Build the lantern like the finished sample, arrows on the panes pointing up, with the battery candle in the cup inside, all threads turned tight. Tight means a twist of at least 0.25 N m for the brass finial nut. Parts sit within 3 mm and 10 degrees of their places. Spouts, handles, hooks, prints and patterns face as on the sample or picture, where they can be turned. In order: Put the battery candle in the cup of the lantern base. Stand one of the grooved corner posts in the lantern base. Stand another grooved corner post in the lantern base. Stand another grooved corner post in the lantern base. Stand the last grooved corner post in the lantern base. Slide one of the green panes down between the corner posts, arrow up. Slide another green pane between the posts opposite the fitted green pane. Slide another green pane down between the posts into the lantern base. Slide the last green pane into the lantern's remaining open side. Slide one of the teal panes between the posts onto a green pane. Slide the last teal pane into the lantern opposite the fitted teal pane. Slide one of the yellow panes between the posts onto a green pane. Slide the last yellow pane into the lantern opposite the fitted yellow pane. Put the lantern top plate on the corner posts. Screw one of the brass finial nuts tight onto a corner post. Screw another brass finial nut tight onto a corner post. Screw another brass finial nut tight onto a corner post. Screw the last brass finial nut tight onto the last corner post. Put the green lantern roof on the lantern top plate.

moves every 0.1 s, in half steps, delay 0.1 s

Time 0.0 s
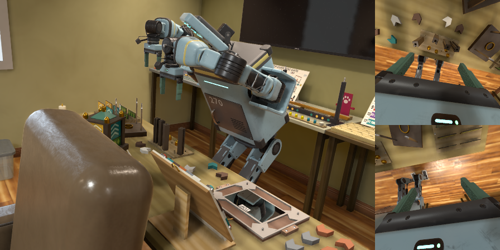C518 R458575716501600501439500579110e498531781 L487587611499600500439500579110e543544558

hold
R500494500 L500494500e496508498
R502482501e493494506 L500480500e490516498
R502466501499500502500e488484508 L500464500499500502500e487512501
R500452500e489472506 L499452502e487500505
R500446500e490464502 L502444501e489492510
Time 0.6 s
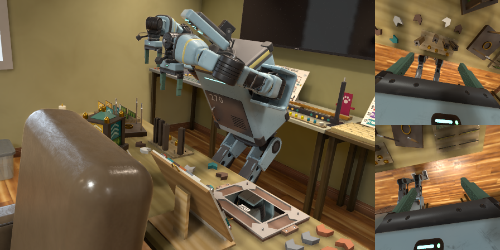C518 R458569716500600500439500579110e497529781 L487581611498600500439499579110e541546558

R500452500e493464501 L500452500e492488509
R500460500e492466503 L500462500e494484508
R500460500e492466503 L500462500e496486509
R500466500e489468504 L500466500e494490508
R498482499501500498500e488476503 L500484500501500498500e494502508
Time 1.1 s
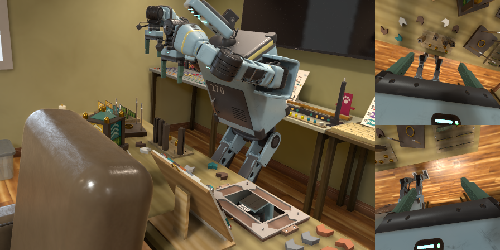C518 R458556716500600500439500579110e495519782 L488568611499600500439499579110e539543560

Re488490502 L498500499e496514505
R498504499
hold
hold
hold
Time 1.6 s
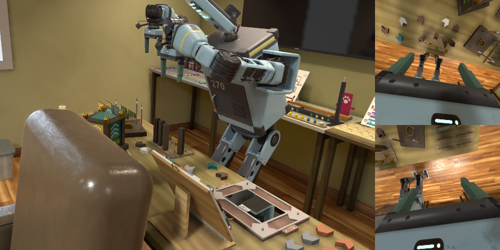C518 R458556716501600501439500579110e493517783 L487568611499600500439500579110e538544561

R491494500 L503490493
R480492502 L511482481e517474486
R456504505 L525482458e545456463
R438522508500498500460 L541484437e566448448
R424538509500498500460 L551488424e586448442
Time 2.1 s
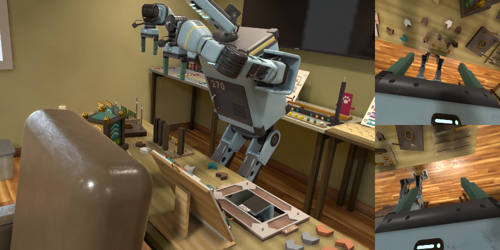C518 R451556717501600501439500579110e491517782 L491564605499600500439500579110e543539557

R416548512500500500460 L557494418e596448446
R416554512502500501460 L560498417e603460449
R416554512501498503500 L564500419e596484455
R419556511 L567504420e588510458
R419556511 L568506423e586518463
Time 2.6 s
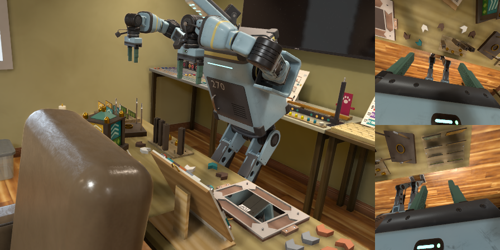C518 R431568720501600501438500578053e479524778 L506563584499600500439499579110e568529543

R419556511 L569508426e588520468
R419558511500498500500 L571508426e593524473
R420558509 L574506430e592526479
R420560509501498503500 L576510431e593524486
R418560508 L579510434
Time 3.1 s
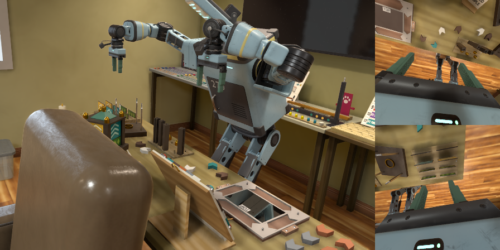C518 R407586723502600501437501578053e468528771 L528566562499600500439499579110e593535534

R420560509499498502500 L580512437
R422560510 L581512439
R422562508 L583512440
R423564506499498502500 L586512443
R425566507 L587516446
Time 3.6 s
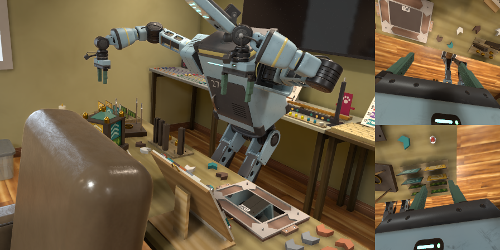C518 R385603727502600501436500577053e456529755 L550569544499600500439499579110e619542534

R432564505 L588518449
R446560503 L588520453
R465546500 L581524459
R483530499 L569528467
R494514499 L549526478
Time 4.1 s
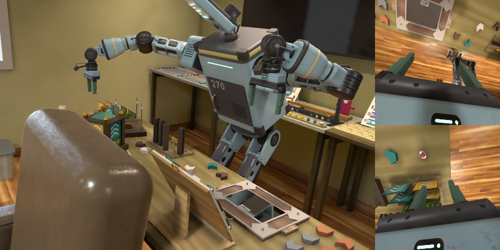C518 R372618728501600501435500576053e445542738 L573575531499600500439500579110e642550543

R498504499 L526522490
L509512495
hold
hold
hold
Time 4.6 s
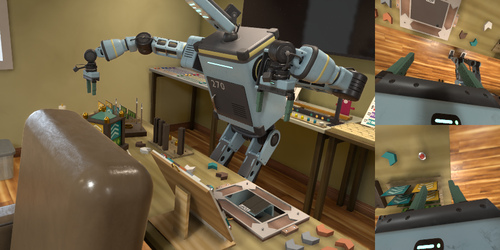C518 R371619728501600500435500576053e444544737 L579579529499600500439500579110e649551547

hold
B504496503
B510488509
B516480515
B522475520
B525471523
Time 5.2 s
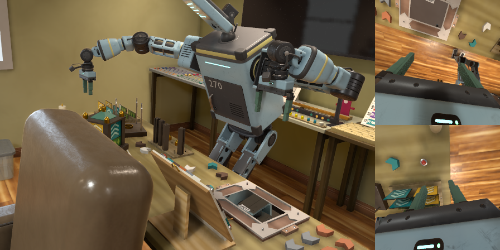C518 R365619724501600501434500575053e437543735 L577579530499600500437500578110e646551550

B526470523
B525472522
B521476519
B516481515
B510488509
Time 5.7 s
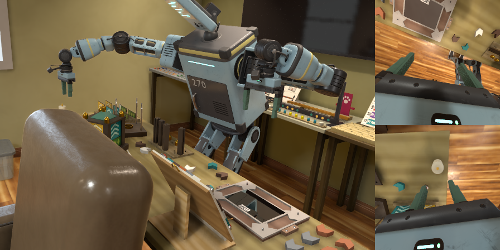C518 R340620710501600501427500569053e412543727 L568579534499600499431500572110e636551560

hold
hold
hold
hold
hold
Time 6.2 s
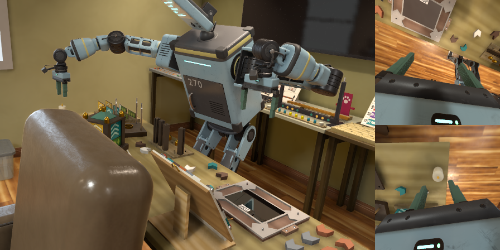C518 R337619707501600501426500568053e408543725 L567579535499600499430500571110e634551561

L497500501
hold
hold
hold
R498512499
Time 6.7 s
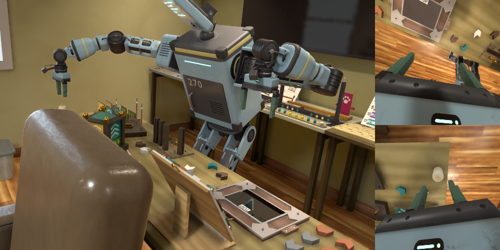C518 R336619707501600501426500568053e408543725 L567579535499600499430500571110e634551561

R498522499
R498526499500498500500
R498524499
R498514499
hold
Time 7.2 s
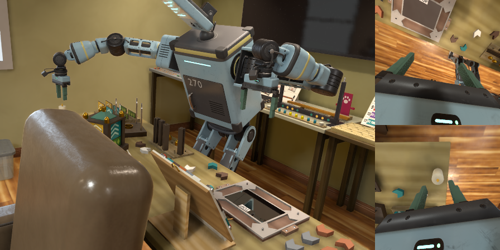C518 R336625707501600501426500567053e407547724 L567579535499600499430500571110e634551561

hold
hold
hold
R500510500
R502520501
R499532502
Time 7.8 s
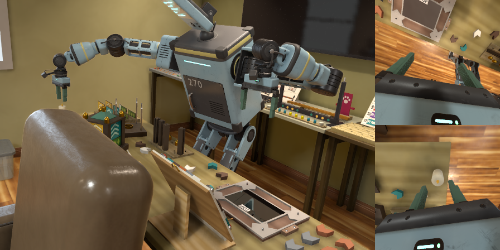C518 R336626707501600501426500567053e407548723 L567579535499600499430500571110e634551561

R499540502
R500546500
R500542500
R500532500
R500520500
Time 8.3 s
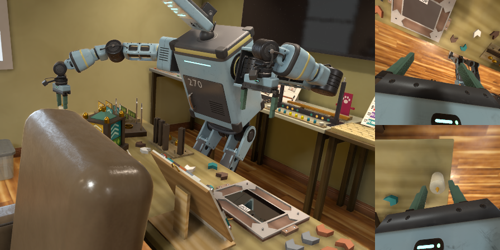C518 R336637707501600501426500567053e407555721 L567579535499600499430500571110e634551561

R500510500
hold
hold
R500500500502500501494
hold
R500500500500500500494
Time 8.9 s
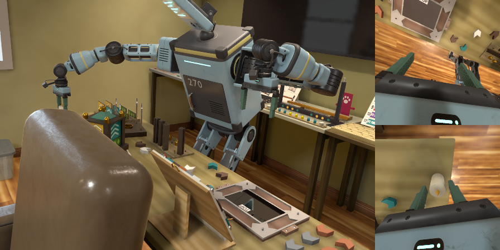C518 R336639707501600501426500567047e406557720 L567579535499600499430500571110e634551561

hold
R500500500500500500494
hold
R500500500500500500494
hold
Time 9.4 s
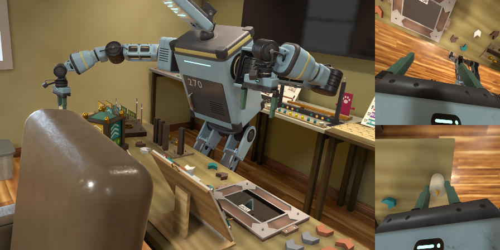C518 R336639707501600501426500567037e406557720 L567579535499600499430500571110e634551561

R500500500500500500494
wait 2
R500486500
R502470501
R508448497
R517432492
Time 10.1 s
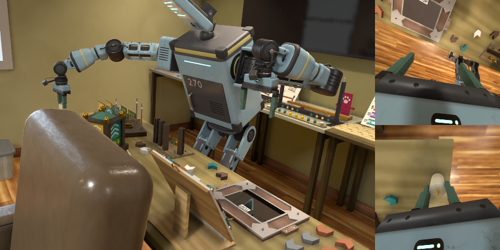C518 R336635707501600501426500567036e407554721 L567579535499600499430500571110e634551561

R538428484
R559434475
R573440468e527430558
R581444463e530440552
R587450460499502497500e529452548
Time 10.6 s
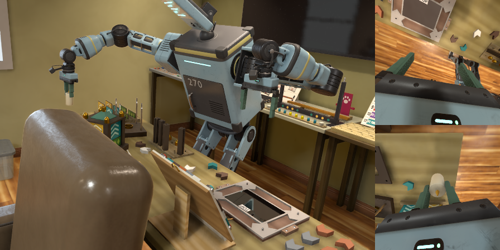C518 R350617701500600501426499567036e411535735 L567579535499600499430500571110e634551561

R591454461
R591456461
R591460461
R592462459
R593464457
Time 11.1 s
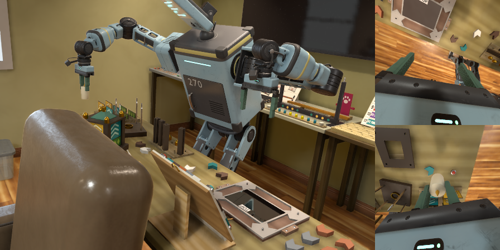C518 R375604690500600501426500568036e419525746 L567579535499600499430500571110e634551561

R593466457
R592466459501502498500
R592464459
R593464457e516456483
R595470458
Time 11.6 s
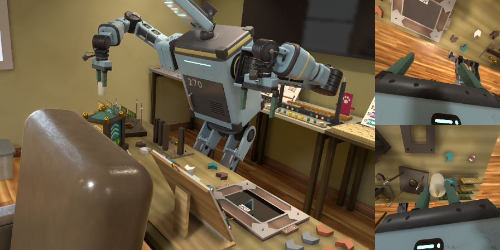C518 R400595678500600501427500568036e423517748 L567579535499600499430500571110e634551561

R595474456
R593492457
R592518459
R579550464
R560576472e473510436
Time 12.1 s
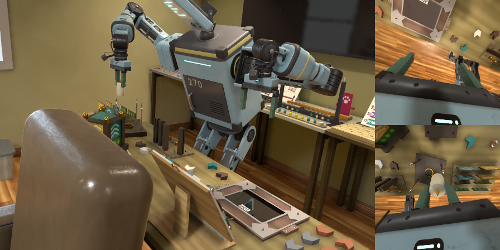C518 R425594667500600501427499568036e426505737 L567579535499600499430500571110e634551561

R542594479e458540440
R528602486498502499500e454556445
R517600492e455562452
R509592495e461564465
R505570498e474550475
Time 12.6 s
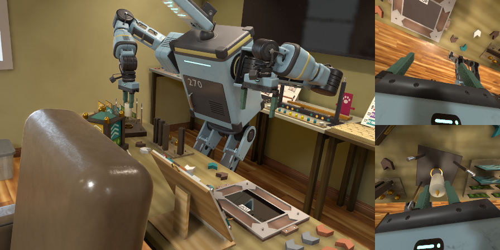C518 R434619663500600501428499569036e416515721 L567579535499600499430500571110e634551561

R502544501
R500518500
R500506500
hold
hold
hold
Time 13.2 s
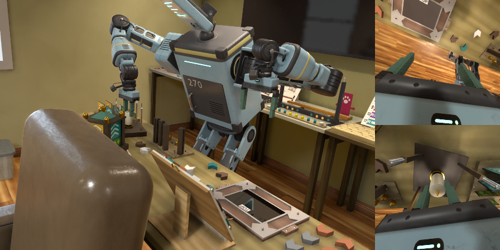C518 R435628663500600501428500569036e413522716 L567579535499600499430500571110e634552561

R500504500e497508503
R501508498e493520501
R499510497e491520505
R498508499e494520504
R500510500
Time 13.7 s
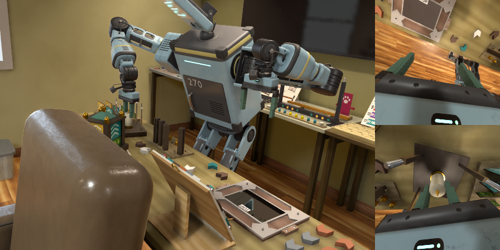C518 R435630663500600501428500569036e411525717 L567579535499600499430500571110e634551561

R500510500
R500508500
hold
hold
hold
R500504500
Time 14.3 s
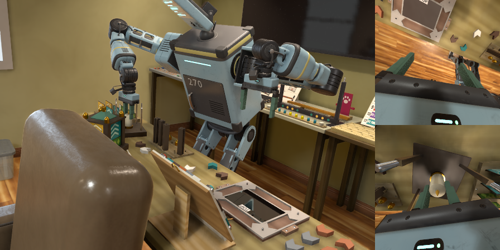C518 R435631663500600501428500569036e411527717 L567579535499600499430500571110e634551562

R500506500
R500508500
R500508500
hold
R500506500501500498500
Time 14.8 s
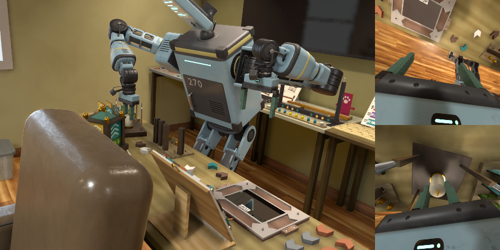C518 R435632663500600501427500569036e410528716 L567579535499600499430500571110e634551562

hold
hold
R500506500500498500510
hold
hold
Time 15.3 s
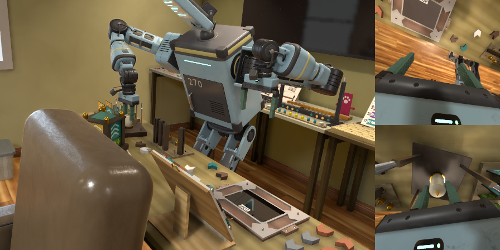C518 R435633663500600501427499568046e410528716 L567579535499600499430500571110e634551562

hold
hold
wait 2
Re496512514
Re491534525
Re489546535
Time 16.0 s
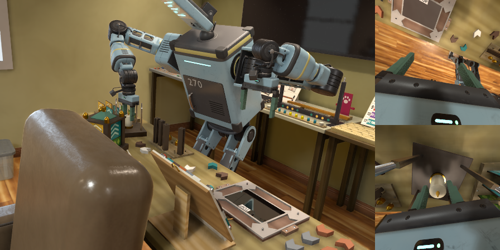C518 R435633662501600501427500568046e410529716 L567579535499600500430500571110e634551561

Re491550535
Re494550530 Le498506499
Re497544527 Le500498500
Re498546525
Re499546523
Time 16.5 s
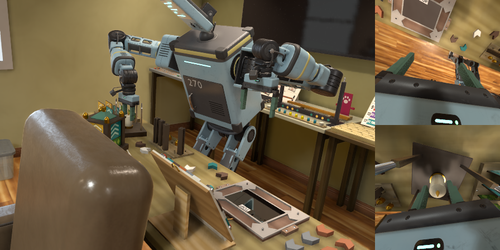C518 R435633662501600501427500568046e408542725 L567579535499600499430500571110e634552561

Re499542522
hold
R500498500e500514509
Re500506504
hold
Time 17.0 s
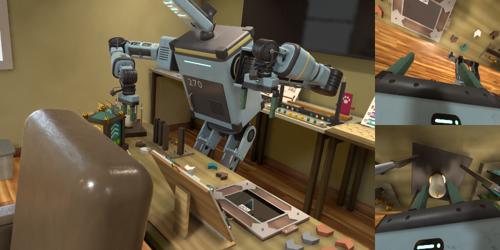C518 R435633663501600501427500568046e408551729 L567579535499600499430500571110e634552561

R500500500500502500500
hold
R500492500
R500480500e501476498
R500462500e503458499
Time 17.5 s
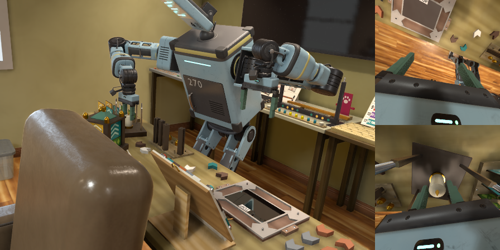C518 R435632663501600501427500569046e408551729 L567579535499600499430500571110e634551561

R501444498e505450504 Le500500500
R501430498
R500426500
R500426500
R500428500
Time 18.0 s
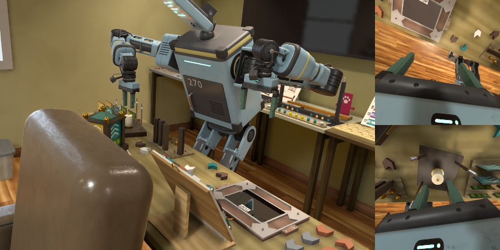C518 R435615662501600501427500569046e409540732 L567579535499600499430500571110e634551561

R500426500
R498426499
R498426499e508478512
R500428500e508482508
R500438500
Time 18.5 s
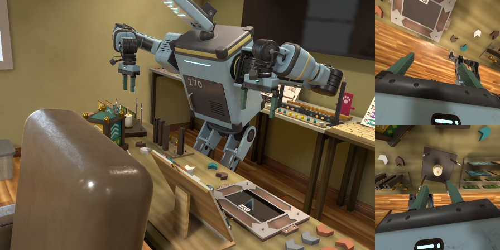C518 R435594662501600501428500569046e412532735 L567579535499600499430500571110e634551561

R500456500
R500476500
R498490499
hold
hold
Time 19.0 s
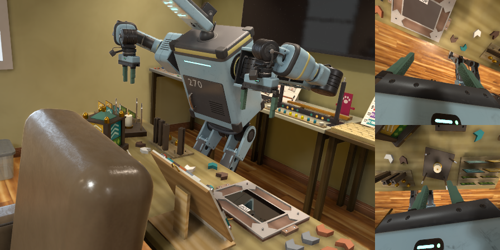C518 R434586662501600501427500569046e414529736 L567579535499600499430500571110e634552561

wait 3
R497500503
R493498506
R491498507
R490498509499500502500e505496513
R486496511e507494518
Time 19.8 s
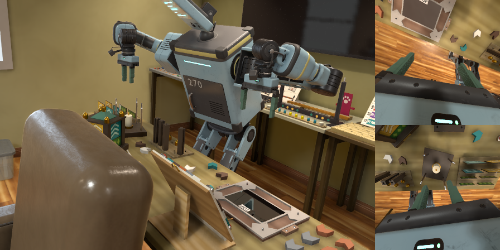C518 R433585663501600501428500569046e414529737 L567579535499600499430500571110e634552561

R485494515499502502500e509496519
R482496516e509498526
R482496516497502501500e510500526
R479494517e511500529
R480494520e510504528
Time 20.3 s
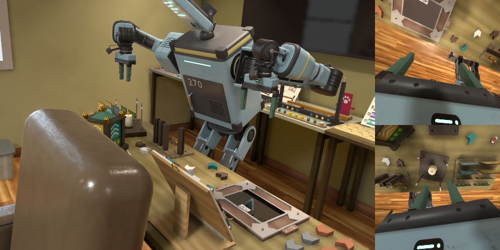C518 R429584667499600500428500570046e416528743 L567579535499600499430500571110e634551561

R480496522498500499500e512504532
R479496524496502500500e515506535
R479496524494502499500e515510535
R481498524494500498500e515512535
R481500522494498498500e514516532
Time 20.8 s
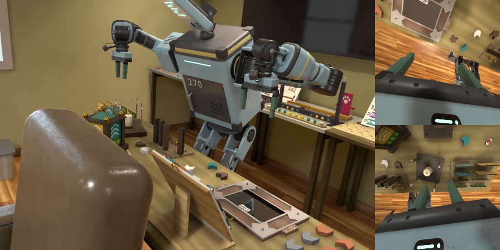C518 R423583674500600495429503570046e420530752 L567579535499600499430500571110e634551561

R484500521494498498500e513520530
R485502520493496497500e513524530
R488504519492496494500e513528530
R490506518492494494500e512532527
R492508514489492495500e511538524
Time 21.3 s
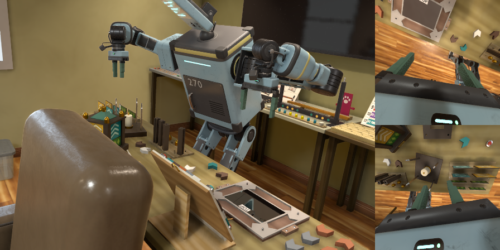C518 R419584679505599488427511568046e424536761 L567579535499600499430500571110e634551561

R494510508487490494500e509540519
R497512503487488494500e507538514
R501514498488486493500e504542511
R504512491485484494500e498548504
R506512485485482494500e499546502
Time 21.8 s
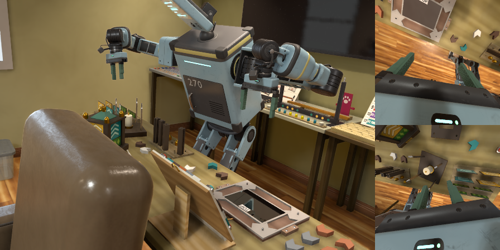C518 R418587680513597477421524557046e426548767 L567579535499600499430500571110e634552561

R509512480485480494500e496544494 Le498504499
R513512475485478495500e492550488
R517508466482474496500e488548482
R519512462485472495500e484546471
R521508461486470498500e482542466
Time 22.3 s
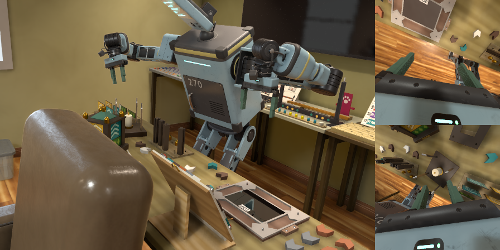C518 R421589674522592468413534537046e424561765 L567579535499600499430500571110e634551562

R524502456485468500500e480532465
R527502453485468500500e479532463
R528498451484466502500e478526455
R530496452485464504500e478518451
R532494451487464505500e476512446
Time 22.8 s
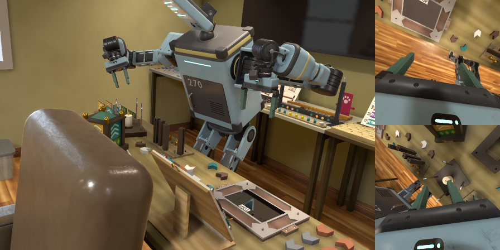C518 R428590661535586463407537500046e419570754 L567579535499600499430500571110e634551561

R536492452489464506500e475504441
R537490455490462509500e475498441
R536490457491462511500e477492442
R535490459493464512500e479486438
R534490462493464512500e481478444
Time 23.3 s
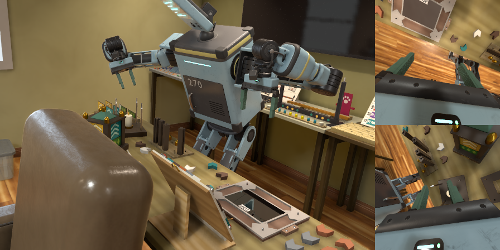C518 R438588648540586469411528463046e412571738 L567579535499600499430500571110e634551561

R532490466494464513500e483474444
R531490468495466515500e485470443
R530492472497466516500e488464447
R527492477497468516500e491460455
R524492480499470517500e493458456
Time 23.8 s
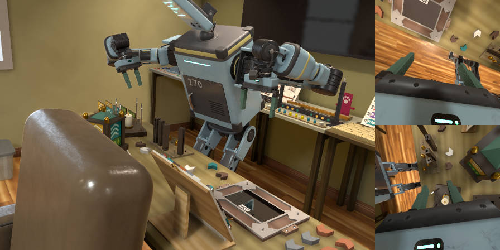C518 R447585639537591479426514434046e407563722 L567579535499600499430500571110e634551561

R521494483501470518500e495456456
R517496486501472518500e499458458
R515496487501474518500e501456463
R511496490504476517500e502458466
R508496491504478517500e504454471
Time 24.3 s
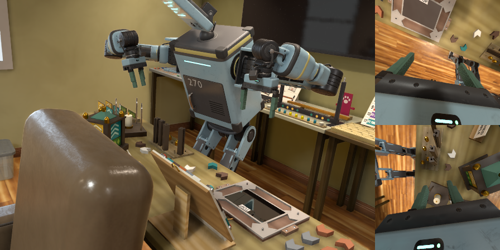C518 R452584635525596488445504417046e406552710 L567579535499600499430500571110e634551561

R505496493504480517500e506458472
R502496494504484517500e506462476
R502498496504486515500e507460479
R500494496503486514500e509458484
R497498497503486512500
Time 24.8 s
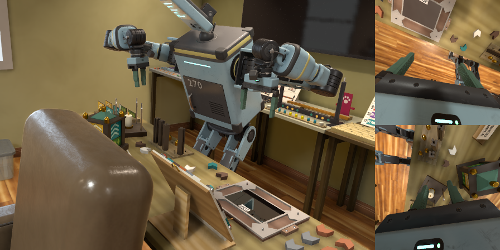C518 R453583633512599495459500409046e408540703 L567579535499600499430500571110e634552561

R496498498504488511500e508474486
R497500501505492509500
R496496498503494508500e508474492
R496498498501494507500
R498498499501496507500
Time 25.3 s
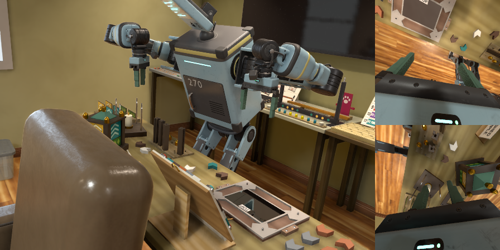C518 R452582633503600499468500405046e410533699 L567579535499600499430500571110e634551561

R497500501502496505500e503488497
hold
hold
hold
R504506495
R509514489500500500494
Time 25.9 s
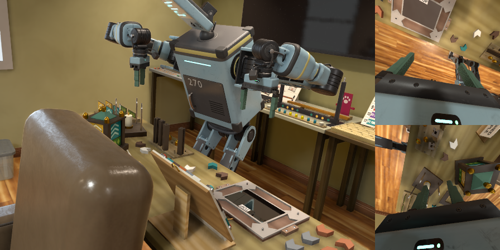C518 R451582633500600500470500405046e411530699 L567579535499600499430500571110e634551562

R512532481
R514550478
R514558478501500498500
R513556480e502522470
R510542487
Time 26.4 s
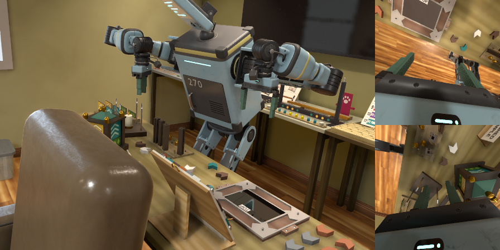C518 R455593628500600501470501404040e411535692 L567579535499600499430500571110e634551562

R505524493500500500497
R503512499
hold
hold
hold
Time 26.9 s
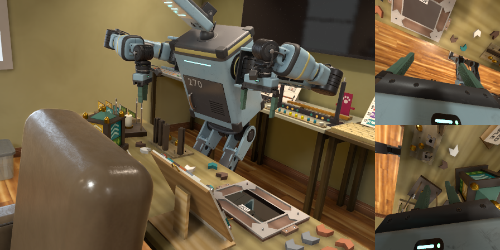C518 R456599626501600501470501404037e411538689 L567579535499600499430500571110e634551562

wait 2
B500501499
B499505494
B499511488
B498517482
B498523476
B497527471
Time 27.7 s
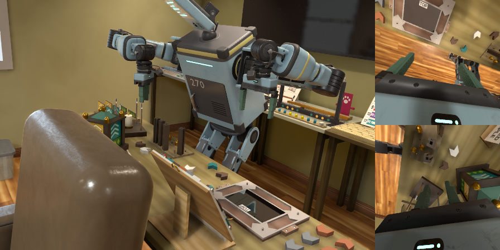C518 R458599627501600501466501406037e415537691 L565579531499600499433500574110e634551556

B497530467
B497533465
B497534463
B497535462
B497535462
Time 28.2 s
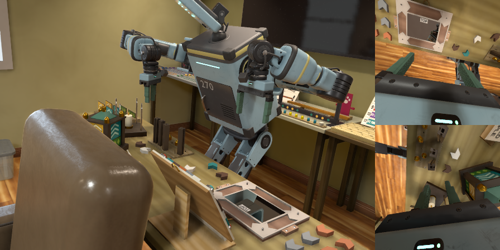C518 R465599627501600501454501411037e430538696 L558579518499600500443500582110e630551534

B497534463
B498531466
B498528469
B498524473
B498520479
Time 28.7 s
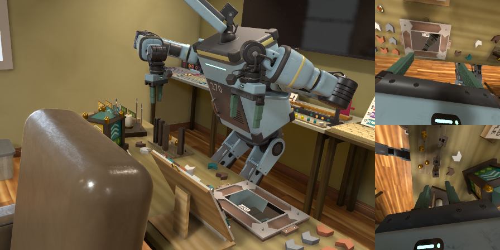C518 R472599626501600501443501418037e447537699 L550579505499600500455500589110e623551512

B498514485
B499508490
hold
hold
hold
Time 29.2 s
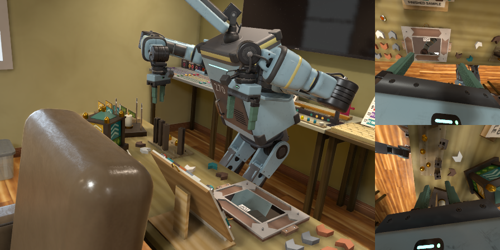C518 R474599626501600500439501420037e454537700 L546579502499600500459500591110e619551504

hold
hold
hold
hold
R500514500
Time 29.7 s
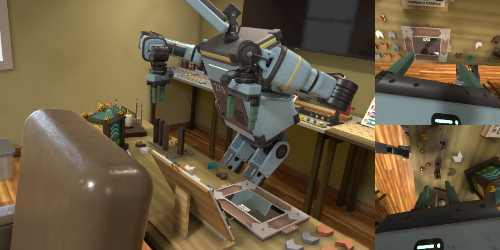C518 R474599626501600500440501420037e453537700 L546579502499600500458500591110e619551504

R500530500
R500552500
R501566498
R501556498
R498538499501500503500
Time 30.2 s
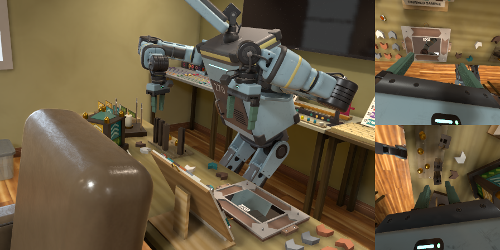C518 R474611626501600501440501420037e452543699 L546579502499600500458500591110e619551504

R500518500
R500506500500500500500
hold
R500500500
hold
hold
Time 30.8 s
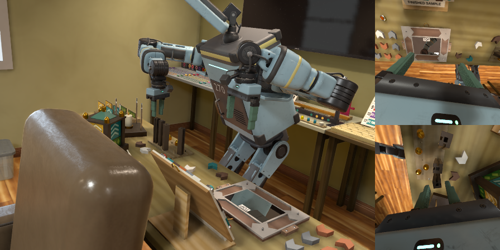C518 R474615626500600501440501420037e452546698 L546579502499600500458500591110e619551504

R499504502500506500500
R498512504500512500500e500500500
R498524504500514500500e499506502
R499534502500512500500e499516497
R500540500e498520499
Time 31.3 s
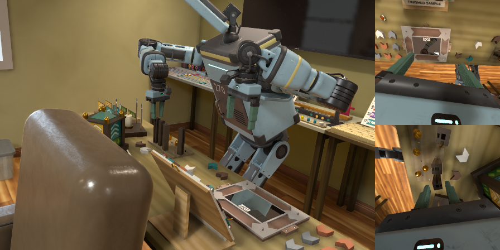C518 R474617626500600501434501425037e452547698 L547579502499600500458500591110e619551504

R500540500500502500500e499522497
R500530500e499516497
R502520501
R500510500
hold
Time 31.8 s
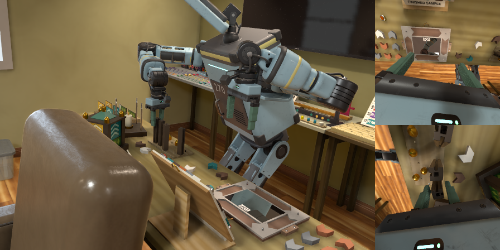C518 R474627626500600501432501427037e452552697 L547579502499600500458500591110e619551504

R500500500
R500500500500500500463
hold
hold
hold
hold
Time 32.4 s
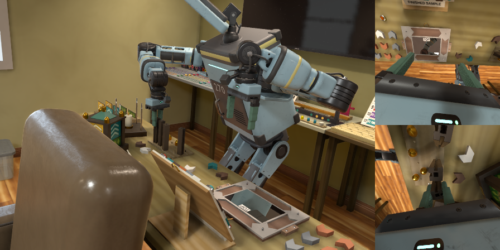C518 R474627626500600501432501427022e452552697 L546579502499600500458500591110e619551504

hold
R500488500
R500474500
R500462500
R500452500
R499436502
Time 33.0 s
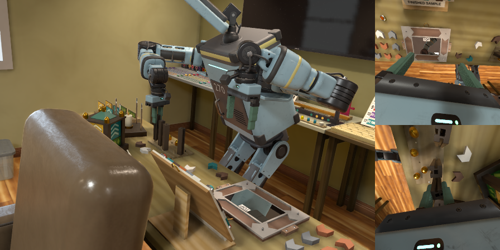C518 R474622626500600501432501427022e452550698 L546579502499600500458500591110e619551504

R498422506500502500500e505454513
R492412514500504500500e508450521
R486408522500506500500e510454533
R478412536500508500500e512460549
R472422549500512500500e516466557
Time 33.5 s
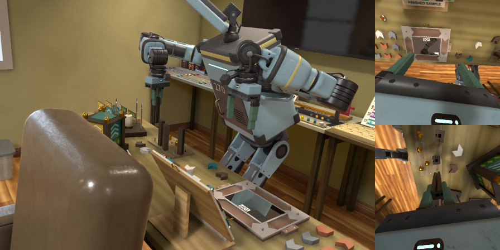C518 R472603628500600501430501428022e454538704 L546579502499600500458500591110e619551504

R466434559500514500500e520472565
R459448569501516498500
R454460576500520500500
R452474581502520501500
R450484585502520501500
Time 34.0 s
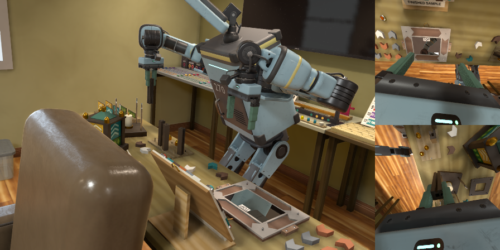C518 R462583646501600500420501440022e459533723 L547579502499600500458500591110e619551504

R450488585500522500500e535512576
R450494585500522500500e536512568
R451500583502520501500
R456510577502518501500
R462518562500516500500
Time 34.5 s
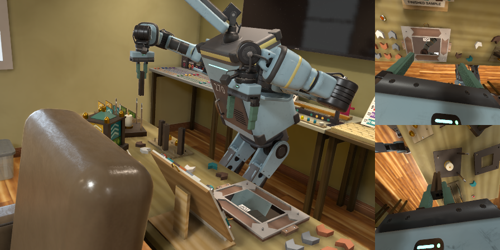C518 R448581670501600501410501457022e468538743 L547579502499600500458500591110e619551504

R476522540500510500500
R489520519502504501500
R496512505
hold
R500500500
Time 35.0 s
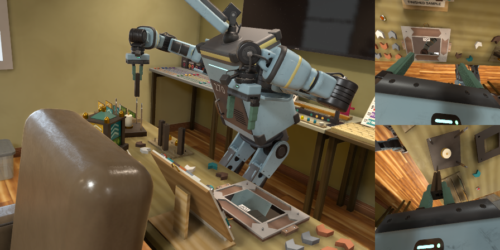C518 R443585679501600501407501464022e472542749 L546579502499600500458500591110e619551504

hold
hold
hold
R500504500
R501508503500502500500
R501508503
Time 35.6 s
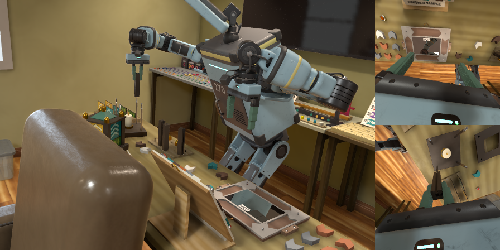C518 R443586679500600501407501464022e472542749 L546579502499600500458500591110e619551504

R500508500
R501510498
R500510500
R500506500
R500502500
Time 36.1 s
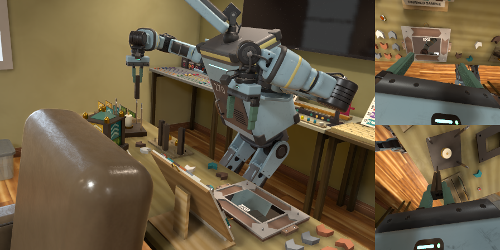C518 R443588680500600501406501465022e472543750 L546579502499600500458500591110e619551504

hold
hold
R500510500
R500524500
R500540500
R500552500e500512504
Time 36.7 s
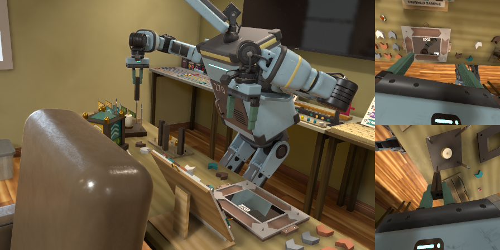C518 R443591680500600501406501465022e472544750 L546579502499600500458500591110e619551504

R500564500e501512503
R500572500e499516502
R500576500
R500576500
R500568500
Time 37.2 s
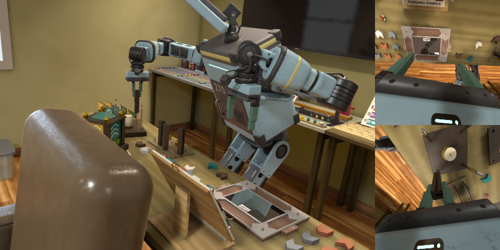C518 R443609680501600501406501465022e472548750 L547579502499600500458500591110e619551504

R500558500
R500538500
R500522500
R500510500
hold
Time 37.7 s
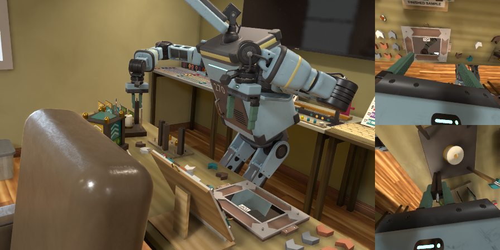C518 R443623680501600501406501465022e471553749 L546579502499600500458500591110e619551504

hold
R502504501500500500510
hold
hold
hold
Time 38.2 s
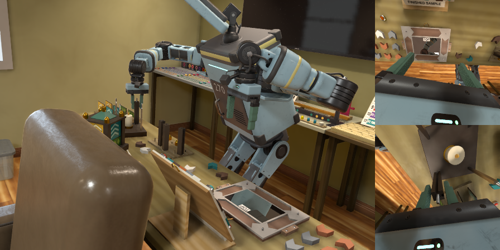C518 R443623680500600501406501465032e471553749 L546579502499600500458500591110e619551504

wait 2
R498488499
R498474499
R500454500
R501440503e505478504
R500432500e505474504
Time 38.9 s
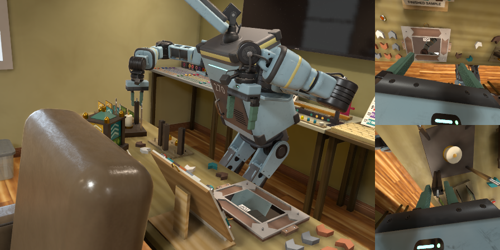C518 R443618680500600501406501465032e472551750 L546579502499600500458500591110e619551504

R502430494
R517442470501496498500
R535460443501494498505
R544478423500492500500
R549494417500490500500e460478441
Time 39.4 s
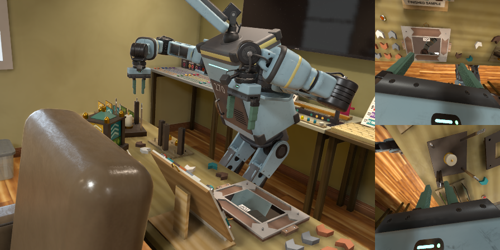C518 R447601673501600501407501463037e469545746 L546579502499600500458500591110e619551504

R552504416500490500500
R553508414498492499500
R552512416498492499500
R550514415500490500500
R550516415500490500500e472492405
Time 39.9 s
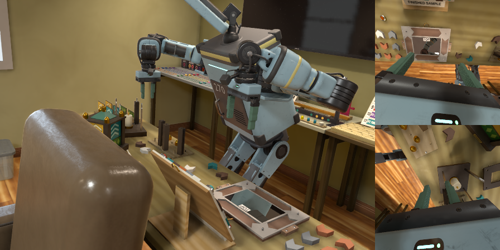C518 R461602650500600501411501455037e459542727 L546579502499600500458500591110e619551504

R552518416498492499500e479492404
R551522418498492499500
R548526420498492499500
R543530427498492499500
R537534440500492500500
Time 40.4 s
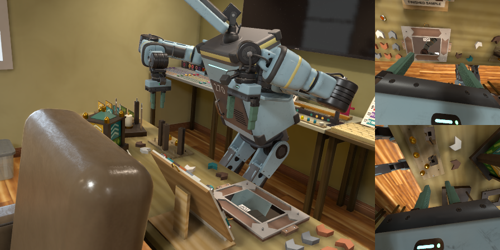C518 R474608627500600501415501447037e453542700 L547579502499600500458500591110e619551504

R523530462
R512524483
R502514494
hold
hold
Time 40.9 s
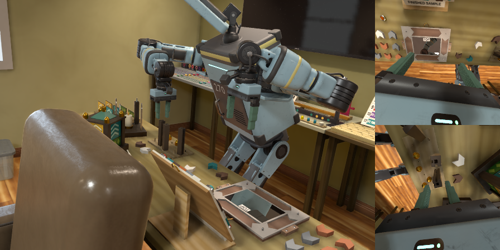C518 R480615618500600501417501445037e452546688 L546579502499600500458500591110e619551504

hold
hold
R499512502e500500500
R499526502e499508502
R500542500500498500500e498520499
R500550500
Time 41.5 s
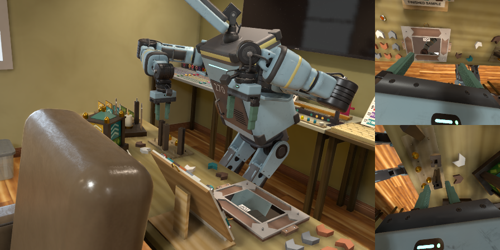C518 R480617618500600501417501444037e452547688 L547579502499600500458500591110e619551504

R500544500500500500500
R501526498
R502514501
hold
hold
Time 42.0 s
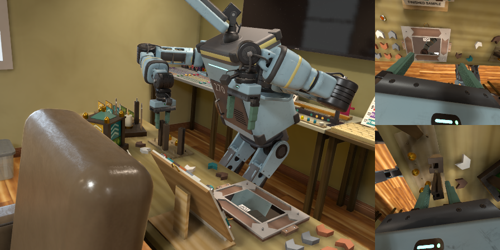C518 R480627618500600501417501444037e452553687 L546579502499600500458500591110e619551504

R498500499500500500463
hold
R500500500
hold
hold
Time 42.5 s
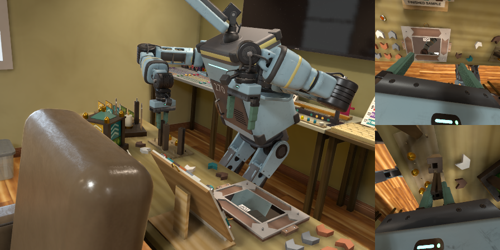C518 R480627618500600501417501444022e452553687 L546579502499600500458500591110e619551504

hold
R500488500
R500472500
R500458500
R499448502
R497432503e502458512
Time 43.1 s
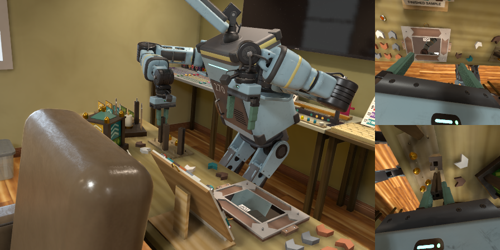C518 R480623618500600501417501444022e452550688 L546579502499600500458500591110e619551504

R491416507e504448517
R483408514500502500500e504450530
R470408524500504500500e506454542
R455418537500506500500e505464553
R445426546500506500500e509474560
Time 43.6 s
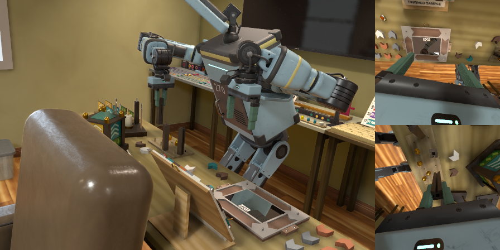C518 R476599621500600500416500445022e453537695 L547579502499600500458500591110e619551504

R437442555501506498500e510482568
R429454558500508500500e512488568
R425466561502508501500e512498568
R422476564502508501500e512504562
R421484566502508501500e513510560
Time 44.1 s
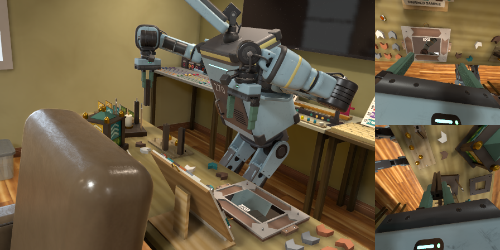C518 R460584634500600500413500450022e456533713 L546579502499600500458500591110e619551504

R421488566500508500500e514506552
R421494566500508500500
R419492565501510503500
R421500566502510501500
R422502564500508500500
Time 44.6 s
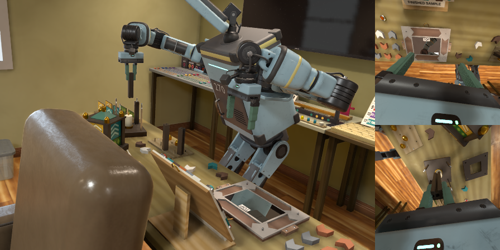C518 R436581655501600501409501458022e460536727 L546579502499600500458500591110e619551504

R428510560500508500500
R437518553501506503500e506508516
R459522534501504503500e504504511
R480518515
R493510506
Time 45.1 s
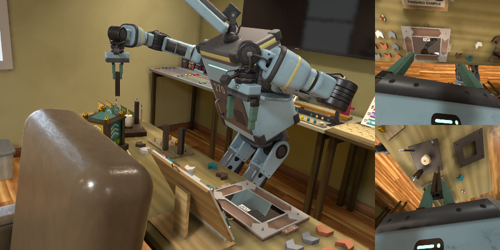C518 R419584670501600501407501464022e462539732 L546579502499600500458500591110e619551504

R497504501
hold
R501500498
hold
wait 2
R500504500
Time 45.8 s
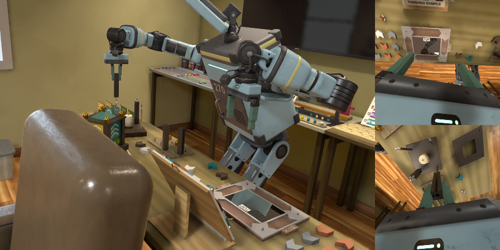C518 R418586670500600501407501464022e462540732 L546579502499600500458500591110e619551504

R500508500
R500510500
R500508500
R500510500
R500510500
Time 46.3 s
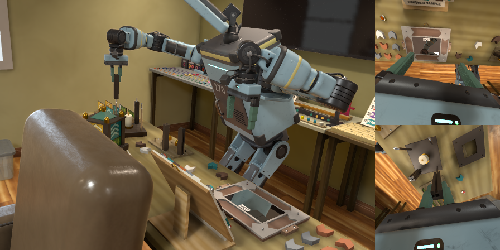C518 R418588670500600501407501464022e461540733 L546579502499600500458500591110e619551504

R500506500
hold
hold
R502512501
R502524501
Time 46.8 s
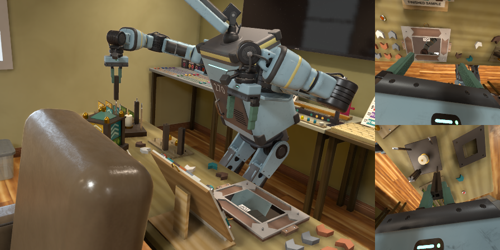C518 R418589670500600501407501464022e461541733 L546579502499600500458500591110e619551504

R500540500
R500552500
R500564500
R500572500e499520502
R500578500e498520499
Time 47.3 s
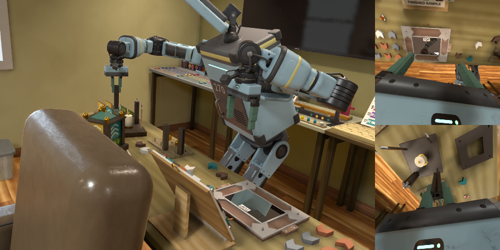C518 R418603670500600501407501464022e461546734 L546579502499600500458500591110e619551504

R500576500
R502568501
R502556501
R502540501
R502522501
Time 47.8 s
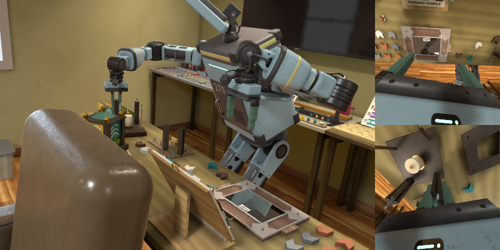C518 R418622670500600501407500464022e460552733 L546579502499600500458500591110e619551504

R502508501
hold
hold
R502506501501500498510
hold
hold
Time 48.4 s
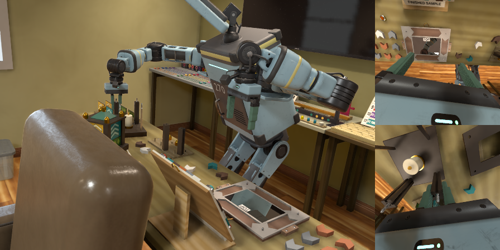C518 R418623670500600501407501464023e460554732 L547579502499600500458500591110e619551504

hold
hold
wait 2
R500486500
R500470500
R500448500
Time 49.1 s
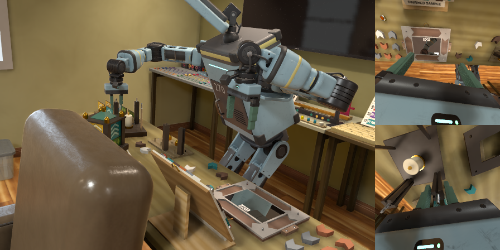C518 R418623670501600501407501464032e460553732 L546579502499600500458500591110e619551504

R500432500e504472506
R502424496e505464504
R510426491500500500506
R535446465
R563472440500498500500
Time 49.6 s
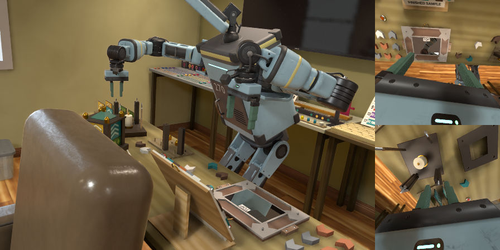C518 R419604669501600501407501464038e461546733 L546579502499600500458500591110e619551504

R575486428500496500500
R578496427e485488463
R578504427501496498500e483488453
R576506426e482492446
R577510424498496499500e483494444
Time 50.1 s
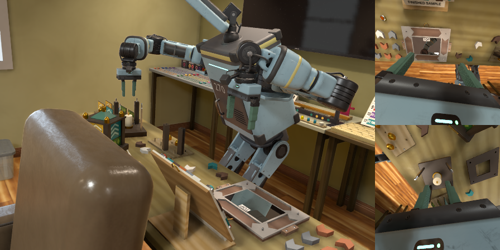C518 R438601651500600501408501462038e458543725 L546579502499600500458500591110e619551504

R578512425
R578510427500496500500
R578510427500496500500
R578514427
R575518428498496499500e495500415
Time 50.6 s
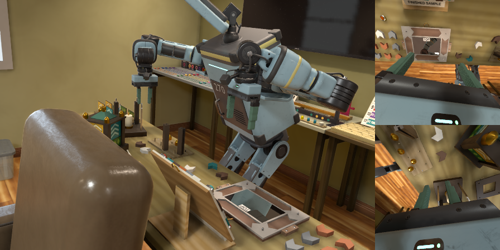C518 R460603630500600501409500459038e453543706 L546579502499600500458500591110e619551504

R575520428e500500415
R574522430500496500500e504504410
R570528434
R560532443500498500500
R538528462498498499500
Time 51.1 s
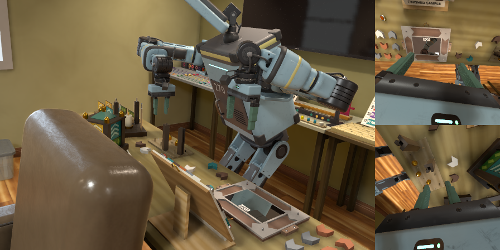C518 R480610611500600501410500456038e453544682 L547579502499600500458500591110e619551504

R519524482
R507514494
hold
R500502500
hold
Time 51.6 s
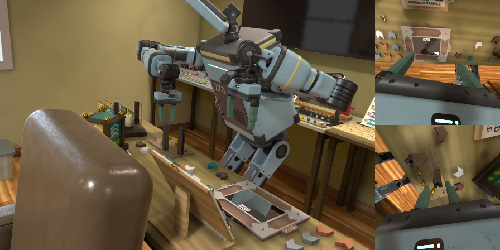C518 R486615605500600500411500455038e455547675 L546579502499600500458500591110e619551504

R500500500
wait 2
R500512500500504500500
R500526500500506500500
R500540500
R498548499
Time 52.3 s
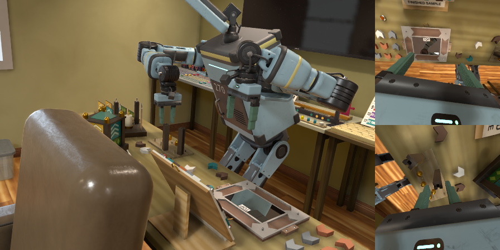C518 R486618605500600500410501457038e455549674 L547579502499600500458500591110e619551504

R500542500e501518494
R500528500
R500512500
R500504500
hold
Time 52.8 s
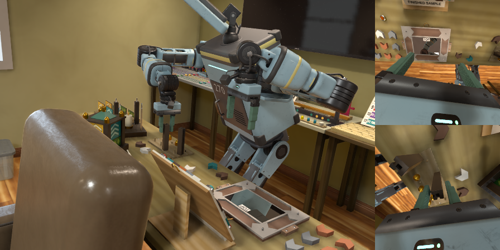C518 R486627605500600500409500458038e455554673 L547579502499600500458500591110e619552504

R500500500500500500462
hold
hold
hold
hold
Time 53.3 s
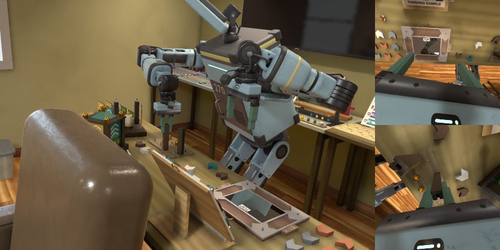C518 R486627605500600500409500458022e455554673 L546579502499600500458500591110e619552504

hold
R500486500
R500472500
R500450500
R497426503
R479418513502502501500
R459430528
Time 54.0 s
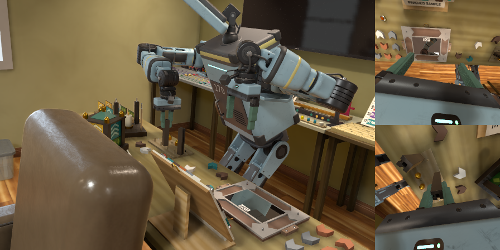C518 R485618605500600500409500458022e454550675 L546579502499600500458500591110e619552504

R441440540501502498500e493464562
R431444548500502500500e494468569
R425448552500502500500e496476575
R422454553500504500500e499482572
R420452553
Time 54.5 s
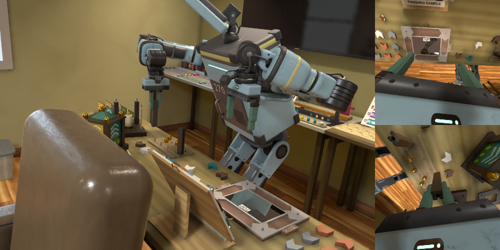C518 R469602616501600501409501460022e453541691 L546579502499600500458500591110e619551504

R421458555502502501500
R420456553502502501500
R420458553500504500500
R420460554500504500500e508490543
R417464555e510488537
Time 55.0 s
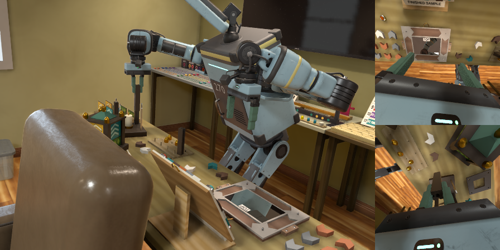C518 R447589631501600500407501462022e454538708 L546579502499600500458500591110e619551504

R420474553502502501500e507496529
R432488547e504504521
R454502530e503504514
R476514516499502502500e500504509
R491514505
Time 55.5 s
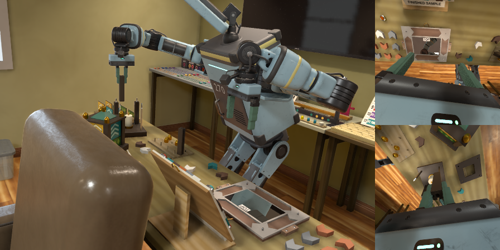C518 R428584644501600501407501464022e456537715 L546579502499600500458500591110e619551504

hold
hold
hold
hold
R500504500
R500506500
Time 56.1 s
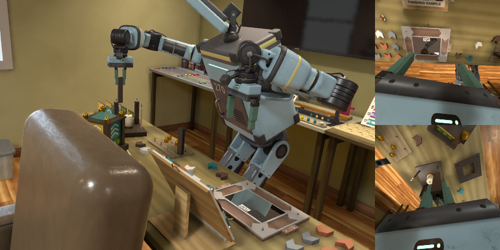C518 R427586645500600501407501464022e456538716 L546579502499600500458500591110e619551504

R500508500
R500510500
R500510500
R500510500
hold
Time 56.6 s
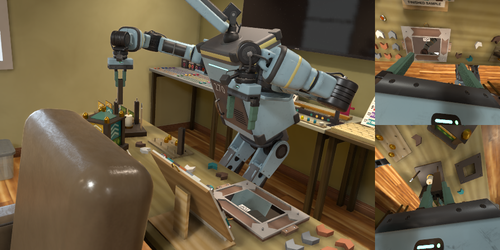C518 R427588645500600501407501464022e456539716 L546579502499600500458500591110e619551504

hold
hold
R499510502
R499524502
R500540500
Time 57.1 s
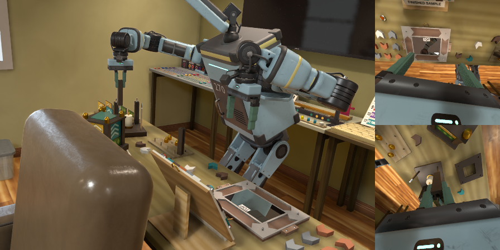C518 R427589645500600501407500464022e456539716 L547579502499600500458500591110e619551504

R500552500
R500566500
R502574501e497526501
R500576500e497524497
R500574500
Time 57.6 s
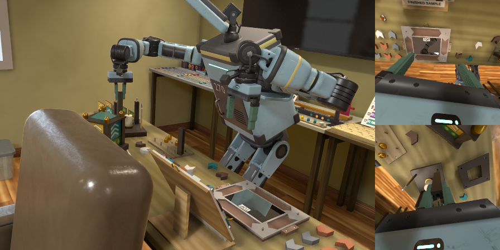C518 R427605645500600500407500464022e455546717 L546579502499600500458500591110e619551504

R500568500
R502558501
R502538501
R502522501
R502510501
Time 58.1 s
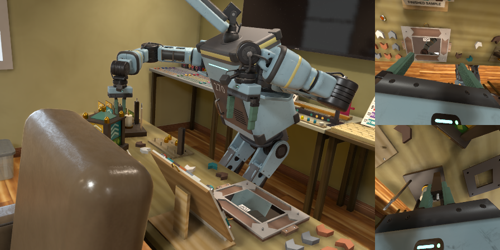C518 R427622645500600500407500464022e454553716 L546579502499600500458500591110e619551504

hold
hold
R502504501500500500510
hold
hold
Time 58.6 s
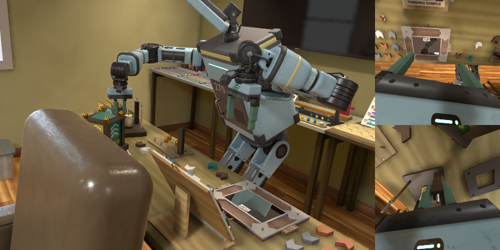C518 R428623645501600500407501464032e454554716 L546579502499600500458500591110e619551504

hold
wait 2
R500486500
R500470500
R500450500
R500436500e500468500
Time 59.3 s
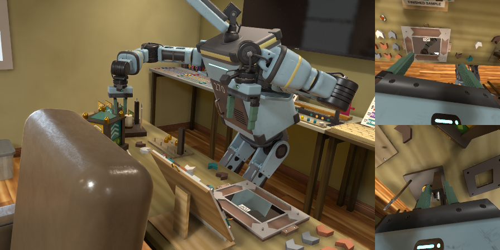C518 R427620645500600500407500464032e454553716 L546579502499600500458500591110e619551504

R501428498e501462498
R509428493
R537444475500496500500
R567466455501492498505
R583484445503490499500
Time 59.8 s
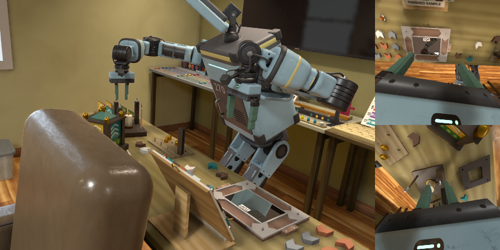C518 R431602643500600500407500463032e455545716 L546579502499600500458500591110e619551504

R586496443500490500500e493490460
R588504442500490500500e494488454
R588506442500490500500e495490447
R588508442500490500500
R588512442501490498500
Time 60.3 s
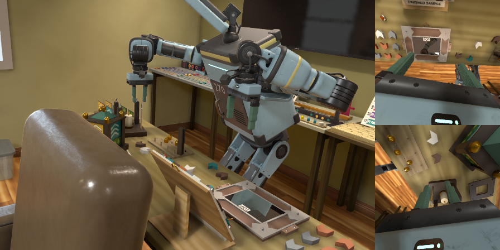C518 R454601627500600501411500455037e453542703 L546579502499600500458500591110e619551504

R587512444499490497500
R587512444498490499500
R586516443500490500500e508500421
R586518443500490500500e514498419
R586520443500490500500
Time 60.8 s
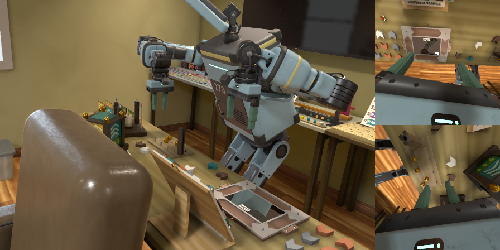C518 R479604611500600501416500446037e453542683 L546579502499600500458500591110e619551504

R585524445500490500500
R576528450498492499500
R565530456498494499500
R545530472
R521524487500498500500
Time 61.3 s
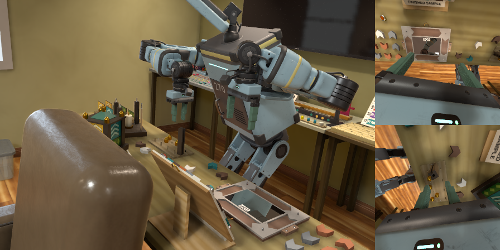C518 R498610598500600501420500440037e460546661 L547579502499600500458500591110e619550504

R506514496500498500500
hold
hold
hold
hold
R500500500500512500500e501490498
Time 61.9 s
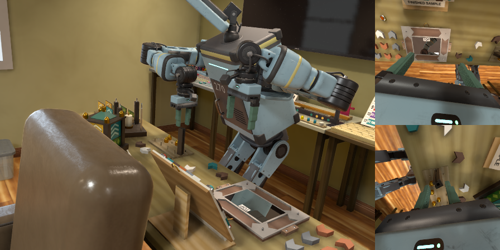C518 R503615595500600501421500439037e461548658 L546579502499600500458500591110e619550504

R500500500500526500500
R500498500500544500500
R498498499500562500500
R498500499500570500500
R500502500498570499500
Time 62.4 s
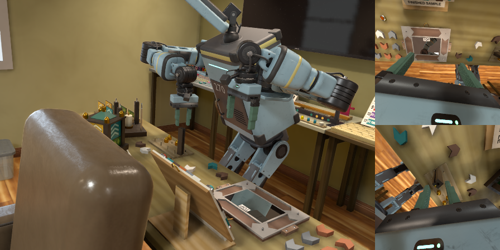C518 R503615595500600501405500467037e461547658 L547579502499600500458500591110e619551504

R500502500498570499500e499494502
R500500500500572500500
R500500500500572500500
R500500500500566500500
R500500500500550500500
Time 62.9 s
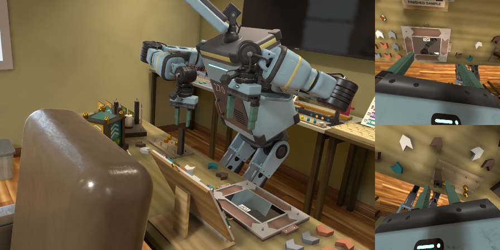C518 R503615595500600500408500540037e461547658 L547579502499600500458500591110e619551504

R500500500500532500500
R500500500500516500500
R498500499500506500500
hold
hold
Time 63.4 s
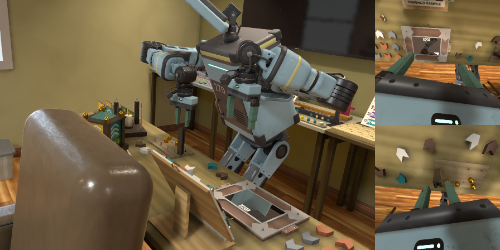C518 R503615595500600500419499559037e461547658 L546579502499600500458500591110e619551504

hold
R499512502500502500500e500500500
R499526502e501508498
R500540500e502520494
R500550500e499528497
R500544500e499524497
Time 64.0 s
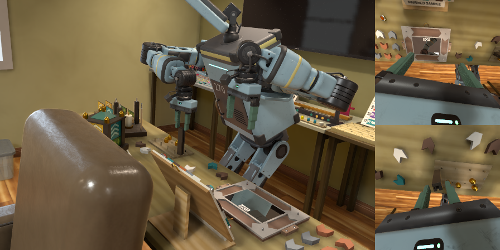C518 R503620595500600501420499560037e461549658 L546579502499600500458500591110e619551504

R500528500
R500512500
R500504500
hold
R500500500500500500463
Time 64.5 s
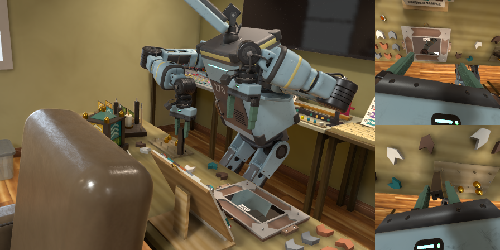C518 R503627595500600501420499560037e461553657 L547579502499600500458500591110e619551504

hold
hold
hold
hold
hold
R500486500
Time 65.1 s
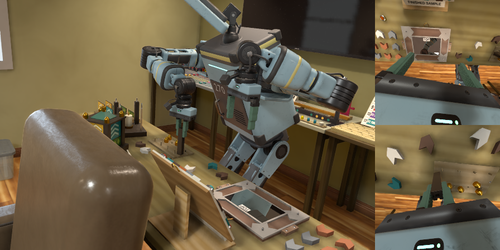C518 R503627595500600501420499560022e461553657 L546579502499600500458500591110e619551504

R500470500
R498456499
R497448503500498500500
R484440517501478498500
R469436537500456500500
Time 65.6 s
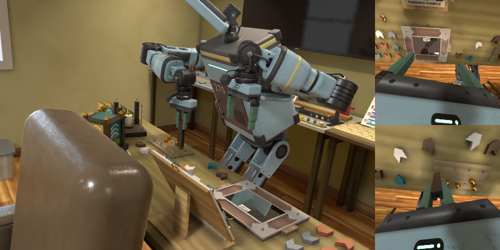C518 R502616596500600500418500557022e461548658 L547579502499600500458500591110e619551504

R456440551500438500500e478464567
R450446559502428501500e478468576
R447452562502424501500e480478581
R447458562500422500500e484486582
R448458560500422500500
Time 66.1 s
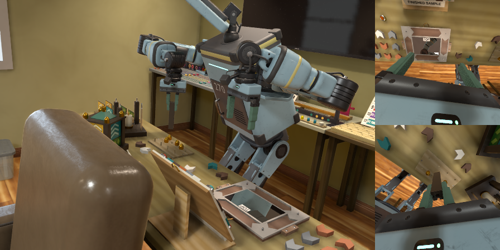C518 R489601611500600500400500497022e455540677 L546579502499600500458500591110e619551504

R447462562502422501500
R447462562502422501500
R447464562502420501500
R447464562500422500500
R447466562500422500500e507500573
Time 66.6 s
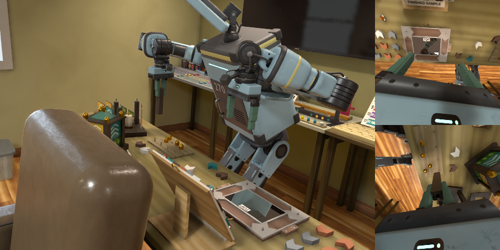C518 R474590628500600501429501430022e453539699 L546579502499600500458500591110e619551504

R447470562502422501500e510498572
R448470560502422501500e512502562
R446474559500422500500e514508563
R447482562500422500500e516512559
R451494557500426500500e515516555
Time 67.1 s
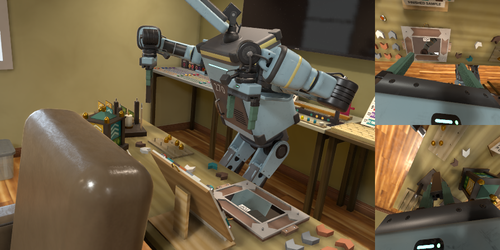C518 R460583645501600501494501400022e456540719 L546579502499600500458500591110e619551504

R457506549500436500500e515514546
R471516531501458503500e510514528
R487520516501480503500
R496514505500492500500
hold
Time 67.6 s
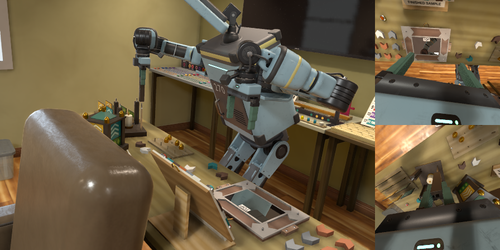C518 R452585654500600501535501406022e459544729 L546579502499600500458500591110e619551504

hold
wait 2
R502504501
R502508501
R502510501
R501508498
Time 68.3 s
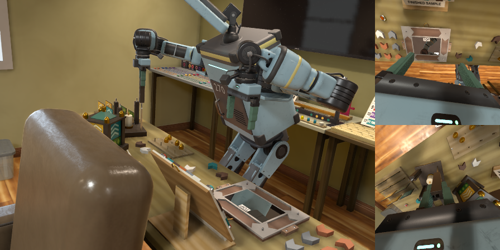C518 R452587655500600501535501406022e459545730 L546579502499600500458500591110e619551504

R501508498
R500510500
hold
hold
hold
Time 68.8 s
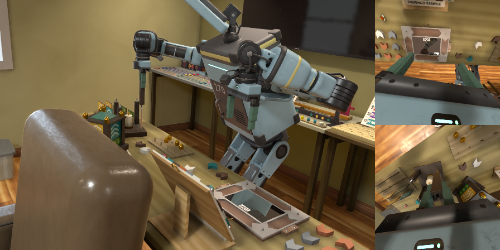C518 R452589654500600501535501406022e459546730 L546579502499600500458500591110e619551504

R500512500
R500524500
R500540500
R500552500
R500564500
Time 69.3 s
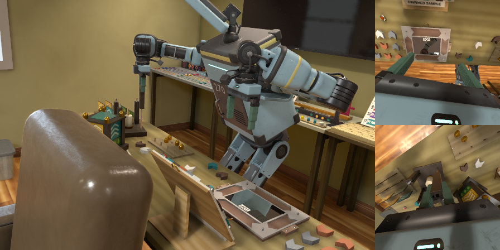C518 R452596654500600501535501406022e459549730 L546579502499600500458500591110e619551504

R500572500e501524503
R500576500
R500574500
R500568500
R500558500
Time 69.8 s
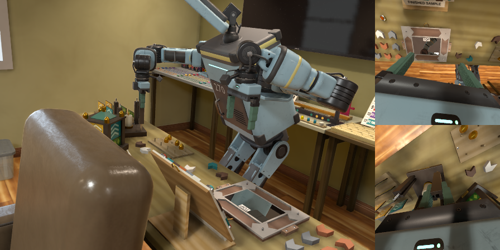C518 R452614654501600501535501406022e459556731 L546579502499600500458500591110e619551504

R500540500
R500522500
R500508500
hold
hold
R500504500501500498510
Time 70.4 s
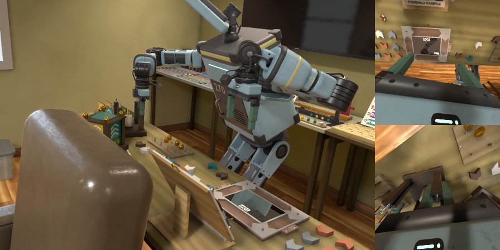C518 R452623654500600501535500406022e460561731 L547579502499600500458500591110e619551504

hold
hold
hold
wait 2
R500488500
R500474500
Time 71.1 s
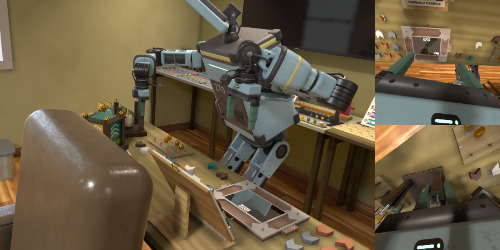C518 R452623654501600501535501406032e460561730 L547579502499600500458500591110e619551504

R500454500
R500438500e499468502
R500432500
R498432506500502500500
R483442530500518500500
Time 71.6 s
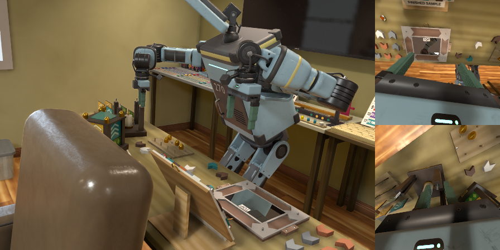C518 R452610654501600501535501406032e459555731 L546579502499600500458500591110e619551504

R468458558500536500483
R458478576500548500500
R454496585500554500500
R453506589500556500500e542496560
R454510587502554501500
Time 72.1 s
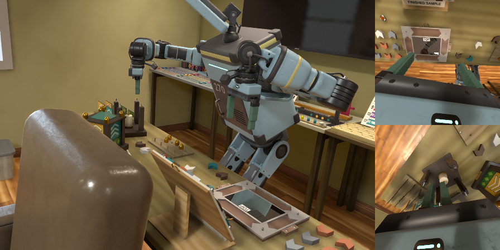C518 R444601670501600500501500400015e467552743 L546579502499600500458500591110e619551504

R454514585502554501500
R454520587500554500500
R453526584500554500500
R456534581502552501500
R458548576502548501500
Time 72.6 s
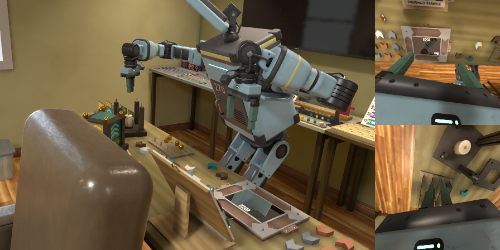C518 R431605694501600500451501413015e477553755 L546579502499600500458500591110e619551504

R462560568500544500500
R469572556500536500500
R476580546501528503500
R485582530501518503500
R490574518500510500500
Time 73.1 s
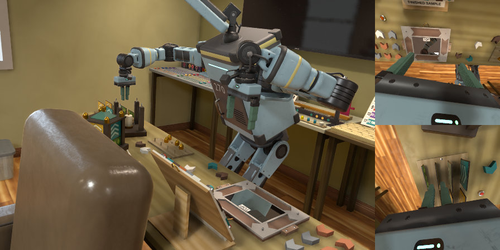C518 R422623711501600500422501438015e481557759 L546579502499600500458500591110e619551504

R497554507500506500500
R499534502
R500516500
hold
hold
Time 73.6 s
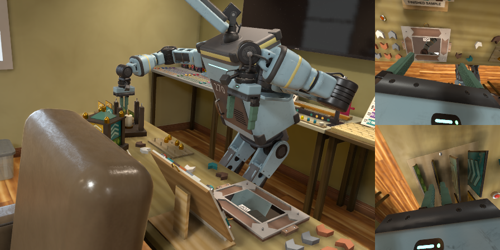C518 R420636714501600500418501442015e480560758 L546579502499600500458500591110e619551504

hold
hold
R500506500e498494499
R500516500
R500524500
R500532500
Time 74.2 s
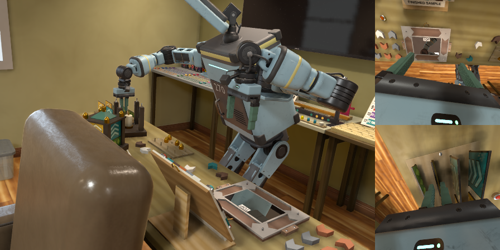C518 R420638714501600500418501442015e479559757 L547579502499600500458500591110e619551504

R500526500
R499518502
hold
R500502500
R501500498500500500485
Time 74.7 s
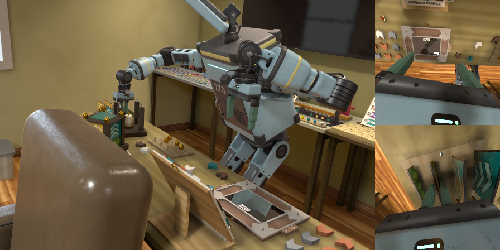C518 R421643714501600501418501442015e478561756 L546579502499600500458500591110e619551504

hold
R500500500
hold
hold
hold
R500488500
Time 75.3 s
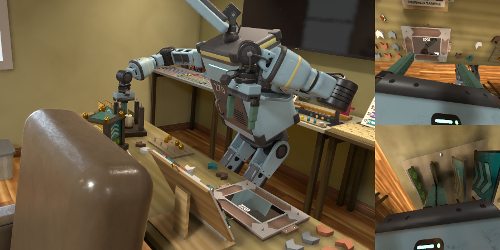C518 R421643714501600501418501442002e478561756 L546579502499600500458500591110e619551504

R500474500
R500458500
R500446500
R502428496
R505414493
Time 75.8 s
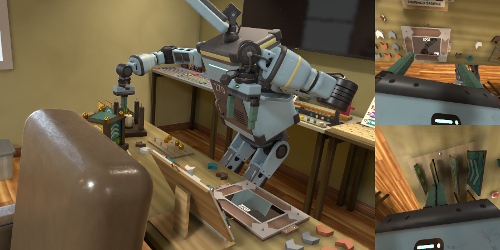C518 R421633714501600501418501442002e480559758 L546579502499600500458500591110e619551504

R507406488500502500500
R511404479500504500500
R520408465500506500500
R527416453501508498500e492478494
R534430441501510498500
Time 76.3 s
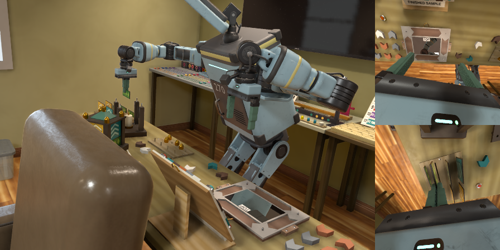C518 R423610709500600500417500445002e481555759 L546579502499600500458500591110e619551504

R542446429500512500500
R548466420500512500500
R550478415498512499500
R551488413499514497500
R551498413501514498500
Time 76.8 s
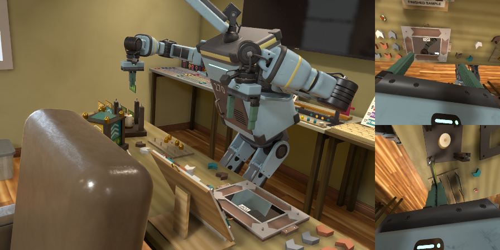C518 R436596687500600501411501455002e475551754 L546579502499600500458500591110e619551504

R548510420500514500500e466496459
R540520432498512499500e472496464
R525522457498508499500
R511522479
R504516495
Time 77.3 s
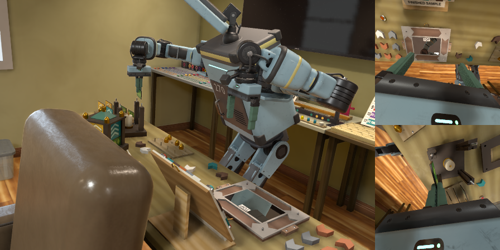C518 R446599670500600501407501464002e467551744 L547579502499600500458500591110e619551504

R500506500
hold
hold
hold
R500512500
R500522500
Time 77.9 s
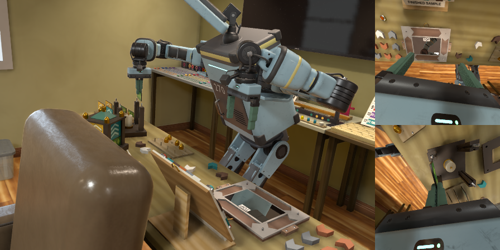C518 R447601669501600501407501465002e467552743 L546579502499600500458500591110e619551504

R500526500
R500524500
R500520500
R500514500
R499512502
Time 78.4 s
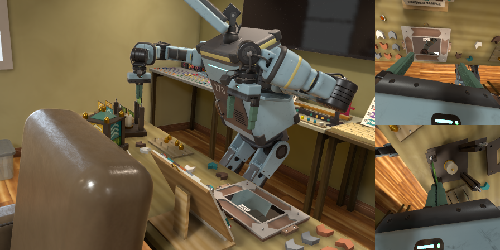C518 R447607669501600501407501464002e467554743 L546579502499600500458500591110e619551504

R499512502
R500508500
hold
hold
R500510500
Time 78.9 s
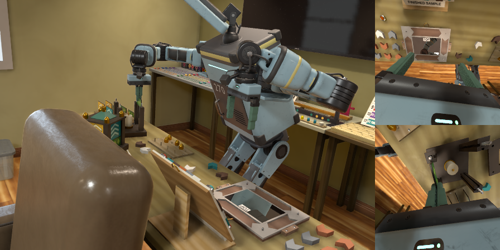C518 R447610669501600501407501464002e467555743 L546579502499600500458500591110e619551504

R500520500
R500534500
R500544500
R500556500
R500564500e498514495
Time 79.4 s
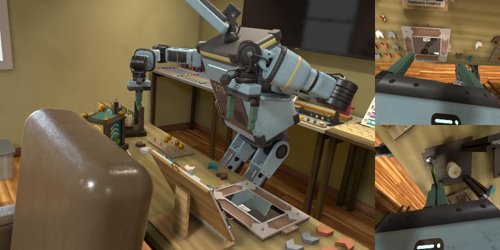C518 R447618669501600501407501464002e467557743 L546579502499600500458500591110e619551504

R500566500
R500564500
R500558500
R500544500
R500530500
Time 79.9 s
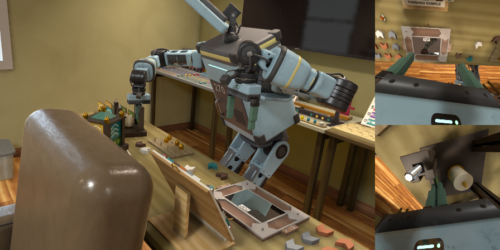C518 R447635669501600501407501464002e466563742 L546579502499600500458500591110e619551504

R500518500
R500508500
hold
hold
R500504500500500500510
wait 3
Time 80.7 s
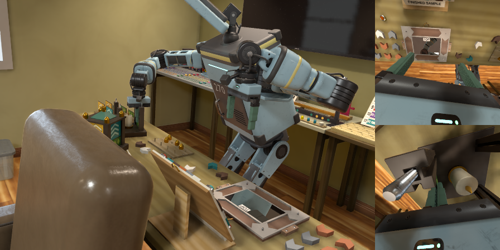C518 R447638669500600501407501464002e466564741 L547579502499600500458500591110e619551504

hold
hold
hold
hold
hold
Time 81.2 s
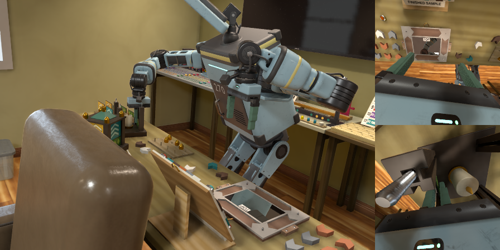C518 R447639669500600501407501464012e466565741 L547579502499600500458500591110e619551504

hold
R500488500
R500472500
R500454500
R500438500
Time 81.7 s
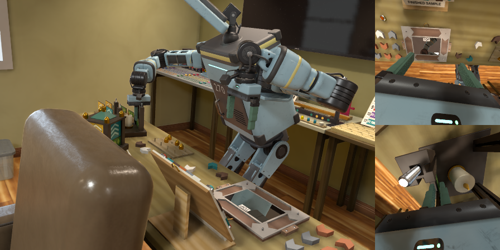C518 R447635669500600501407501464012e466564742 L546579502499600500458500591110e619551504

R500430500
R500428500
R500428500e500472500
R500428500e500468500
R498424504
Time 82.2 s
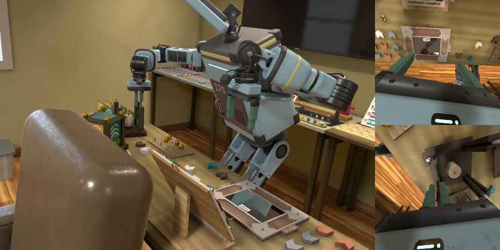C518 R447615669500600501407500464012e467557743 L546579502499600500458500591110e619551504

R495424515501498498503
R485442546500492500500
R474470574500490500500
R471506588500488500500
R470532589500488500500
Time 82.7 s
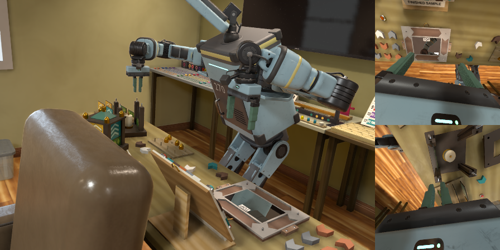C518 R443601681500600500409501459015e472552750 L547579502499600500458500591110e619551504

R470546585502488501500
R471552581502488501500
R472556579500488500500
R475558578500490500500
R476564575500490500500
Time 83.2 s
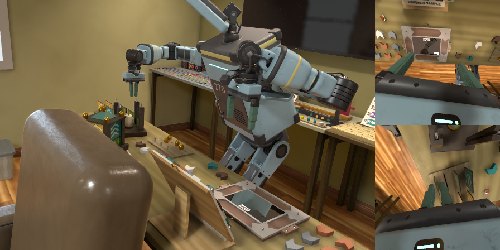C518 R435614704501600500414501449015e484555761 L546579502499600500458500591110e619551504

R477568568500490500500
R480568557502492501500
R486566542502494501500
R491550525499496502500
R495532511
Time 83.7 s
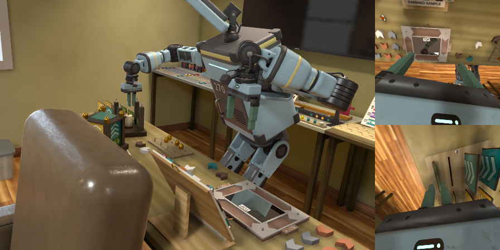C518 R430633720501600501418502442015e488557765 L546579502499600500458500591110e619551504

R499516502
hold
hold
hold
hold
R500506500
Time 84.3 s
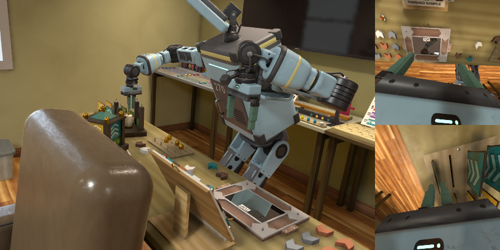C518 R430636720501600500418501442015e488557764 L546579502499600500458500591110e619551504

R500516500
R500528500
R500532500
R500526500
R500518500
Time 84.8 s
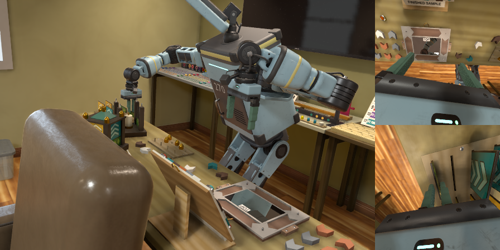C518 R430642720501600500418501442015e487559764 L546579502499600500458500591110e619551504

hold
hold
R500500500500500500485
hold
hold
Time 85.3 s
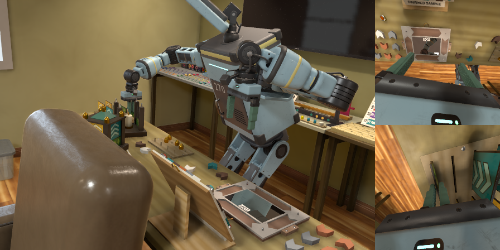C518 R430643720501600500418501442004e486559763 L546579502499600500458500591110e619551504

hold
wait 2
R500488500
R500474500
R500458500
R499444497
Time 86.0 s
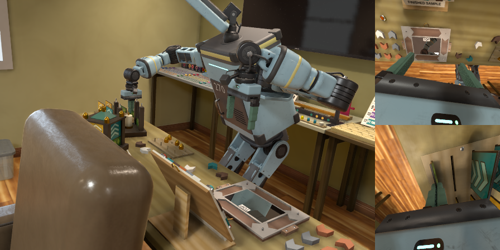C518 R430641720501600501418501442002e487559764 L546579502499600500458500591110e619551504

R499424493
R499410487500502500500
R497404472500504500500
R494408454501506498500
R490420437501508498500
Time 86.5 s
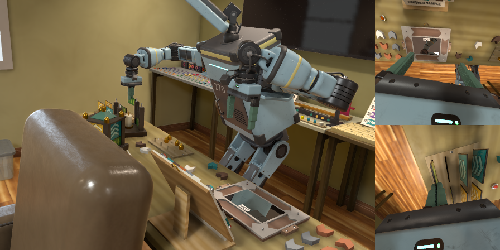C518 R429619717500600500418500443002e489555765 L547579502499600500458500591110e619551504

R490432424500508500500
R490446413500510500500e447492455
R489458406500512500500
R487468400500512500500
R487478399500512500500
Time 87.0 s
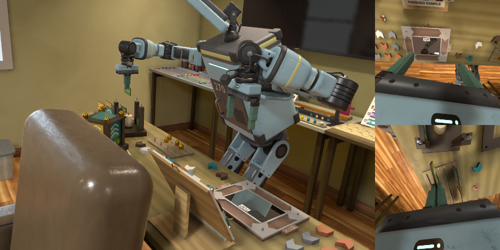C518 R426601696500600501413501451002e475554754 L547579502499600500458500591110e619550504

R486482398500512500500
R487488399498512499500e450494424
R488498403498512499500
R488508416499510502500
R493518445499506502500
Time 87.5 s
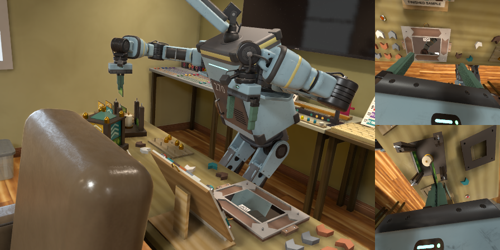C518 R422597668501600501408501462002e461553733 L546579502499600500458500591110e619551504

R499520473
R499512493
R498504499
hold
hold
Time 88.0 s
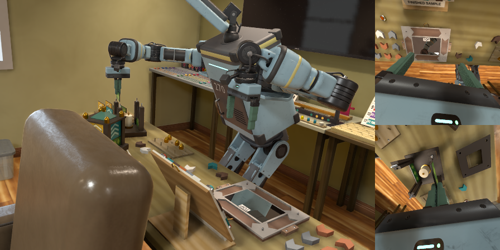C518 R421601660500600501407500464002e458555727 L546579502499600500458500591110e619551504

hold
R500512500
R500524500
R500528500
R500526500
R500520500
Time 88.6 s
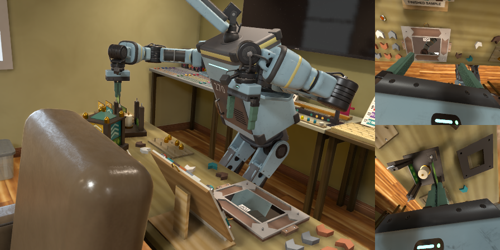C518 R421605660500600501407501464002e458557727 L546579502499600500458500591110e619551504

R500514500
R500512500
R500512500
hold
R500502500
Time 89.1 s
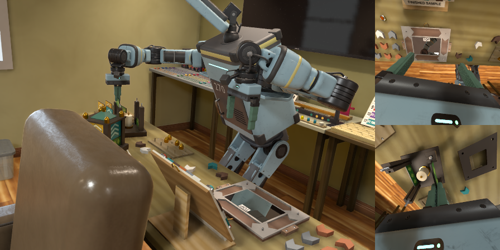C518 R421609660500600501407501464002e458559727 L546579502499600500458500591110e619551504

hold
hold
R500510500
R500520500
R500534500
R500544500e499508497
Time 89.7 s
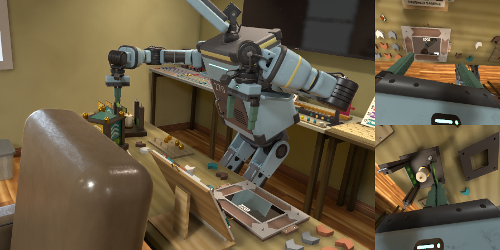C518 R421612660500600500407500464002e458560727 L546579502499600500458500591110e619551504

R500556500
R500562500
R502568501
R500566500
R500556500
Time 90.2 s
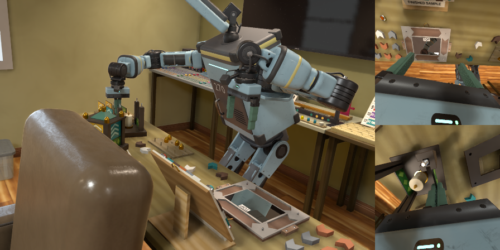C518 R422628660501600501407501464002e459565727 L546579502499600500458500591110e619551504

R500544500
R500530500
R500518500
hold
hold
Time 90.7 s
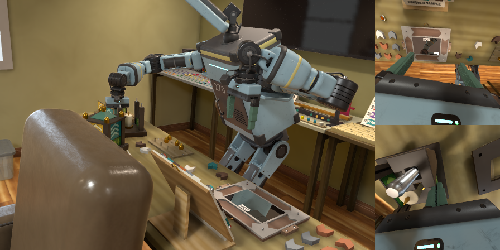C518 R422638660500600501407500464002e459570726 L546579502499600500458500591110e619551504

R500506500501500498510
hold
hold
R500498500
hold
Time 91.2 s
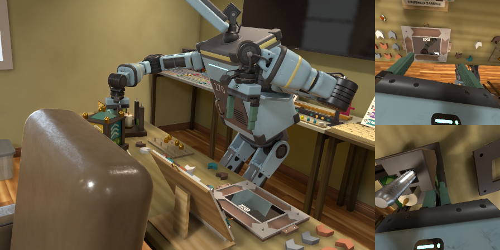C518 R422639660501600501407501464012e459570725 L546579502499600500458500591110e619551504

hold
hold
R500486500
R500470500
R500450500
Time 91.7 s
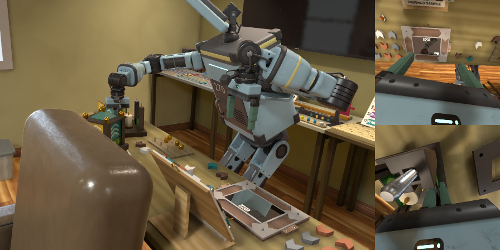C518 R422638660501600501407501464012e459569726 L546579502499600500458500591110e619551504

R500436500
R500426500e498464506
R500424500
R500424500
R500426504
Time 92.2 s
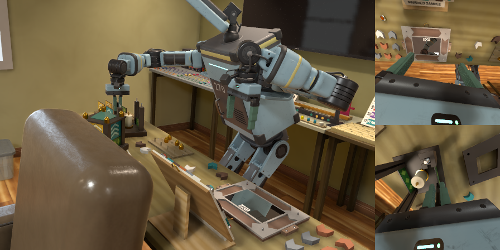C518 R421620660501600501407501464012e458562727 L546579502499600500458500591110e619550504

R494428528500498500500
R487438555500496500503
R479464583500492500500
R475492598500490500500
R475512603500490500500e534496558
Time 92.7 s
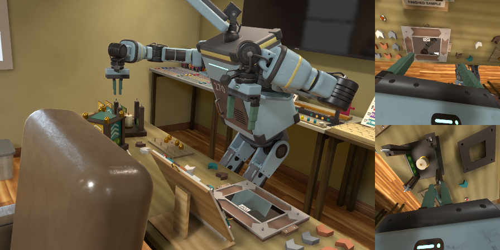C518 R419603671500600501408501461015e461556734 L547579502499600500458500591110e619550504

R476522601500492500500e535498555
R477526599500492500500e532500547
R478530600502490501500
R477532599502490501500
R477534599500492500500
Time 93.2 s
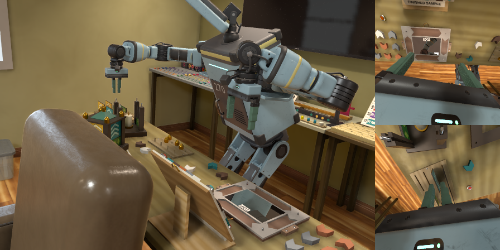C518 R413609699501600501412501453015e471556749 L547579502499600500458500591110e619551504

R476540594500492500500
R477544593502492501500
R480550592502492501500
R480556585500492500500
R482564571500492500500
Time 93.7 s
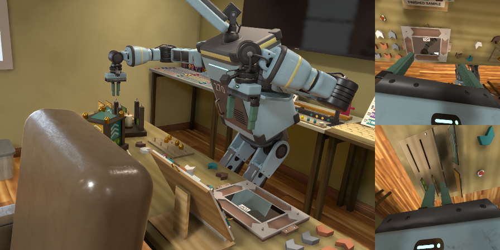C518 R406620725501600501416501446015e477558755 L546579502499600500458500591110e619551504

R488566554
R493552532501498503500
R496534514
R499516502500498500500
hold
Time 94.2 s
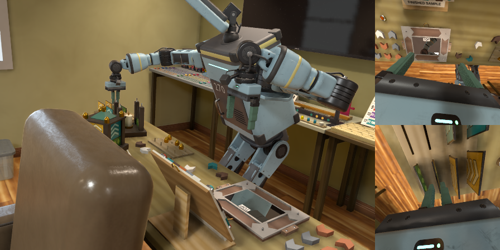C518 R404635738501600501418501442015e477563754 L546579502499600500458500591110e619551504

R500500500
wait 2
R500508500
R500516500e497498497
R500528500
R498532499
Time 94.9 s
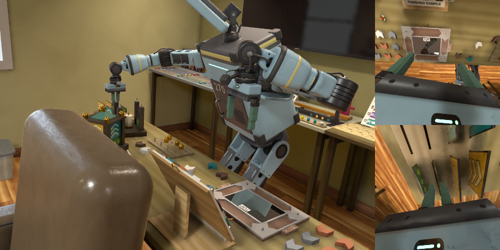C518 R404637738501600501419501442015e476563754 L546579502499600500458500591110e619551504

R500528500
R500518500
hold
R500502500
R500500500500500500485
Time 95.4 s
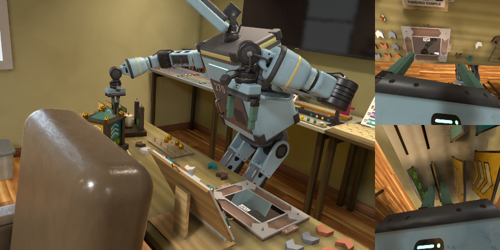C518 R404643738501600501419501442015e475565752 L546579502499600500458500591110e619551504

hold
hold
hold
hold
hold
R500488500
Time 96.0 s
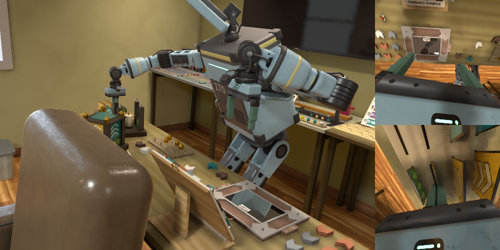C518 R404643738501600501419501442002e475565752 L546579502499600500458500591110e619551504

R500476500
R500462500
R501450498500502500500
R507434490500510500500
R510422476500520500500
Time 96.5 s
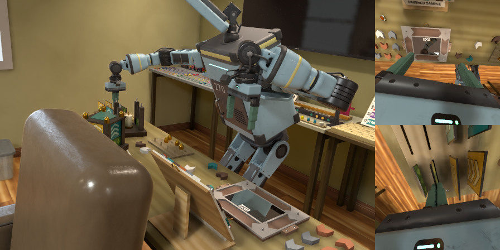C518 R404634738501600501418501443002e476562754 L546579502499600500458500591110e619551504

R520422459500534500500
R527430442500548500500
R532438431500558500500
R535444426498564499500
R537452420499566497500e495486496
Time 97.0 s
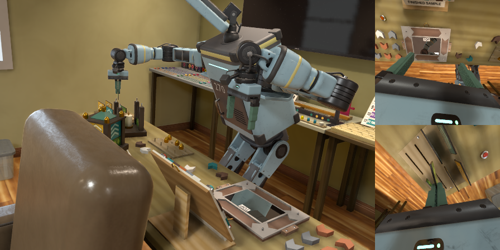C518 R410614723500600501402500482002e479557757 L546579502499600500458500591110e619551504

R538456418499568497500e486488487
R539460416500570500500e483494484
R539464416500572500500e483492484
R539464416498572499500
R540466417498572499500
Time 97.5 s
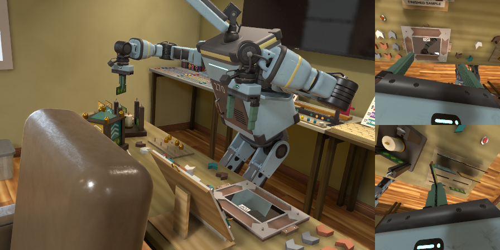C518 R421603700500600501411499546002e476554754 L547579502499600500458500591110e619551504

R539472415498572499500
R539480416498570499500
R534496427500562500500
R527510442500550500500
R515520465498532499500
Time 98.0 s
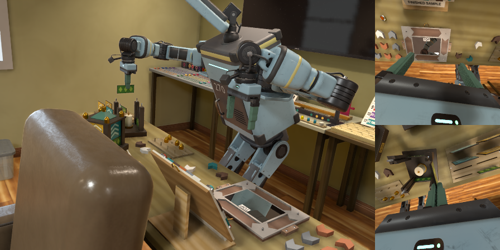C518 R431598679500600501455499589002e468554746 L546579502499600500458500591110e619551504

R506522485498516499500
R502514496
hold
R500500500
hold
hold
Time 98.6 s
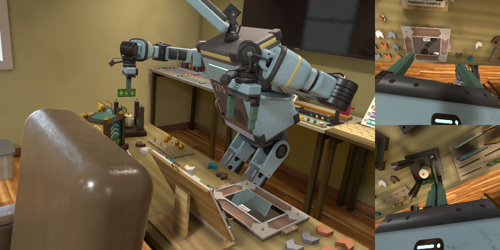C518 R432601675500600501465499594002e467555743 L546579502499600500458500591110e619551504

R500512500499500502500
R502522501
R502526501499500502500
R502526501498498504500
R502520501
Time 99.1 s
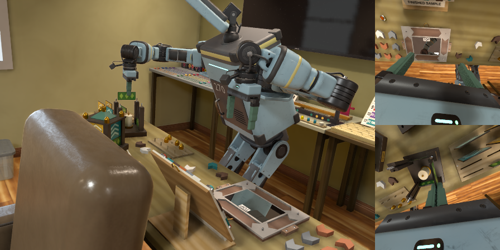C518 R433606675499600500464500593002e467557744 L546579502499600500458500591110e619551504

R500514500500500500500
R500512500e500496500
R500512500
R500508500
hold
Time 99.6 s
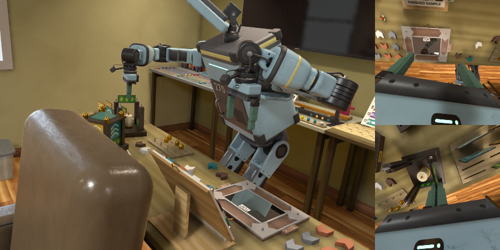C518 R433610676498600500464500593002e468557745 L546579502499600500458500591110e619551504

R500500500
hold
hold
R500508500
R500520500
R500534500
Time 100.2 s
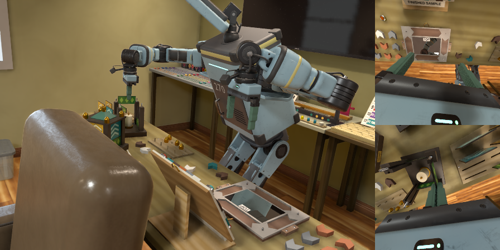C518 R433611676498600500464500593002e468558745 L547579502499600500458500591110e619551504

R500544500
R500556500
R500564500
R500566500
R499566502
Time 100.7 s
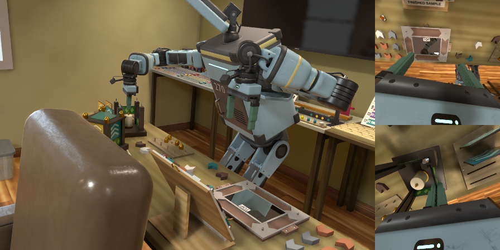C518 R433626676498600500464500593002e468562744 L546579502499600500458500591110e619551504

R500556500
R502544501
R500530500e499504497
R500518500
R500508500
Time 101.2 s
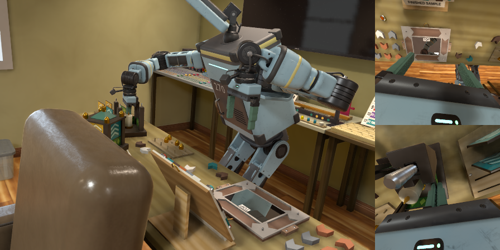C518 R433638676498600500464500593002e468567743 L546579502499600500458500591110e619551504

hold
hold
R502506501499500502510
hold
R500504500
hold
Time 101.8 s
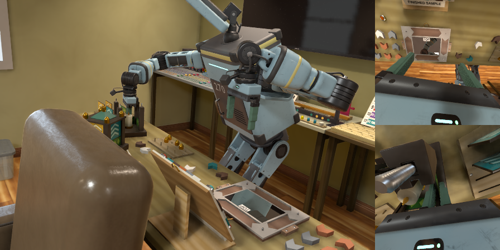C518 R433639676499600500464499593012e468567743 L546579502499600500458500591110e619551504

hold
hold
R500486500
R500470500
R500450500
R500436500
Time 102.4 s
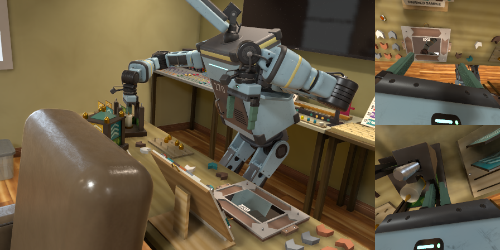C518 R433636676498600500464500593012e468566744 L546579502499600500458500591110e619551504

R498426499
R500426500
R500426500
R498428504501502498500e497472501
R495434517501512498500
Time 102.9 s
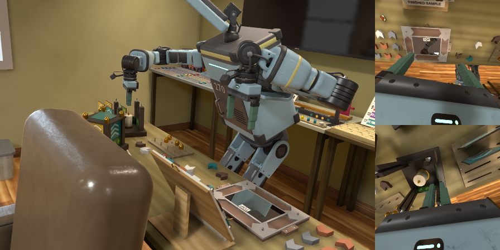C518 R433616676498600500464500593012e468560745 L546579502499600500458500591110e619551504

R490446537500522500503
R482478566500538500500
R476510590501552498500
R475530598501556498500
R473536597500556500500
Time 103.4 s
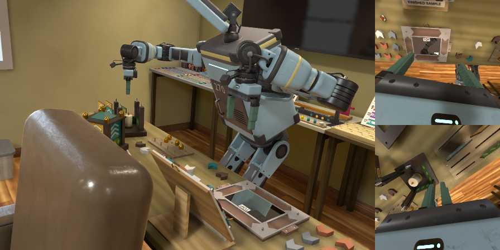C518 R429607689499600501492499600015e474556752 L547579502499600500458500591110e619551504

R474538595500556500500
R475540594501556498500
R475544594501554498500
R475546594500554500500
R476548590500554500500
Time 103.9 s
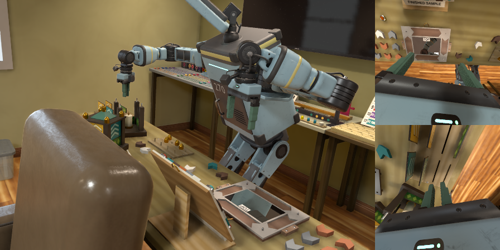C518 R422618716500600501544499590015e484557761 L547579502499600500458500591110e619551504

R477550588500550500500
R480552576500544500500
R482552562500536500500
R488542538499522502500
R495530517501510503500
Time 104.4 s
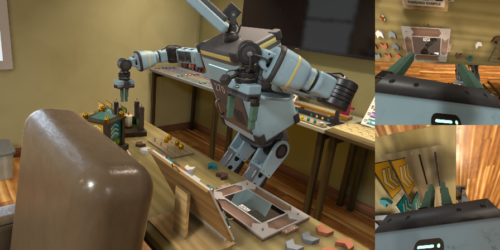C518 R416632738502600500579498562015e486559763 L546579502499600500458500591110e619551504

R499516506502504501500
hold
hold
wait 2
R498506499
R498516499e495498496
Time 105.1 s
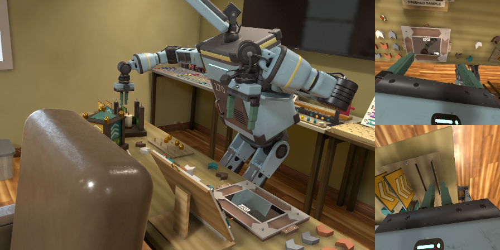C518 R416636740501600501582499558015e486559763 L546579502499600500458500591110e619551504

R501528498e493500495
R498532499
R500528500
R500518500
hold
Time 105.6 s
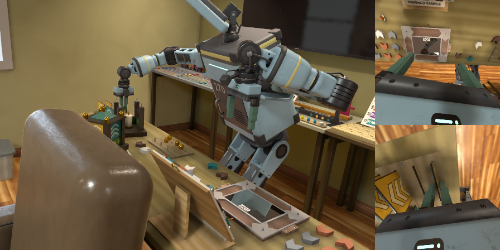C518 R416643740501600501582499558015e484560761 L546579502499600500458500591110e619551504

hold
R500500500500500500485
hold
hold
hold
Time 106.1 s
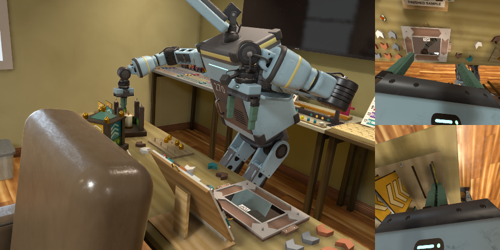C518 R415643740501600501582499558003e484561761 L546579502499600500458500591110e619551504

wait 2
R500488500
R500474500
R500460500
R502446496
R504430486500494500500
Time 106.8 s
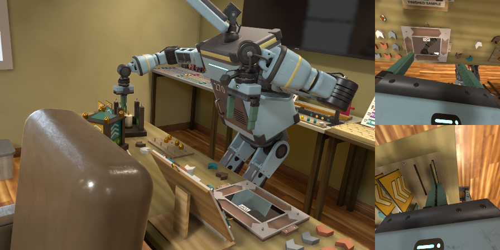C518 R416638740501600501581499558002e485559762 L546579502499600500458500591110e619551504

R508420471500488500500
R514422452500480500500
R520428434500472500500
R523438423498468499500
R525444417499466497500
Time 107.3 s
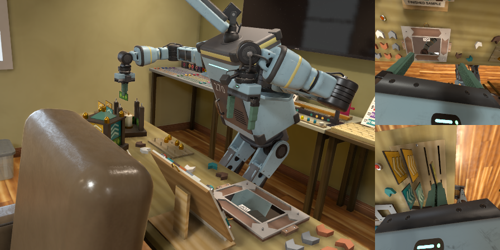C518 R419618730500600501572499570002e487556764 L547579502499600500458500591110e619551504

R526450415501464498500
R525456413500464500500e472490479
R526458409500462500500e468492473
R526460409500462500500e465498470
R526466409499462497500e461498464
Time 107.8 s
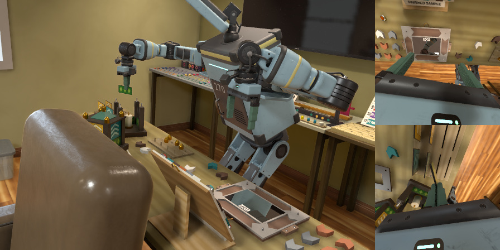C518 R425604706500600501544499590002e481554759 L546579502499600500458500591110e619551504

R527466407498462499500e456494455
R528468405500460500500e457494453
R527472407500460500500e457494449
R528474405500460500500
R529480404500460500500
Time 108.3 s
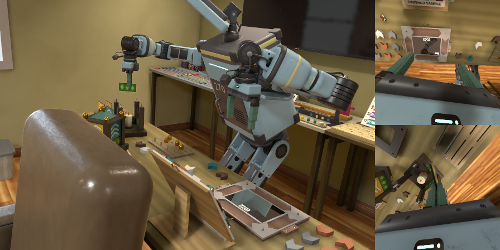C518 R433595680500600501508499600002e469553747 L546579502499600500458500591110e619550504

R530490402500460500500
R528502405498460499500
R524522421499466497500
R517540440500474500500e481510454
R511540465500486500500
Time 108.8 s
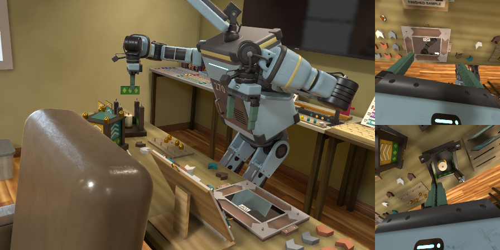C518 R440594655500600501471499596002e458554728 L547579502499600500458500591110e619550504

R506528487
R501516498
R499506502500498500500
hold
R500500500
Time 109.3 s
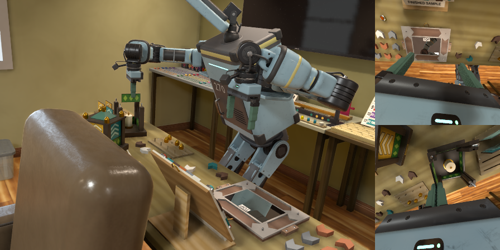C518 R442601650500600501465499593002e457556725 L546579502499600500458500591110e619550504

hold
hold
R500512500
R502522501
R502528501
R500526500
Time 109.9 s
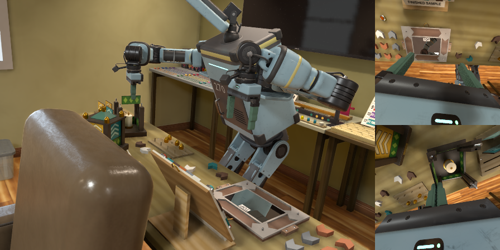C518 R442603651501600501464499593002e457557725 L546579502499600500458500591110e619550504

R500520500
R500512500
R500512500
R500512500
R500508500
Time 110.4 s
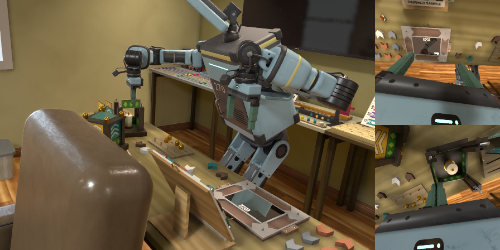C518 R442609651500600501464499593002e458559725 L546579502499600500458500591110e619550504

hold
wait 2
R500508500
R500520500
R500534500
R500544500
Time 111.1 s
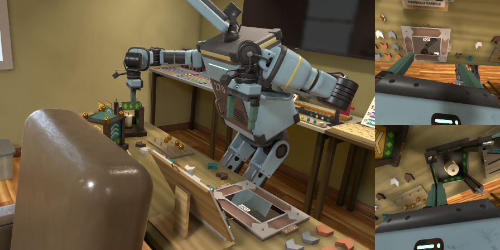C518 R442612651500600501464499593002e458561725 L546579502499600500458500591110e619550504

R500556500
R500564500e502520501
R500568500
R500566500
R500556500
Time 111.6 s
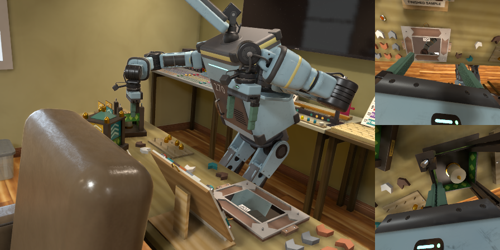C518 R442628651501600501464499593002e458567725 L546579502499600500458500591110e619551504

R500544500
R500530500
R500518500
R500508500
hold
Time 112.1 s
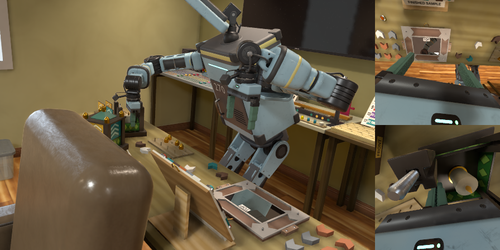C518 R442638651500600501464499593002e459572724 L546579502499600500458500591110e619551504

hold
R500504500498500499510
hold
hold
hold
hold
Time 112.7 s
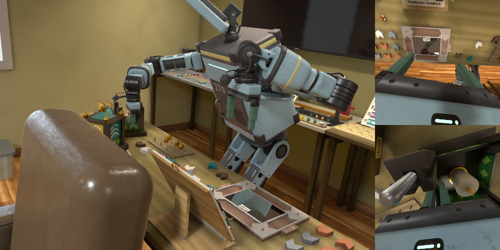C518 R442639650500600500464500593012e459572725 L546579502499600500458500591110e619551504

hold
R500488500
R500472500
R500450500
R500434500e495468502
R500426500e495464502
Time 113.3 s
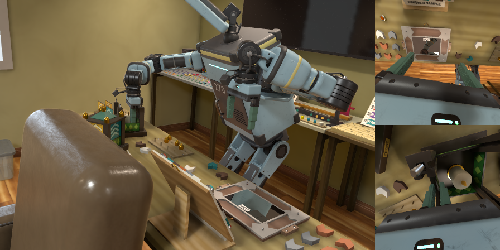C518 R442631650500600500464500593012e459570725 L546579502499600500458500591110e619551504

R500426500e496468500
R500428500e496470498
R497426503501502498500
R486430518503514499500
R471438536502528501503
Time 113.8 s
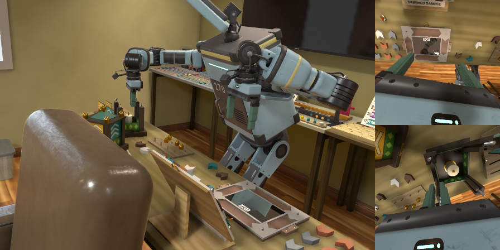C518 R441610651501600500466500594012e458561726 L546579502499600500458500591110e619551504

R455456559500544500500
R441476575500558500500
R434490581500564500500
R433496580500564500500e519490537
R434502581500564500500
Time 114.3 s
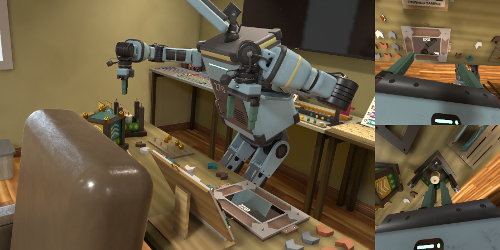C518 R427602669501600501515499599015e462557735 L546579502499600500458500591110e619551504

R434508581500562500500
R436520581502562501500
R439532576502560501500
R444550567499552502500
R454568556499544502500
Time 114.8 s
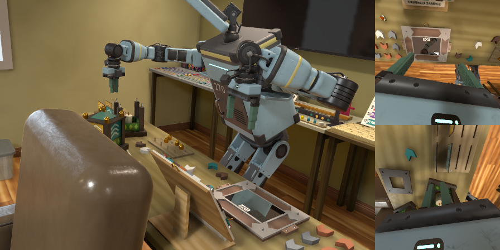C518 R410607691501600500567499574015e466557742 L546579502499600500458500591110e619551504

R469578541502532501500e502518501
R481578524502518501500e498518495
R492558509499508502500e501516498
R497538503
R499518502
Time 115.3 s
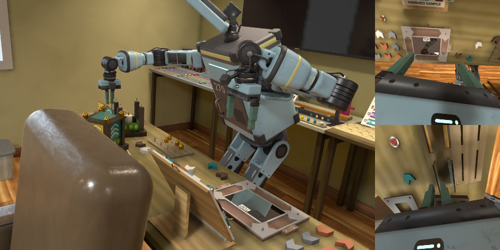C518 R403625699501600500582499558015e466562742 L546579502499600500458500591110e619551504

R501504498
R501500498
hold
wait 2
R500506500
R500516500502500501500
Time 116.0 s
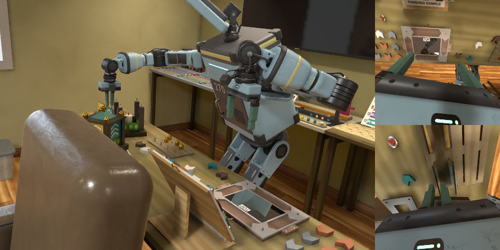C518 R403627699500600500582500558015e466563742 L546579502499600500458500591110e619551504

R500526500
R498532499
R497528501
R499518502
R500508500
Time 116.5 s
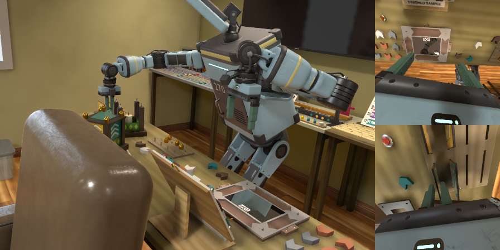C518 R403633699500600501582499558015e466565741 L546579502499600500458500591110e619551504

R500502500
hold
R500500500500500500485
hold
hold
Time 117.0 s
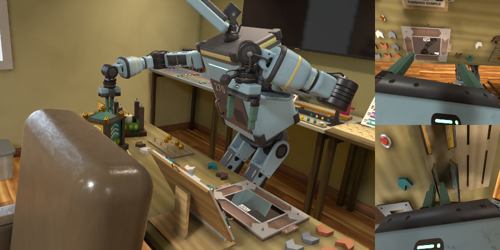C518 R403635699500600501582499558004e466566741 L546579502499600500458500591110e619551504

hold
hold
hold
R500486500
R500472500
R500458500
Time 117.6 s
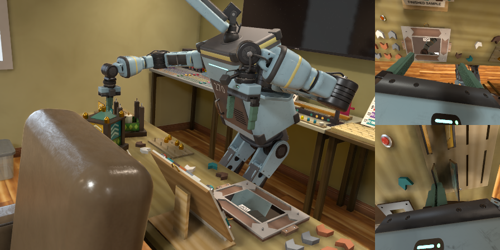C518 R403633699500600501581499558002e466565741 L546579502499600500458500591110e619551504

R503446497500496500500
R514432489500480500500
R527422477501462498500
R539420465501446498500e503470508
R548422455500434500500e503468508
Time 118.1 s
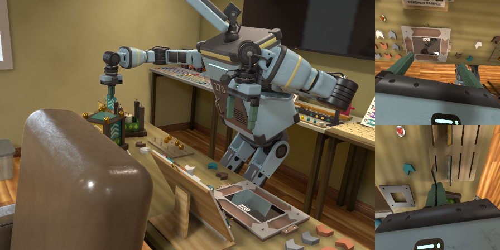C518 R407615695500600501568499573002e467561743 L546579502499600500458500591110e619551504

R553426453500428500500
R556432452501426498500
R554436451501426498500
R554442451501426498500
R550456454501432498500
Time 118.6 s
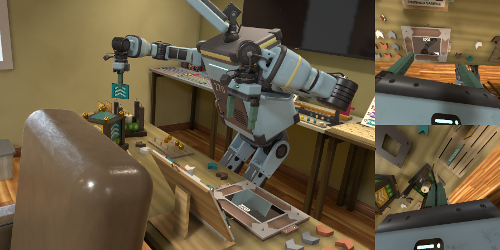C518 R422596682500600501505499600002e467554744 L546579502499600500458500591110e619551504

R544470460501440498500
R528494475501458498500
R515510487498478499500
R507510494498492499500
hold
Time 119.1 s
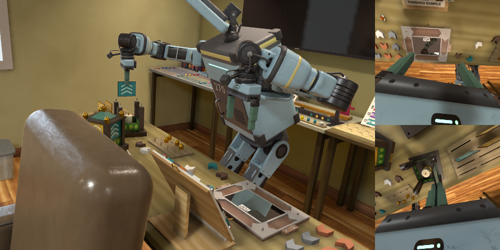C518 R430592675500600501465499594002e465553741 L546579502499600500458500591110e619551504

hold
R498500499
hold
hold
hold
R500512500e504496506
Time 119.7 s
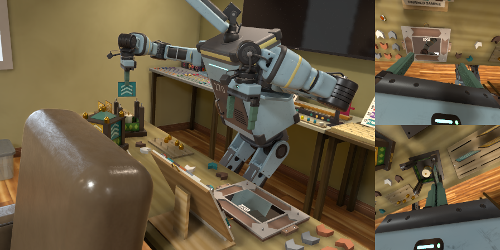C518 R430592675500600501465499594002e465553741 L546579502499600500458500591110e619551504

R502524501
R501528503
R499528502
R500520500
R500514500
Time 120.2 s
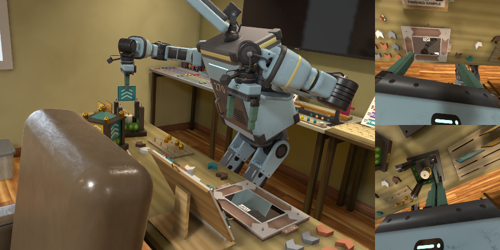C518 R430598675500600501465499594002e466554742 L546579502499600500458500591110e619550504

R500512500
R500512500
hold
hold
hold
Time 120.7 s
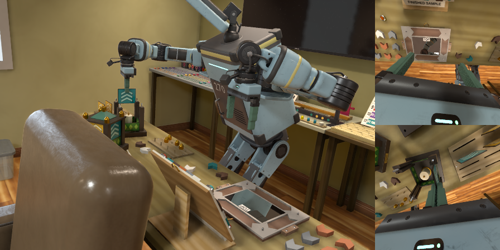C518 R430601675500600501465499594002e466555742 L546579502499600500458500591110e619550504

R500508500
R500518500
R500528500
R500536500
R500548500
R500556500
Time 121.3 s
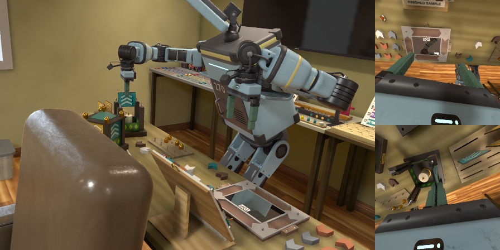C518 R430607675500600501465499594002e466557742 L546579502499600500458500591110e619550504

R500548500
R500536500
R500524500
R500516500
hold
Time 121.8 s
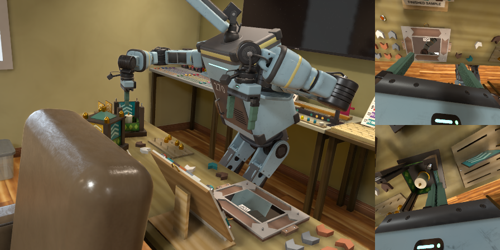C518 R430618675500600501465499594002e467561742 L546579502499600500458500591110e619550504

R502504501
hold
hold
R502504501500500500510
hold
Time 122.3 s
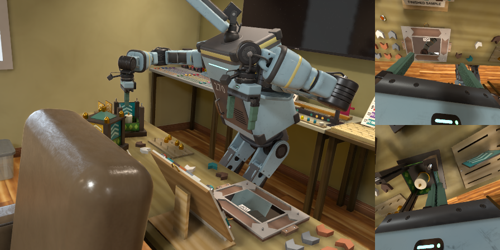C518 R430619675500600501465499594002e467562742 L547579502499600500458500591110e619550504

hold
hold
hold
hold
R497488501
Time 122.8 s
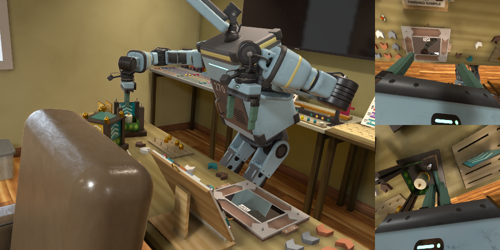C518 R431619675500600501465499594012e467562743 L546579502499600500458500591110e619550504

R499474502
R500452500
R498440504500506500500e496474498
R485452524501530498500
R474476545501554498503
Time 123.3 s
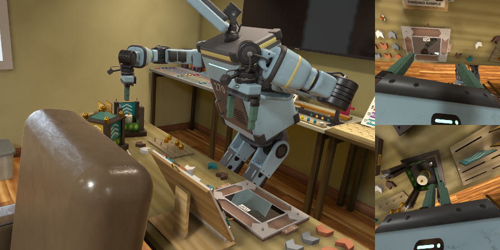C518 R430610675500600501466499594012e467558743 L546579502499600500458500591110e619551504

R467500555500568500500
R466518559500572500500
R466530559500572500500
R464534558499574502500
R466540559500574500500
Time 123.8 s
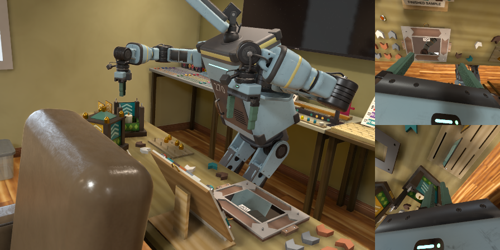C518 R422610690501600501527499596015e471558748 L546579502499600500458500591110e619551504

R466544559500570500500e513502515
R470550550500562500500
R476548540500550500500
R487542525502530501500
R495528511501512503500
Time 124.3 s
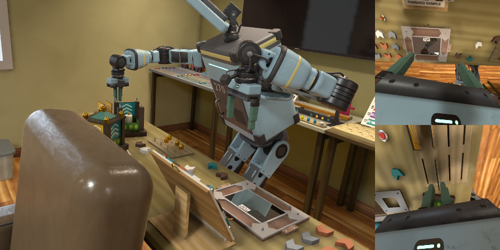C518 R413623704501600500578499562015e473560751 L546579502499600500458500591110e619551504

R499514502
R500504500500500500500
hold
hold
R500500500
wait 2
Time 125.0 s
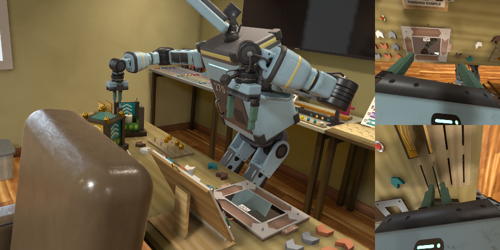C518 R413627705501600501581499558015e473561751 L546579502499600500458500591110e619551504

R500508500
R500516500
R500526500
R500532500
R498528499
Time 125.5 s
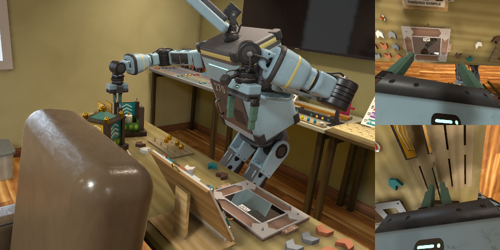C518 R413631706501600501581499558015e473562751 L546579502499600500458500591110e619551504

R498518499
R500508500
R500502500
hold
R500500500500500500485
hold
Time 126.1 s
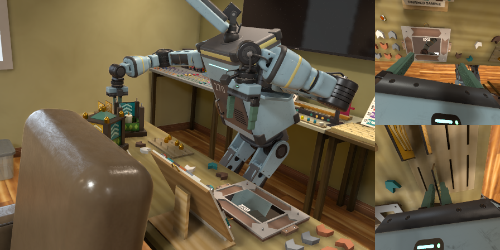C518 R412635705501600501581499558015e473564750 L546579502499600500458500591110e619551504

hold
hold
hold
hold
R500488500
R500474500
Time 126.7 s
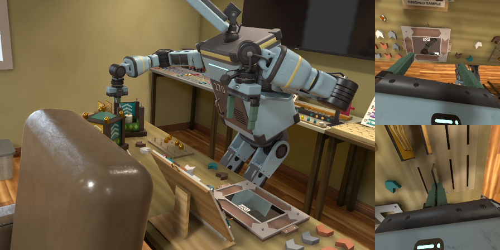C518 R413634705501600501581499558002e473564750 L546579502499600500458500591110e619551504

R500460500
R500448500
R502430496500498500500
R503414493500496500500
R508408486500490500500e499470502
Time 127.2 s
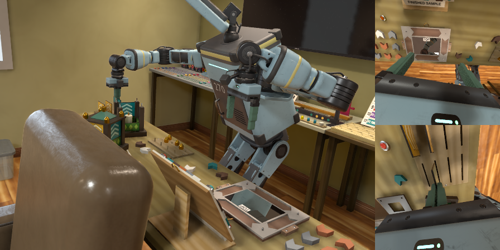C518 R413620705500600501581499559002e473561751 L546579502499600500458500591110e619551504

R513406475500484500500
R519410462501476498500
R524418449501466498500
R530432437500458500500
R536446426500450500500
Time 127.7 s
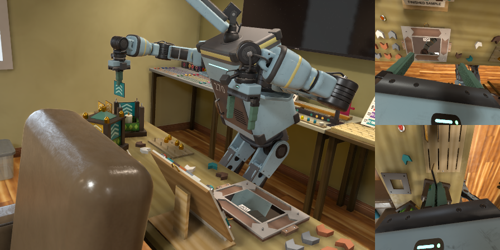C518 R417595695500600501565499576002e471554749 L546579502499600500458500591110e619551504

R540462419500444500500
R542474414500442500500e472488459
R544486410501440498500e473488458
R544492410501440498500
R544498410500440500500
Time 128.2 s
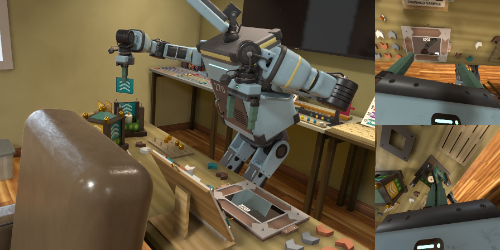C518 R429587672500600501516499599002e464551739 L546579502499600500458500591110e619551504

R543504412498440499500
R538512423498446499500
R532518437500458500500
R519522460500474500500
R508520482500488500500
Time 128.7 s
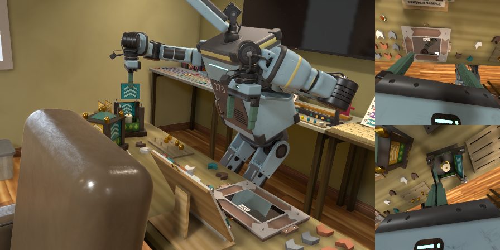C518 R439590651500600501468499595002e457552724 L546579502499600500458500591110e619551504

R502512494
R503504499
hold
R500500500
hold
hold
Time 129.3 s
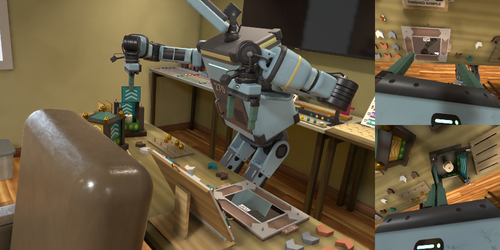C518 R439592650500600501465499594002e456554723 L546579502499600500458500591110e619551504

R500512500498498499500
R502522501
R502526501e502504505
R500526500
R500520500
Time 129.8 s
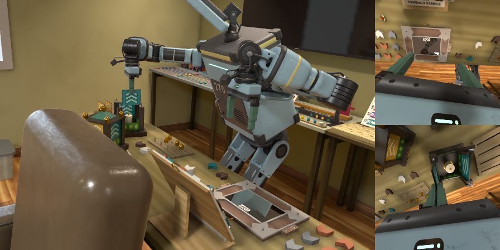C518 R440597650500600500464500593002e457555723 L546579502499600500458500591110e619551504

R500514500501500498500
R500512500
R500512500
R502508501
hold
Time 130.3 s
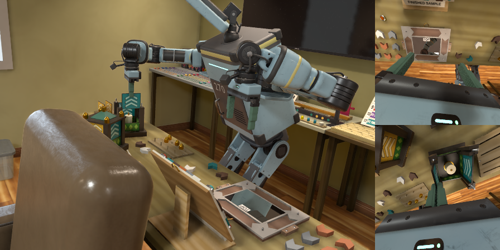C518 R440601650501600501464500593002e457557724 L546579502499600500458500591110e619551504

hold
R500508500
R500518500
R500528500
R500536500
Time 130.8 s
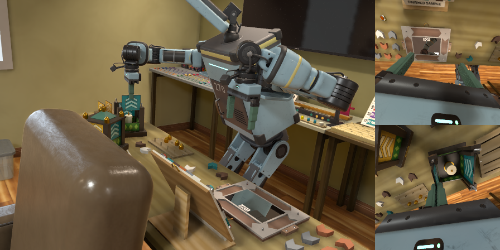C518 R440604650501600501464500593002e457558724 L546579502499600500458500591110e619551504

R502548501
R502556501
R500548500
R500536500
R500524500
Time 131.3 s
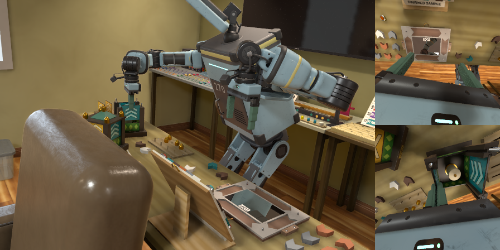C518 R440616650501600501464500593002e458563724 L546579502499600500458500591110e619551504

R500516500
hold
R502504501
hold
hold
R502504501500500500510
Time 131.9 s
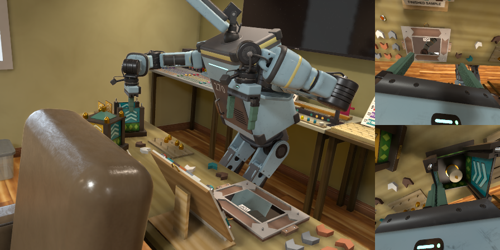C518 R440619650500600500464500593002e458565724 L547579502499600500458500591110e619551504

hold
hold
hold
hold
hold
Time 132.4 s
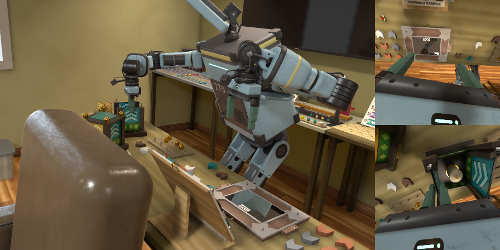C518 R440619650500600500464500593012e458565725 L546579502499600500458500591110e619551504

R498488499
R498474499
R500452500e496476498
R498436506501496498500e497466503
R483432525500482500500
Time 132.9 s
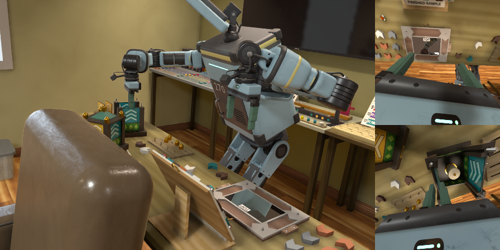C518 R440612650500600500464500593012e457563724 L546579502499600500458500591110e619551504

R466442548500466500503
R452464566500454500500
R442486577500446500500
R439502580502442501500
R439510580502440501500
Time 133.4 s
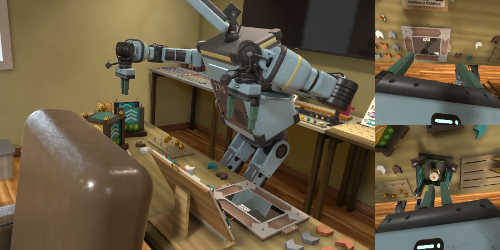C518 R428601666501600500431500573015e461557733 L546579502499600500458500591110e619551504

R441514581500440500500e520496535
R441518581500442500500e518496530
R442520579499442502500e516502524
R442524579502442501500e511504516
R442524579502442501500e507502509
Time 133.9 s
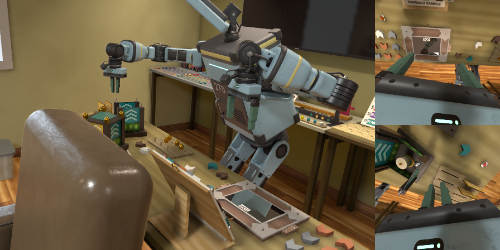C518 R412606688501600500403501525015e466557742 L546579502499600500458500591110e619551504

R442528577500442500500
R442530577499444502500
R443532576499444502500
R446536575501444503500
R447542571501446503500
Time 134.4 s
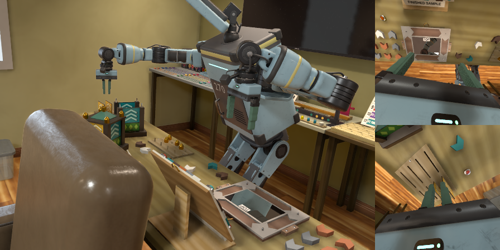C518 R396614710501600500404501472015e466559742 L546579502499600500458500591110e619551504

R454548561502454501500
R463548545500466500500
R478540525500478500500
R489528510501490503500
R497514503501496503500
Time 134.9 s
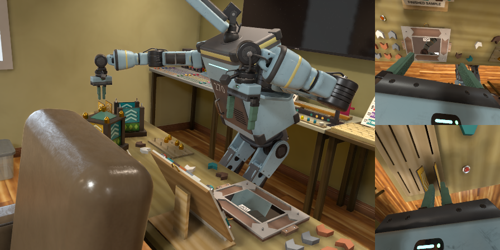C518 R387626723501600500418501443015e462563734 L546579502499600500458500591110e619551504

R500504500
hold
hold
hold
R498508499
R499516497
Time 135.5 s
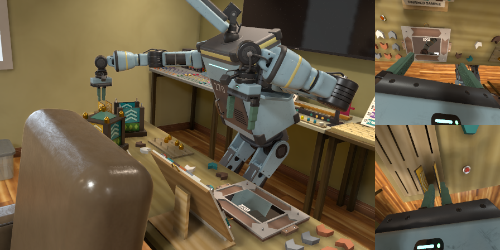C518 R386627723501600501419501442015e462564734 L546579502499600500458500591110e619551504

R501526498
R500532500500502500500
R500528500
R501518498
R500510500
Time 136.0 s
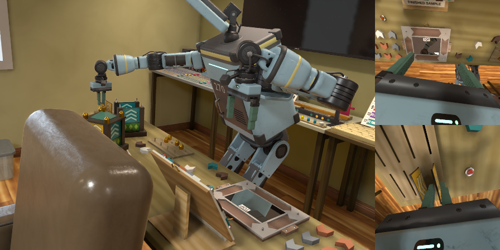C518 R386634723501600501418501443015e462567732 L546579502499600500458500591110e619551504

hold
R500500500
R500500500500500500485
hold
hold
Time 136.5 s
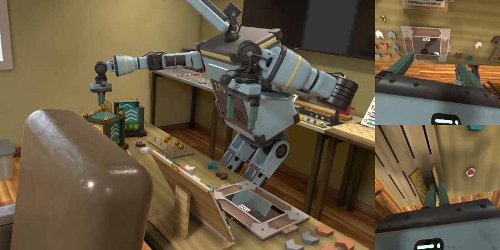C518 R386635723501600501418501443003e461567732 L546579502499600500458500591110e619551504

hold
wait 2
R500486500
R500470500e500480509
R500454500
R501442498
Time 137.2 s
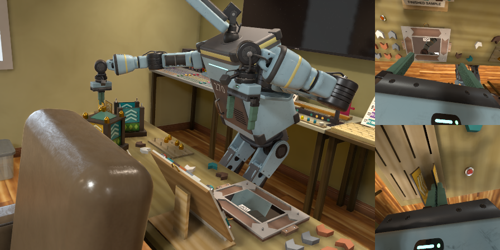C518 R386633723501600501418501442002e462565733 L546579502499600500458500591110e619551504

R503424493
R507408488
R516402474498502499500
R524406460498506499500
R531418444500508500500e504470511
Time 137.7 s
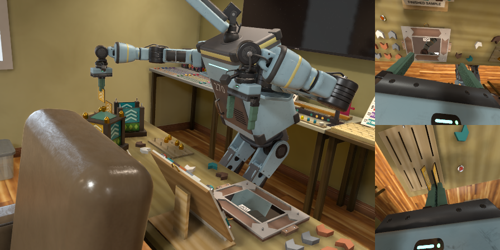C518 R388610719500600500418500443002e463557737 L546579502499600500458500591110e619551504

R538430432501508498500e504472506
R545444421501508498500
R548458414501508498500
R550470410498510499500
R551478407498510499500
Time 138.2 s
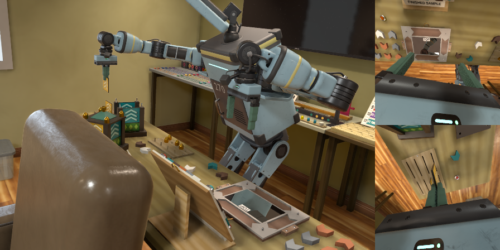C518 R399592700500600501414501450002e464551738 L547579502499600500458500591110e619551504

R551486407498510499500e487494479
R552490405500510500500e484492471
R552492405501510498500e484496467
R551496407498510499500e482498462
R548508414498510499500e485504465
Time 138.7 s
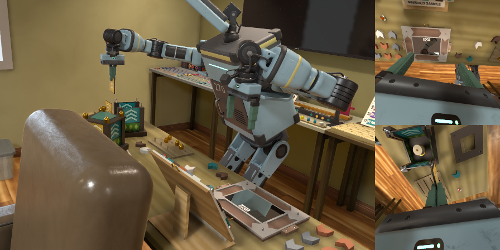C518 R413588674500600501409500458002e460550732 L546579502499600500458500591110e619551504

R542514424498510499500
R528522451
R513520475500502500500
R504514491
hold
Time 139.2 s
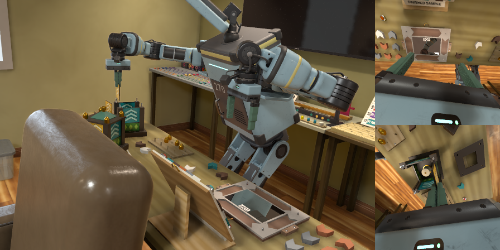C518 R422592658500600500406500465002e457552725 L546579502499600500458500591110e619551504

hold
hold
hold
R499510502
R501522503
R502528501
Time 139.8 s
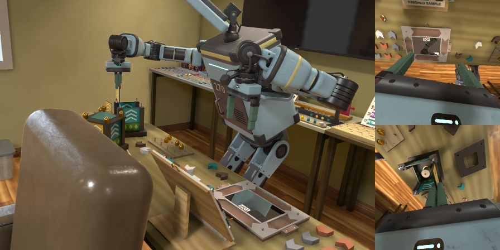C518 R422594657500600500406500465002e457553724 L546579502499600500458500591110e619551504

R500526500
R500518500
R500512500
R500512500
R500512500
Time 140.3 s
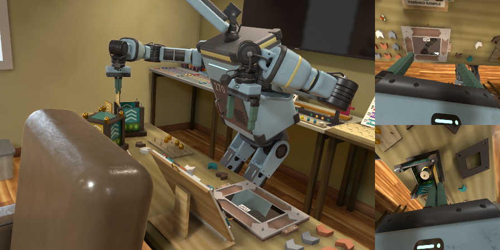C518 R422600658500600500406500465002e457555725 L546579502499600500458500591110e619551504

R500508500
hold
hold
hold
R500506500
R500516500
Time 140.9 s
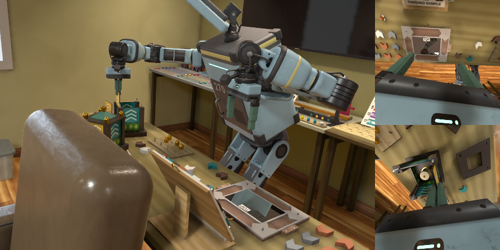C518 R422601658500600500406500465002e457556725 L546579502499600500458500591110e619551504

R500528500
R500538500
R500550500
R500554500e502516501
R500548500e502514501
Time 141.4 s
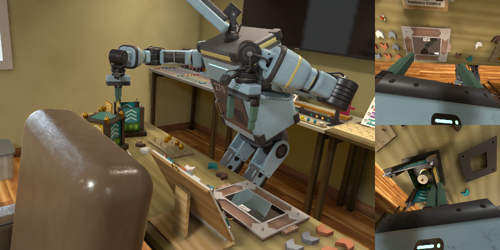C518 R422612658500600500406501465002e458560726 L546579502499600500458500591110e619551504

R500536500e499508497
R502526501e499508497
R500514500500500500500
hold
R500502500
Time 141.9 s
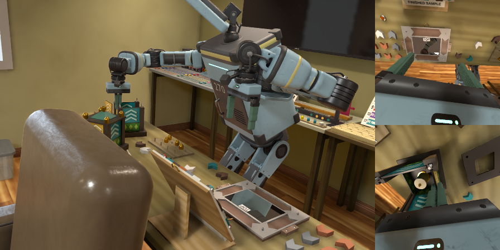C518 R423619658500600501406501465002e458563726 L547579502499600500458500591110e619551504

hold
hold
R500502500500500500510
hold
R500502500
hold
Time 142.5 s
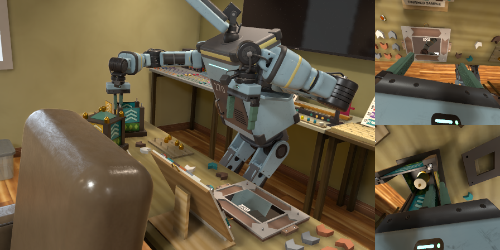C518 R423619658500600501406501465012e458563726 L546579502499600500458500591110e619551504

hold
hold
hold
R500486500
R500468500
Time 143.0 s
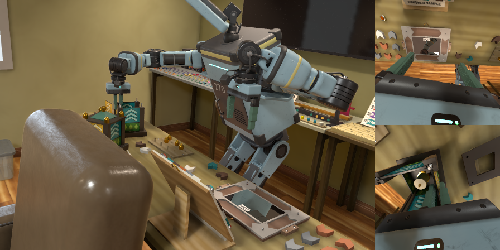C518 R423619658500600501406501465012e458563726 L546579502499600500458500591110e619551504

R500446500
R497432507
R486434537501496498500
R474448569501492498503
R465476590500490500500
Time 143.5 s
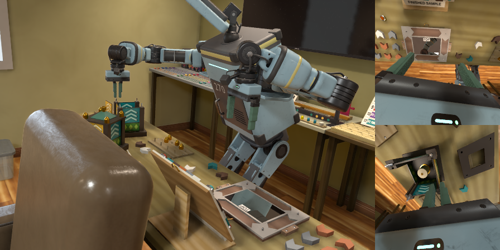C518 R420604663501600501407501463012e458558728 L547579502499600500458500591110e619551504

R462500597500490500500e527492553
R463518600500490500500e528496551
R462524597500490500500
R464530598500490500500
R463530595499492502500
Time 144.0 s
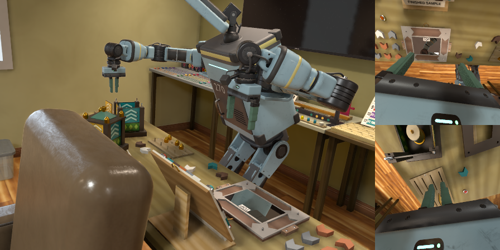C518 R410606690501600500411501454015e465556741 L547579502499600500458500591110e619551504

R465536596502492501500
R463536595502490501500
R464540593500490500500
R465544590500490500500e508504508
R469546582501492503500
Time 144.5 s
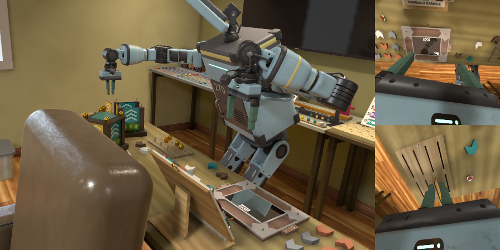C518 R401616716502600500416501446015e470559747 L546579502499600500458500591110e619551504

R474546569501492503500
R483542545
R491530520
R497516507
hold
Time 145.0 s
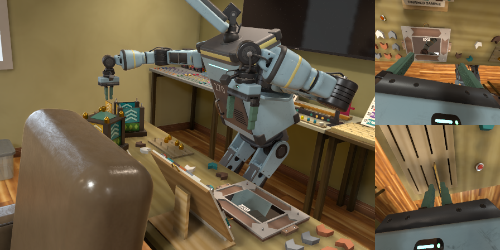C518 R396627729501600500418501442015e470562747 L546579502499600500458500591110e619551504

R500500500
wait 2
R500508500
R500516500
R501526498
R501532498
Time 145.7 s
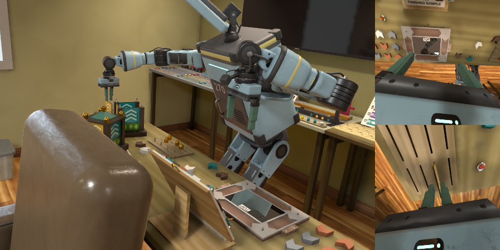C518 R396629729500600501418501442015e470562747 L547579502499600500458500591110e619551504

R500528500
R500520500
hold
hold
R500500500500500500484
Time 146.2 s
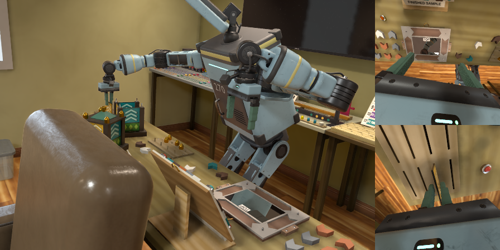C518 R396635729501600501418501442015e469565746 L546579502499600500458500591110e619551504

hold
hold
hold
hold
hold
hold
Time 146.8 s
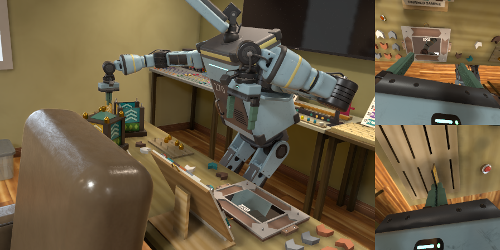C518 R396635729501600501418501442003e469565746 L546579502499600500458500591110e619551504

hold
R500488500
R500474500
R500460500
R503450497
R514440482498502499500
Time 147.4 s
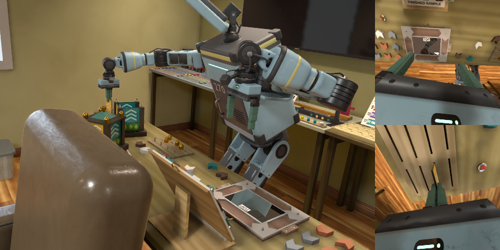C518 R396628729500600501418501442003e470563747 L546579502499600500458500591110e619551504

R528432466498504499500
R541434450500506500500e516472522
R550440441500506500500
R554444436501506498500
R554448436499508497500
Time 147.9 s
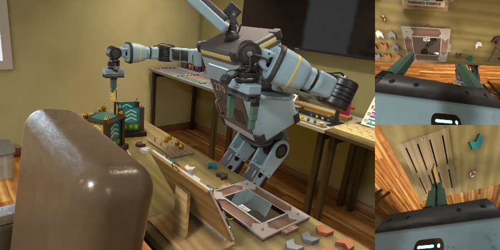C518 R406611717500600501416500446003e474557752 L547579502499600500458500591110e619550504

R555448434499508497500
R556450433500508500500
R556452433500508500500
R556452433499508497500
R556454431499508497500e487486485
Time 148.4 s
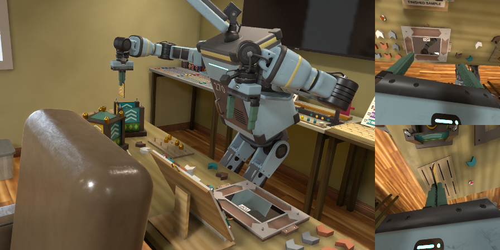C518 R421597699500600501412500453003e475554753 L547579502499600500458500591110e619550504

R558456432498508499500e484484482
R559460430500508500500e480484476
R560464428501508498500
R559472425498508499500
R560488428498508499500
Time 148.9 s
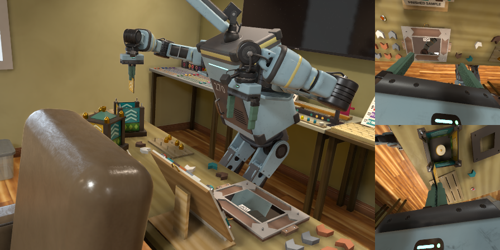C518 R437586680500600501408501460003e470551747 L547579502499600500458500591110e619550504

R553510438500508500500
R540530452501506498500
R523536473
R508528491
R501514498
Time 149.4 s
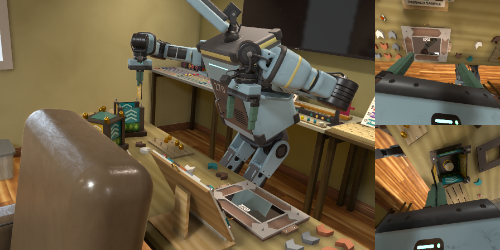C518 R448591667501600501406501465003e464552740 L546579502499600500458500591110e619551504

R500504500
hold
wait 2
R499512502
R499524502
R500528500
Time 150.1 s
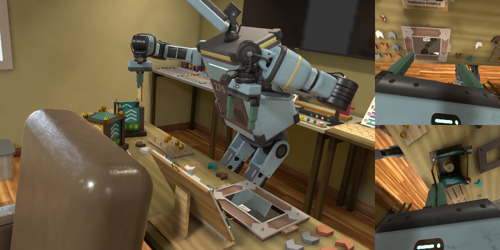C518 R447593667501600501406501465003e465553740 L546579502499600500458500591110e619551504

R500526500
R500520500
R500512500
R500510500
R500512500
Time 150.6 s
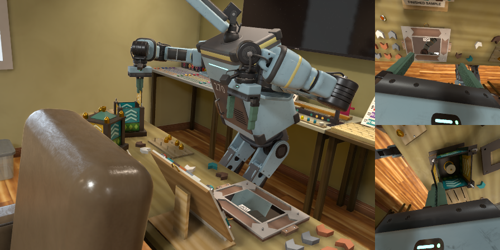C518 R448599667501600501407501464003e465556741 L546579502499600500458500591110e619551504

R500508500
hold
hold
R500508500
R500518500e501498503
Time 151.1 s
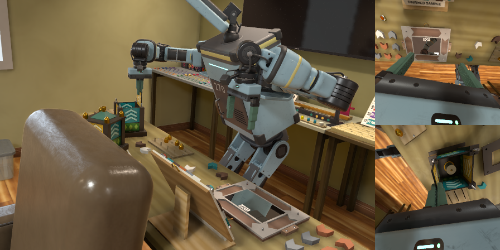C518 R448601667501600501407501464003e465556741 L546579502499600500458500591110e619551504

R500528500
R500536500
R500548500
R500554500
R500548500
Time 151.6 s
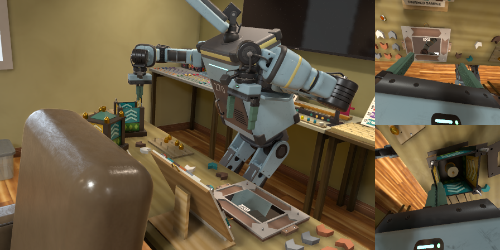C518 R448610667501600501407501464003e466558741 L546579502499600500458500591110e619551504

R500536500
R500524500
R500516500
hold
R502504501
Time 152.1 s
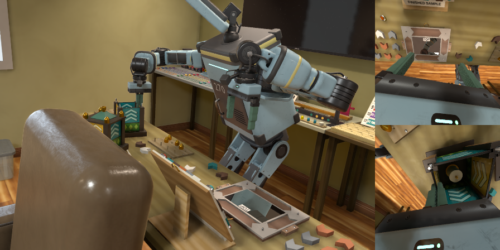C518 R448619667501600501407501464003e466562741 L546579502499600500458500591110e619551504

hold
hold
R500504500500500500510
hold
hold
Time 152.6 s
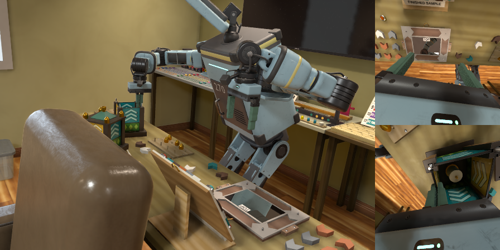C518 R448619667500600501407501464011e466562741 L547579502499600500458500591110e619551504

hold
hold
hold
R500486500
R500470500
R496448498
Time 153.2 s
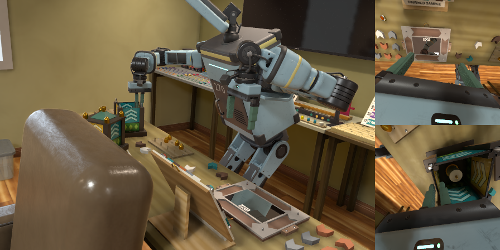C518 R448617667501600501407501464013e466562741 L546579502499600500458500591110e619551504

R488432497500498500500
R457438488500494500500e484474476
R423454477500492500539e474478458
R403474473500490500500
R397488471500490500500
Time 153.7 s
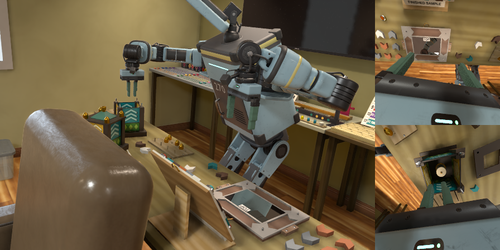C518 R436603664501600501408501460027e463556737 L547579502499600500458500591110e619551504

R395494470500490500500
R397504471499490502500
R399520471499490502500
R403538473501490503500e481504424
R416560477501492503500
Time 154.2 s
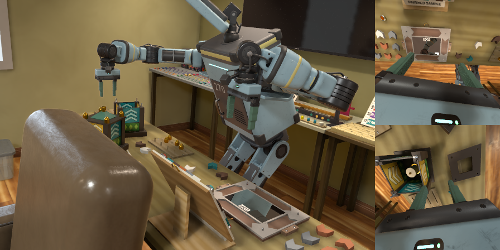C518 R408604656502600500412502452052e455557718 L547579502499600500458500591110e619551504

R428576480499494502500
R446594488499494502500
R463602490
R476602494501498503500
R486592496
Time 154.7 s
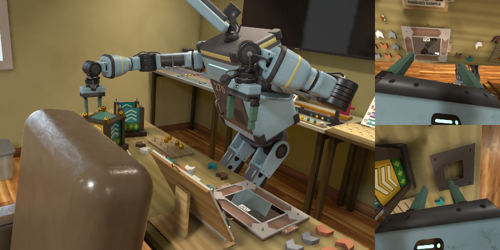C518 R392627651501600500415501447052e453564699 L546579502499600500458500591110e619551504

R494568499
R498542499
R498520499
hold
hold
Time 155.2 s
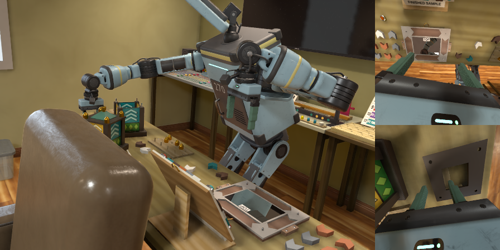C518 R391640651501600501415501447052e454572693 L546579502499600500458500591110e619551504

hold
hold
R502508501
R500518500500498500500
R501530498
R501538498
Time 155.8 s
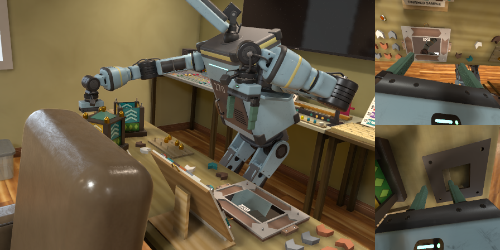C518 R391642651500600501416501446052e454573692 L547579502499600500458500591110e619551504

R500532500
R500520500
R501508498
R500504500
hold
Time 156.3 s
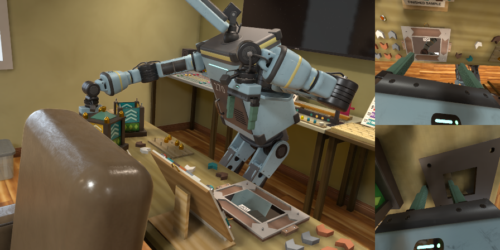C518 R391649651501600501416501446052e455576689 L546579502499600500458500591110e619551504

R500500500500500500460
R500498500500500500460
R500500500500500500460
R500500500500500500464
hold
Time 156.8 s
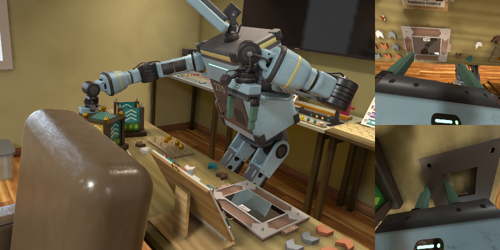C518 R391649651501600501416501446036e455576689 L546579502499600500458500591110e619551504

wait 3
R500486500
R500472500e495480515
R500452500e492470523
R502434501
R504414502
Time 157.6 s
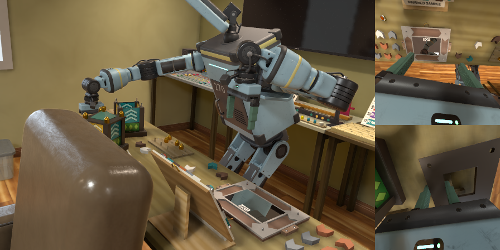C518 R391643651501600501416501446036e454573692 L546579502499600500458500591110e619551504

R512400503
R522396505500502500500
R533400510498504499500e498454554
R548410514498506499500e502458562
R562420518500506500500
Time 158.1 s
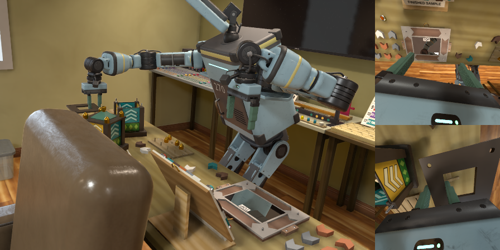C518 R396617652500600501415500447036e453561704 L546579502499600500458500591110e619551504

R577436523500508500500
R587450525499510497500
R597470527499510497500
R601486529501510498500e523494567
R603496529501512498500e527496564
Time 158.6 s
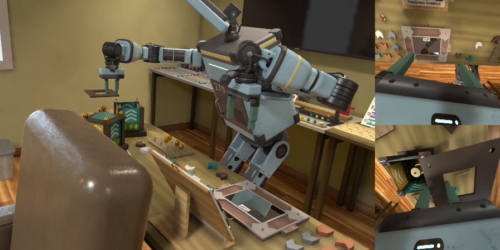C518 R417601658500600500411500454036e457556724 L546579502499600500458500591110e619551504

R601502529499512497500e528500560
R594512525499510497500
R582522523501508498500
R553524514
R526524505499502497500
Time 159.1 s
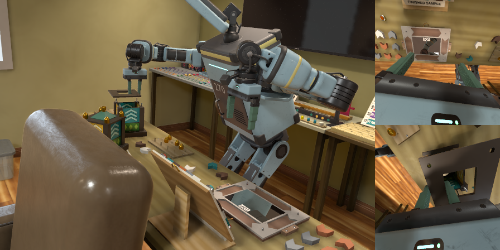C518 R443603666500600501407500463036e464556739 L547579502499600500458500591110e619551504

R508516501
R502506501
R500502500
hold
hold
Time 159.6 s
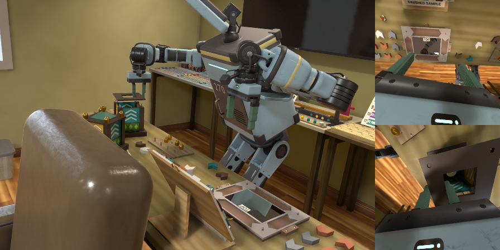C518 R447606667501600500407501464036e465558741 L546579502499600500458500591110e619551504

hold
R501506498502500501500
R503512499
R502516501502500501500
R500516500
R500512500
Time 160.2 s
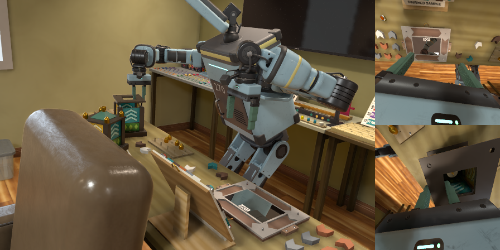C518 R447609667501600502407501464036e465559741 L546579502499600500458500591110e619551504

R498508499
R500508500
R500508500
hold
R500502500
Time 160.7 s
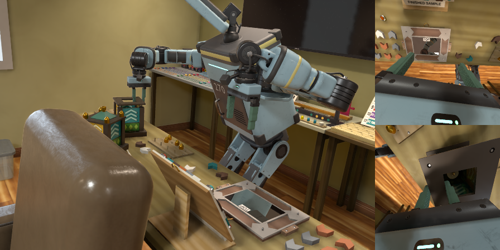C518 R447612667501600502407501464036e465560741 L546579502499600500458500591110e619551504

hold
hold
R500502500
R500508500
R500512500
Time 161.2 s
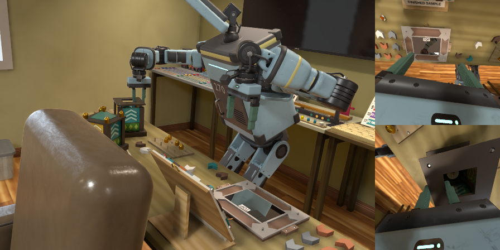C518 R447613667501600502407501464036e465560741 L546579502499600500458500591110e619551504

R500512500
R500512500
R500510500
R500506500
hold
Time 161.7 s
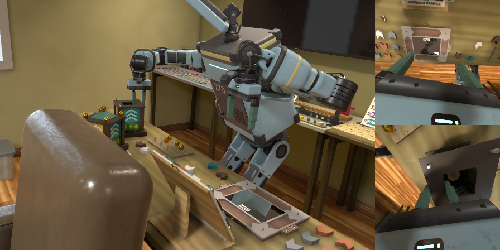C518 R447615667500600501407501464036e465561741 L547579502499600500458500591110e619551504

hold
R500504500503500499511
hold
hold
hold
hold
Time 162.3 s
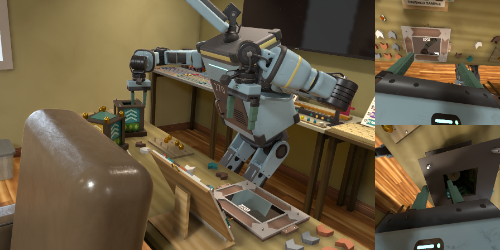C518 R447616667501600502407502464047e465561740 L546579502499600500458500591110e619551504

hold
R500488500
R500474500
R503452499500498500500
R509436495500492500485e495472496
R528440482500470500500e490472487
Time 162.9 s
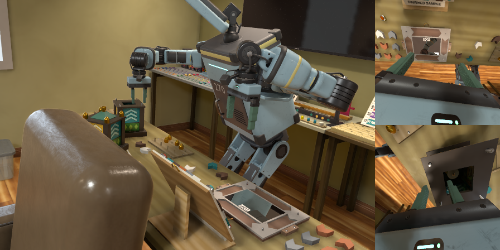C518 R447610667501600502407502464047e465559740 L546579502499600500458500591110e619551504

R547458468500446500500
R556486461500432500500
R561508459500428500500
R561522459500428500500
R561530459498430499500
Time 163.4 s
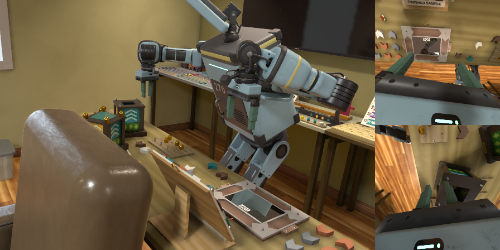C518 R459602658500600502436501424032e461557734 L547579502499600500458500591110e619551504

R562536457498430499500e482514455
R562540457500428500500
R561546459500428500500
R561556459499430497500
R556566461499434497500
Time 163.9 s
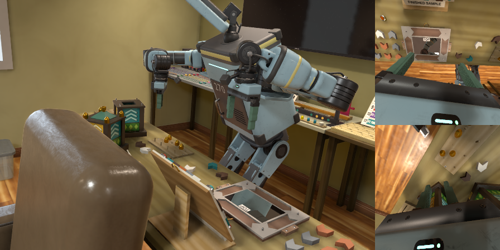C518 R476612647499600501499501400032e456562720 L546579502499600500458500591110e619551504

R549574467500442500500
R536576477500458500500
R524570484498474499500
R512552492498486499500e504522491
R503532497
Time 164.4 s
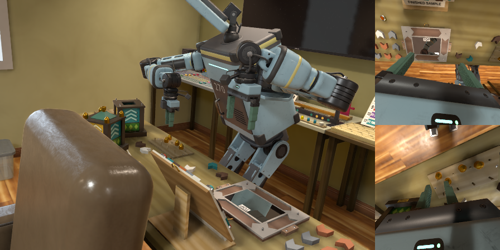C518 R488632639500600501545501411032e455574708 L546579502499600500458500591110e619551504

R500514500
R500504500
hold
hold
R500500500
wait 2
R500512500
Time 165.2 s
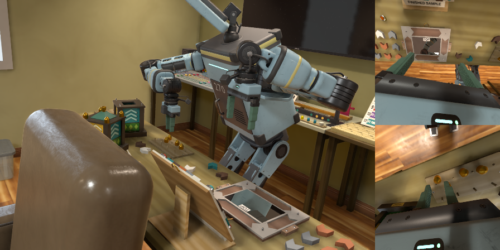C518 R489636638500600500547500412032e456576708 L546579502499600500458500591110e619551504

R500524500
R502538501
R500546500
R500540500
R500526500
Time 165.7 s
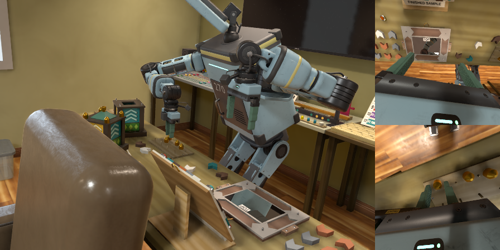C518 R489645638500600501547500412032e457580708 L546579502499600500458500591110e619551504

R500512500
hold
R500500500
R500500500500500500496
hold
R500500500500500500496
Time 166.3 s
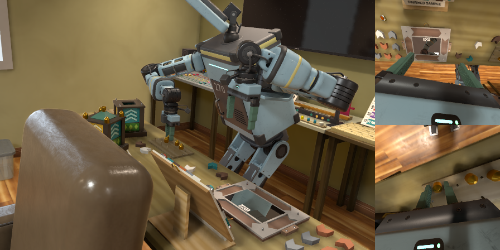C518 R489647638500600501547500412028e458582708 L546579502499600500458500591110e619551504

hold
R500500500500500500496
hold
R500500500500500500496
hold
R500500500500500500496
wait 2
R500486500
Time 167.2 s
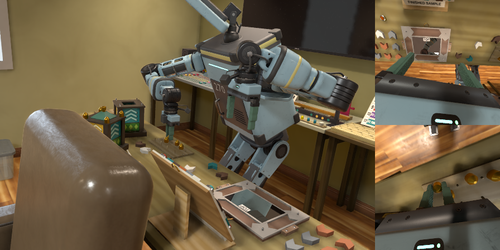C518 R489647638500600501547500412022e458582708 L546579502499600500458500591110e619551504

R500470500
R497452501
R492434503500498500500
R481416509500492500500
R468408514502486501500
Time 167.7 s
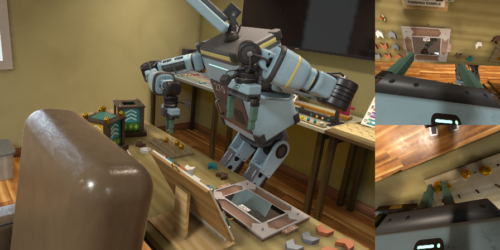C518 R488637639500600500547500412022e456576709 L546579502499600500458500591110e619551504

R454410521502482501500
R444416524500478500500
R436422527500476500500e505444548
R433426530500474500500e510448548
R430428531500474500500
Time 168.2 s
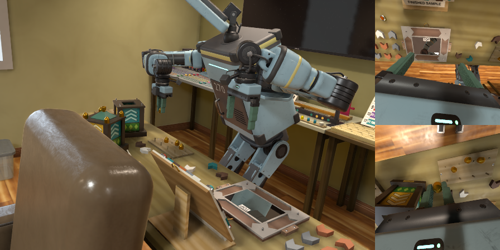C518 R475613645500600501562501422022e455561719 L546579502499600500458500591110e619551504

R427434532500472500500
R427444532500472500500
R433458530502474501500
R454486521502482501500
R476506511500490500500
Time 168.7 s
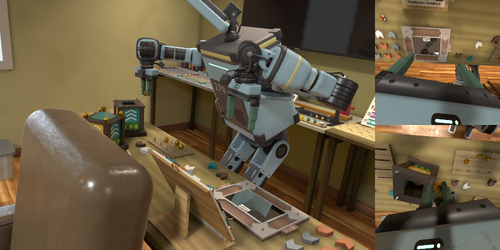C518 R456597653501600501580500440022e459553729 L546579502499600500458500591110e619550504

R489510504
hold
hold
hold
hold
R501510498
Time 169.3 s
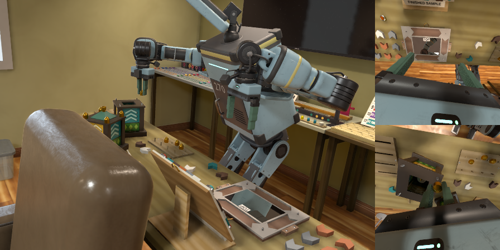C518 R452598655501600501583500444022e459553730 L546579502499600500458500591110e619550504

R501522498
R500530500
R498532499
R498530499
R500524500
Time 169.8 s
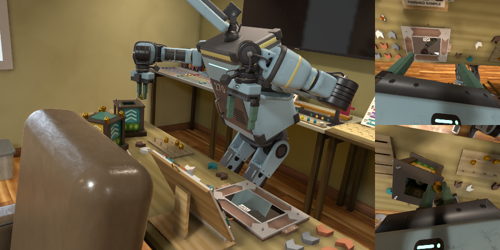C518 R452604654501600501583500444022e459556730 L546579502499600500458500591110e619550504

R500516500
R500512500
R500510500
R500510500
R500506500
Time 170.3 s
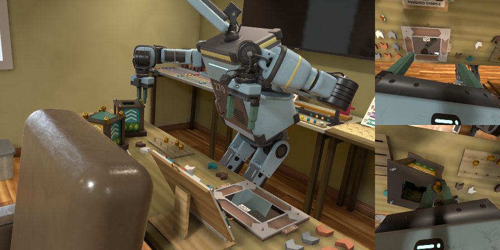C518 R452609654501600501583500444022e460558731 L546579502499600500458500591110e619550504

hold
hold
R500502500499500502490
hold
R500504500
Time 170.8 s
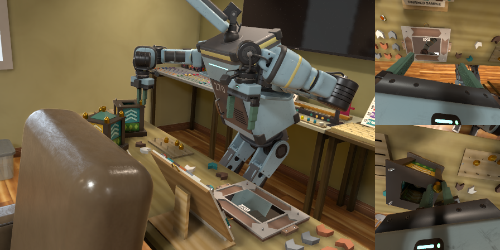C518 R452610654500600500583500444022e460559731 L546579502499600500458500591110e619550504

R500504500500508500500
R500502500500544500500e499494502
R500502500500582500500
R500502500500600500500
R500502500500602500500
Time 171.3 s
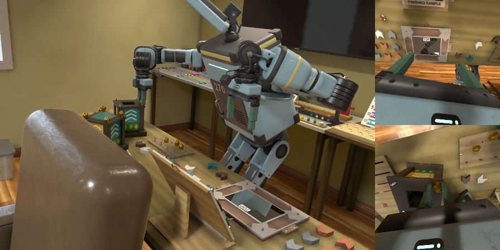C518 R452610654500600501553501415021e460558731 L547579502499600500458500591110e619551504

R500502500500602500500e500500500
R500502500500602500500
R500502500500604500500
R500502500498604499500
R500502500498602499500e500498500
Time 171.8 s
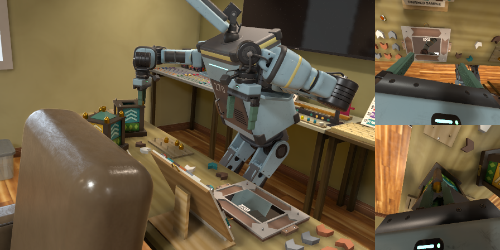C518 R452610654500600501459501409021e460559731 L546579502499600500458500591110e619551504

R500502500500602500500
R500502500500602500500
R500502500498602499500
R500502500499604502500e501500503
R500502500500604500500
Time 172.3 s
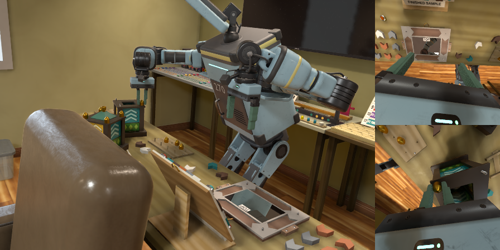C518 R452610654500600501401500483021e460560731 L547579502499600500458500591110e619551504

R500502500500602500500
R500502500499602502500
R500502500500602500500e500500500
R500502500500602500500
R500502500499602502500
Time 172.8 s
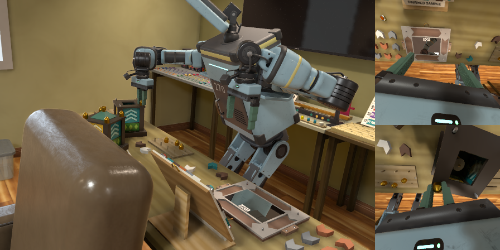C518 R452610654500600501431499572021e460560730 L546579502499600500458500591110e619551504

R500502500500602500500e500500500
R500502500500604500500
R500502500500604500500
R500502500500602500500
R500502500500602500500e500500500
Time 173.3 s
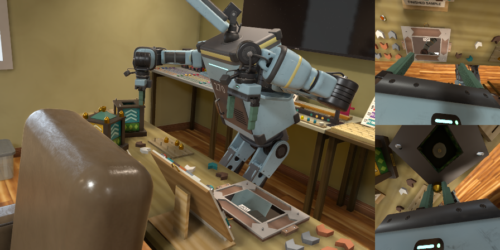C518 R452610654500600501521499598021e460561730 L547579502499600500458500591110e619551504

R500502500500602500500
R500502500499602502500
R500502500499604502500
R500502500500596500500e499500502
R500502500500558500500
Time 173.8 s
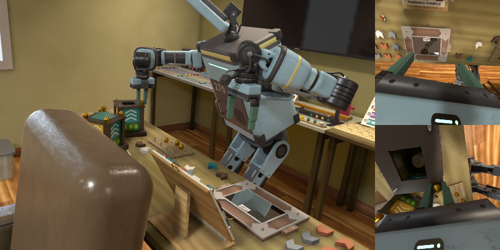C518 R452610654500600501593499538021e460562730 L546579502499600500458500591110e619551504

R500502500500520500500
hold
hold
R500504500500496500510
R500504500500488500508
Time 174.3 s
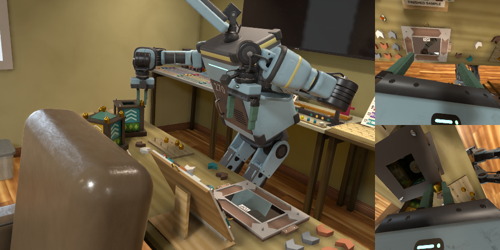C518 R452610654500600501598500521022e460561730 L547579502499600500458500591110e619551504

R500502500500454500500
R500498500500416500500
R500498500500398500500
R500500500500394500500e501492503
R500500500500394500500
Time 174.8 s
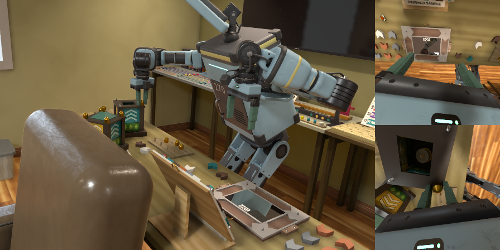C518 R452611654500600501565499576029e460562730 L546579502499600500458500591110e619551504

R500500500500394500500
R500500500500392500500
R498498499500392500500e499494502
R500500500500392500500
R500500500500392500500
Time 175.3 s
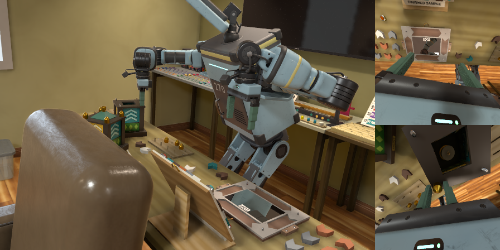C518 R452611654500600501469499595029e460560731 L546579502499600500458500591110e619551504

R500500500500392500500
R500500500502392501500e499494502
R500500500502394501500
R500500500500394500500
R500500500500392500500
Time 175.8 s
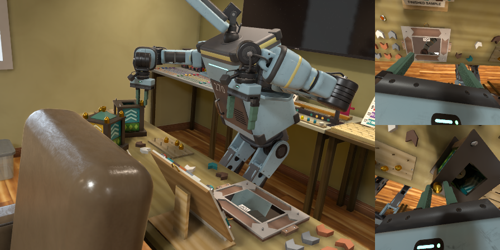C518 R452611654500600501403500523029e460560731 L546579502499600500458500591110e619551504

R500500500500392500500e500496500
R500500500502392501500
R500500500502392501500
R500500500500392500500e500494500
R500500500500392500500
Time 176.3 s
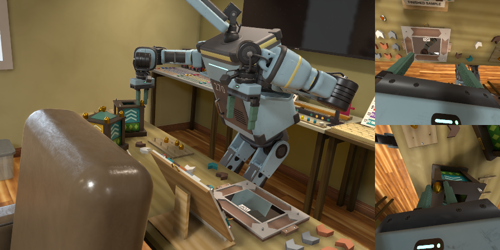C518 R452611654500600501430500429029e460560731 L546579502499600500458500591110e619551504

R500500500500394500500
R500500500500394500500
R500500500502392501500e499492502
R500500500502392501500
R500498500500392500500
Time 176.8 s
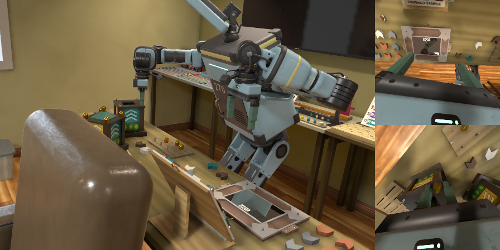C518 R452611654500600501524501403029e460558731 L546579502499600500458500591110e619551504

R500500500500392500500
R500500500500396500500
R500500500500404500471
R500500500500438500500e500494500
R500500500500474500500
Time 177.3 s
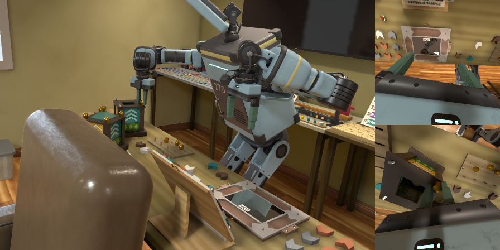C518 R452611654500600500593500462022e460559731 L546579502499600500458500591110e619551504

hold
hold
R500500500500546500500
R500500500500592500500
R500500500500606500500
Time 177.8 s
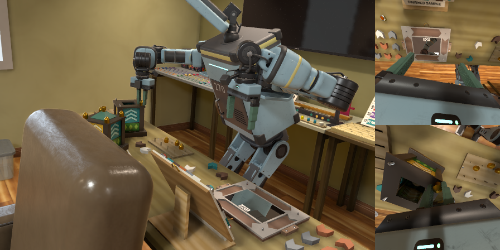C518 R452611654500600501584500446021e460558731 L546579502499600500458500591110e619551504

R500500500500606500500e500498500
R500500500500608500500
R500500500500608500500
R500500500498608499500e500500500
R500500500498608499500
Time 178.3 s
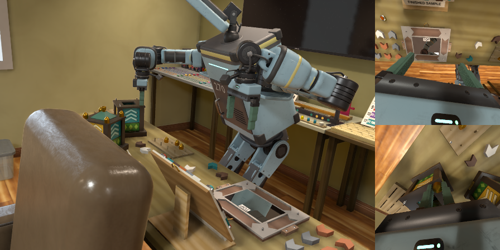C518 R452611654500600501498501400021e460559731 L546579502499600500458500591110e619550504

R500500500500608500500
R500500500500608500500
R500500500500608500500e500498500
R500500500499606502500
R500500500499608502500
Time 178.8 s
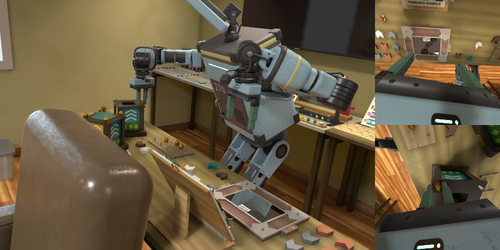C518 R452611654500600501414501449021e460559731 L546579502499600500458500591110e619551504

R500500500500608500500
R500500500499608502500e500498500
R500500500499608502500
R500500500500608500500
R500500500500608500500
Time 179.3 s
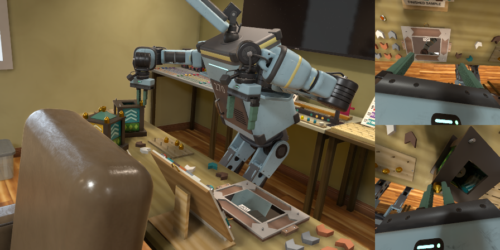C518 R452611654500600501412500547021e460560731 L546579502499600500458500591110e619551504

R500500500499606502500e500498500
R500500500499606502500
R500500500500608500500
R500500500500608500500
R500500500500608500500e500498500
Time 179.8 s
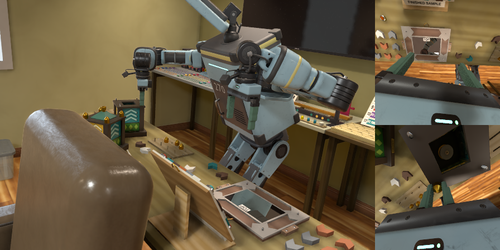C518 R452611654500600501494499600021e460561730 L546579502499600500458500591110e619551504

R500500500500608500500
R500500500500608500500
R500500500499608502500
R500500500499608502500e500500500
R500500500499600502500
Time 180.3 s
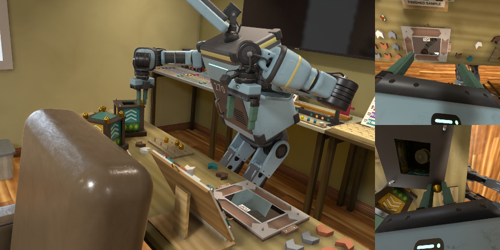C518 R452611654500600501576499564021e460562730 L546579502499600500458500591110e619551504

R500500500499562502500
hold
hold
R500500500500500500500
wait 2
R500500500500498500510
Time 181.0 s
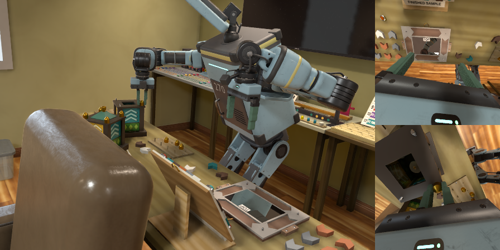C518 R452611654500600501598499522021e460562730 L546579502499600500458500591110e619551504

R500500500500488500508
R500500500500454500500
R500500500500418500500
R500500500500398500500e500492504
R500500500500394500500
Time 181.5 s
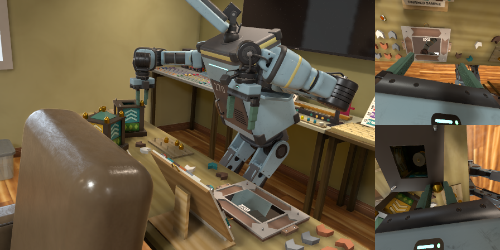C518 R452611654500600501579499561029e460562730 L546579502499600500458500591110e619551504

R500500500500392500500
R500500500500392500500
R500500500500392500500e500494500
R500500500500392500500
R500500500500392500500
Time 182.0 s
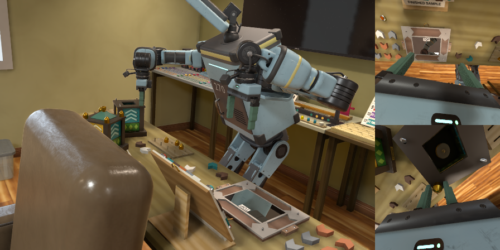C518 R452611654500600501488499599029e460561731 L546579502499600500458500591110e619551504

R500500500500394500500
R500500500502394501500e498494499
R500500500502392501500
R500500500500392500500
R500500500500392500500
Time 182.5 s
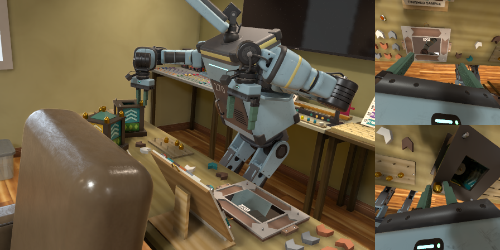C518 R452611654500600501414499551029e460560731 L547579502499600500458500591110e619551504

R500500500500392500500e500494500
R500498500500392500500
R500498500502392501500
R500502500502392501500
R500500500500392500500e500494500
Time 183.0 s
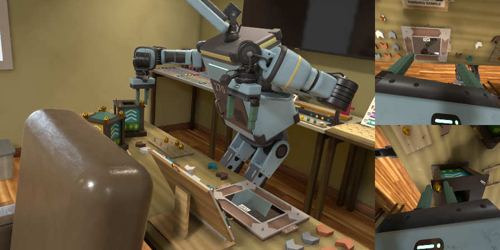C518 R452611654500600501412500453029e460559731 L546579502499600500458500591110e619551504

R500500500500394500500
R500500500500394500500
R500500500500392500500
R499500502500392500500e500494500
R499500502502392501500
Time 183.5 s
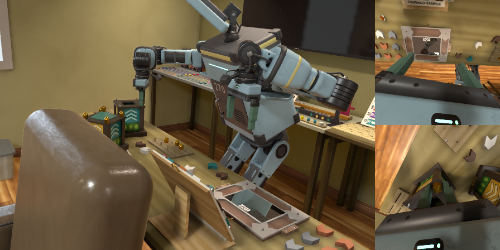C518 R452611654500600500505500400029e460559731 L546579502499600500458500591110e619551504

R500500500500392500500
R501498498500394500500
R500500500500396500500e500494500
R500500500500404500471
R498500499500438500500
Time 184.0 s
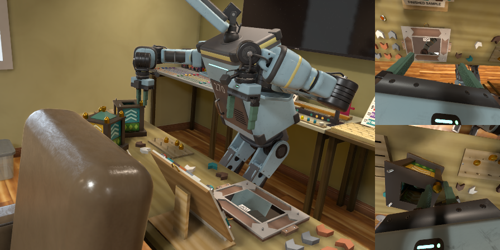C518 R452611654500600501587500450028e460558731 L546579502499600500458500591110e619551504

R500500500500474500500
hold
hold
R500500500500546500500
R500500500500592500500
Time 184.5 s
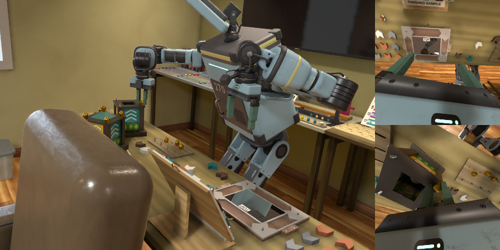C518 R452611654500600501593500464021e460558731 L546579502499600500458500591110e619551504

R500500500500606500500e500498500
R500500500500608500500
R500500500500608500500
R500500500500608500500
R500500500500608500500e500498500
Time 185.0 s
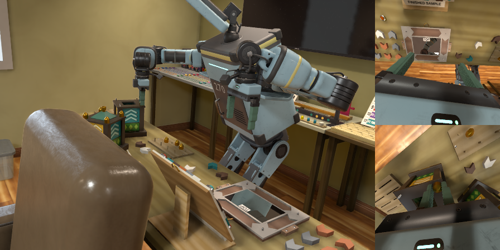C518 R452611654500600501519501402021e460559731 L546579502499600500458500591110e619551504

R500500500499608502500
R500500500499606502500
R500500500500606500500
R500500500498608499500e500498500
R500500500498608499500
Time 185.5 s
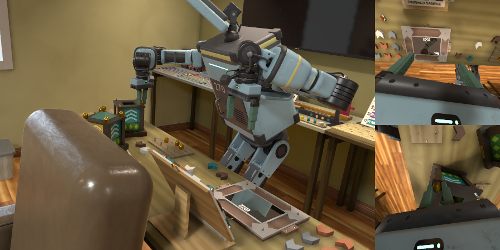C518 R452611654500600501426501432021e460560730 L546579502499600500458500591110e619550504

R500500500500608500500
R500500500500608500500
R500500500500608500500e500500500
R500500500500608500500
R500500500499608502500
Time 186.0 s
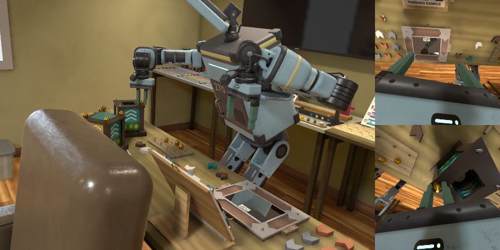C518 R452611654500600501404500528021e460560731 L546579502499600500458500591110e619551504

R500500500499608502500
R500500500500608500500e500498500
R500500500500608500500
R500500500500608500500
R500500500500606500500
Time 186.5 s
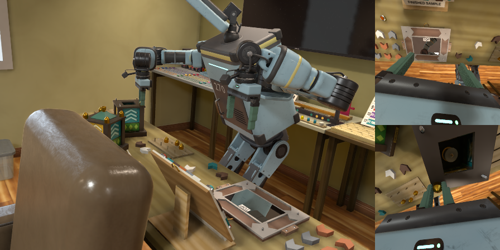C518 R452611654500600501475499597021e460560731 L546579502499600500458500591110e619551504

R500500500500606500500e499498497
R500500500500608500500
R500500500500608500500
R500500500500608500500
R500500500499608502500e500498500
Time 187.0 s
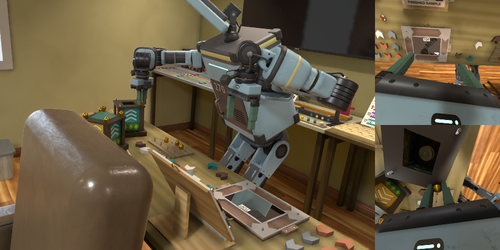C518 R452611654500600501569499572021e460561730 L546579502499600500458500591110e619551504

R500500500499600502500
R500500500500562500500
R500500500500522500500
hold
hold
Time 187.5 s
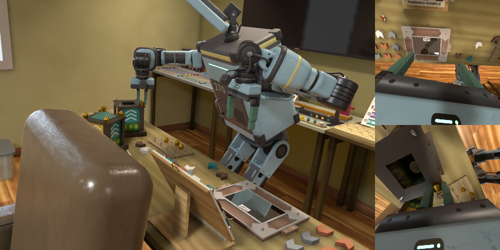C518 R452611654500600501598499522021e460561730 L546579502499600500458500591110e619551504

R500500500500496500510
R500500500500488500508
R500500500500454500500
R500500500500418500500
R500500500500400500500e500494504
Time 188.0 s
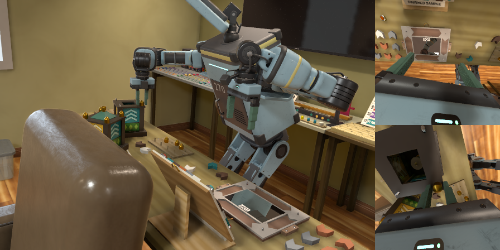C518 R452611654500600501589499545029e460562730 L546579502499600500458500591110e619551504

R500500500500394500500
R500500500500392500500
R500500500500392500500
R500500500500392500500e500494500
R500500500500392500500
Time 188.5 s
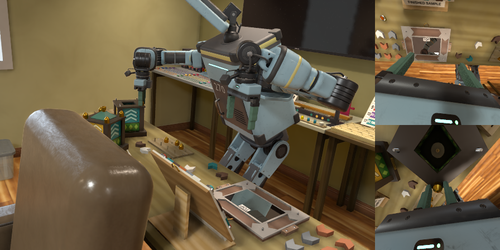C518 R452611654500600501509499600029e460561731 L546579502499600500458500591110e619551504

R500500500500394500500
R500500500500392500500
R500500500502392501500e498494499
R500500500502392501500
R500500500500392500500
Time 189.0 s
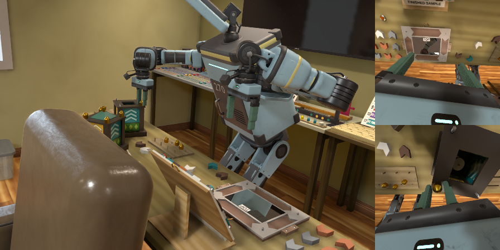C518 R452611654500600501420499559029e460560731 L546579502499600500458500591110e619551504

R500500500500394500500
R500500500500392500500e500492500
R500500500500392500500
R500500500502392501500
R500500500502392501500
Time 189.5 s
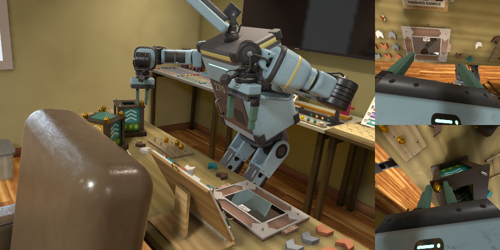C518 R452611654500600500404500472029e460559731 L546579502499600500458500591110e619551504

R500498500500394500500e500494500
R500500500500394500500
R500500500500392500500
R500500500500392500500
R500500500500392500500e500494500
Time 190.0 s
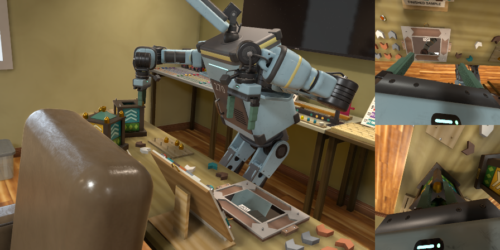C518 R452611654500600500485500401029e460559731 L546579502499600500458500591110e619551504

R499500502502392501500
R499500502502392501500
R500500500500394500500
R500500500500396500500e500496500
R500500500500404500471
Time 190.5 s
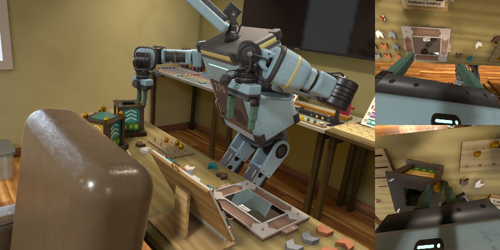C518 R452611654500600501576501435029e460559731 L546579502499600500458500591110e619551504

R500500500500438500500
R500500500500474500500
hold
hold
R500500500500546500494
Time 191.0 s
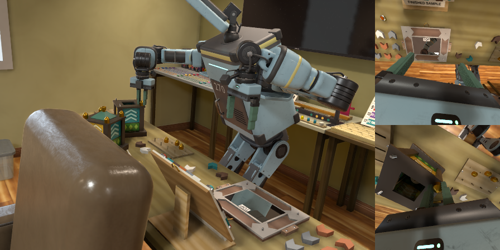C518 R452611654500600501595500469020e460558731 L546579502499600500458500591110e619551504

R500500500500592500500
R500500500500608500500e499498497
R500500500498608499500
R500500500498608499500
R500500500500610500500e500500500
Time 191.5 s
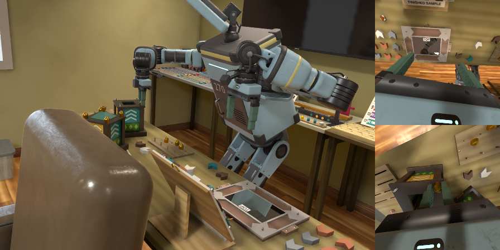C518 R452611654500600501539501408021e460559731 L547579502499600500458500591110e619551504

R500500500500608500500
R500500500500608500500
R500500500500608500500
R500500500500608500500e500498500
R500500500500610500500
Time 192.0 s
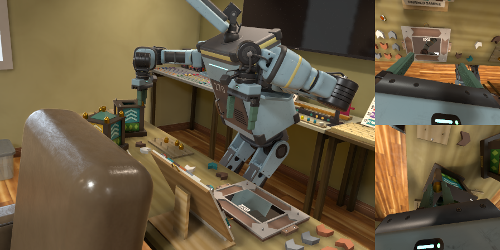C518 R452611654500600501441501419021e460560731 L546579502499600500458500591110e619551504

R500500500500610500500
R500500500500610500500
R500500500500610500500e499498502
R500500500500612500500
R500500500499612502500
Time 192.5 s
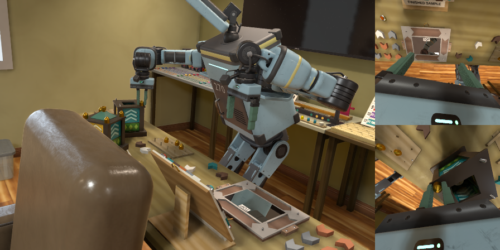C518 R452611654500600501400500509021e460560730 L546579502499600500458500591110e619551504

R500500500499610502504
R500500500500610500500e500498500
R500500500500610500500
R500500500500610500500
R500500500498610499500
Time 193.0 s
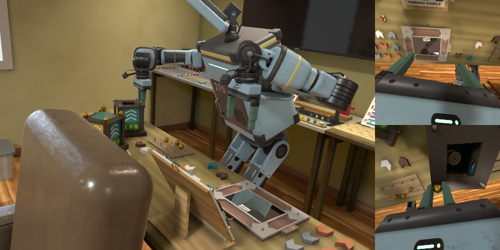C518 R452611654500600501457499590022e460560730 L546579502499600500458500591110e619551504

R500500500499610502500e500498500
R500500500500610500500
R500500500500602500500
R500500500500564500500
R500500500500524500500
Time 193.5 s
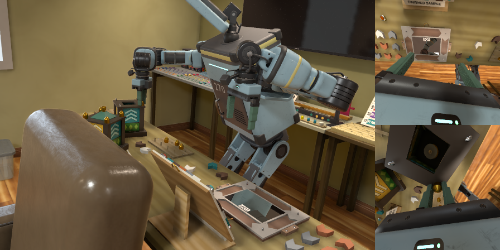C518 R452611654500600501549499587022e460561730 L546579502499600500458500591110e619551504

hold
hold
R500502500500544500490
R500502500500580500500e500498500
R500500500500558500500
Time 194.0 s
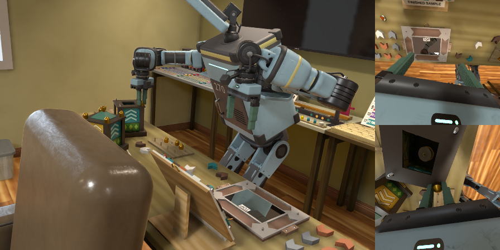C518 R452611654500600501571499571021e460562730 L547579502499600500458500591110e619551504

R500500500500522500500
hold
hold
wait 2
R500500500500502500511
hold
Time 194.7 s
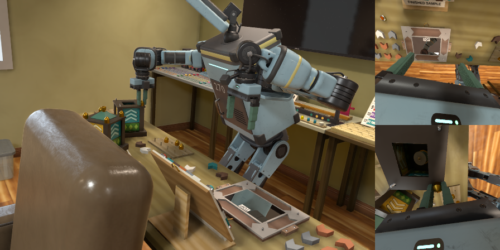C518 R452611654500600501581499558021e460561730 L546579502499600500458500591110e619551504

hold
hold
hold
hold
R500500500500456500500
R500500500500412500497
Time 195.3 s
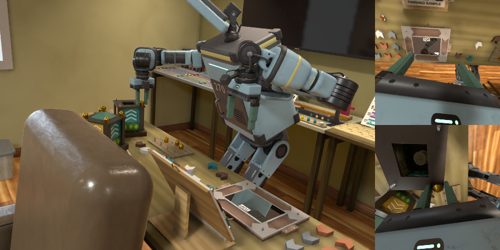C518 R452611654500600501579499561032e460561730 L546579502499600500458500591110e619551504

R500500500500398500500
R500500500500406500500e499494502
R500500500500442500500
R500500500500478500500
hold
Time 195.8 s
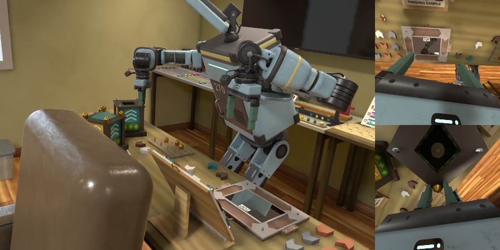C518 R452611654500600501517499598029e460561731 L547579502499600500458500591110e619551504

R500500500500502500471
R500500500500502500500
hold
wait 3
R500500500500508500500
R500500500500544500500
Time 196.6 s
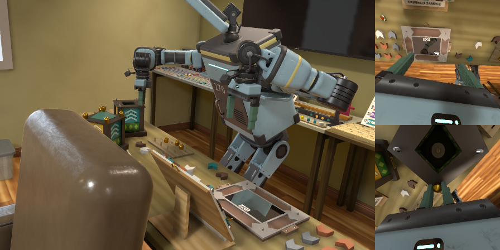C518 R452611654500600501517499599021e460561731 L546579502499600500458500591110e619551504

R500500500500578500500
R500500500500560500500
hold
hold
hold
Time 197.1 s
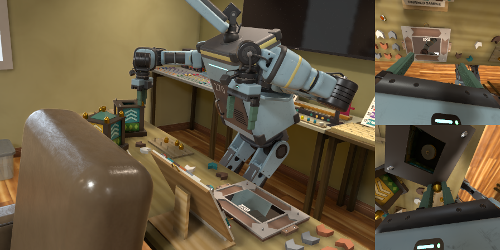C518 R452611654500600501553499585022e460561730 L546579502499600500458500591110e619551504

R500500500500546500500
R500500500500582500500e500496500
R500500500500558500500
R499500502500520500500
hold
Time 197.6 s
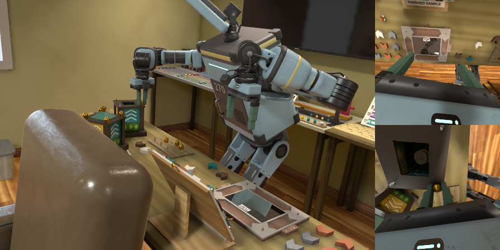C518 R452611654500600501580499560021e460561730 L546579502499600500458500591110e619551504

R499500502500504500500
R499500502500504500510
hold
R500500500
hold
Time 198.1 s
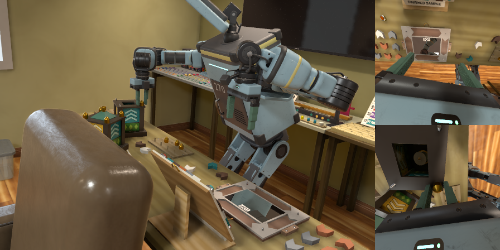C518 R452611655500600501582499558031e460561731 L546579502499600500458500591110e619551504

hold
hold
R500488500
R500472500
R503450497500496500500
R509442493500490500500
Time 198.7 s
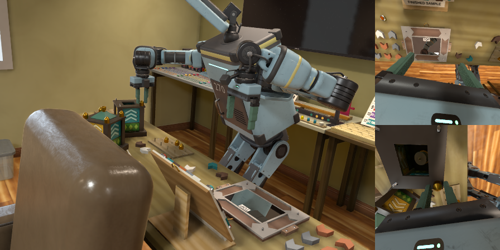C518 R452608654500600501582499557031e460560730 L546579502499600500458500591110e619551504

R533472475500466500500
R556514457500438500500
R565544450500428500500e484518452
R567558451500428500500
R567566451500428500500
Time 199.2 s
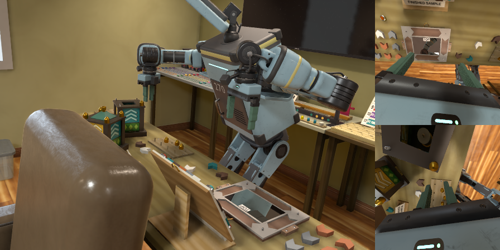C518 R463605646500600501553499585031e456559722 L546579502499600500458500591110e619551504

R565570452500430500500
R561572455500434500500
R558574458500438500500
R548570464500448500500e500534450
R536564472500460500500e502528460
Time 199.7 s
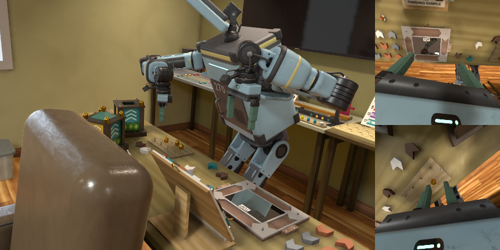C518 R480625633499600501490499600031e454571706 L546579502499600500458500591110e619551504

R522548484498476499500
R510532491498488499500
R503516497
R500506500
hold
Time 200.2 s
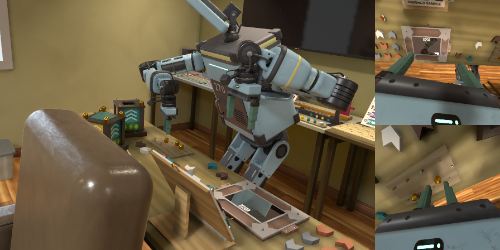C518 R486636629500600500469499595031e455576699 L546579502499600500458500591110e619551504

hold
hold
R500510500
R500522500
R502538501
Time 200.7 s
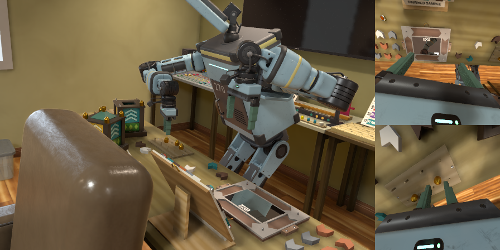C518 R486638629500600500469500595031e455577700 L546579502499600500458500591110e619551504

R499546502
R499538502
R500524500
R500512500
R500504500
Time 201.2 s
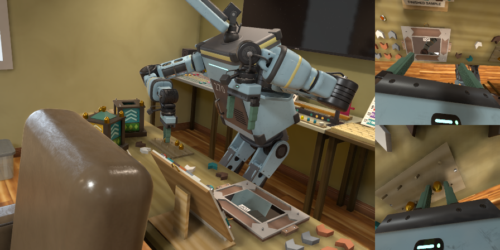C518 R486647629500600500469500595031e457582700 L546579502499600500458500591110e619551504

hold
R500500500500500500496
hold
R500500500500500500496
hold
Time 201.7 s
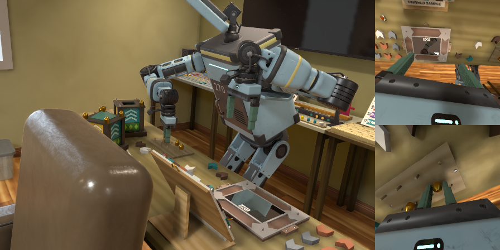C518 R486647629500600500469500595023e457582700 L546579502499600500458500591110e619551504

R500500500500500500496
hold
R500500500500500500496
R500500500500500500505
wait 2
R500486500
R500470500
R499448502e490468498
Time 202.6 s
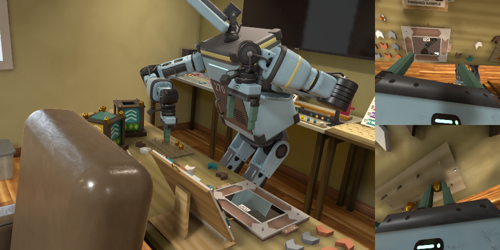C518 R486646629500600500469500595021e457582700 L546579502499600500458500591110e619551504

R497430501501496498500e486456498
R491410505501488498500
R484400511500476500500
R471398516500460500500
R462406523502446501500
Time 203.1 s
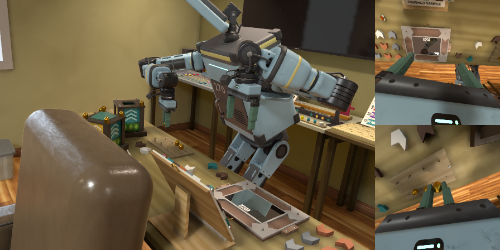C518 R484625631500600500460500592021e454570702 L546579502499600500458500591110e619551504

R453418528502434501500
R447432531500426500500
R444446533500424500500e507464544
R446458533502422501500e508470543
R447466531502420501500
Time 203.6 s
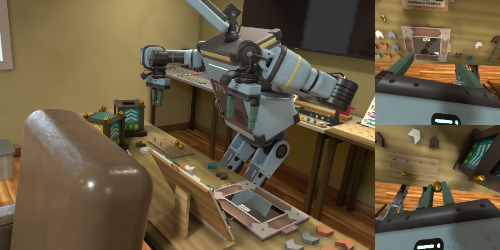C518 R471604638500600500414500551021e454557713 L546579502499600500458500591110e619551504

R445474531500420500500
R444480533500422500500
R444482533500422500500
R446486533502422501500
R447490531499420502500e510492526
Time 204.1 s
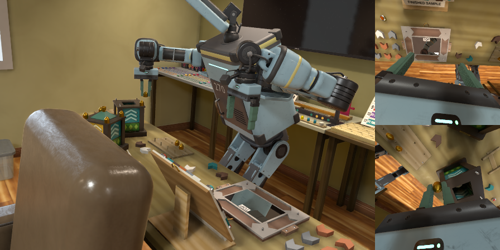C518 R456597647501600501402501478021e456554723 L546579502499600500458500591110e619551504

R445492531499420502500e510492526
R444490533500422500500e508496521
R444492533500422500500e508498521
R444492533501420503500
R446494533501420503500
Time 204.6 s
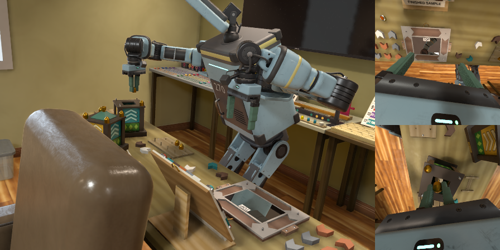C518 R441595656501600500443501418021e459553730 L546579502499600500458500591110e619551504

R446496533500422500500
R444498533500422500500
R445502531500422500500
R450508530500424500500e501498503
R455512528499432502500e501498503
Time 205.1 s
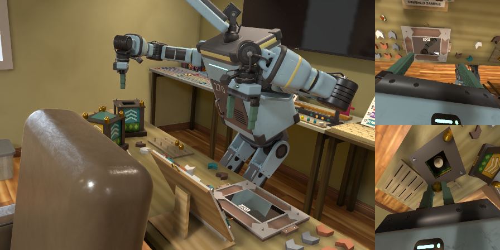C518 R425594665501600501514500401021e460554732 L546579502499600500458500591110e619551504

R468516519499452502500e501502503
R483518510502472501500
R492512503502488501500
hold
R500500500
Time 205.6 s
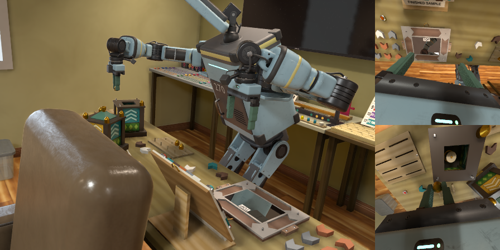C518 R418598670501600501551501414021e460554733 L546579502499600500458500591110e619551504

hold
hold
R500510500
R500522500
R498530499500498500500
R498532499
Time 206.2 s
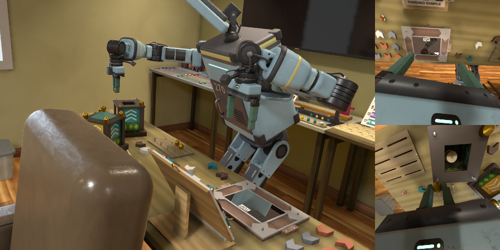C518 R418601670500600501551501414021e460555733 L546579502499600500458500591110e619551504

R500530500
R500524500
R500516500
R500512500
R500510500
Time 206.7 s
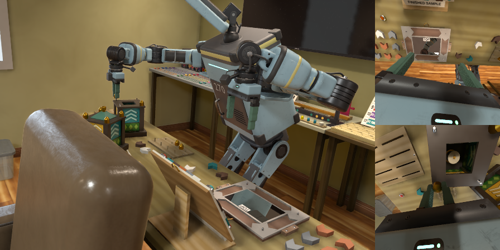C518 R418608670500600501552501414021e461558733 L546579502499600500458500591110e619551504

R500510500
R500506500
hold
R500500500
hold
R500500500500500500490
R500502500
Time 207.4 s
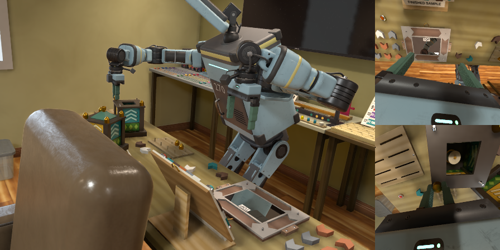C518 R418609670500600501552501414021e461559733 L546579502499600500458500591110e619551504

R500504500
R500504500
R500504500499506502500
R500502500499544502500
R500502500500584500500e500498500
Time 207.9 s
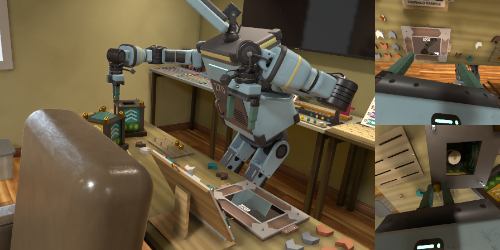C518 R418610670500600501550501413021e461559733 L547579502499600500458500591110e619551504

R500502500498600499500
R500502500498602499500
R500502500500604500500
R500502500500604500500e500500500
R500502500498604499500
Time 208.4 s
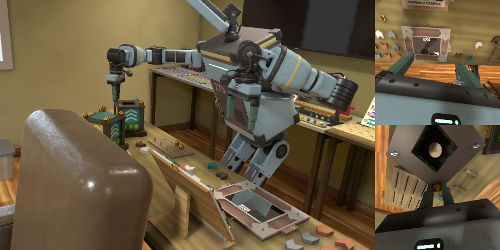C518 R418610670500600501463501407021e461560733 L547579502499600500458500591110e619551504

R500502500500604500500
R500502500500604500500
R500502500500604500500e500498500
R500502500500604500500
R500502500498604499500
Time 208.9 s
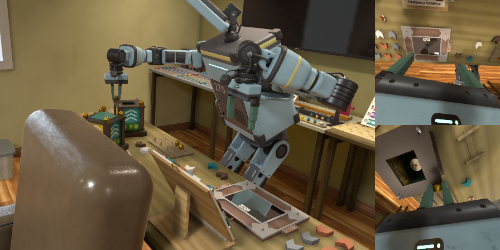C518 R418610670500600501402501480021e461560733 L547579502499600500458500591110e619551504

R500502500500602500500
R500502500500604500500e500500500
R500502500500604500500
R500502500500604500500
R500502500500604500500
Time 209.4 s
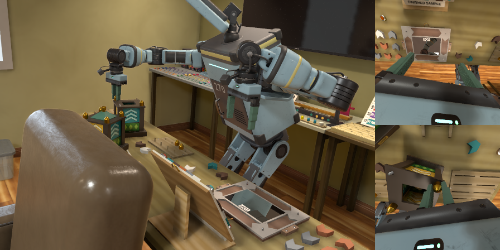C518 R418610670500600501429500570021e461560733 L547579502499600500458500591110e619551504

R500502500500604500500e500500500
R500502500500604500500
R500502500500604500500
R500502500499604502500
R500502500499604502500e501500503
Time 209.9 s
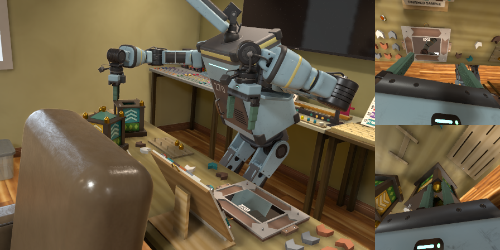C518 R418610670501600501520499598021e461561733 L547579502499600500458500591110e619551504

R500502500500604500500
R500502500498604499500
R500502500498604499500e500502500
R500502500500604500500
R500502500500604500500
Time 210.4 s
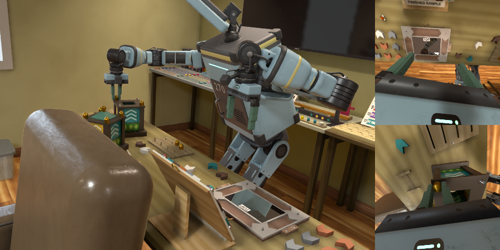C518 R418610670500600501589499546021e461562733 L547579502499600500458500591110e619551504

R500502500500596500500
R500502500500560500500
hold
hold
hold
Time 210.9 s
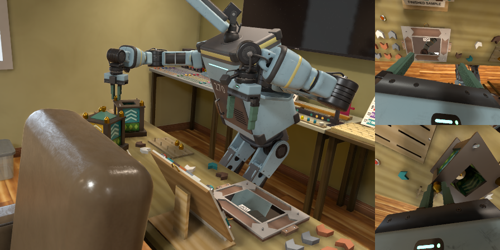C518 R418610670500600501596500472021e461563733 L547579502499600500458500591110e619551504

R500502500500496500510
R500502500500488500508e499492502
R500500500500454500500
R500498500500418500500
R500498500500398500500
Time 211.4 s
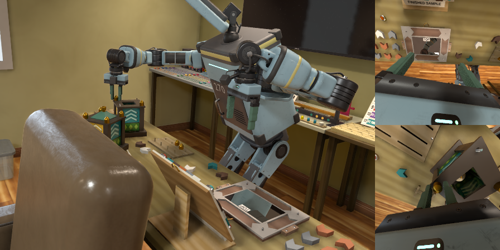C518 R418611670501600501599500488029e461562733 L546579502499600500458500591110e619551504

R500500500500394500500
R500500500500392500500e501492503
R500500500500392500500
R498500499500394500500
R500502500500394500500
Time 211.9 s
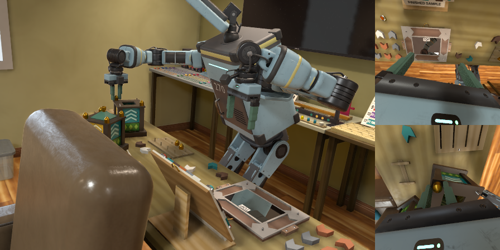C518 R418610670500600501564499577029e461561733 L546579502499600500458500591110e619551504

R500500500500392500500e501496503
R500498500500392500500
R500498500500394500500
R500500500500394500500e501494503
R500502500500392500500
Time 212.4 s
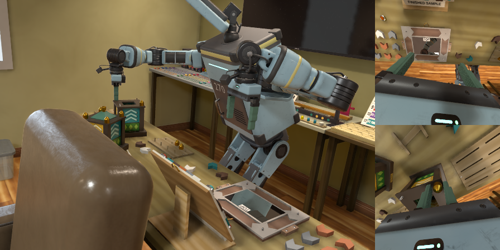C518 R418610670500600500468500595029e461561733 L547579502499600500458500591110e619551504

R500500500500392500500
R500500500500394500500
R500500500502394501500e501494503
R500500500502392501500
R500498500500392500500
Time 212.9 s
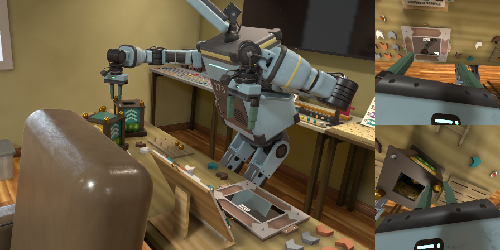C518 R418611670500600501403500522029e461560733 L546579502499600500458500591110e619551504

R500500500500392500500
R499500502500394500500
R500500500500394500500e501494503
R500500500500392500500
R500500500500392500500
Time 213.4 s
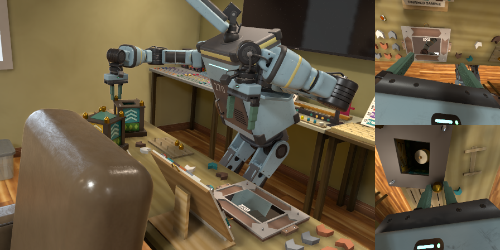C518 R418610670501600501430501429029e461560733 L546579502499600500458500591110e619551504

R500500500500392500500
R500500500500394500500e501494503
R500500500499394502500
R500500500499396502500
R500500500500404500471
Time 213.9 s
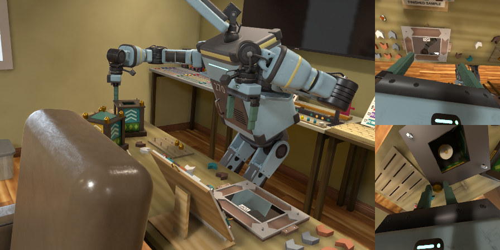C518 R418610670500600500524500403029e461559733 L546579502499600500458500591110e619551504

R500500500500438500500
R500500500500476500500
R500500500500494500500
hold
hold
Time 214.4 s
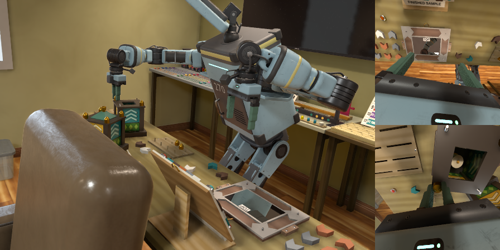C518 R418610670500600500567500425020e461559733 L546579502499600500458500591110e619551504

R500500500500546500500e500494500
R500500500500592500500
R500500500500606500500
R500500500500606500500
R500500500500608500500e501498503
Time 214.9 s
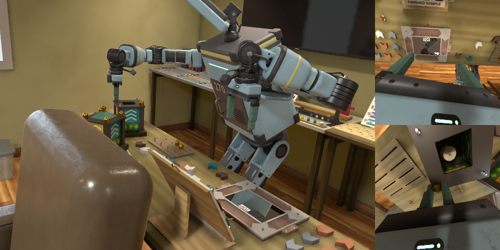C518 R418610670500600501519500402020e461559733 L546579502499600500458500591110e619550504

R500500500500608500500
R500500500500606500500
R500500500500608500500
R500500500500608500500e500498500
R500500500498608499500
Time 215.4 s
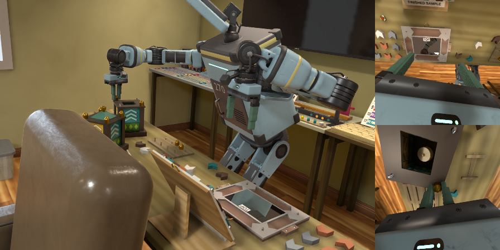C518 R418610670500600501433501425020e461560733 L546579502499600500458500591110e619551504

R500500500498608499500
R500500500500606500500
R500500500500606500500e500498500
R500500500500608500500
R500500500500608500500
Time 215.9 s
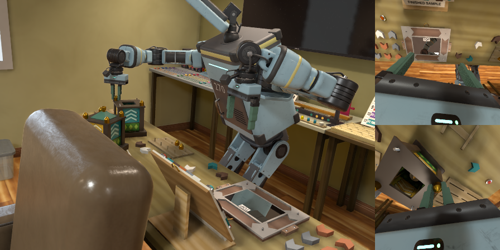C518 R418611670500600501404500528020e461560733 L546579502499600500458500591110e619551504

R500500500500606500500
R500500500500608500500e500500500
R500500500500608500500
R500500500500608500500
R500500500500608500500
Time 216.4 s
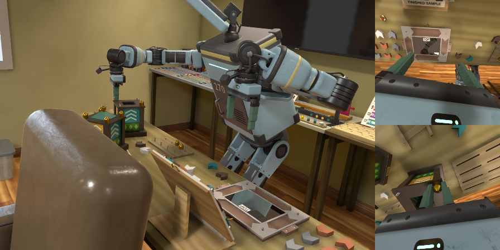C518 R418611670500600501474499597020e461561733 L546579502499600500458500591110e619551504

R500500500500606500500e501498503
R500500500500606500500
R500500500500608500500
R500500500499608502500
R500500500499608502500e500500500
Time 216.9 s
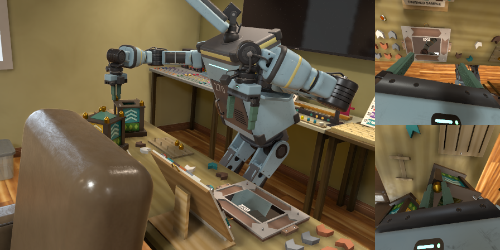C518 R418611670501600501569499573020e461562733 L546579502499600500458500591110e619551504

R500500500500608500500
R500500500500606500500
R500500500499600502500
R500500500499562502500
R500500500500522500500
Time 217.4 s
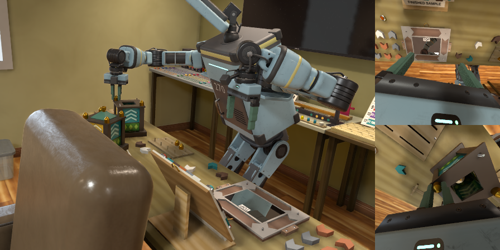C518 R418611670500600501598500481020e461563733 L546579502499600500458500591110e619551504

hold
hold
R500500500500496500510
R500500500500486500509e499492502
R500500500500454500500
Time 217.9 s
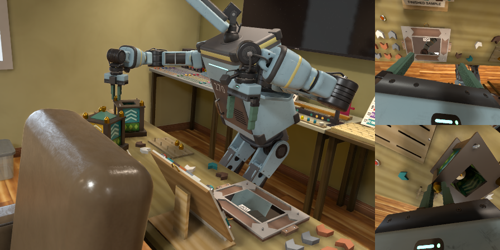C518 R418611670500600501596500473026e461563733 L546579502499600500458500591110e619551504

R500500500500418500500
R500500500500400500500
R500500500500394500500e500494500
R500500500500394500500
R500498500500394500500
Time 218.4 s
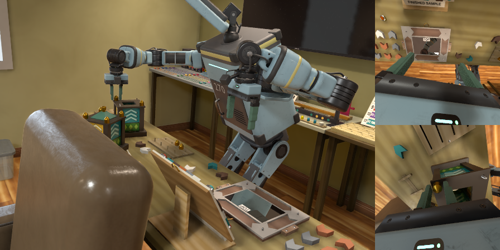C518 R418611670500600501589499545029e461562733 L546579502499600500458500591110e619551504

R500500500500392500500
R498500499500392500500e501496503
R500500500500392500500
R500498500500394500500
R500500500500394500500e501494503
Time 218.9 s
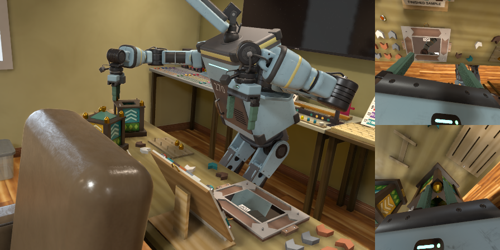C518 R418610670500600500508500600029e461561733 L546579502499600500458500591110e619551504

R500502500500392500500
R500500500500392500500
R500500500500394500500
R500500500502394501500e500494500
R500500500502392501500
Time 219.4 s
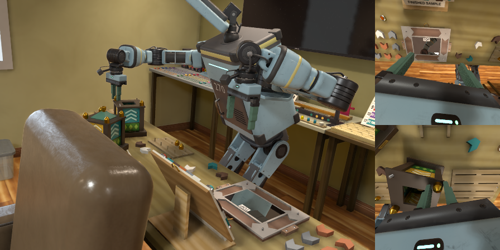C518 R418611670501600500420500560029e461561733 L546579502499600500458500591110e619551504

R500498500500392500500
R500500500500392500500
R500500500500394500500e498494499
R500500500500394500500
R500500500500394500500
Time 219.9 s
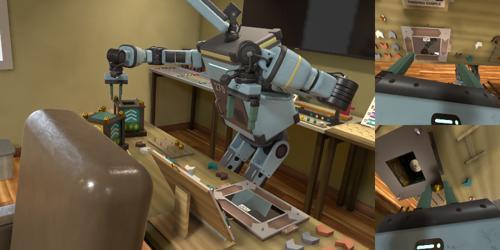C518 R418611670501600501407501463029e461560733 L546579502499600500458500591110e619551504

R500500500500392500500
R500500500500392500500e501494503
R500500500500394500500
R500498500499394502500
R500500500500392500500
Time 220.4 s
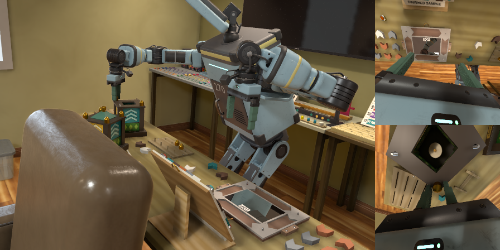C518 R418610670501600501483501401029e461559733 L546579502499600500458500591110e619551504

R499500502500394500500e500494500
R500500500500406500471
R500500500500440500500
R500502500500474500500
hold
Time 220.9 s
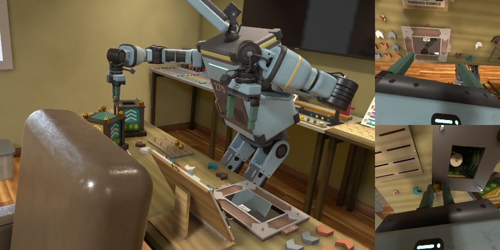C518 R418610670500600501564500423021e461559733 L546579502499600500458500591110e619551504

hold
R500502500500546500500
R500502500500592500500
R500502500500606500500e500500500
R500502500500608500500
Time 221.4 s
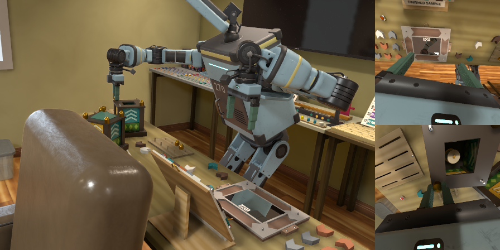C518 R418610670500600501538500407020e461559733 L546579502499600500458500591110e619551504

R500502500500608500500
R500502500500608500500
R500502500500608500500e501498503
R500502500500608500500
R500502500500608500500
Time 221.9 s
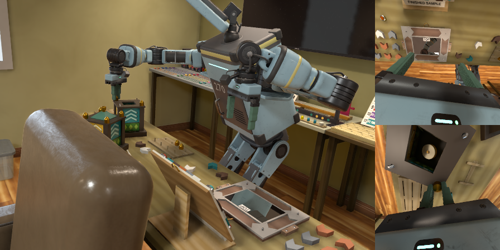C518 R418610670500600501441501419020e461559733 L547579502499600500458500591110e619551504

R500502500500608500500
R500502500500606500500e500500500
R500502500500606500500
R500502500500608500500
R500502500500608500500
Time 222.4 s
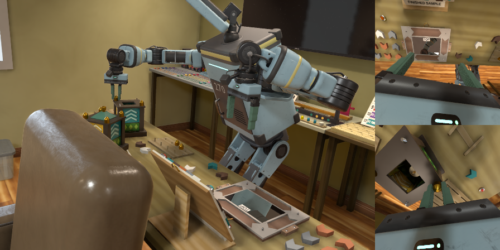C518 R418610670501600501400500508020e461560733 L547579502499600500458500591110e619551504

R500502500499606502500e501500503
R500502500499608502500
R500502500500608500500
R498502499500608500500e500500500
R498502499500606500500
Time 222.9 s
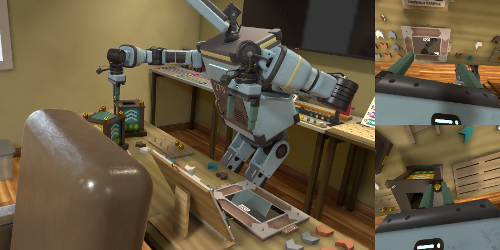C518 R418610670500600501455499589020e461561733 L547579502499600500458500591110e619551504

R500502500500608500500
R500502500498608499500
R500502500500606500500e500500500
R498502499500606500500
R500502500500608500500
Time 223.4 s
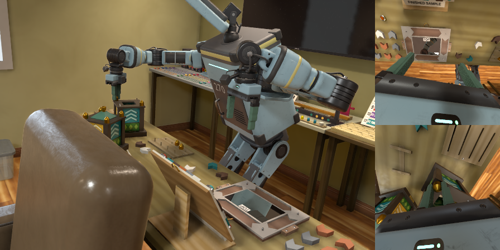C518 R418610670501600501553499585020e461561733 L546579502499600500458500591110e619551504

R500502500499608502500
R500502500499606502500e501500503
R500502500500608500500
R500502500500600500500
R500502500500562500500
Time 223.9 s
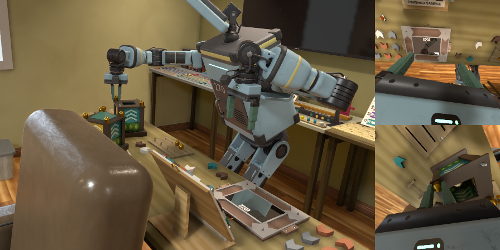C518 R418610670500600501600500499020e461562733 L547579502499600500458500591110e619551504

R500502500500522500500
hold
hold
R500502500500496500510
R500502500500486500509
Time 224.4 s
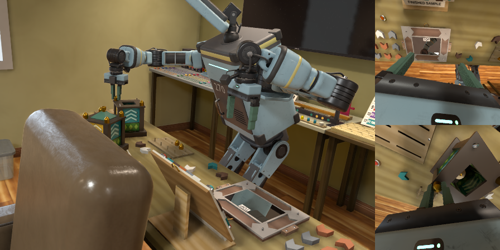C518 R418610670500600501596500472020e461563733 L547579502499600500458500591110e619551504

R500500500500452500500
R500498500500418500500e501492503
R500500500500400500500
R500500500500394500500
R500500500500394500500
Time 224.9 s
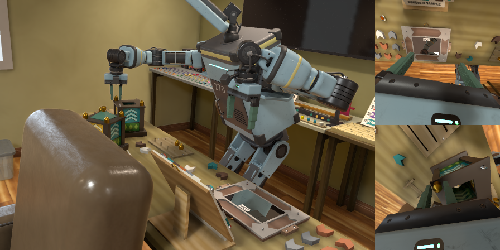C518 R418611670500600501597499525029e461562733 L546579502499600500458500591110e619551504

R500498500500392500500e501494503
R500500500500392500500
R498500499500394500500
R500502500500394500500
R500500500500392500500e502492505
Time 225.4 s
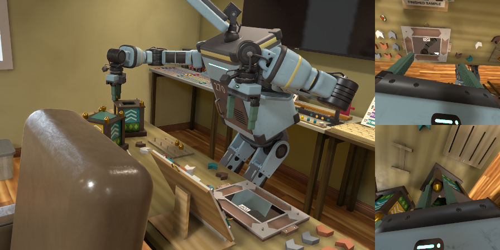C518 R418611670500600501529499596029e461562733 L547579502499600500458500591110e619551504

R500498500500392500500
R500498500500394500500
R500500500500394500500
R500500500500392500500
R500500500500392500500e498490499
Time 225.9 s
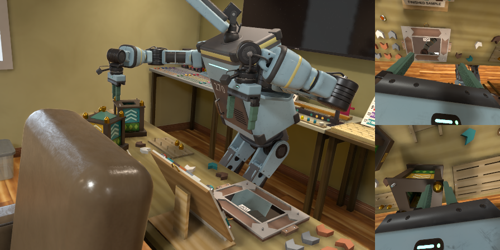C518 R418610670500600500434500575029e461561733 L547579502499600500458500591110e619551504

R500502500502392501500
R499500502502394501500
R500500500500394500500
R500500500500392500500
R500500500500392500500
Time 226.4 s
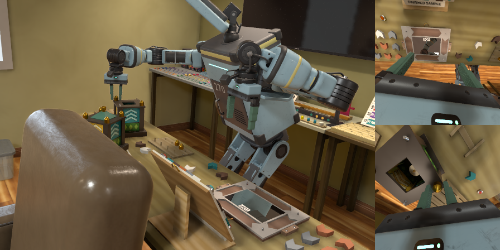C518 R418610670500600501402500483029e461560733 L546579502499600500458500591110e619551504

R500500500500394500500e501492503
R500500500500394500500
R500500500500394500500
R500500500500392500500
R500500500500392500500
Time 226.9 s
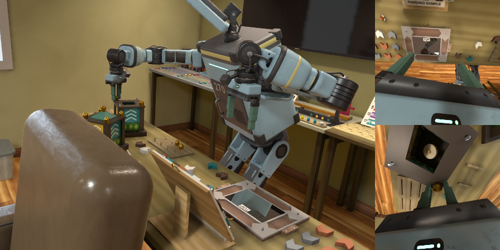C518 R418611670501600501463501407029e461559733 L546579502499600500458500591110e619551504

R500500500500394500500e501494503
R500500500500396500500
R500498500499404502471
R500500500500438500500
R500500500500476500500
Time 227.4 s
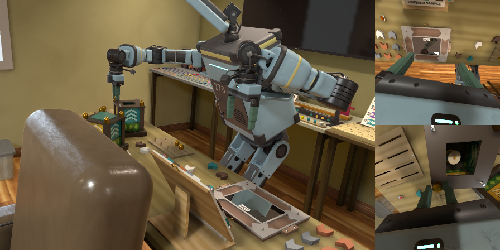C518 R418610670500600501557500418024e461559733 L546579502499600500458500591110e619551504

R500500500500494500500
hold
hold
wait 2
R500500500500546500504
R500500500500592500500e500498500
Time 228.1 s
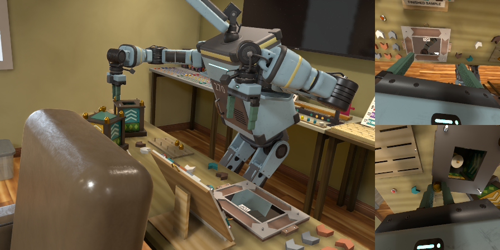C518 R418610670500600501566500425021e461559733 L546579502499600500458500591110e619551504

R500500500500606500500
R500500500500606500500
R500500500500608500500e500500500
R500500500500608500500
R500500500500608500500
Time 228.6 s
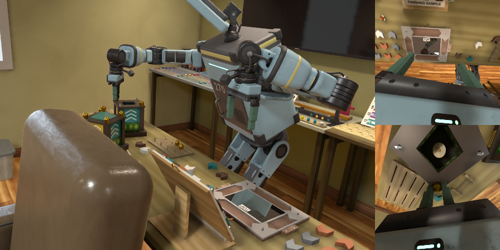C518 R418610670500600501487501401021e461559733 L546579502499600500458500591110e619551504

R500500500500608500500
R500500500500608500500e501498503
R500500500500608500500
R500500500500608500500
R500500500498610499500
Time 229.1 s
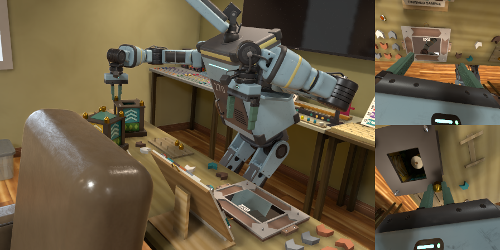C518 R418610670500600501405501469021e461560733 L547579502499600500458500591110e619551504

R500500500498610499500e501498503
R500500500500610500500
R500500500500610500504
R500500500500610500500
R500500500500610500504e500500500
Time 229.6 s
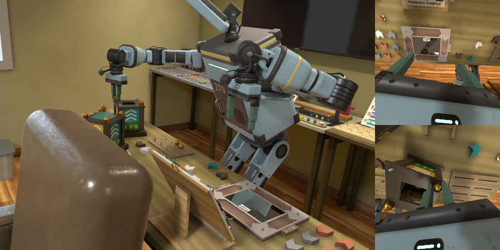C518 R418610670500600500418500557022e461561733 L547579502499600500458500591110e619551504

R500500500500610500500
R500500500500608500504
R500500500500608500500
R500500500500610500500e500498500
R500502500500610500500
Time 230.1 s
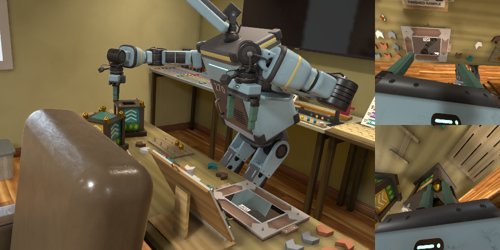C518 R418610670500600501516499599022e461562733 L546579502499600500458500591110e619551504

R500502500500610500500
R500502500498600499500
R500500500498562499504
R500500500500524500500
hold
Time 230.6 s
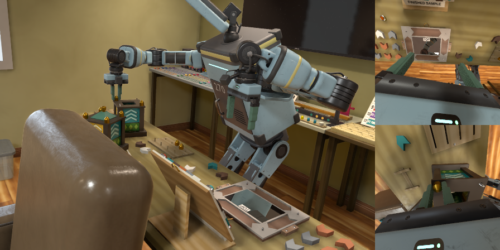C518 R418611670501600500586499551022e461562733 L546579502499600500458500591110e619551504

hold
hold
hold
R500500500500544500490e500494500
R500500500500580500500
R500500500500560500500
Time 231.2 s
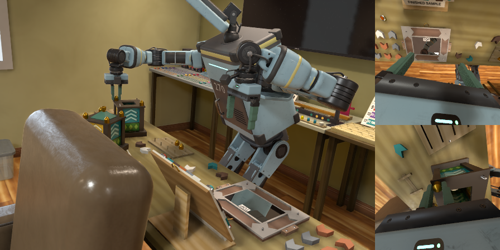C518 R418611670500600501596499529022e461562733 L546579502499600500458500591110e619551504

R500500500
hold
hold
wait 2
R500500500500544500500
R500500500500580500500
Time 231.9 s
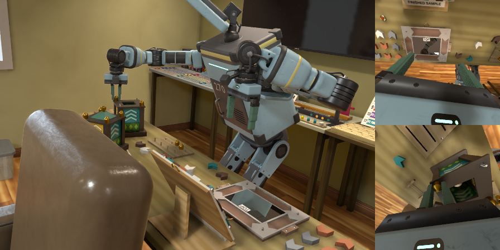C518 R418611670500600501600500507021e461562733 L546579502499600500458500591110e619550504

R500500500500560500500
hold
hold
hold
R500500500500502500510
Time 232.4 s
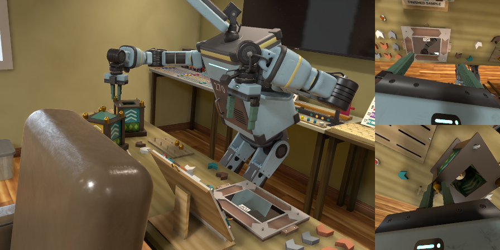C518 R418611670500600501596500473021e461563733 L546579502499600500458500591110e619550504

hold
hold
R500500500500502500500
hold
hold
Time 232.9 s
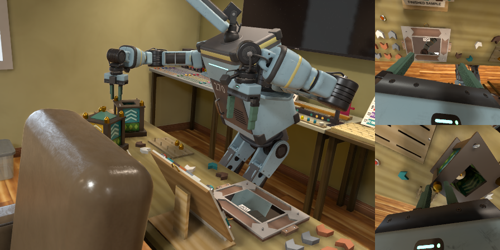C518 R418611670500600501596500472031e461563733 L546579502499600500458500591110e619550504

R500488500
R500474500
R503452499500498500500e496476498
R508440497500492500500
R527448483500468500500
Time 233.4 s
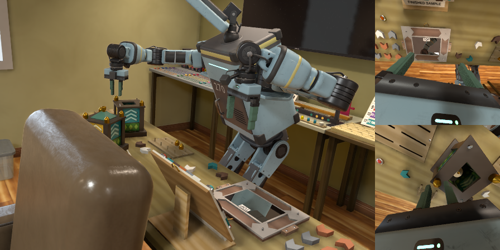C518 R418603670500600501596500473031e461560733 L546579502499600500458500591110e619551504

R548468471500442500500
R559484465500428500500
R562494464500426500500
R562500464500428500500e495496491
R561502465500428500500
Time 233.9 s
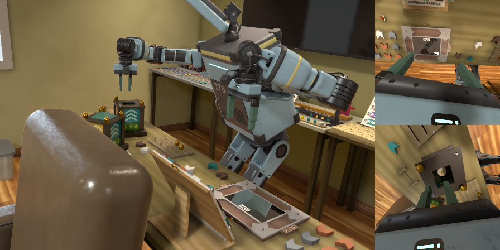C518 R432597661500600500595500531031e460558731 L546579502499600500458500591110e619551504

R562502464500426500500
R560504463501426498500
R560506463501428498500
R562508464500428500500
R562508464500428500500e490502472
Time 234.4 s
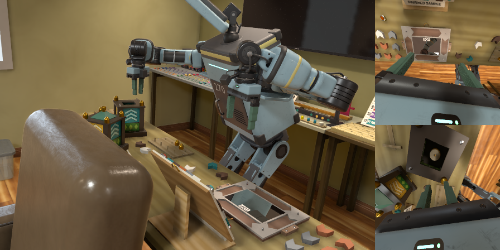C518 R449598651500600501552500585031e458559726 L546579502499600500458500591110e619551504

R562508464501428498500e489500469
R559508465501428498500
R559512465500426500500
R562512464500426500500
R562516464500428500500
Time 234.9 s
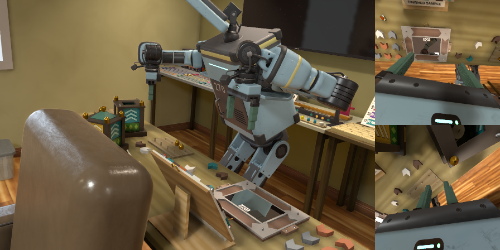C518 R466600641500600501484499599031e455560717 L546579502499600500458500591110e619551504

R562520464500428500500
R561524465501428498500
R559528465501428498500e495512446
R560534463500428500500
R562544464498426499500
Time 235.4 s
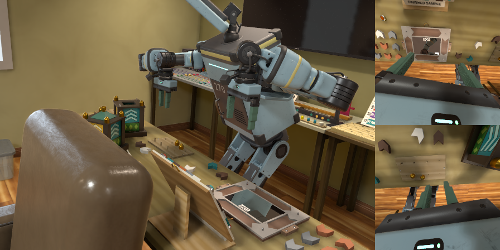C518 R482607631500600501425499566031e453564702 L546579502499600500458500591110e619551504

R561556465498428499500
R553570469500436500500
R545580472500446500500
R532582481500462500500
R520576489500478500500e509532489
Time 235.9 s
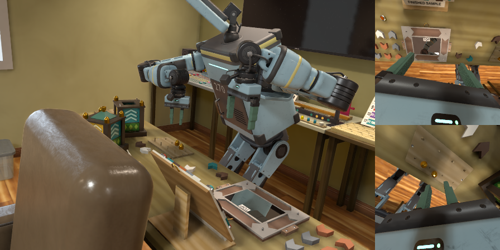C518 R497625622500600501401500511031e455574688 L546579502499600500458500591110e619551504

R509556495498488499500e507522499
R503534499
R500516500500500500500
hold
R500500500
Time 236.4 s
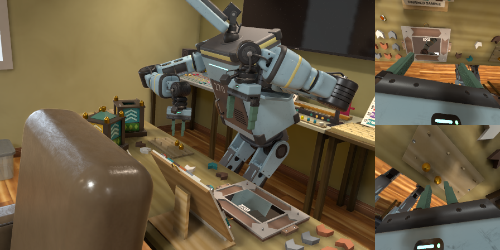C518 R499636622500600501400500503031e457581686 L546579502499600500458500591110e619551504

hold
R500500500
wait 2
R499512502
R499524502
R499538502
R499546502
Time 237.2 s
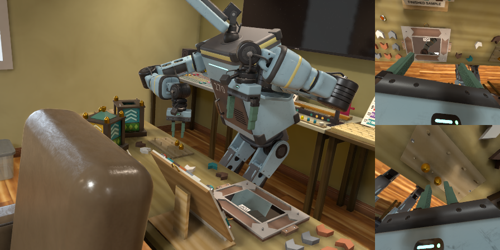C518 R499639622500600501400500503031e457582687 L546579502499600500458500591110e619551504

R499540502
R499526502
R500512500
hold
hold
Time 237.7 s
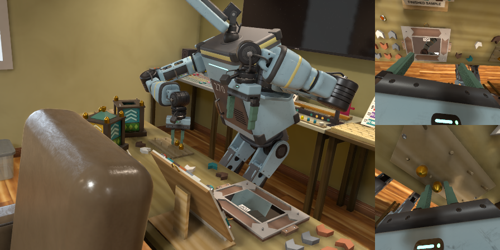C518 R499647622500600501400500503031e459586688 L546579502499600500458500591110e619551504

R500500500500500500496
hold
R500500500500500500496
hold
R500500500500500500496
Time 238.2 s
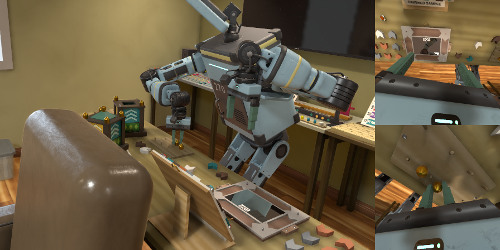C518 R499647622500600501400500503023e459586688 L546579502499600500458500591110e619551504

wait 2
R500500500500500500496
R500500500500500500496
R500500500500500500505
hold
R500498500
R498488499
R498472499
R495452502500496500500
R487438505500486500500
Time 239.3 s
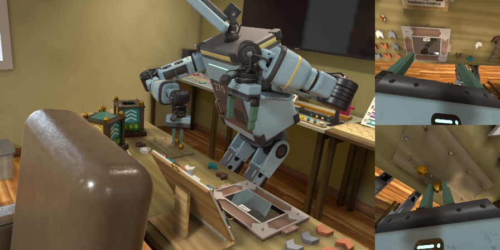C518 R499644622500600500400500503022e459585688 L546579502499600500458500591110e619551504

R465428511500466500500
R442426518500446500500
R427430523500434500500e480428550
R422438525502428501500
R419444526502424501500
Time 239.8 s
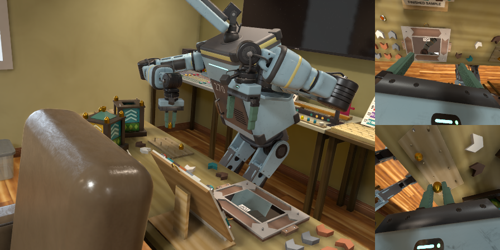C518 R487626626500600500406500466022e454570695 L546579502499600500458500591110e619551504

R419448526500424500500
R419450526500424500500
R419452526500422500500
R419454526499422502500
R419456526499422502500
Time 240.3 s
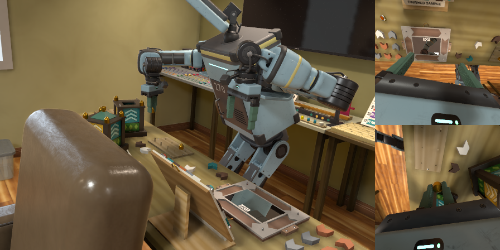C518 R465611633501600501452501412022e453559709 L546579502499600500458500591110e619551504

R419458526502424501500e503472523
R417460525500424500500e504474521
R417462525499422502500e504480517
R420466524499424502500e502484510
R427476523502430501500
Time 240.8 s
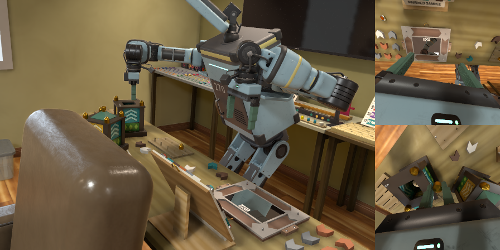C518 R442600640500600500522500403022e454552716 L546579502499600500458500591110e619551504

R437486520500438500500
R457502514499456502500
R476512509499476502500
hold
R497502501
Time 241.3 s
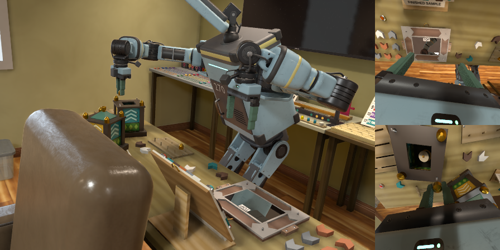C518 R427598645500600500565500424022e454552716 L546579502499600500458500591110e619551504

hold
hold
hold
R501510498
R501522498500498500500
R500530500
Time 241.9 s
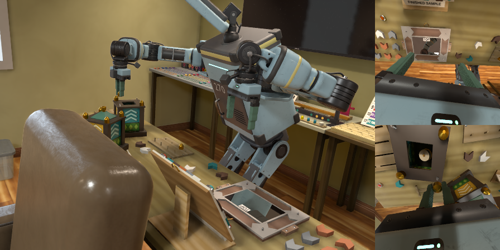C518 R427599645500600500565500424022e454552716 L546579502499600500458500591110e619551504

R500534500
R500530500
R500524500502500501500
R500516500
R500512500
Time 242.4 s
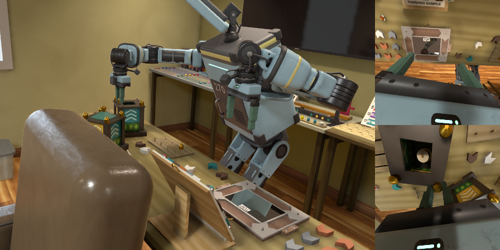C518 R427607645500600501566501425022e454556716 L546579502499600500458500591110e619551504

R500510500
R500510500
R500506500
hold
hold
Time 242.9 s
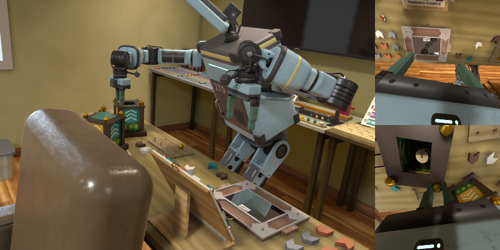C518 R427610645500600501566501425022e454558716 L546579502499600500458500591110e619551504

R500502500500500500490
R500504500
R500504500
R500502500500508500500e500494500
R500502500500544500500e500494500
R500502500500582500500
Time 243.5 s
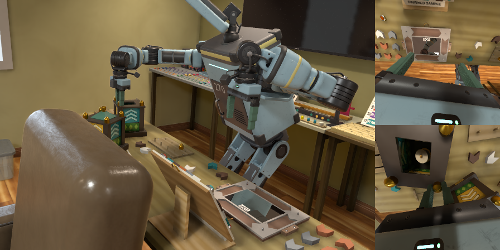C518 R427610645500600501565501424021e454557716 L546579502499600500458500591110e619551504

R500502500500598500500
R500502500500602500500
R500502500500602500500e500500500
R500502500500602500500
R500502500500602500500
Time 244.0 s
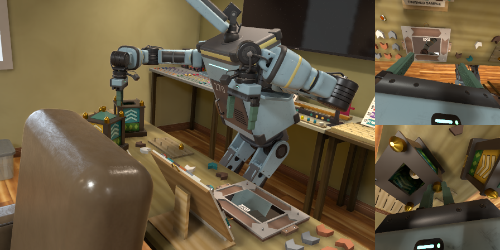C518 R427610645500600501481501402021e455558716 L547579502499600500458500591110e619551504

R500502500499604502500e500502500
R500502500499604502500
R500502500500602500500
R500502500500602500500e500500500
R500502500499602502500
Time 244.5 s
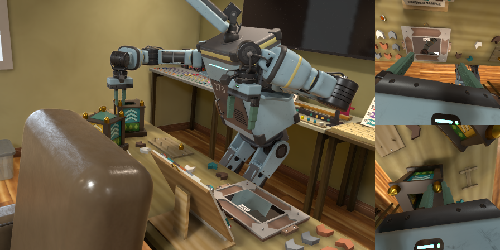C518 R427610645500600501408501461021e455559716 L547579502499600500458500591110e619551504

R500502500500602500500
R500502500500604500500
R500502500499604502500e500502500
R500502500499602502500
R500502500500602500500
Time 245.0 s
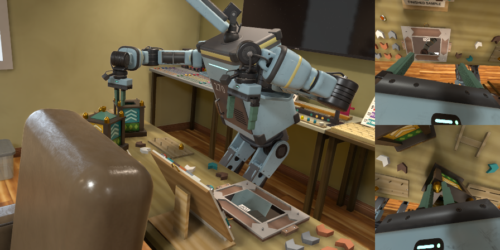C518 R427610645500600501411500546021e455559716 L547579502499600500458500591110e619551504

R500502500500604500500e500500500
R500502500499604502500
R500502500500602500500
R500502500500602500500e500502500
R500502500500602500500
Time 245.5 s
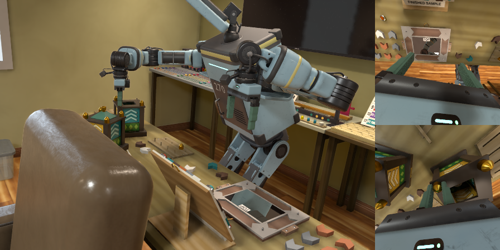C518 R427610645500600501498499600021e455560716 L546579502499600500458500591110e619551504

R500502500500602500500
R500502500500604500500
R500502500500604500500e500500500
R498502499500602500500
R498502499500602500500
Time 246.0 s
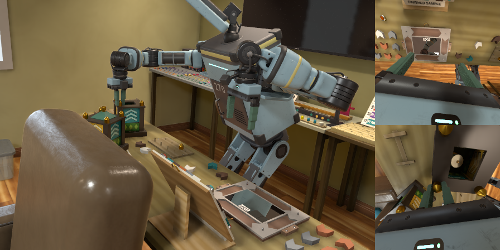C518 R427610645500600501582499557021e455561716 L546579502499600500458500591110e619551504

R500502500500596500500
R500502500500560500500
R500502500500520500500
hold
hold
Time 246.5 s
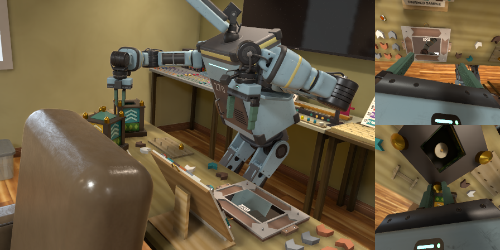C518 R427610645501600501600500496021e455562716 L546579502499600500458500591110e619551504

R500504500500496500510
R500504500500488500508e499494502
R500502500500454500500
R498498499499418502500
R500498500500398500500
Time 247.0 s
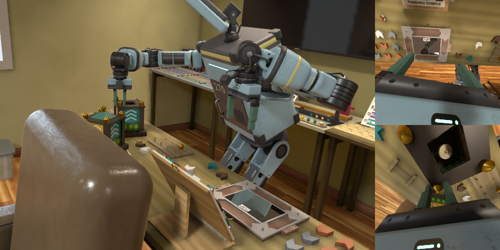C518 R427611645500600501598499520029e455561716 L546579502499600500458500591110e619551504

R500500500500394500500e500492500
R500500500500392500500
R500498500500392500500
R500500500500392500500
R500500500500394500500e498494499
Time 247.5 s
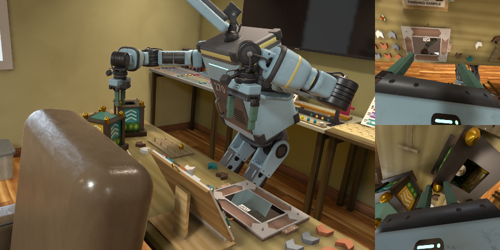C518 R427611645500600501544499590029e455561716 L546579502499600500458500591110e619550504

R500500500500394500500
R500500500500392500500
R500500500500392500500e500494500
R500500500502392501500
R498498499502392501500
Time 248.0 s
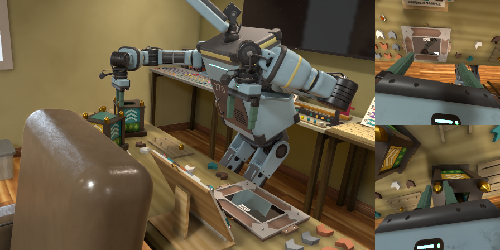C518 R427611645500600501438500578029e455560716 L546579502499600500458500591110e619551504

R500500500500392500500
R500500500500392500500e499492502
R500500500500392500500
R500500500500392500500
R500500500500394500500
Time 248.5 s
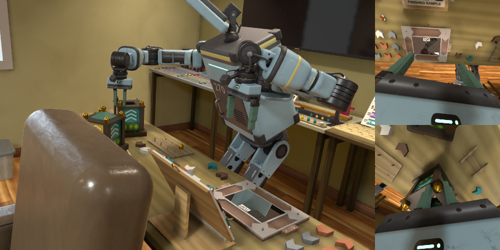C518 R427611645500600501401500487029e454558716 L547579502499600500458500591110e619551504

R500500500500394500500e500494500
R500500500502392501500
R500500500502392501500
R502500501500392500500
R500500500500394500500e500496500
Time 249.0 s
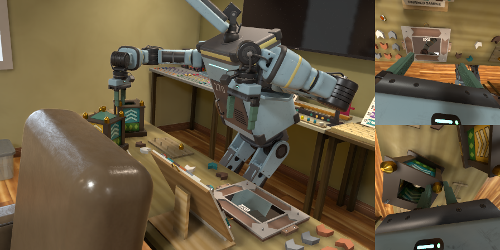C518 R427611645500600501459501409029e454558716 L546579502499600500458500591110e619551504

R500500500500394500500
R500500500500392500500
R499500502500392500500e500498500
R500500500500394500500
R500500500500404500471
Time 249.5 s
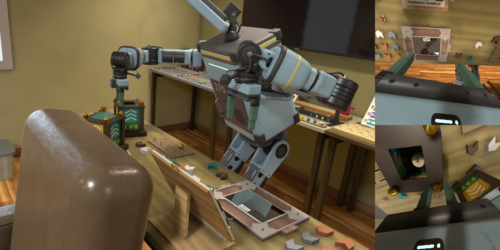C518 R427610645500600501556501417029e455558717 L546579502499600500458500591110e619550504

R500500500500440500500
R500500500500476500500
R500500500
R500500500500498500500
hold
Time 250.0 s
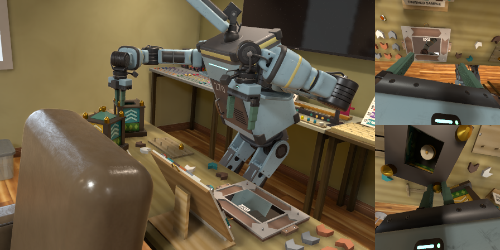C518 R427611645500600501583500444021e455558717 L546579502499600500458500591110e619550504

hold
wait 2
R500500500500546500500e498494499
R500500500500592500500
R500500500500606500500
R500500500500608500500e501502498
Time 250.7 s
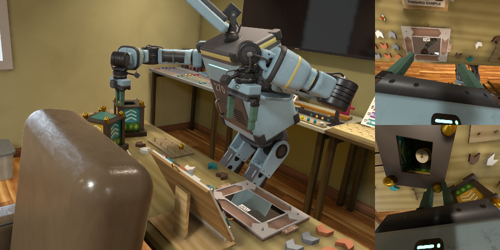C518 R427611645500600501560501420021e454557717 L547579502499600500458500591110e619551504

R500500500500608500500
R500500500500608500500e500498500
R500500500500608500500
R500500500500608500500
R500500500500608500500e500500500
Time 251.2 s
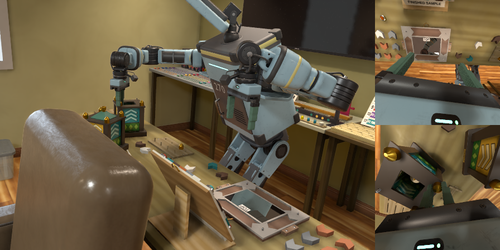C518 R427611645500600501463501407021e455558716 L547579502499600500458500591110e619551504

R500500500500608500500
R500500500500608500500
R500500500500608500500
R500500500500608500500e500498500
R500500500499608502500
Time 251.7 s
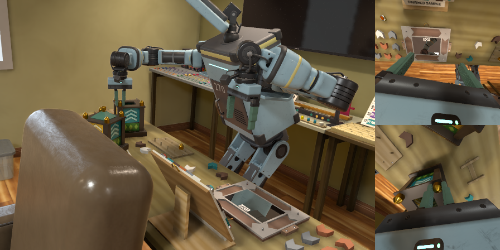C518 R427611645501600501401501484021e455559716 L546579502499600500458500591110e619551504

R500500500499608502500
R500500500500608500500
R500500500500608500500e500500500
R500500500500606500500
R500500500500608500500
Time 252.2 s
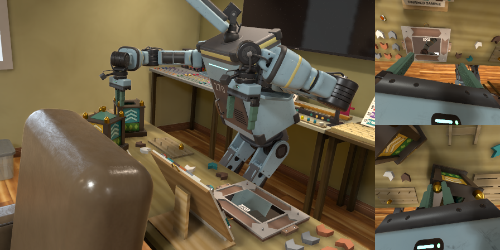C518 R427611645500600501435500576021e455559716 L546579502499600500458500591110e619551504

R500500500500608500500e500500500
R500500500500608500500
R500500500500608500500
R500500500500608500500
R500500500500608500500e500500500
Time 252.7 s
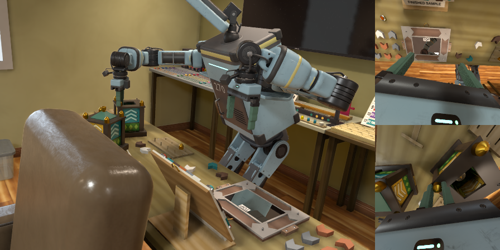C518 R427611645500600501531499595021e455560716 L546579502499600500458500591110e619551504

R500500500500608500500
R500500500500608500500
R500500500500608500500e500502500
R500500500500600500500
R500500500500562500500
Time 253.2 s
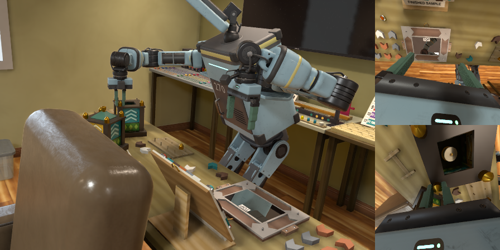C518 R427611645500600501597499522021e455561716 L546579502499600500458500591110e619550504

R500500500500522500500
hold
hold
R500500500500496500510
R500500500500486500508
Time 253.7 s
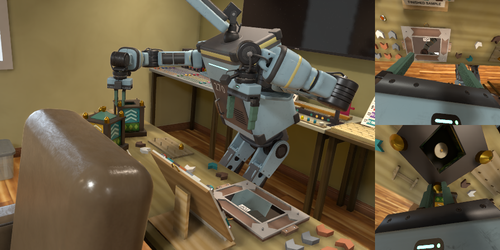C518 R427611645500600501600500494021e455562716 L546579502499600500458500591110e619550504

R500500500500454500500
R500500500500418500500
R500500500500400500500e499492502
R500500500500394500500
R500498500500392500500
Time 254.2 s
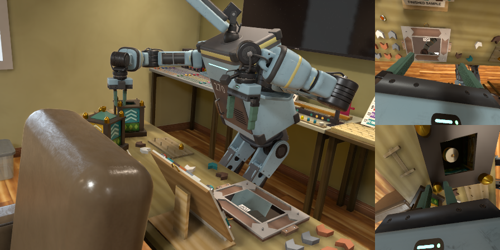C518 R427611645500600501588499547029e455561716 L546579502499600500458500591110e619551504

R500500500500392500500
R500500500500392500500e500494500
R500500500500394500500
R500498500500394500500
R500502500500392500500e498494499
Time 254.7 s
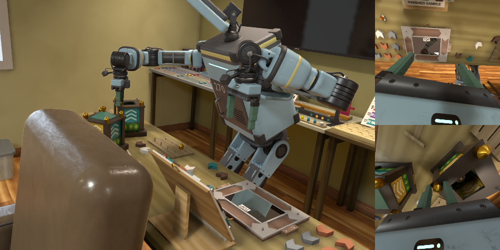C518 R427611645500600501506499600029e455560716 L546579502499600500458500591110e619550504

R500500500500392500500
R500500500500392500500
R500498500500392500500
R500500500502392501500e500492500
R500500500500394500500
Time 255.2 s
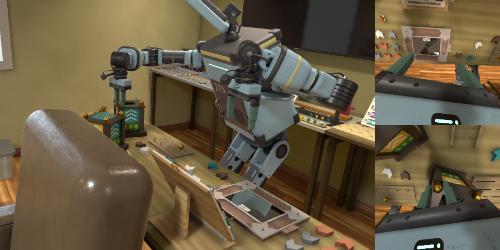C518 R427611645501600501418500557029e455560716 L547579502499600500458500591110e619551504

R500500500500394500500
R499502502500392500500
R500500500500392500500e500494500
R500500500500392500500
R500498500500392500500
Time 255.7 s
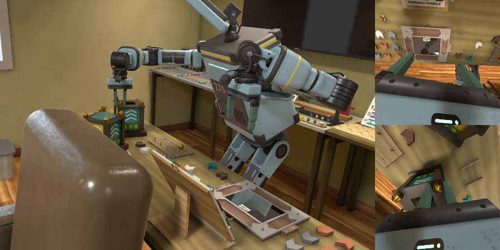C518 R427611645500600501409501459029e455559716 L546579502499600500458500591110e619551504

R500500500500392500500
R500500500500394500500e499494502
R500500500500394500500
R500498500500392500500
R500498500500392500500e500494500
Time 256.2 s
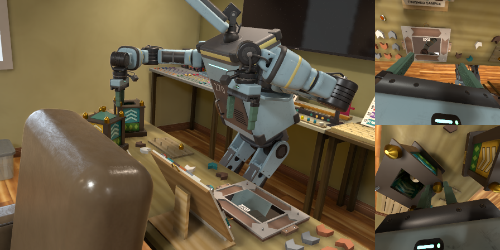C518 R427611645501600501487501401029e454558716 L547579502499600500458500591110e619551504

R500502500500392500500
R498500499499394502500
R500500500500406500471
R500500500500440500500
R500500500500474500500
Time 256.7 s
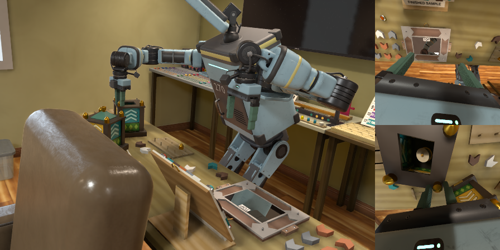C518 R427611645500600501575500434024e454558716 L546579502499600500458500591110e619551504

hold
hold
hold
hold
R500500500500546500500e500494500
R500502500500590500500
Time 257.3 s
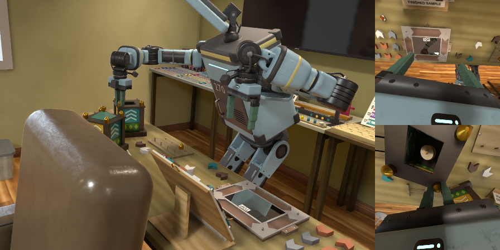C518 R427611645500600501580500440020e454558716 L546579502499600500458500591110e619551504

R500502500500606500500
R500502500500608500500e500500500
R500502500500608500500
R500502500500606500500
R500502500500606500500
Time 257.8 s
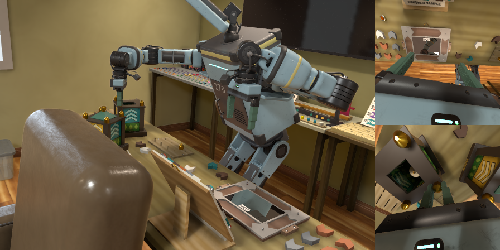C518 R427611645500600501492501400020e455557716 L546579502499600500458500591110e619551504

R500500500500608500500e500500500
R500502500500608500500
R500502500500608500500
R500502500500608500500e500500500
R500502500500608500500
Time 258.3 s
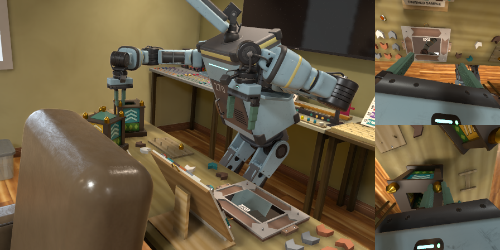C518 R427611645501600501411501455020e455559716 L547579502499600500458500591110e619551504

R500502500500608500500
R500502500500608500500
R500502500500606500500e500500500
R500502500500608500500
R500502500500608500500
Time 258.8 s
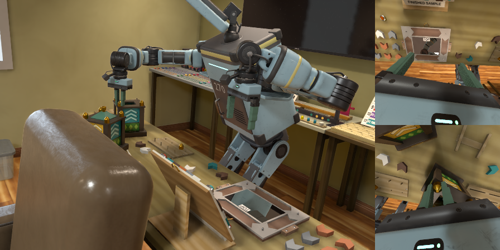C518 R427611645501600501415500553020e455559716 L547579502499600500458500591110e619551504

R500500500500608500500
R500502500500606500500e499498497
R500502500500608500500
R500502500500608500500
R500502500500608500500
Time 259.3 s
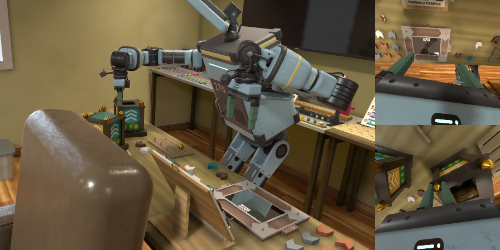C518 R427611645500600500501500600020e455560716 L547579502499600500458500591110e619550504

R500502500500606500500e499500497
R500502500500606500500
R500502500500608500500
R500502500500608500500
R500502500500608500500e499502497
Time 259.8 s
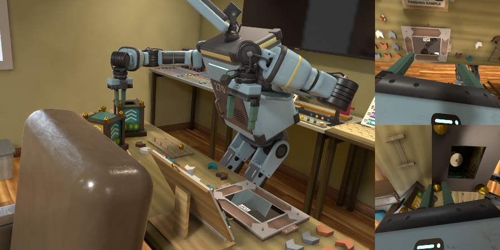C518 R427611645500600501586500551020e455561716 L547579502499600500458500591110e619551504

R500502500500600500500
R500500500500562500500
R500500500500522500500
hold
hold
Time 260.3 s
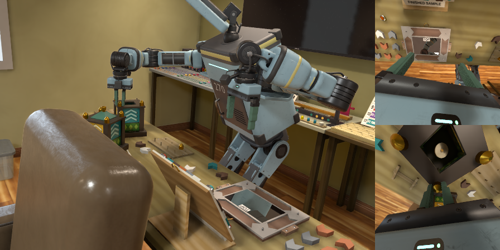C518 R427611645500600501600500495020e455562716 L546579502499600500458500591110e619551504

R500500500500496500510
R500500500500488500509
R500500500500454500500
R500500500500418500500e500496500
R500500500500400500500
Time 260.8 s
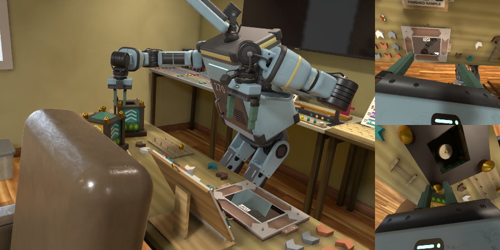C518 R427611645500600501598500520029e455562716 L546579502499600500458500591110e619551504

R500500500500394500500e499490502
R500502500500392500500
R500498500500392500500
R500500500500392500500
R500500500500392500500e499496497
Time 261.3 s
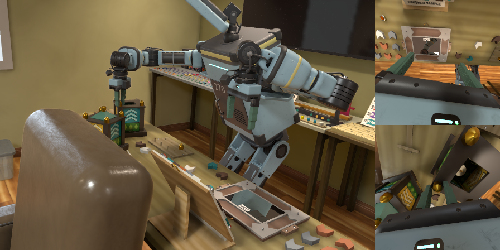C518 R427611645500600500535500594029e455560716 L546579502499600500458500591110e619551504

R500500500502394501500
R500500500502394501500
R500502500501392498500e499496497
R500500500501392498500
R500498500500392500500
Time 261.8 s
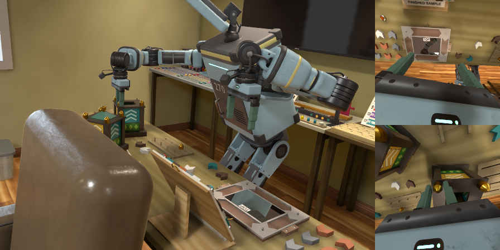C518 R427611645501600501438500579029e455560716 L546579502499600500458500591110e619551504

R500498500500392500500e499494502
R500500500500392500500
R500500500500392500500
R500500500500392500500e500496500
R500500500500392500500
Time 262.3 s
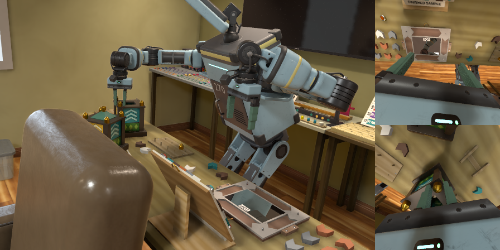C518 R427611645500600501401500488029e455559716 L547579502499600500458500591110e619551504

R500500500500394500500
R500500500500394500500e500496500
R500500500500392500500
R500500500500392500500
R499500502500392500500e500496500
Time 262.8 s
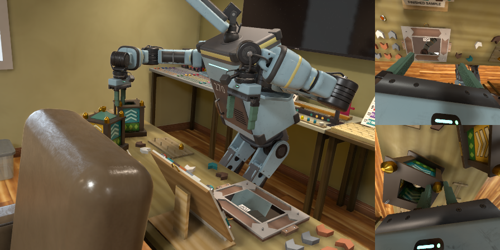C518 R427611645500600501459501409029e455558716 L546579502499600500458500591110e619551504

R500500500500392500500
R500500500500392500500
R500500500500394500500
R500498500500396500500e499494502
R500500500500404500470
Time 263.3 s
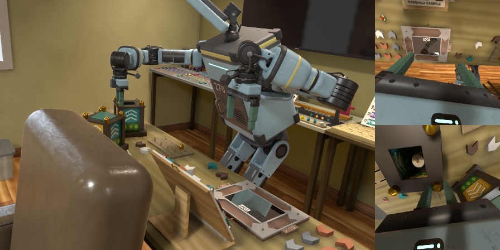C518 R427611645500600501547501412029e455558716 L546579502499600500458500591110e619551504

R500500500500438500500
R500500500500474500500
R500500500
hold
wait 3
R500500500500546500500
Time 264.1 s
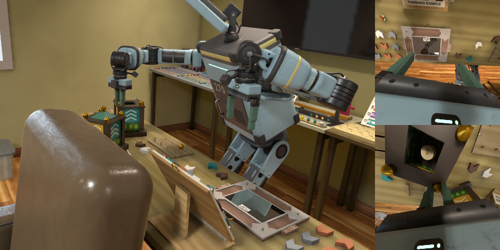C518 R427611645500600501583500444020e454557716 L546579502499600500458500591110e619551504

R500500500500592500500e500498500
R500500500500606500500
R500500500500608500500
R500500500499610502500e500500500
R500500500499608502500
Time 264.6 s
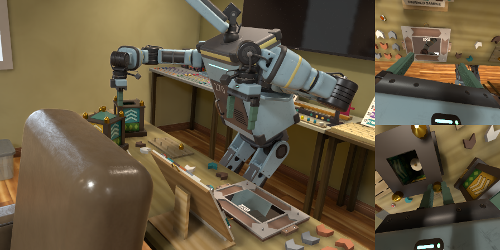C518 R427611645501600501523501403020e454558716 L546579502499600500458500591110e619551504

R500500500500608500500
R500500500500608500500e500500500
R500500500500608500500
R500500500500608500500
R500500500500608500500
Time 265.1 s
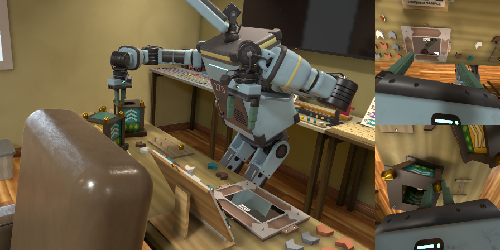C518 R427611645500600501428501431020e455558716 L546579502499600500458500591110e619551504

R500500500500610500500e500498500
R500500500500612500500
R500500500500612500500
R500500500500612500500
R500500500500612500500e501500503
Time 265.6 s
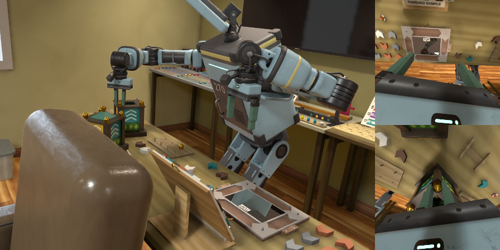C518 R427611645500600501403500525022e454559716 L546579502499600500458500591110e619551504

R500500500499610502500
R500500500499610502500
R500502500500612500500e500502500
R500502500498612499500
R500500500500610500500
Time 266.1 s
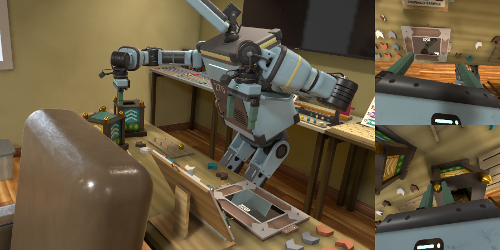C518 R427611645500600501472499596021e455560716 L547579502499600500458500591110e619551504

R500500500500612500500e500500500
R500500500500612500500
R500500500500602500500
R500500500500564500500
hold
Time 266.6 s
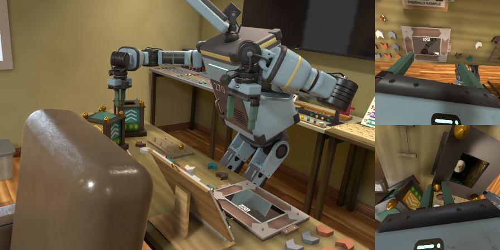C518 R427611645500600501566499575022e455561716 L546579502499600500458500591110e619551504

R500500500500506500500
hold
R500500500500510500500
R500500500500546500500
R500502500500578500500e500498500
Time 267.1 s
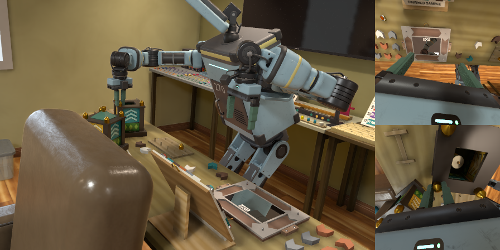C518 R427611645500600501575499567021e455561716 L546579502499600500458500591110e619551504

R500502500500558500500
R500500500500522500500
hold
hold
R500500500500544500500
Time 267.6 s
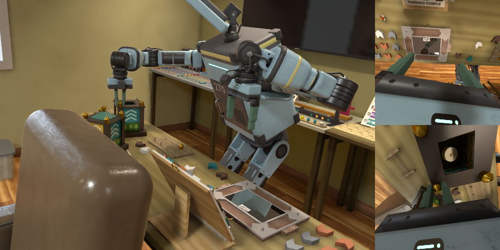C518 R427611645500600501594499534021e455561716 L546579502499600500458500591110e619551504

R500500500500580500500
R500500500500558500500
R500500500500524500500
hold
hold
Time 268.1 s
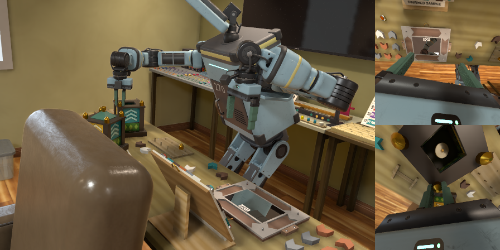C518 R427611645500600501600500497021e455562716 L546579502499600500458500591110e619551504

R500500500500502500510
hold
hold
hold
hold
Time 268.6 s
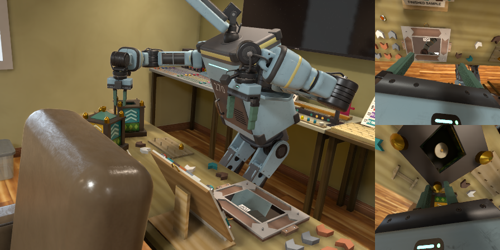C518 R427611645500600501600500495031e455562716 L546579502499600500458500591110e619551504

hold
R500500500500454500500
R500500500500408500497e499490502
R500500500500392500500
R500500500500392500500
R500500500500394500500
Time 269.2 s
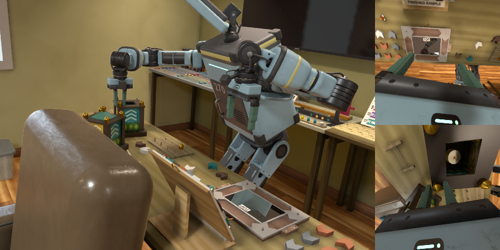C518 R427611645500600501582499557028e455560716 L547579502499600500458500591110e619551504

R500500500500404500472
R500500500500438500500
R500500500500474500500e500492500
hold
hold
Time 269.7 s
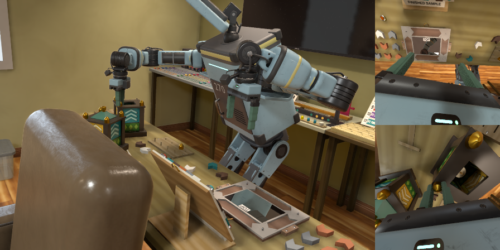C518 R427611645500600501537499593021e455560716 L546579502499600500458500591110e619551504

hold
hold
R500500500500534500500
R500502500500572500500
R500502500500586500500
R500500500500582500500
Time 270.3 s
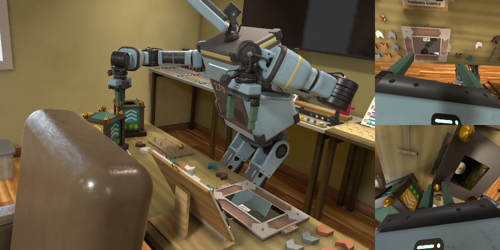C518 R427611645500600501559499581021e455560716 L546579502499600500458500591110e619551504

R500500500500552500500e499494502
R500500500500520500500
hold
R499500502500502500500
R499500502500508500500
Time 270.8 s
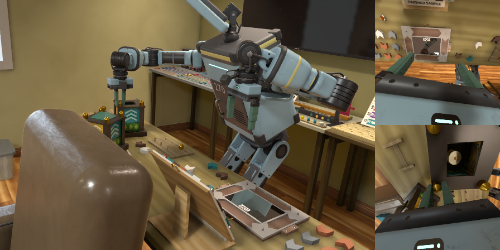C518 R427611645500600501585499552021e455560716 L547579502499600500458500591110e619551504

R499500502500544500500
R500500500500576500500
R500500500500558500500
hold
R500500500500506500500
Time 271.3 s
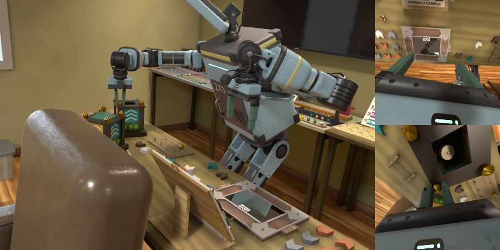C518 R427611645500600501598500518021e455561716 L546579502499600500458500591110e619551504

hold
R500500500500504500510
hold
R500500500500502500500
hold
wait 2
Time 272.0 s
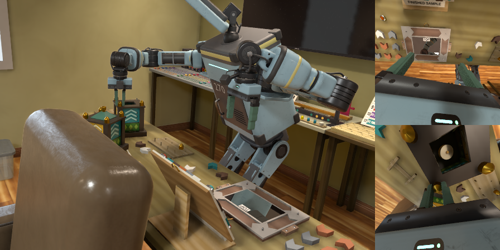C518 R427611645500600501599500516023e455561716 L546579502499600500458500591110e619551504

hold
hold
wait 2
R500488500
R500472500
R503450497500496500500
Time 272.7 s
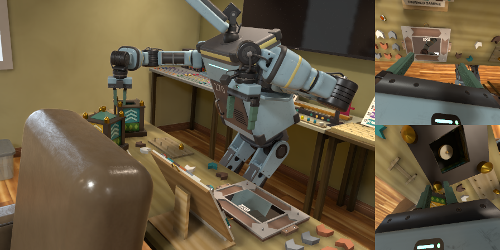C518 R427609645500600501599500515031e455561716 L546579502499600500458500591110e619551504

R511440494500486500500
R536458483500462500500
R559490474500436500500e498492490
R568510469500424500500e497500486
R570518469500424500500e497506486
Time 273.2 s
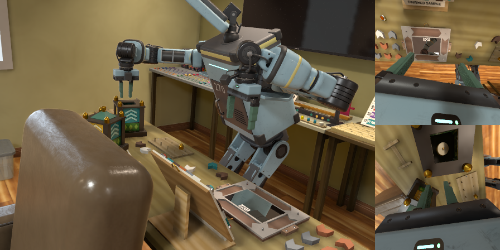C518 R436600641500600501587500549031e454557715 L546579502499600500458500591110e619551504

R570526469500424500500
R568526469500424500500
R570528469501424498500
R570530469501424498500
R568530469500424500500e497512466
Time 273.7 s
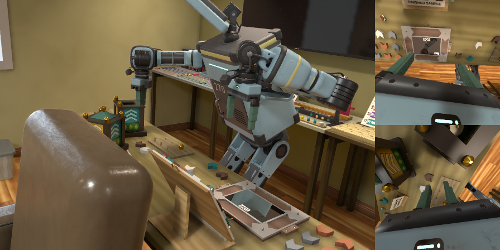C518 R456607632500600501532499595031e453560709 L546579502499600500458500591110e619551504

R568532469500424500500e496510463
R568532469500424500500
R570532469501424498500
R570532469501422498500
R570536469500422500500
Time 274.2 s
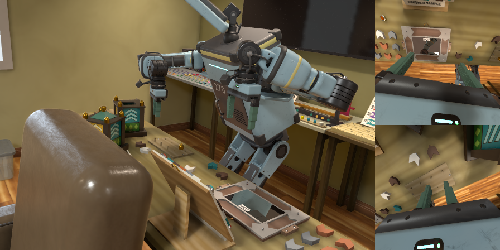C518 R475616623500600501460499592031e452564698 L546579502499600500458500591110e619551504

R570538469500424500500e505516448
R568538469500424500500e509514445
R567540470500424500500e511518444
R567544470501426498500e514522443
R562546472501432498500e515522445
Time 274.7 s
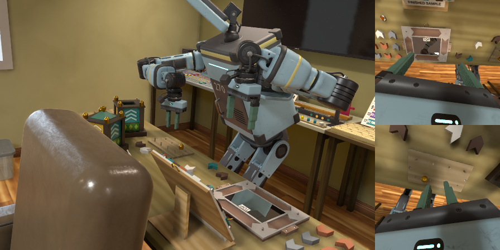C518 R492625616499600501412499547031e455570683 L546579502499600500458500591110e619550504

R552544477498444499500
R534536487498462499500
R517526492500480500500
R506514496
hold
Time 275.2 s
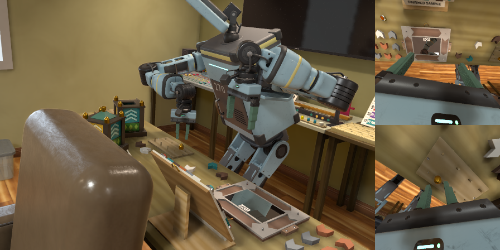C518 R504636610500600501400500503031e458575672 L546579502499600500458500591110e619551504

hold
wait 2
R499512502
R498526504
R498538504
R498544499
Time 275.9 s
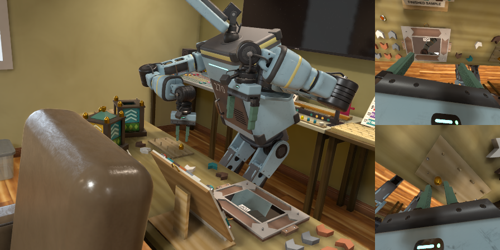C518 R504638611500600501400500504031e459577672 L546579502499600500458500591110e619551504

R500540500
R500526500
R500512500
hold
hold
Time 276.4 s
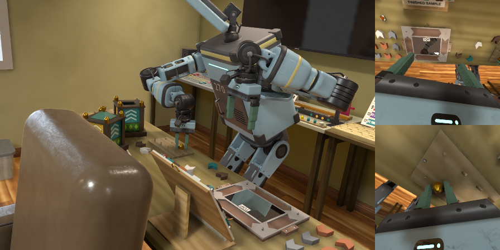C518 R504648611500600501400500504031e460581673 L546579502499600500458500591110e619551504

R500500500500498500496
hold
R500500500500500500496
hold
R500500500500500500496
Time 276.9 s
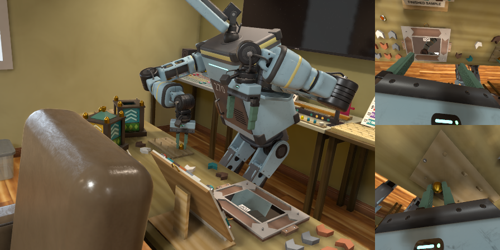C518 R504648611500600501400500503023e460581673 L546579502499600500458500591110e619551504

hold
R500500500500500500496
R500500500500500500505
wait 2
R500486500
R500470500
R495450502500496500500e488466502
R488434508500490500500e483454510
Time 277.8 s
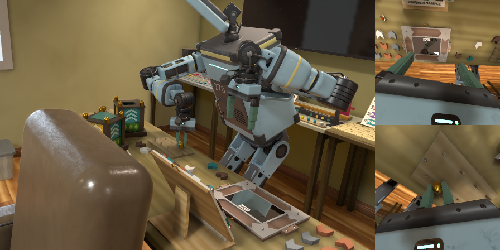C518 R504644611500600501400500503021e459580673 L546579502499600500458500591110e619551504

R471424522500474500500e476444531
R453422538500458500500
R440428548500446500500
R433434554500440500500
R431440557502436501500
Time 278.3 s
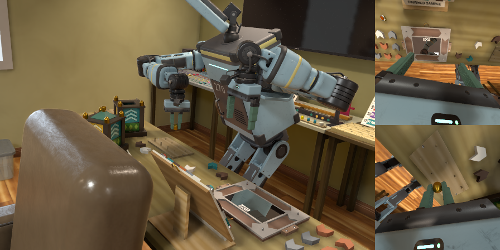C518 R494625618500600500404500473021e453565684 L546579502499600500458500591110e619551504

R432444560502434501500
R433448563500432500500
R432452566500430500500
R433454569502430501500e515468591
R435454570502430501500e520468589
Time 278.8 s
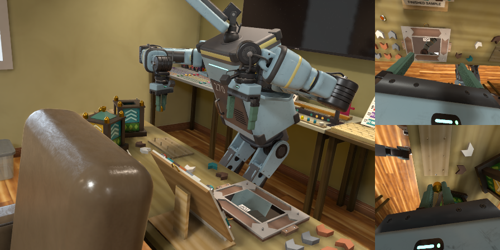C518 R477611634500600500433500425021e453554710 L546579502499600500458500591110e619551504

R436456572500428500500
R437458575500426500500
R438460578501426503500
R439464580501426503500
R442470584502426501500
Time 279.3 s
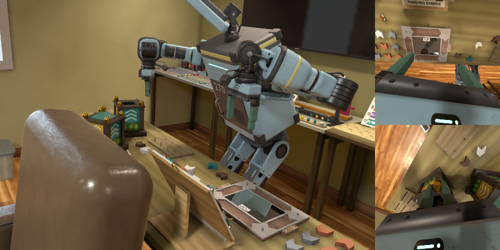C518 R457597656500600500502500400021e461549733 L546579502499600500458500591110e619551504

R444480585502426501500
R450498574500434500500
R460516561500446500500
R477524538502466501500
R491524516502484501500e510498513
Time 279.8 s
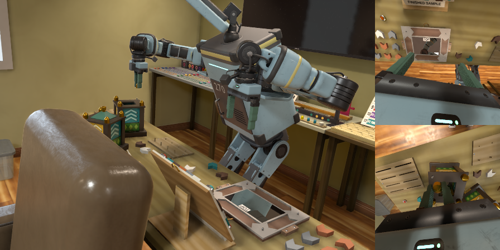C518 R443595677501600500560500420021e470551748 L546579502499600500458500591110e619551504

R496516505e503500503
Re500500500
R500502500
hold
hold
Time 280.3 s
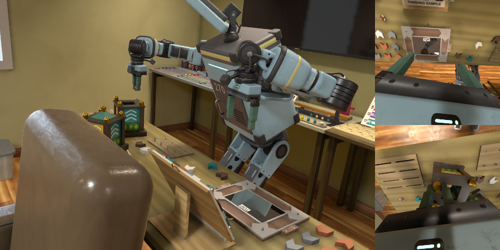C518 R442598679500600501566501425021e472551750 L546579502499600500458500591110e619551504

R501510498
R503520499
R503528499
R502532501
R502530501
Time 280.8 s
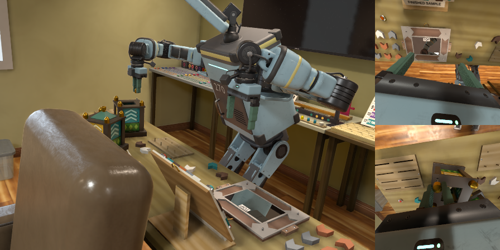C518 R442601679500600501566501425021e472552750 L546579502499600500458500591110e619551504

R502524501
R500518500
R500512500
R500510500
R500510500
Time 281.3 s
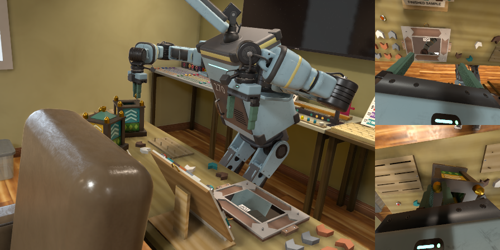C518 R443608679500600501566501425021e472554750 L546579502499600500458500591110e619551504

R500506500
hold
hold
R500502500498502499490
R500504500
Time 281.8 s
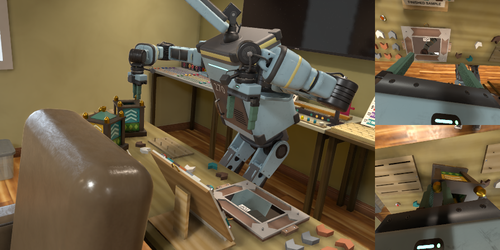C518 R443610679500600501566500425021e472555750 L546579502499600500458500591110e619551504

R500504500500500500500
R500502500500506500500
R500504500500542500500
R500504500500582500500
R500504500500600500500e500496500
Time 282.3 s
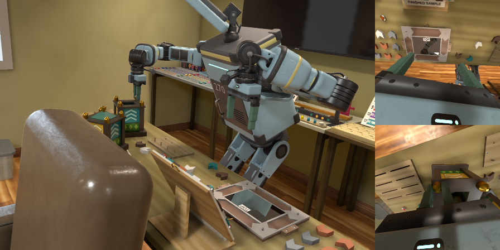C518 R443610679501600500555500416021e472555750 L547579502499600500458500591110e619551504

R500504500500604500500
R500504500500606500500
R500504500500604500500
R500504500500604500500
R500504500500604500500e500498500
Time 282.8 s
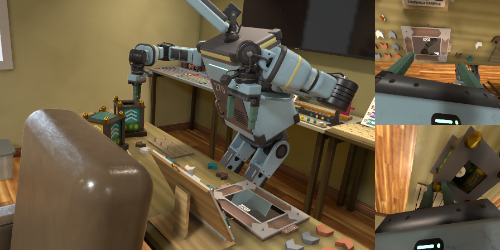C518 R443610679500600500453501412021e472555750 L547579502499600500458500591110e619551504

R500504500500604500500
R500504500498604499500
R500504500498604499500
R500504500500604500500e500498500
R500504500501604498500
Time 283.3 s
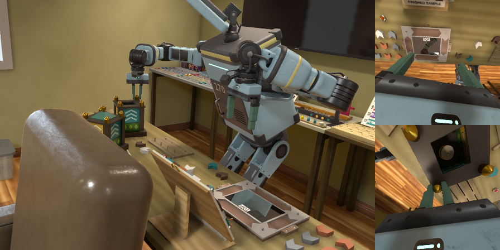C518 R443610679500600500401500490021e472555751 L547579502499600500458500591110e619551504

R500504500498604499500
R500504500500604500500
R500504500501604498500e497498497
R500504500500604500500
R500504500500604500500
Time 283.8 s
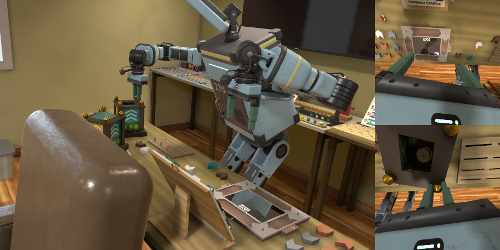C518 R443610679500600501436500577021e472555750 L547579502499600500458500591110e619551504

R500504500498604499500
R500504500498606499500
R500504500498606499500e499496497
R500504500498604499500
R500504500498604499500
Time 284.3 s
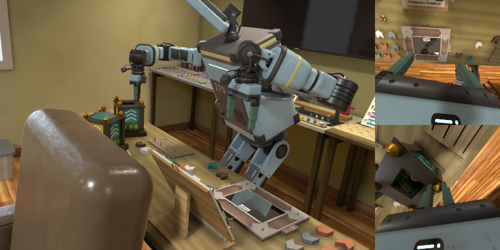C518 R443611679500600501529499596021e472555750 L547579502499600500458500591110e619551504

R500504500500604500500
R500504500500604500500
R500504500500604500500e500496500
R500504500498604499500
R500502500498596499500
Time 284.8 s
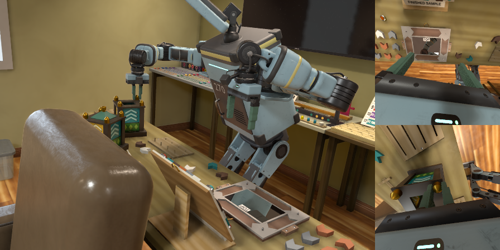C518 R443611679500600501596500528021e472555750 L547579502499600500458500591110e619551504

R500502500500560500500
hold
hold
R500502500500500500500
R500504500500500500510
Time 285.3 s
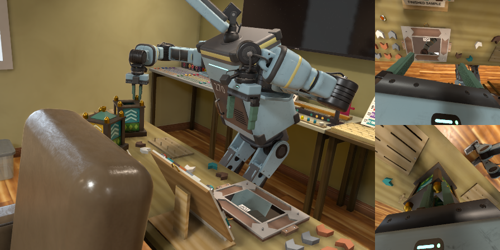C518 R443611679500600500600500493021e472555750 L547579502499600500458500591110e619551504

R500504500500498500508
R500502500500488500500
R500498500500452500500
R500498500500418500500
R500500500500400500500e500494500
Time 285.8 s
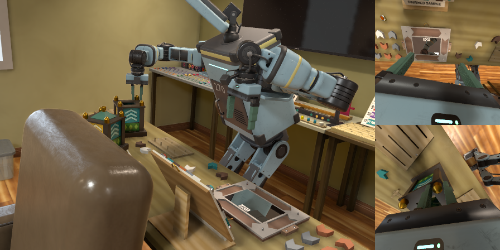C518 R443611679500600500598500517029e472556750 L546579502499600500458500591110e619551504

R500500500500394500500
R498500499500392500500
R500502500502392501500
R500500500500392500500
R500498500500394500500e501494503
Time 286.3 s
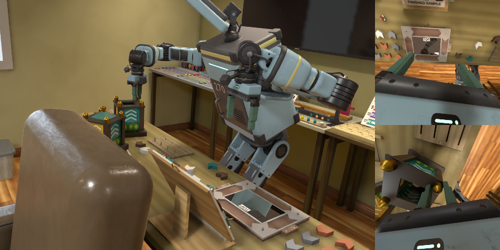C518 R443611679500600501538499593029e472556750 L546579502499600500458500591110e619550504

R500500500500394500500
R500500500500392500500
R500500500500392500500
R500500500500392500500
R500500500500392500500e501494503
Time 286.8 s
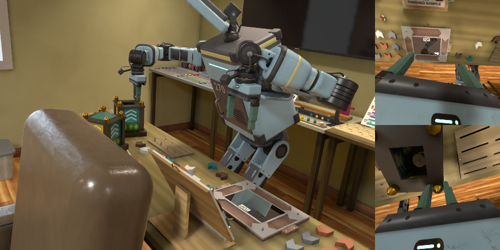C518 R443611679501600500441500581029e472555750 L546579502499600500458500591110e619551504

R500500500499394502500
R500498500499394502500
R500500500502392501500
R500500500502392501500
R500500500500392500500e501496503
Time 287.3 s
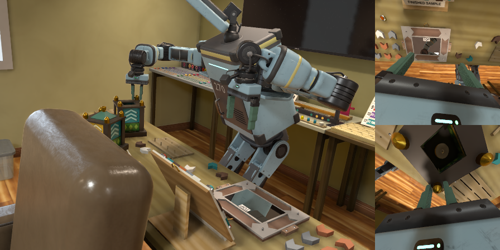C518 R443611679500600501400500491029e472555750 L546579502499600500458500591110e619550504

R500500500500392500500
R500500500500394500500
R500500500500392500500
R500500500500392500500e500496500
R500500500500394500500
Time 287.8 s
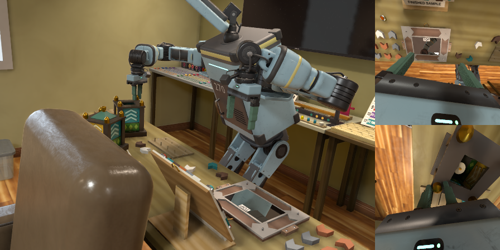C518 R443611679501600500456501410029e472555750 L546579502499600500458500591110e619551504

R500500500499394502500
R500500500499392502500
R499500502500392500500
R500500500502396501500e497494497
R500500500500404500471
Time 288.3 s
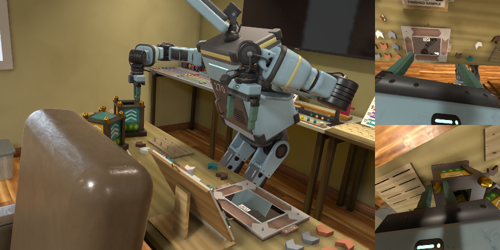C518 R443611680501600501553500415029e472555750 L546579502499600500458500591110e619550504

R500498500500438500500
R500500500500476500500
R500500500500494500500
hold
hold
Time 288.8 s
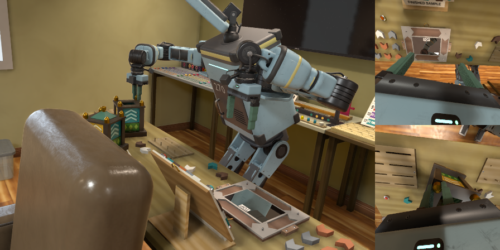C518 R443611679501600501581500441020e472555750 L546579502499600500458500591110e619551504

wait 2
R500500500500546500500
R500500500500592500500
R500500500500606500500
R500500500500606500500e500496500
R500500500500606500500
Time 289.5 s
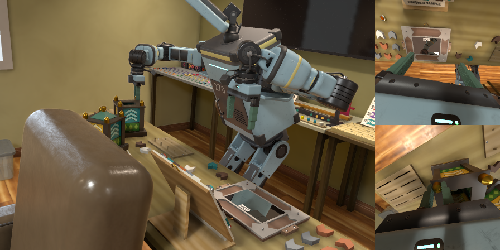C518 R443611679500600501529500404020e472555750 L546579502499600500458500591110e619551504

R500500500500608500500
R500500500500608500500
R500500500500608500500e501496503
R500500500500608500500
R500500500500606500500
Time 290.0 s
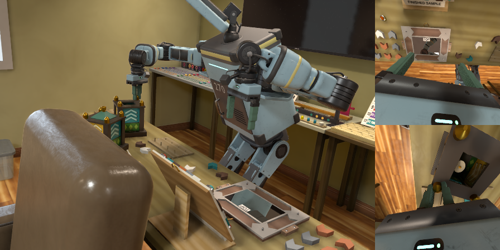C518 R443611679500600501433501425020e472555750 L546579502499600500458500591110e619551504

R500500500500606500500
R500500500498608499500
R500500500498608499500e499496497
R500500500500608500500
R500500500500608500500
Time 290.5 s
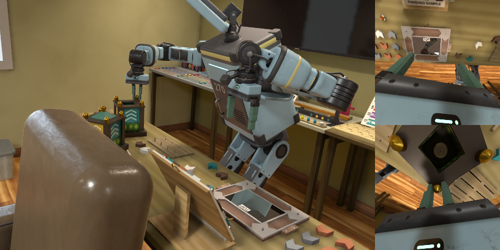C518 R443611679500600501402500517020e472555750 L547579502499600500458500591110e619551504

R500500500500608500500
R500500500500608500500e500496500
R500500500500608500500
R500500500500608500500
R498500499500608500500
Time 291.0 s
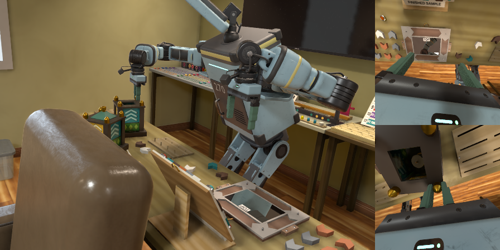C518 R443611679500600501464499593020e472555750 L546579502499600500458500591110e619551504

R498500499500606500500
R500500500500606500500e500496500
R500500500500608500500
R500500500500608500500
R500500500500608500500
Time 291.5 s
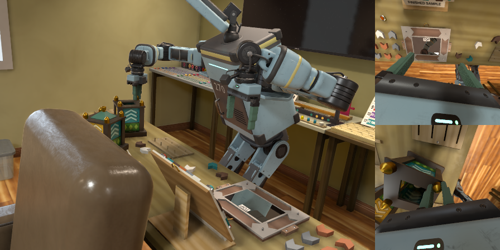C518 R443611679500600501561499579020e472555750 L546579502499600500458500591110e619551504

R500500500500608500500e501496503
R500500500500608500500
R500500500500600500500
R500500500500562500500
hold
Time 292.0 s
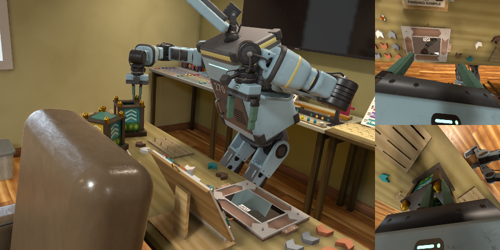C518 R443611679501600501600499496020e472555750 L546579502499600500458500591110e619551504

hold
hold
R500500500500498500510
R500500500500488500509
R500500500500454500500
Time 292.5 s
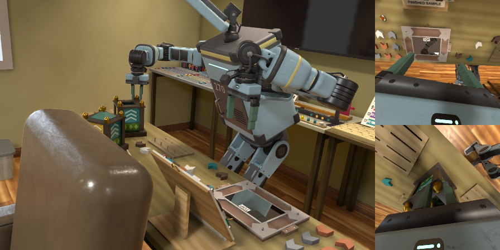C518 R443611679501600501600499494030e472555750 L546579502499600500458500591110e619551504

R500500500499418502500
R500500500500400500500e501494503
R500500500500394500500
R500500500500392500500
R499500502500392500500
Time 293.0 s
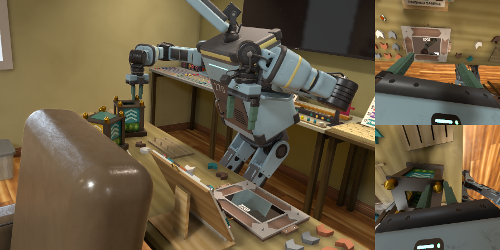C518 R443611679500600500572500570029e472555750 L546579502499600500458500591110e619551504

R499500502500392500500
R500500500500392500500e500496500
R500500500500392500500
R500500500500394500500
R500500500502394501500
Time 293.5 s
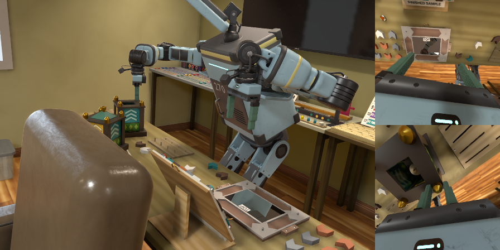C518 R443611679501600500478500597029e472555751 L546579502499600500458500591110e619550504

R500498500500392500500e497496497
R501500498500392500500
R500500500499394502500
R500500500500392500500
R500500500500392500500e500496500
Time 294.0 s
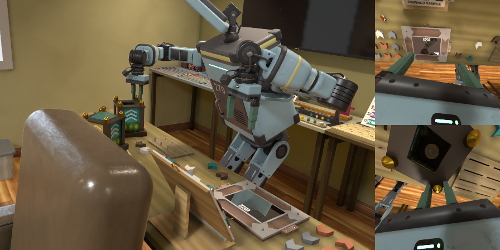C518 R443611679500600500405500532029e472555751 L547579502499600500458500591110e619551504

R500500500500392500500
R500500500500392500500
R500500500502394501500
R500500500499394502500e499496497
R500500500500392500500
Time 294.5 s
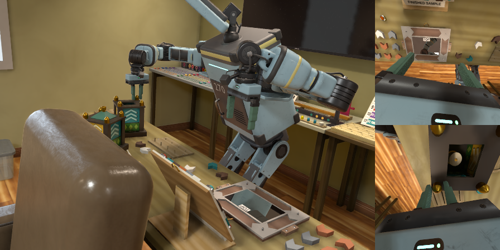C518 R443611679501600501423501436029e472555750 L546579502499600500458500591110e619551504

R499500502500392500500
R500500500500392500500
R500500500499394502500
R500500500499392502500e503494503
R500500500500394500500
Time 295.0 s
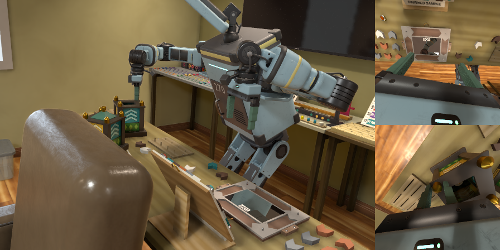C518 R443611679500600500515500401029e472555750 L546579502499600500458500591110e619551504

R500500500500396500500
R500502500500404500471
R500498500500438500500
R500498500500476500500
R500498500500494500500
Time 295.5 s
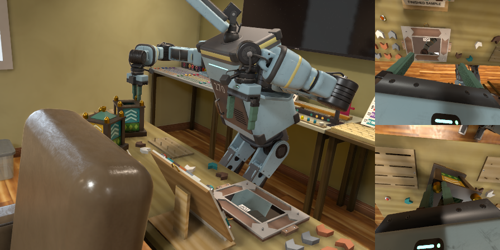C518 R443611679500600500580500440021e472555750 L546579502499600500458500591110e619551504

hold
hold
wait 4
R500498500500546500500
R500498500500592500500e501494503
R500498500500606500500
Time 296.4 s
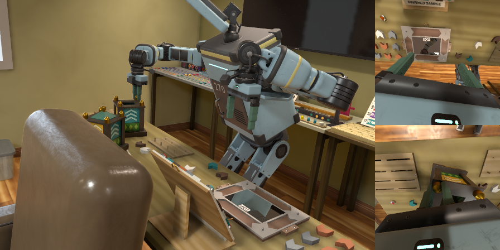C518 R443611679500600500564500424021e472555750 L546579502499600500458500591110e619551504

R500498500500606500500
R500498500500606500500
R500498500500608500500
R500498500500608500500e501494503
R500498500500608500500
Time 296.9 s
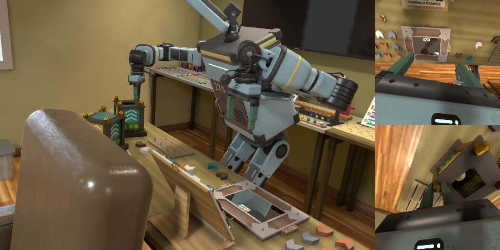C518 R443611679500600501469501405021e472555750 L546579502499600500458500591110e619551504

R500498500498608499500
R500498500498606499500
R500498500498608499500
R500498500500608500500e501494503
R500498500500608500500
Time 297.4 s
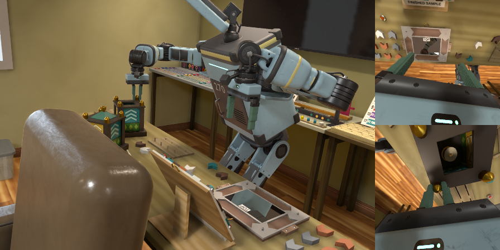C518 R443611679500600500403500477021e472556750 L546579502499600500458500591110e619551504

R500498500500606500500
R500498500500606500500
R500498500500608500500
R500498500498608499500e499496497
R500498500498608499500
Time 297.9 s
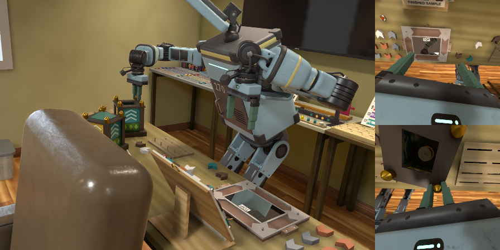C518 R443611679500600501430500571021e472556750 L546579502499600500458500591110e619550504

R498498499500608500500
R498498499500608500500
R498498499500608500500e501496503
R500498500500608500500
R500498500500608500500
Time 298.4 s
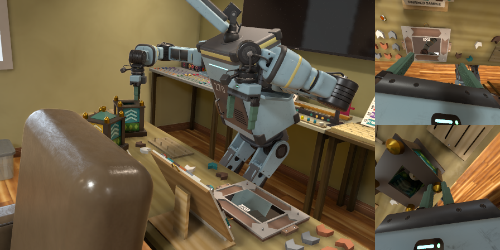C518 R443611679500600501524499597021e472555750 L546579502499600500458500591110e619551504

R500498500500608500500
R500498500500606500500
R500498500500608500500e501494503
R500498500500608500500
R499498502500600500500
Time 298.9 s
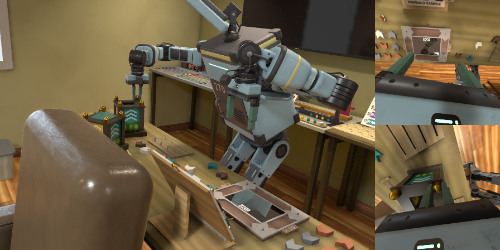C518 R443611679501600501596499530021e472555750 L546579502499600500458500591110e619551504

R499498502500562500500
hold
hold
R500498500500500500500
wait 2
R499498502500496500510
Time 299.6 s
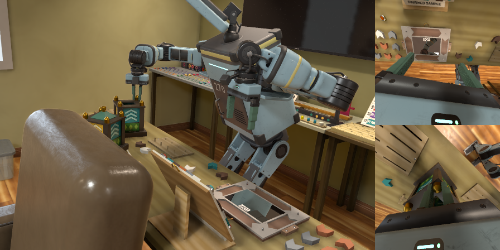C518 R443611679501600501600499492021e472555750 L546579502499600500458500591110e619551504

R499498502500488500508
R500498500500454500500
R501500498500418500500
R501500498500400500500e501494503
R502500501500394500500
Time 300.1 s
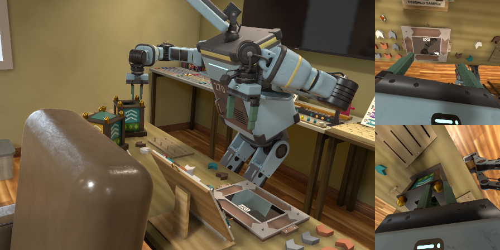C518 R443611679500600501597500526029e472556750 L546579502499600500458500591110e619550504

R500500500500392500500
R500502500500392500500
R500500500500394500500
R500500500500392500500e501496503
R500500500500392500500
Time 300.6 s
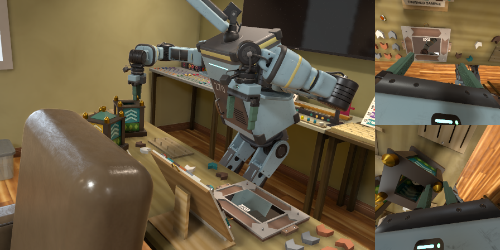C518 R443611679500600500538500592029e472556750 L546579502499600500458500591110e619550504

R500498500500394500500
R500500500500392500500
R500500500500392500500e501496503
R500500500500392500500
R500498500499392502500
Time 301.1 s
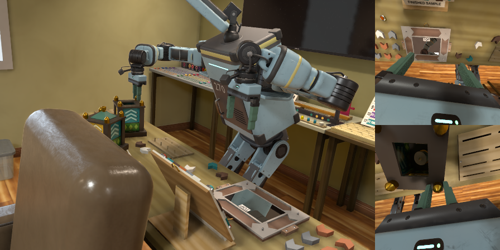C518 R443611679501600500433500574029e472555750 L546579502499600500458500591110e619550504

R500500500502394501500
R499500502502394501500
R500500500500392500500e501494503
R500500500500392500500
R500498500500392500500
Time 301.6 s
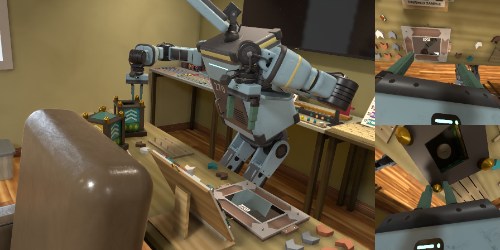C518 R443611679501600501402501482029e472555750 L546579502499600500458500591110e619550504

R500500500500392500500
R500502500500394500500
R500500500500394500500e501496503
R500498500499392502500
R500498500499392502500
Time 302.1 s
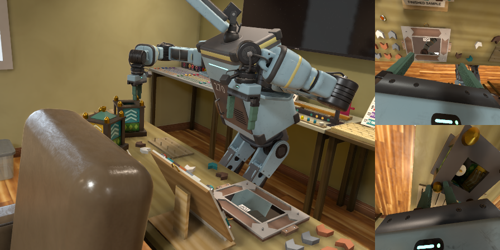C518 R443611679501600501464501407029e472555750 L546579502499600500458500591110e619551504

R500500500500392500500
R500502500500394500500e500496500
R500500500500396500500
R500498500500404500471
R500500500500438500500
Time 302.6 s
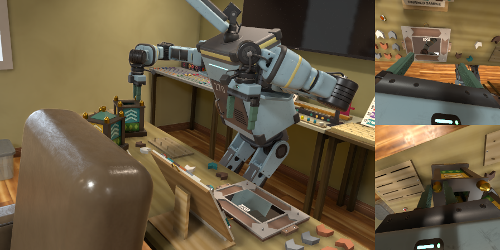C518 R443611679500600500553500415029e472555751 L546579502499600500458500591110e619551504

R500500500500476500500
R500502500500494500500
hold
hold
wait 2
R500502500500546500500
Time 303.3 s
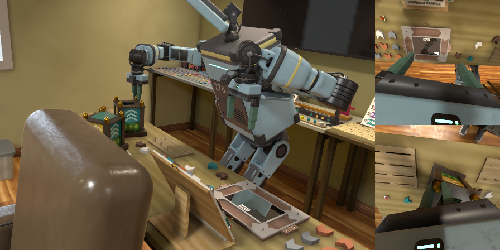C518 R443610679501600500581500441021e472555750 L547579502499600500458500591110e619551504

R500502500500592500500
R500502500500608500500e501496503
R500502500500608500500
R500502500500608500500
R500502500500608500500
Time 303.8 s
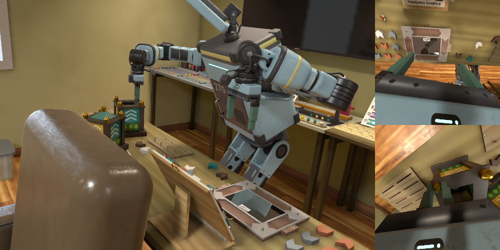C518 R443610679500600500519500402021e472555750 L547579502499600500458500591110e619551504

R500502500500610500500e500496500
R500502500500608500500
R500502500498608499500
R500502500498608499500
R500502500500608500500
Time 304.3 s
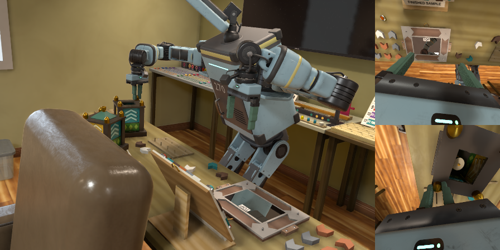C518 R443610679500600501425501433021e472555750 L546579502499600500458500591110e619550504

R500502500500610500500e501496503
R500500500498610499500
R500500500498610499500
R499500502501612498500
R500500500501612498500
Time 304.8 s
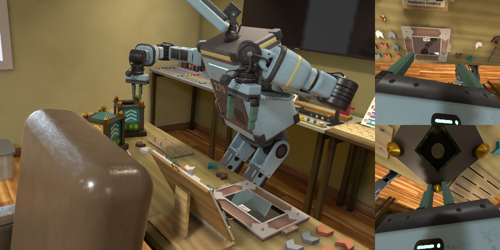C518 R443611679500600500404500528022e472555751 L546579502499600500458500591110e619551504

R500500500500610500500e500496500
R500502500500610500500
R498500499500612500500
R500500500500612500500
R500500500500610500500e501496503
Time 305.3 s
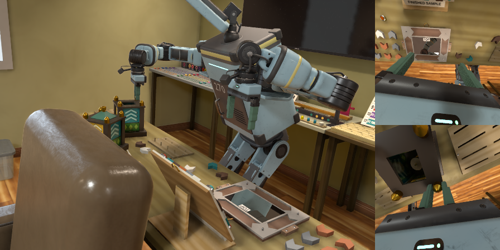C518 R443611679501600501475499597022e472555750 L547579502499600500458500591110e619551504

R500500500500608500500
R500500500500612500500
R500500500500604500500
R500502500500564500500
R500502500500524500500
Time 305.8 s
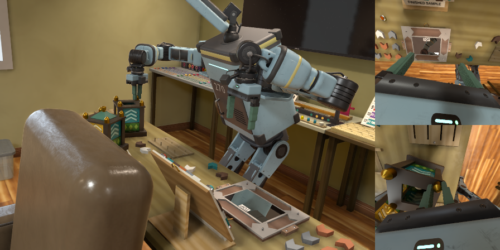C518 R443611679501600501569499573021e472555750 L546579502499600500458500591110e619551504

hold
hold
R500502500500546500500
R500502500500582500500e501494503
R500500500500562500500
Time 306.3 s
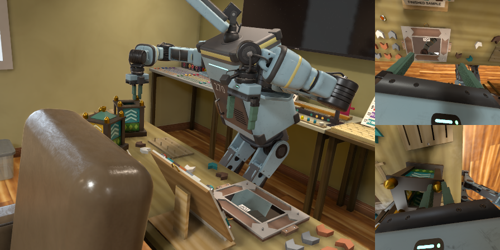C518 R443611679500600501583499556021e472556750 L547579502499600500458500591110e619551504

R499500502500524500500
hold
hold
R500500500500544500500
R500500500500580500500
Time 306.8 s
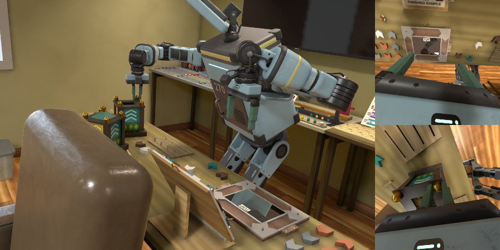C518 R443611679501600501595499531021e472555750 L547579502499600500458500591110e619551504

R500500500500560500500
hold
hold
hold
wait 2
R500502500
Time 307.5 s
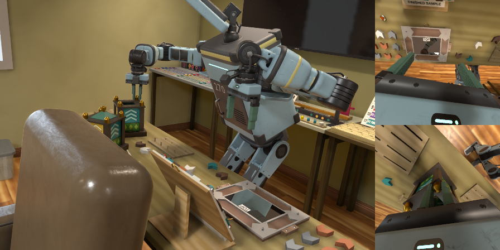C518 R443611679501600501600500494020e472555750 L547579502499600500458500591110e619551504

hold
hold
R500502500500502500511
hold
R500502500
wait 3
R500500500500454500500
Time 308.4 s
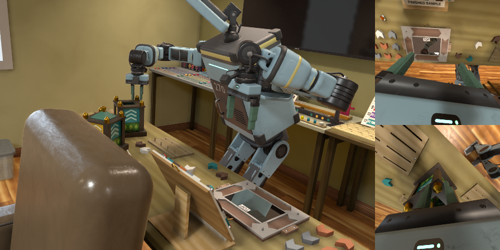C518 R443611679501600501600500493031e472555750 L546579502499600500458500591110e619551504

R500500500500408500497
R500500500500394500500e500496500
R500500500500392500500
R500498500500394500500
R500500500500404500472
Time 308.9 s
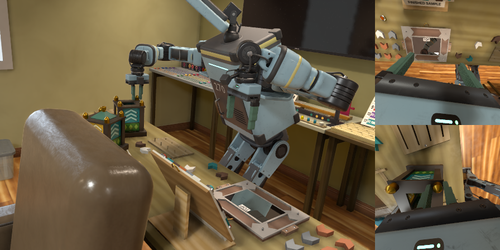C518 R443611679500600501578499563028e472555750 L546579502499600500458500591110e619550504

R500500500500438500500
R500500500500474500500
R500500500500492500500
hold
hold
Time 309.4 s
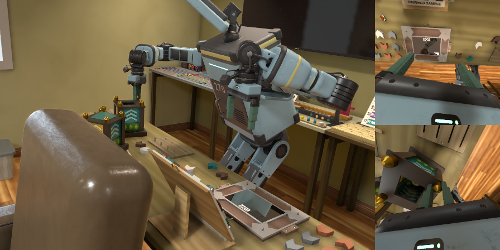C518 R443611679500600501540499592021e472556750 L546579502499600500458500591110e619551504

R500500500500536500500e501494503
R500500500500572500500
R500500500500586500500
R500500500500580500500
R500500500500552500500
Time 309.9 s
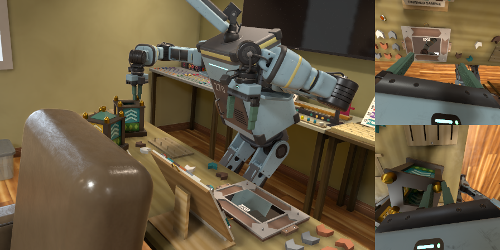C518 R443611679500600501574499568021e472555750 L547579502499600500458500591110e619551504

hold
hold
hold
R500500500500546500500
R500500500500582500500e501496503
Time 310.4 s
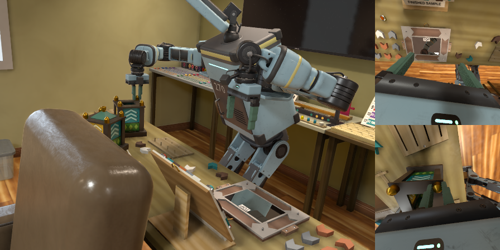C518 R443611679501600501587499550021e472556750 L546579502499600500458500591110e619551504

R500500500500560500500
R500500500500522500500
hold
hold
R500500500500500500510
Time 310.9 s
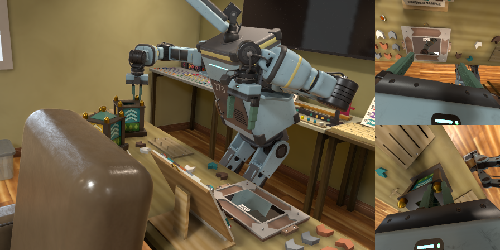C518 R443611679501600501599499512021e472555750 L546579502499600500458500591110e619551504

hold
hold
hold
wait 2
R500500500500454500500
R500500500500408500500
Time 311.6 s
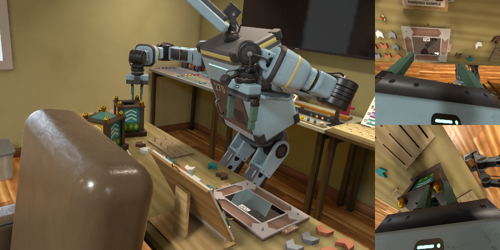C518 R443611679501600501599499517031e472555750 L546579502499600500458500591110e619551504

R500500500500394500500
R500500500500392500500e501494503
R500500500500394500500
R500498500500404500469
R500500500500438500500
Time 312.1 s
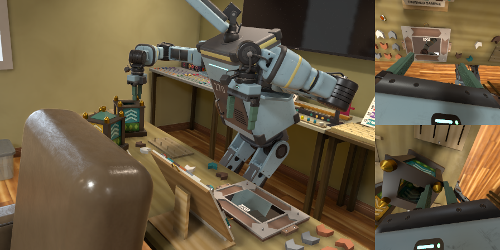C518 R443611679500600501548499588031e472555750 L546579502499600500458500591110e619551504

R500500500500474500500
hold
hold
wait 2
R500502500500536500500
R500502500500572500500
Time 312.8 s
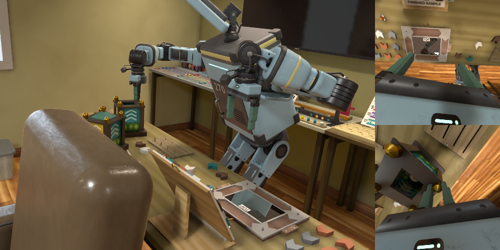C518 R443611679500600501521499598021e472555750 L546579502499600500458500591110e619551504

R500502500500586500500
R500500500500582500500e501494503
R500500500500552500500
hold
hold
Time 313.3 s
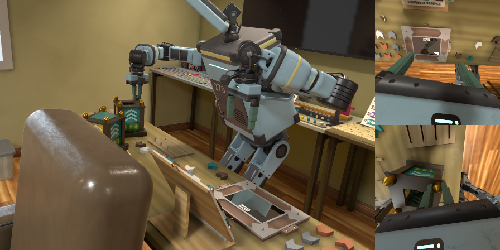C518 R443611679500600501574499567021e472555750 L546579502499600500458500591110e619551504

hold
R499500502500504500511
hold
hold
hold
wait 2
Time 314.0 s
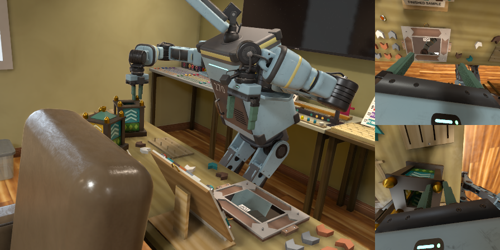C518 R443611679500600501576499566027e472555750 L546579502499600500458500591110e619551504

hold
hold
R501488498 L505490493
R500472500 L513480486500500500460
R500450500 L532478466500500500460
R501432507500496500500 L550480445500498500460
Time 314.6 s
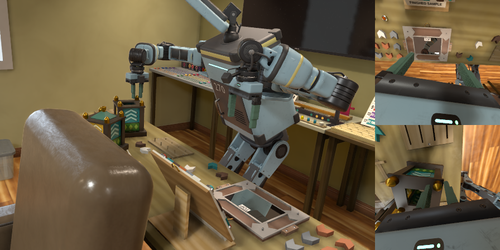C518 R443608679500600501576499565031e472554750 L548577501499600500459500591104e620551504

R507422529500486500500 L563486431500498500460
R511422555500478500500 L569494426500498500460
R514430574500472500500 L572498424500498500472
R516440583500466500500 L572500424
R516448590501464498500 L570504424498498499500
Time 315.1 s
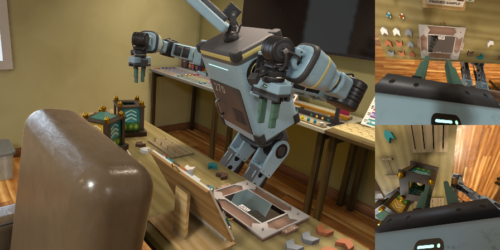C518 R445588690500600500565500576031e479550757 L565574482499600500457499590033e630551509

R516454590501464498500 L570506424e520490513
R515468585500464500500 L571506422e520476515
R515484576502468501500 L571508422498498499500e511468509
R510502552503480499500 L571510422e506472507
R502514525500490500500 L569510421e494482498
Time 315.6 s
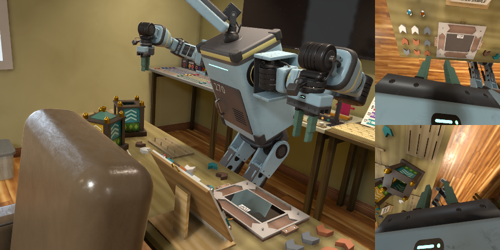C518 R449578714500600500537500593031e495551769 L584575461499600500456499590033e635547513

R499516508 L567516422498498499500
L564520423
L562524429
L554530441
L535530461498498499500
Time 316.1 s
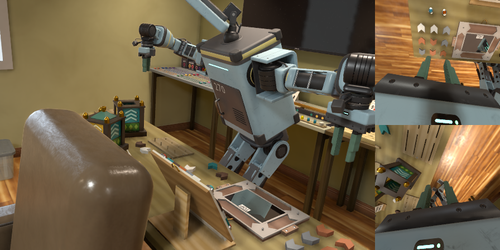C518 R450580717500600500533500595031e499551771 L603580440499600500455499589033e630546510

L516524479
R500500500 L504514491
hold
hold
hold
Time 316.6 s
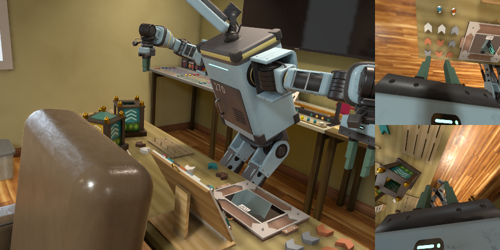C518 R450580717500600500533500594031e498551771 L608585435499600500454500589033e628547508

hold
B499503495
B498510486
B498517475
B497523467
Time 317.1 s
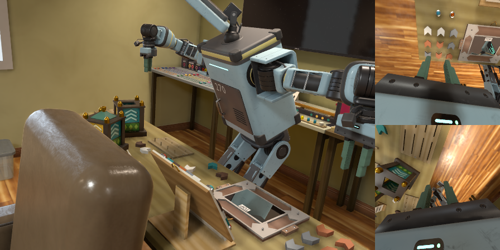C518 R453580719501600500535500594031e502551771 L603584432499600499457501590033e626547506

B496528460
B496531455
B496533452
B496533451
B496532453
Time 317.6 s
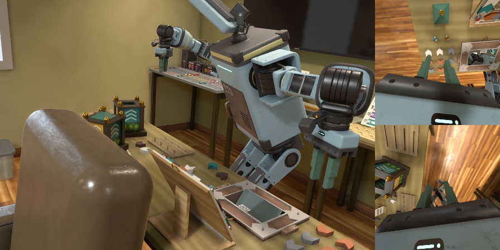C518 R475580723500600500550500586031e530551767 L576585416499600499472500596033e612547486

B497529458
B497525464
B497519472
B498513481
L501498503500500500500 B499506490
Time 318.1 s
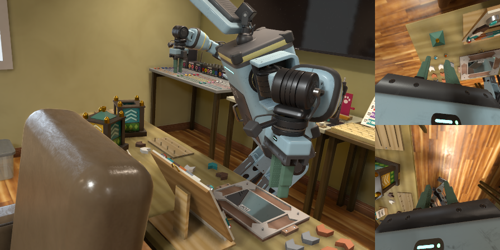C518 R494580724500600500562500579031e557551759 L551585405499600500486500599033e594547469

L499498502
hold
hold
hold
L501514498
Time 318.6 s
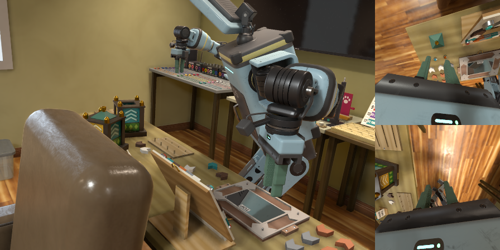C518 R495580725500600500563500578031e559551759 L549585406499600500487500599033e592547468

L500530500
L499554502
L498576499
L501592498
L498600499
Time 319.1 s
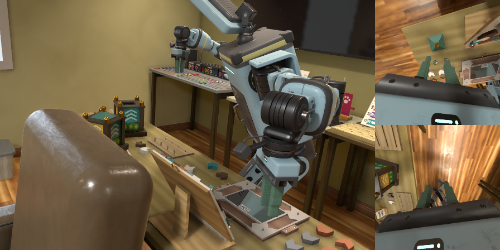C518 R496580724500600500563500578031e559551758 L549599405499600500487500599033e594547468

L498602499
L498602499
L500594500
L500584500
L500560500
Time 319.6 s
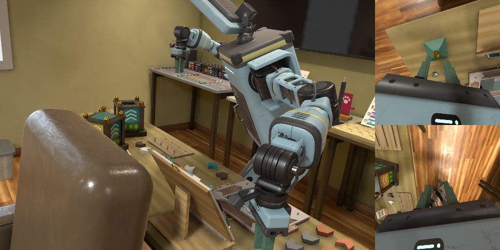C518 R496580724500600500563500578031e559551758 L549626405499600500487500599033e591551467

L500536500
L500514500
L500504500
hold
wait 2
L503506499
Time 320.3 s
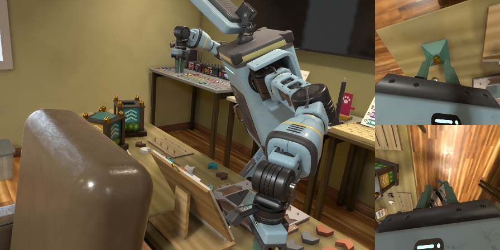C518 R496580724500600500563500578031e559551758 L549634405499600500487500599033e588553467

L507512499
L507522499
L504528500
L502524501
L502516501
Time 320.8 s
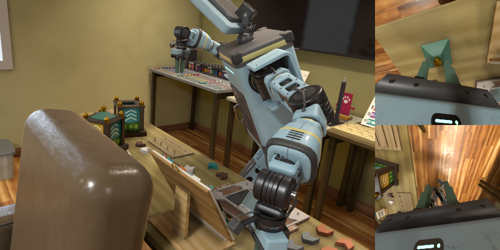C518 R496580724500600500563500578031e559551758 L550639405499600500487500599033e586554467

L500508500
hold
L500500500
L500500500500500500494
hold
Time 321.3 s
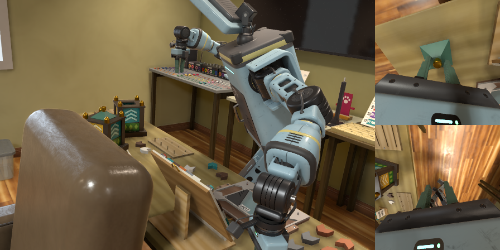C518 R496580724500600500563500578031e559551758 L550640405499600500487500599032e586555467

L500500500500500500494
hold
L500500500500500500494
hold
hold
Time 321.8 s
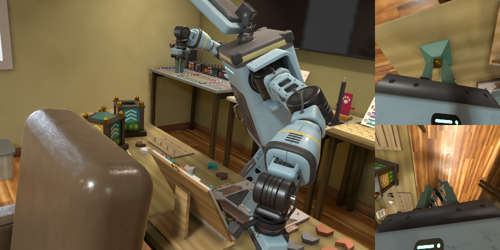C518 R496580724500600500563500578031e559551758 L550640405499600500487500599020e586555467

hold
L500486500500500500494
L500470500
L500446500
L499422502
L498396504
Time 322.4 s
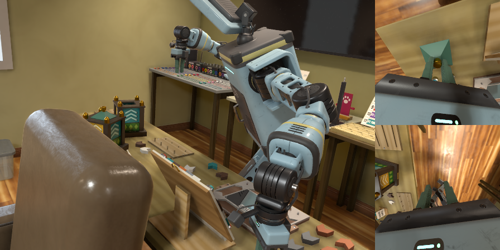C518 R495580724500600500563500578031e559551758 L550631405499600500487500599019e588553467

L497378507e535482504
L494370513e532482507
L489370519e518482504
L484374532e514486504
L476380544
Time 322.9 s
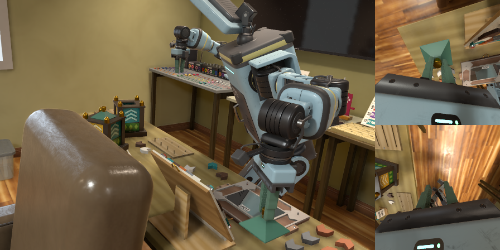C518 R496580724500600500563500578031e559551758 L548597408499600499487500599019e597546469

L466396564
L457414584
L447446601
L442474614502502501500e509480504
L439492620e505476504
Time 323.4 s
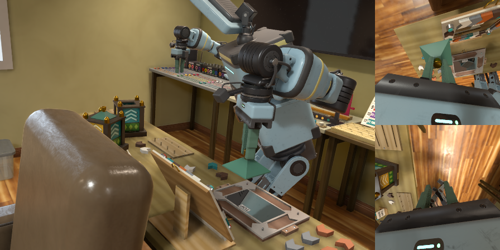C518 R496580724500600500563500578031e559551758 L537575430499600499487501599019e600544469

L438502622
L436504623504502500500
L436504623
L438504623
L438504623502502501500
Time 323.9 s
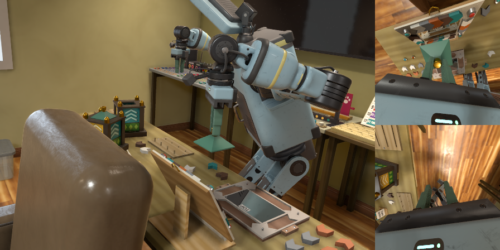C518 R496580724500600500563500578031e559551758 L521574463499600499488501599019e596543469

L438504623
L438504623
L439504620e385542503
L440502618503502499500e390518511
L440498618e391502520
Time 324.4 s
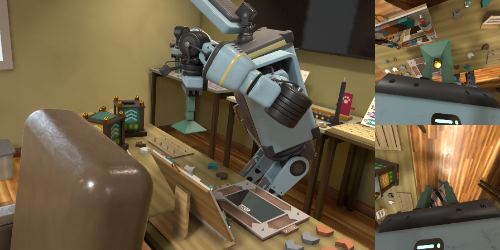C518 R495580724500600500563500578031e559551758 L505574496499600500489500599019e571554467

L440500618e391492529
L439502620502502501500e397480536
L439500620e403462543
L441500620e408446551
L441500620e413440560
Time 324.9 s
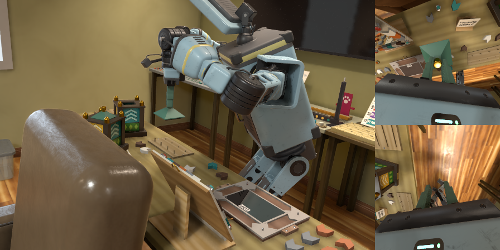C518 R495580724500600500563500578031e559551758 L488575529500600500490500600019e541549476

L440500618e412454571
L438502617502502501500e413474580
L437504619e415484590
L439504620
L439504620
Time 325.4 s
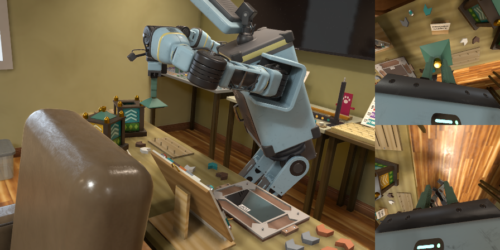C518 R495580724500600500563500578031e560551758 L472575562500600500491500600019e517538497

L439504620
L439506620502502501500
L437508619e456494627
L438512617e467496632
L440512618502502501500e479504639
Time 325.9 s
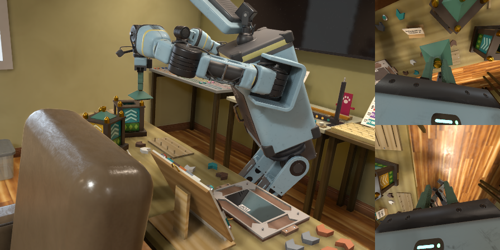C518 R495580724500600500563500578031e559551758 L457576591500600500491500600019e501537529

L446516605e491504636
L455518587
L468520558
L481520533
L488514512
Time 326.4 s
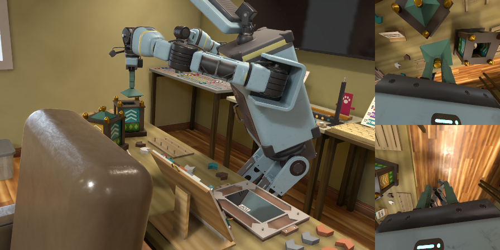C518 R495580725500600500563500578031e559551758 L445580617500600500492500600019e499538563

hold
hold
hold
B501498497
B505492489
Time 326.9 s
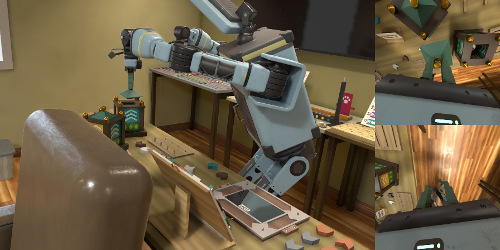C518 R496580724500600500563500578031e560551758 L443582619500600501492499600019e499539567

B511483477
B516476466
B518472460
B518472459
B515476464
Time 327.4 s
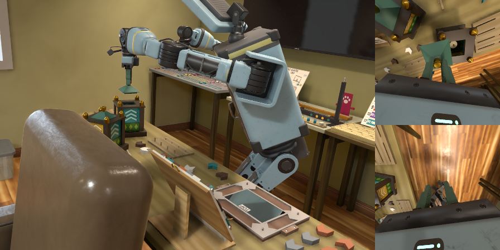C518 R500580745500600500571500570031e567551770 L436582646500600501504499600019e488539585

B511483474
B505491488
hold
hold
hold
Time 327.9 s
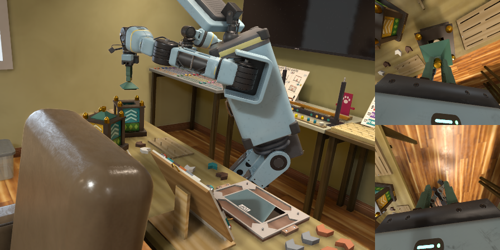C518 R505580757500600500575500566031e574551779 L435582662500600501510499600019e481539601

hold
hold
hold
hold
L500510500
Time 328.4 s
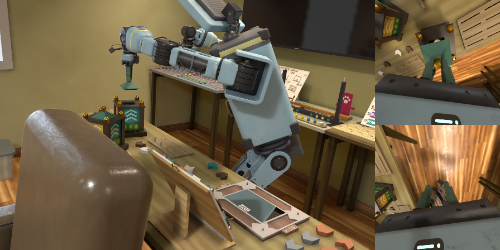C518 R505580756500600500575500566031e574551779 L435582662500600501510499600019e481539600

L499526502
L498548504
L498562504
L499552502498502499500
L499532502
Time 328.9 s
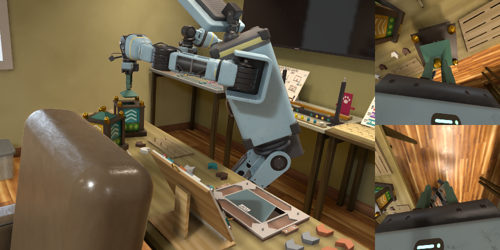C518 R505580756500600500575500566031e574551779 L434593662500600501510499599019e480545600

L499514502
L500504500
L500500500
hold
hold
hold
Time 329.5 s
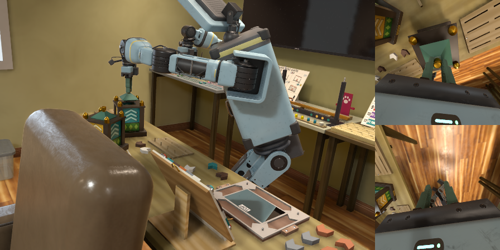C518 R505580756500600500575500566031e574551779 L434597663500600500511500599019e480547601

L501506498
L502514496
L502516496
L500514500
L500512500
L500510500
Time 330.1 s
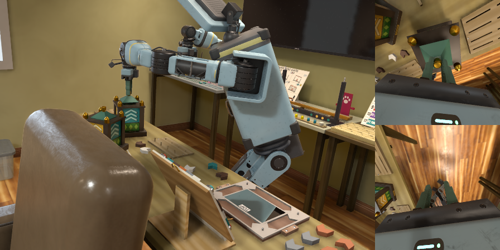C518 R505580756500600500575500566031e574551779 L434600662500600500511500599019e479549599

L500510500
L500510500
L500508500
L500502500
hold
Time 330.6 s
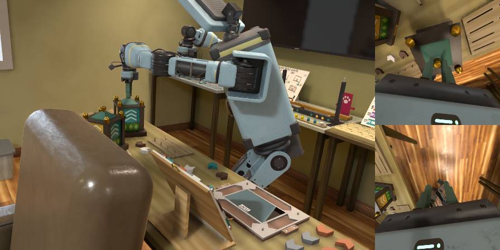C518 R505580756500600500575500566031e574551779 L434602662500600500511500599020e479551599

hold
L500502500500498500510
L500502500500498500508
L500502500
hold
hold
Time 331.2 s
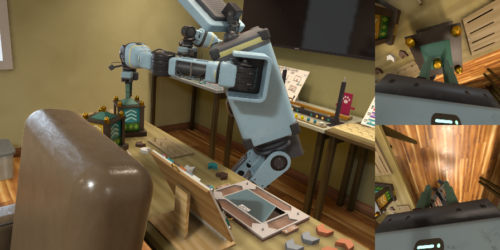C518 R505580756500600500575500566031e574551779 L434603662500600500510500600027e479551599

hold
L500488500
L500474500
L501454498e502470501
L504440491500502500532e499464487
L512432468e489460456
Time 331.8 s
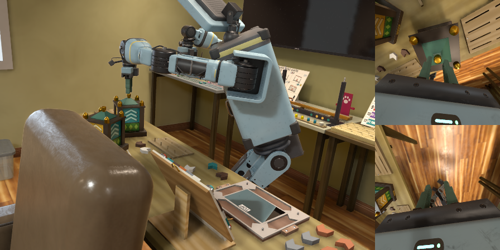C518 R505580756500600500575500566031e574551779 L434595662500600500510500599027e479548599

L520436443
L523446427
L527460418
L530466415
L533474414e499484402
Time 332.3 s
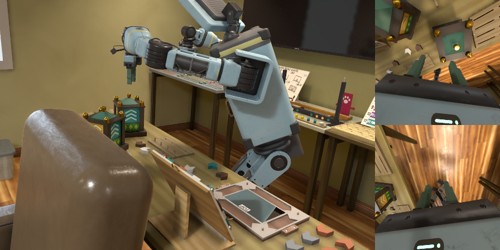C518 R505580756500600500575500566031e574551779 L440580644499600500511500599059e475539579

L529490419
L524504430
L515516456
L508520482
L503514497
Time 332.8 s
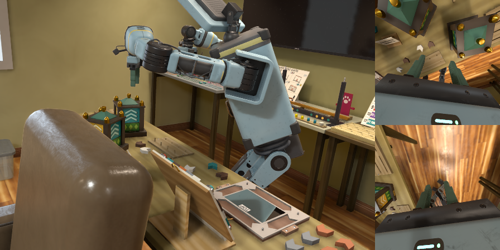C518 R505580756500600500575500566031e574551779 L447580627500600500511500599059e476539557

L500506500
hold
hold
hold
hold
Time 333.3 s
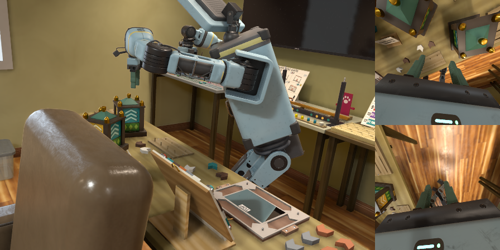C518 R505580756500600500575500566031e574551779 L447581627500600500511500599059e476540556

hold
hold
hold
hold
hold
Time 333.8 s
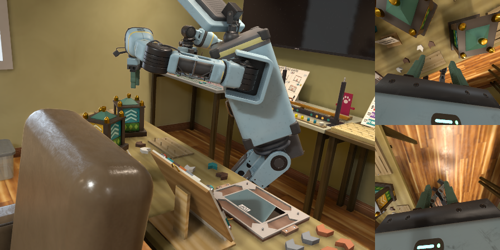C518 R505580756500600500575500566031e574551779 L447581627500600500511500599059e476540556

done
